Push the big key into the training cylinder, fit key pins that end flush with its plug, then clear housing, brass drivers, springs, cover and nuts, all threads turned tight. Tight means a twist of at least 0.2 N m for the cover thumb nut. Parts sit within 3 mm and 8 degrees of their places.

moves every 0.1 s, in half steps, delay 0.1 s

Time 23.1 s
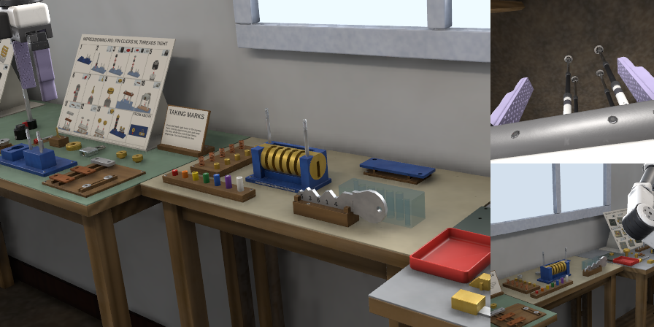C520 R416560515500600500550500413110e343545546

hold
B503499501
B510497505
B519493510
B530490515
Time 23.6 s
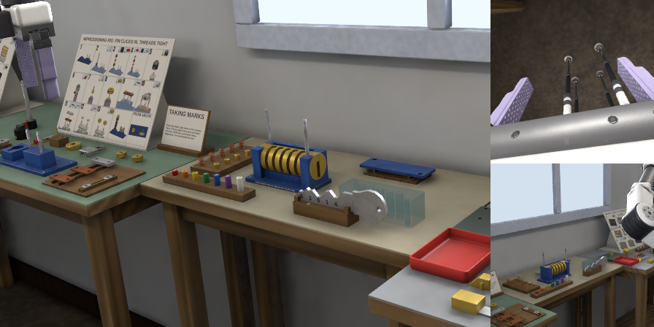C520 R418560516501600500550500414110e344545547

B539487519
B548484523
B554482527
B560481530
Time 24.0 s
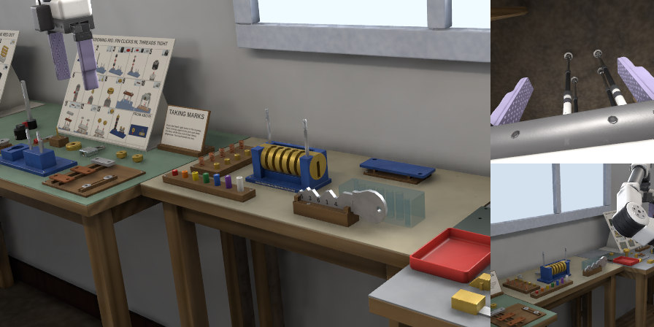C520 R431560526501600500555500417110e354545552

B565480532
B568479534
B568478534
B568478534
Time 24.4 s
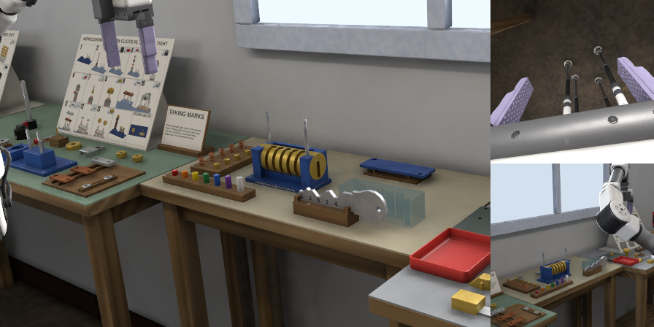C520 R450560545500600500563500422110e370545563

B566479533
B562480531
B557482529
B551484525
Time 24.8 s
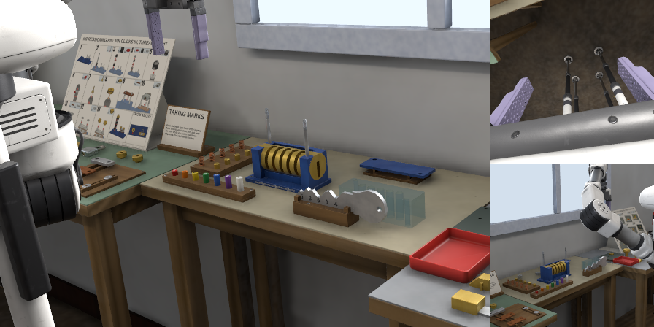C520 R467560565500600500570500428110e386545575

B543486522
B534488517
B525491513
B515495507
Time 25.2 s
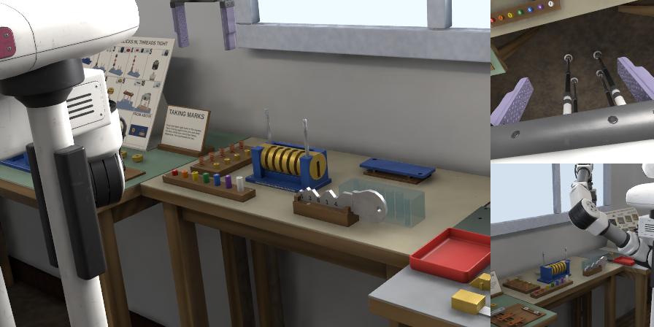C520 R477560578500600500574500433110e397545585

hold
hold
hold
hold
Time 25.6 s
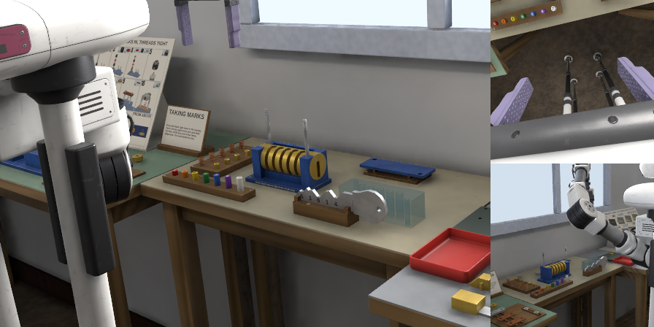C520 R478560580500600500575500433110e399545587

hold
hold
hold
R513516488501496499500
R528534474504490496500
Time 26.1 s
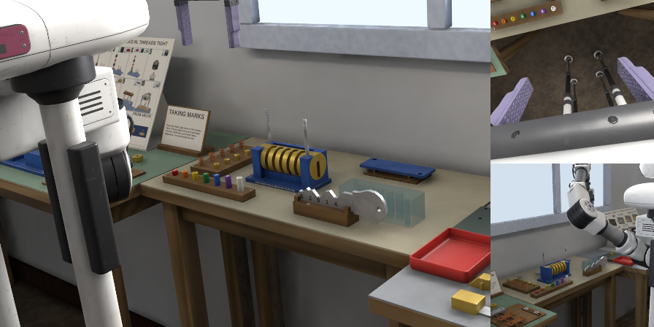C520 R478560580500600500575500433110e399545587

R546552461507484493500
R556564451510480493500e525496507
R560574447512478492500e542506519
R560578447512476492500e562522535
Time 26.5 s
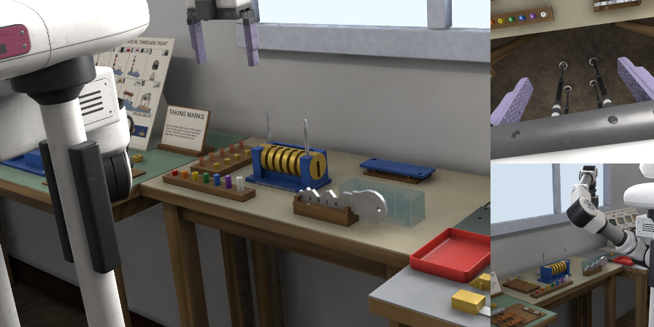C520 R486570573503600505581500441110e402544588

R560580447510476491500e577534543
R560580447510478493500e589532538
R559582449510480493500e592524527
R556582449510480493500e600524520
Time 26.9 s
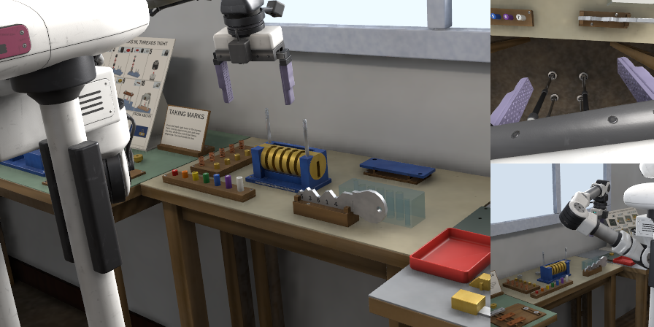C520 R499586562507599514590500456110e417549595

R554582450510478493500e607530516
R554584450512478495500e612526506
R553582451512480495500e607514492
R549576455510482496500e605526490
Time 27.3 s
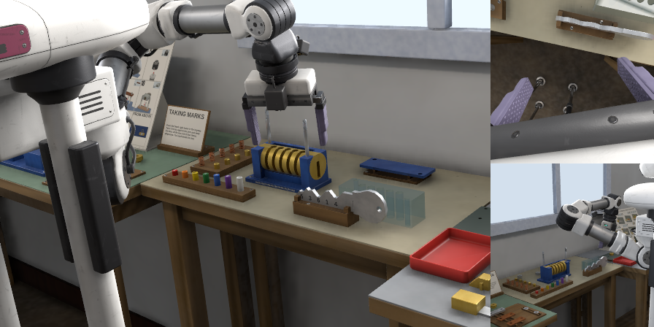C520 R510604552507597523595500470110e438554598

R538562465507486496500e587530491
R527546476506490497500
R513522488
hold
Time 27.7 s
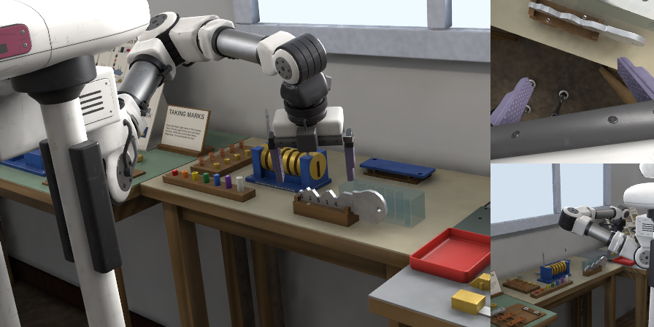C520 R518617545506595530598500480110e456558596

hold
R500500500
R503500500500498500460
R508502503503488500460
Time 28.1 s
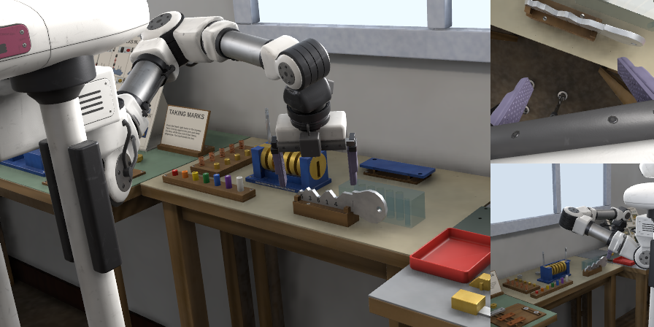C520 R519618544506595530598500481110e457558596

R517502509506476500460
R528504512510460499500
R535504514513450499460
R536506516514444501460
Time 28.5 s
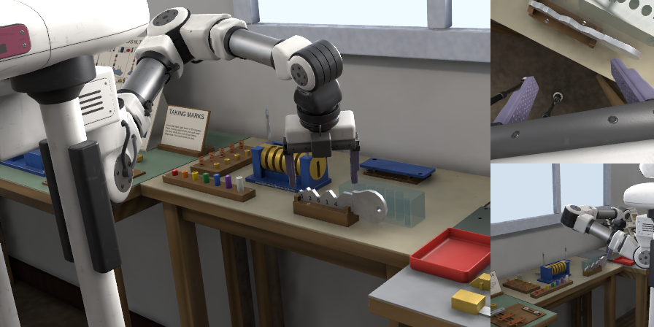C520 R522618546501594534600500497087e462556593

R536506516514442503460
R536508516514440503460
R538512514513442505474
R536514513512444508500
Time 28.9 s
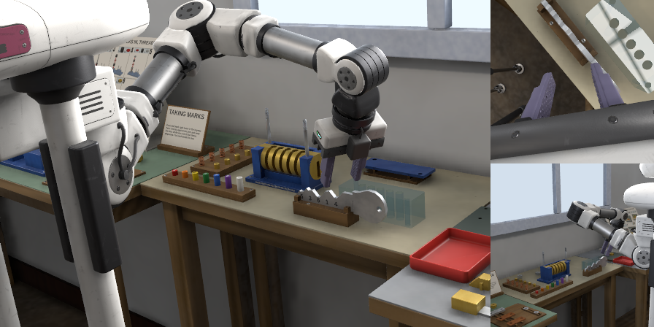C520 R530619549483590540592500538040e473553585

R534514510512448508500
R527510508510458505500
R520508506506470503500
hold
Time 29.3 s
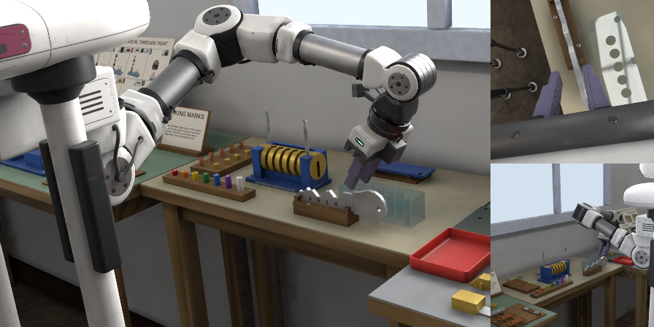C520 R537622551464586537572500569029e484556579

R503502500501496501500
hold
hold
R500526500500500500494
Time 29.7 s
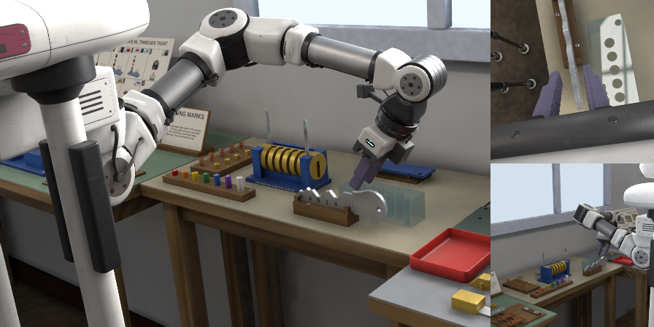C520 R538623552461585536567500574029e486557578

R500554500500502500500
R497568500
R499560499
R500536500
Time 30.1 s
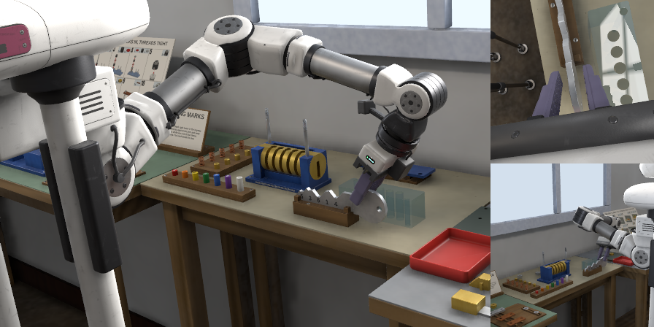C520 R538631552461585536568500573029e487562579

hold
R500500500
R500498500499500499478
hold
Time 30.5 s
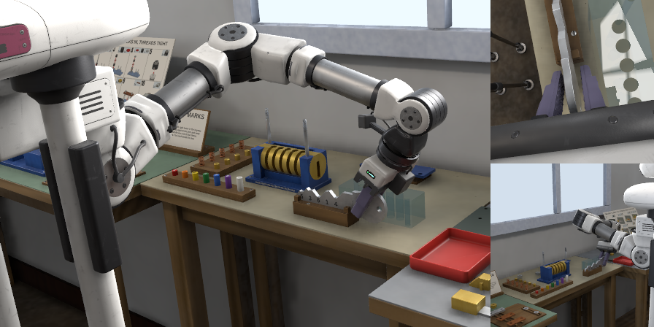C520 R538636552461585536568500573023e488564579

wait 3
R500500500
hold
hold
R500474500
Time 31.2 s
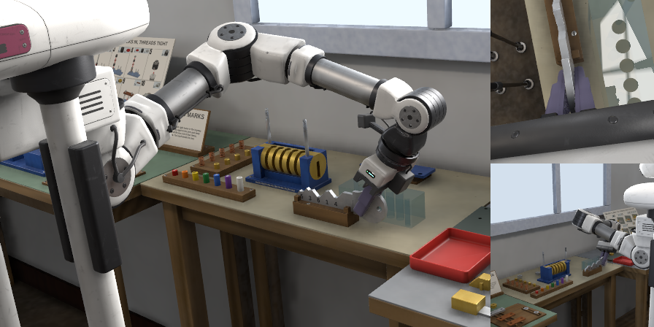C520 R538636552461585536568500573008e488564580

R504450507
R521438535
R540448564
R556468587
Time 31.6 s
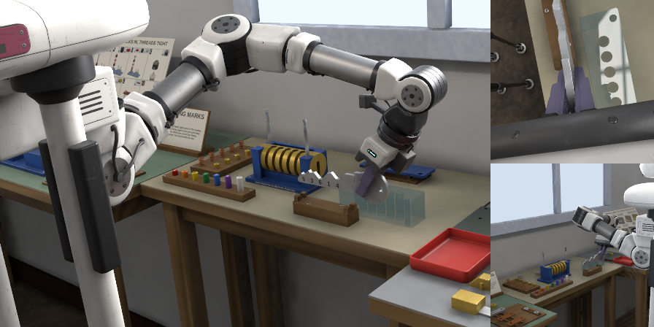C520 R540626556462585536568500573008e486561579

R558492593
R549522580
R536546557503500500500
R520556528
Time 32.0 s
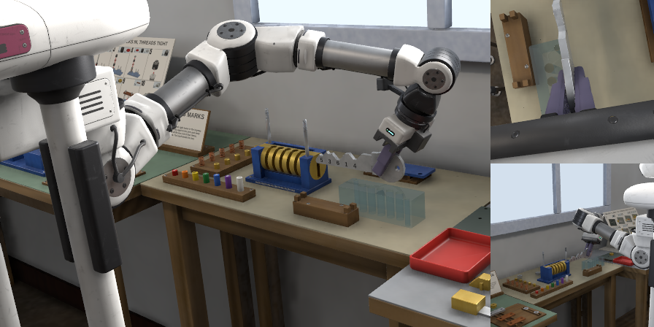C520 R551627574461585535568500574008e488563579

R508552509
R500534500
hold
hold
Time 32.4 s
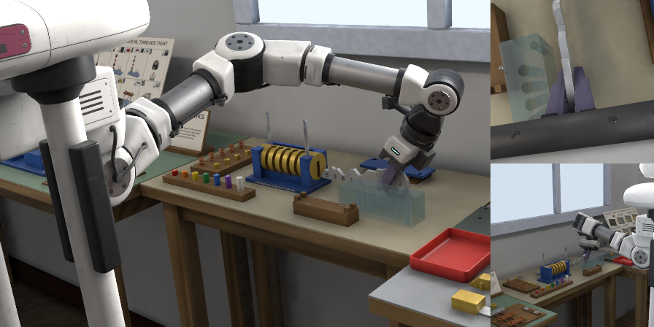C520 R552635576461585536568500573008e490569579

hold
R499500501
R496502504
R493502507
R494502505
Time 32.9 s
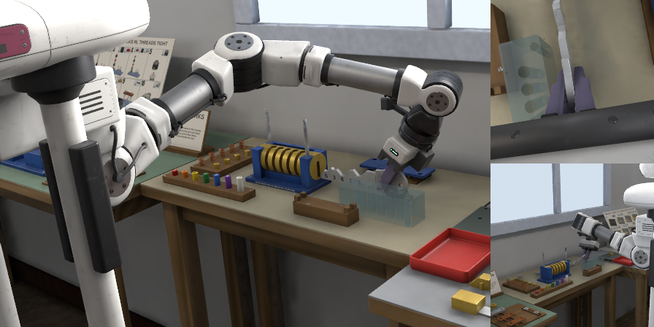C520 R552636576461585536568500573008e490569580

R496500504
R496500504
R496498504
R496498504
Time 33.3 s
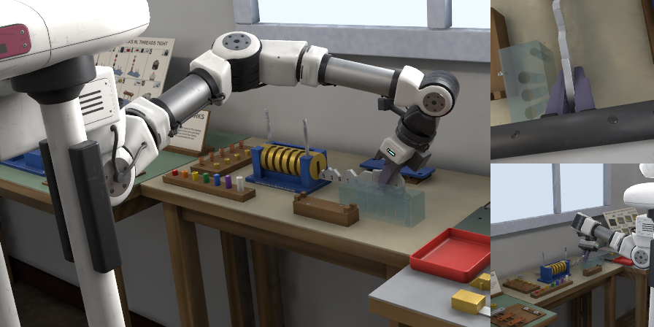C520 R551636578461585536568500573008e489569581

R496498504
R496500504
R496500504
R493500507
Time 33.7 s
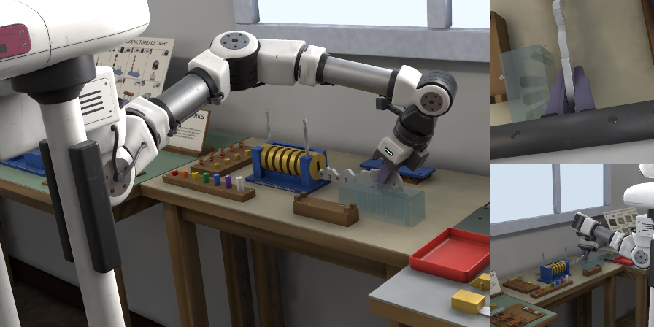C520 R550636578461585536568500573008e488568581

R491500508
R491500508
R493500507
R491498508
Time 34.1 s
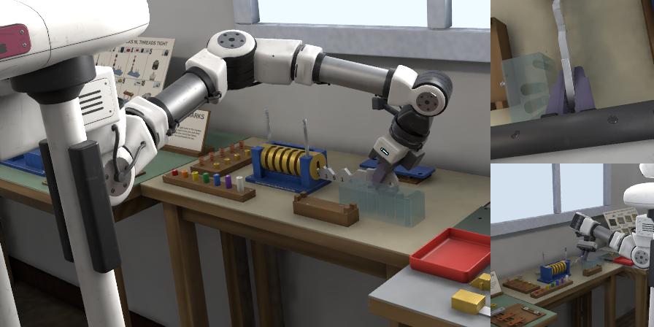C520 R548636580461585537568500573008e486568583

R491498508
R491498508
R491500508
R491500508
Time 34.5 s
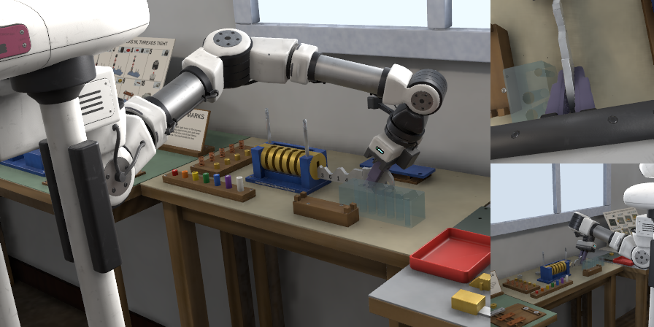C520 R546636582461585536568500573008e484567584

R491500508
R491500508
R491500508
R491500508
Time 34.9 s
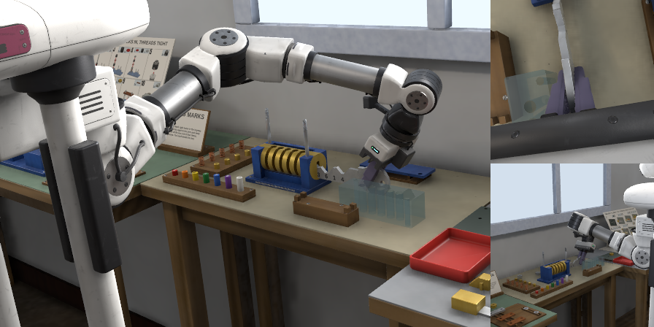C520 R544636583461585536568500573008e483567585

R493500507
hold
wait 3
R499500501499500499500
R496500504
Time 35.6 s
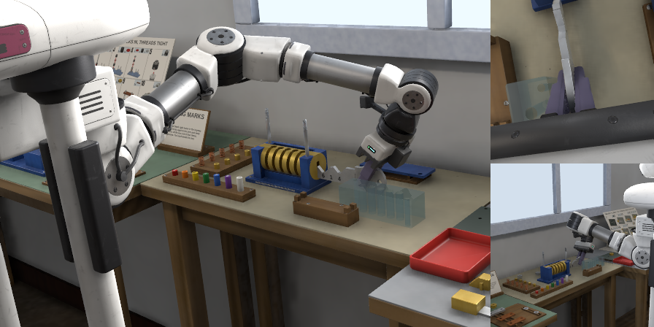C520 R543636584461585536568500573008e481567586

R494500508
R493500510
R491500508
R491500508
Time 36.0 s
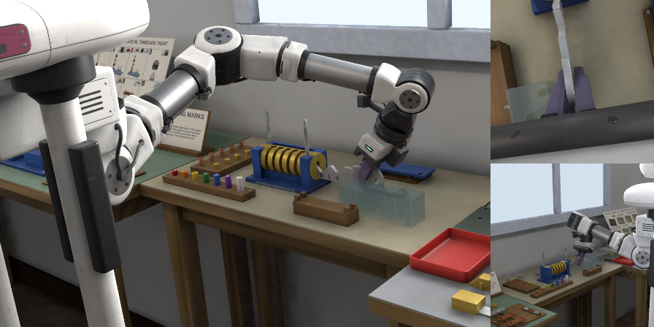C520 R542636586461585536568500573008e480566587

R491500508
R491500508
R491500508
R491500508
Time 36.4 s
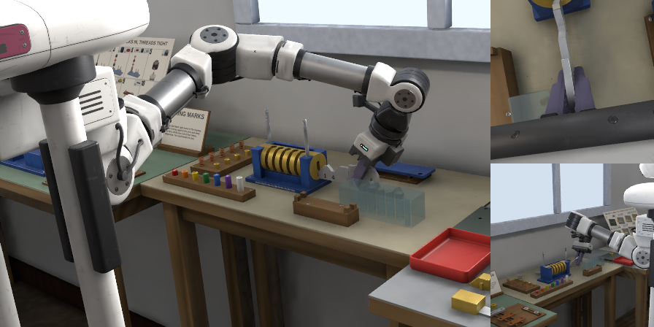C520 R540636587461585536568500573008e478566588

R491500508
R491502508
R491502508
R491500508
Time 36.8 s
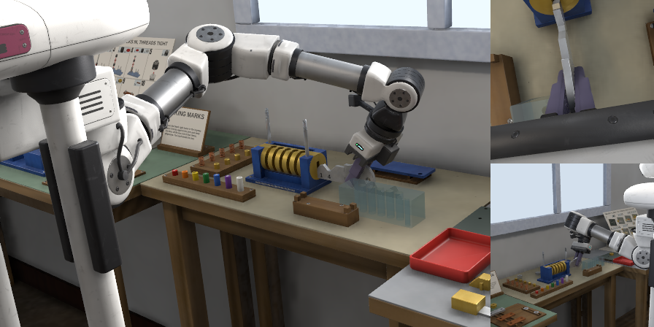C520 R538636589461585536568500573008e476565589

R491500508
R491500511
R491500511
R491500508
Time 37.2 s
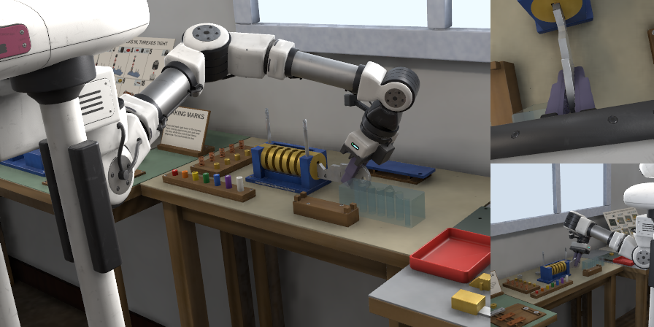C520 R537636591461585536568500573008e474565590

R493500507
R491502508
R491500508
R491500508
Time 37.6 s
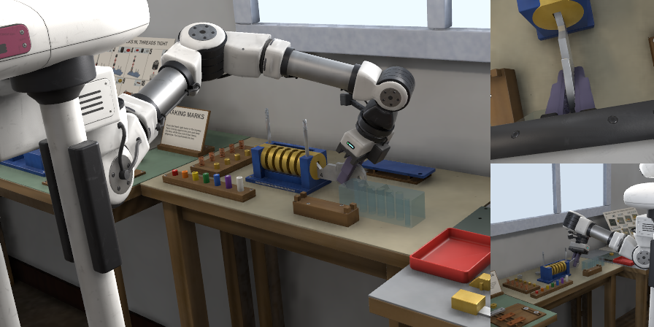C520 R535636592461585536568500573008e472564591

R491500508
R491500508
R491500508
R491500508
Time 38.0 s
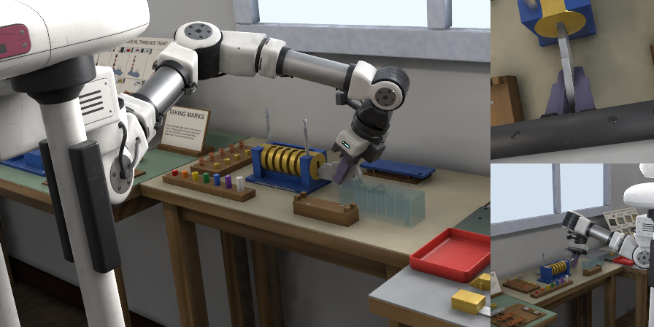C520 R533636594461585536568500573008e470564592

R491500508
R491500508
R491500508
R491500508
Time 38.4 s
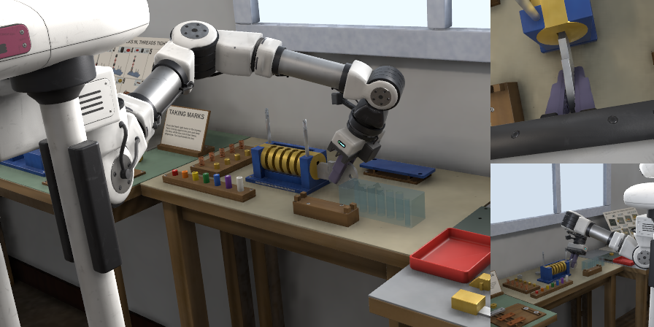C520 R531636596461585536568500573008e468563593

R491500508
R491500508
R491500508
R491500508
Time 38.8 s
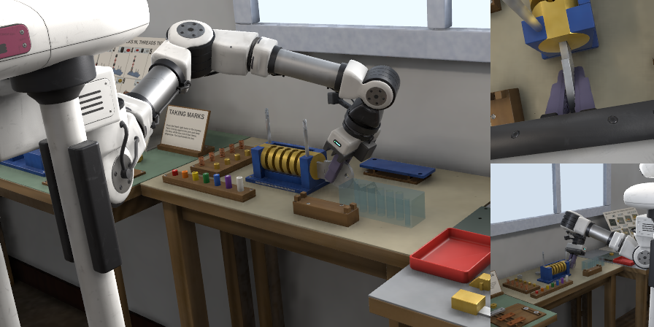C520 R529636597461585536568500573008e466563594

R491500508
R491500508
R491500508
R493500510
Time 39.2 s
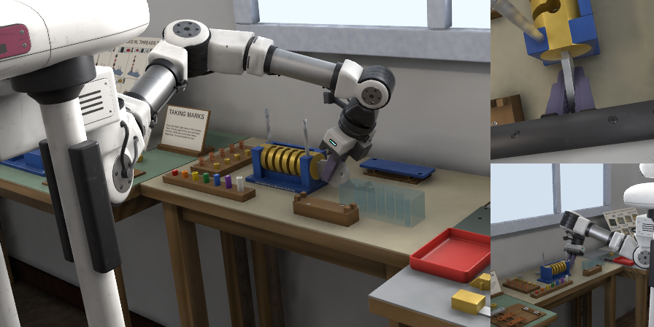C520 R527636599461585536568500573008e465563595

R493500510
R491500508
R490500509
R488500511
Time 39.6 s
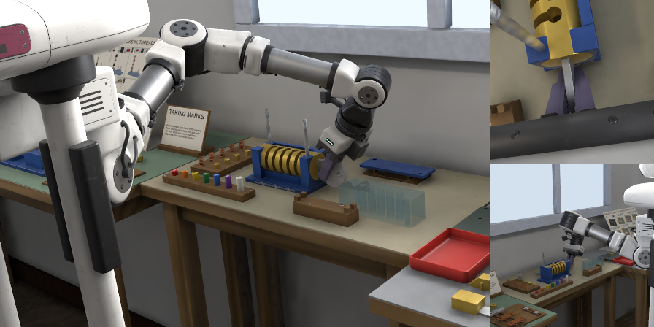C520 R526636600461585536568500573008e463562595

R500500500
hold
hold
hold
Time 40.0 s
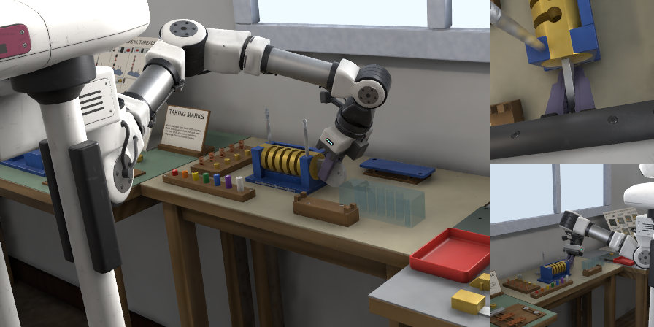C520 R526636600461585536568500573008e463562595

hold
hold
R500500500
hold
hold
hold
R500500500500500500518
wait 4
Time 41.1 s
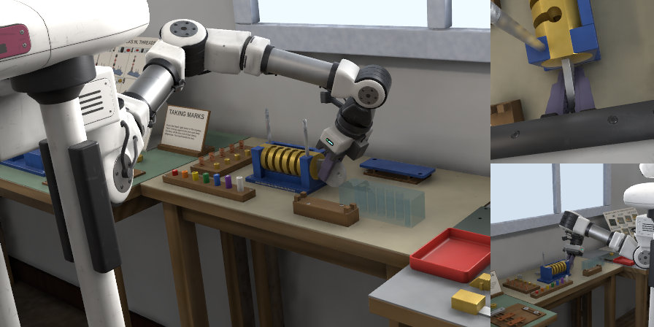C520 R526636600461585536568500573008e463562595

hold
hold
hold
R503478497
R506454492
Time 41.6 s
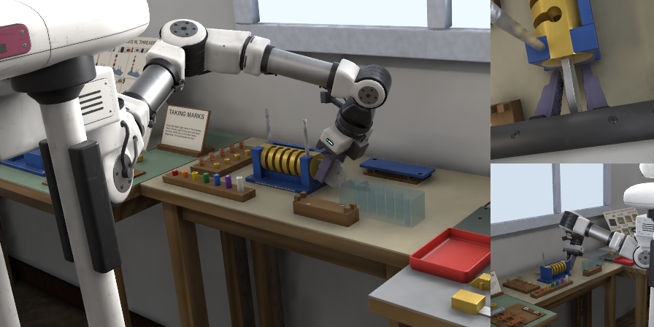C520 R526636600461585536568500573026e463562595

R509430489
R503424486499506499496
R471446475492522494500
R432476465485540489500e394494535
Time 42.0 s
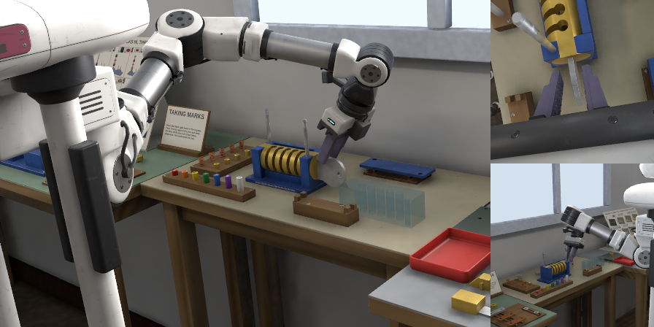C520 R528623598462585536569500572026e462556593

R410496461479550486500e362512545
R405504468478554485500e351518536
R408508498476556489500e346526525
R411512530476554492500
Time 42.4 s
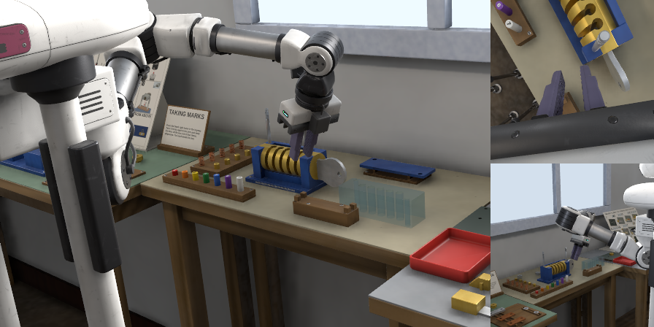C520 R512621591482592535589500546022e437556599

R411518551475554493500
R413522556475554496500
R414524554475554499500e371554480
R416524556476552503500e389546474
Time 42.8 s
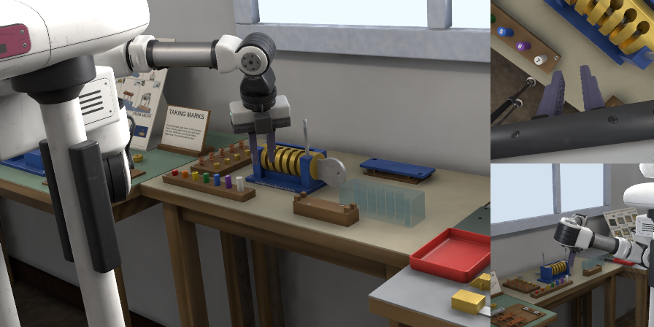C520 R493624599499598522600500509022e405567600

R416526553477550505500
R420528549479548506500
R438524538483538505500
R455516528488528505500
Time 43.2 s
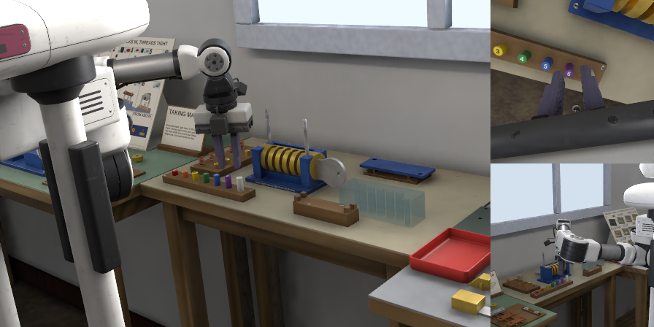C520 R476629609502600505596500473022e386577595

R477508513494516503500
R491502505
R499500501
hold
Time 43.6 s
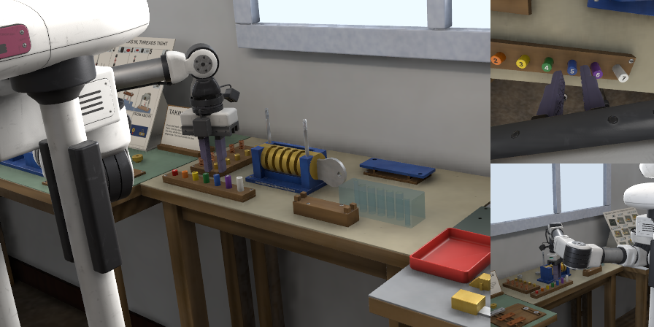C520 R470631613500600500592499460022e382580593

R500504500
R501518499
R501530499501498501500
R500526500
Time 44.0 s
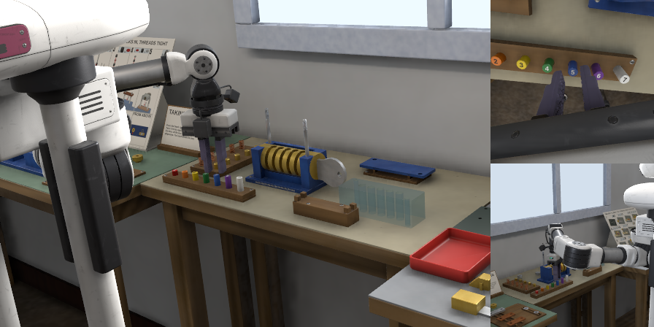C520 R470633613500600500592500461022e382581593

R500510500
hold
R500500500500500500478
R500500500
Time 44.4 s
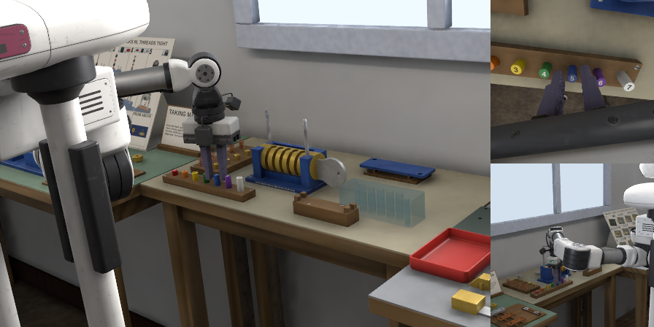C520 R470636613499600500592501461022e382582594

hold
hold
hold
hold
hold
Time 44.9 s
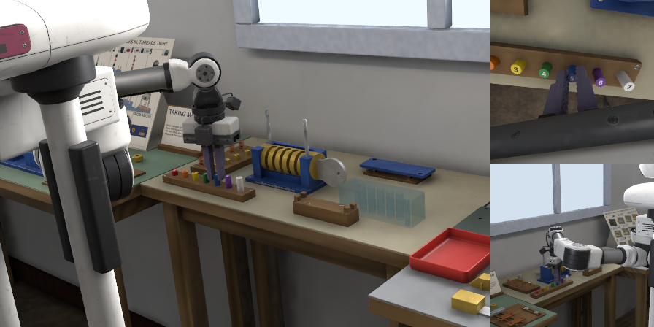C520 R470636613499600500592501461012e382582594

hold
R500478500
R506454503
R531438510
R557434518
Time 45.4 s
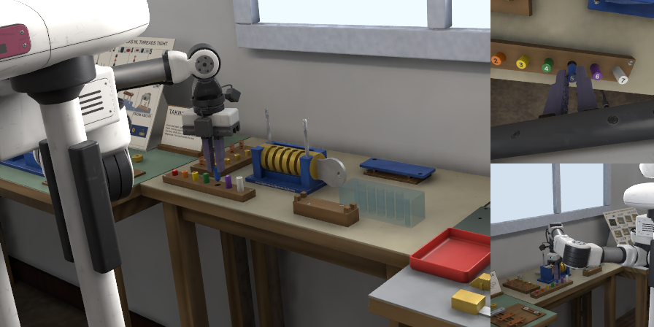C520 R471630614500600500592501461012e383580594

R578436523
R587442526
R592464527
R592486527499502499500
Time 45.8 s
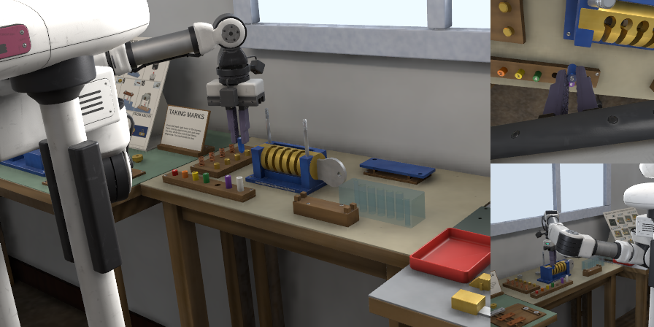C520 R487617619499600500592501461012e397573599

R577502522
R556506517
R528504510
R508502503
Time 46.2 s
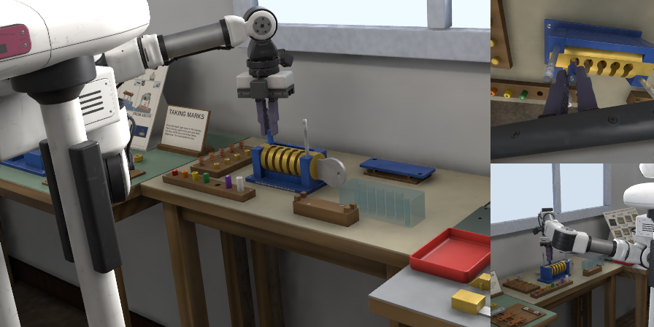C520 R501617623500600499592500461012e413572604

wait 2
R500500500
hold
R500502500
R501504501
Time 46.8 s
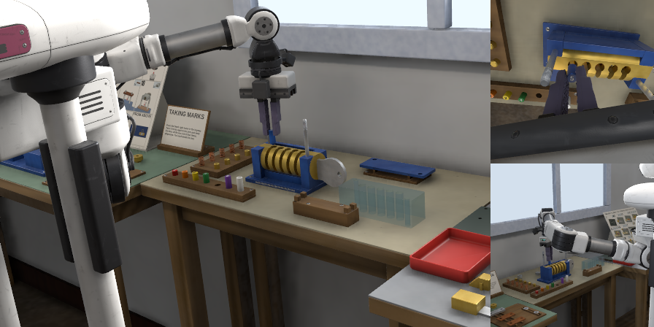C520 R502617623500600500592500461012e414572604

R503508500
R501510499
R500512500
R499512501
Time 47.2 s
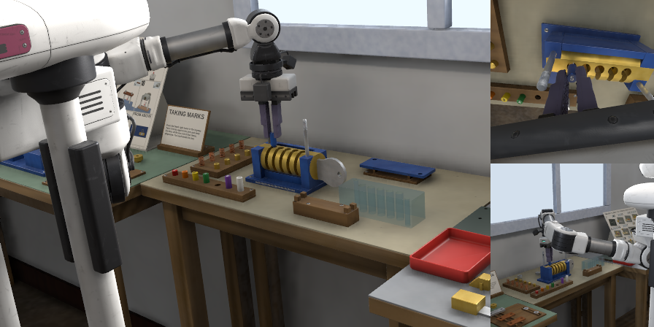C520 R502619623500600500592500461012e414573604

R500512500
R500512500
R500512500
R500512500
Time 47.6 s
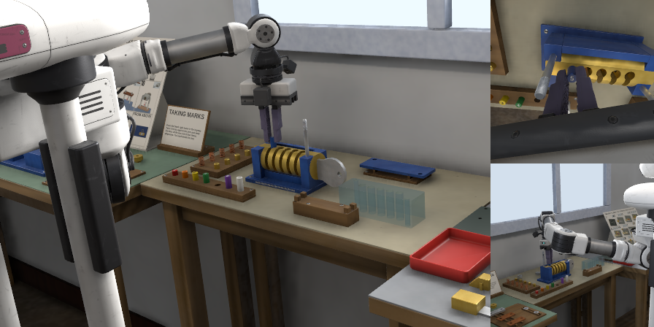C520 R502621623500600500592500461012e414574604

R501512499
R500508500500500500511
R500504500
hold
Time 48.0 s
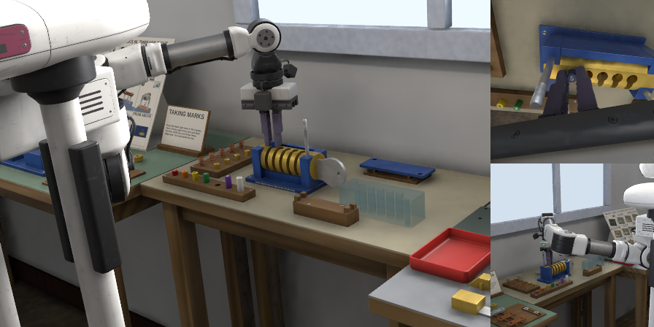C520 R502623623500600500592500461012e414575605

hold
hold
hold
hold
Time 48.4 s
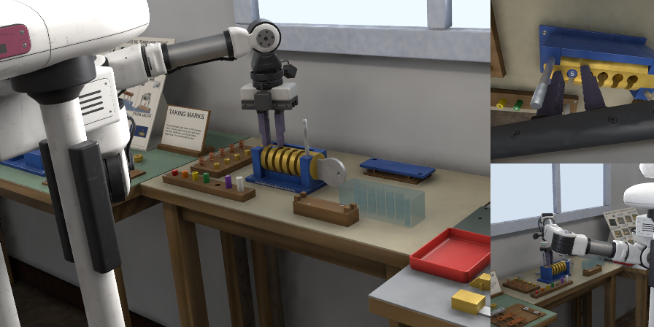C520 R502624623500600500592500461023e414575605

hold
R490488501
R476478500
R448482502
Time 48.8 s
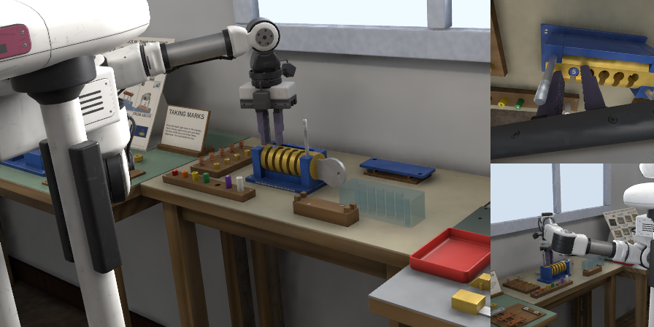C520 R501622623500600500592500461023e414575604

R422496504
R405508506
R402514506
R404524504500498500500
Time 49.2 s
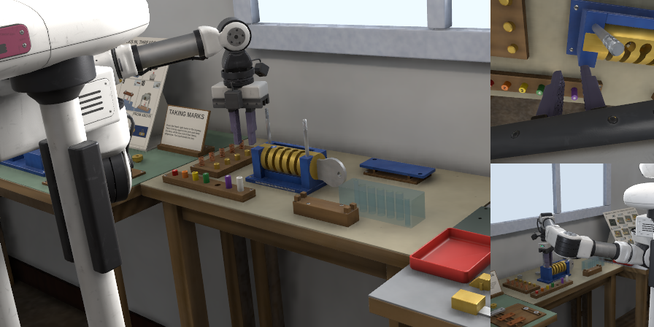C520 R484622624500600500592500461023e400575601

R406536505
R412542505
R421540505
R438532503
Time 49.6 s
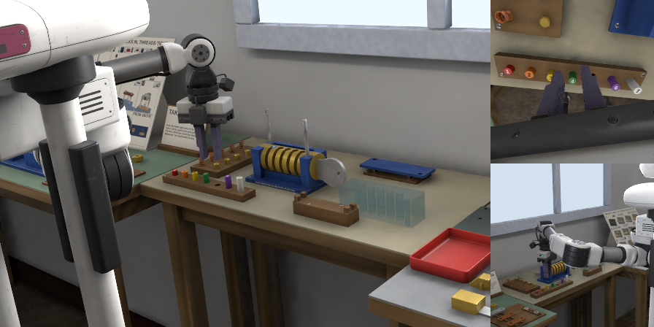C520 R466629624500600500592500461023e383579594

R456522502
R477512502
hold
hold
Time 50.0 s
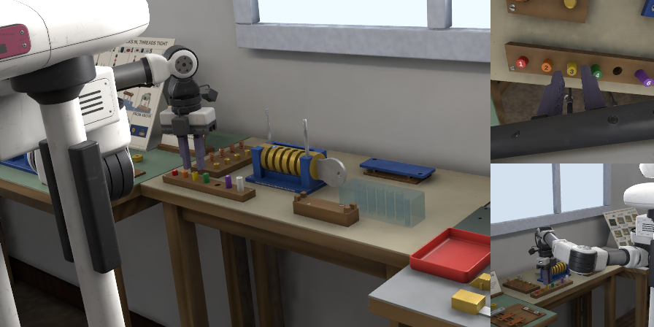C520 R458633625500600500592500461023e375583589

hold
R500518500
R500532500500500500478
R500528500
hold
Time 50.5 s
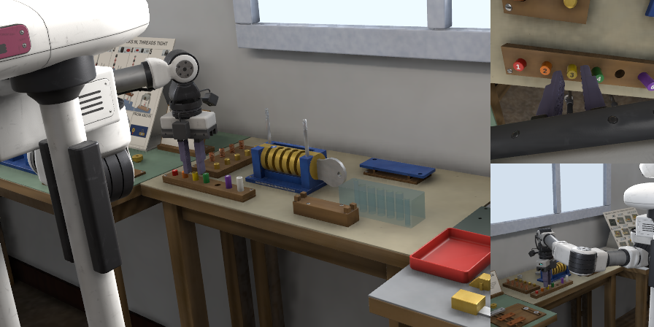C520 R458636625500600500592500461023e375584589

hold
hold
hold
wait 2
R500476500
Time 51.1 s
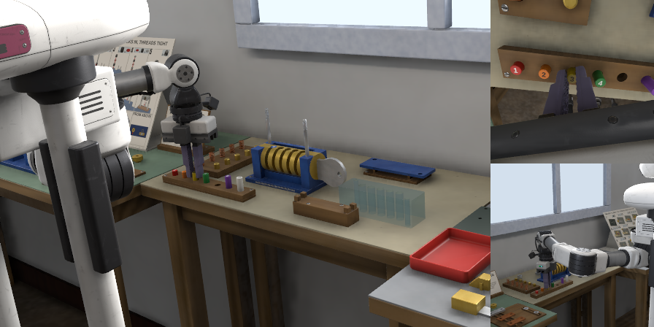C520 R458638625500600500592500461012e375585589

R507452499
R538440495
R574444492
R595448488
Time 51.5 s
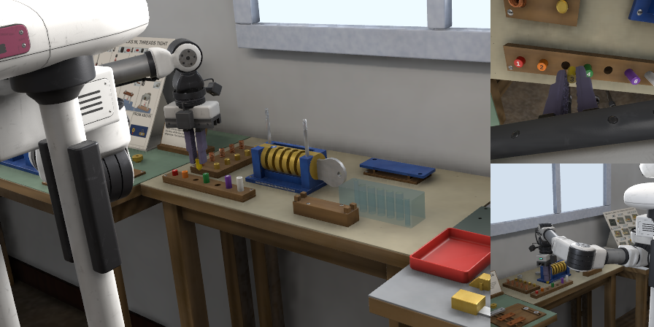C520 R463628624500600500592500461012e377581590

R602450487
R604458486
R607468486
R608484488
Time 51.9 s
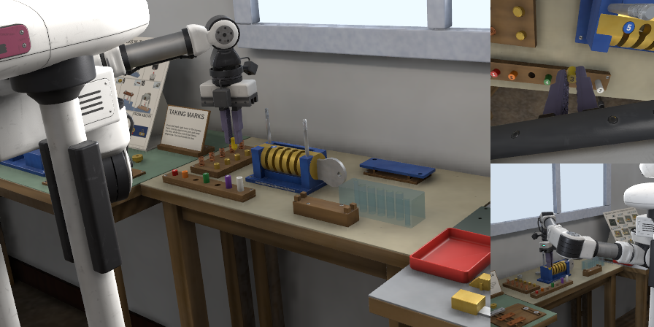C520 R484619622500600500592500461012e395574599

R602498487
R583508489
R558508493
R530506497
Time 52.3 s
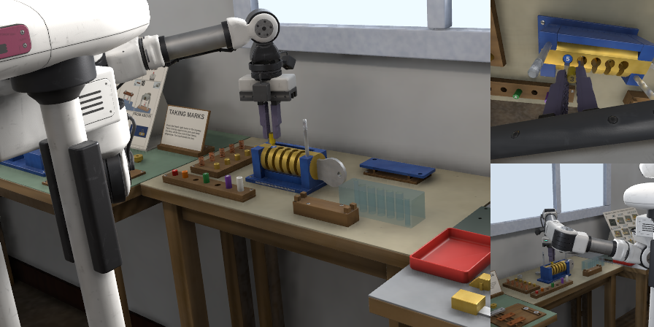C520 R503618620500600500592500461012e414572604

R510502499
hold
R500500500
hold
R500504500
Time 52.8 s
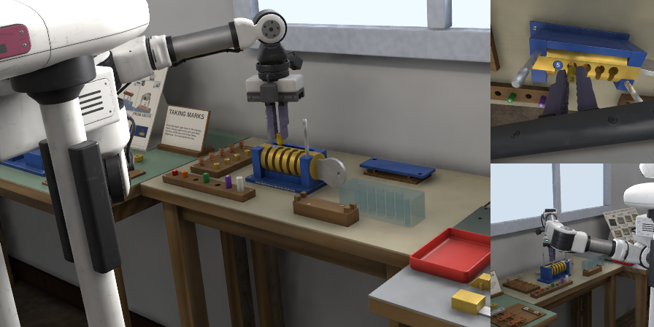C520 R506619619500600500592500461012e417572604

R500506500
R499508501
R501510501
R500512500
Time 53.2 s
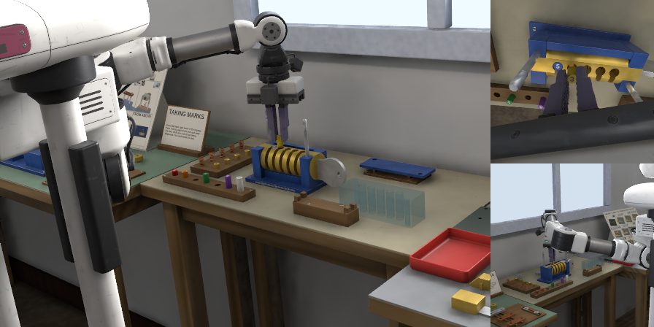C520 R505620619500600500592500461012e417573604

R500512500
R500512500
R500512500
R500510500500500500511
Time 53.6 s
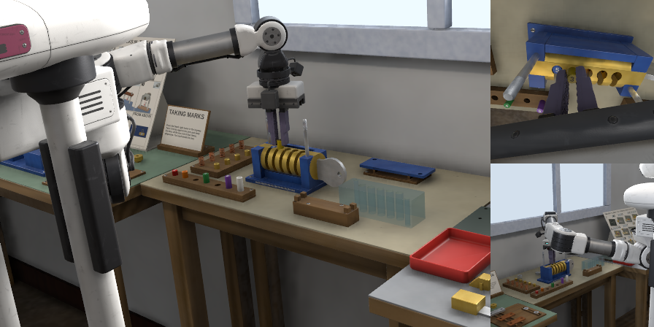C520 R506623620500600500592500461012e417574605

hold
hold
hold
hold
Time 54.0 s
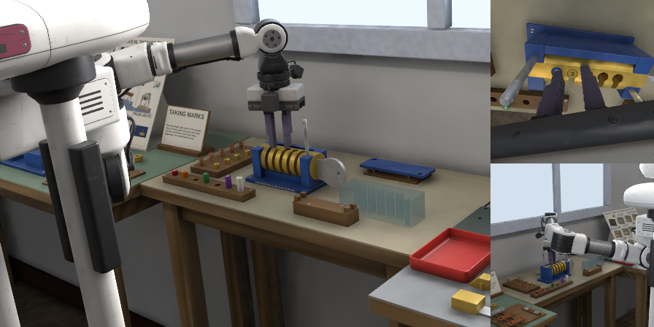C520 R506623620500600500592500461023e417574605

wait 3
R494486497
R483474494
R457480483
R432498473
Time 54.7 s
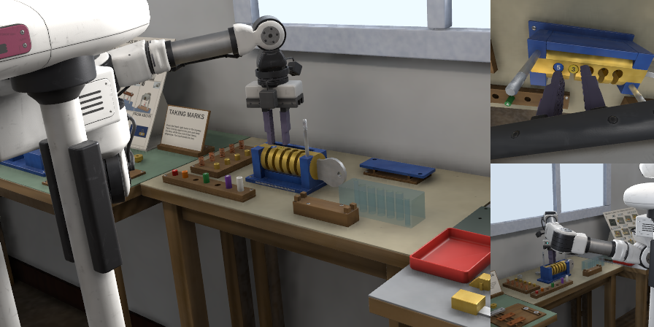C520 R504621619500600500592500461023e415573604

R416516468
R415528467500500500500
R422538468
R430540472
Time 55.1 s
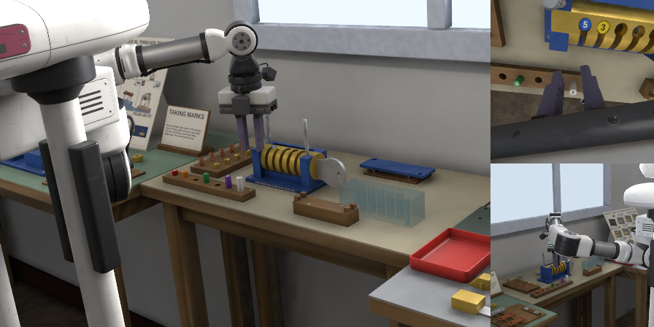C520 R489623613501600500592500461023e399574601

R446534479
R461524484
R481512491
hold
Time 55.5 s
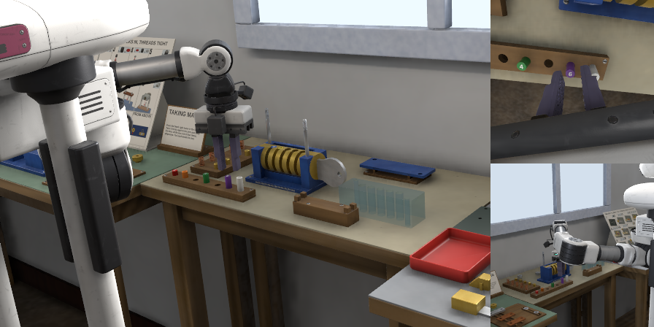C520 R477630608500600500592500461023e387578596

hold
hold
R500518500
R500534500500500500478
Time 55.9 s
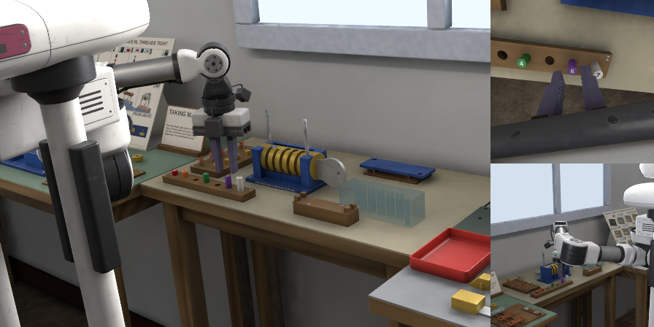C520 R476631607500600500592500461023e387579596

R500528500
hold
R500500500
hold
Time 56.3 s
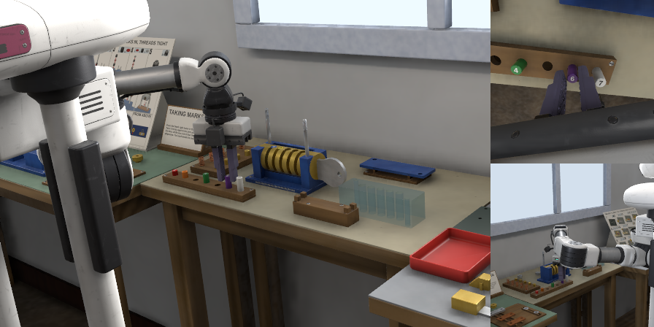C520 R476635607500600500592500461013e387581596

hold
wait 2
R500476500
R507452502
R532436508
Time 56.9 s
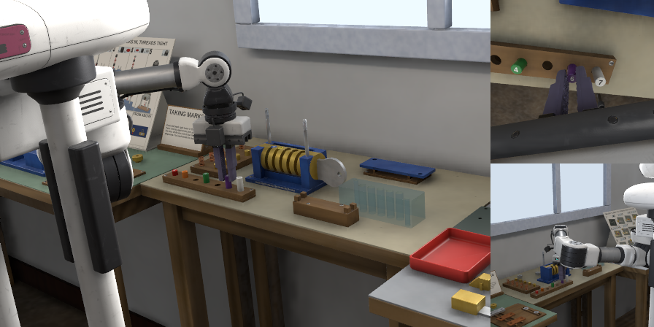C520 R476634607500600500592500461012e387580596

R560436515
R583438522
R591444522
R595464524
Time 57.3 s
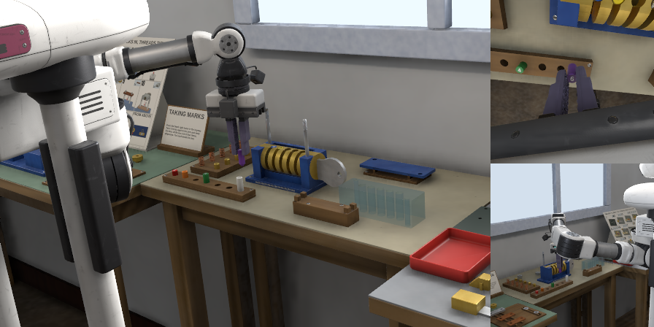C520 R487621610500600500592500461012e398573600

R594486522
R578502520
R556506514
R529506508
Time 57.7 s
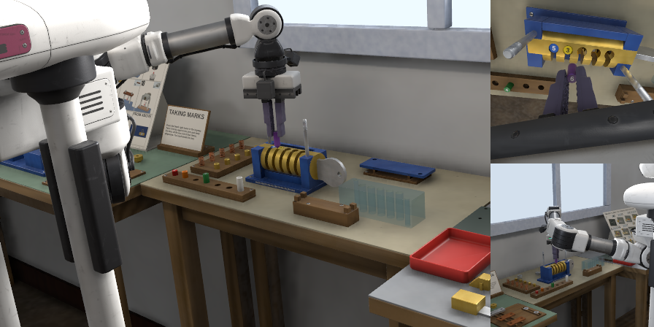C520 R506616615500600500592500461012e417570604

hold
hold
hold
hold
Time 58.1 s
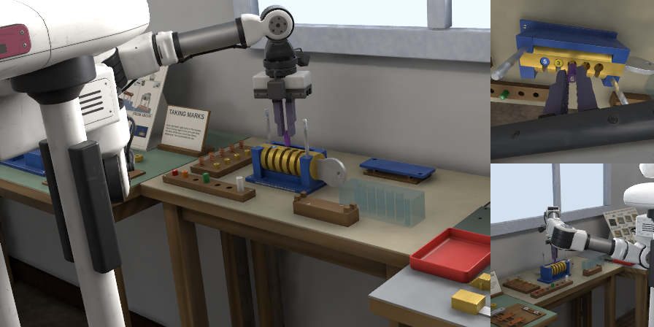C520 R509617616500600500592500461012e420571604

R500502500
R500506500
R500510500
R500512500
R500512500
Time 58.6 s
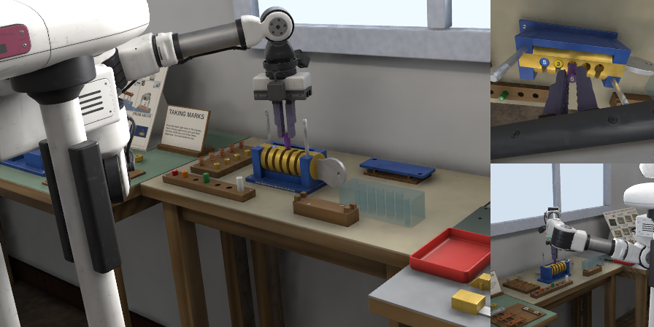C520 R509618616500600500592500461012e420571604

R500512500
R500512500
R500512500
R500512500
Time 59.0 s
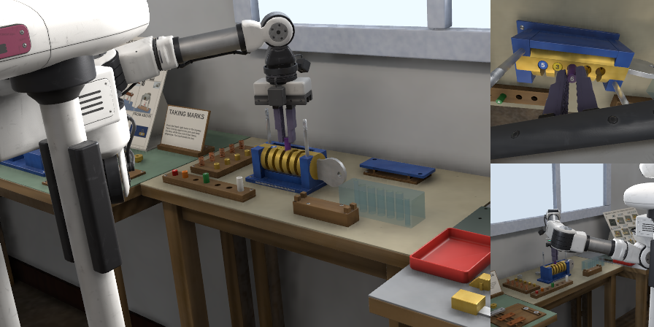C520 R509620616500600500592500461012e420572605

R500512500
R500512500
R500510500500500500511
R500508500
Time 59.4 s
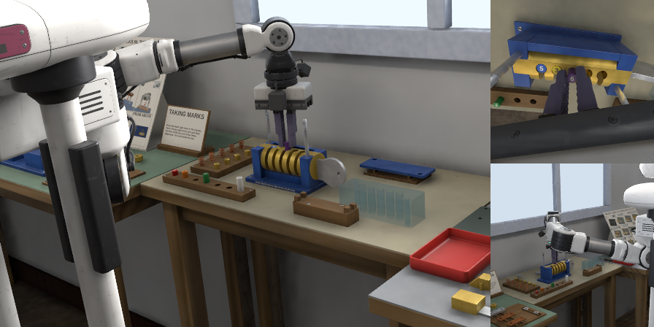C520 R509623616500600500592500461012e420574605

hold
R500500500
hold
hold
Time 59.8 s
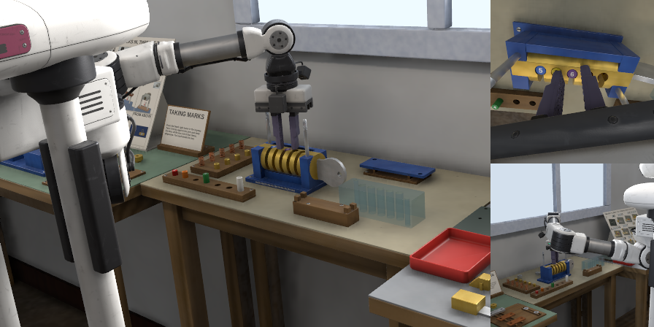C520 R509624616500600500592500461023e420574605

hold
R487486504
R471474510
R438478521
R408494530e417496484
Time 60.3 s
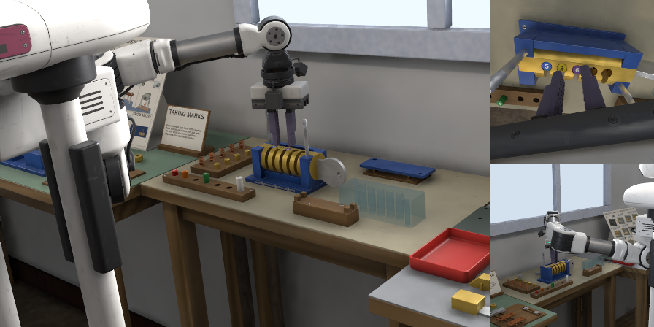C520 R507621617500600500592500461023e417573605

R389506536
R387510536
R389518536
R392526537
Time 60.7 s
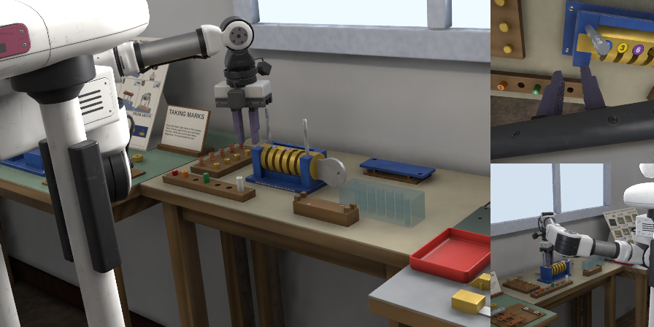C520 R486621623501600500592500461023e399574600

R392534537
R392538534
R395538534
R402538533
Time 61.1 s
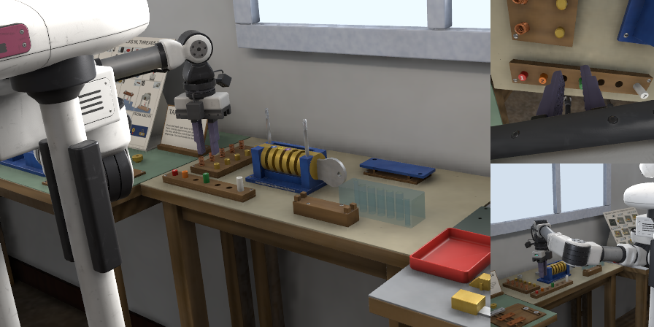C520 R463628631501600500592500461023e381579593

R421530526
R444522519
R471512510
hold
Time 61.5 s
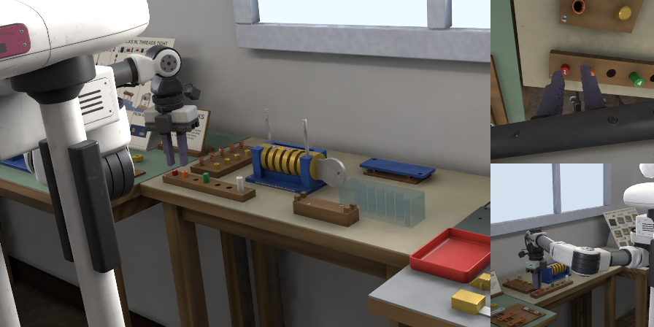C520 R446634636500600500592500461023e371583586

R500500500
hold
R500502500
R500516500
R500532500500500500478
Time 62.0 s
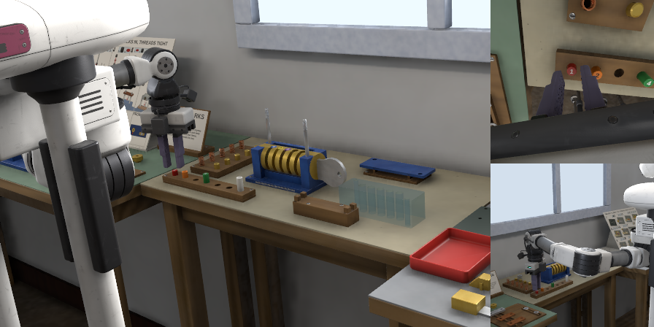C520 R445635636500600500592500461023e371584585

R501526501
hold
R500500500
hold
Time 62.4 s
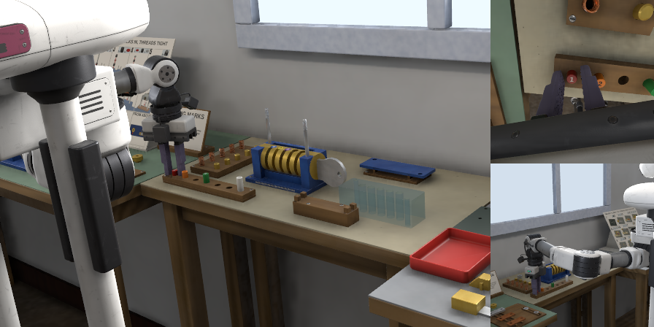C520 R445639636500600500592500461019e371586586

hold
hold
hold
R500476500
R509454498
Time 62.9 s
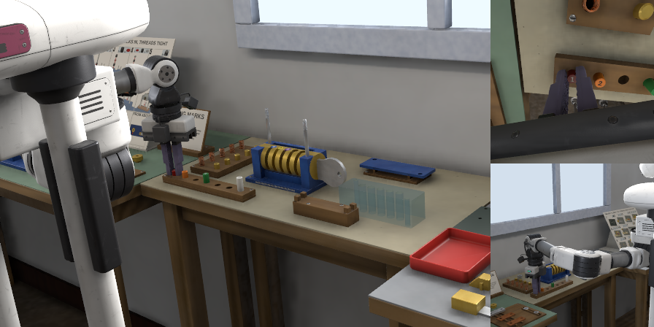C520 R445639636500600500592500461012e370586586

R537446487
R572454475
R593462466
R599464463
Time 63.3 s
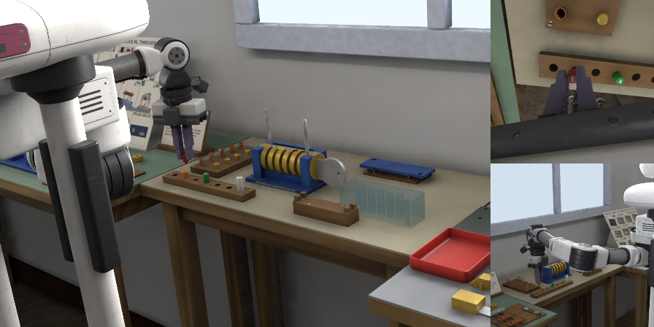C520 R455629633500600500592500461012e375580588

R601466462
R602466463
R602468463
R604472462
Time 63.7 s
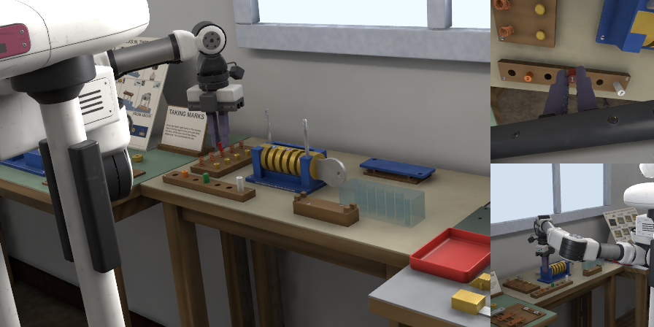C520 R476621626500600500592500461012e389575596

R605484461500502500500
R605494461
R602502463500500500500
R596506466
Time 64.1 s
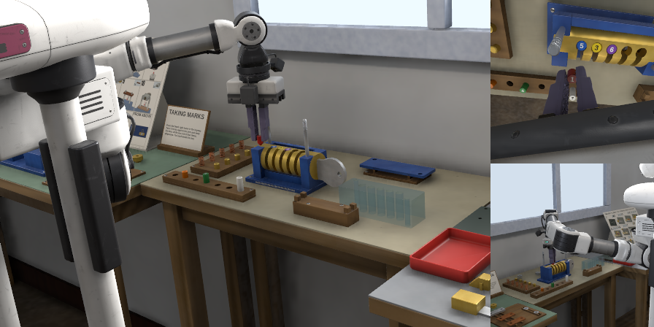C520 R498618618499600500592500461012e407571602

R578508472
R555510480
R529506490
hold
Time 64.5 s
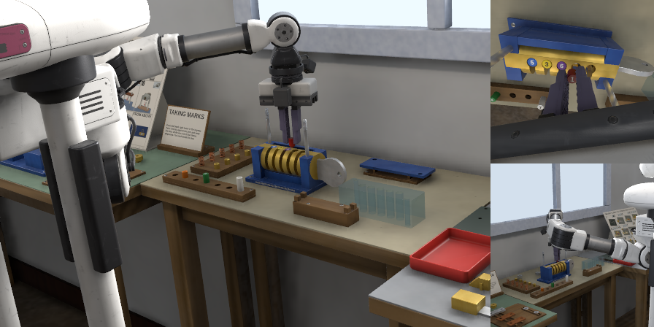C520 R513620613500600500592500461012e422571605

hold
hold
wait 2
R500502500
R500504500
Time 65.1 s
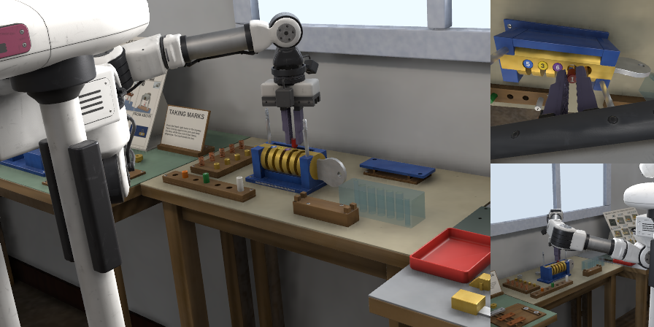C520 R513620613500600500592500461012e423571605

R500508500
R500512500
R500512500
R500512500500500500511
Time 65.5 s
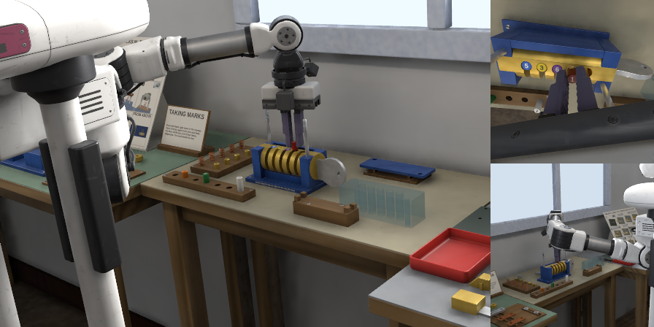C520 R513622613500600500592500461012e423572605

R500508500
hold
hold
R500500500
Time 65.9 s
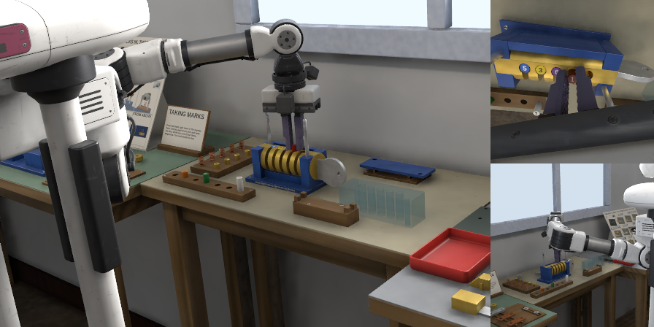C520 R513623613500600500592500461016e423573605

hold
hold
hold
R491486502
R476474503
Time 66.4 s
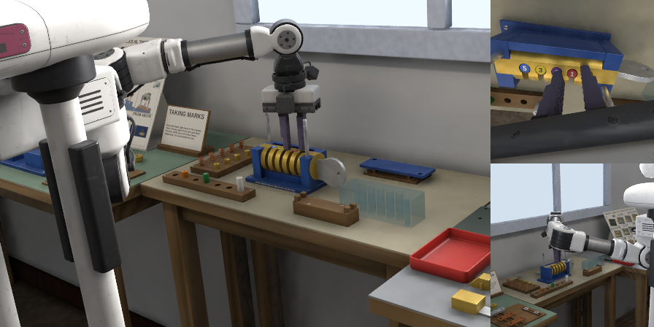C520 R513623613500600500592500461023e423573605

R443478509
R413494512
R395506515
R392512515
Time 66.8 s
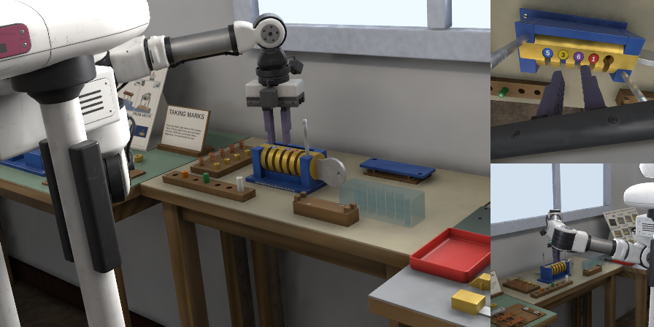C520 R502620614500600500592500461023e413571604

R395522515
R397534515
R402542514
R410542512
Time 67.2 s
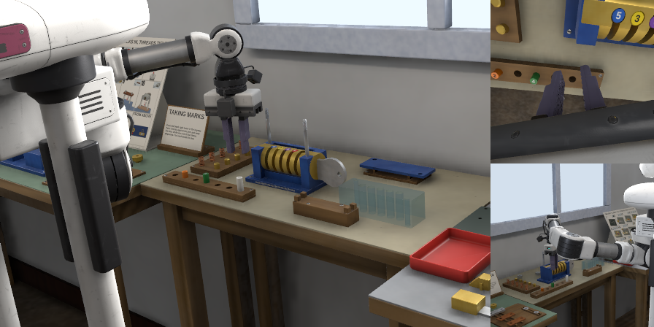C520 R480624617500600500592500461023e392575598

R429534508
R450524508500500500500
R474512505
R490504501
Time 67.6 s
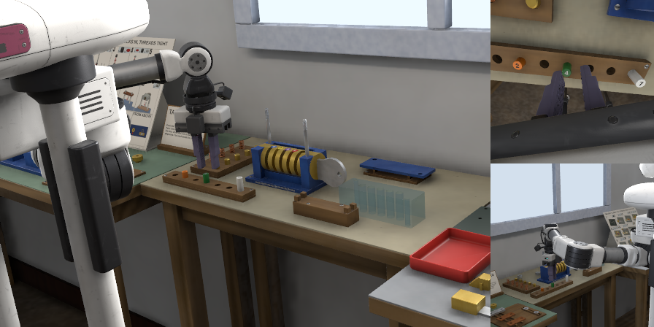C520 R465632619500600500592500461023e379580591

hold
hold
R500518500
R500532500500500500478
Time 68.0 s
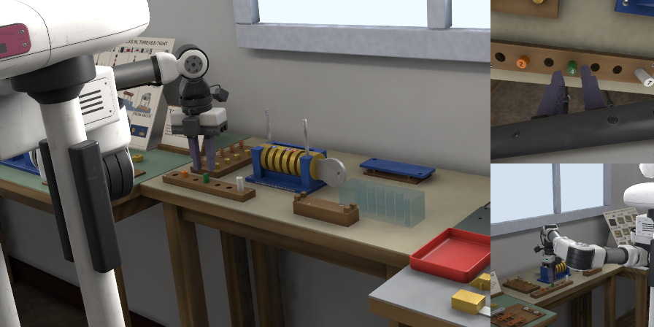C520 R464632619500600500592500461023e378581591

R500528500
hold
hold
hold
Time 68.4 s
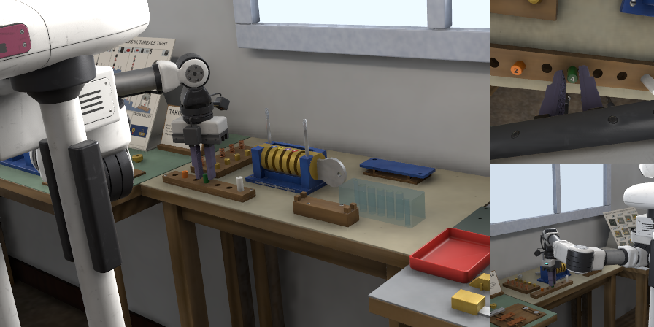C520 R464637619500600500592500461013e378583591

hold
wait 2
R500478500
R504458499
R531446493
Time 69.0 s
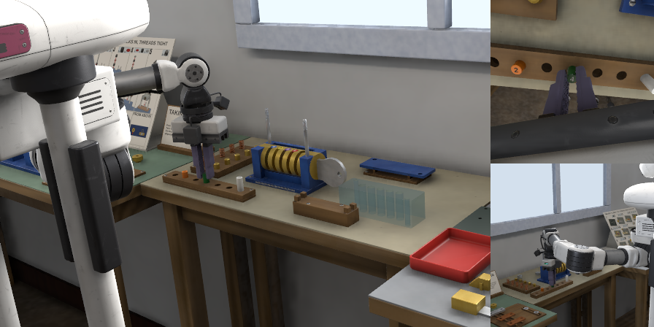C520 R464635619500600500592500461012e378582591

R561448487
R584452485
R593456483
R596458480
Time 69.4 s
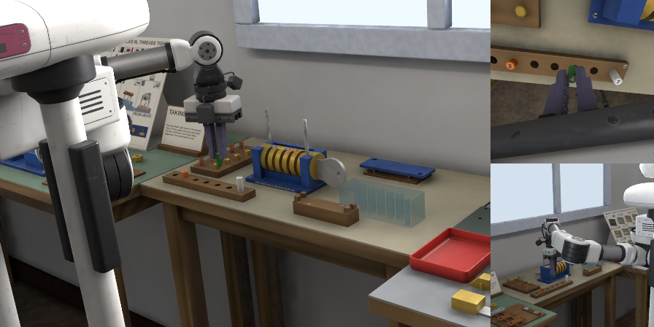C520 R475625617500600500592500461012e387576595

R596462480
R599472480500500500500
R601486480
R599498480
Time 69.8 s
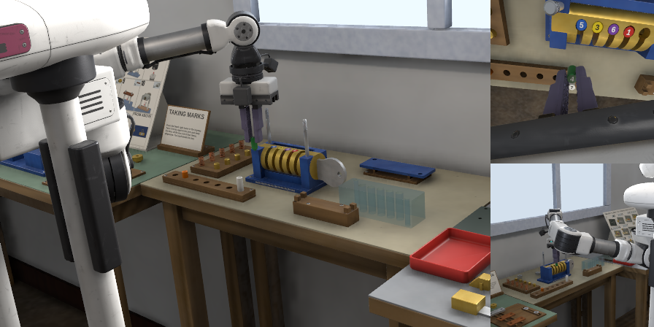C520 R494617613500600500592500461012e406570602

R591506481
R571508486
R551508491
R527506497
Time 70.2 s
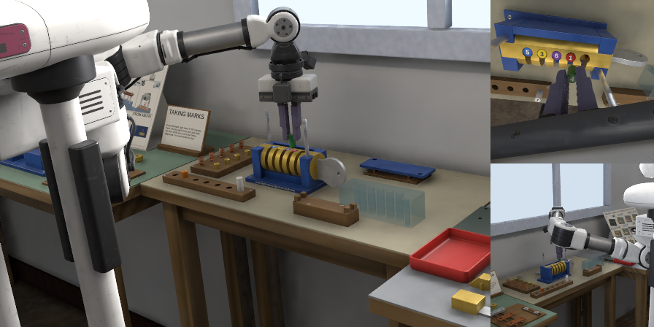C520 R513617610499600500592500461012e424569604

hold
R500500500
hold
hold
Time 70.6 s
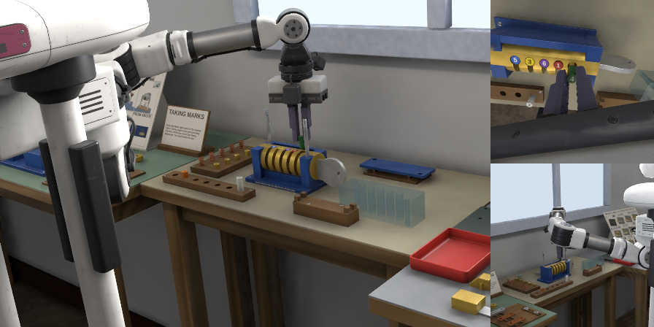C520 R517618609500600500592500461012e427570605

R500502500
R500506500
R500510500
R500512500
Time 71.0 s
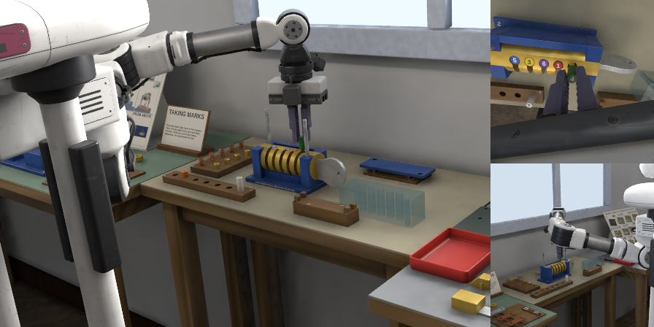C520 R517619609500600500592500461012e427570605

R500512500
R500512500e499496499
R500512500e499496499
R500512500e500500500
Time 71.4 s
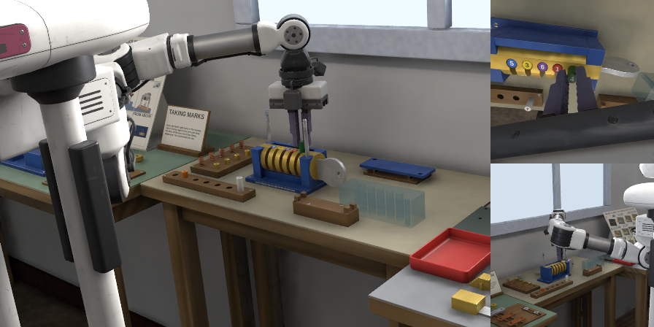C520 R517621609500600500592500461012e427571605

R500512500e500508503
R500510500500500500511
hold
hold
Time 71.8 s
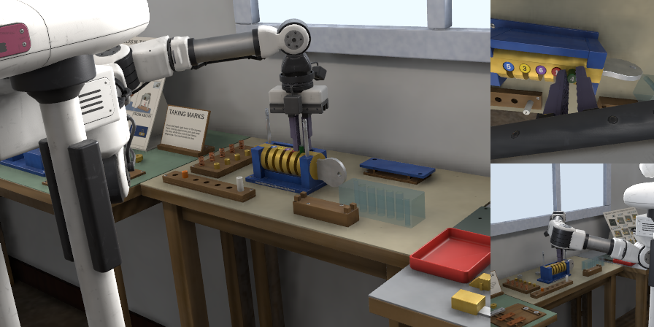C520 R517623609500600500592500461012e427571605

hold
hold
hold
hold
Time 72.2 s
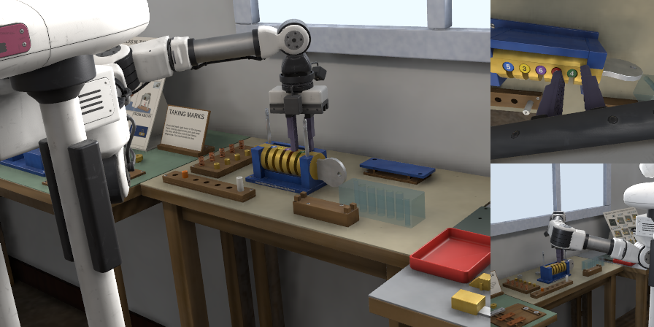C520 R517623609500600500592500461023e427571605

hold
R500476500
R500448500500500500540
R501422499500500500540
R505412493500494500540
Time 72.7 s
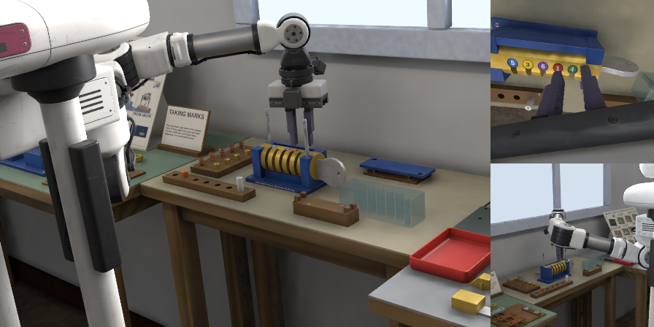C520 R517619609500600500592500461023e427569604

R521422467500476500540
R541444438500454500540
R553482419501442501529
R557514415501436501500e558490490
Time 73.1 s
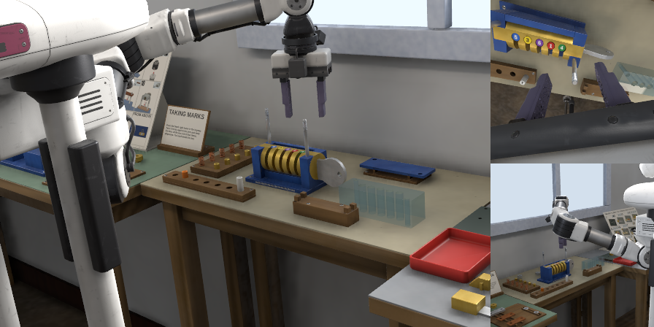C520 R521603603500600500597500477064e432560601

R556542413500436500500e561514498
R557556415499436499500e562516497
R556562416499436499500e565526497
R556560416500436500500e570536496
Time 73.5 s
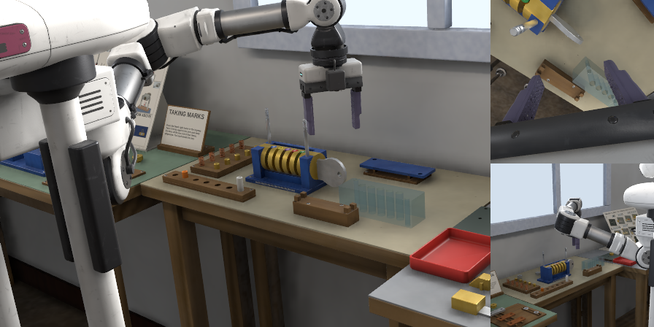C520 R533610585500600500598500522079e444560600

R554560417500438500500
R551556420500442500500
R539546437501452499500
R529532455501466499500
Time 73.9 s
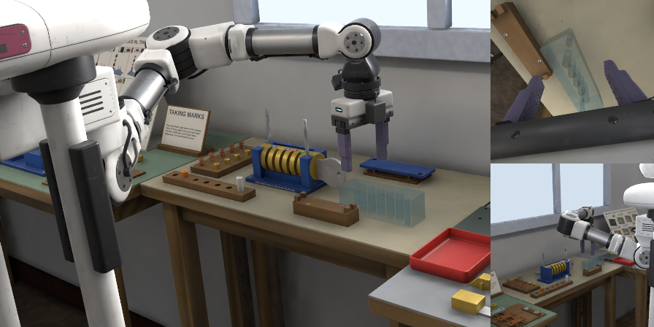C520 R544622568499600500579501561079e459565598

R515518475499482499500
hold
hold
R499498501500500500500
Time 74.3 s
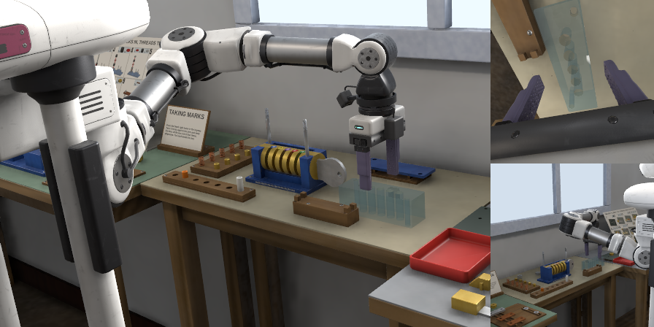C520 R548627562500600500568500573079e464566596

R500502500500500500489
R500520500
R501538499
R501544499
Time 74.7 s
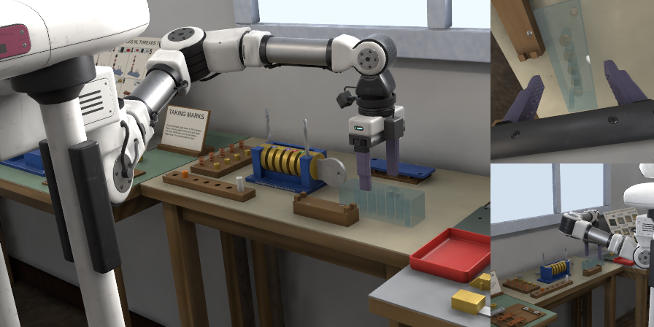C520 R548628562500600500568500573079e464566596

R500540500
R500524500
hold
R500500500
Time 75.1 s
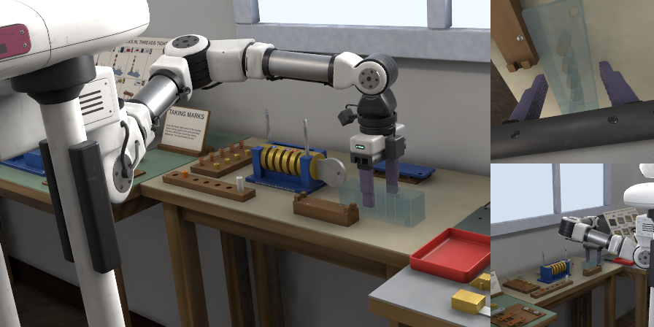C520 R548636562500600500568500573068e465570597

R500500500500500500460
R500500500500500500460
R500500500500500500460
R500500500500500500460
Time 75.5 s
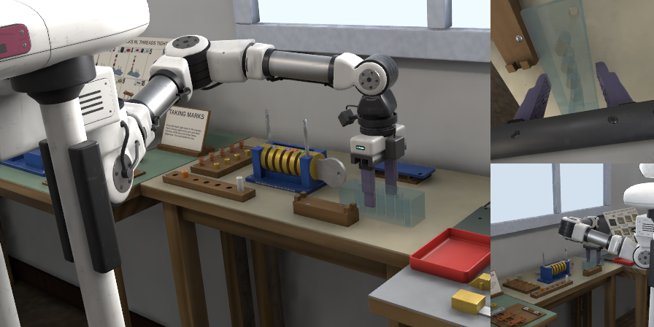C520 R548636562500600500568500573052e465570597

R500500500500500500490
R500500500500500500490
R500500500500500500490
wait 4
R494480508
R488458516
R479430530
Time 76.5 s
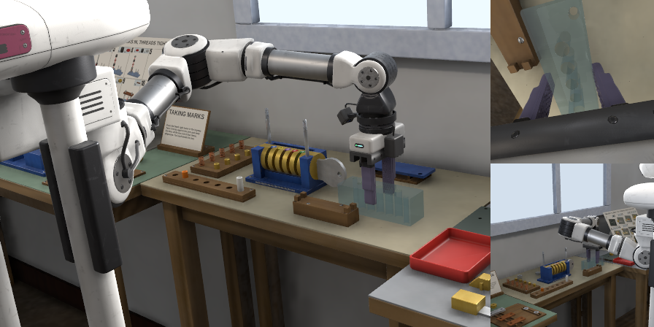C520 R548634563500600500568500573050e465570597

R470414541
R467406550
R465406551
R467406550
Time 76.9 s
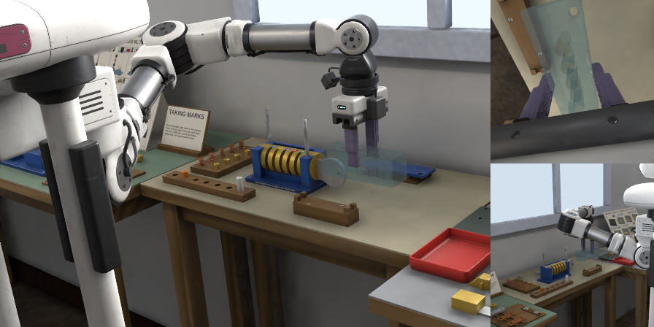C520 R542617572500600500568500573050e456563598

R464406549
R461412555
R456424562
R450452573
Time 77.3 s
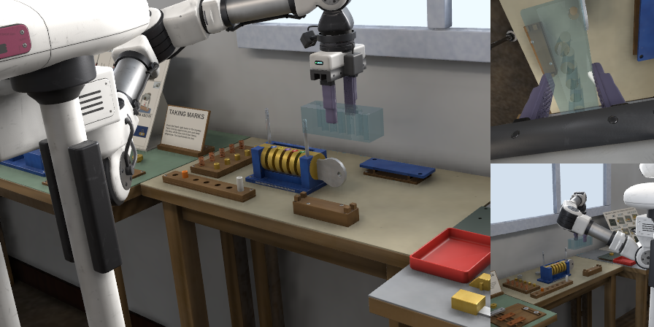C520 R534598582500600500568500573050e447556597

R443478583
R438494589
R435498589
R437502585
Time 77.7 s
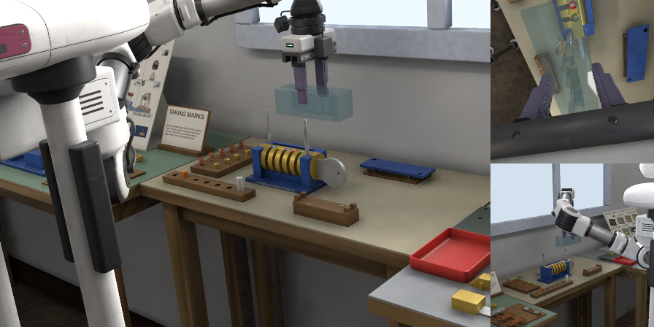C520 R522594599500600500568500573050e435555599

R443504580
R456506565
R468504545
R483502523
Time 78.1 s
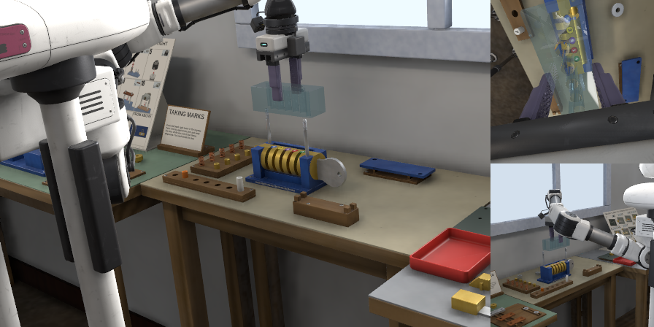C520 R511596614500600500568500573050e424559601

hold
hold
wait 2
R501500499
R501504499
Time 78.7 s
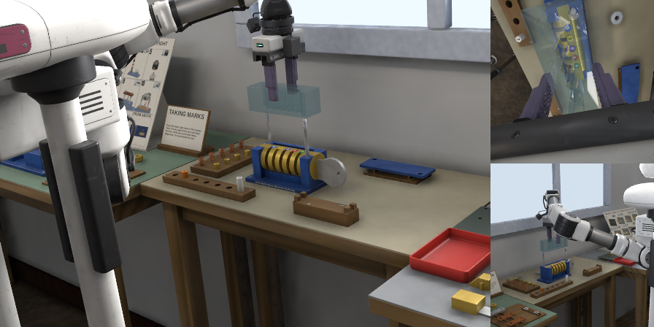C520 R509596616500600500568500573050e423559601

R501508499
R500510500
R500510500
R500510500
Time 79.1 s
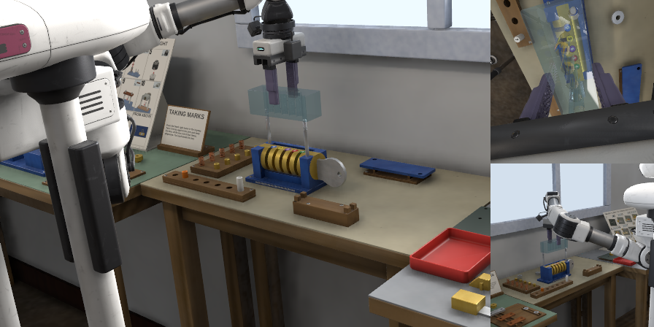C520 R509598616500600500568500573050e423560601

hold
hold
hold
R500516500
R500536500
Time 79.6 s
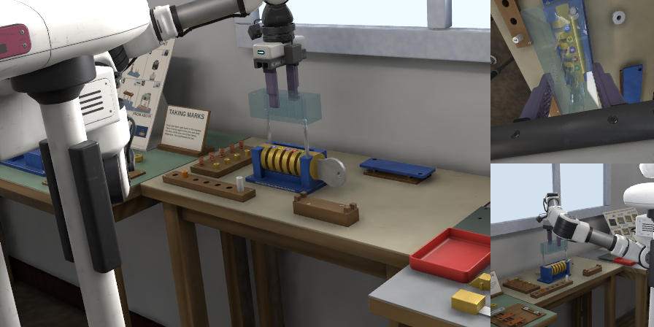C520 R510599616500600500568500573050e423561601

R500552500
R500554500
R500550500
R500542500
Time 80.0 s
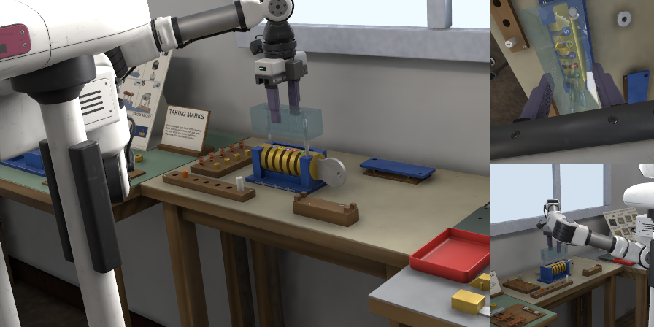C520 R509609616500600500568500573050e421565603

R500530500
R500520500
hold
R500500500
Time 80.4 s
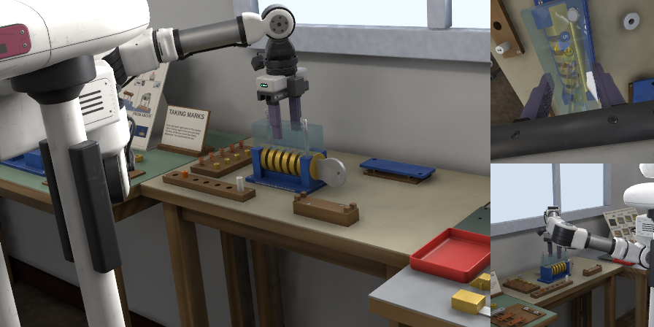C520 R509617616500600500568500573050e421569604

hold
hold
R500502500500500500514
hold
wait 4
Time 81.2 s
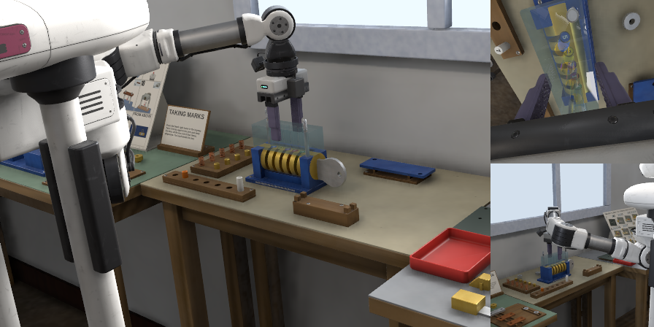C520 R510617616500600500568500573064e421569604

hold
hold
R500474500
R496450501500502500500
R478436512500518500500
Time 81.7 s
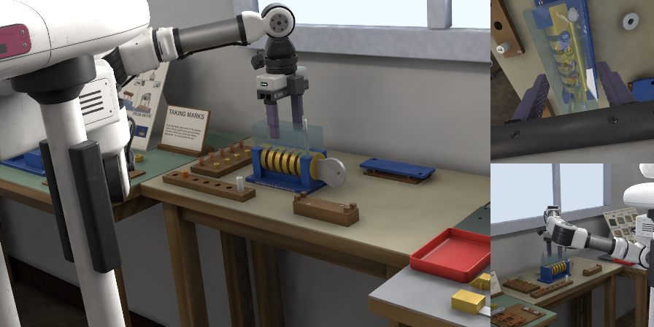C520 R509614616500600500568500573064e421568604

R458440528500536500460
R440452539499552499460
R432470544499560499460
R426486546500564500500
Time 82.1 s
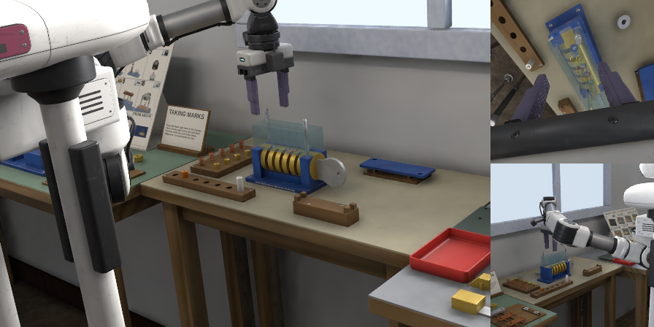C520 R500603622501600500586500551061e416565602

R424500548501566501468e444506489
R427528545500564500500e444502486
R432556541500558500500
R440582536500552500500
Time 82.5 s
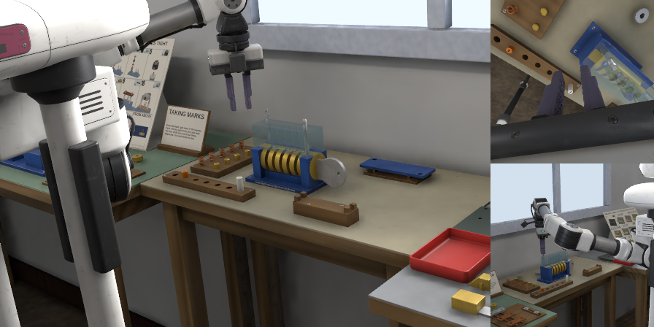C520 R485605631501600500600499508022e404567600

R448596535500548500500
R452598531500546500500
R455594528500542500500
R462576521501532501500
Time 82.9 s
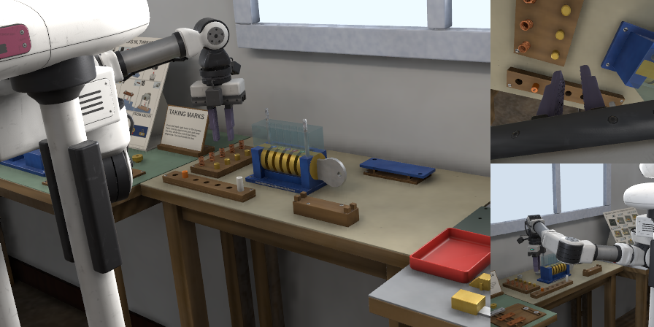C520 R474624638501600500597499474022e394579599

R474554516501522501500
R487528509500512500500
hold
hold
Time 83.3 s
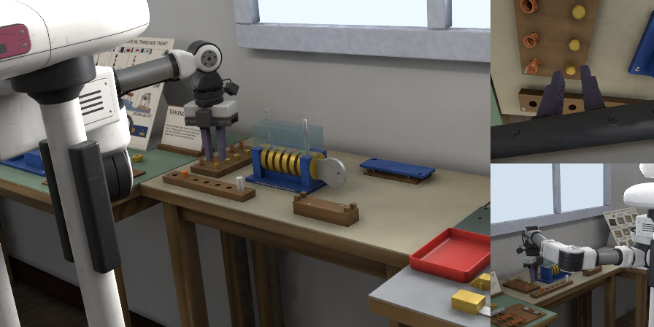C520 R469634641500600500592500461022e390586598

hold
R500516500
R500532500500500500478
R500528500
hold
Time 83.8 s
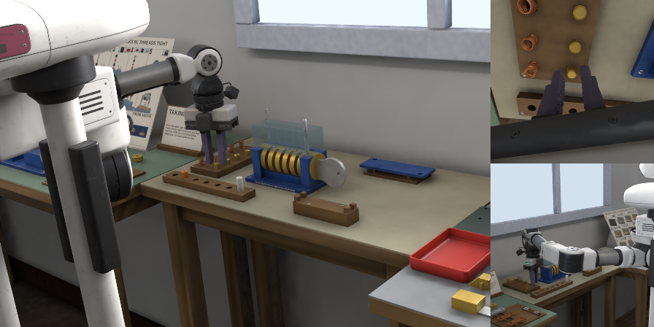C520 R469637641500600500592500461022e389587598

R499500499
hold
hold
hold
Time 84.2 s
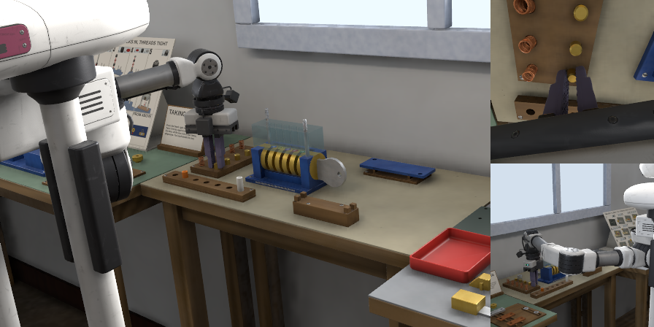C520 R469639641500600500592500461012e389588598

R500476500
R506450497
R525426485
R546416474
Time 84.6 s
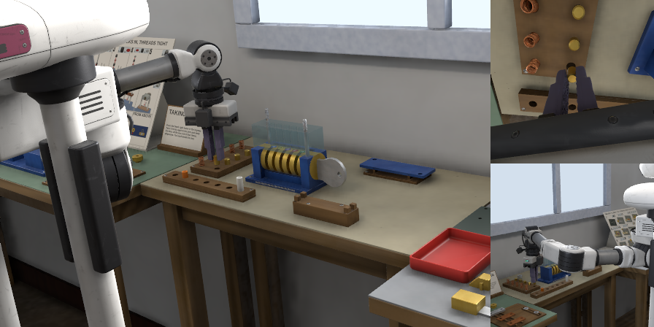C520 R470632640500600500592500461012e390585598

R562412467501500501500
R567412463e555420504
R568412462e557418500
R570416460e559436500
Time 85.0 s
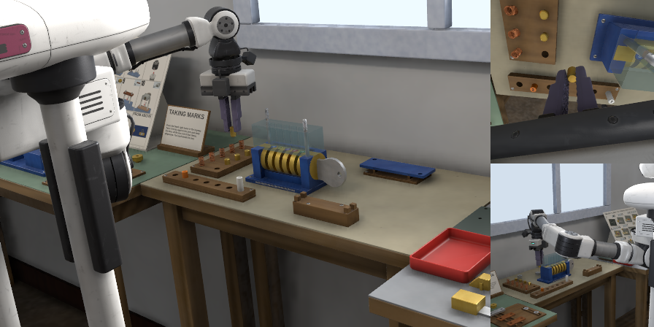C520 R482614633499600501592501461012e398574600

R574444459
R577474459
R562502464
R544520474
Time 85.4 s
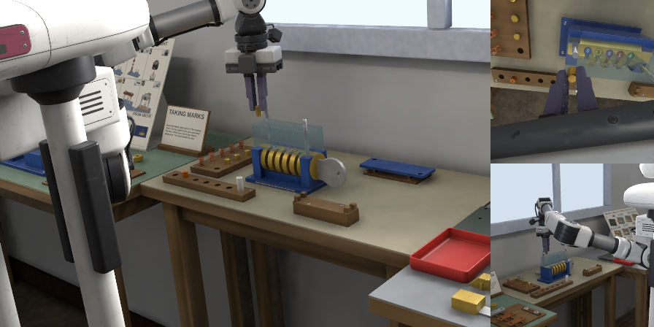C520 R498604625500600500592500461012e411564601

R523518487
hold
hold
hold
hold
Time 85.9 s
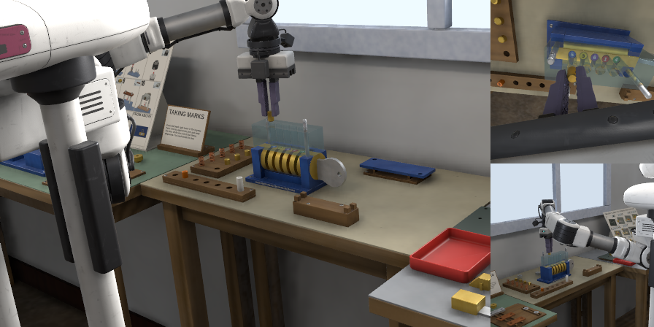C520 R502607623500600500592500461012e415565602

hold
R500504500
R501506501
R501510501
R501512501
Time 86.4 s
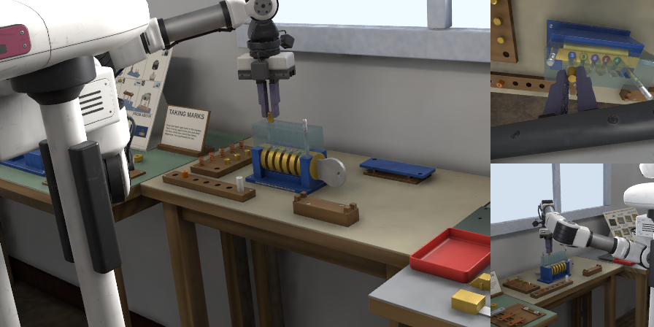C520 R502607623500600500592500461012e415565602

R500512500
R500512500
R500510500500500500511
hold
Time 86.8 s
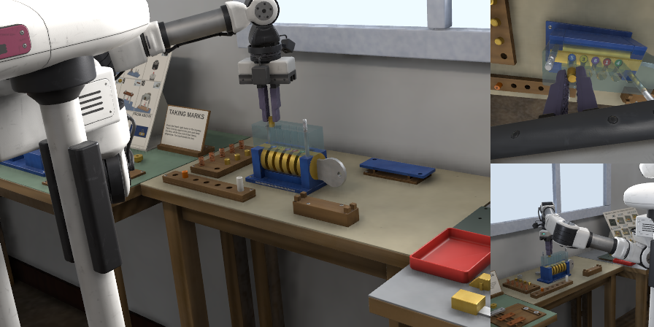C520 R502610623500600500592500461012e415566602

hold
hold
R500500500
hold
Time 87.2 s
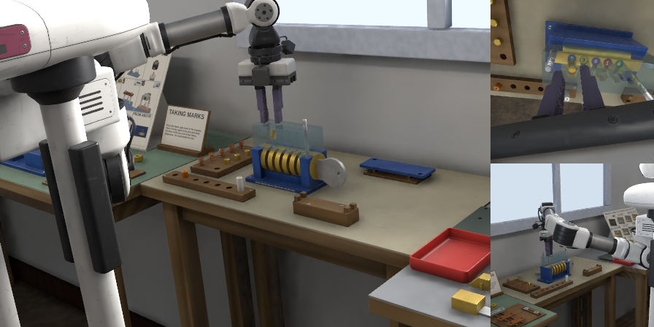C520 R502610623500600500592500461023e415567603

hold
hold
hold
R496478504
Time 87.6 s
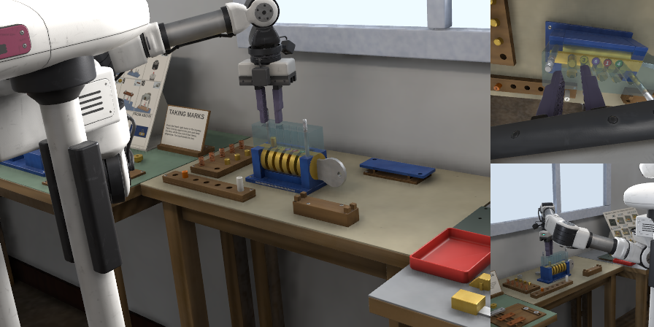C520 R502610623500600500592500461023e415567603

R487456512
R462452535
R437472555
R431518561
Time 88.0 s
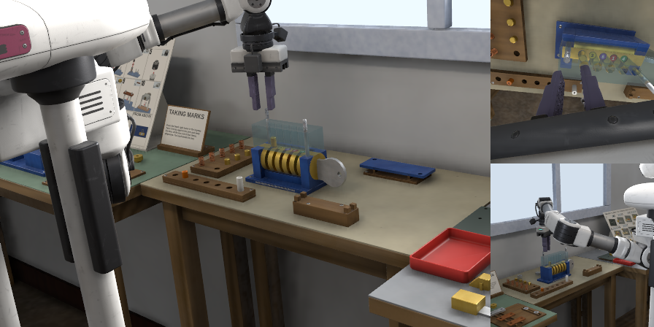C520 R497603628500600500592500461023e414564601

R438560554
R447588549
R450594546
R452594542
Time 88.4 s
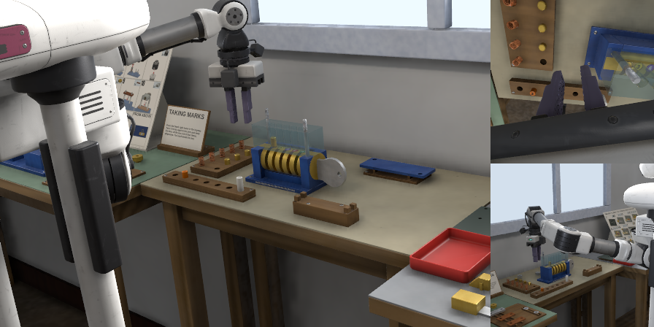C520 R484615639500600500592500461023e404570601

R456588538
R465570532
R475550523
R487526512
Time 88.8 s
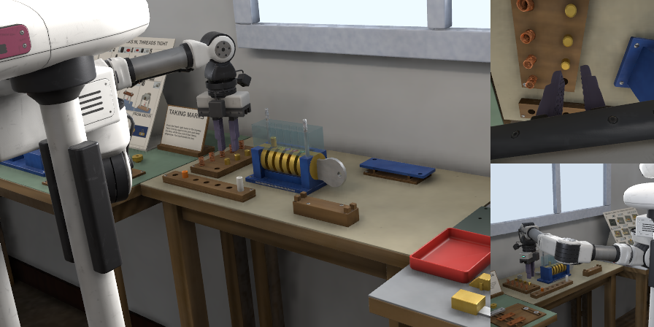C520 R476632646500600500592500461023e398580601

R496508504
R500500500
hold
R500502500
R500518500
R500532500500500500478
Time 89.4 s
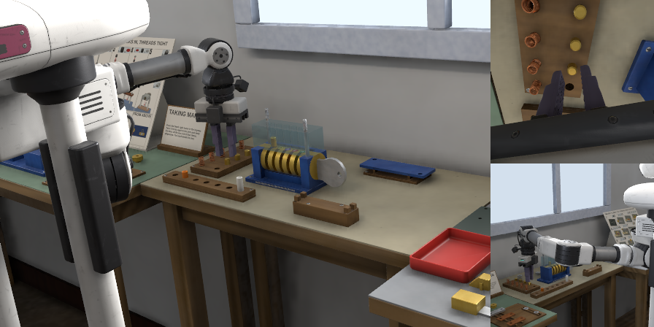C520 R475634647500600500592500461023e397582601

R500528500
hold
hold
hold
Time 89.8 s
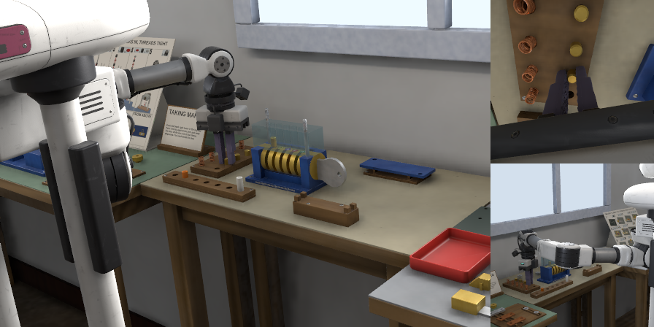C520 R474639647500600500592500461012e397584601

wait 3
R501476499
R504452496
R519430482
R535422468
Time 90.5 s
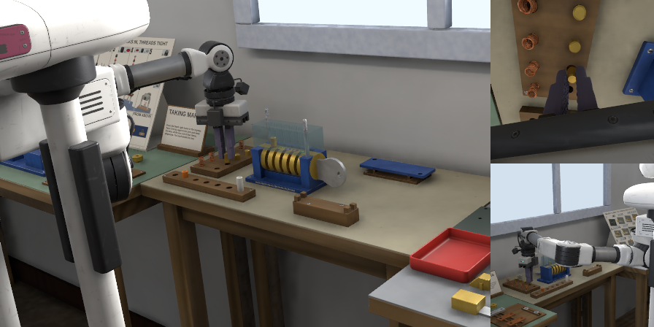C520 R475634647500600501592500461012e397582601

R547414460
R549412455
R549412455
R550414454
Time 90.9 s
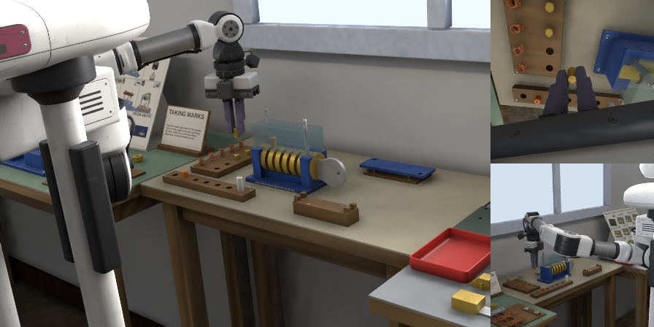C520 R484617639500600501592500461012e403573601

R554420453
R559436449
R563478445
R560520445
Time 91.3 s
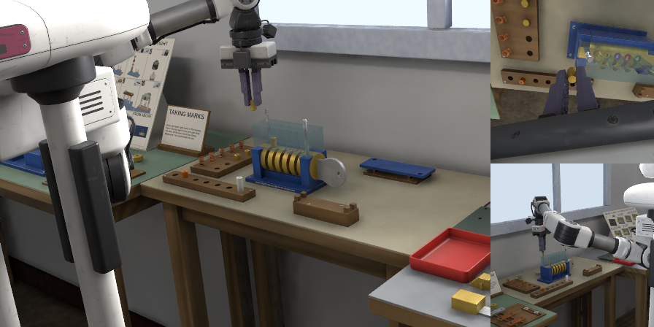C520 R495601629500600501592500461012e412564601

R547538457e528506507
R532534470e518506505
R516520485e508504503
hold
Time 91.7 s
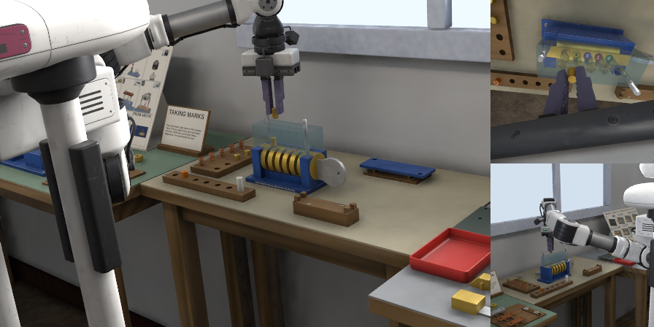C520 R505606620500600500592500461012e418564602

hold
hold
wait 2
R500504500
R500506500
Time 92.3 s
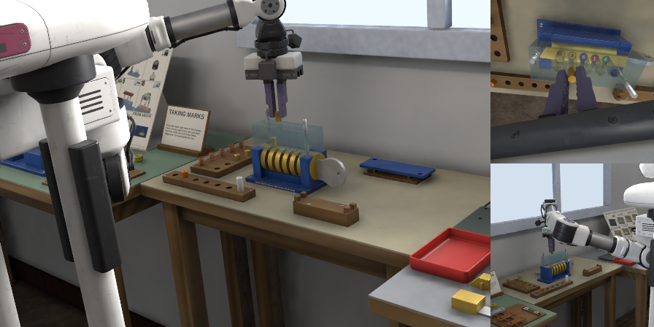C520 R506607620500600500592500461012e418564602

R500510500
R500510500
R500512500
R500512500500500500511
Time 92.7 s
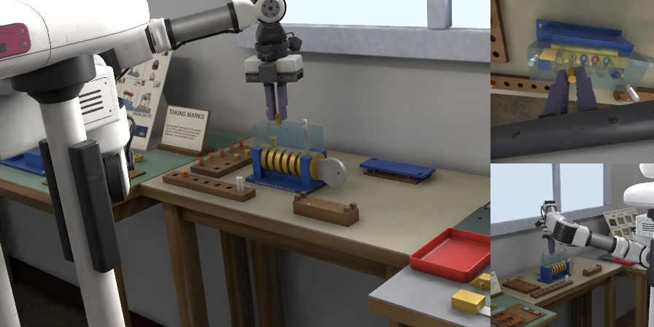C520 R506609620500600500592500461012e418565603

R500510500
hold
hold
hold
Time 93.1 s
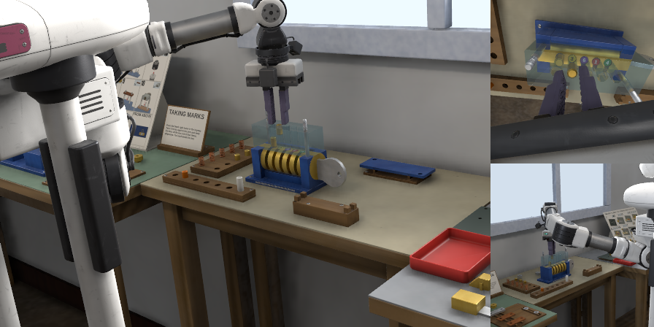C520 R506611620500600500592500461023e418566603

hold
hold
R494480508
R487462518
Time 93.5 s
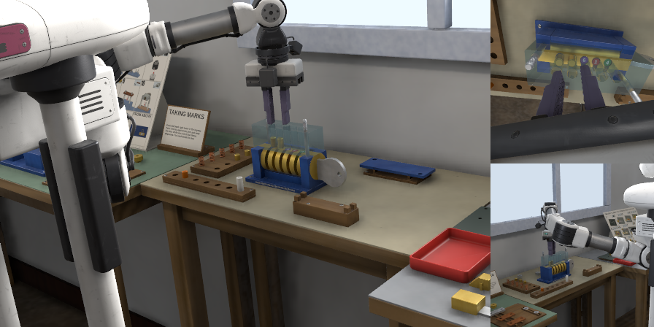C520 R506611620500600500592500461023e418566603

R470450538
R457456556
R447482573
R446514577
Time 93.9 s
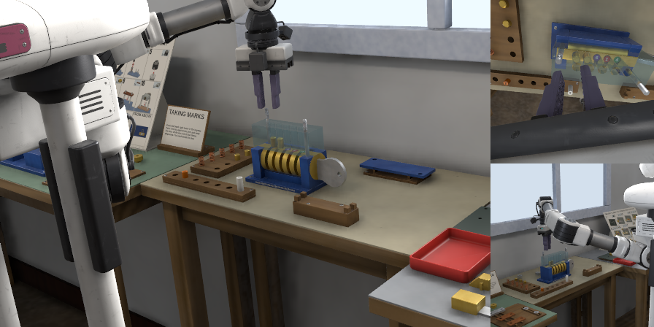C520 R500602627500600500592500461023e416563601

R450550570
R458574558500500500500
R464588549
R467590547
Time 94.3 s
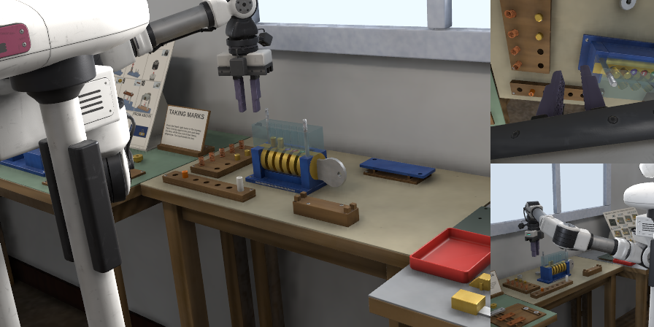C520 R490610641500600500592500461023e410569602

R466588545
R468582543
R476564533
R483546523
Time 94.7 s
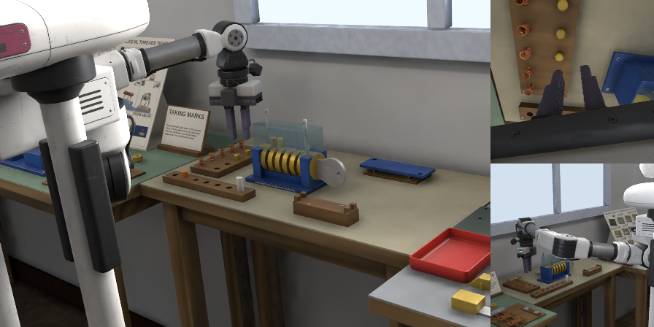C520 R483628650500600500592500461023e406579603

R490524512
hold
hold
hold
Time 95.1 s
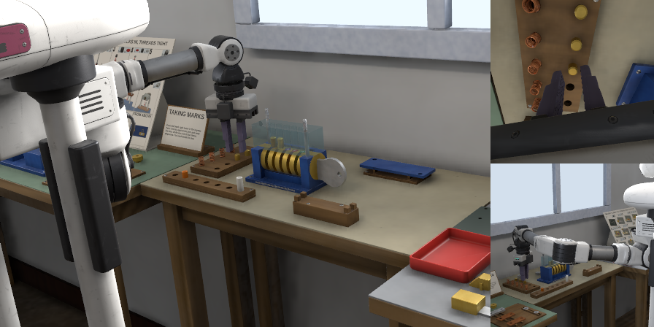C520 R480634653500600500592500461023e405582604

R503516500
R503532500500500500478
R500528500
hold
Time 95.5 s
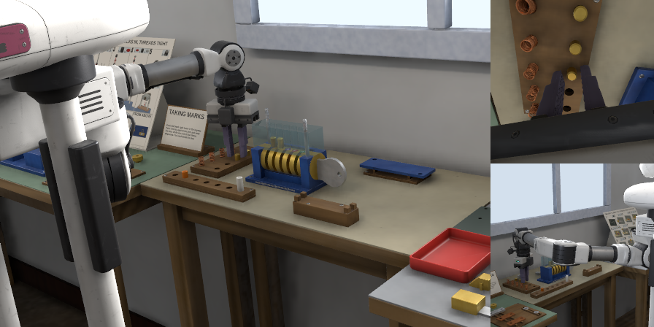C520 R480638653500600500592500461023e405583604

hold
hold
hold
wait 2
R501474499
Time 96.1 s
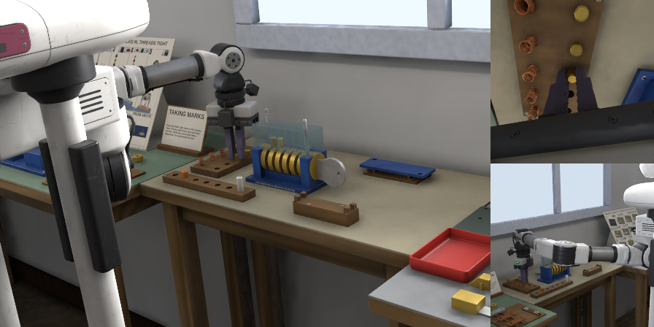C520 R480639653500600500592500461012e405584604

R504448496
R516422479
R529410460
R539404448
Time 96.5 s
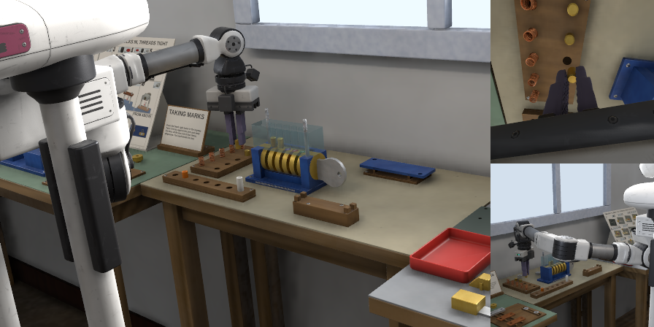C520 R483627651500600500592500461012e406579604

R542404445
R543404444
R545408442
R552430433
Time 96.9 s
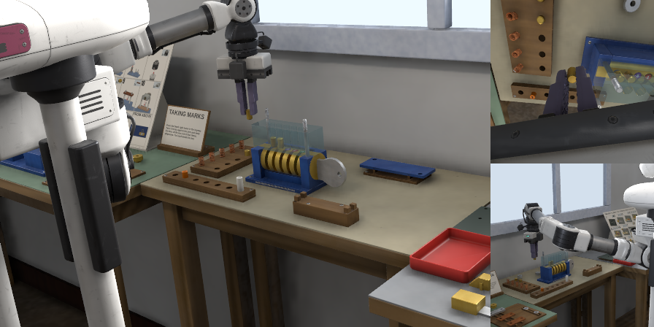C520 R491607639500600500592500461012e410569602

R560458423
R561496419
R557526423
R546540438
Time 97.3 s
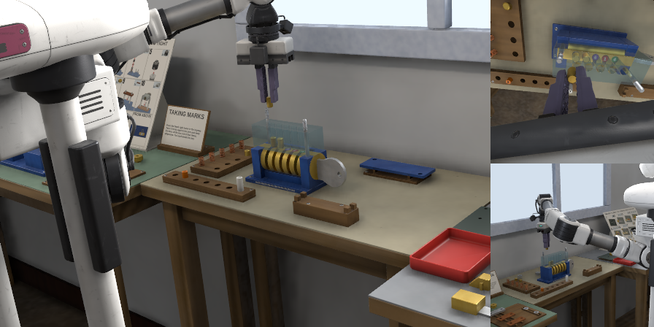C520 R504601624500600500592500461012e418563602

R534536458
R516520479
hold
R500500500
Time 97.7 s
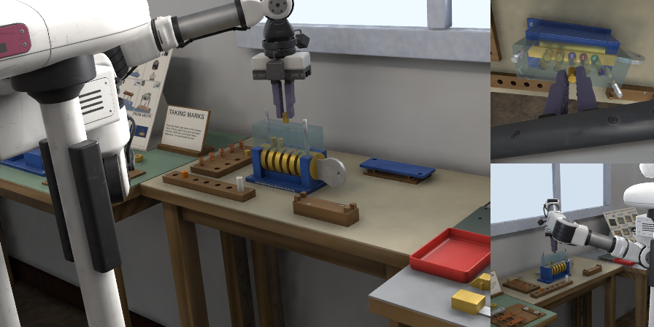C520 R510607616500600500592500461012e422565603

hold
hold
R500504500
R499506499
R499510499
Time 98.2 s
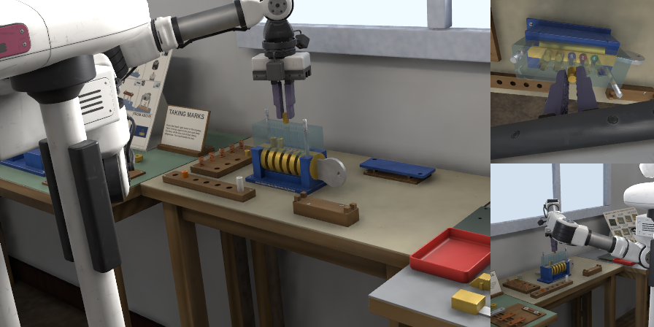C520 R510607616500600500592500461012e422565603

R500510500
R500512500
R500512500
R500510500500500500511
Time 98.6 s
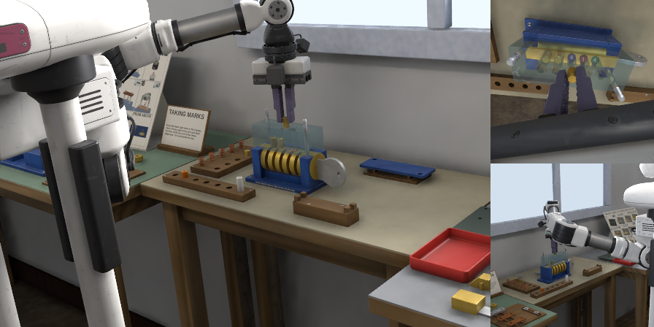C520 R510610616500600500592500461012e421566603

hold
R500502500
hold
hold
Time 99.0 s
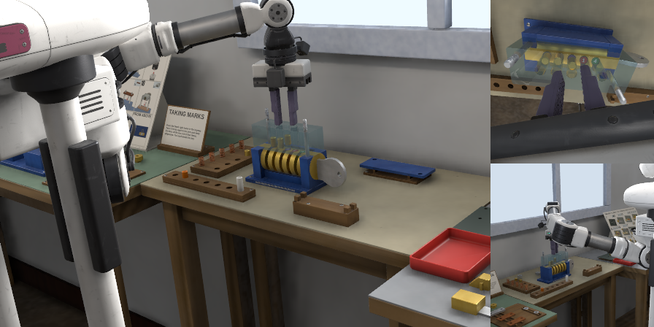C520 R510611616500600500592500461023e421567603

hold
R494482511e497486494
R486464526
R472454553
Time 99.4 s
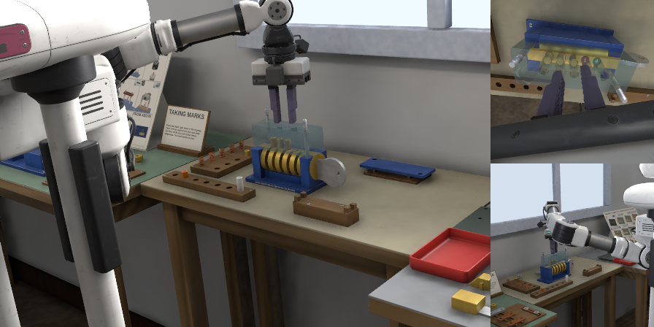C520 R509608618500600500592500461023e421566603

R460462575
R452482593
R451504594
R457540586
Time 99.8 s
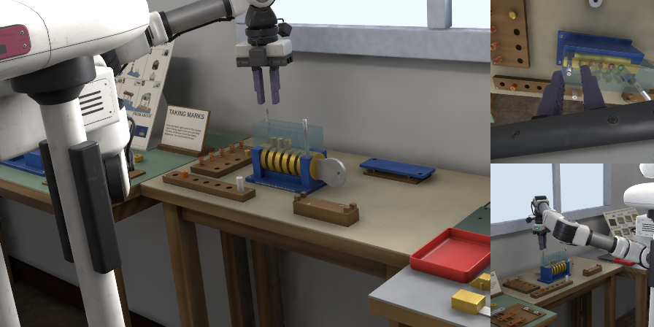C520 R500602633500600500592500461023e418564602

R462570573
R468588565
R468592560
R471590557
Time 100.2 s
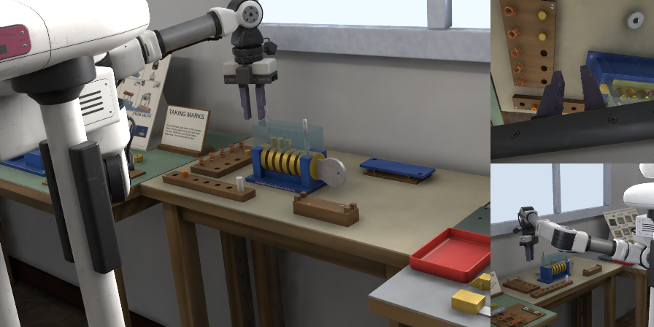C520 R492616648500600500592500461023e415571604

R472582553
R477566543
R485548530
R492524515
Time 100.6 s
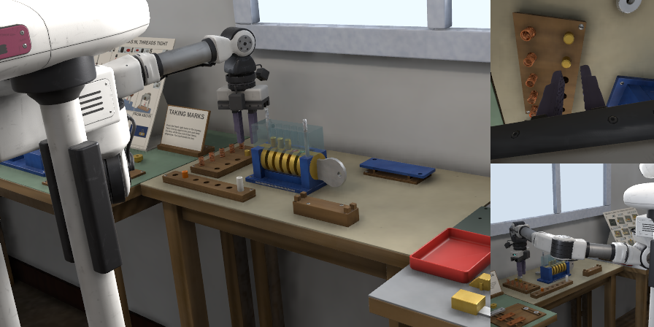C520 R487632658500600500592500461023e414580605

R498508507
hold
hold
R501518499
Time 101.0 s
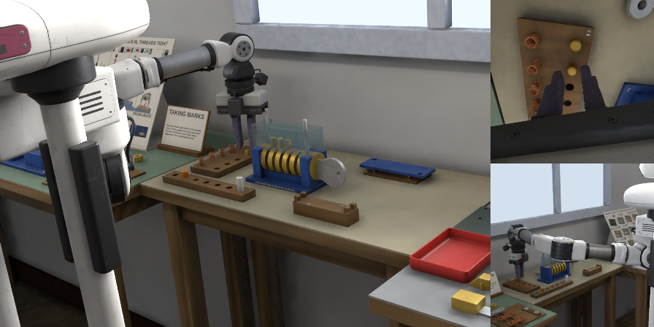C520 R486634660500600500592500461023e414582606

R500532497500500500478
R499528499
hold
hold
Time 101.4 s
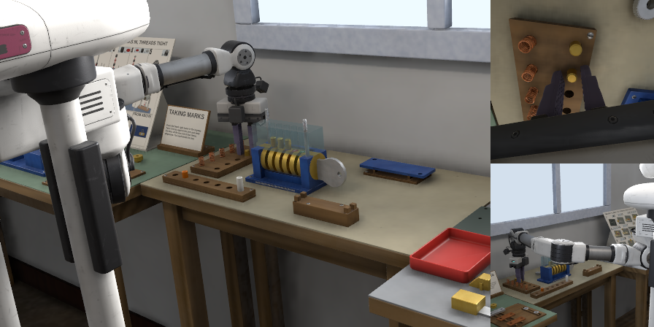C520 R486639659500600500592500461023e413584606

hold
hold
hold
hold
R501478499
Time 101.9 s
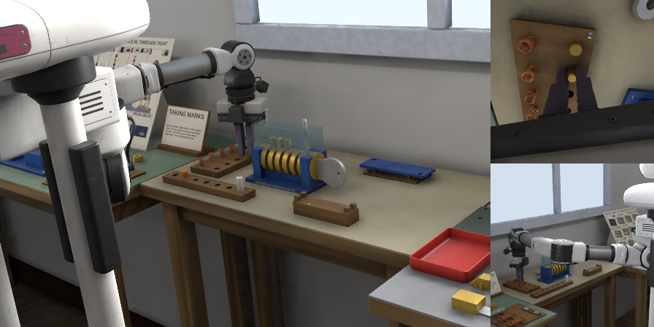C520 R486638659500600500592500461012e413584606

R503454494
R514430477
R523422457
R531416445
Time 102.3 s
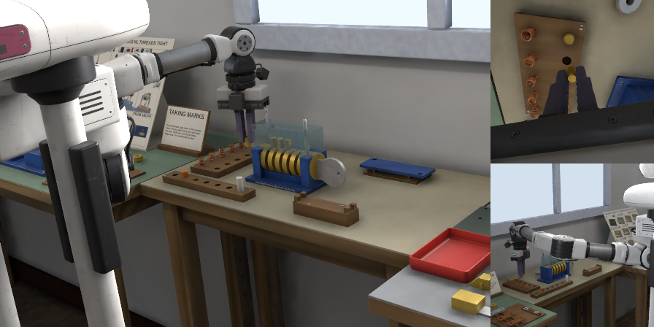C520 R488628656500600500592500461012e414580605

R531414442
R534414442
R535416441
R535420438
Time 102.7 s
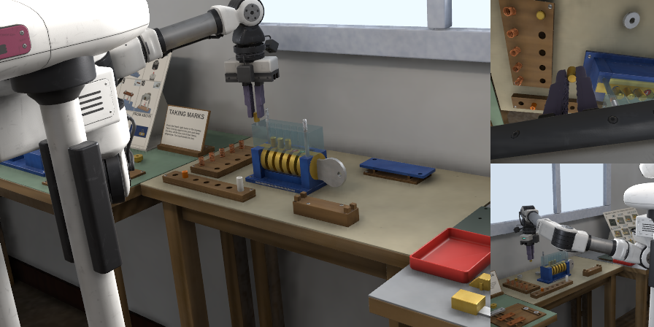C520 R495611644500600500592500461012e416571604

R537430431
R544462421
R548498413
R549524414
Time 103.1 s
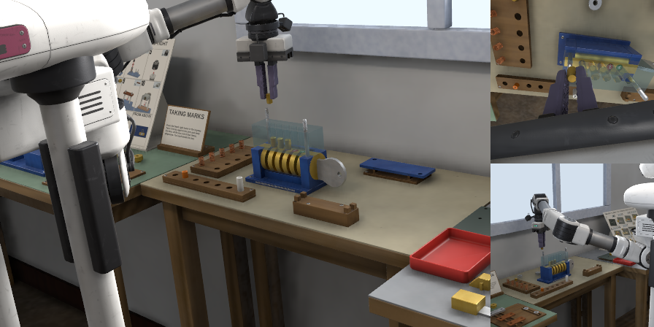C520 R504600629500600500592500461012e420563602

R544534421
R535532438
R525524456
R512514478
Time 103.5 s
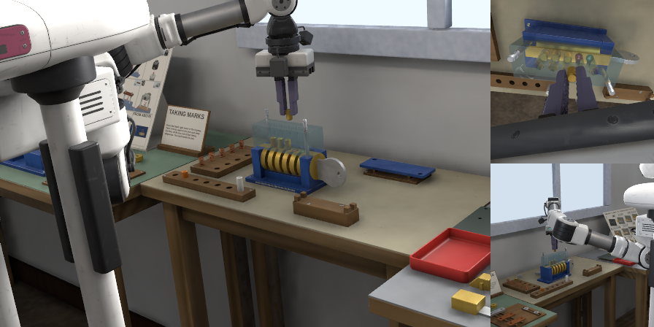C520 R512606615500600500592500461012e424564603

hold
R500500500
hold
R500500500
R500502500
R500506500
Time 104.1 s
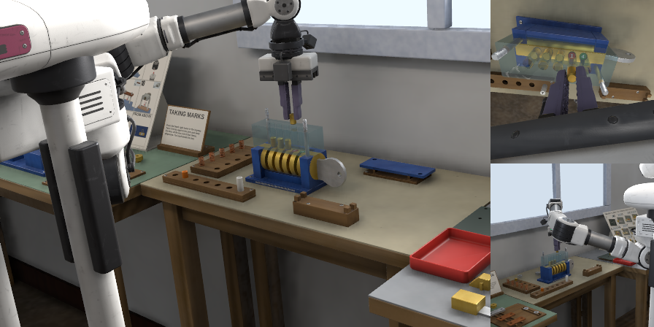C520 R513607613500600500592500461012e425565603

R500510500
R500512500
R500512500e500498500
R500512500
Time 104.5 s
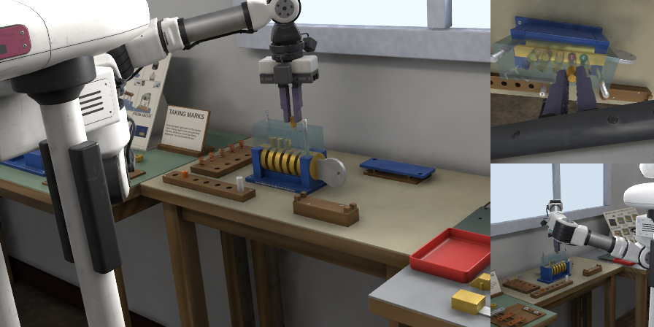C520 R513609613500600500592500461012e424565603

R500508500500500500511
hold
hold
hold
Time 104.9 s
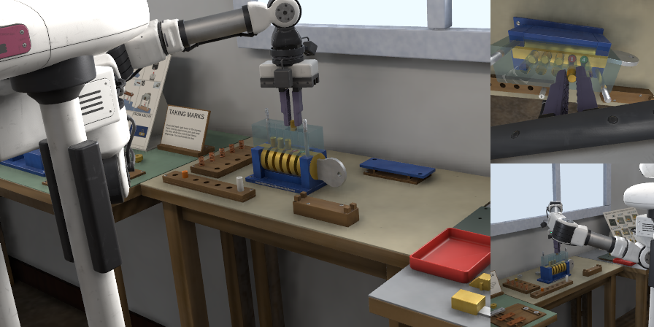C520 R513610613500600500592500461017e424565603

hold
hold
R497484508
R492468521
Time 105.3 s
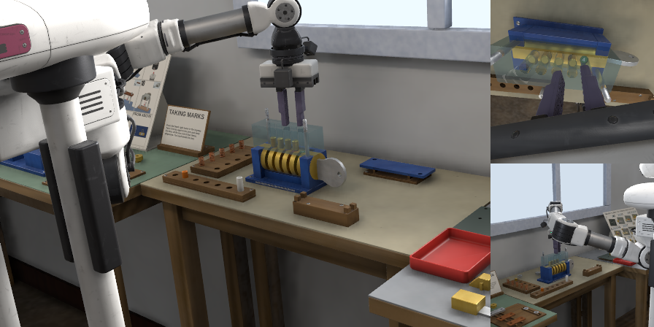C520 R513610613500600500592500461023e424565603

R481460547
R471466572
R466478591
R465492595
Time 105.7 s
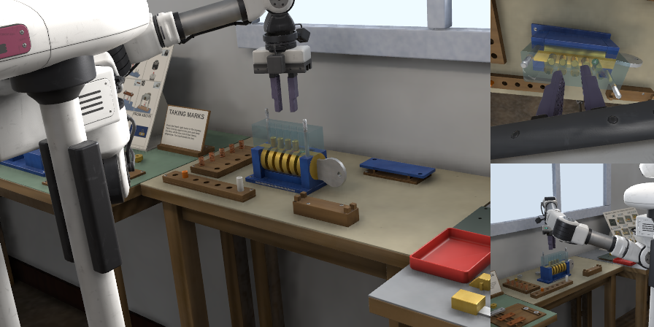C520 R510603621500600500592500461023e423563602

R465522589
R470548582
R471566575
R473572571
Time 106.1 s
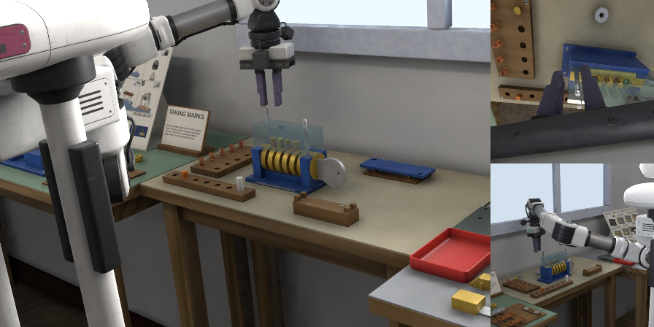C520 R502607640500600499592500461023e422567603

R473576568
R476576568
R475572567
R478566561
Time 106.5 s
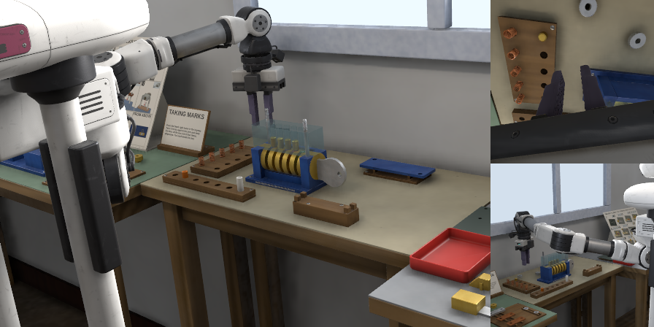C520 R496622654500600499592500461023e422576606

R482554549
R487538533
R492518518
hold
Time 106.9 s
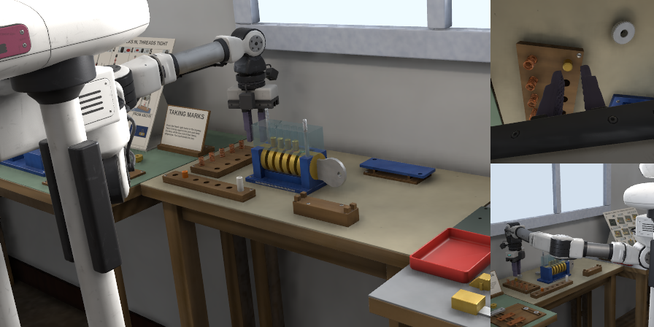C520 R492633665500600500592500461023e424582607

hold
R500500500
R500504500
R500518500
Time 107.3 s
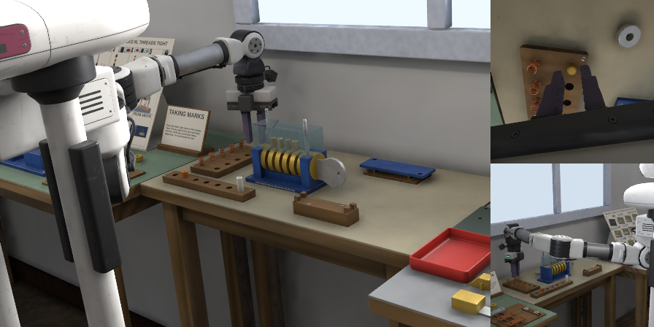C520 R492634666500600500592500461023e424582607

R500530500
R500524500
R500510500
hold
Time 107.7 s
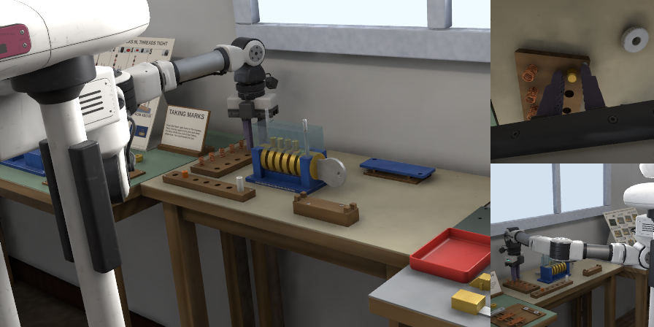C520 R492638666500600500592500461023e423584607

R500500500500500500478
hold
hold
hold
hold
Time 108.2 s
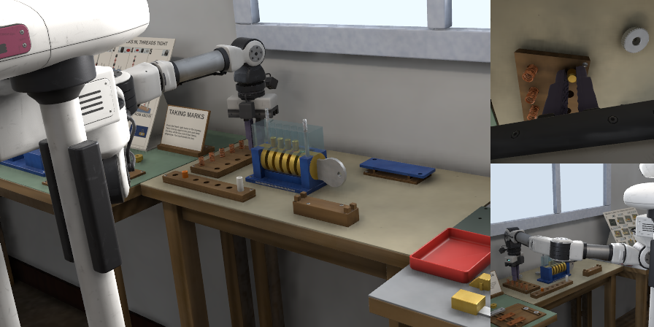C520 R492638666500600500592500461012e423584607

hold
R500476500
R502452493
R511432471
R522426447
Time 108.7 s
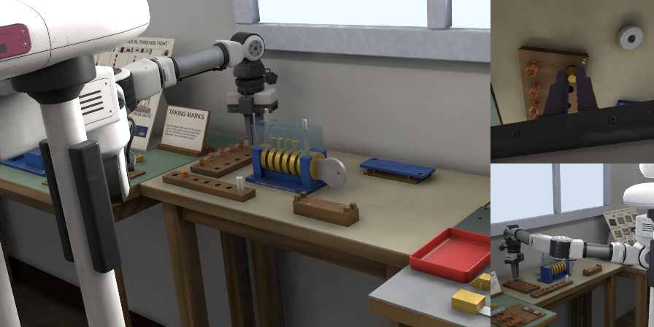C520 R492634665500600500592500461012e423582607

R530422432
R531424425
R533426421
R533426421
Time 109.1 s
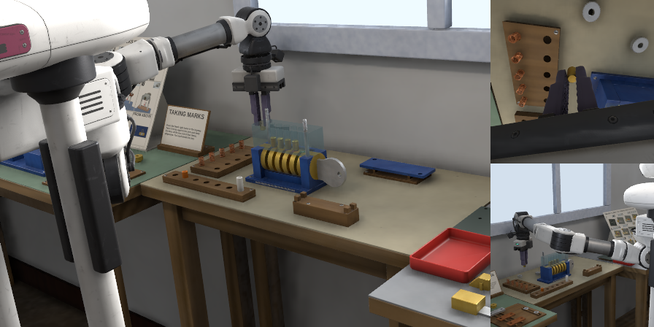C520 R498618653500600501592500461012e422574605

R535428419
R536436418
R538464411
R539494404
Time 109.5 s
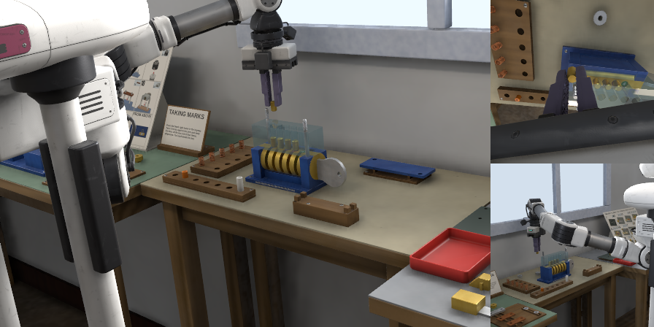C520 R505604636500600500592500461012e423565603

R542516401
R541522408
R531520425
R521514448
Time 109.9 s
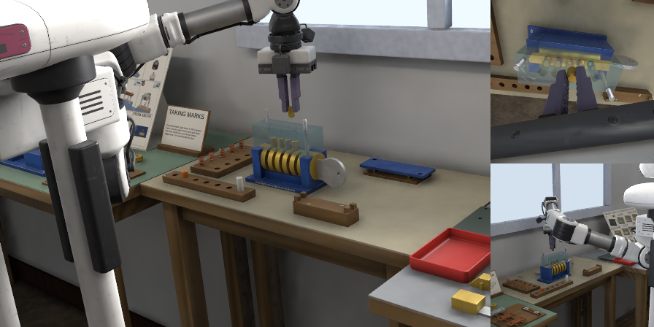C520 R514605616500600500592500461012e426564603

R511506474
R505502490500500500500
hold
hold
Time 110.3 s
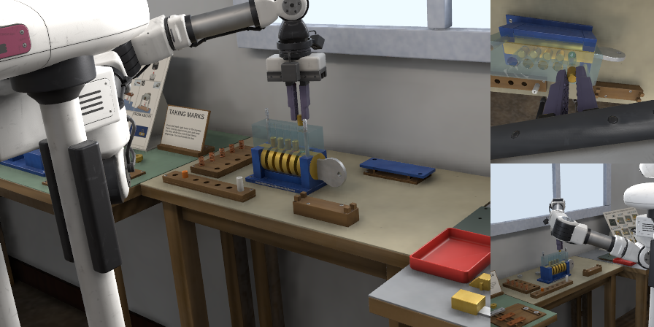C520 R517607609500600500592500461012e428564603

hold
hold
R499500501
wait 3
R501502501
R501504501e499496499
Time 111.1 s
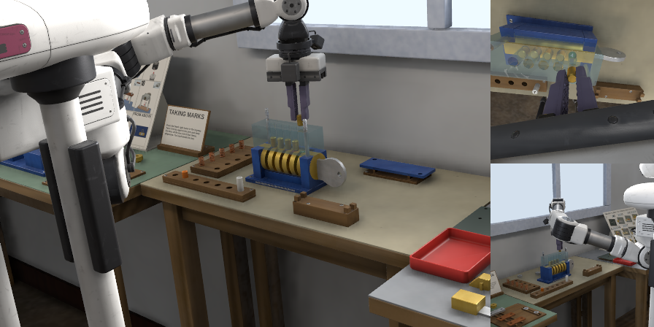C520 R517607609500600500592500461012e428564603

R500508500
R500510500
R500512500
R500512500
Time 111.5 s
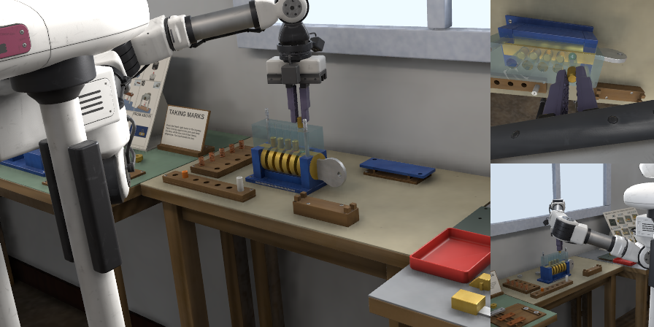C520 R517608609500600500592500461012e428564603

R500512500500500500511
hold
hold
hold
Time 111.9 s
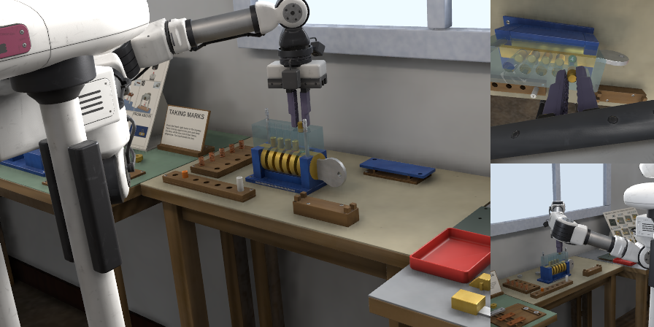C520 R517611610500600500592500461019e428565603

hold
hold
R491484505
R477472516
R449478536
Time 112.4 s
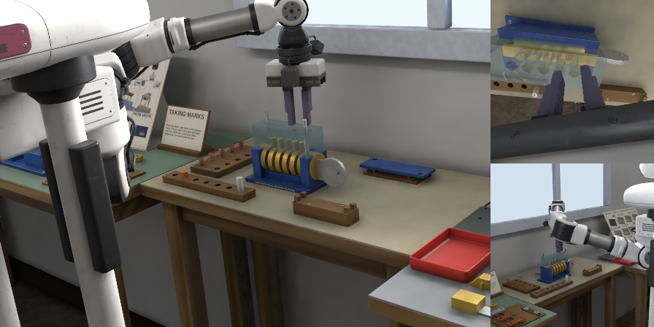C520 R516609610500600500592500461023e427565603

R425494555
R411504566
R408506565
R408508565
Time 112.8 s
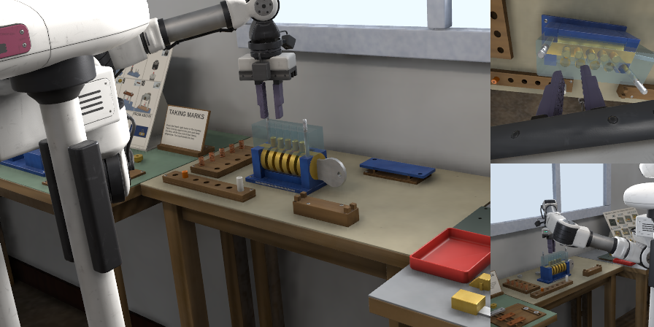C520 R500607621500600500592500461023e415565602

R410512564
R414530563500500500500
R420550557
R425564555
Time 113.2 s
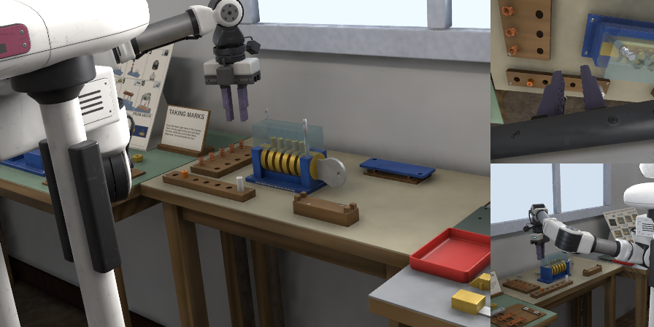C520 R482612634500600500592500461023e401569600

R427568554
R427568551
R433564548
R447552537
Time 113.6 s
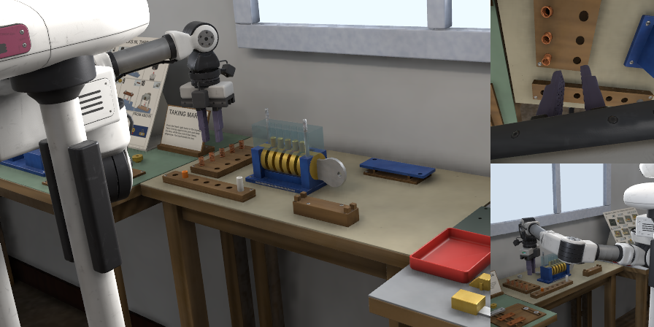C520 R466626645500600500592500461023e391578598

R462536527
R481518515
hold
hold
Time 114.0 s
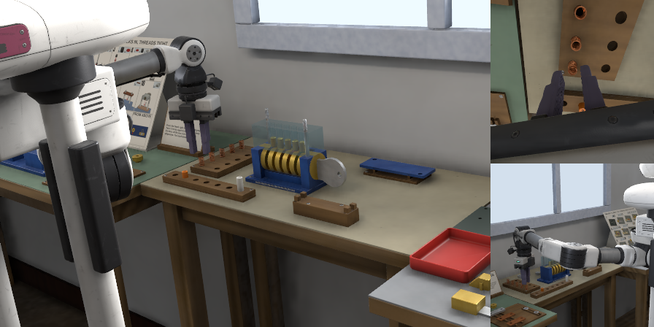C520 R459632650500600500592500461023e387582596

hold
hold
R500518500
R500534500500500500478
R500530500
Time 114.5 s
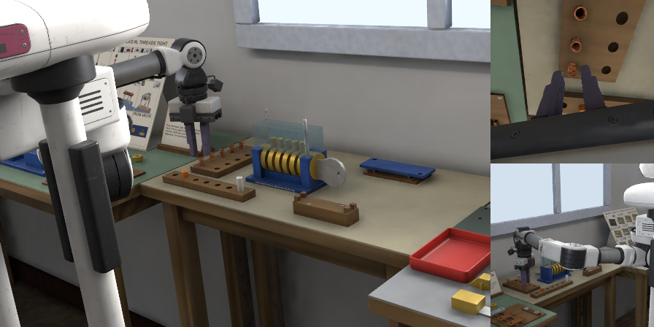C520 R460634649500600500592500461023e387583597

R500510500
hold
hold
hold
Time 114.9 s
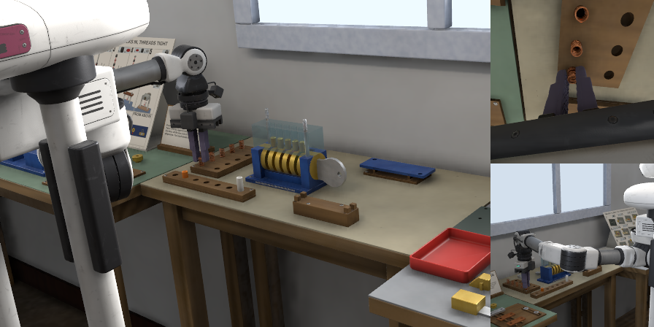C520 R459637650500600500592500461012e387584597

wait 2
R500478500
R504454496
R526434484
R549432468
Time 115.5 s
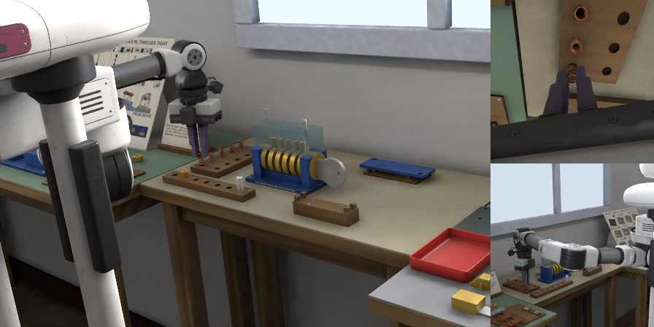C520 R460632649500600500592500461011e387582596

R567432458
R573434452
R574434454
R574434454
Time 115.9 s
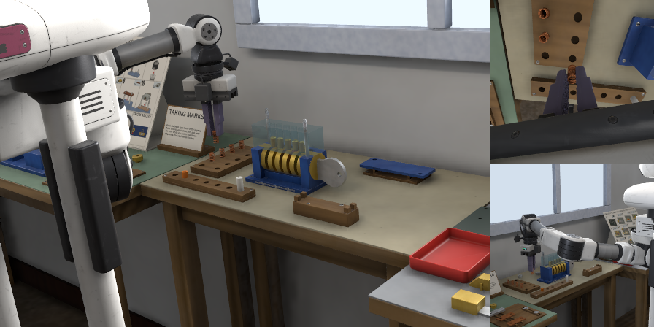C520 R472618642500600500592500461011e394574598

R576434452
R576438452
R577460451e558466504
R577488451
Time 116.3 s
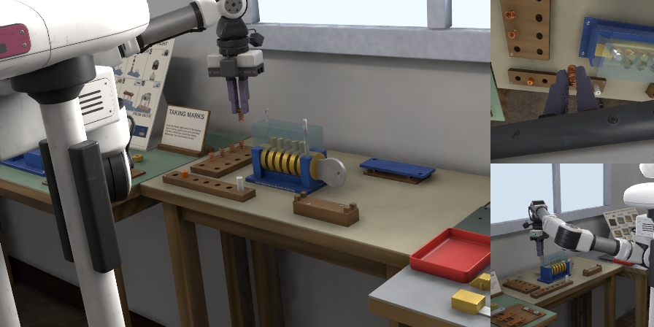C520 R488605632500600500592500461011e406567600

R563508459
R544516471
R522512485
hold
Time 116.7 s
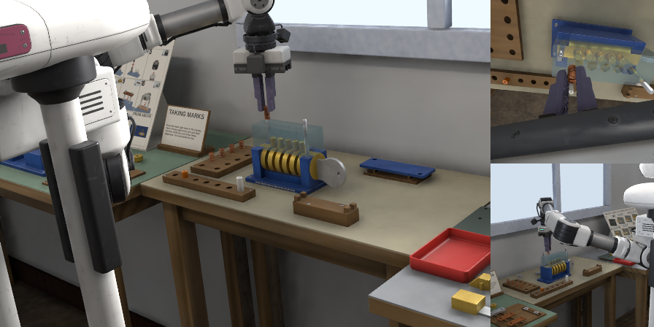C520 R501605624500600500592500461011e415564602

hold
hold
R501502501
R501504501
R501506501
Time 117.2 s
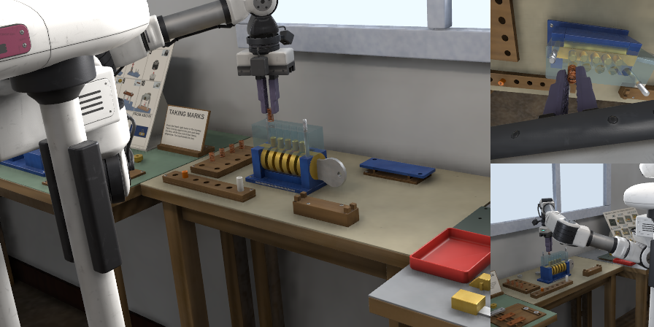C520 R502605623500600500592500461011e416565602

R500510500
R500512500
R500512500
R500512500
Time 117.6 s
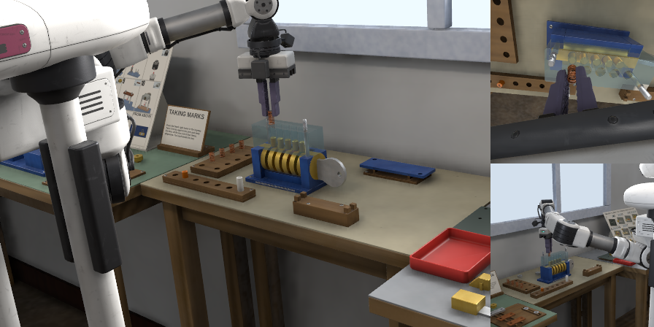C520 R502607623500600500592500461011e416565602

R500512500
R500512500
R500510500500500500511
R500506500
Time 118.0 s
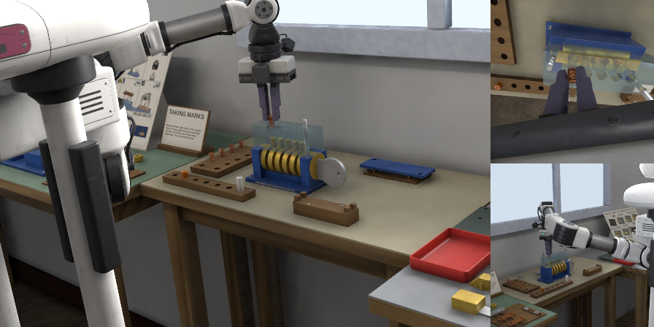C520 R502610623500600500592500461011e416567603

hold
hold
hold
hold
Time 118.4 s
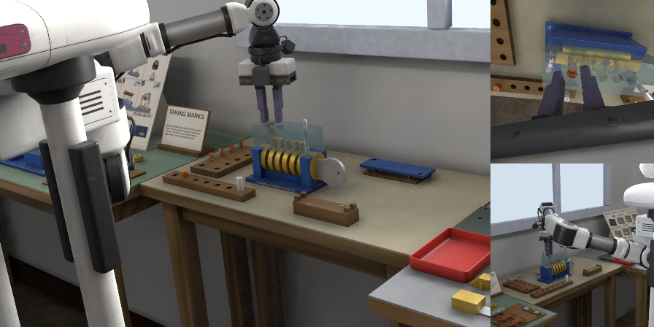C520 R502610623500600500592500461022e415567603

hold
hold
R494482505
R484464515
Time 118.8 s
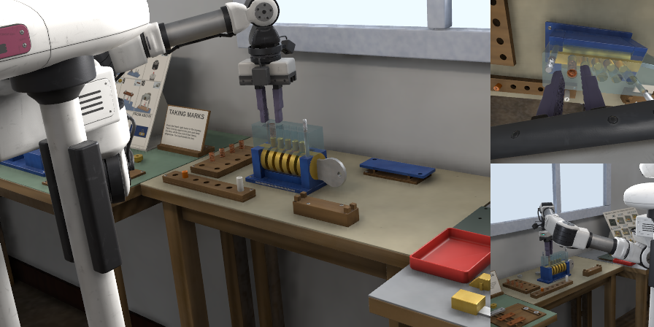C520 R502610623500600500592500461022e415567603

R463456534
R443466550
R432500559
R432536562
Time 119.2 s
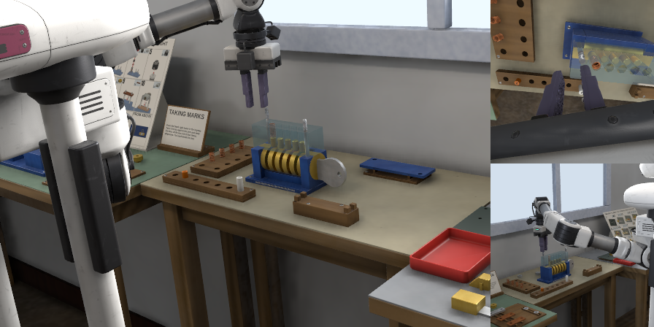C520 R493602631500600500592500461022e412565601

R435562560
R438568557
R438572554
R441572554
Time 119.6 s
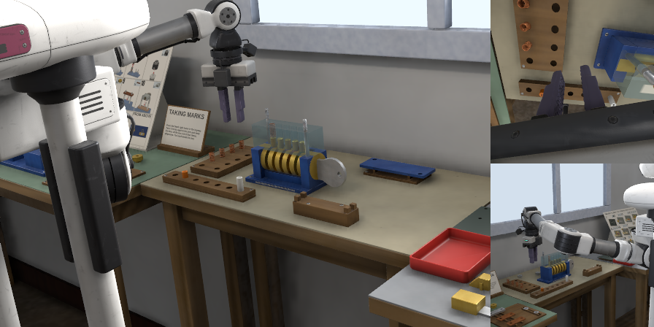C520 R480615643500600500592500461022e402571601

R443570553
R448564547
R456552538
R471536527
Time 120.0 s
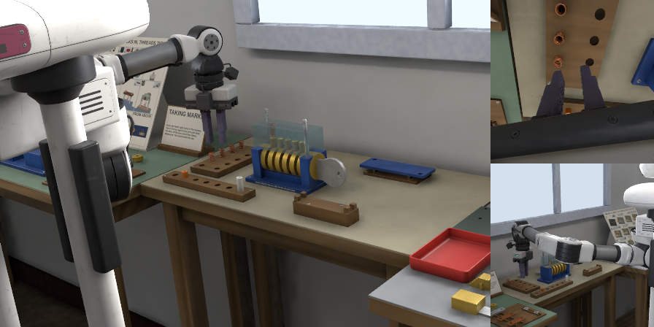C520 R468629653500600500592500461022e396579600

R484518515
hold
hold
hold
hold
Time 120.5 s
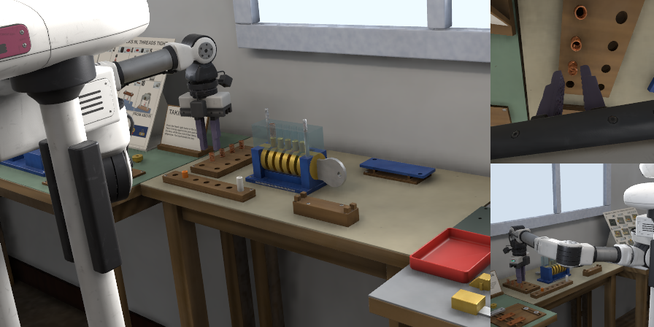C520 R465632656500600500592500461022e395582600

R500518500
R500532500500500500478
R500528500
hold
hold
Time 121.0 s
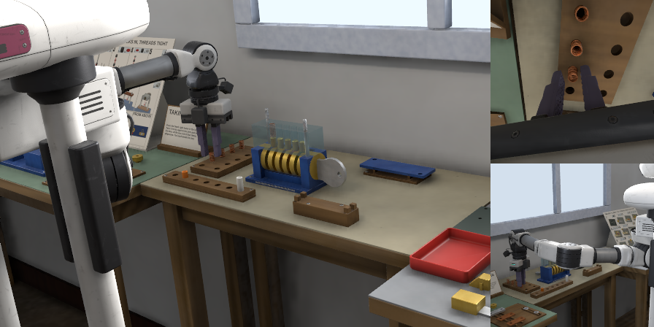C520 R465637656500600500592500461022e394584600

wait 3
R500500500
hold
hold
R501480499
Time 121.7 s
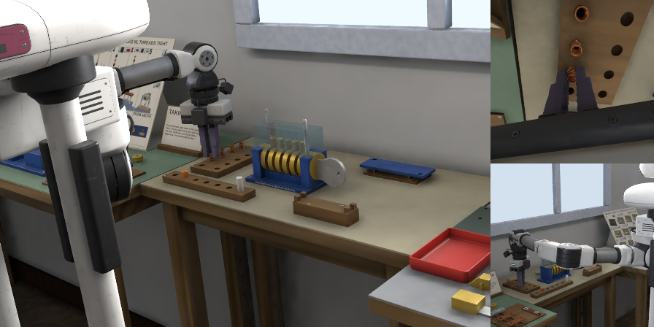C520 R465637656500600500592500461011e394584600

R506456495
R524438478
R543434461
R554430450
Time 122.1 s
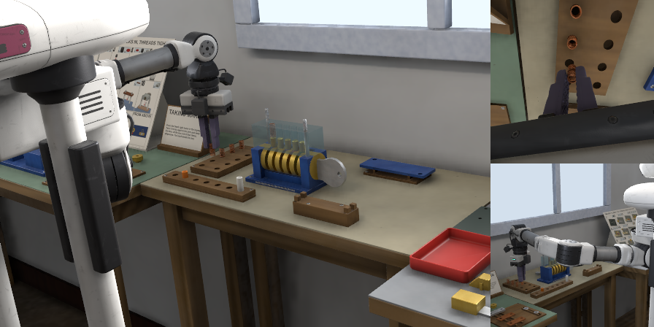C520 R467629654500600500592500461011e395580600

R557428447
R559428446
R559430446
R559430446
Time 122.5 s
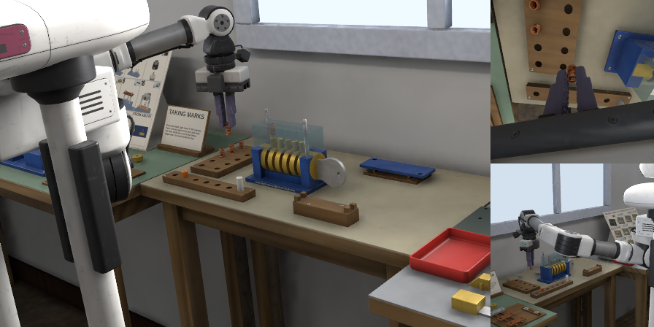C520 R479615643500600500592500461011e401572600

R560430447
R563438445
R565454440
R563490442
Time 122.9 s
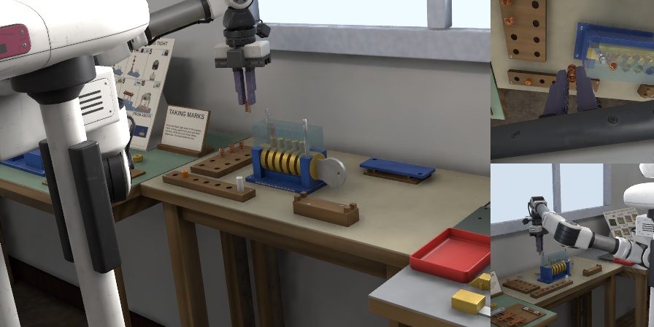C520 R492601632500600500592500461011e410564601

R559524446
R546540458
R531534472
R515520486
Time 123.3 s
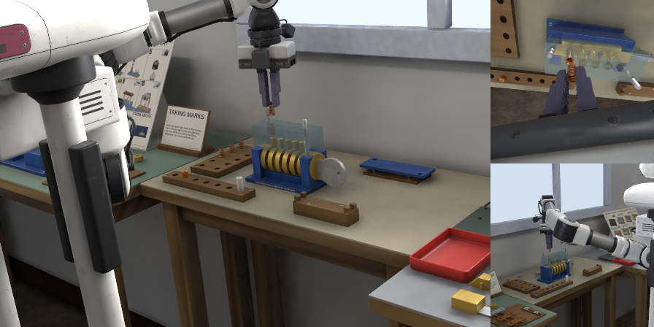C520 R504603621500600500592500461011e418564602

hold
hold
hold
R500502500
R500504500
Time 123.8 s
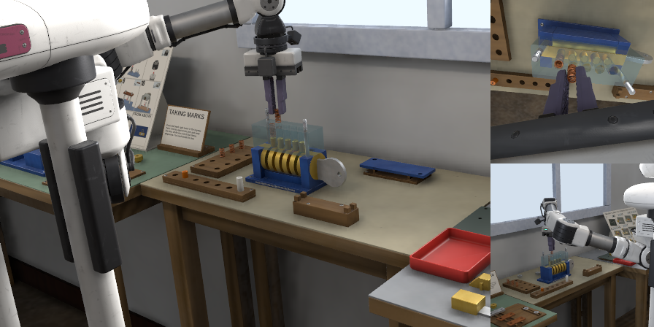C520 R506605620500600500592500461011e419565602

R501508501
R501510501
R501512499
R500512497
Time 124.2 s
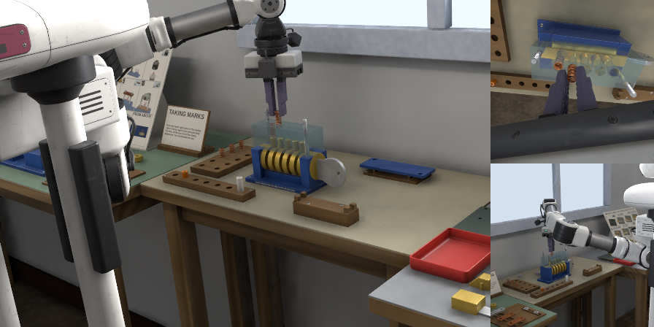C520 R506606620500600500592500461011e419565603

R500512500
R499512501e497500500
R499512501e497500500
R500510500500500500511e500500500
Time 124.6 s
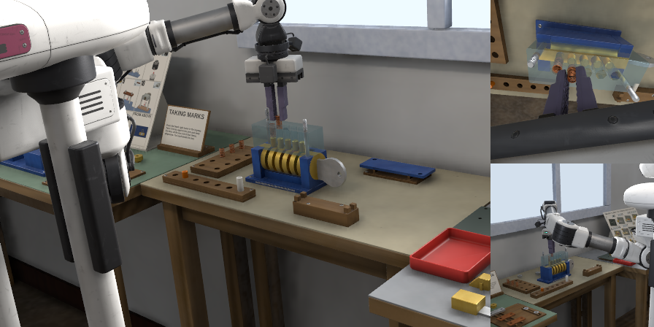C520 R506609620500600500592500461011e418566603

R500508500
hold
R500500500
hold
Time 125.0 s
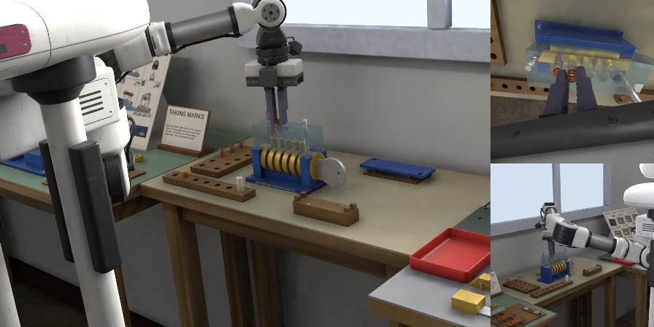C520 R506611620500600500592500461011e418566603

hold
hold
hold
hold
hold
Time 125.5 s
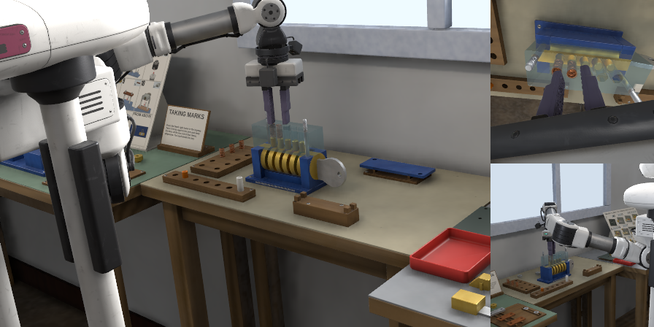C520 R506611620500600500592500461022e418566603

R491480511
R481462523
R463456548
R446468566
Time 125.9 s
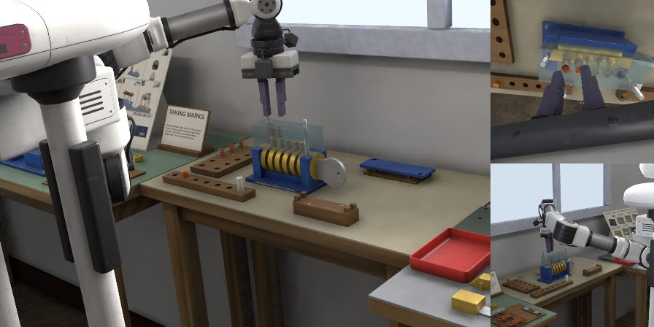C520 R503605623500600500592500461022e417565602

R437494579
R436522581
R439552575
R445568570
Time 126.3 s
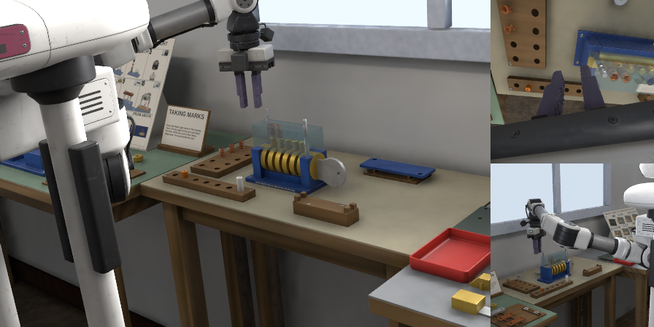C520 R490606639500600500592499461022e411566602

R446576569
R448576567
R448574564
R451570559
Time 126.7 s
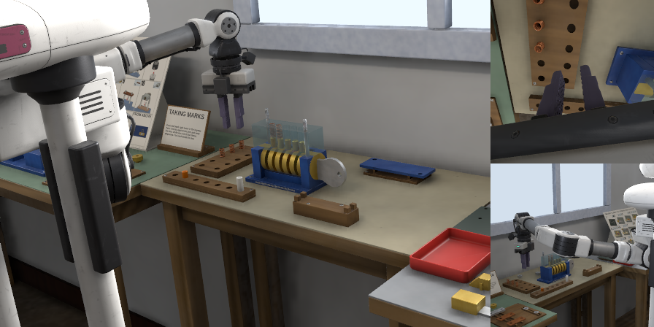C520 R479621653500600499592500461022e405575603

R463556548
R472540534
R485520519
hold
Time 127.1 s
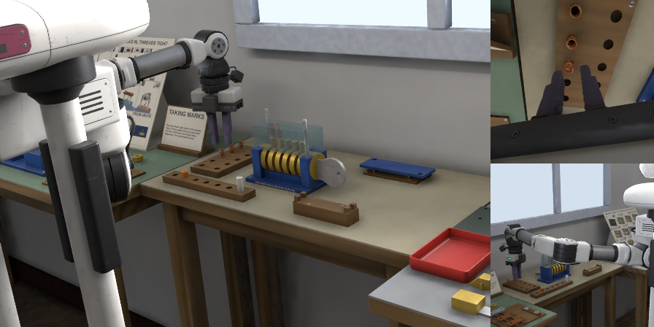C520 R471632662500600500592500461022e403581603

R500500500
hold
hold
R500500500
R500510500
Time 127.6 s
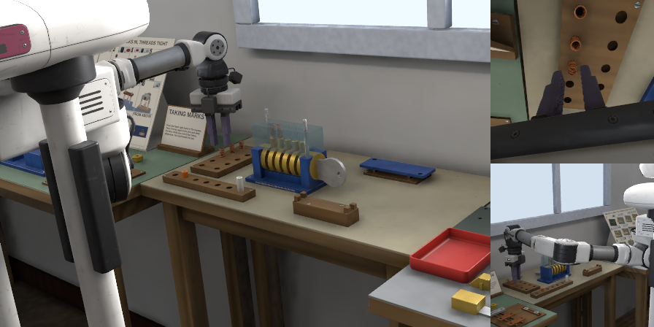C520 R471632662500600500592500461022e403582603

R501528501
R501532501500500500478
hold
R500504500
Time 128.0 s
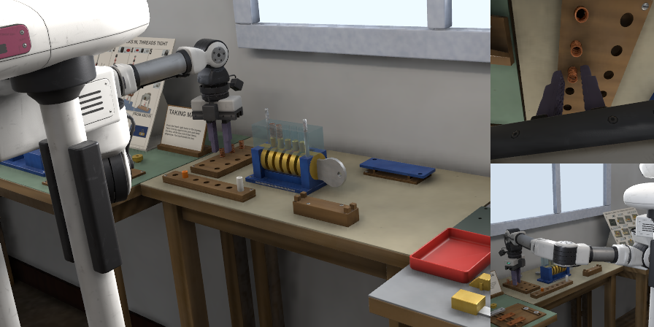C520 R471637662500600500592500461022e403584603

hold
hold
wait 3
R501476499
R504452496
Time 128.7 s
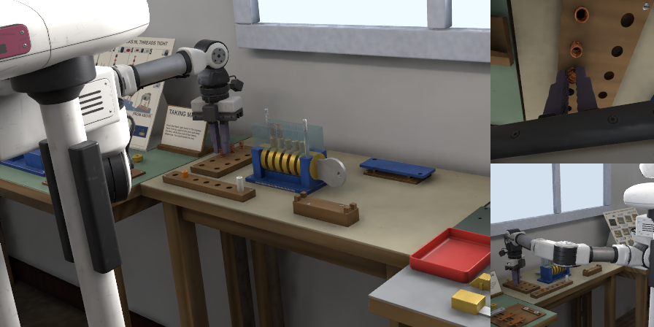C520 R471637662500600500592500461011e403584603

R519430477
R537426455
R549424438
R552424436
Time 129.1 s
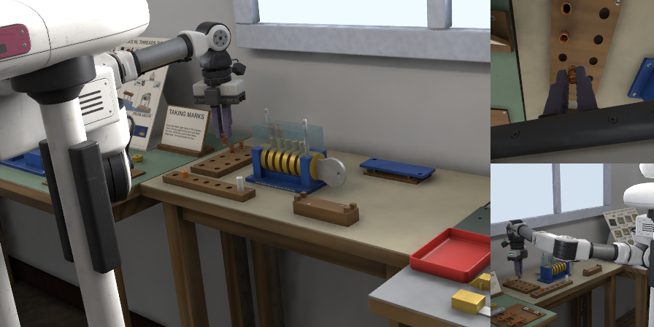C520 R475625657500600500592500461011e404578603

R554426434
R555426433
R554426431
R554428431
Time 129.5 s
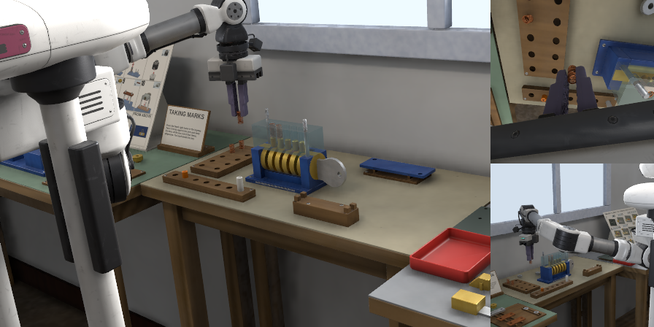C520 R486609644500600500592500461011e408569602

R560446426
R566470421
R564506422
R558530430
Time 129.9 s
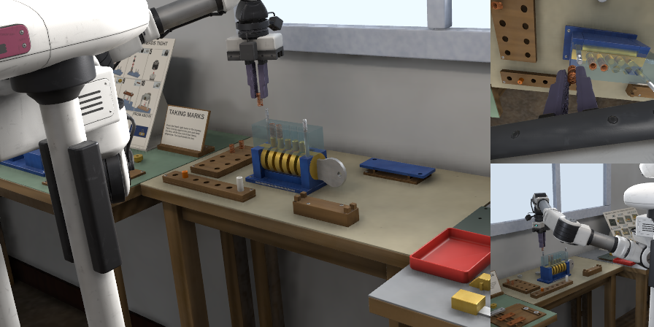C520 R499598629500600500592500461011e416562601

R545540445
R530532462e517504504
R515518481
hold
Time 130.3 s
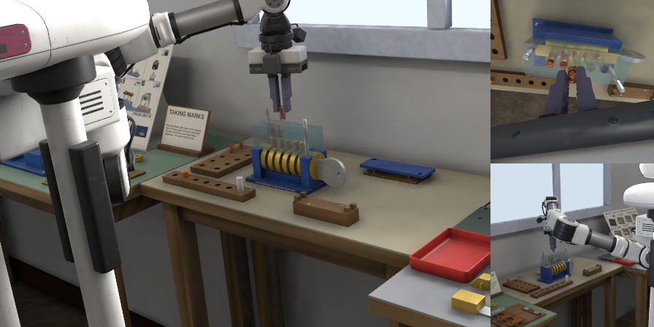C520 R509604617500600500592500461011e421563602

R501502499
hold
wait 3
R499504501
R499508501
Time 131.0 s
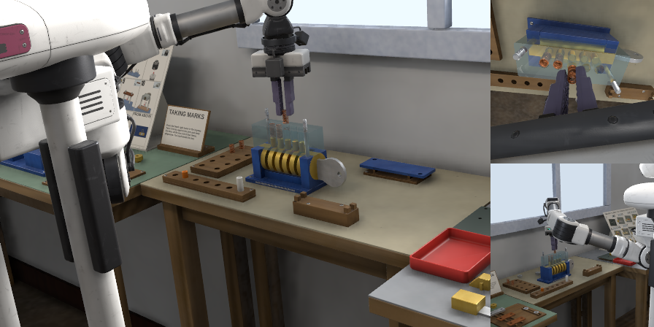C520 R510605616500600500592500461011e422563602

R500510500
R500510500
R500512500
R500514500
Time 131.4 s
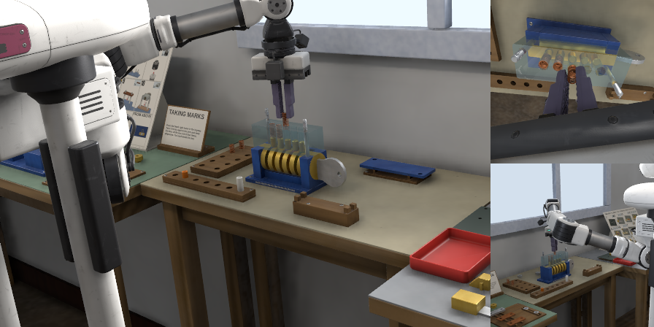C520 R509607616500600500592500461011e421564602

R500512500
R500512500
R500510500500500500511
R500508500
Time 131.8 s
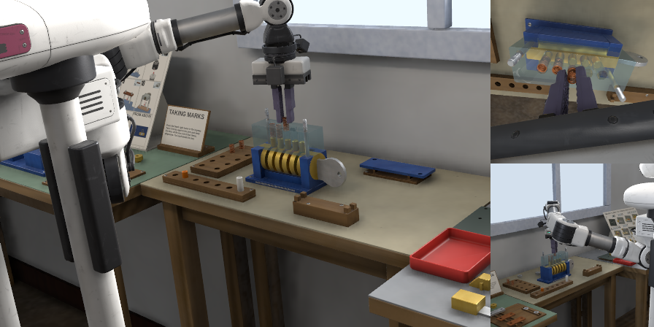C520 R509610616500600500592500461011e421565603

hold
R500500500
hold
hold
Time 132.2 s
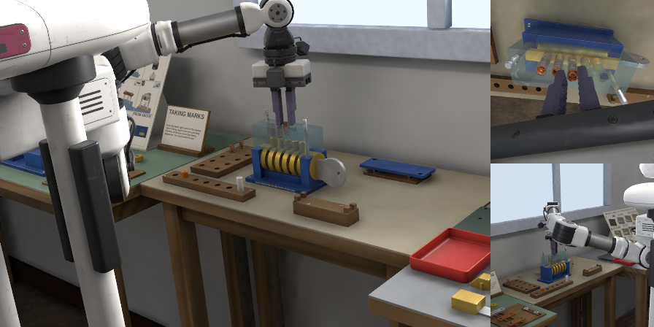C520 R509611616500600500592500461022e421566603

hold
hold
R494482511
R485466525
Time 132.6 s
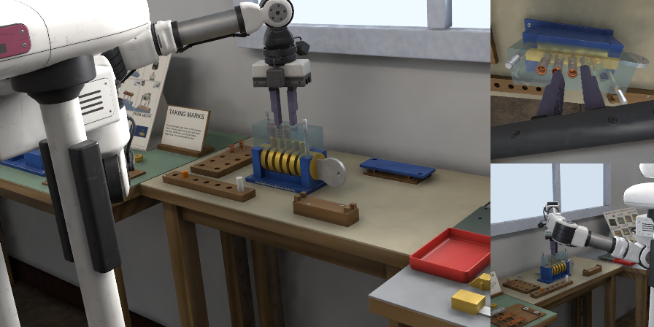C520 R509610616500600500592500461022e421566603

R471456548
R459462568
R450476584
R447496587
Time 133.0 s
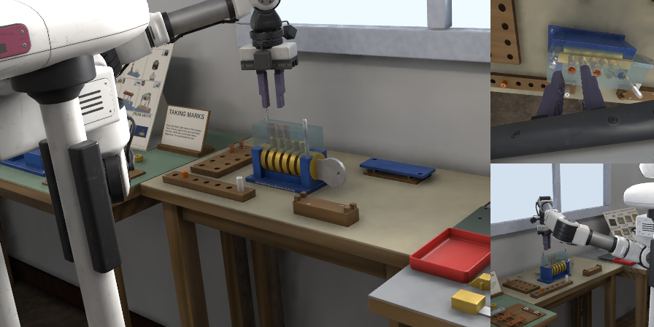C520 R503602627500600500592500461022e419564602

R448522586
R451544580
R454562575
R457570572
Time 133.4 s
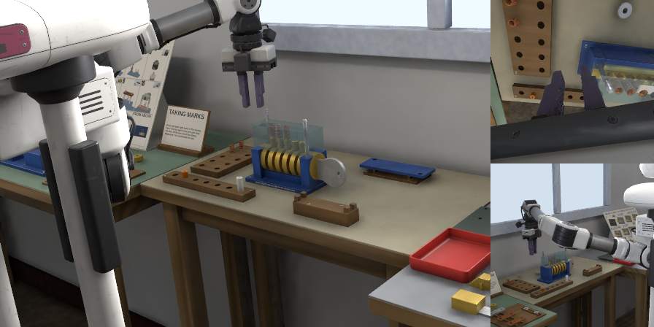C520 R492608644500600500592500461022e415567603

R459572570
R459572568
R459570565
R463564561
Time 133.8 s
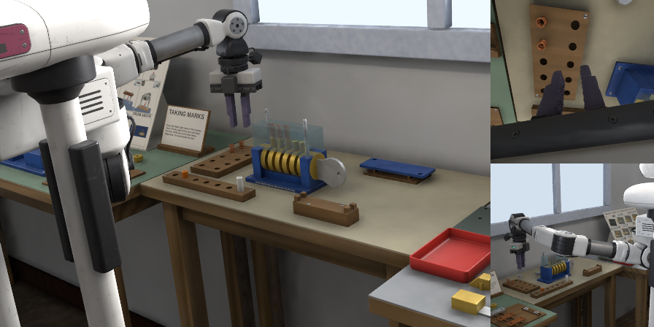C520 R483622659500600500592500461022e412576604

R471552548
R480536535
R489518518
hold
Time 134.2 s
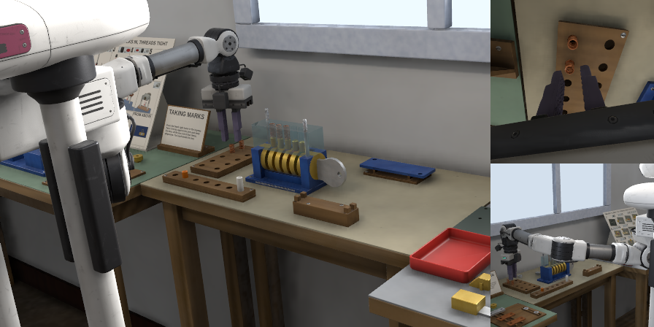C520 R477632668500600500592500461022e412582605

hold
R500500500
R500504500
R500518500
R500530500
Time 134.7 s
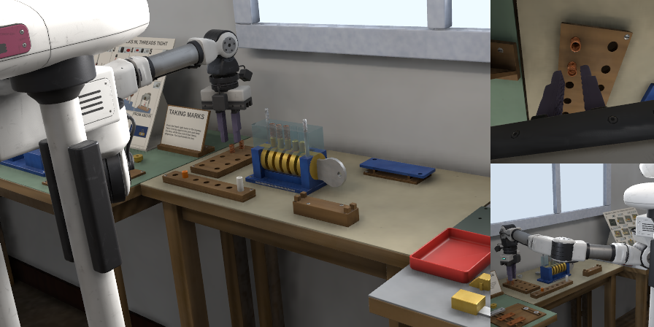C520 R477633668500600500592500461022e412582605

R500526500
hold
R500500500
R500498500500500500478
hold
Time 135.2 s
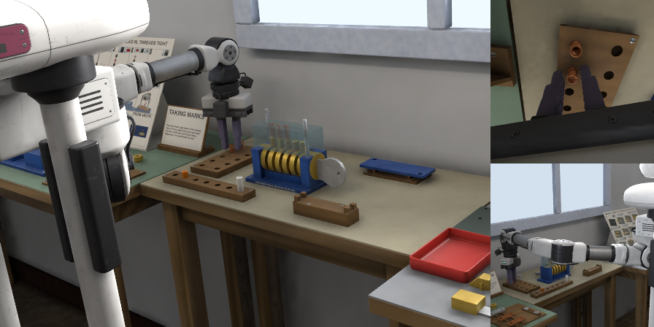C520 R477637668500600500592500461022e412584606

R500500500
hold
hold
hold
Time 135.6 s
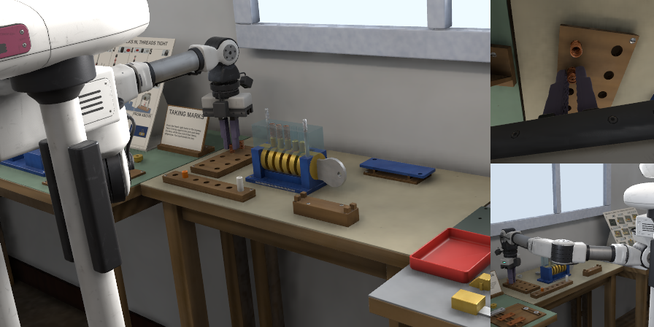C520 R477637668500600500592500461011e412584606

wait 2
R500478500
R503456497
R515436478
R529432455
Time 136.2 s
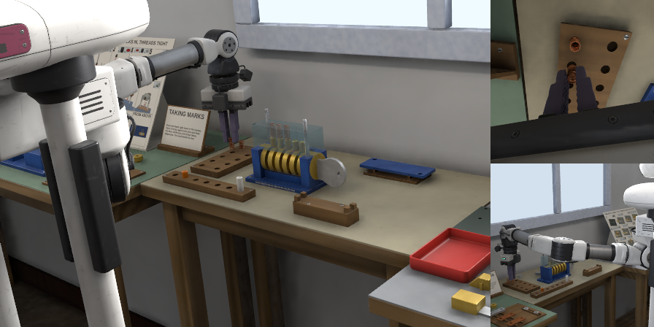C520 R477631668500600500592500461011e412582605

R537428439
R541428432
R543430431
R544430432
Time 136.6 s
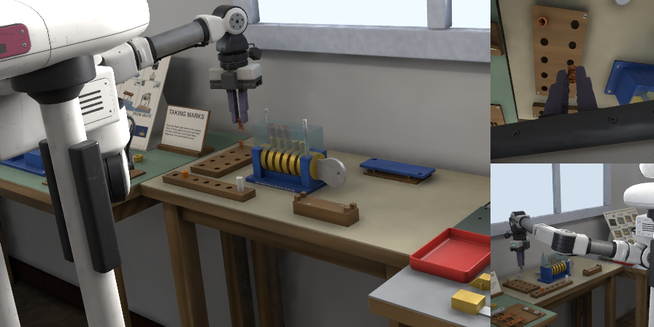C520 R485616655500600501592500461011e412574604

R544430432
R545432431
R547440427
R549452423
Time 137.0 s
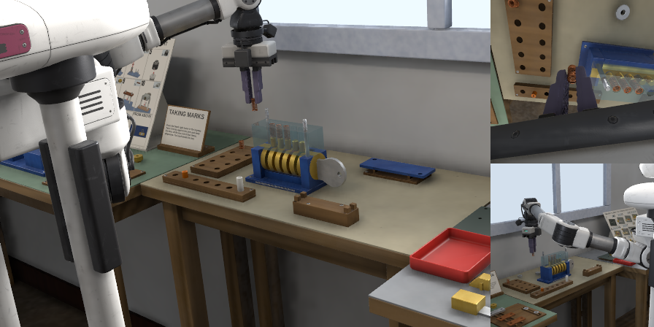C520 R495602641500600500592500461011e415566602

R552478417
R553502416
R552526417e523496501
R548536426
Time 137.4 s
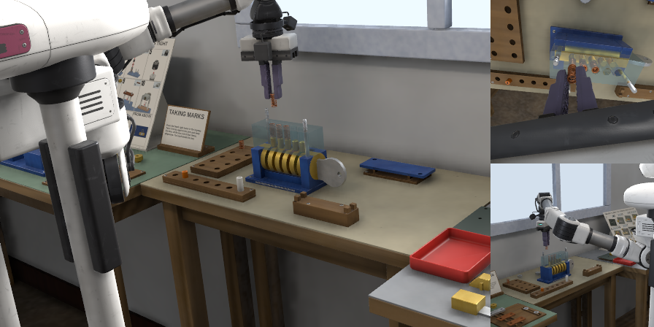C520 R506599624500600500592500461011e420562602

R536532442
R526524460
R512512478
R505504490500500500500
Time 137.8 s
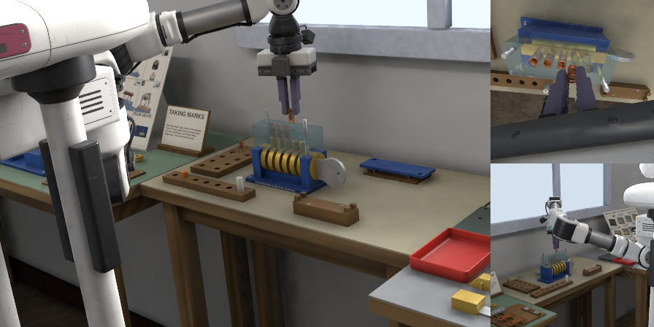C520 R513605613500600500592500461011e424563602

hold
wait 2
R500504503
R500506503
R501510501
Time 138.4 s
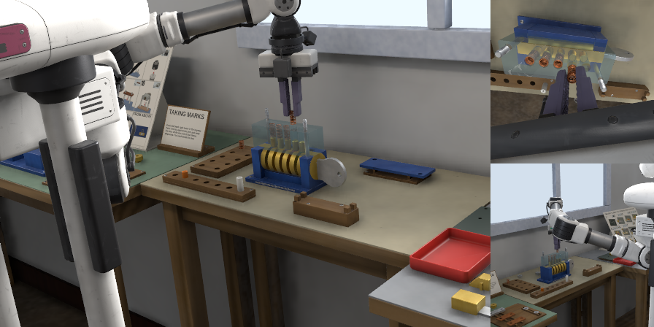C520 R513605613500600500592500461011e425563602

R500510500
R500512500
R500512500
R500512500
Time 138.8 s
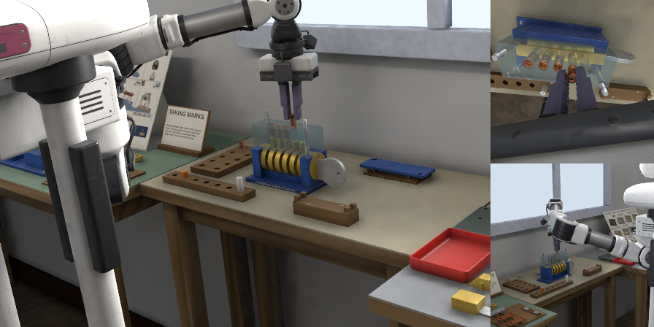C520 R513607613500600500592500461011e425564603

R500512500
R500512500
R500510500500500500511
hold
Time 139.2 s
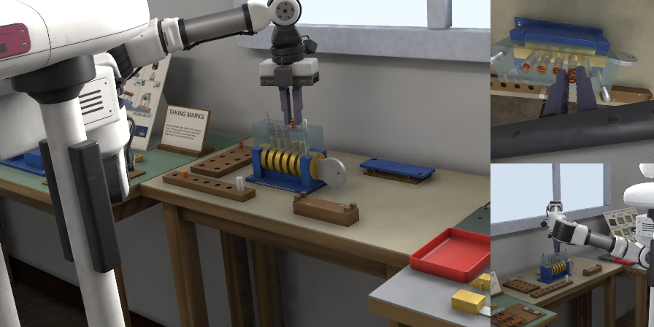C520 R513610613500600500592500461011e424565603

hold
hold
hold
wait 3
R495484513
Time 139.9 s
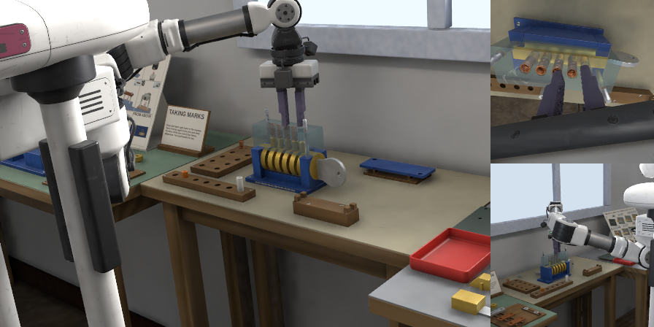C520 R513611613500600500592500461022e424565603

R488466528
R472456555
R461462579
R453480597
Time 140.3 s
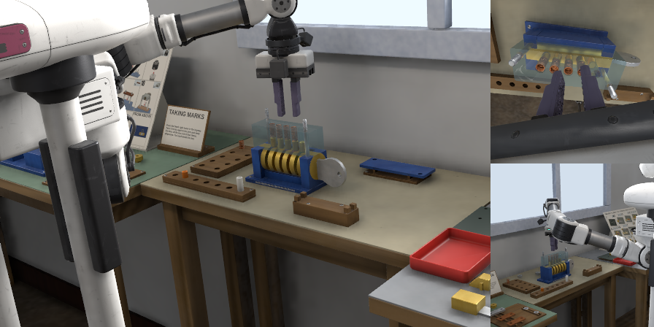C520 R511605618500600500592500461022e423564602

R453502600
R455530596
R458552590
R460564586
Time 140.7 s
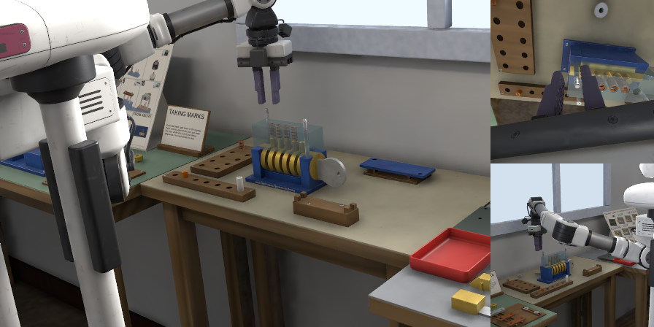C520 R501604638500600500592500461022e420566603

R460566586
R460566583
R461568585
R461566582500500500500
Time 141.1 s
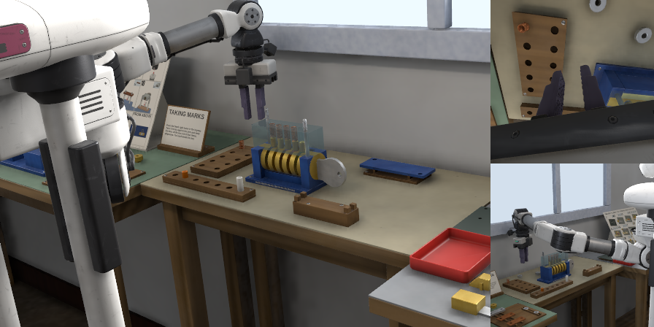C520 R492618656500600500592500461022e419574605

R464562576
R470550562
R481534545
R492518524
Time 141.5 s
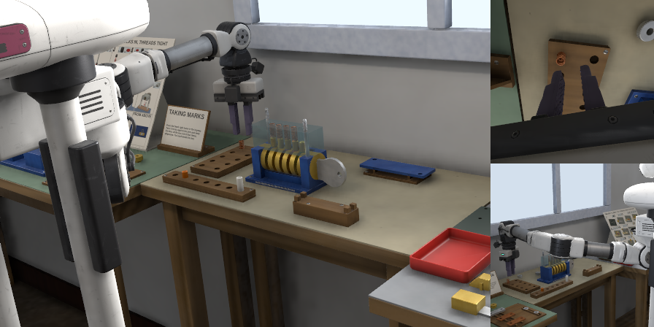C520 R484630671500600499592500461022e422581607

hold
R500500500
hold
hold
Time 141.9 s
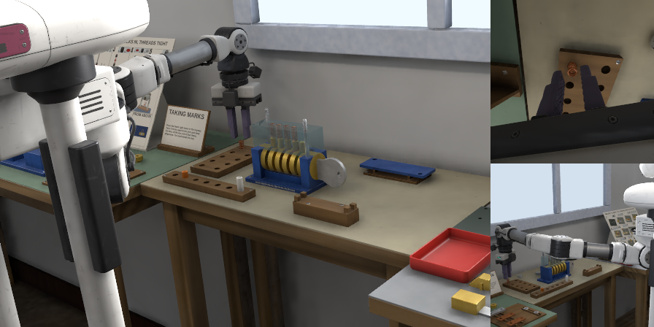C520 R483632675500600500592500461022e424582607

hold
R501498499
hold
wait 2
R501518499
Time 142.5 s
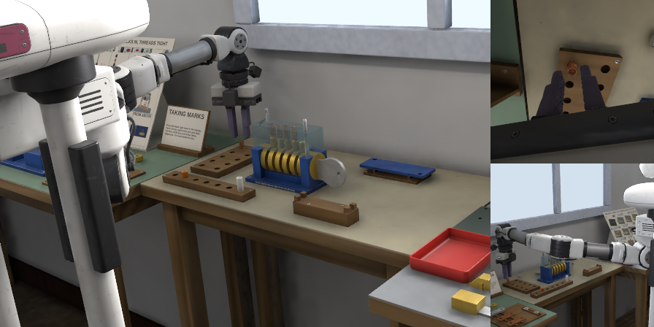C520 R483632674500600500592500461022e423582607

R501534499500500500478
R500530500
hold
hold
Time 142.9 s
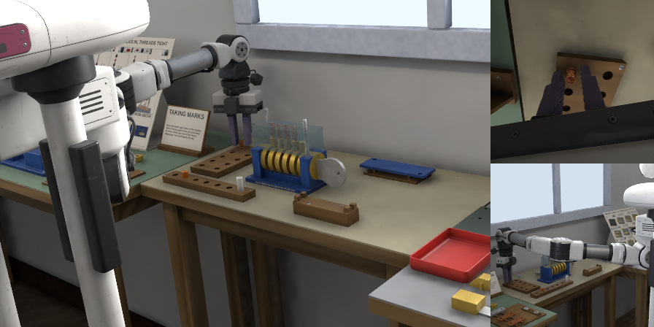C520 R483637674500600500592500461021e423584607

hold
hold
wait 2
R500476500
R503452494
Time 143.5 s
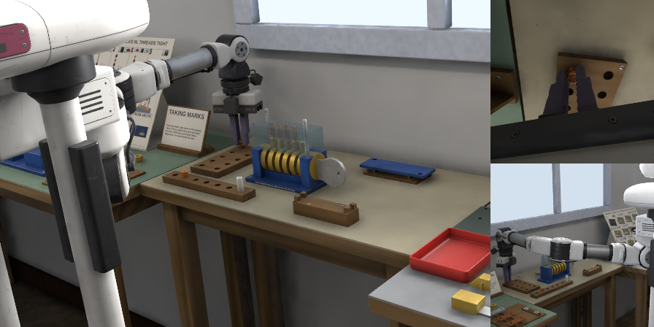C520 R483637674500600500592500461011e423584607

R517434471
R529430443
R536428426
R539430421
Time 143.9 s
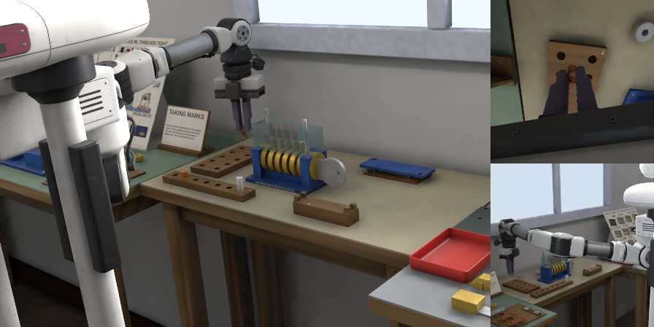C520 R486625669500600500592500461011e422578606

R542434418
R542434418
R540432420
R542432418
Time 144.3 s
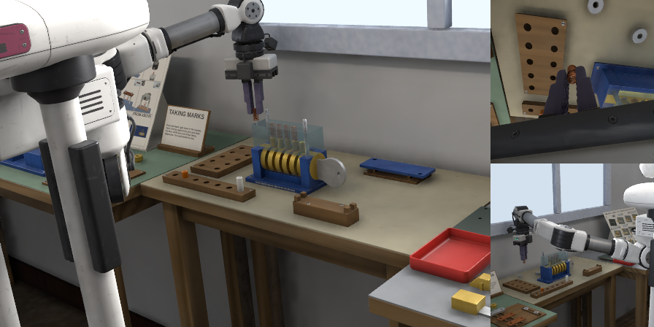C520 R495611652500600500592500461011e420570604

R542438415
R543450411
R546480409
R549512406500500500500
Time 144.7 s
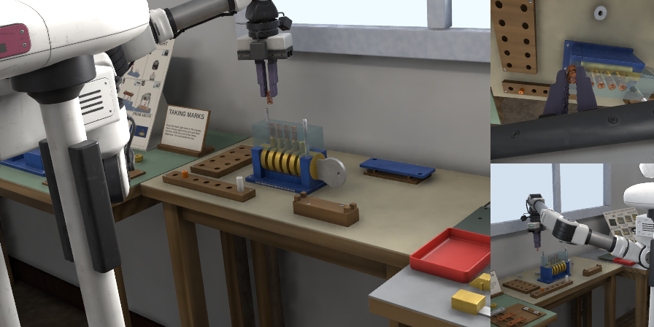C520 R504598635500600500592500461011e422563602

R548530407e516498499
R543532411
R534526431
R525520450
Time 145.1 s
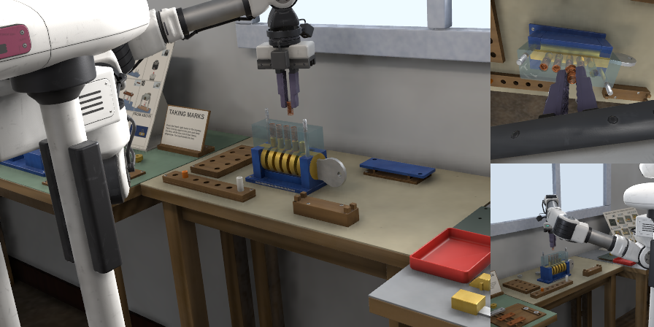C520 R514603616500600500592500461011e426562602

R512510475
R505504490
hold
hold
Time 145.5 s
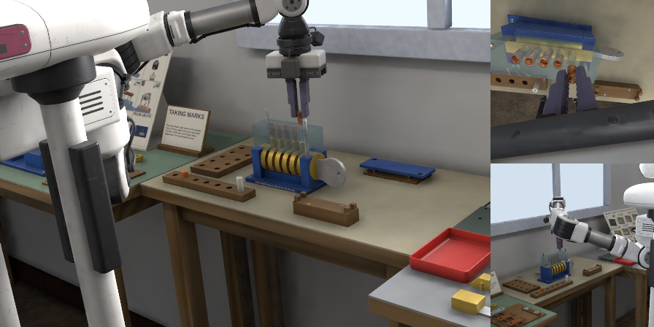C520 R517605609500600500592500461011e428562602

hold
R500502500
R500506500
R500510500
R500512500
R500512500
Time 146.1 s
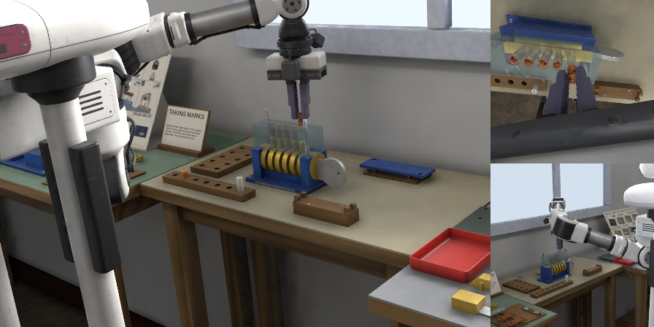C520 R517606609500600500592500461011e428563602

R500510500
R500510500
R500512500
R500512500500500500511
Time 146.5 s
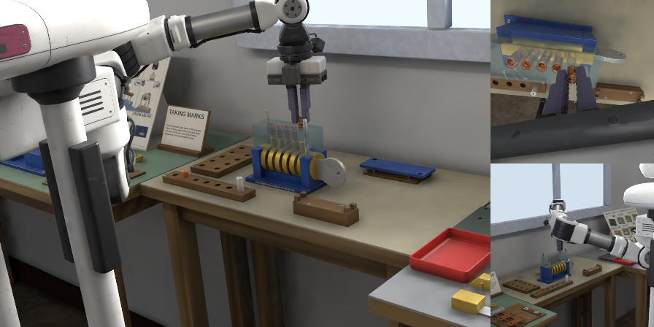C520 R517609609500600500592500461011e428564603

R500510500
hold
hold
hold
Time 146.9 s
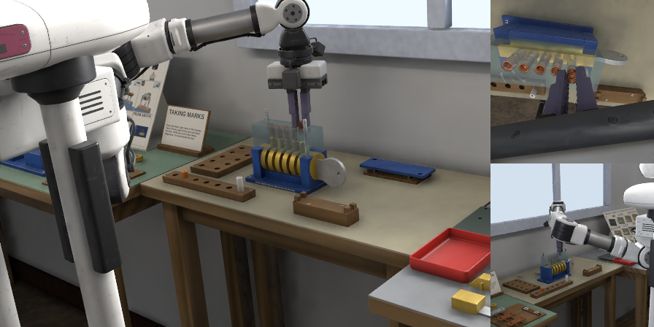C520 R517611609500600500592500461017e428565603

hold
hold
hold
R508484500500494500500
R523472501500484500540
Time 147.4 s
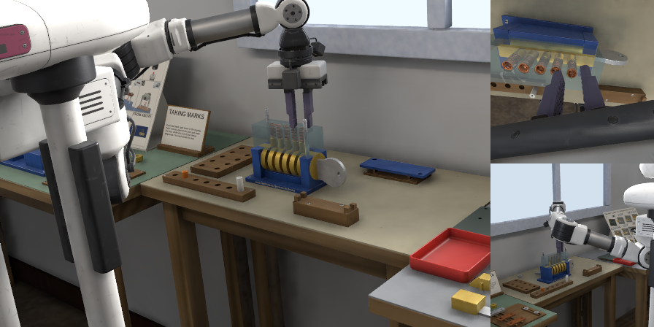C520 R517611609500600500592500461022e428565603

R550478501500466497540
R572494502500448497540
R588504504500438497540
R590508504500436497540
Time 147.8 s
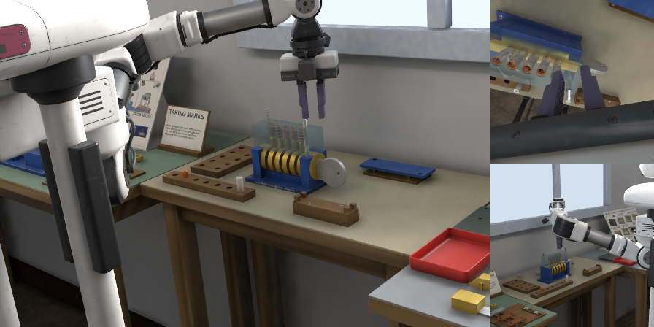C520 R526607610501600500599499483022e436562602

R590524504502436496540
R588544504502436496500
R585568504502440496500
R579582503503442497500
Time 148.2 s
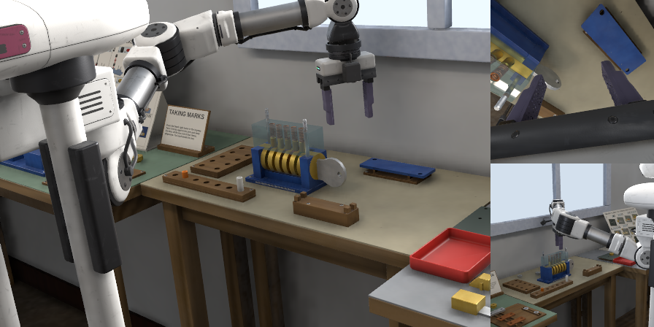C520 R544611611503600501596497528077e453563599

R576588503503446497500
R572582504503450497500
R558568504503458497500
R540548502503470497500
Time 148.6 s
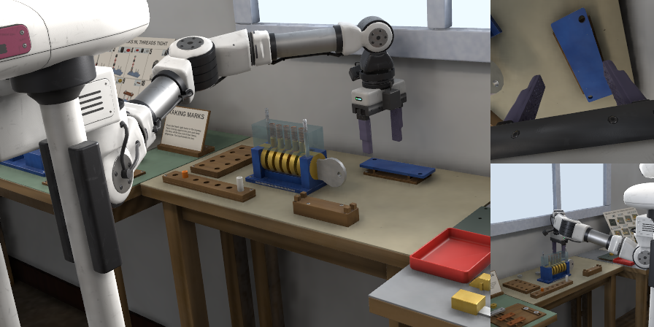C520 R560628612504600503578495563077e469572596

R520526501503484497500
hold
R501502501
hold
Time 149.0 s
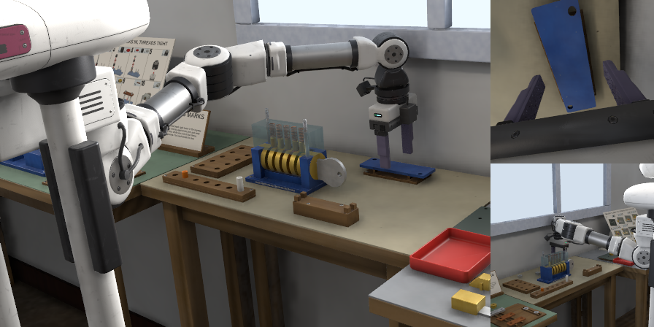C520 R566634612504600505568493573077e474575594

hold
R499518499499500501490
R499532499499500501460
R499528499500500500460
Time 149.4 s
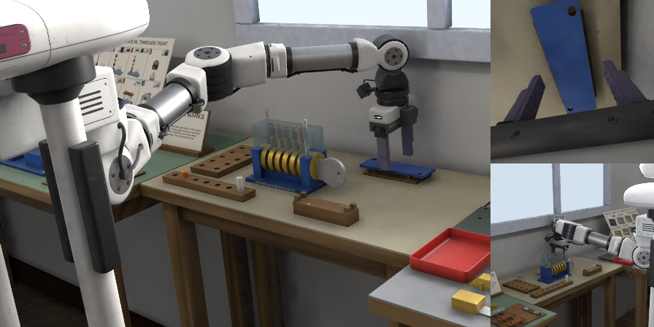C520 R565637612504600505568494573077e474576594

R500510500500500500460
R500498500500500500460
R500498500500500500490
R500498500500500500490
R500498500500500500490
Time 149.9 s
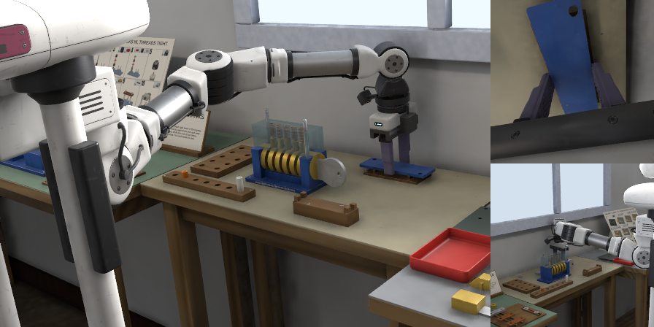C520 R565639612504600505568494573050e474577594

hold
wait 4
R487480501
R470458503
R449432506
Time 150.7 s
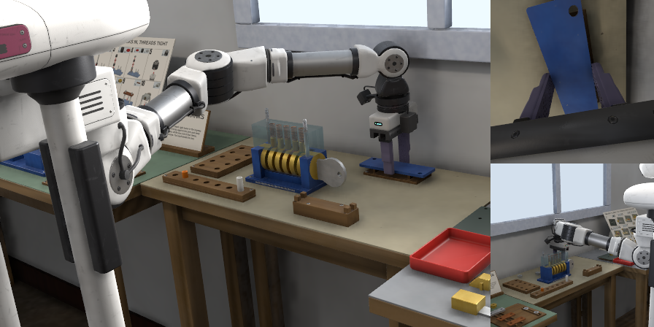C520 R565638612504600505568494573050e473577595

R433422507
R423414508
R419414506
R419414506
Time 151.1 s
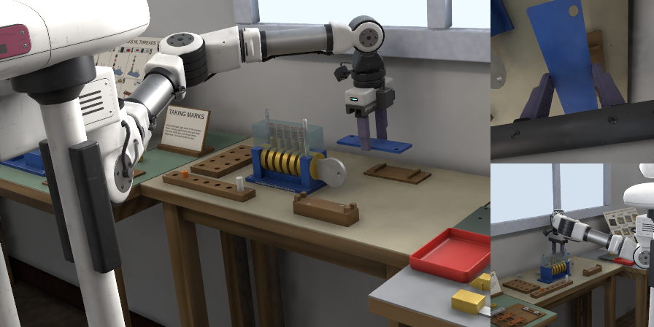C520 R552623613504600505568493573050e460567598

R415420508e419474512
R405434509
R396450511
R392466510
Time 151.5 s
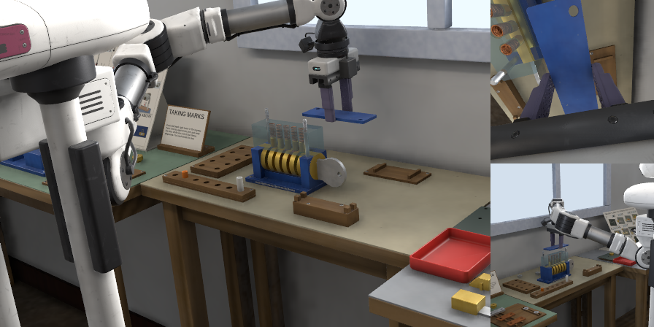C520 R534607614504600505568493573050e443560600

R395478510
R415494508499500499500
R437502506
R467506503
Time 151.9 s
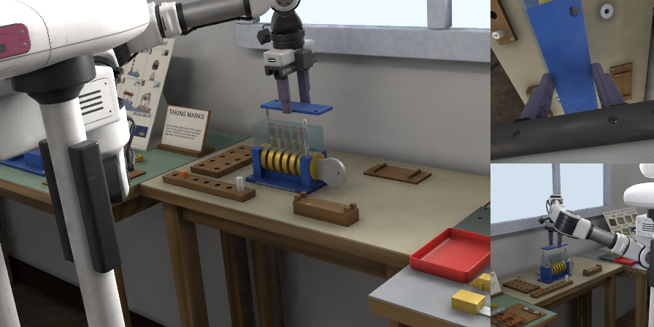C520 R514602616505600505568493573050e423557600

hold
R500500500
hold
hold
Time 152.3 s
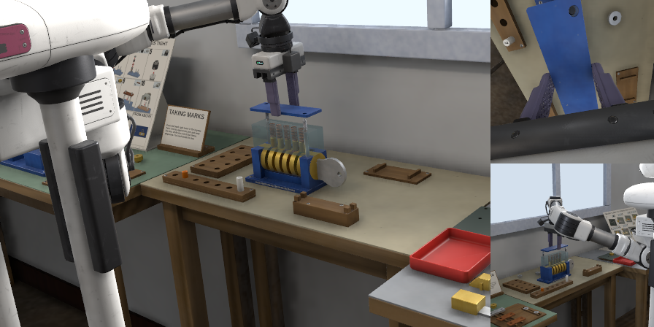C520 R510603616505600505568493573050e419558600

R499502501
R499506501
R499510501
R500510500
R500510500
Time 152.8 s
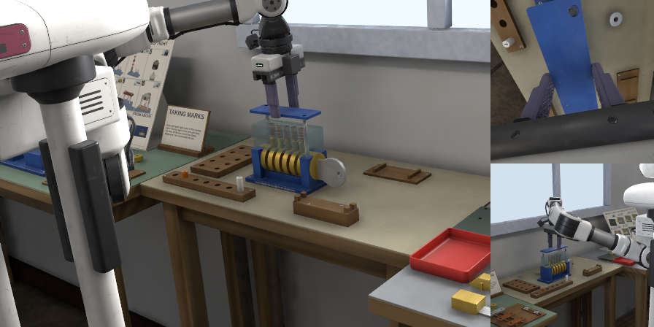C520 R510605616505600505568493573050e418558600

R500514500
R500514500
R500512500
R500510500
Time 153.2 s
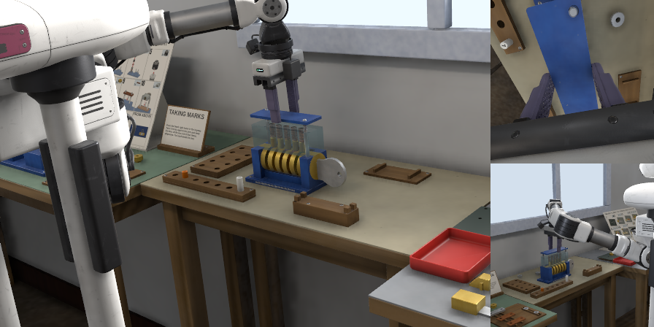C520 R510607616505600505568493573050e418559600

R500512500
R500512500
R500510500
R500510500
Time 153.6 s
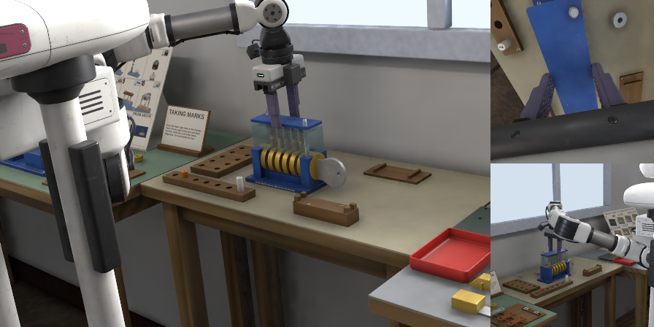C520 R510610616505600505568493573050e418561601

R500510500
R500508500
hold
R500500500
hold
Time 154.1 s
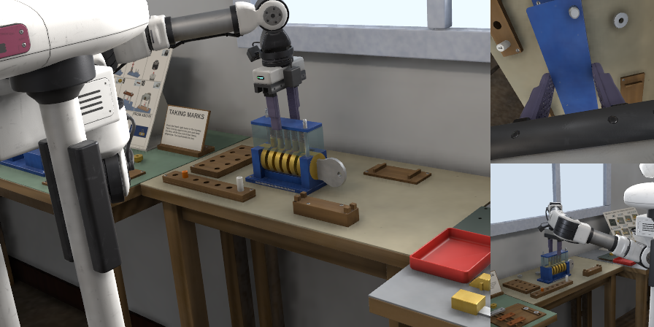C520 R510611616505600505568494573050e418561601

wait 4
R500500500500500500515
hold
hold
hold
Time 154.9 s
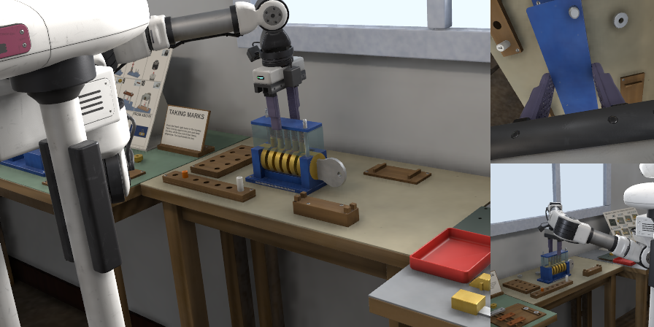C520 R510611616505600505568494573050e418561601

hold
hold
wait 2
R503480503500496500500
R505462509499488501478
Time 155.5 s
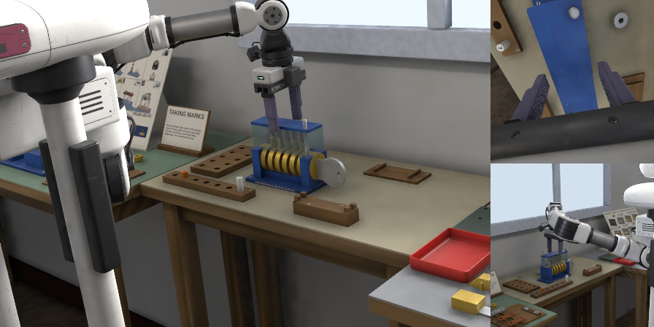C520 R510611616505600505568493573065e418561601

R515466525499468501500e528496501
R522488542497448503500e542516510
R529502552497438503500e549514509
R530506554497436503500
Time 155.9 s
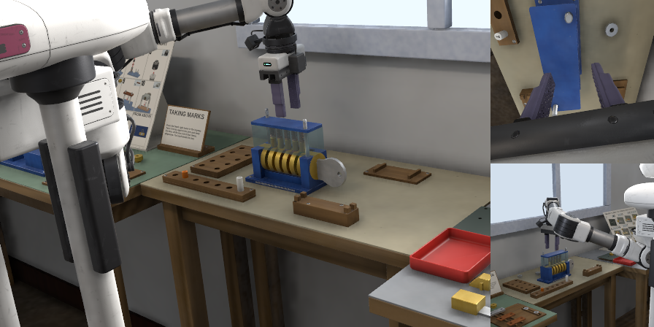C520 R512605621503600504551495586043e423561601

R530514551499436501500
R529534549499436501500
R526566544497444500500
R524594538497452500500
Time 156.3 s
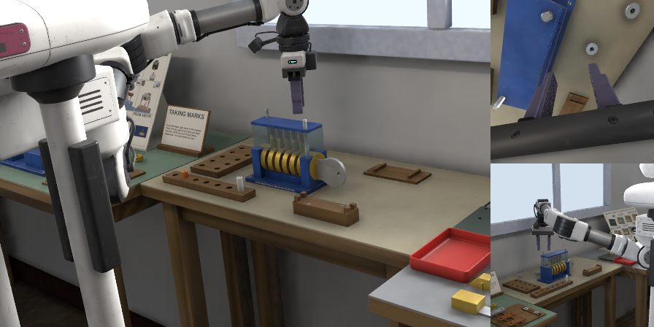C520 R518608632500600502508498600043e433562602

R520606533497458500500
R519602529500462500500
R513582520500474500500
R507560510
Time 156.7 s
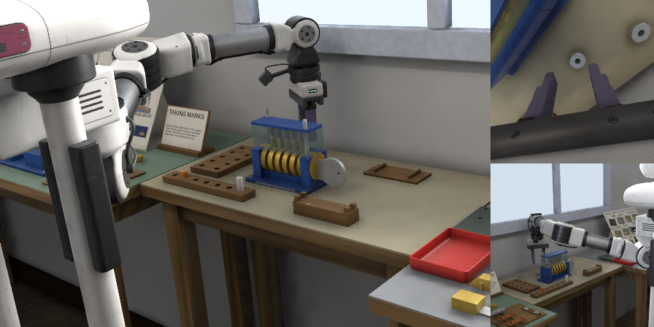C520 R522628639500600500476500597043e439572605

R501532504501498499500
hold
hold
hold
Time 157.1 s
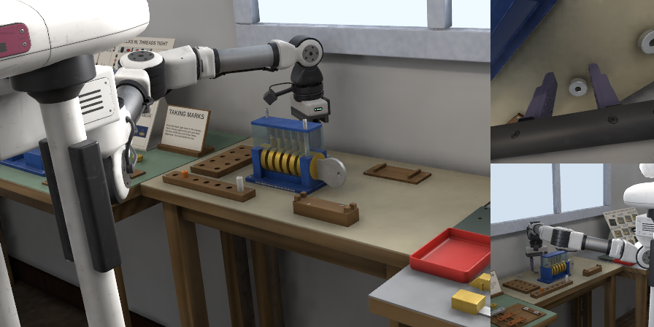C520 R523637641500600500471500596043e440576606

hold
R503500500499512501497
R504498502499528501500
R507498502499544501500
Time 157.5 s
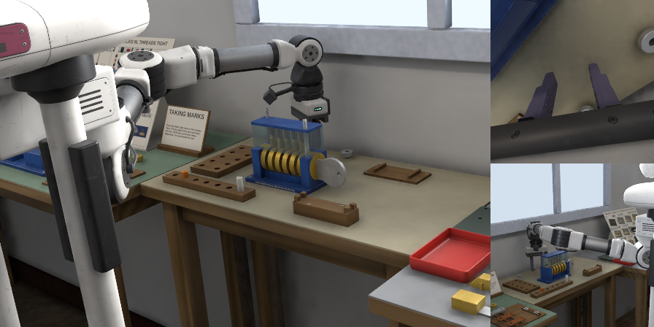C520 R523636641500600500474500596043e440576605

R508498503500554503500
R511500503500562503500
R511500503500564503500
R510498505500564503500
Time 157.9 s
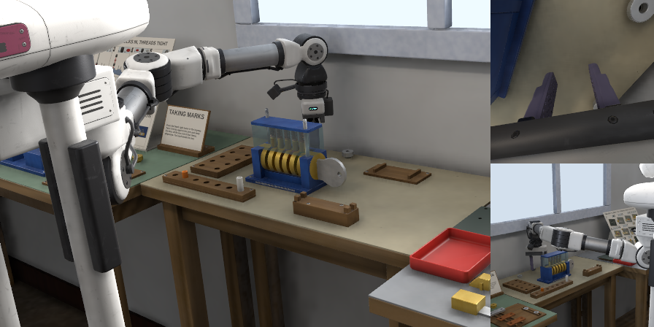C520 R525636641498600500510500600042e443577605

R510498505503564503500
R510500505503564503500
R510500505503564503500
R511500506501562501500
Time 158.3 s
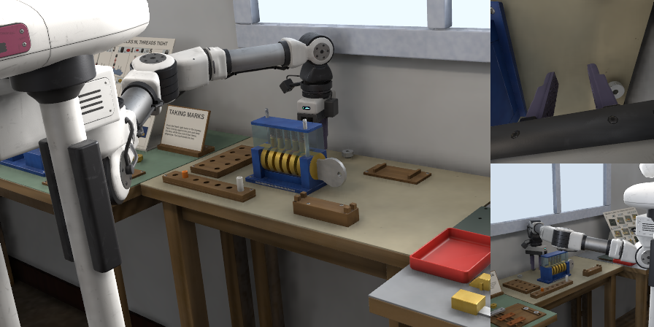C520 R527636642496600503553500585040e446578605

R513500505501562501500
R513500505503564503500
R513500505504564502500
R513500505503564500500
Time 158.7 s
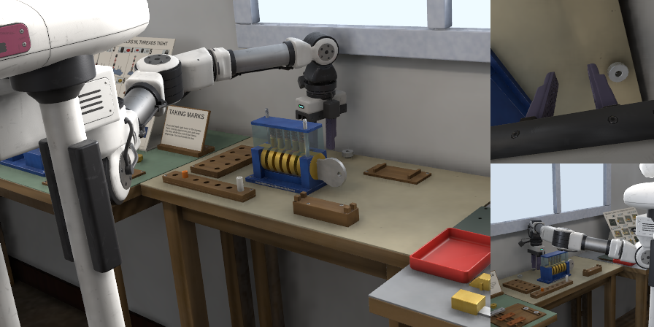C520 R529636643496600506585500553040e449578604

R513500505503564500500
R513500505503564500500
R513500505503564500500
R513500505504564499500
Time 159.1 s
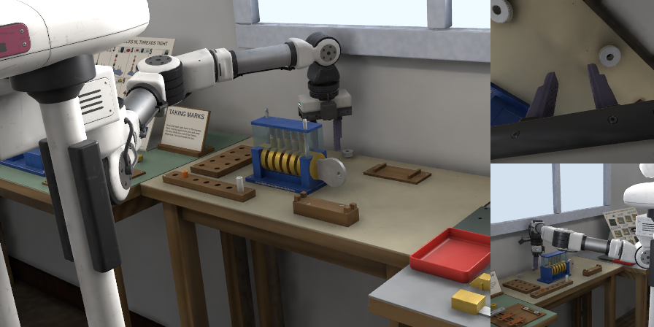C520 R532636644499600510600500510040e449579605

R513500505504564499500
R511502503504562499500
R511502503501558499500
R510502502501546499500
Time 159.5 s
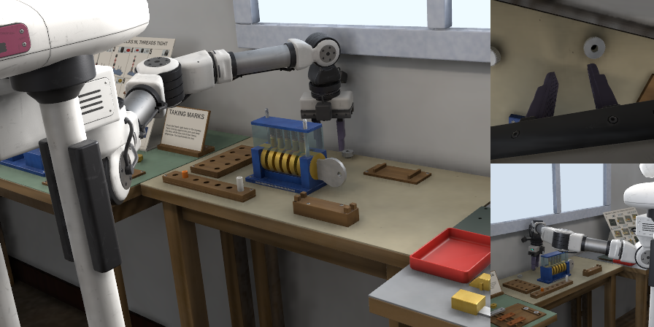C520 R535636645504599512594500465040e448580605

R508500503501532499500
R504500502501518499500
hold
hold
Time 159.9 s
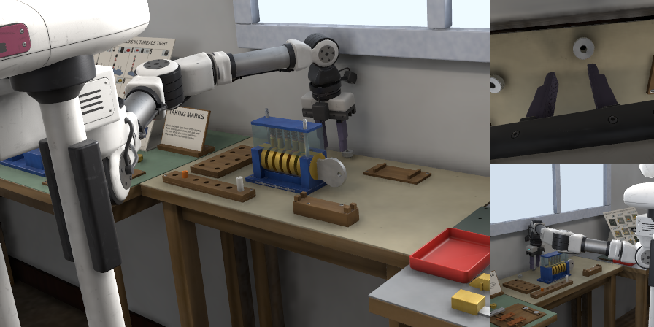C520 R536636646508599512582500442040e448581605

hold
R508498503506504495500
R520498506515508489500
R528496510522512483500
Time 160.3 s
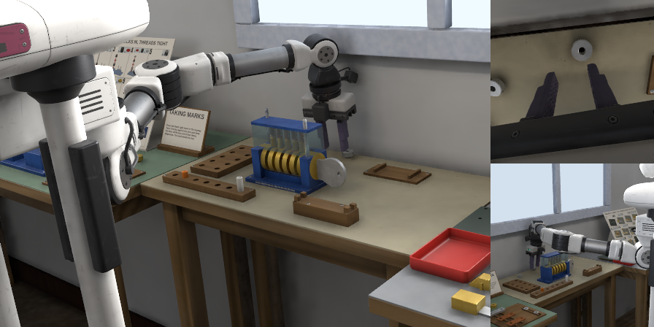C520 R537636646511598514580500440040e447581605

R532496511525514480500
R528496510522514480500
R522498507516510485500
R513498505509506492500
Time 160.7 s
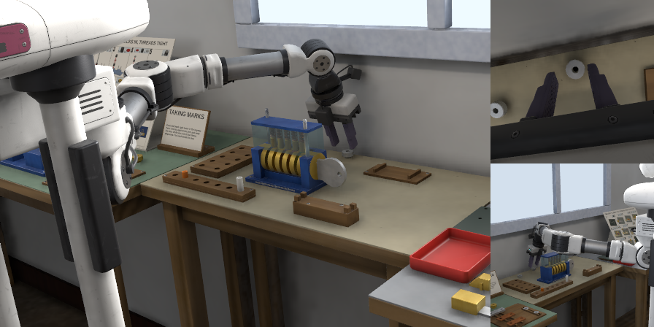C520 R543635648525593528574500433040e443581606

hold
R500500500
hold
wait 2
R499522499500500500496
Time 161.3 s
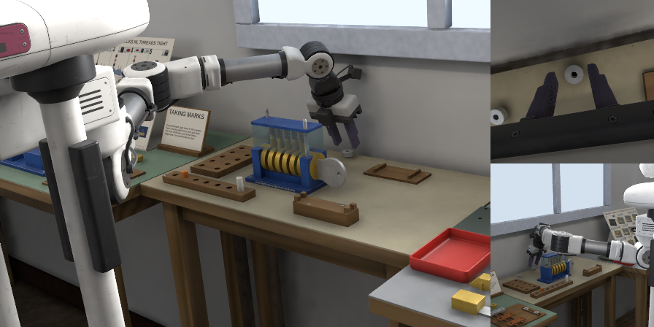C520 R544635649527592530573500432040e441581606

R499540499500500500461
R499534499
hold
R500500500
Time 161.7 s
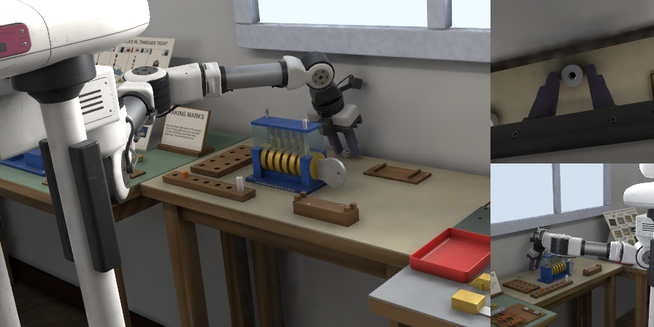C520 R544641648527592530573500432028e441584607

R500500500
hold
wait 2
R500476500501498499500
R497448497501492499500
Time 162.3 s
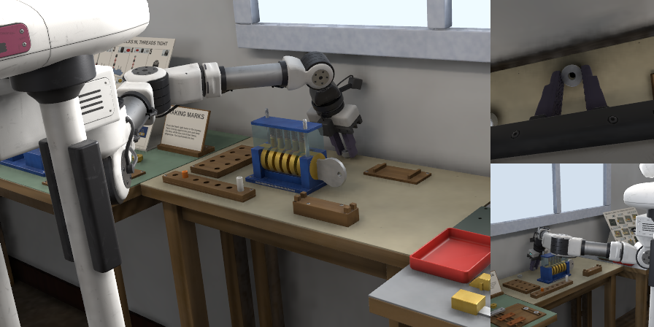C520 R544640648527592530573500432025e441584607

R491422487500472500500
R483412478499452501500
R480426472500440500500
R477450469500436500500
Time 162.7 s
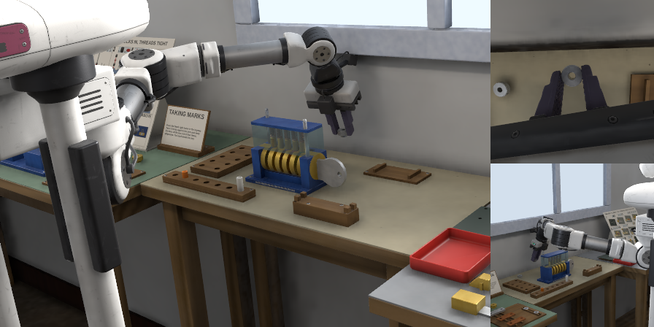C520 R542625645520591535587500451025e441575605

R477470469501434501500
R477474469500434503500
R476476468499436501500
R476476468500436500500
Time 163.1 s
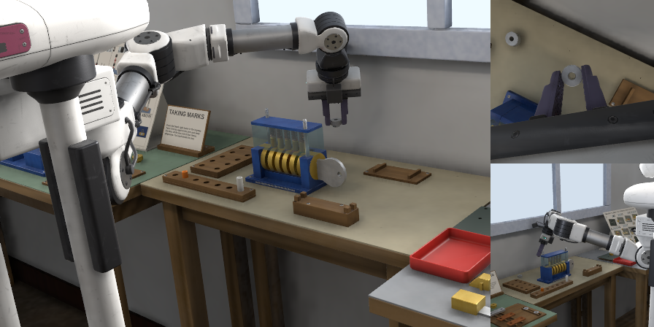C520 R537618639502591541600500496025e446567602

R475476466500434500500
R479476465501434501500
R477476464500436503500
R477476464500436500500
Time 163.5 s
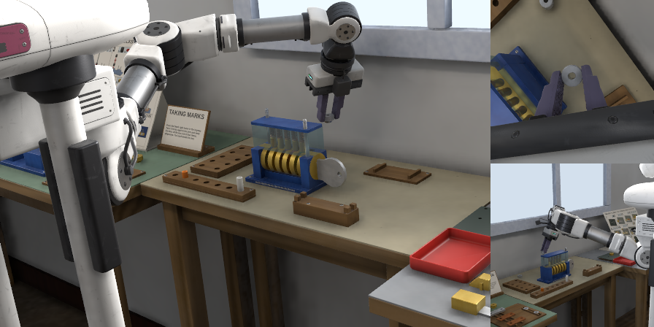C520 R532613631483591537591500541025e451562599

R477476464500436500500
R477476464500436500500e520498492
R479476462500436503500
R479478462501434501500
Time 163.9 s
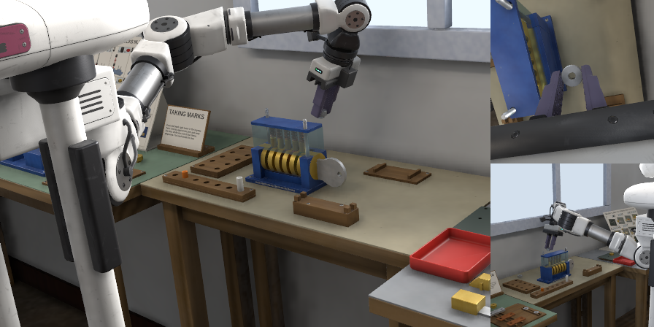C520 R528608624469591526564500577025e456560597

R480478461501434501500
R480480461500436500500e505486493
R482484460500436500500e499478490
R482486460500436500500e492476491
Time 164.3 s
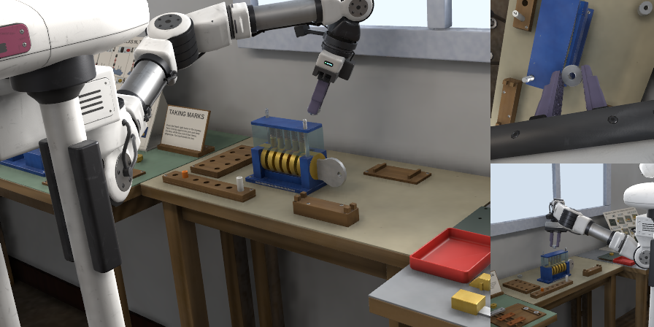C520 R524604616460591509522500598025e458559596

R483490461500436500500e487482495
R483490461500436500500e482488501
R485494463499436501500e479490503
R486494464499440501500
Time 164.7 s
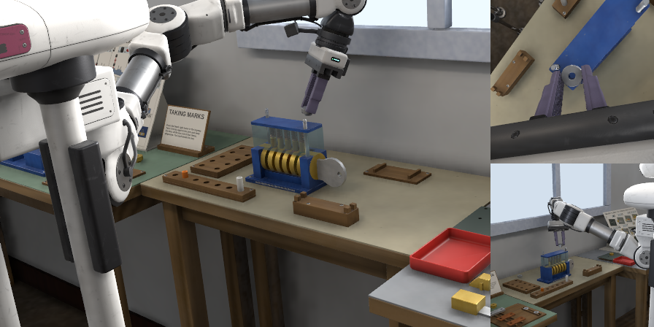C520 R520602607461591491476500597025e456555594

R490498471500452500500
R492498480500466500500
R496498490500482500500
hold
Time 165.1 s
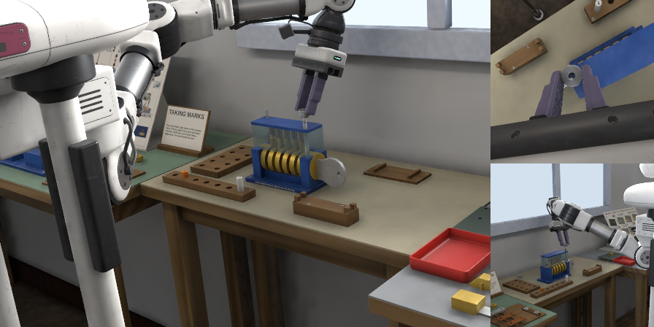C520 R518601602465591479448500585025e451553595

R501500499
R500500500500500500500
hold
R500502500
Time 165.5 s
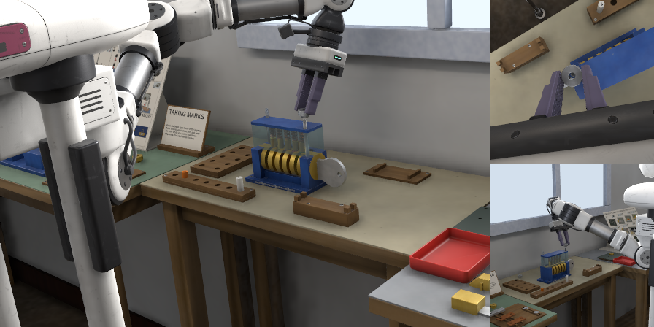C520 R518601602466591478447500585025e451553595

R499504499
R499508499
R499510501
R500512500
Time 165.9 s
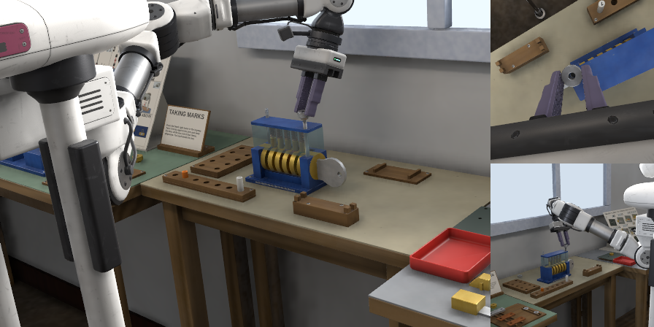C520 R518603601466591478447500585025e450553595

R500512500
R500512500
R500512500
R500512500
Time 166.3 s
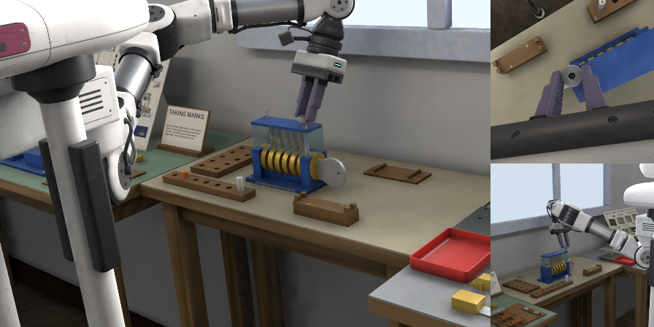C520 R518605602466591478447500585025e450554596

R500512500
R500510500
R500500500
hold
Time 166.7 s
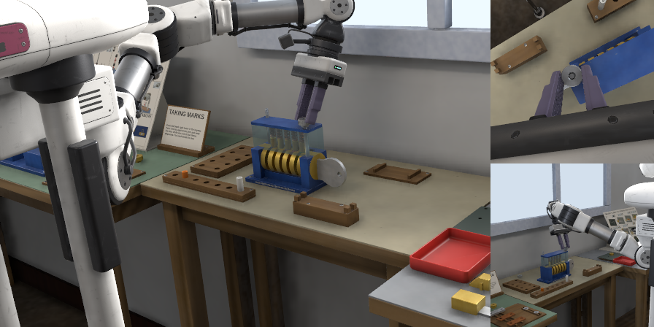C520 R518606602466591478447500585025e450555596

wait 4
R500500500500500500511
hold
hold
hold
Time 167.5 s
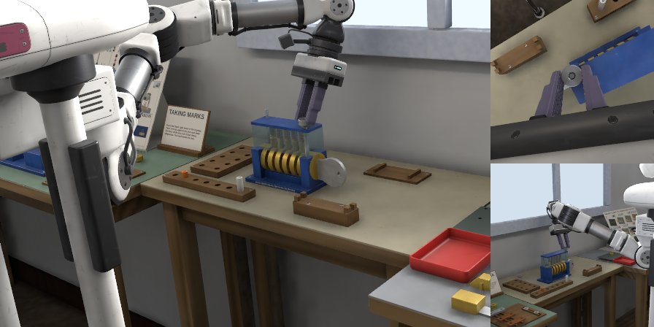C520 R518606602466591478447500585025e450554596

hold
hold
R500500500503500497500
R500502500506500489500
R500502500511500482500
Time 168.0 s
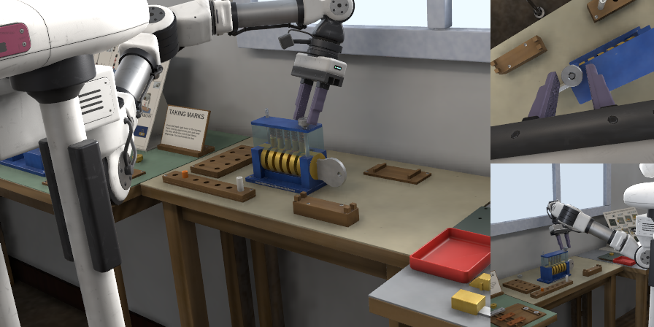C520 R518606602466592479447500585036e450554596

R499502501512500481500e456502511
R500502500514500479500e456512514
R500504500512500478500
R500502500512500478500e454514512
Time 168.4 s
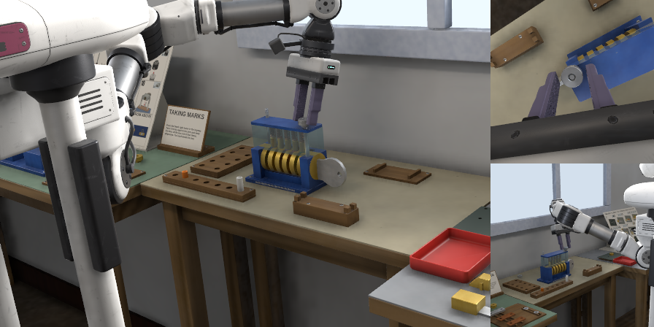C520 R518607601478597487447500585036e441554598

R500498500512500478500e457520515
R501502501512498481500e460522512
R501502501511498482500e464524511
R500502500508500485500e473526512
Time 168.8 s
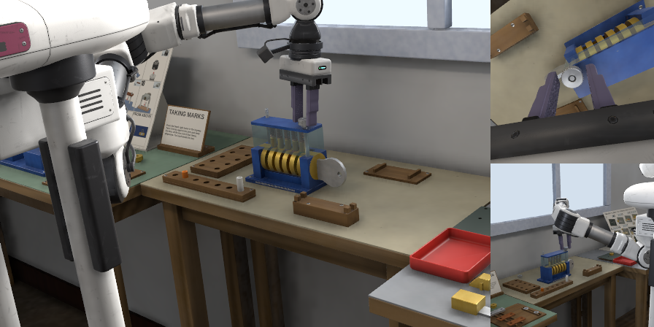C520 R518607602493600496447500585036e432557600

hold
R500500500
hold
R500500500500500500464
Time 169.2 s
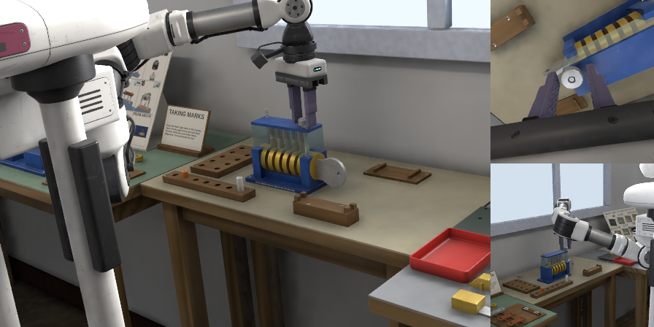C520 R518607602500600499447500585036e429560602

R500500500
hold
hold
hold
hold
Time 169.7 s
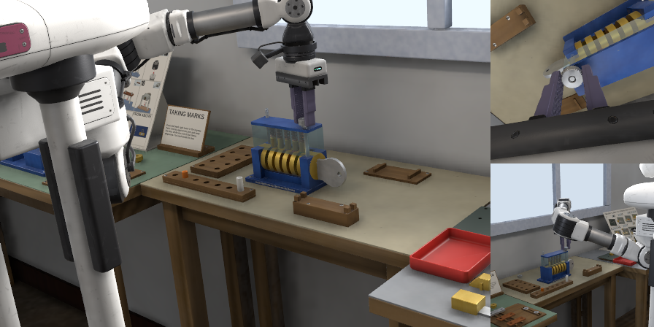C520 R518607602500600499447500585025e429560602

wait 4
R500500500500544500500
R500500500500588500500
R500500500500608500500
R500500500500610500500
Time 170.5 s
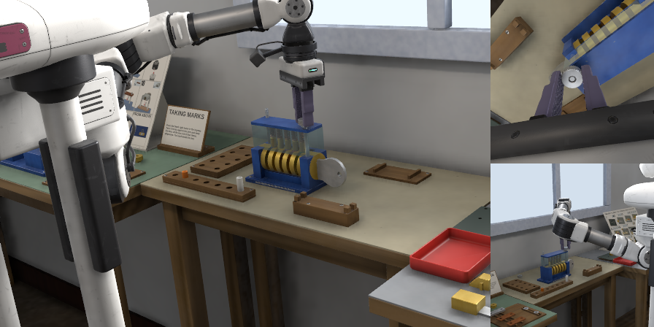C520 R518607602500600500474500597025e429563602

R500500500499610499500
R500500500499610499500
R500500500499610499500e499504501
R500500500500610500500
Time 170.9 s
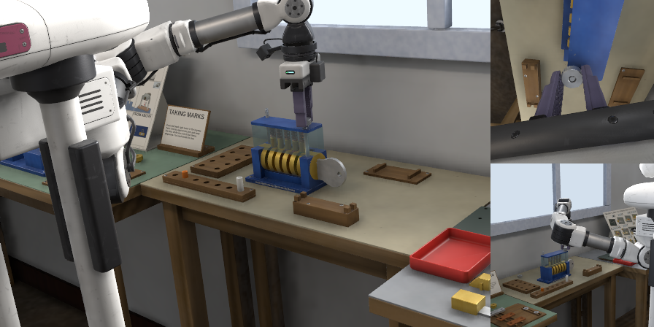C520 R518607602500600500549500587025e430569604

R500500500500610500500e499494499
R500500500500612500500e497490497
R500500500499612499500
R500500500500610500500e500502500
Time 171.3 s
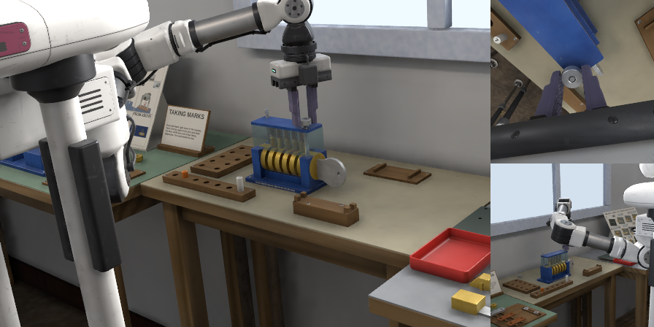C520 R518607602500600500596500526025e430568604

R500500500500610500500e501496499
R500500500500610500500
R500500500500610500500e499504501
R500500500500610500500e499494499
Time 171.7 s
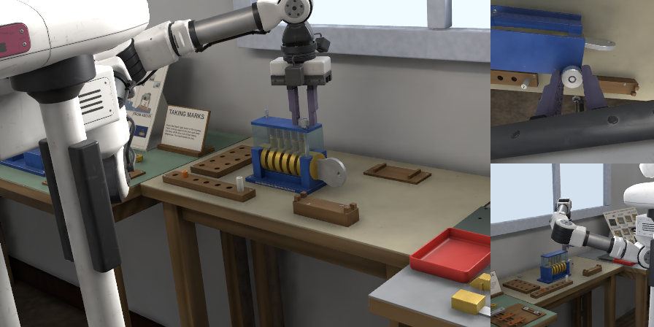C520 R519607602500600500587500450025e430568604

R500500500500610500500
R499500501500604500511
R499500501500568500500
hold
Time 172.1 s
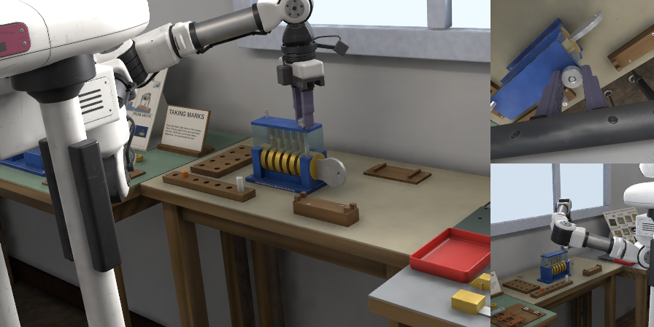C520 R519607602500600500528500404025e430570605

R500500500500504500500
R501500499500492500500
R500500500500454500500
R500500500500410500500
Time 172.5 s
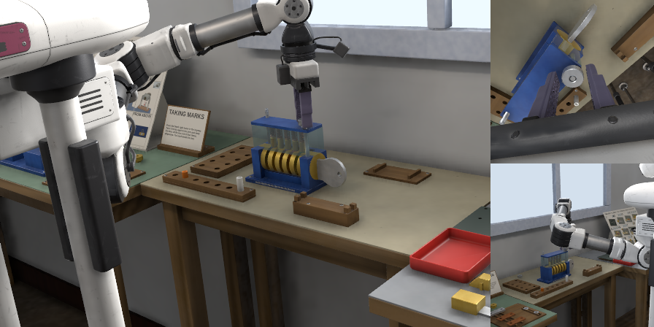C520 R518607602500600500518500402036e431571605

R499500499500388500500
R499500499500384500500e495464488
R500500500500382500500
R500500500500382500500
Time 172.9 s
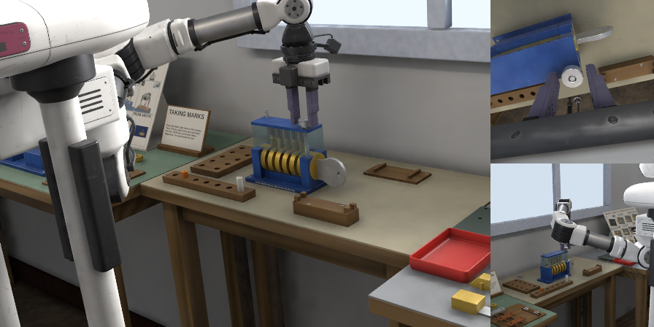C520 R518607602500600500578500437036e429565603

R500500500500382500500
R500500500500382500500e499488496
R500498500500382500500
R500500500500384500500e500500500
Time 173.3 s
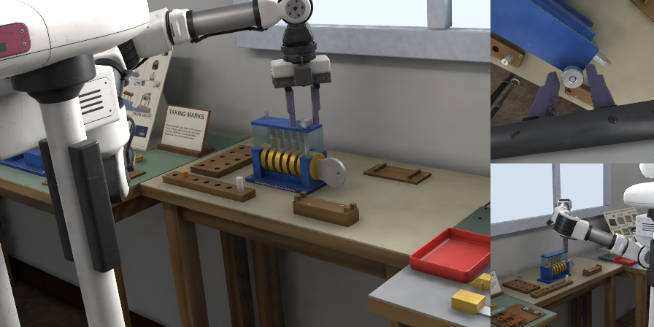C520 R518607602500600501599500516036e429560601

R500500500500384500500e501504501
R500500500500382500500e500502500
R500500500500382500500e500500500
R500500500501382501500e499494499
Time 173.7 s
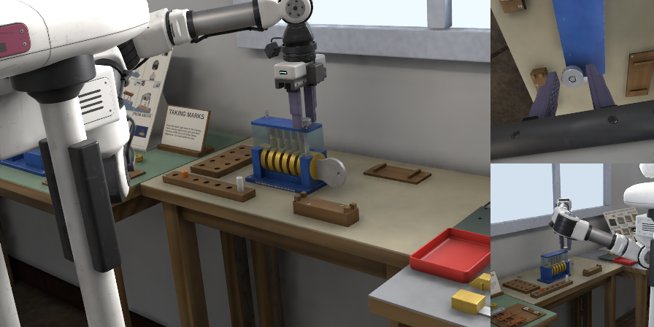C520 R518607602500600500554500584036e429559601

R500500500501382501500e501504501
R500500500500382500500
R500500500500384500500e499504501
R500500500501384501500e499502501
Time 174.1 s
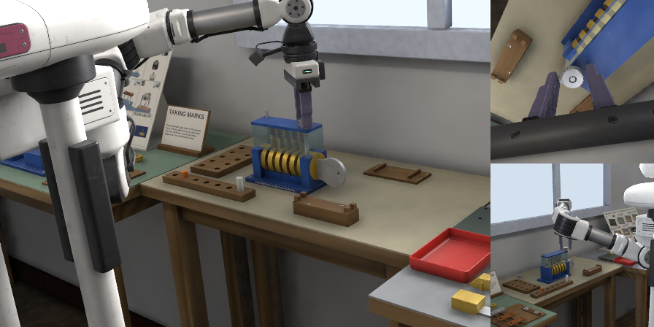C520 R518607601500600500474500597036e429559601

R500500500501382501500e500498500
R500500500501382501500e500500500
R500500500501382499500e500500500
R500502500501382499500e500508503
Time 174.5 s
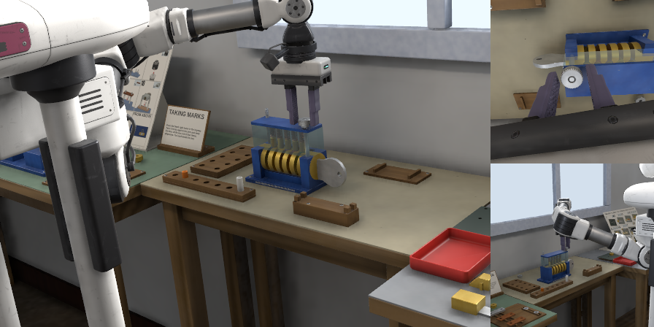C520 R518607602500600500411500545036e429559601

R500500500500382500500
R500500500500384500500e501504501
R500498500501382501500e503498500
R500500500500382500500
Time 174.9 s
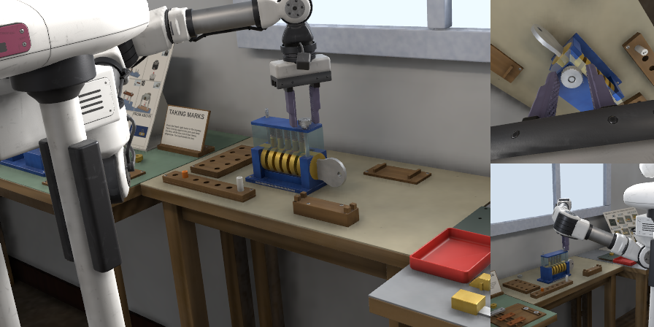C520 R518607602500600500407500464036e428559601

R500500500500382500500e499484493
R500500500500390500500e500496497
R501500499499430501500
R500500500500472500500
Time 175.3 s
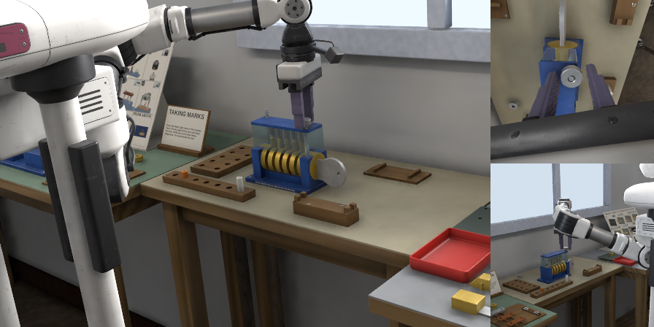C520 R518607602500600500463500407036e428557600

hold
R500500500500500500464
hold
hold
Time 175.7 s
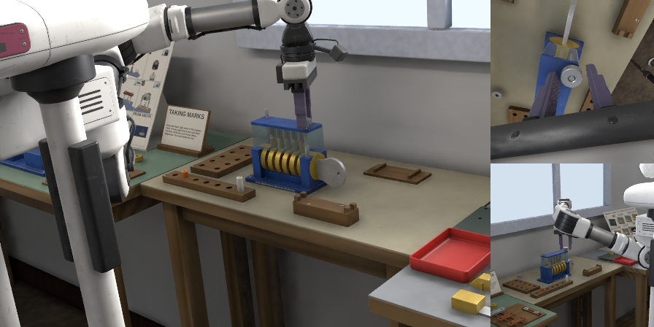C520 R518607602500600500475500403036e428557600

hold
hold
hold
hold
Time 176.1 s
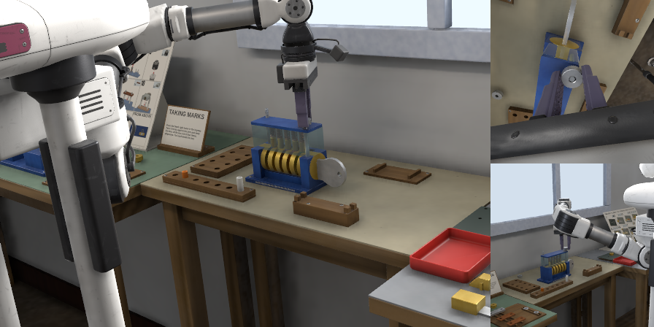C520 R518607602500600500475500403025e428557600

hold
R500500500500546500500
R500500500500592500500
R500500500500616500500e505542517
R500500500500616500500
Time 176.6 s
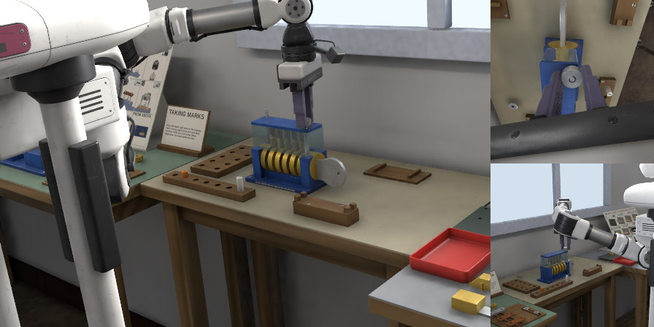C520 R519607602500600500446500416025e429559601

R500500500499616499500
R500500500499616499500
R500500500500616500500
R500500500500616500500e501506501
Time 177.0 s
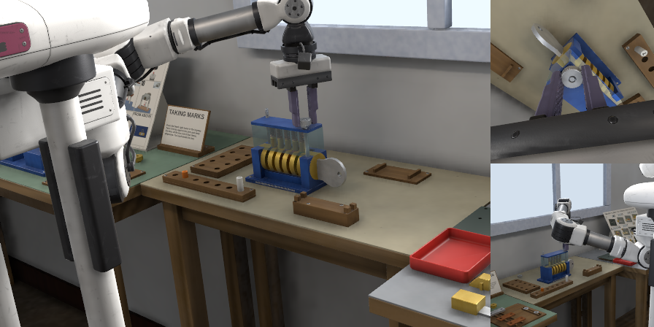C520 R518607602500600500402500483025e430567604

R500500500500616500500
R499500501499616499500e499504501
R499500501499618499500e496494498
R500500500500618500500
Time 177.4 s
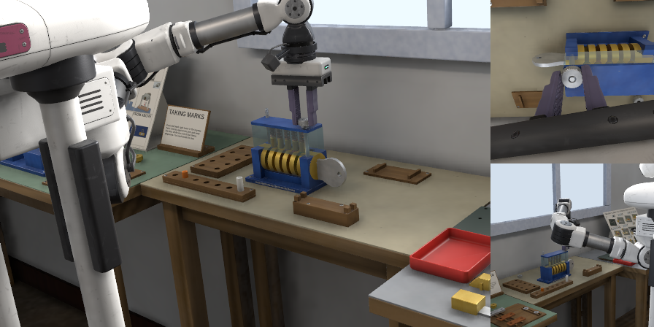C520 R518607602500600500421500561025e430569604

R500500500500616500500e501506501
R500500500500616500500e499496499
R500500500500616500500
R500500500499616501500e500498500
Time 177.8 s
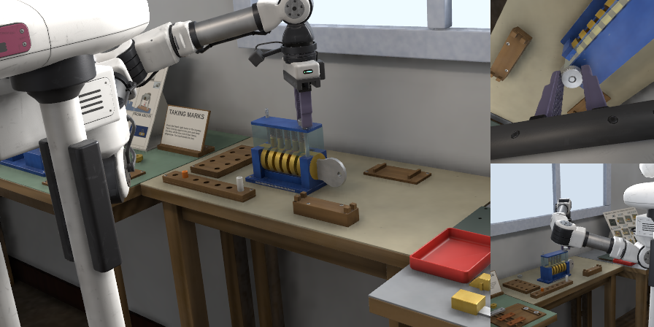C520 R518607602500600500491500600025e430568604

R499500501499618501500e499496499
R499500501499618499500
R500500500499616499500e501506501
R500500500500616500500e499494499
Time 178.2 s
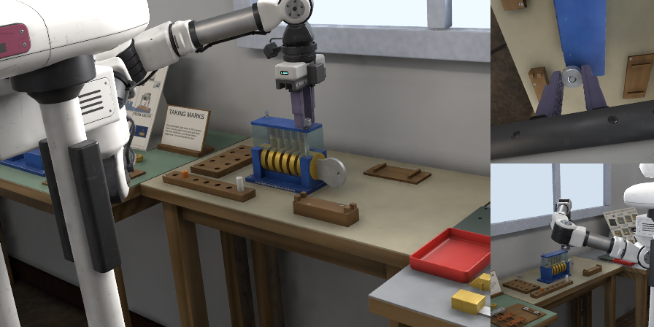C520 R518608602500600500568500573025e430569604

R500500500500616500500
R500500500500616500500e499494499
R499500501500616500500
R499500501500618500500e503510503
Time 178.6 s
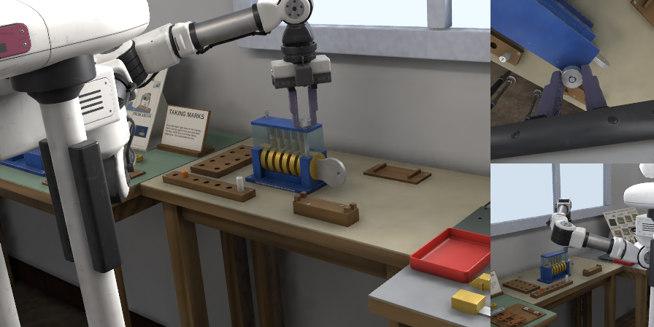C520 R518608602500600500600500500025e430569604

R500500500500618500500e499496499
R500500500500616500500
R500500500500616500500e504506502
R499500501499610501512
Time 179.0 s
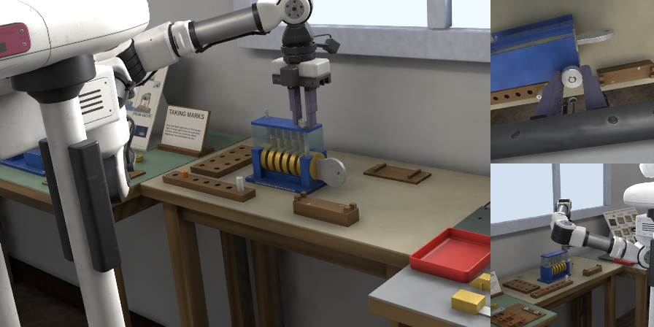C520 R519608602500600500567500426025e430569604

R499500501500570500500
R499500501500528500500
hold
R500500500
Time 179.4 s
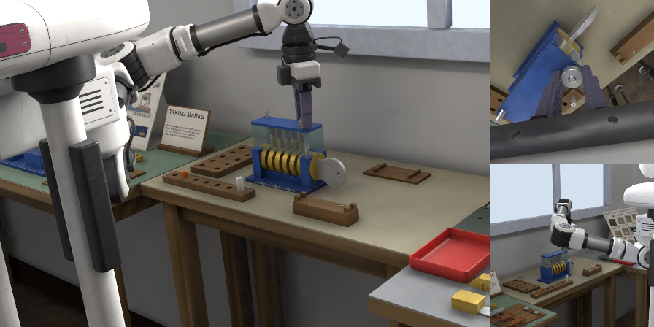C520 R518608602500600500521500402027e431571605

hold
R501500499500492500500
R500500500500454500500
R500500500500414500500
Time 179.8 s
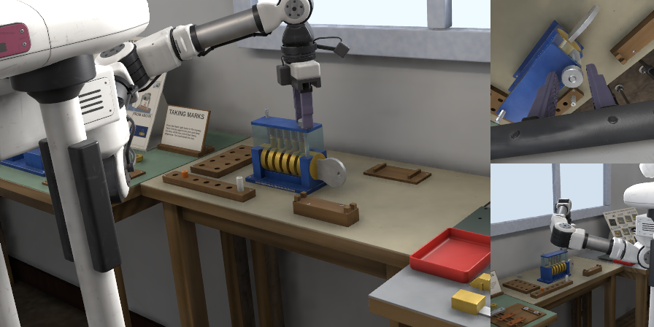C520 R518608602500600500523500403037e431571605

R500500500500392500500
R500500500500386500500
R500500500501386501500
R500500500500386500500
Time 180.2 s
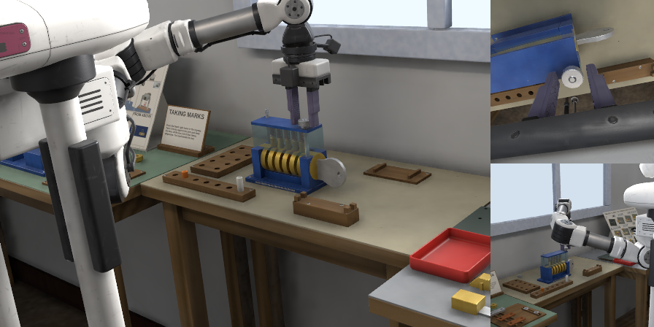C520 R518608602500600500580500440037e430567604

R499500499500386500500
R500500500500386500500
R500500500500386500500e499488496
R500498500500386500500
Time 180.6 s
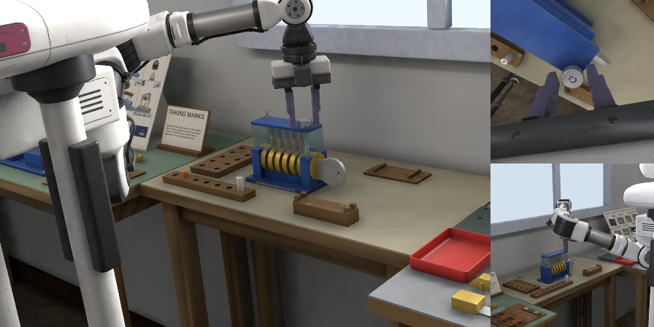C520 R518608602500600500599500516037e429560602

R500500500500386500500e500500500
R500500500501386501500e501504501
R500502500500386500500e500502500
R500500500500386500500e500500500
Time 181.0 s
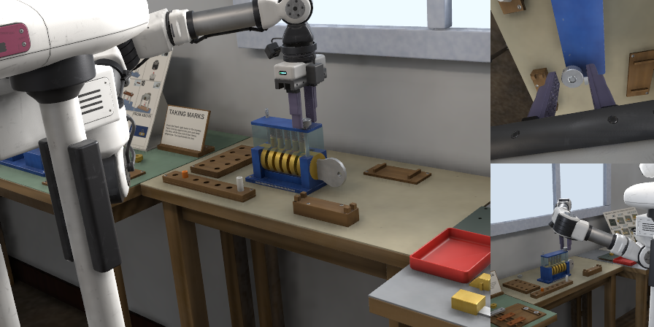C520 R518608602500600500556500583037e429560601

R500498500501386501500
R500500500501386501500e500498500
R500500500500386500500e499502501
R500500500500386500500e497500500
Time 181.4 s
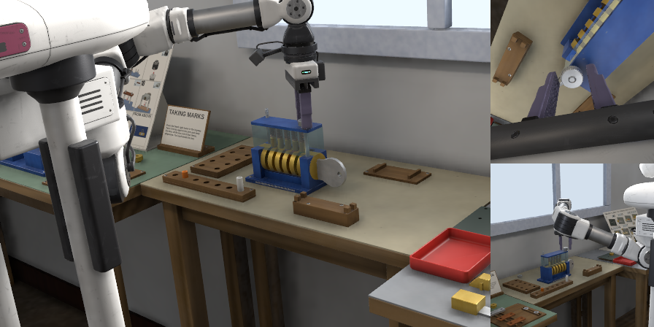C520 R518608602499600500478500598037e429559601

R500500500501386501500e500502500
R500500500501386501500e499504501
R500500500500386500500e498510504
R499500501500386500500
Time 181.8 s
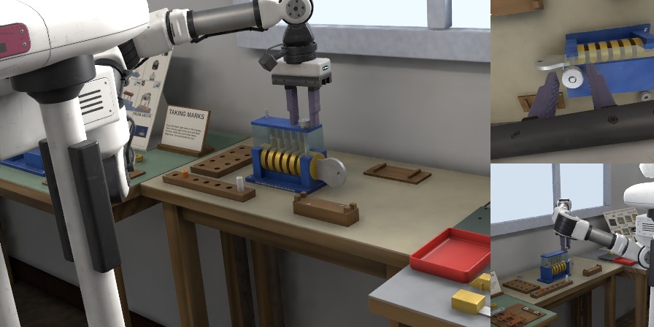C520 R518608601500600500414500551037e429560601

R500500500501386501500e501504501
R500500500501386501500e500500500
R501502499500386500500e499496499
R500500500501386501500e499498499
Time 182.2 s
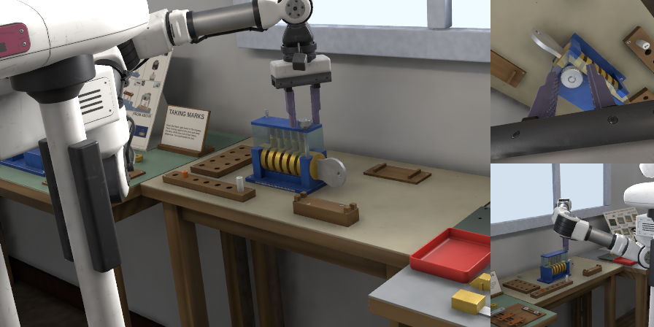C520 R518608602500600500404500473037e429560601

R500498500501386501500
R500500500500394500500
R500500500500432500500e499482493
R500500500500472500500
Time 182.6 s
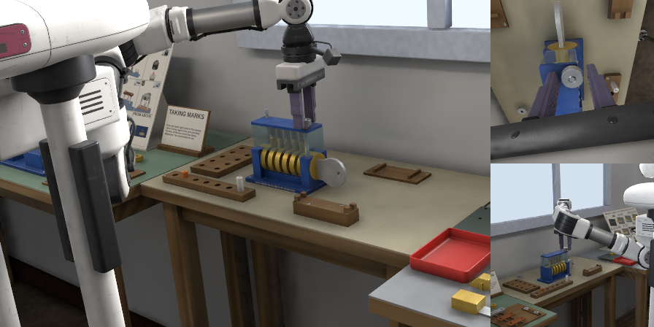C520 R518608602500600500452500412037e428557600

hold
R500500500500500500464
hold
hold
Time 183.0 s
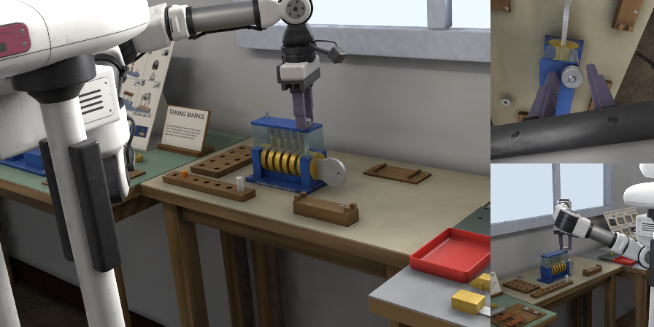C520 R518608602500600500463500407037e428556600

hold
hold
hold
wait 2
R500500500500546500500
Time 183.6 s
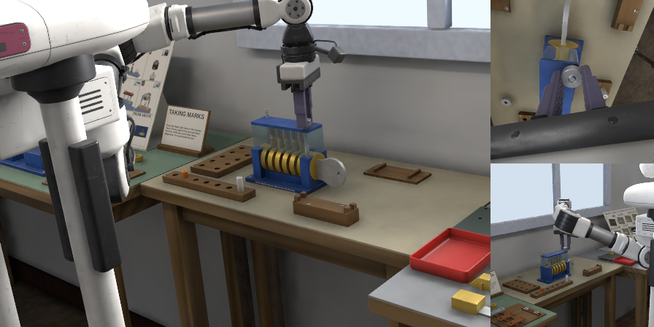C520 R518608602500600500463500407023e428556600

R500500500500592500500
R500500500500616500500
R500500500500616500500
R500500500499616499500e505540514
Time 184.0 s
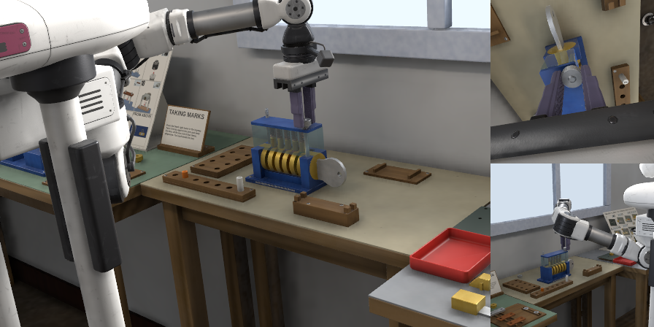C520 R518608602500600500422500438023e429560601

R500500500499616499500
R500500500499616499500
R500500500499616499500
R500500500500618500500e499504501
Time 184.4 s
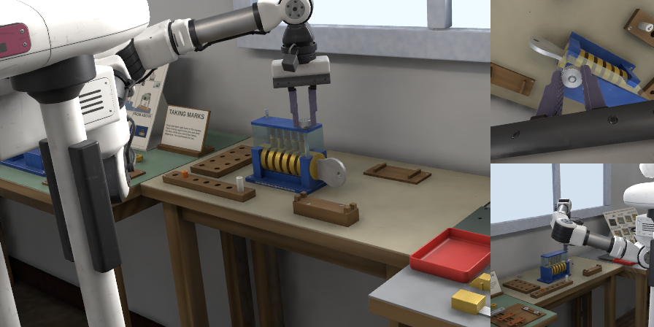C520 R518608602500600500401500515023e430568604

R500500500500618500500
R499500499499616499500e499494499
R499500499497616500500e496494498
R497500500499616501500
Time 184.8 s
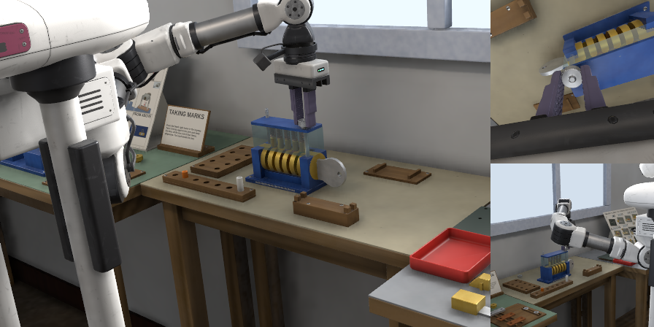C520 R519608602500600500445500583023e430569604

R499500501499616501500e501504501
R499500501499616501500e499496499
R499500501500618500500
R499500501499618501500e499496499
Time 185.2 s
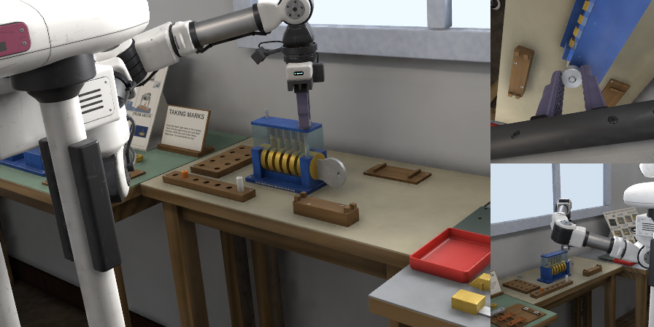C520 R519608602500600500524500597023e430568604

R499500501499616501500
R499500501499616499500e503510503
R499500501499616501500e499496499
R499500501500616500500
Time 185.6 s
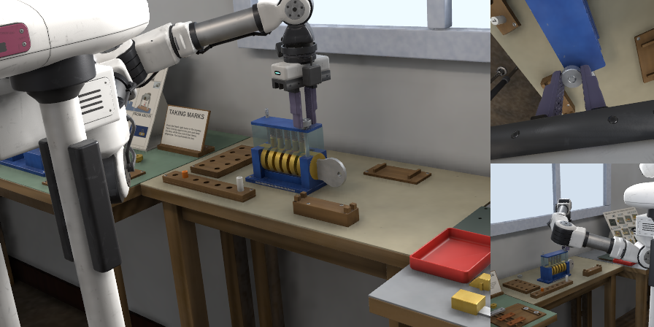C520 R519608601500600500588500547023e430569605

R499500501500616500500e500500500
R499500501499618501500e500490497
R499500501500616500500
R499500501500616500500e500510503
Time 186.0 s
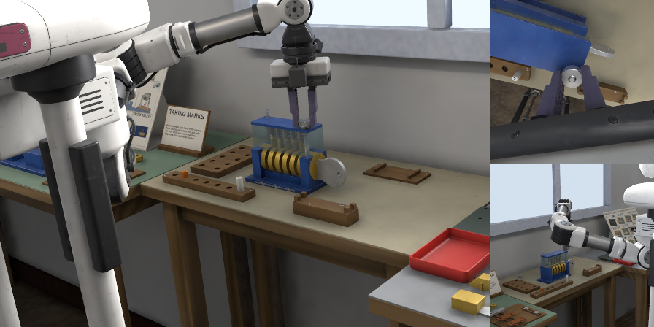C520 R518608601500600500594500467023e430568604

R499500501500616500500e500498500
R500500500500616500500
R500500500500610500513
R500500500500572500500
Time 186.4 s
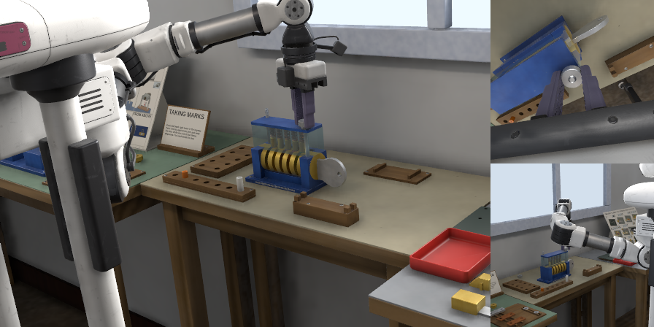C520 R518608601500600500540500408023e430569605

hold
hold
R500500500500492500500
R500500500500454500500e496484496
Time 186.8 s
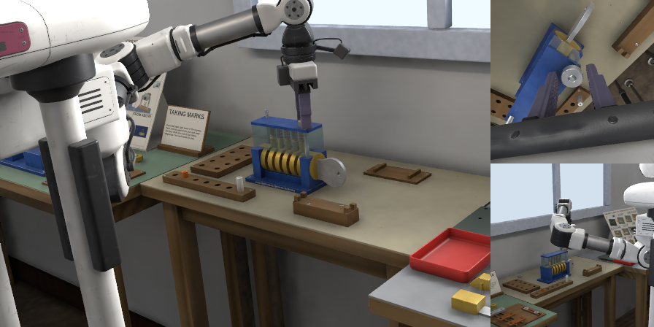C520 R518608602500600501509501400036e431571605

R500500500500410500500
R500500500500388500500
R500500500500384500500
R500500500500382500500
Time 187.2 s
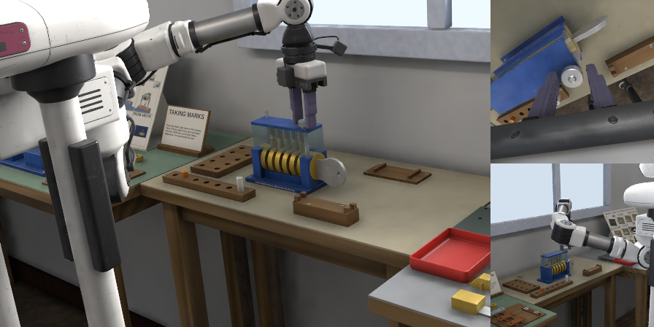C520 R518608601500600500557500418036e430567604

R500500500500382500500e493462487
R500500500500382500500
R500500500500382500500e498480491
R500500500500382500500e499498499
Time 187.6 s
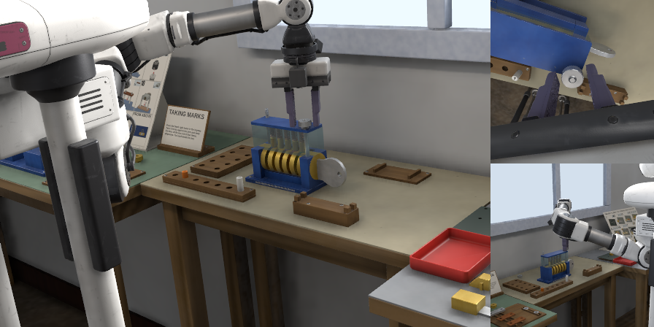C520 R518608602500600500599500488036e429560601

R500500500500384500500e500506503
R500500500500384500500e499502501
R500500500500382500500e499496499
R500500500501382501500e500502500
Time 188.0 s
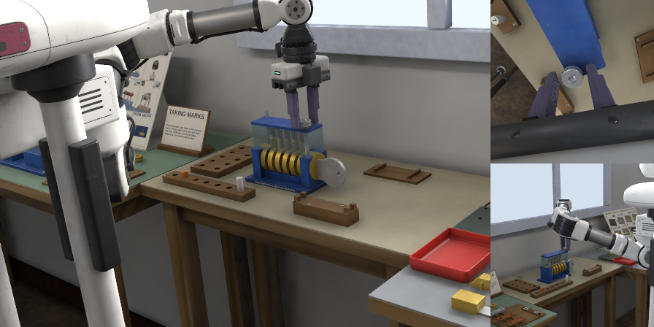C520 R518608602500600500576500565036e429560601

R500500500501382501500
R500500500500382500500e500506503
R499498501500382500500
R500500500500384500500e499504501
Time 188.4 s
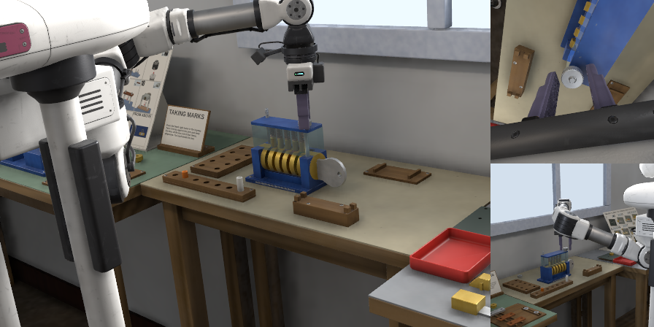C520 R518608602500600500501500600036e429559601

R500500500501382501500e500502500
R501500499501382501500e500500500
R500500500501382501500e500500500
R500500500500384500500
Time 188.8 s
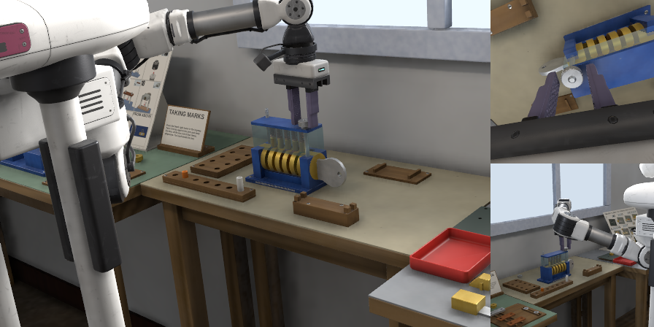C520 R518608602500600500427500568036e429559601

R500500500500384500500e499504501
R500500500501382501500e500500500
R500500500501382501500e501512504
R500500500501382501500e500500500
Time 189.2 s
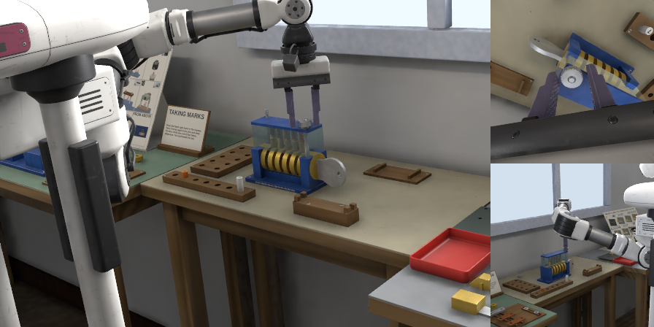C520 R518608601500600499400500491036e428559601

R500500500500382500500
R500500500501382501500e497492497
R500500500501390501500e500500500
R500502500500430500500
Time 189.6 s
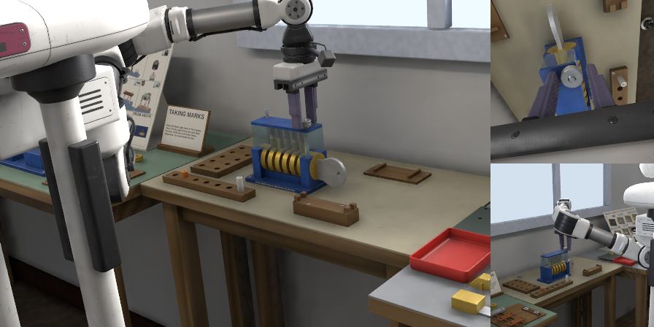C520 R518608602500600500440500420036e428558601

R500500500500472500500
hold
R500500500500500500464
hold
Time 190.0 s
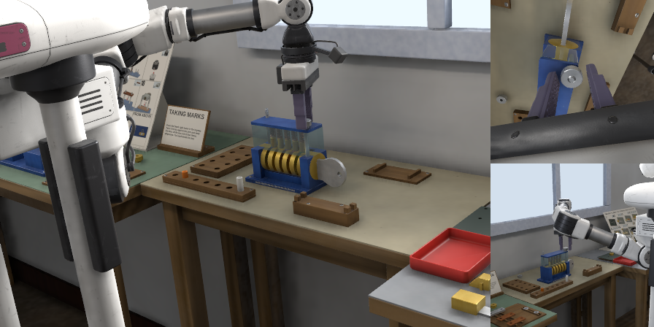C520 R518608601500600500468500405036e428558600

hold
hold
hold
hold
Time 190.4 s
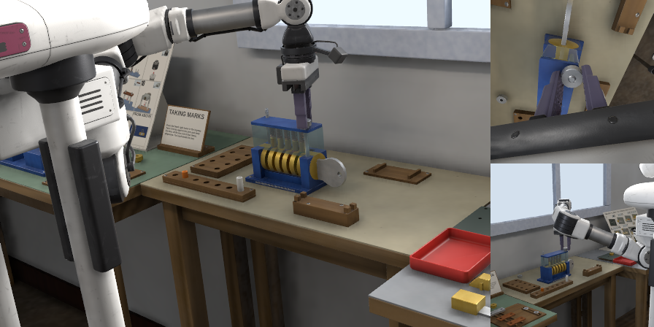C520 R518608602500600500468500405025e428558601

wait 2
R500500500500546500500
R500500500500592500500
R500500500500616500500
R500500500499616499500
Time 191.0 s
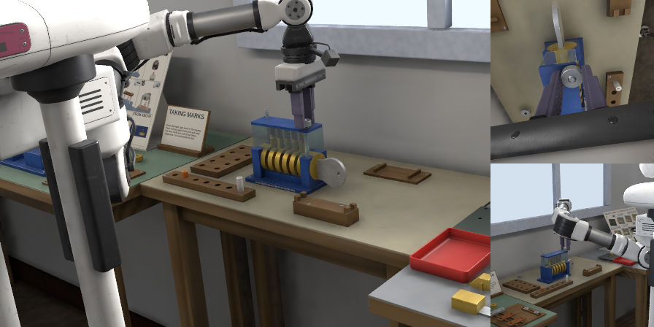C520 R518608602500600500433500426025e429560602

R500500500499616499500
R500500500500616500500e508536512
R499498499500616500500
R499500499499616499500e503510503
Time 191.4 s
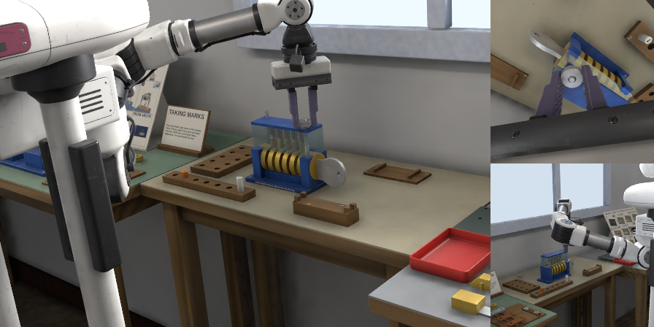C520 R518608602500600500400500500025e430567604

R499500499499618499500e500500500
R499500499500618500500e500500500
R499500499499616501500e497490497
R499500499499616501500
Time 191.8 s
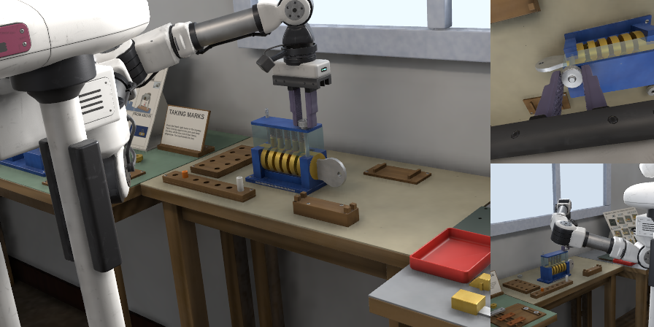C520 R519608602500600500433500574025e430569604

R497500500500616500500e500510503
R497500500500616500500e500500500
R497500500499616501500
R497500500499616501500e499494499
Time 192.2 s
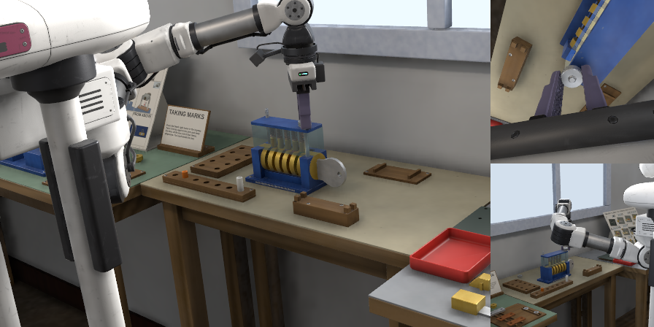C520 R519608602500600500509500600025e430569604

R497500500499618501500e497490497
R499500501500616500500
R499500501499616501500e500502500
R499500501499616501500e499496499
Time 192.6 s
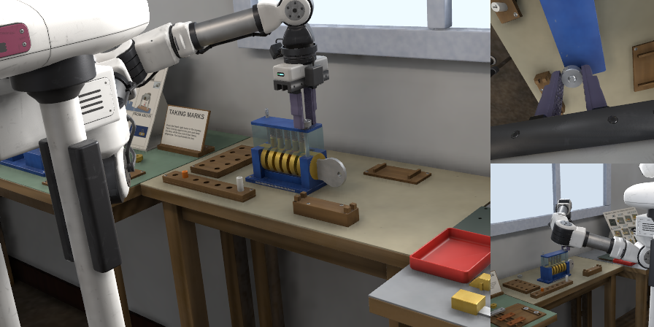C520 R519608601500600500579500561025e430569604

R499500501500616500500
R499500501500616500500e499494499
R499500501500618500500
R499500501500618500500e501506501
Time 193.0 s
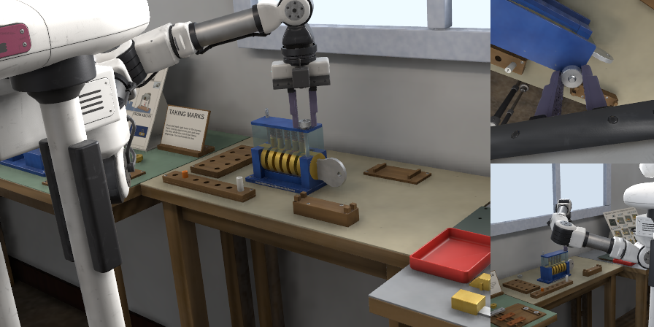C520 R518608601500600500598500482025e430569604

R499500501500616500500e499494499
R499500501500616500500
R500500503500616500500e503510503
R501500501499608501511
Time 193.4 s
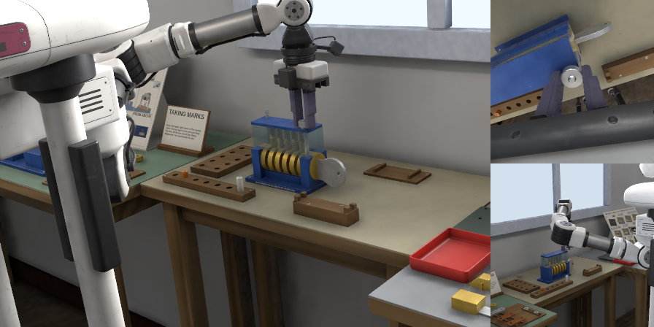C520 R518608601500600500553500415025e430569605

R500500500500570500500
R500500500500528500500
R500500500
R500500500500492500500
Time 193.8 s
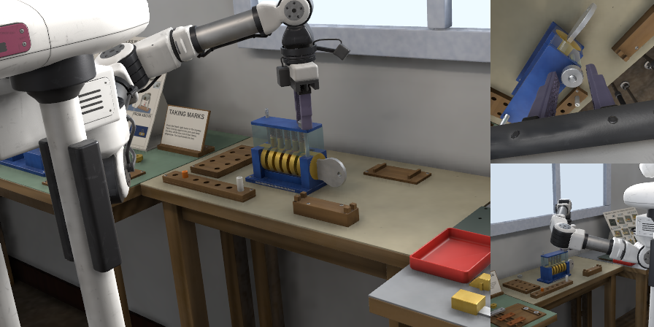C520 R518608602500600500514500401036e431572605

R500500500500454500500
R500500500500412500500
R500500500500388500500
R500500500500382500500
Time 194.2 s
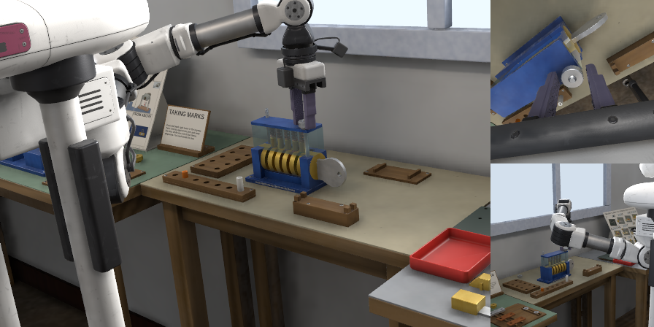C520 R518608602500600500553500415036e430570605

R500500500500382500500
R500498500500382500500
R500500500500382500500e495460486
R500500500500382500500
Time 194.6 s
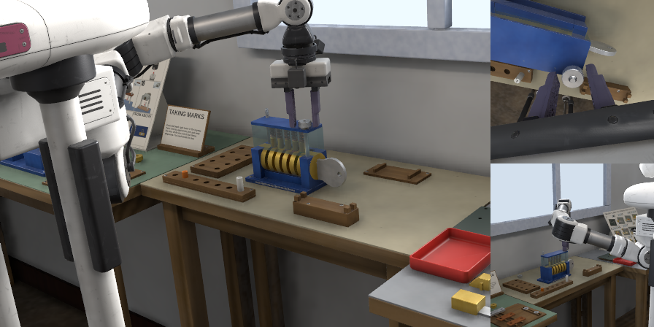C520 R518608602500600500599500483036e429564603

R500500500500382500500e499488496
R500500500500384500500
R500500500500384500500e501510504
R500498500501382501500e501504501
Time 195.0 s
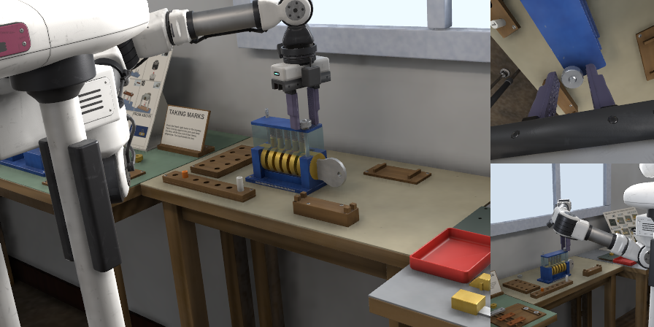C520 R518608602500600500579500561036e428559601

R501500499501382501500e501506501
R500500500501382501500e500500500
R500500500500382500500e499496499
R500500500500382500500e499502501
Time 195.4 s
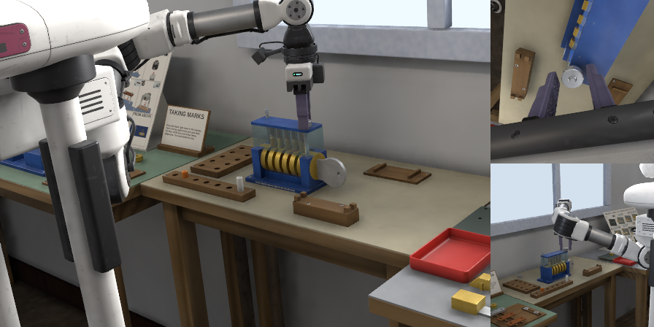C520 R518608602500600500507500600036e429560601

R500500500500384500500
R500500500501384501500e499504501
R499500501501382501500e499498499
R500502500500382500500e499504501
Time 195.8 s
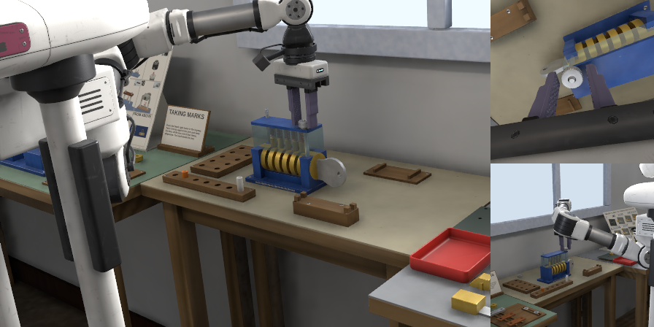C520 R518608601500600500431500572036e429559601

R500500500501382501500e500500500
R501500499501382501500e501496499
R500500500501382501500e500500500
R500500500500382500500e500500500
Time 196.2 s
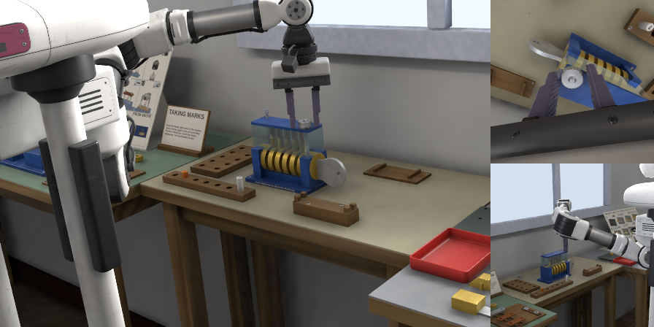C520 R518608601500600500400500496036e429559601

R500500500501384499500e500508503
R500500500501384501500
R500500500501382501500e499478490
R500498500500390500500
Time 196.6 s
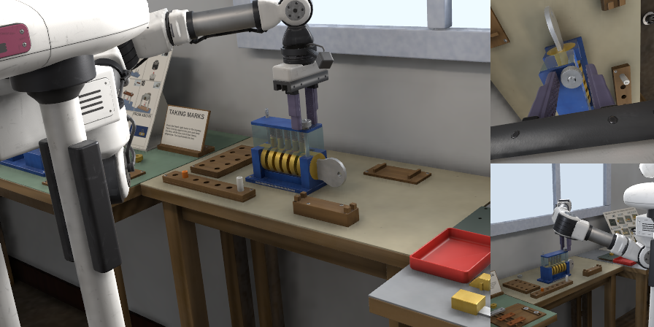C520 R518608602500600500436500423036e428559601

R500500500500428500500
hold
hold
R500500500500500500464
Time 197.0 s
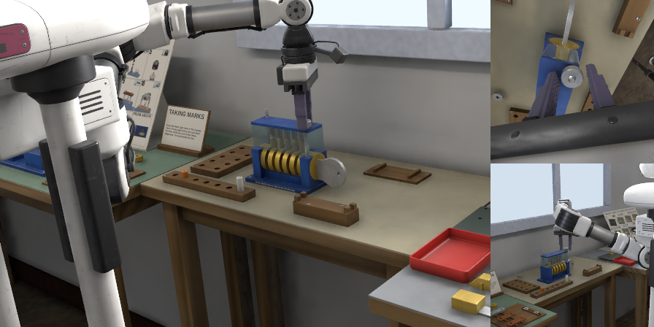C520 R518608602500600500473500404036e428555599

hold
hold
hold
hold
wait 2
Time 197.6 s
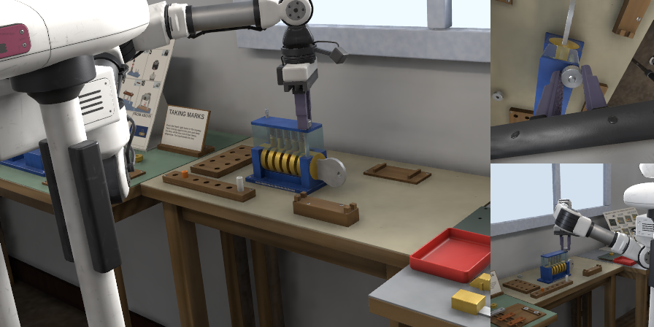C520 R518608602500600500473500404025e428555599

hold
R500500500500544500500
R500500500500586500500
R500500500500606500500
R500500500499606499500
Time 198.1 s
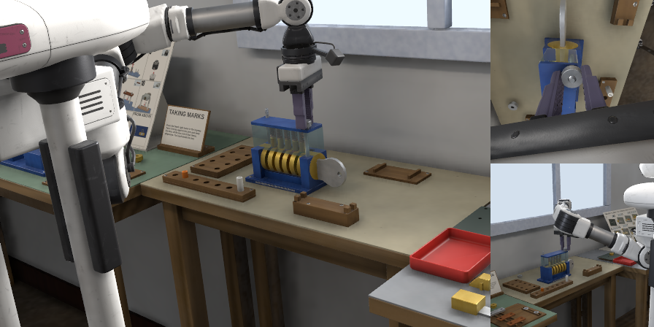C520 R518608602500600500447500416024e428557600

R500500500499606499500e504538516
R500500500500606500500
R500500500500606500500
R500500500500606500500
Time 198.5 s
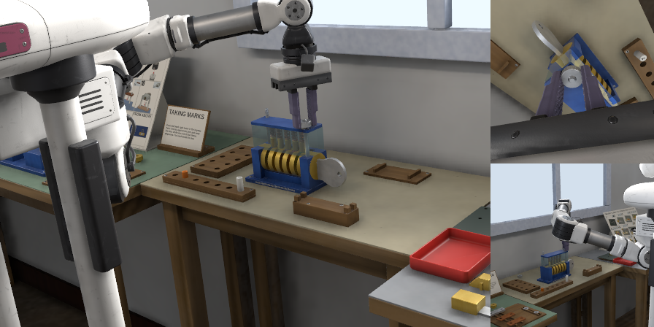C520 R518608602500600500403500475023e429564603

R500500500499606501500
R499500499499608501500e504516504
R499500499499608499500e500502500
R499500499499606499500
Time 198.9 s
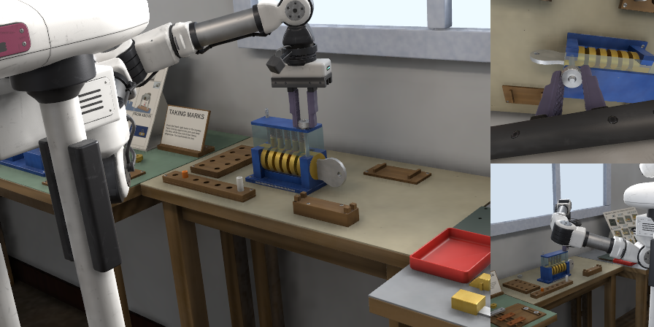C520 R519608602500600500413500549023e430569604

R499500499499606501500e500498500
R499500499499608501500e499494499
R497500500499608501500
R497500500499606501500e500500500
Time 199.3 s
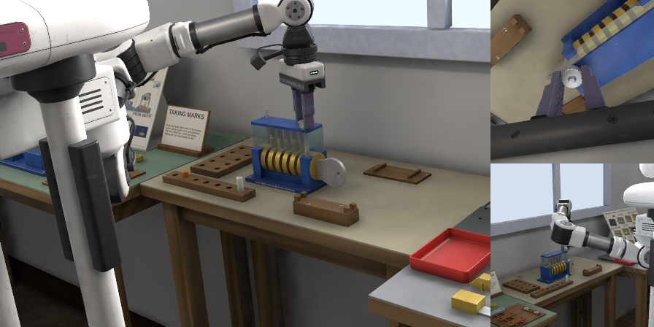C520 R519608602500600500471500596023e430568604

R497500500499606501500e499494499
R499500501499606501500
R499500501499606501500e503510503
R499500501499602501500e499494499
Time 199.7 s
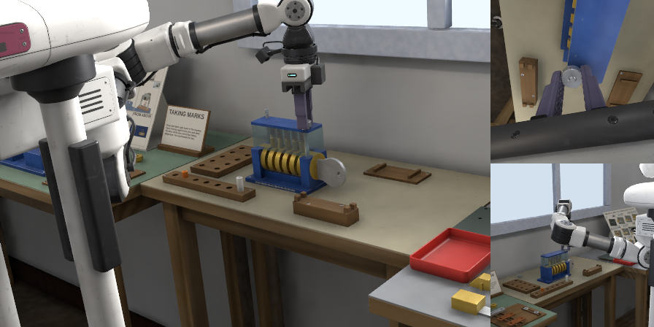C520 R519608601500600501544499590023e430569604

R499500501499584501500
R499500501499562501500
R499500501499550501500
R499500501499546501500
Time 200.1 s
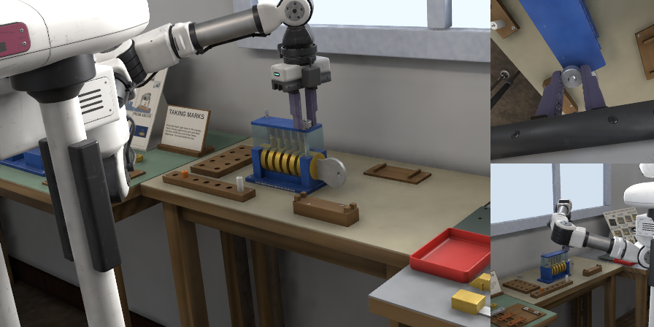C520 R519609601500600500588500548023e430569605

R499500501500546500500e499496499
R499500501500546500500e495478494
R499500501500546500500
R499500501500546500500
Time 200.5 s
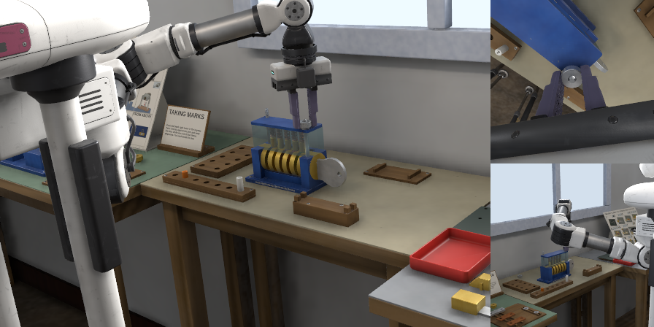C520 R519609601500600500599500517023e430569604

R499500501500548500500
R499500501500546500500
R499500501499536501500
R500500500500486500500
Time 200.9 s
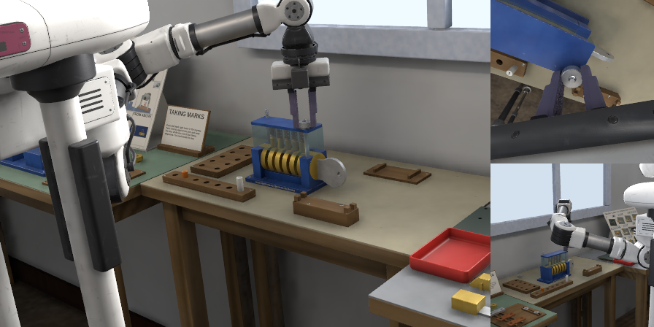C520 R518609601500600500599500485024e430570605

hold
hold
hold
hold
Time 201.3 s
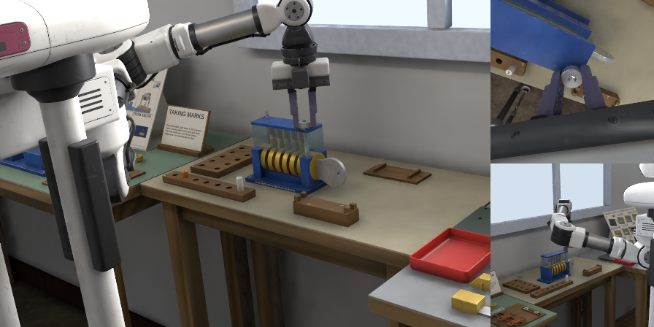C520 R518609601500600500599500490023e430570605

R500500500500512500500
R500500500500522500500
R500500500500520500500
R500500500500512500500
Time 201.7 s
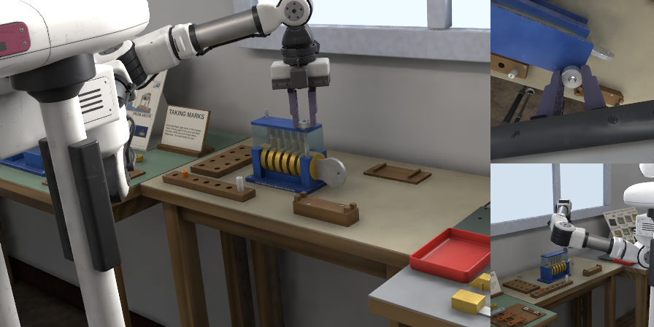C520 R518609602500600500598500482024e430570605

hold
hold
R499500499500502500513
hold
hold
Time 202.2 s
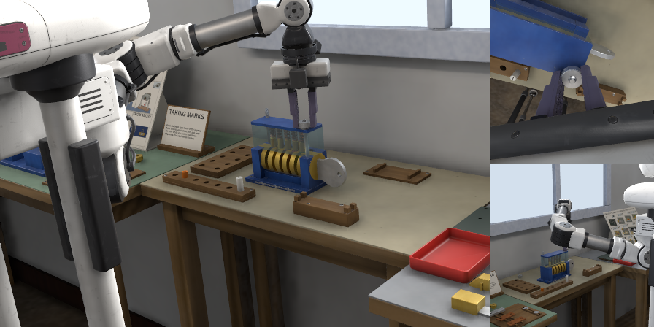C520 R519609602501600500598500480024e430570605

R500500500500502500500
hold
hold
hold
R500476500
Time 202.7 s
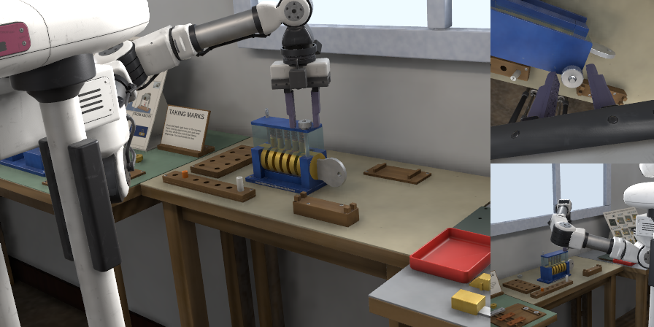C520 R518609601500600500598500479037e430570605

R500458508
R497466544503506500500
R492494583504510499503
R491514606506512497500e486488497
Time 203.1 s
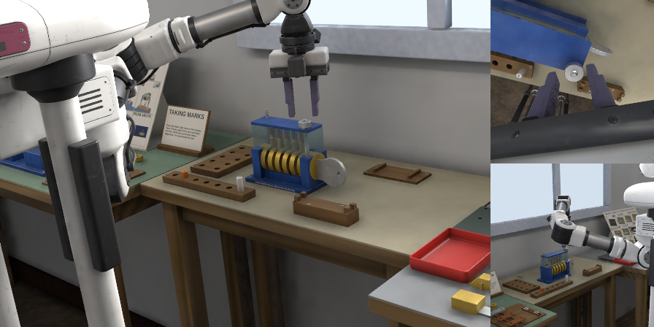C520 R518603605501600501597500477037e431568604

R490522610507514499500e489488497
R490528607507514499500e496504501
R491542606506512497500
R493556602507512496500
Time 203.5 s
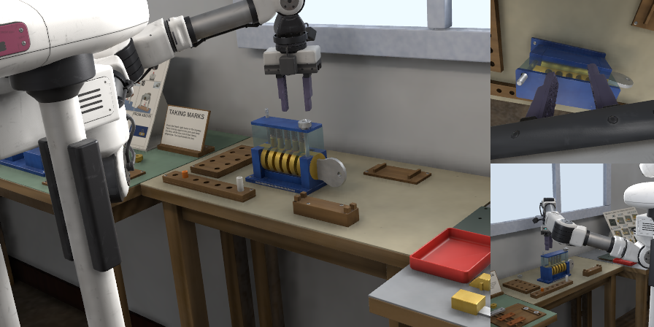C520 R516606627502600505595500468040e429568604

R494562597509512498500
R493564593507512499500
R495566592506512497500
R495572583506510497500
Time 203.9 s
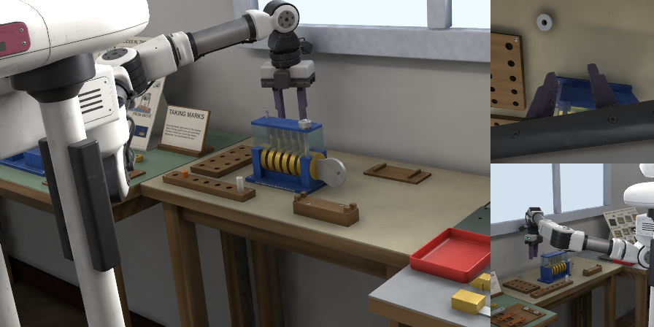C520 R514618647504600509592500460040e430575606

R496576572506508497500
R497566549506506497500
R500550530503504497500
R501528513501502499500
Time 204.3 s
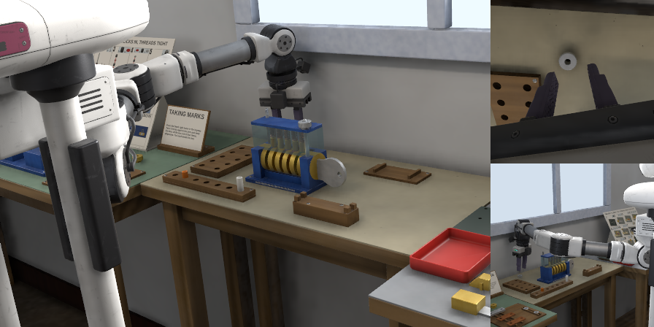C520 R512632662506599512589500455040e433583607

hold
hold
hold
R499522501500500500496
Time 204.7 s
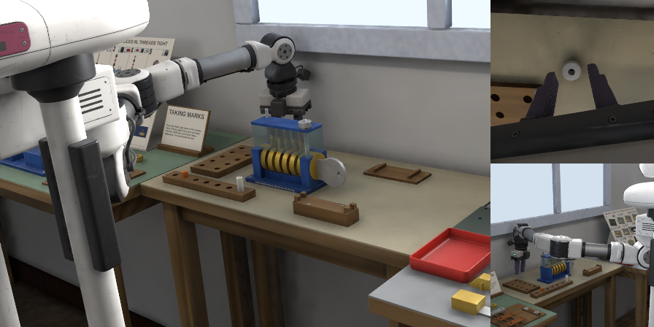C520 R513636663506599512589500454040e433585607

R499540501500502500461
R499534501
hold
hold
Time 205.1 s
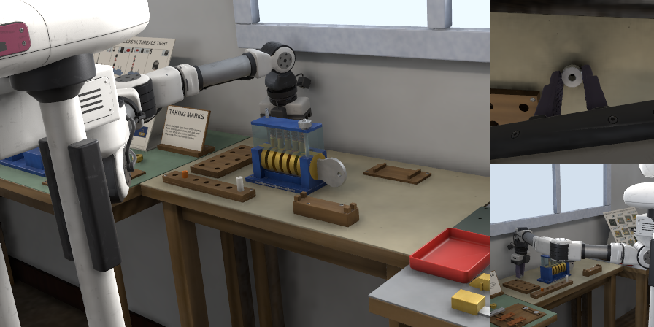C520 R512641664506599512588500453025e433587608

hold
hold
R499486496500490500500
R495466491500478500500
R494440484500460500500
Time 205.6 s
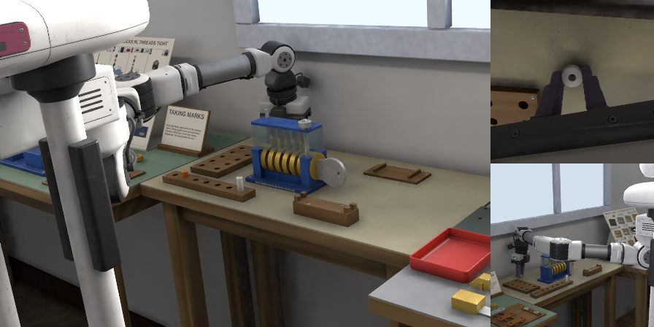C520 R512639663506599513591500458025e432587608

R491428478500448500500
R488434475501440501500
R487446474499440501500
R488458475499438501500
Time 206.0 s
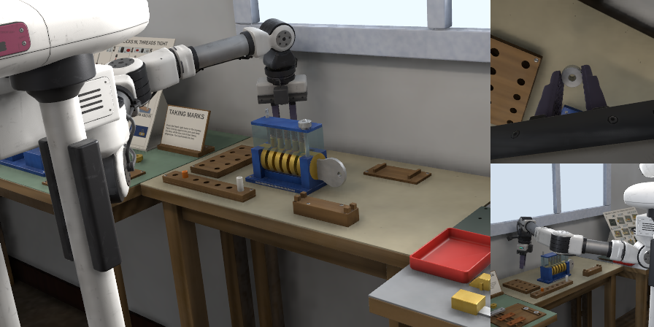C520 R510626659501599515600500493025e431579607

R490462474500438500500
R488468473500438500500
R488466473500438500500
R488468473499438501500
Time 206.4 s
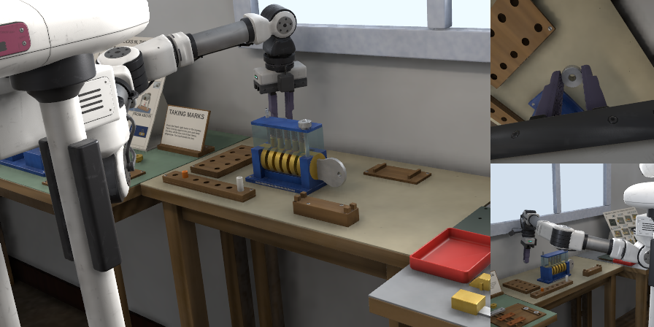C520 R508619653495599513593500537025e431573606

R488466473500438503500
R490468474501438501500
R490468474500438500500
R488468473500438500500
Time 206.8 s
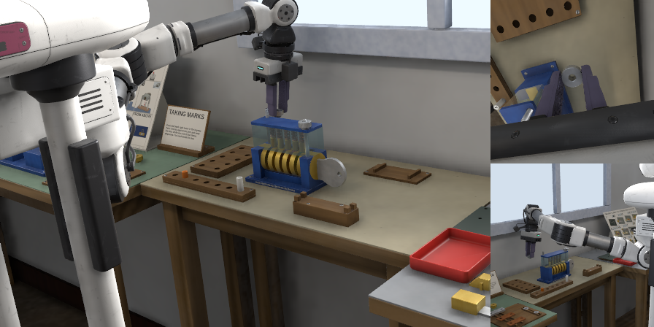C520 R506612648490599510568500573025e431568604

R490468471500438500500
R490466471500438500500
R490468471499438501500
R490472471499438501500
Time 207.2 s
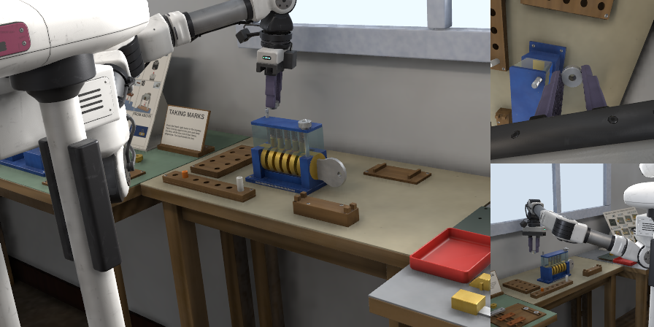C520 R503605642487599504530500595025e430564603

R490480471500438500500
R490488471500438500500
R491494473500438500500
R493498474501438501500
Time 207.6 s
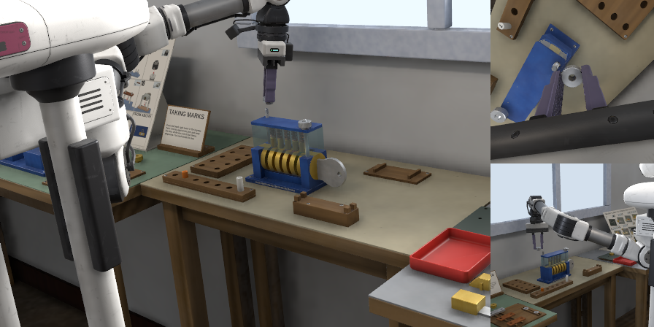C520 R502601636487599498486500599025e428560602

R493498474501442501500
R494498479500456500500
R495500486499468499500e490502501
R497500494500482500500e494506503
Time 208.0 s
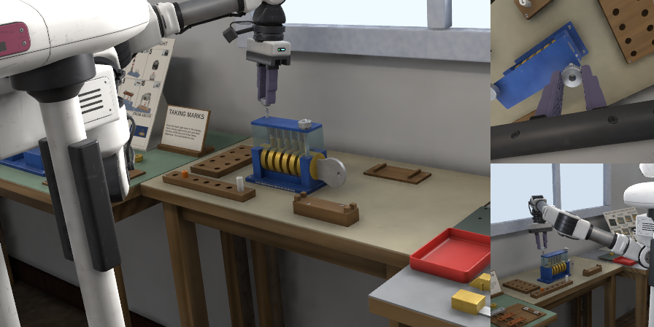C520 R500601631488599494451500587025e425558601

R500500497499494501500
hold
hold
hold
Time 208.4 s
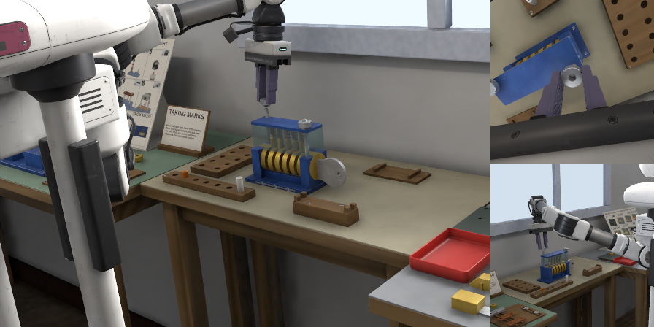C520 R500601630488599492447500585025e425559601

R499504501
R499506501
R497510500
R500510500
R500512500
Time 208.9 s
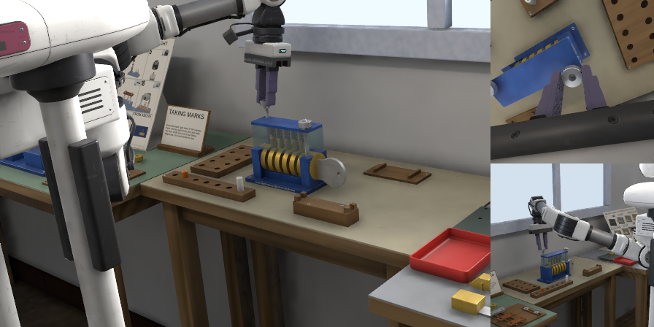C520 R500602630488599492447500585025e424560601

R500512500
R500512500
R500512500
R500512500
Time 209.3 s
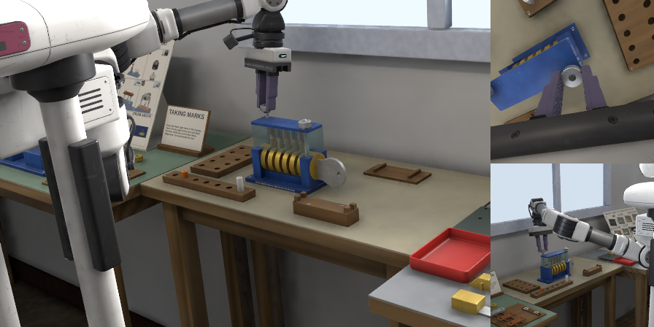C520 R500605630488599492447500585025e424561602

R500512500
R500508500
R500500500
hold
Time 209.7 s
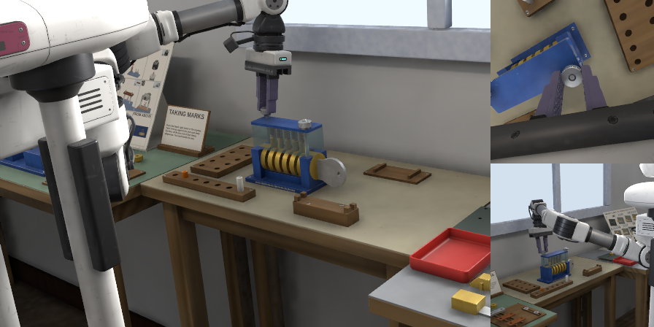C520 R500606630488599492447500585025e424561602

hold
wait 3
R500500500500500500512
hold
hold
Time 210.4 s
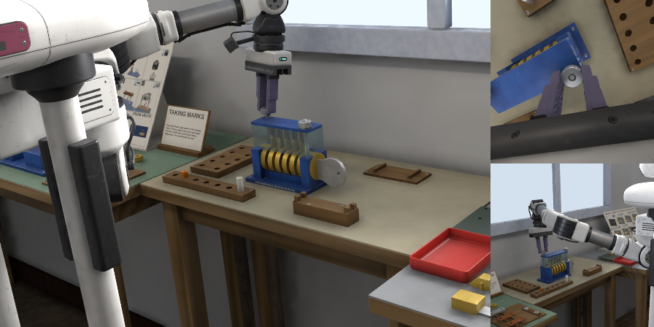C520 R500606630488599492447500585025e424561602

hold
R499500501501500499500
R499502501505500493500
R500504500509500486500
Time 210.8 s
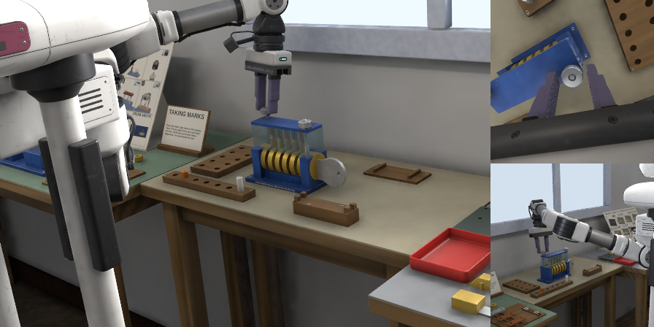C520 R500606630488599492447500585037e424561602

R500504500509500483500
R501504501509500483500
hold
hold
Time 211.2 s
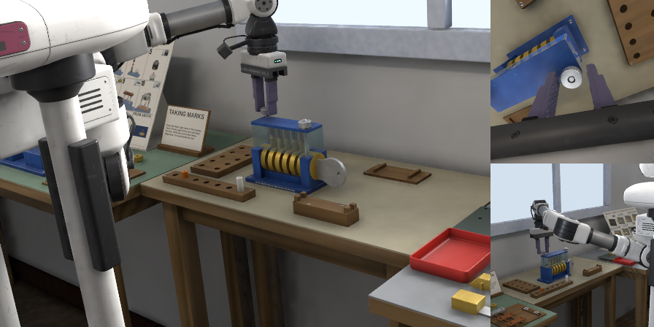C520 R500607631498600499447500585037e417562601

R500500500501500499500
R499502499501500499464
hold
R500500500
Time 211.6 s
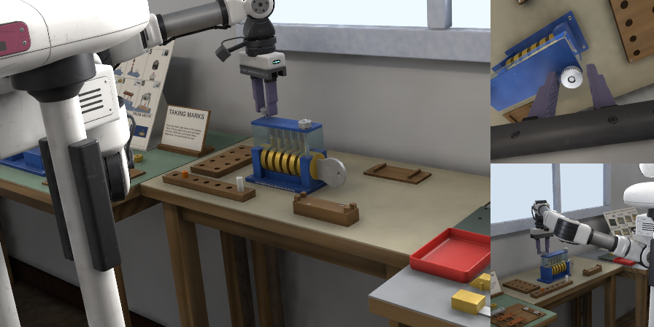C520 R500607630500600500447500585037e415562601

hold
hold
hold
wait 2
R501500501500544500500
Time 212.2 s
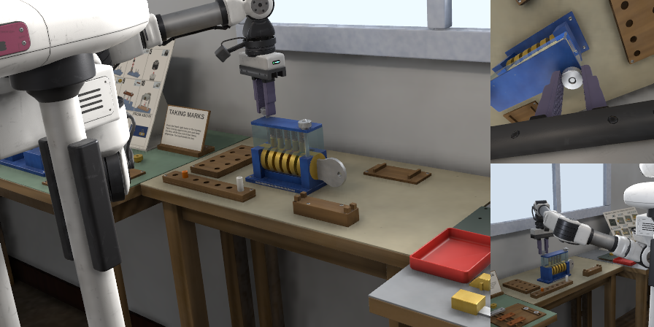C520 R500607630500600500447500585025e415562601

R501500501500588500500
R499500501500610500500
R499500501499612499500
R499500501499612501500
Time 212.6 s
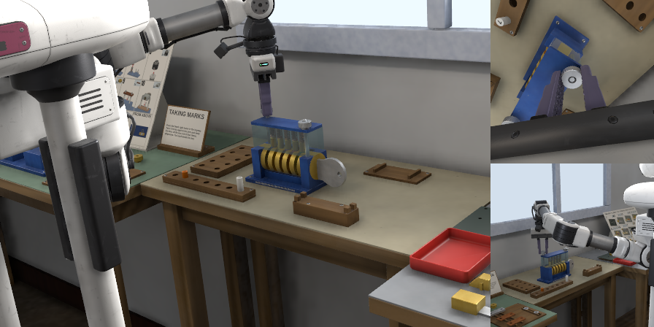C520 R500607630500600500504500600024e415565602

R499500501500612500500
R499500501499612499500
R499500501499612499500e501492499
R499500501500612500500
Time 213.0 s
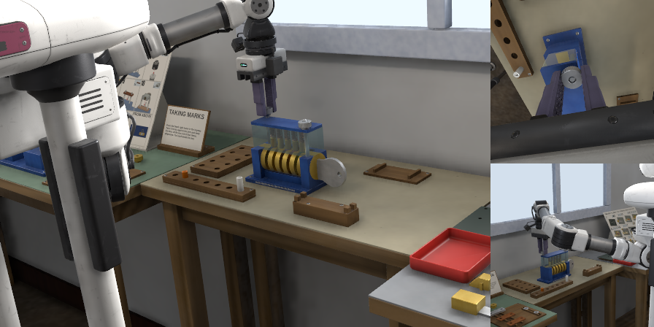C520 R500608630500600500574500567024e416570604

R499500501500612500500
R499500501500612500500e501502501
R499500501500612500500e500490497
R499500501500612500500
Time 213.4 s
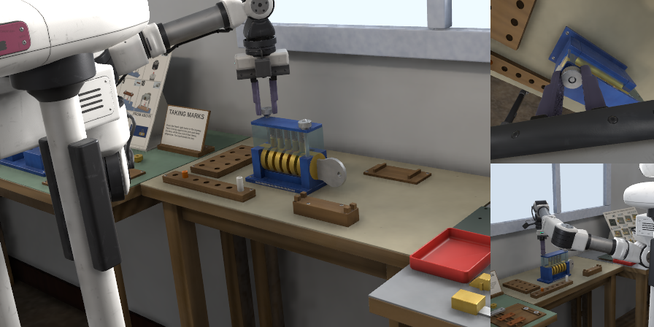C520 R500608630500600500600500494023e416569604

R499500501500612500500
R499500501500612500500
R499500501500604500513
R499500501500566500500
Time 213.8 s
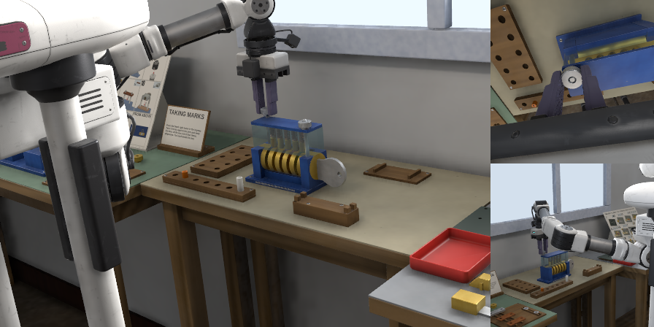C520 R500608630500600500565500424023e416571604

R499500501500526500500
hold
hold
hold
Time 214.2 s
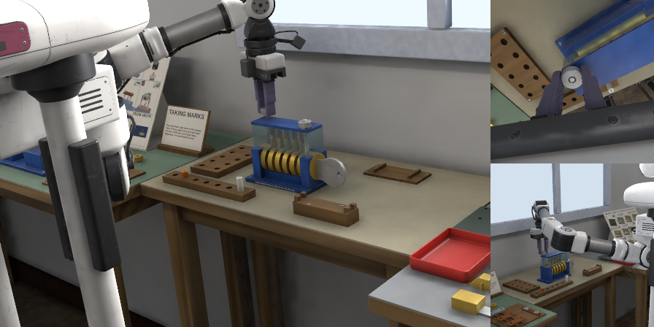C520 R500608630500600500548500412023e417572605

hold
hold
R500500500500492500500
R500500500500454500500
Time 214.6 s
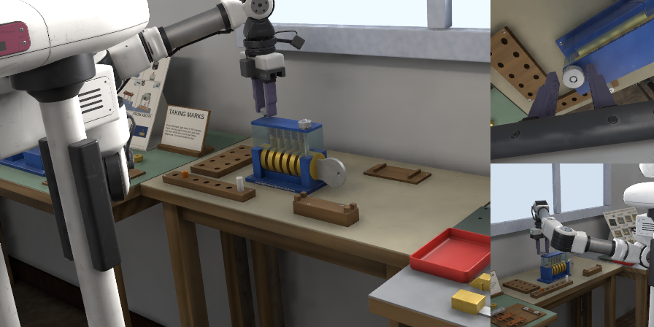C520 R500608631500600500549500413036e417572605

R500500500500412500500
R500500500500388500500
R501498499500382500500
R500500500500382500500
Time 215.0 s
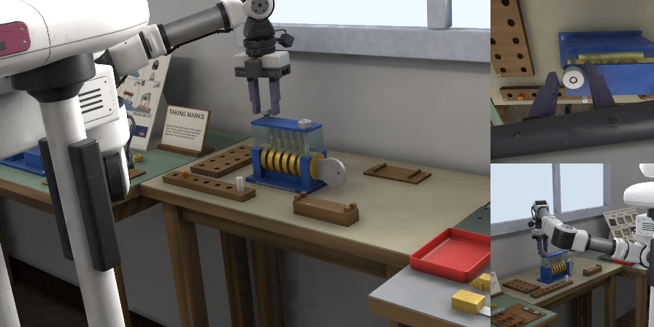C520 R500608631500600500591500457036e416570604

R500500500500382500500
R500500500500382500500e496470490
R501500499501382501500
R500500500501384501500
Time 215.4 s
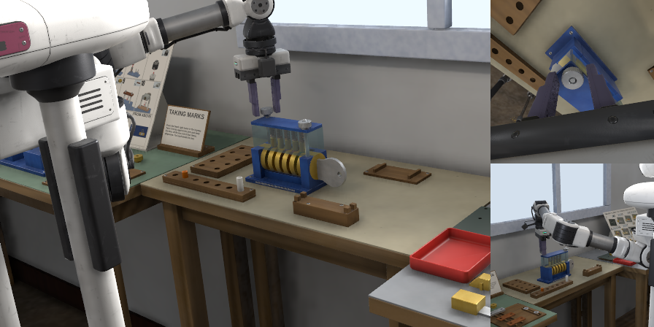C520 R500608631500600500592500539036e416565602

R500500500500384500500
R499500501500382500500
R500498500500382500500e499490496
R499500499500382500500e499498499
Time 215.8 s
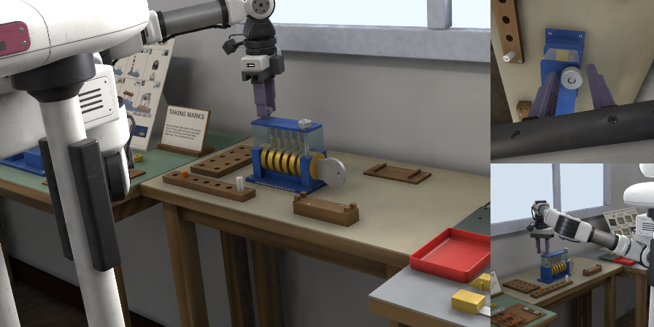C520 R500608631500600500532500595036e416559600

R501500499500382500500e499498499
R500500500501382501500e499504501
R500498500501384501500
R500500500500384500500e500506503
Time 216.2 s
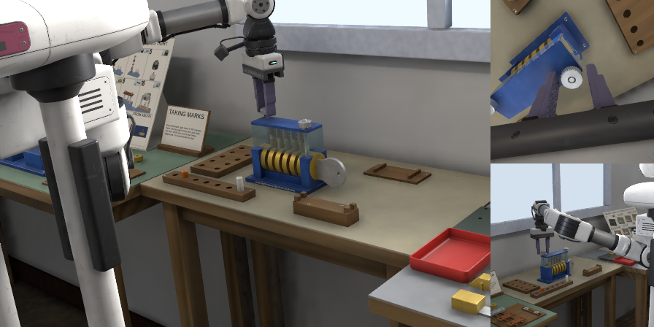C520 R500607631500600500451500587036e415559600

R500500500500382500500e499502501
R500502500500382500500e500498500
R500500500501382501500e500500500
R500500500501382501500
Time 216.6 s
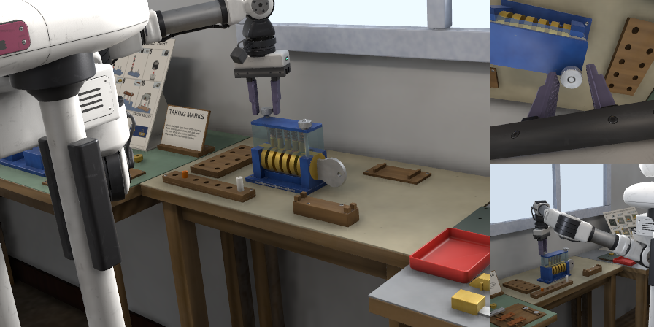C520 R500608631500600500403500522036e415559600

R500500500501382501500e500500500
R500500500500382500500e499504501
R501500499500384500500e500502500
R500500500500384500500e501504501
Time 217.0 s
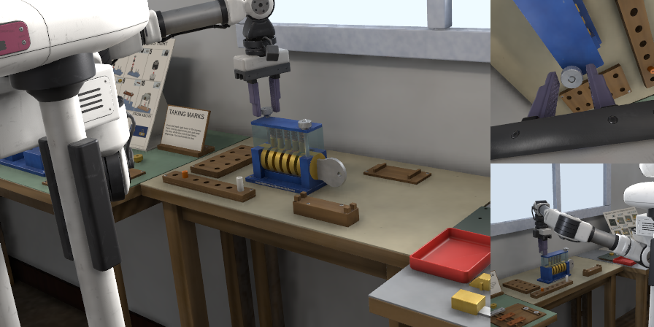C520 R500608630500600500418500442036e415559600

R500500500501382501500
R500500500500382500500
R500500500500390500500e502476490
R500500500499428501500
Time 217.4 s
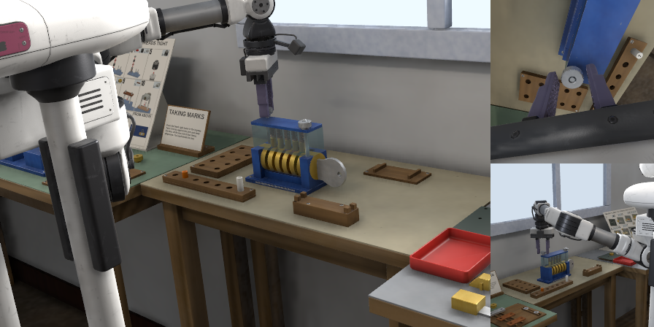C520 R500608631500600500487500401036e415557599

R500500500
R500500500500496500500
R499500501500500500464
hold
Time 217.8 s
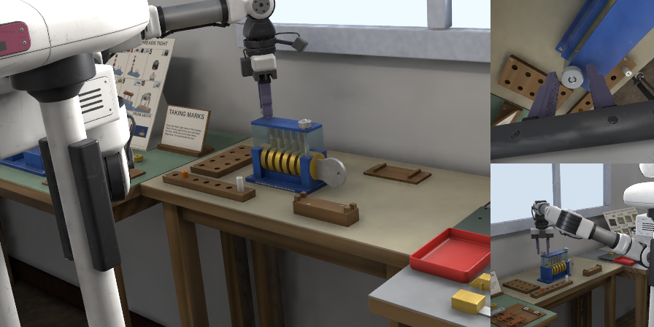C520 R500608630500600500509500400036e416555598

R500500500
hold
hold
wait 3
R500500500501546499500
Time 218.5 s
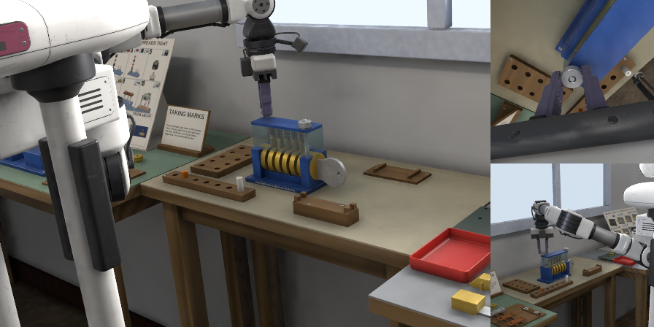C520 R500608630500600500509500400025e416555598

R500500500501592499500
R500500500500616500500
R500500500500616500500
R500500500499616499500
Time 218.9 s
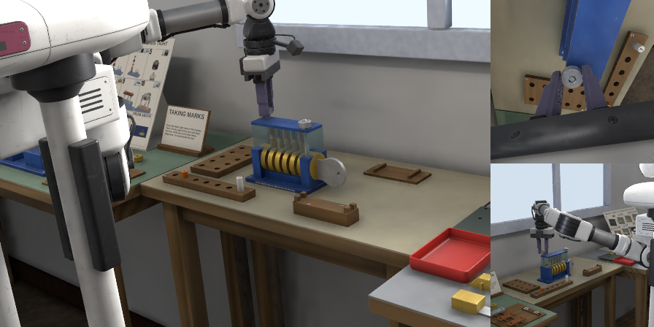C520 R500608631500600500459500409025e415559600

R500500500499616499500
R500500500499618499500
R500500500500618500500
R500500500499616499500e501530510
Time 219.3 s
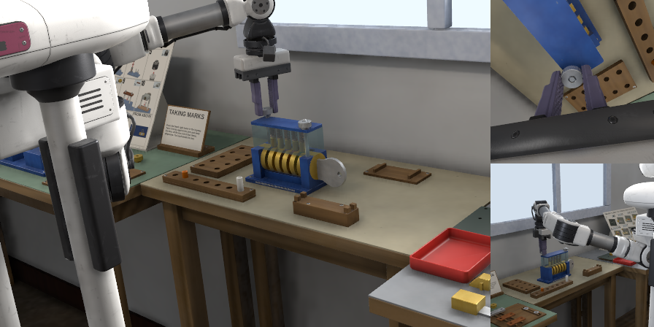C520 R500608631500600500405500469025e416564602

R500500500499616499500
R500500500499616499500
R499500499499616499500e499498499
R497500500499616499500
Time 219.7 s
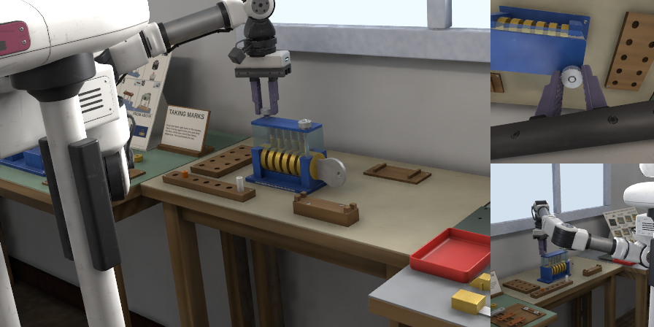C520 R500608631500600500413500549025e416569604

R497500500499616499500
R497500500499618499500e501500501
R497500500500618500500e497490497
R499500501500616500500
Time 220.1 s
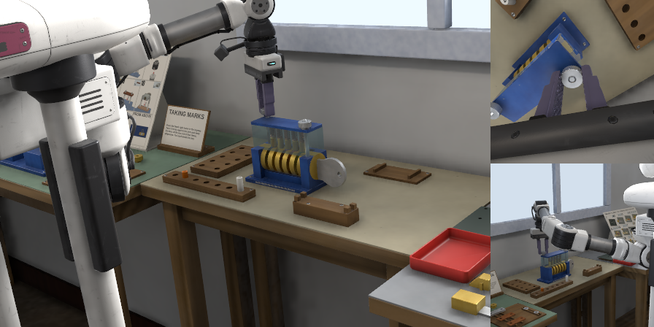C520 R500608630500600500478500598025e416569604

R499500501500616500500e501506501
R499500501500616500500e501492499
R499500501500616500500
R499500501499616499500
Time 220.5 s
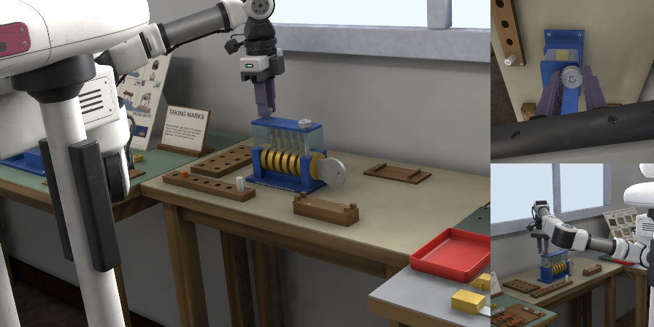C520 R500608630500600500557500582025e416569603

R499500501499616501500e499498499
R499500501500616500500e499486496
R499500501500616500500
R499500501500616500500e501506501
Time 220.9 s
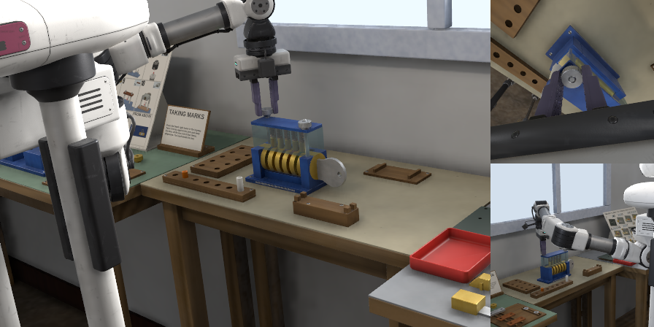C520 R500608630500600500599500514025e416569603

R499500501500618500500e501492499
R499500501500618500500
R499500501499608499511
R499500501500570500500
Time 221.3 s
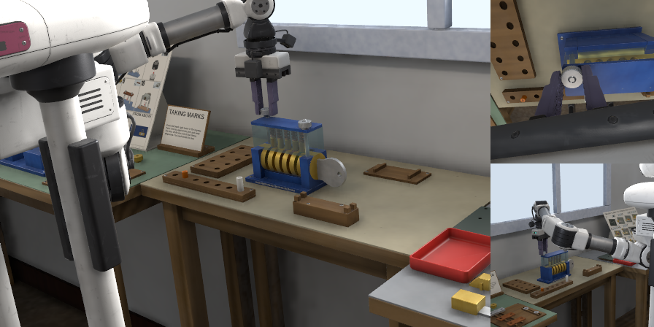C520 R500608630500600500577500436025e416569603

R499500501500528500500
hold
R500500500500492500500
R501500499500454500500
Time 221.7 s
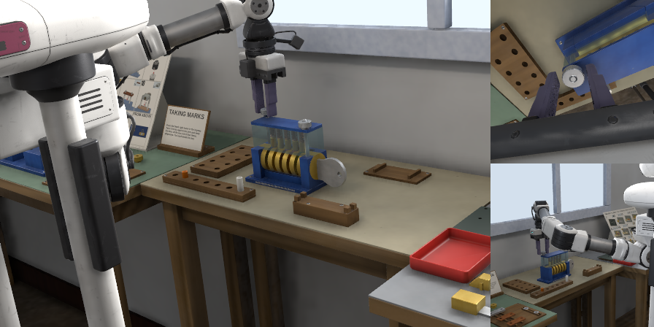C520 R500608631500600500553500415036e416571604

R501500499500414500500
R500500500500392500500e499474493
R500500500500386500500
R500500500501386501500
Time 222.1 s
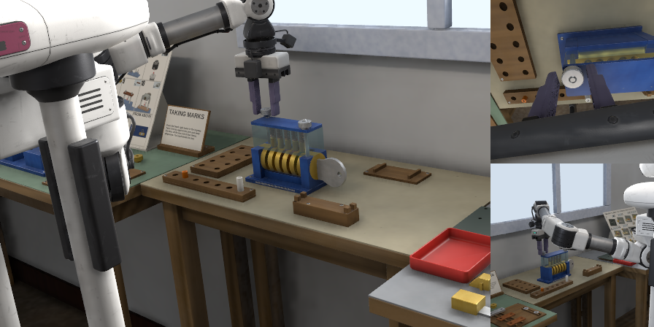C520 R500608630500600500587500451036e416568603

R500500500500386500500
R500500500500386500500
R500500500500386500500
R500500500500386500500
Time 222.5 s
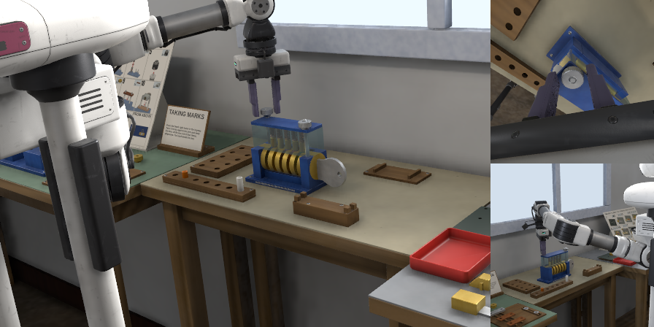C520 R500608630500600500595500530036e415563601

R500500500500386500500e500484494
R499500501501386501500e500494497
R500500500500386500500e503498500
R500500500500386500500e500506503
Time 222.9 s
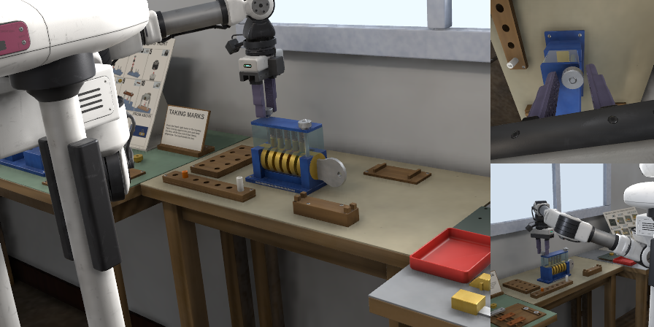C520 R500608631500600500544500590036e415559600

R500498500500386500500
R500500500500386500500e501502501
R500500500501386501500e501504501
R500500500501386501500
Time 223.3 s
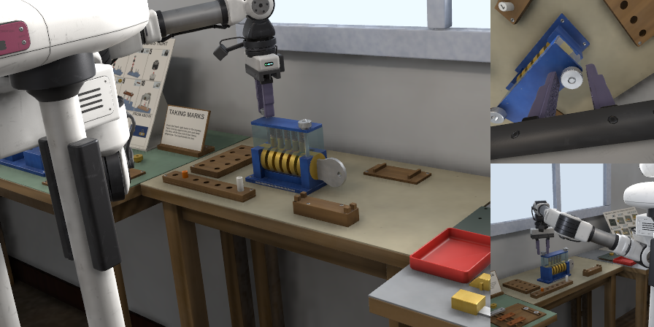C520 R500608631500600500464500593036e415559600

R500500500501386501500e500502500
R500500500500386500500
R500502500500386500500e500498500
R500500500501386501500e500504503
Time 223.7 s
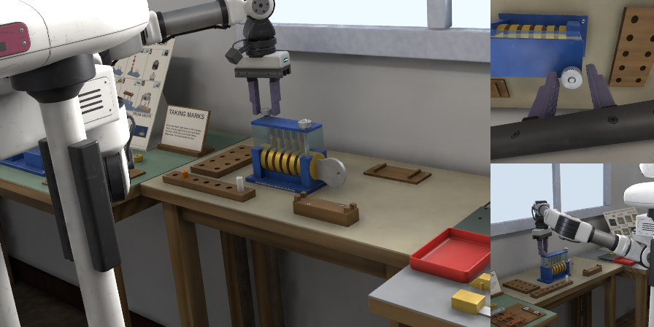C520 R500608630500600500408500539036e415559600

R501498499501386501500
R500500500500386500500e500502500
R499500501500386500500e499504501
R500500500500386500500
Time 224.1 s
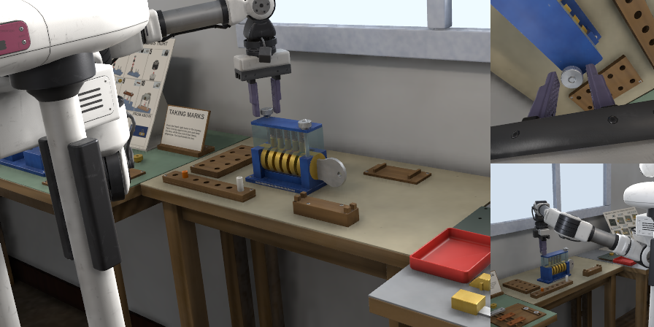C520 R500608630500600500409500459036e415559600

R500500500501386501500e500500500
R500500500501386501500e501504501
R500500500500394500500
R500500500500432500500
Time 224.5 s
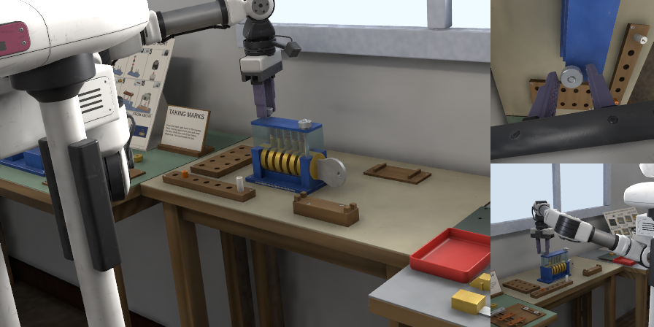C520 R500608630500600500467500406036e415559600

R500500500500472500500
hold
R500500500500500500464
hold
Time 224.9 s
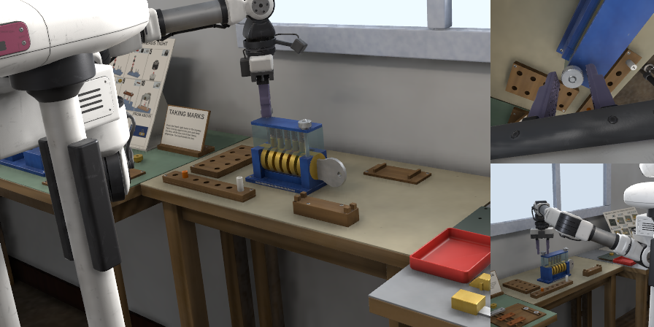C520 R500608631500600500497500400036e415558599

hold
hold
hold
hold
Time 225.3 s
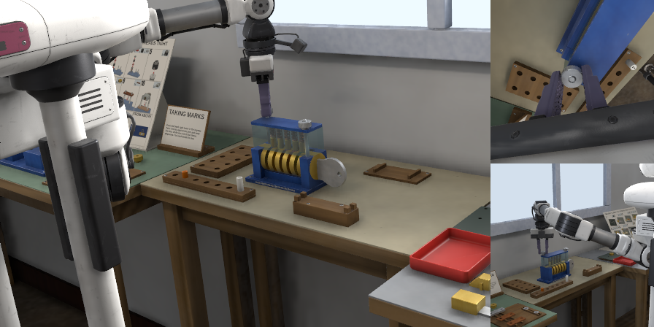C520 R500608630500600500497500400025e415557599

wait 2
R500502500500546500500
R500502500500592500500
R500502500500616500500
R500502500500618500500
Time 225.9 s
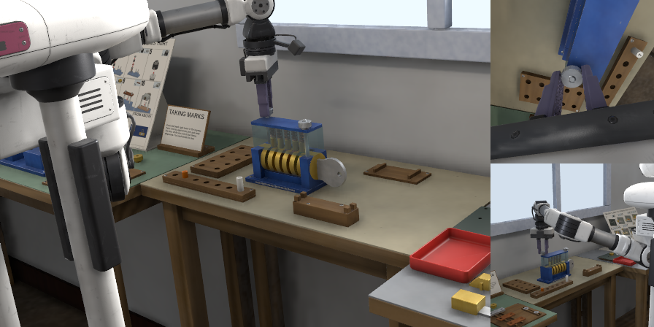C520 R500608631500600500467500406025e415559600

R500500500499618499500
R500500500499616499500
R500500500500616500500
R500500500500616500500
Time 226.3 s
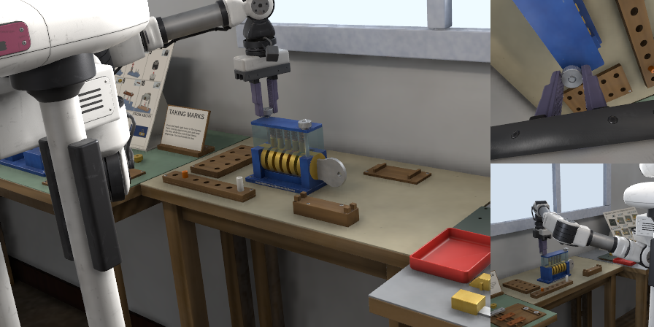C520 R500608631500600500408500461025e415565602

R500500500499616499500e500530508
R499500499499616499500
R499500499500618500500e500500500
R499500499500618500500
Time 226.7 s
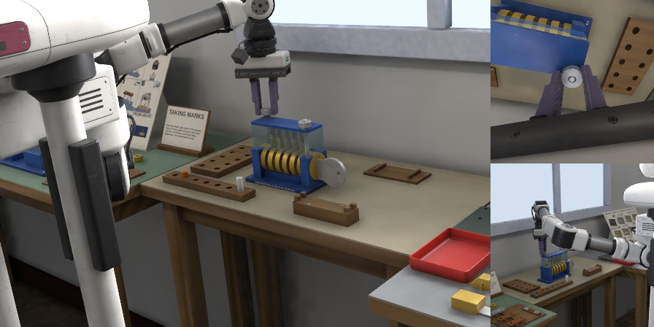C520 R500608631500600500409500541025e416570604

R497500500500616500500
R497500500497616500500e497492497
R497500500497616500500
R497500500500616500500
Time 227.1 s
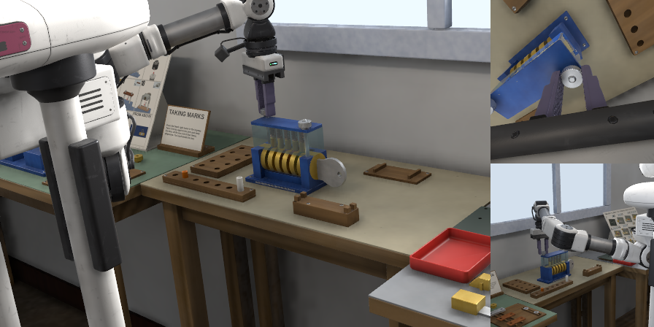C520 R500608630500600500469500595025e416569604

R499500501500616500500e503508503
R499500501500618500500e496488496
R499500501500616500500
R499500501500616500500
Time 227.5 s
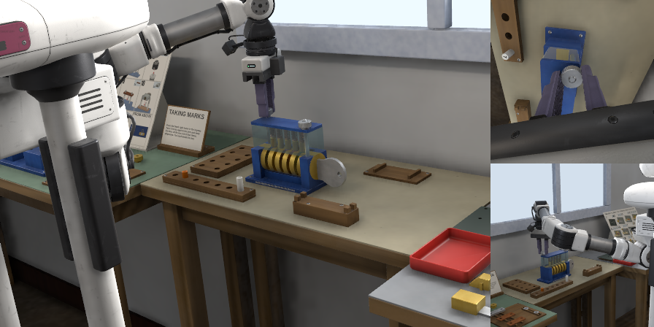C520 R500608630500600500550500587025e416569604

R499500501500616500500e499494499
R499500501500616500500
R499500501500616500500
R499500501500618500500e501506501
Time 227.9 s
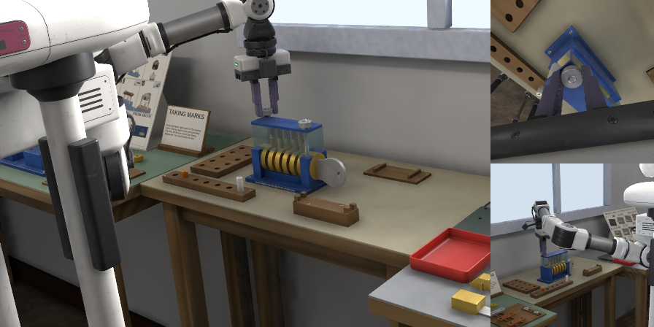C520 R500608630500600500598500522025e416569604

R499500501500618500500e499486496
R499500501500616500500
R499500501500616500500
R499500501500608500512
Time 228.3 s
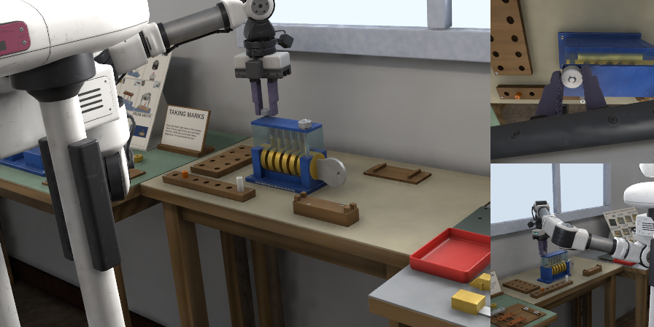C520 R500608630500600500582500443025e416569604

R499500501500570500500
R499500501499528499500
hold
R500500500500500500500
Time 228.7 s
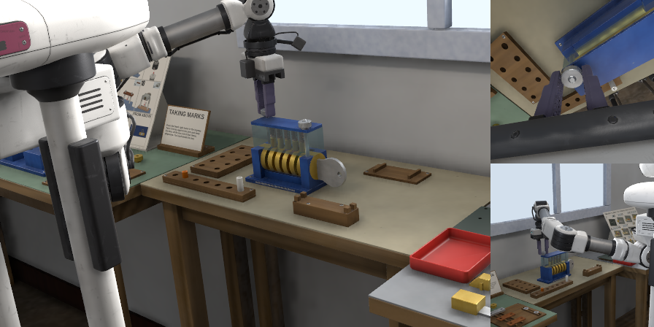C520 R500608630500600500542500409033e416572604

hold
R501500499500492500500
R500502500500454500500
R500500500500410500500
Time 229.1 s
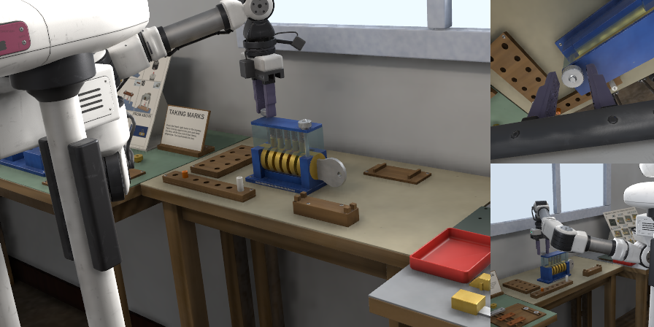C520 R500608630500600500544500410037e416572604

R500500500500388500500
R500500500500382500500e498472491
R500500500500382500500
R500498500499382501500
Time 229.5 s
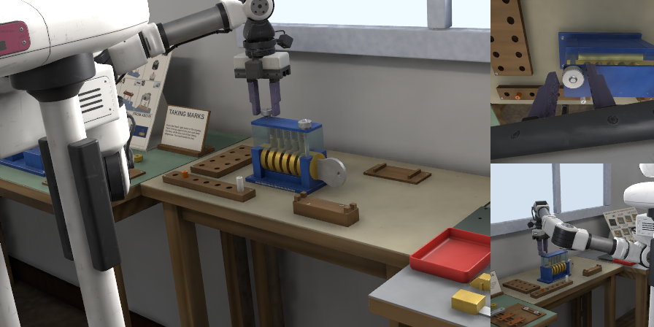C520 R500608631500600500592500461037e415568603

R500500500499382501500
R500500500501382501500
R500500500501384501500
R500500500500384500500
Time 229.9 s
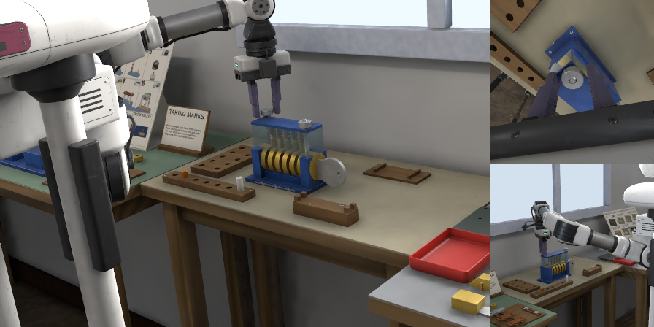C520 R500608630500600500591500543037e415563601

R500500500500382500500e497492497
R499500501501382501500
R500500500500382500500e500494497
R500500500500382500500e499506501
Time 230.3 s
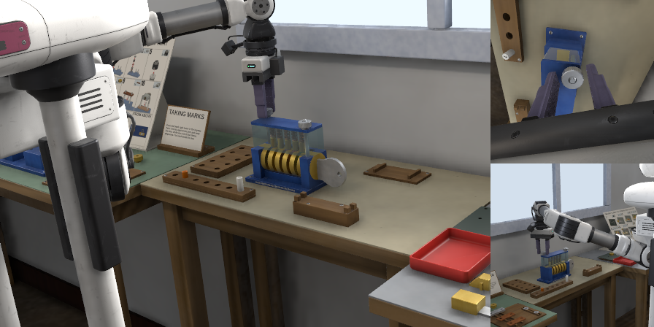C520 R500608631500600500529500596037e415559600

R500500500500382500500
R500500500501384501500e500506503
R500500500501384501500e500504503
R501500499501382501500e500498500
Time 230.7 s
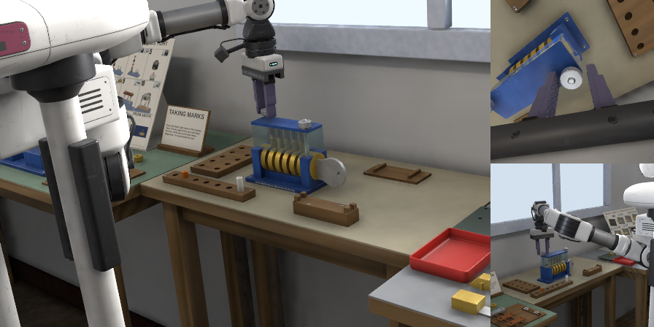C520 R500608631500600500448500586037e415559600

R500500500501382501500e500500500
R500500500500382500500
R500500500500382500500e500502500
R500500500501382501500e500502500
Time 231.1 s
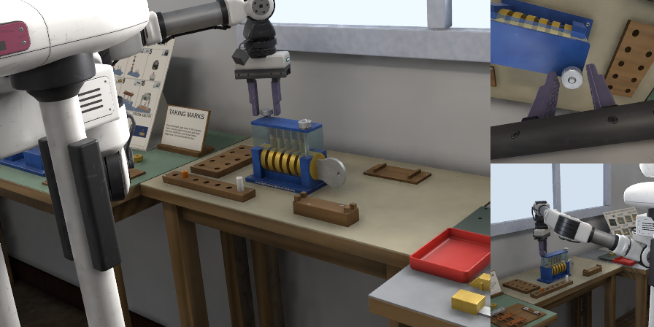C520 R500608630500600500402500519037e415559600

R501500499501384501500e500500500
R500500500501382501500e499504501
R500500500500382500500
R500500500500382500500
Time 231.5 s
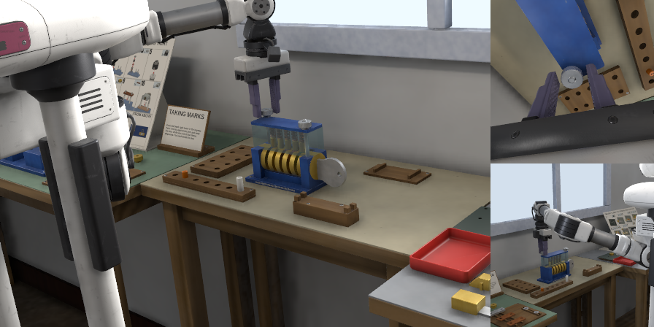C520 R500608630500600500420500440037e415560600

R500500500500382500500
R500500500501390501500
R500500500500430500500e503486494
R500500500500472500500
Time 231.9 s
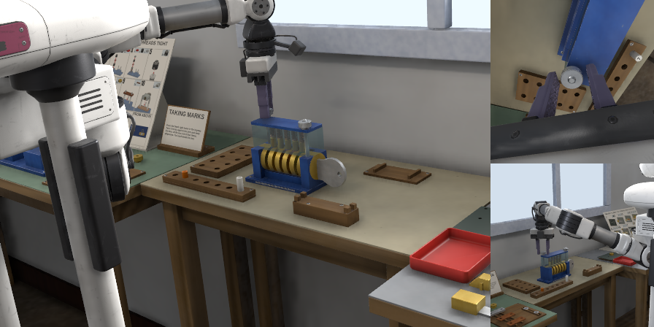C520 R500608630500600500490500401037e416554598

hold
R500500500500500500464
hold
hold
hold
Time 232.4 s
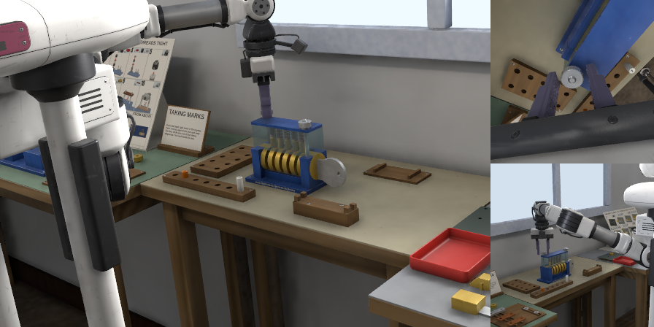C520 R500608631500600500502500400037e416554598

hold
hold
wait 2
R500500500500546500500
R500500500500592500500
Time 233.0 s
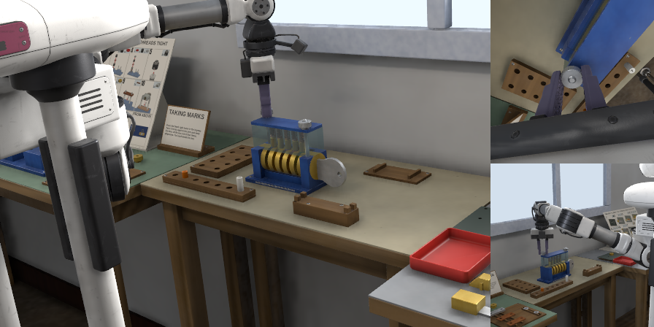C520 R500608630500600500502500400024e416554598

R500500500500616500500
R500500500499616499500
R500500500499616499500
R500498500499616499500
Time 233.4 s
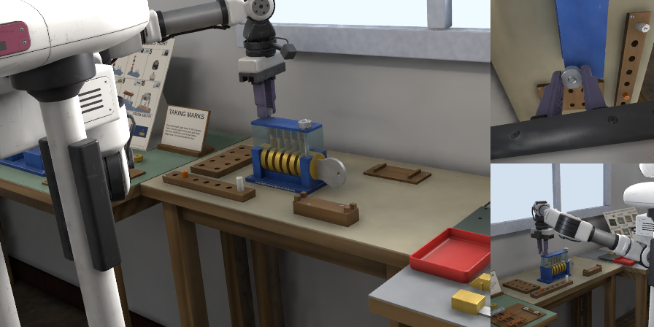C520 R500608631500600500435500424023e415559600

R500498500499616499500
R500498500499616499500
R500498500499616499500
R499498499499618499500e504530510
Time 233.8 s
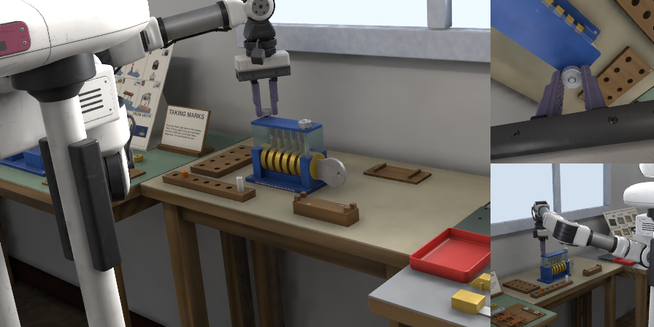C520 R500608631500600500400500496023e415565602

R499498499499618499500
R499498499499616499500
R497498500499616499500e500496500
R497498500499616499500
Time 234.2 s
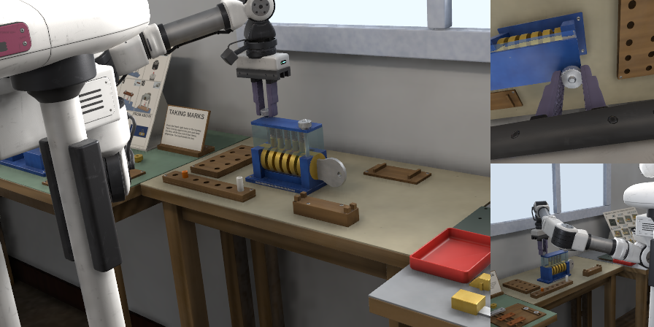C520 R500608631500600500430500571023e416570604

R497500500499616499500
R497500500500616500500e500500500
R497498500500616500500e500488497
R499498501499616501500
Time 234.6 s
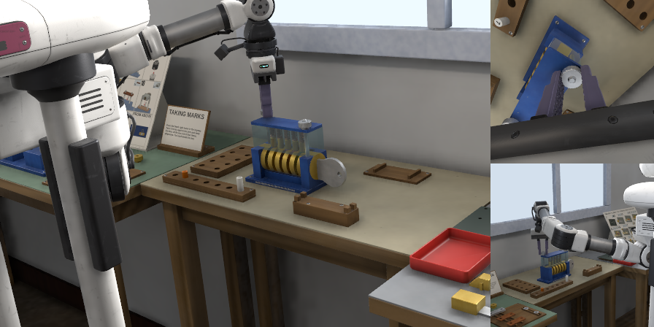C520 R500608630500600500505500600023e416570604

R499498501499618501500e500504500
R499498501500618500500e500492497
R497500503500616500500
R497500503499616499500
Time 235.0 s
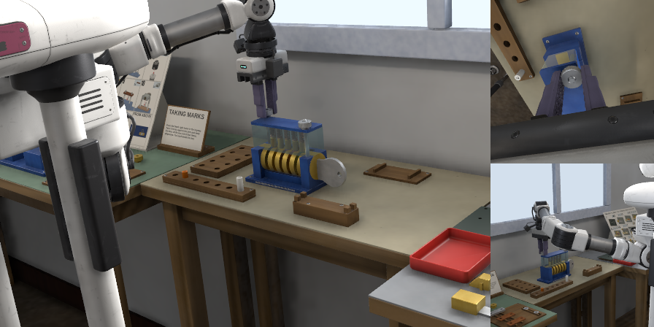C520 R500608630500600500577500563023e416569604

R499500501499616499500e500498500
R499500501500616500500e496486496
R499500501500616500500
R500500503500616500500
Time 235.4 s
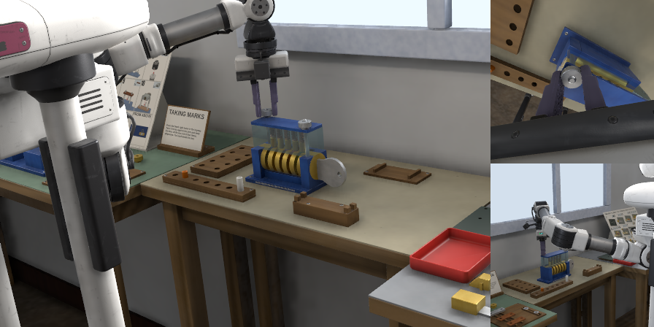C520 R500609630500600500599500486023e416569603

R500500503500616500500
R500500503500610500513
R500498503500570500500
R500498503500528500500
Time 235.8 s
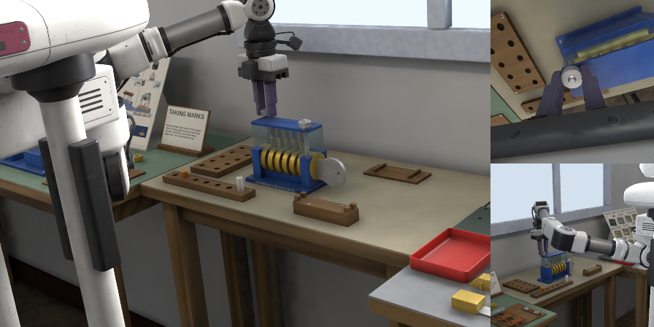C520 R500609630500600500558500418023e416572604

hold
hold
hold
R499502499500492500500
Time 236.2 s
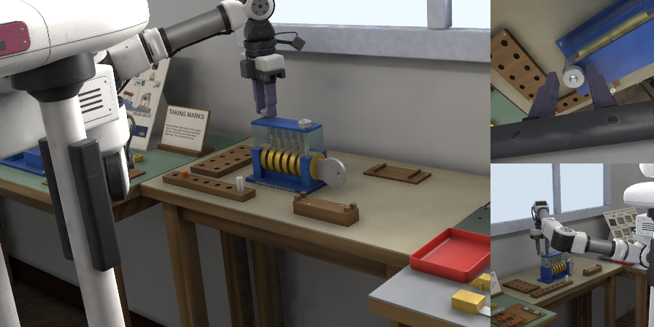C520 R500608631500600500547500412036e417573605

R499502499500454500500
R500500500500410500500
R500500500500388500500
R500500500500384500500
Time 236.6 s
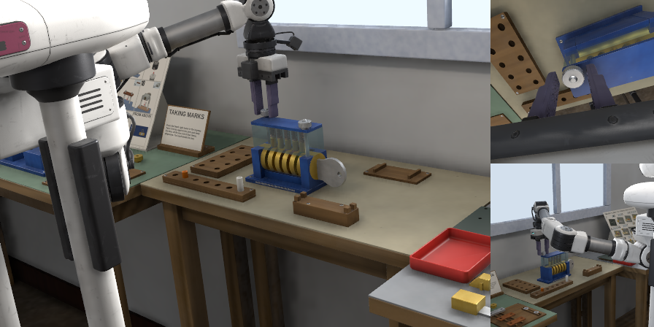C520 R500608631500600500572500431036e416572604

R500500500500382500500
R501500499500382500500
R501500499500382500500
R500500500501382501500
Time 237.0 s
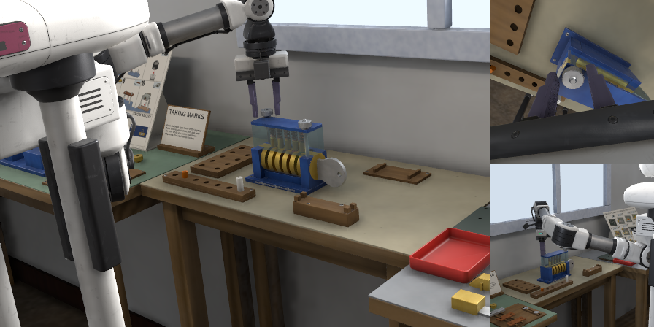C520 R500609630500600500600500507036e416568603

R500500500501382501500e498468489
R500500500500382500500
R500498500500384500500
R500500500500384500500e499490496
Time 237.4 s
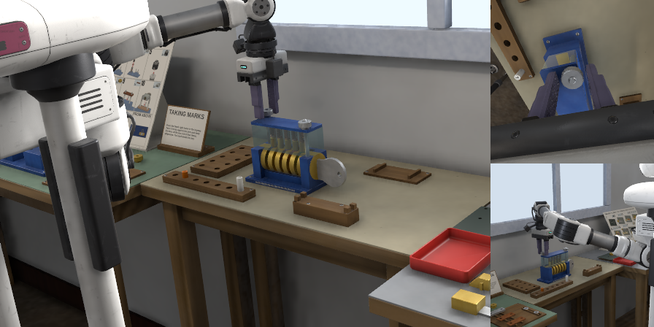C520 R500609630500600500561500579036e415562601

R500500500501382501500e499498499
R500500500500382500500
R500500500500382500500e500500500
R500500500500382500500e501502501
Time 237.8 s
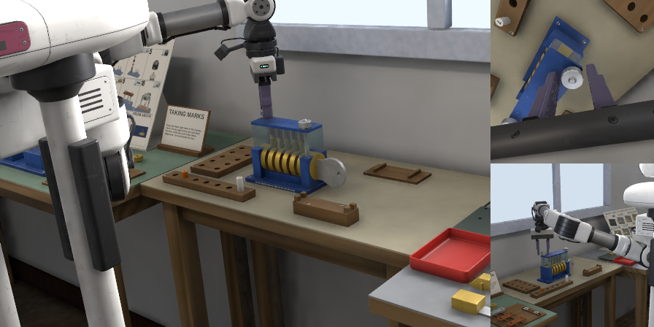C520 R500609630500600500483500598036e415559600

R500500500501382501500e501496499
R500498500501384501500e500500500
R500500500501384501500
R500500500500382500500e500508503
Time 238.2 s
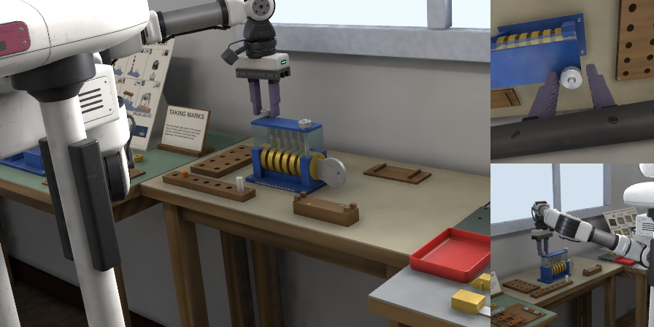C520 R500608630500600500415500553036e415559600

R500500500500382500500
R500500500500382500500e499498499
R500500500501382501500e501502501
R500500500501382501500
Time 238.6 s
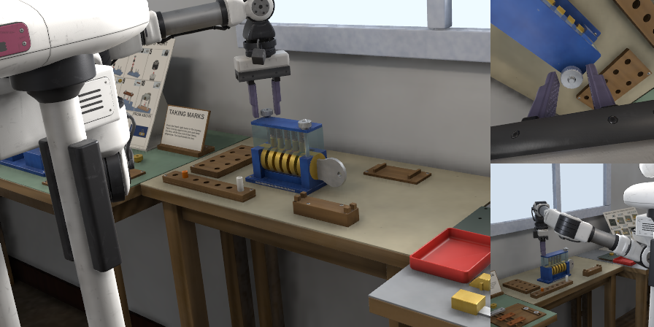C520 R500608631500600500404500472036e415559600

R500500500501384501500e501508504
R500500500500382500500
R500502500500382500500e500492497
R499500501501390501500
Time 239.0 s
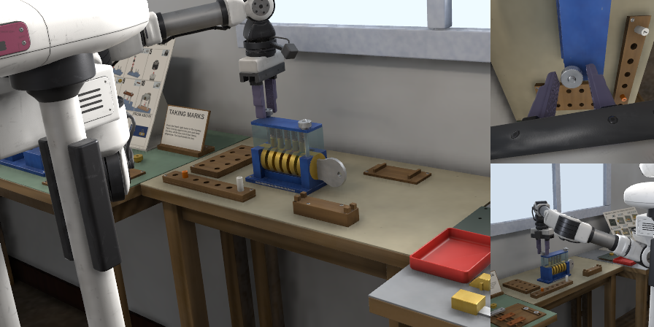C520 R500608630500600500456500410036e415560600

R500498500500430500500
R500500500500472500500
hold
R501500499500500500464
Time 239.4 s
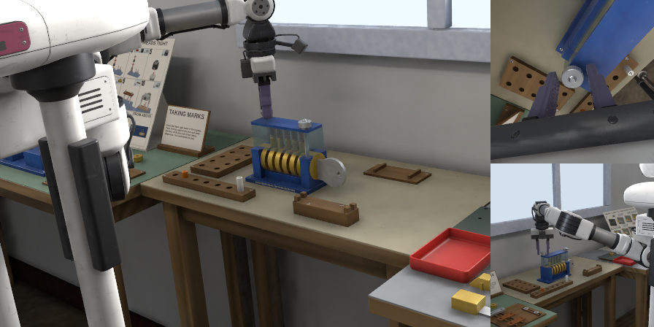C520 R500608631500600500507500400036e415556599

hold
hold
hold
hold
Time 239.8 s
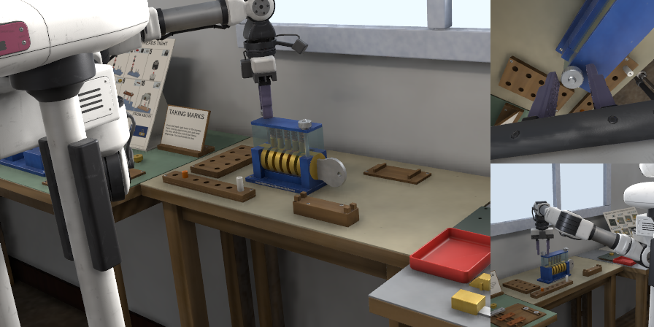C520 R500608630500600500507500400036e415556599

hold
hold
hold
R499500501500546500500
R499500501500592500500
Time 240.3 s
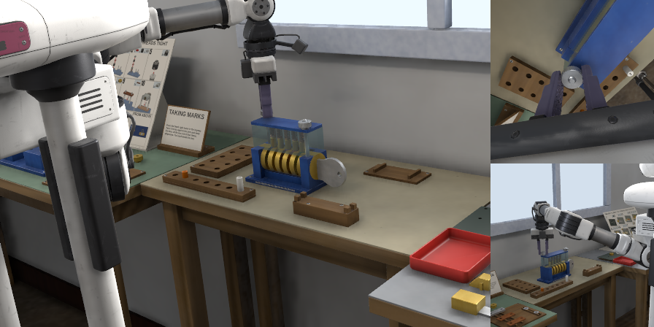C520 R500608630500600500505500400025e415556599

R499500501500616500500
R500500500499616499500
R500500500499616499500
R499500501500616500500
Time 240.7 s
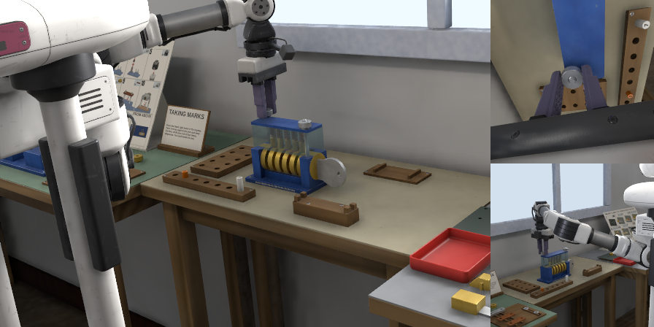C520 R500609630500600500432500427025e415561601

R499500501500616500500e501530510
R499500501500616500500
R499500501500616500500
R499500501500618500500
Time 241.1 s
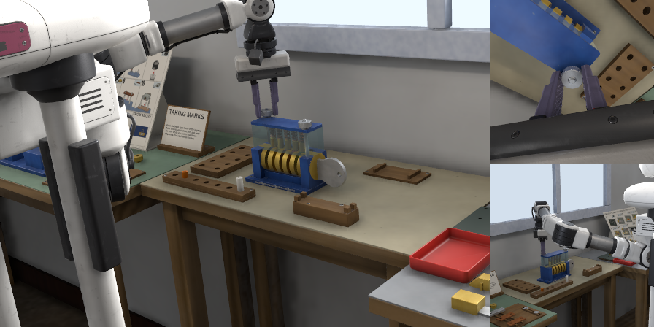C520 R500609630500600500400500501025e415567603

R499500501499618499500e503506503
R499500501499616499500e499496499
R499500501499616499500
R499500501500616500500
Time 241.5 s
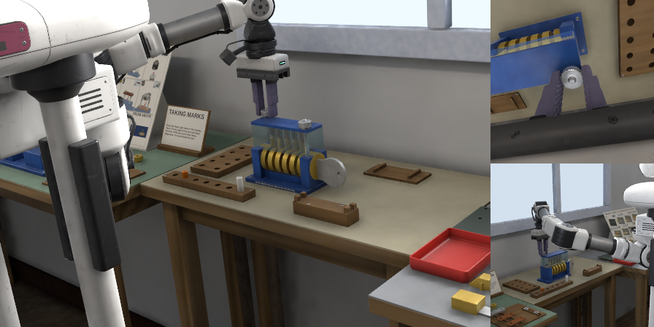C520 R500609630500600500434500575025e416569603

R499500501500616500500e499496499
R499500501499616499500
R499500501499616499500
R499500501500618500500e499506501
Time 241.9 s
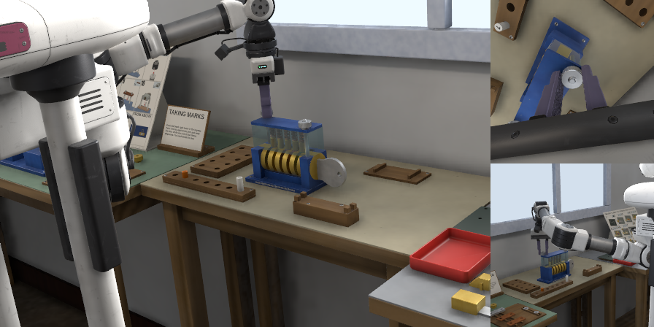C520 R500609630500600500510500599025e416569604

R499500501500618500500e499484496
R499500501500612500500
R499500501500588500500
R499500501500564500500
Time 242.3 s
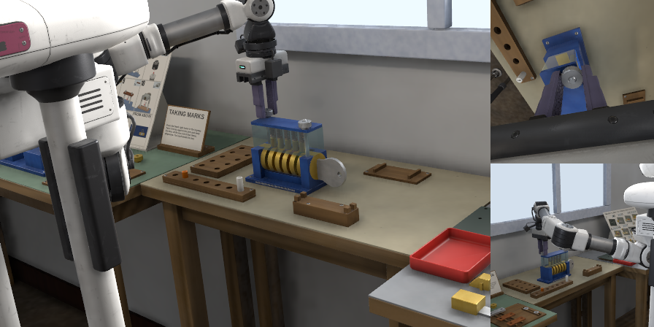C520 R500609630500600500579500562025e416569604

R499500501500550500500
R499500501500546500500e500490497
R499500501500546500500e497478494
R499500501500546500500
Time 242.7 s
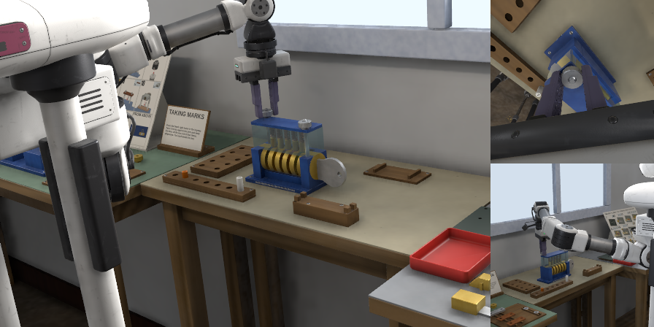C520 R500609630500600500596500529025e416570604

R499500501500546500500
R499500501500544500500
R499500501500546500500
R499500501500546500500
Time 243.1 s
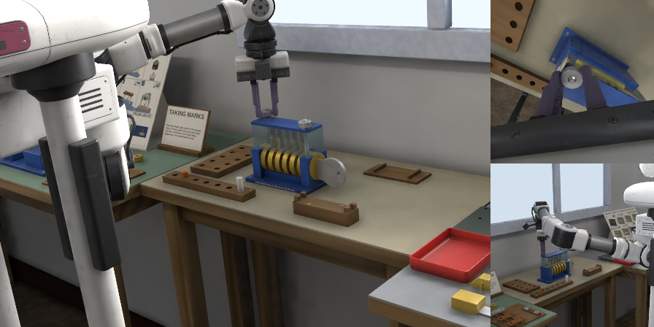C520 R500609630500600500600500497025e416569604

R499500501500546500500
R499500501500546500500
R499500501500546500500e501494499
R499500499500546500500e500478494
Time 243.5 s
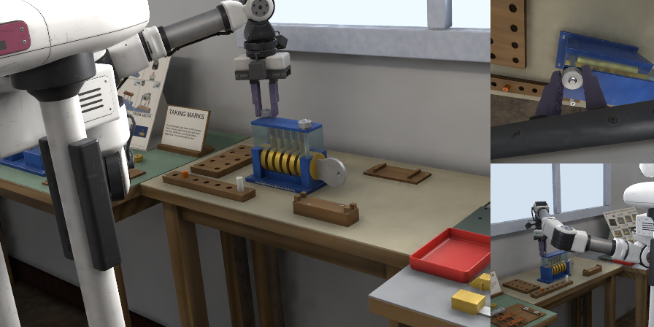C520 R500609631500600500593500464025e416571604

R497500500500546500500
R497500500500546500500
R497500500499546501500
R497500500500544500500
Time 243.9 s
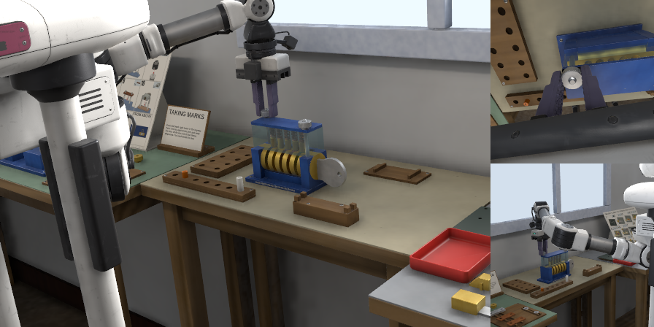C520 R500609631500600500577500436024e416569604

R497500500500536500500
R500500500500500500500
hold
hold
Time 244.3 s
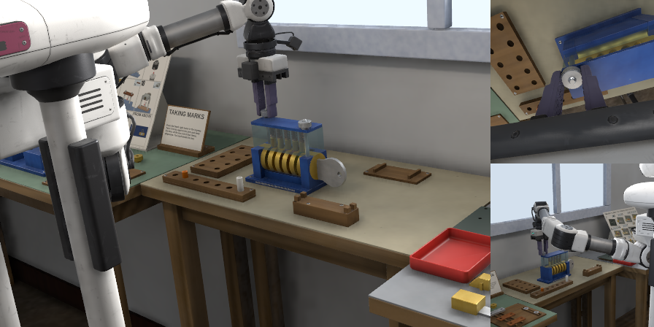C520 R500609630500600500568500427024e416571604

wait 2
R500500500500500500500
R500500500500512500500
R500500500500522500500
R500500500500520500500
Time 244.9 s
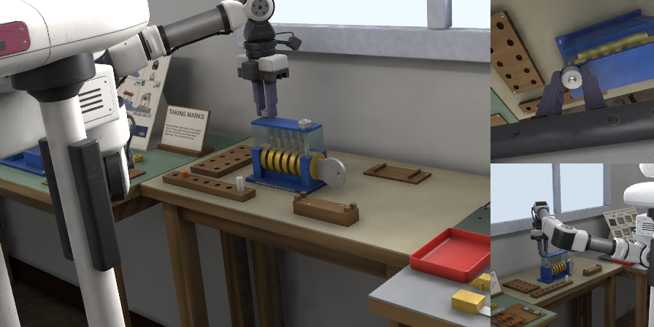C520 R500609630500600500565500424024e416570604

hold
hold
R500500500500504500513
hold
hold
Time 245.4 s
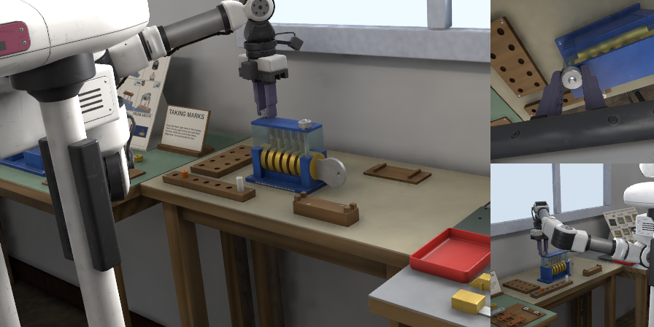C520 R500609630500600500561500421024e416571604

hold
hold
hold
R497476497
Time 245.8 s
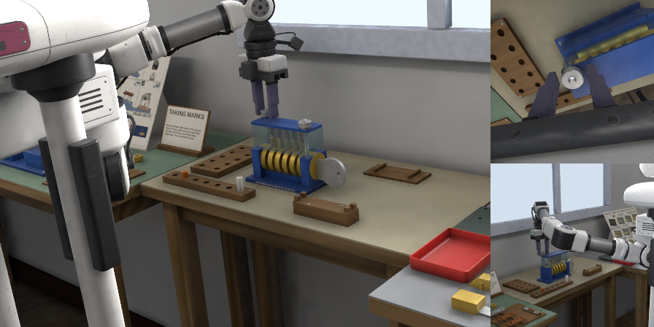C520 R500609630500600500560500420037e416571604

R492452491500500500534
R479434468
R466430445
R455428430
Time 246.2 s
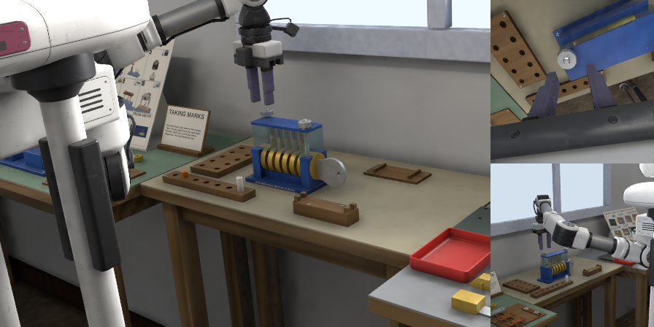C520 R497599626500600500560500420042e415567603

R452430424
R452436422
R452442424
R460456439
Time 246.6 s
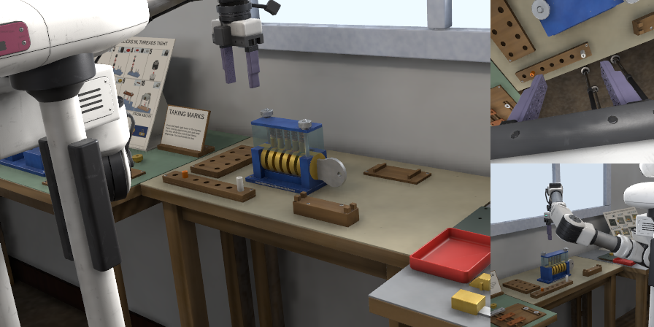C520 R488585610500600500560500420071e405560598

R472468455
R485484475
hold
hold
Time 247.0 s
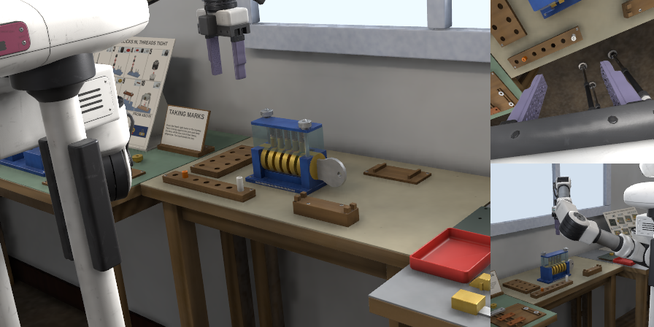C520 R483579602500600500560500420071e400557595

hold
hold
hold
hold
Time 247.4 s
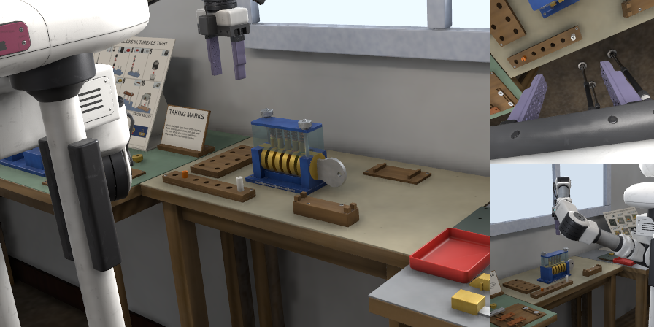C520 R483580602500600500560500420071e400557595

hold
hold
hold
hold
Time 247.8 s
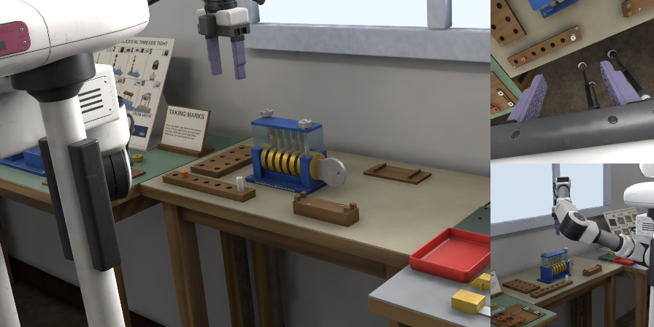C520 R483580602500600500560500420071e400557595

done
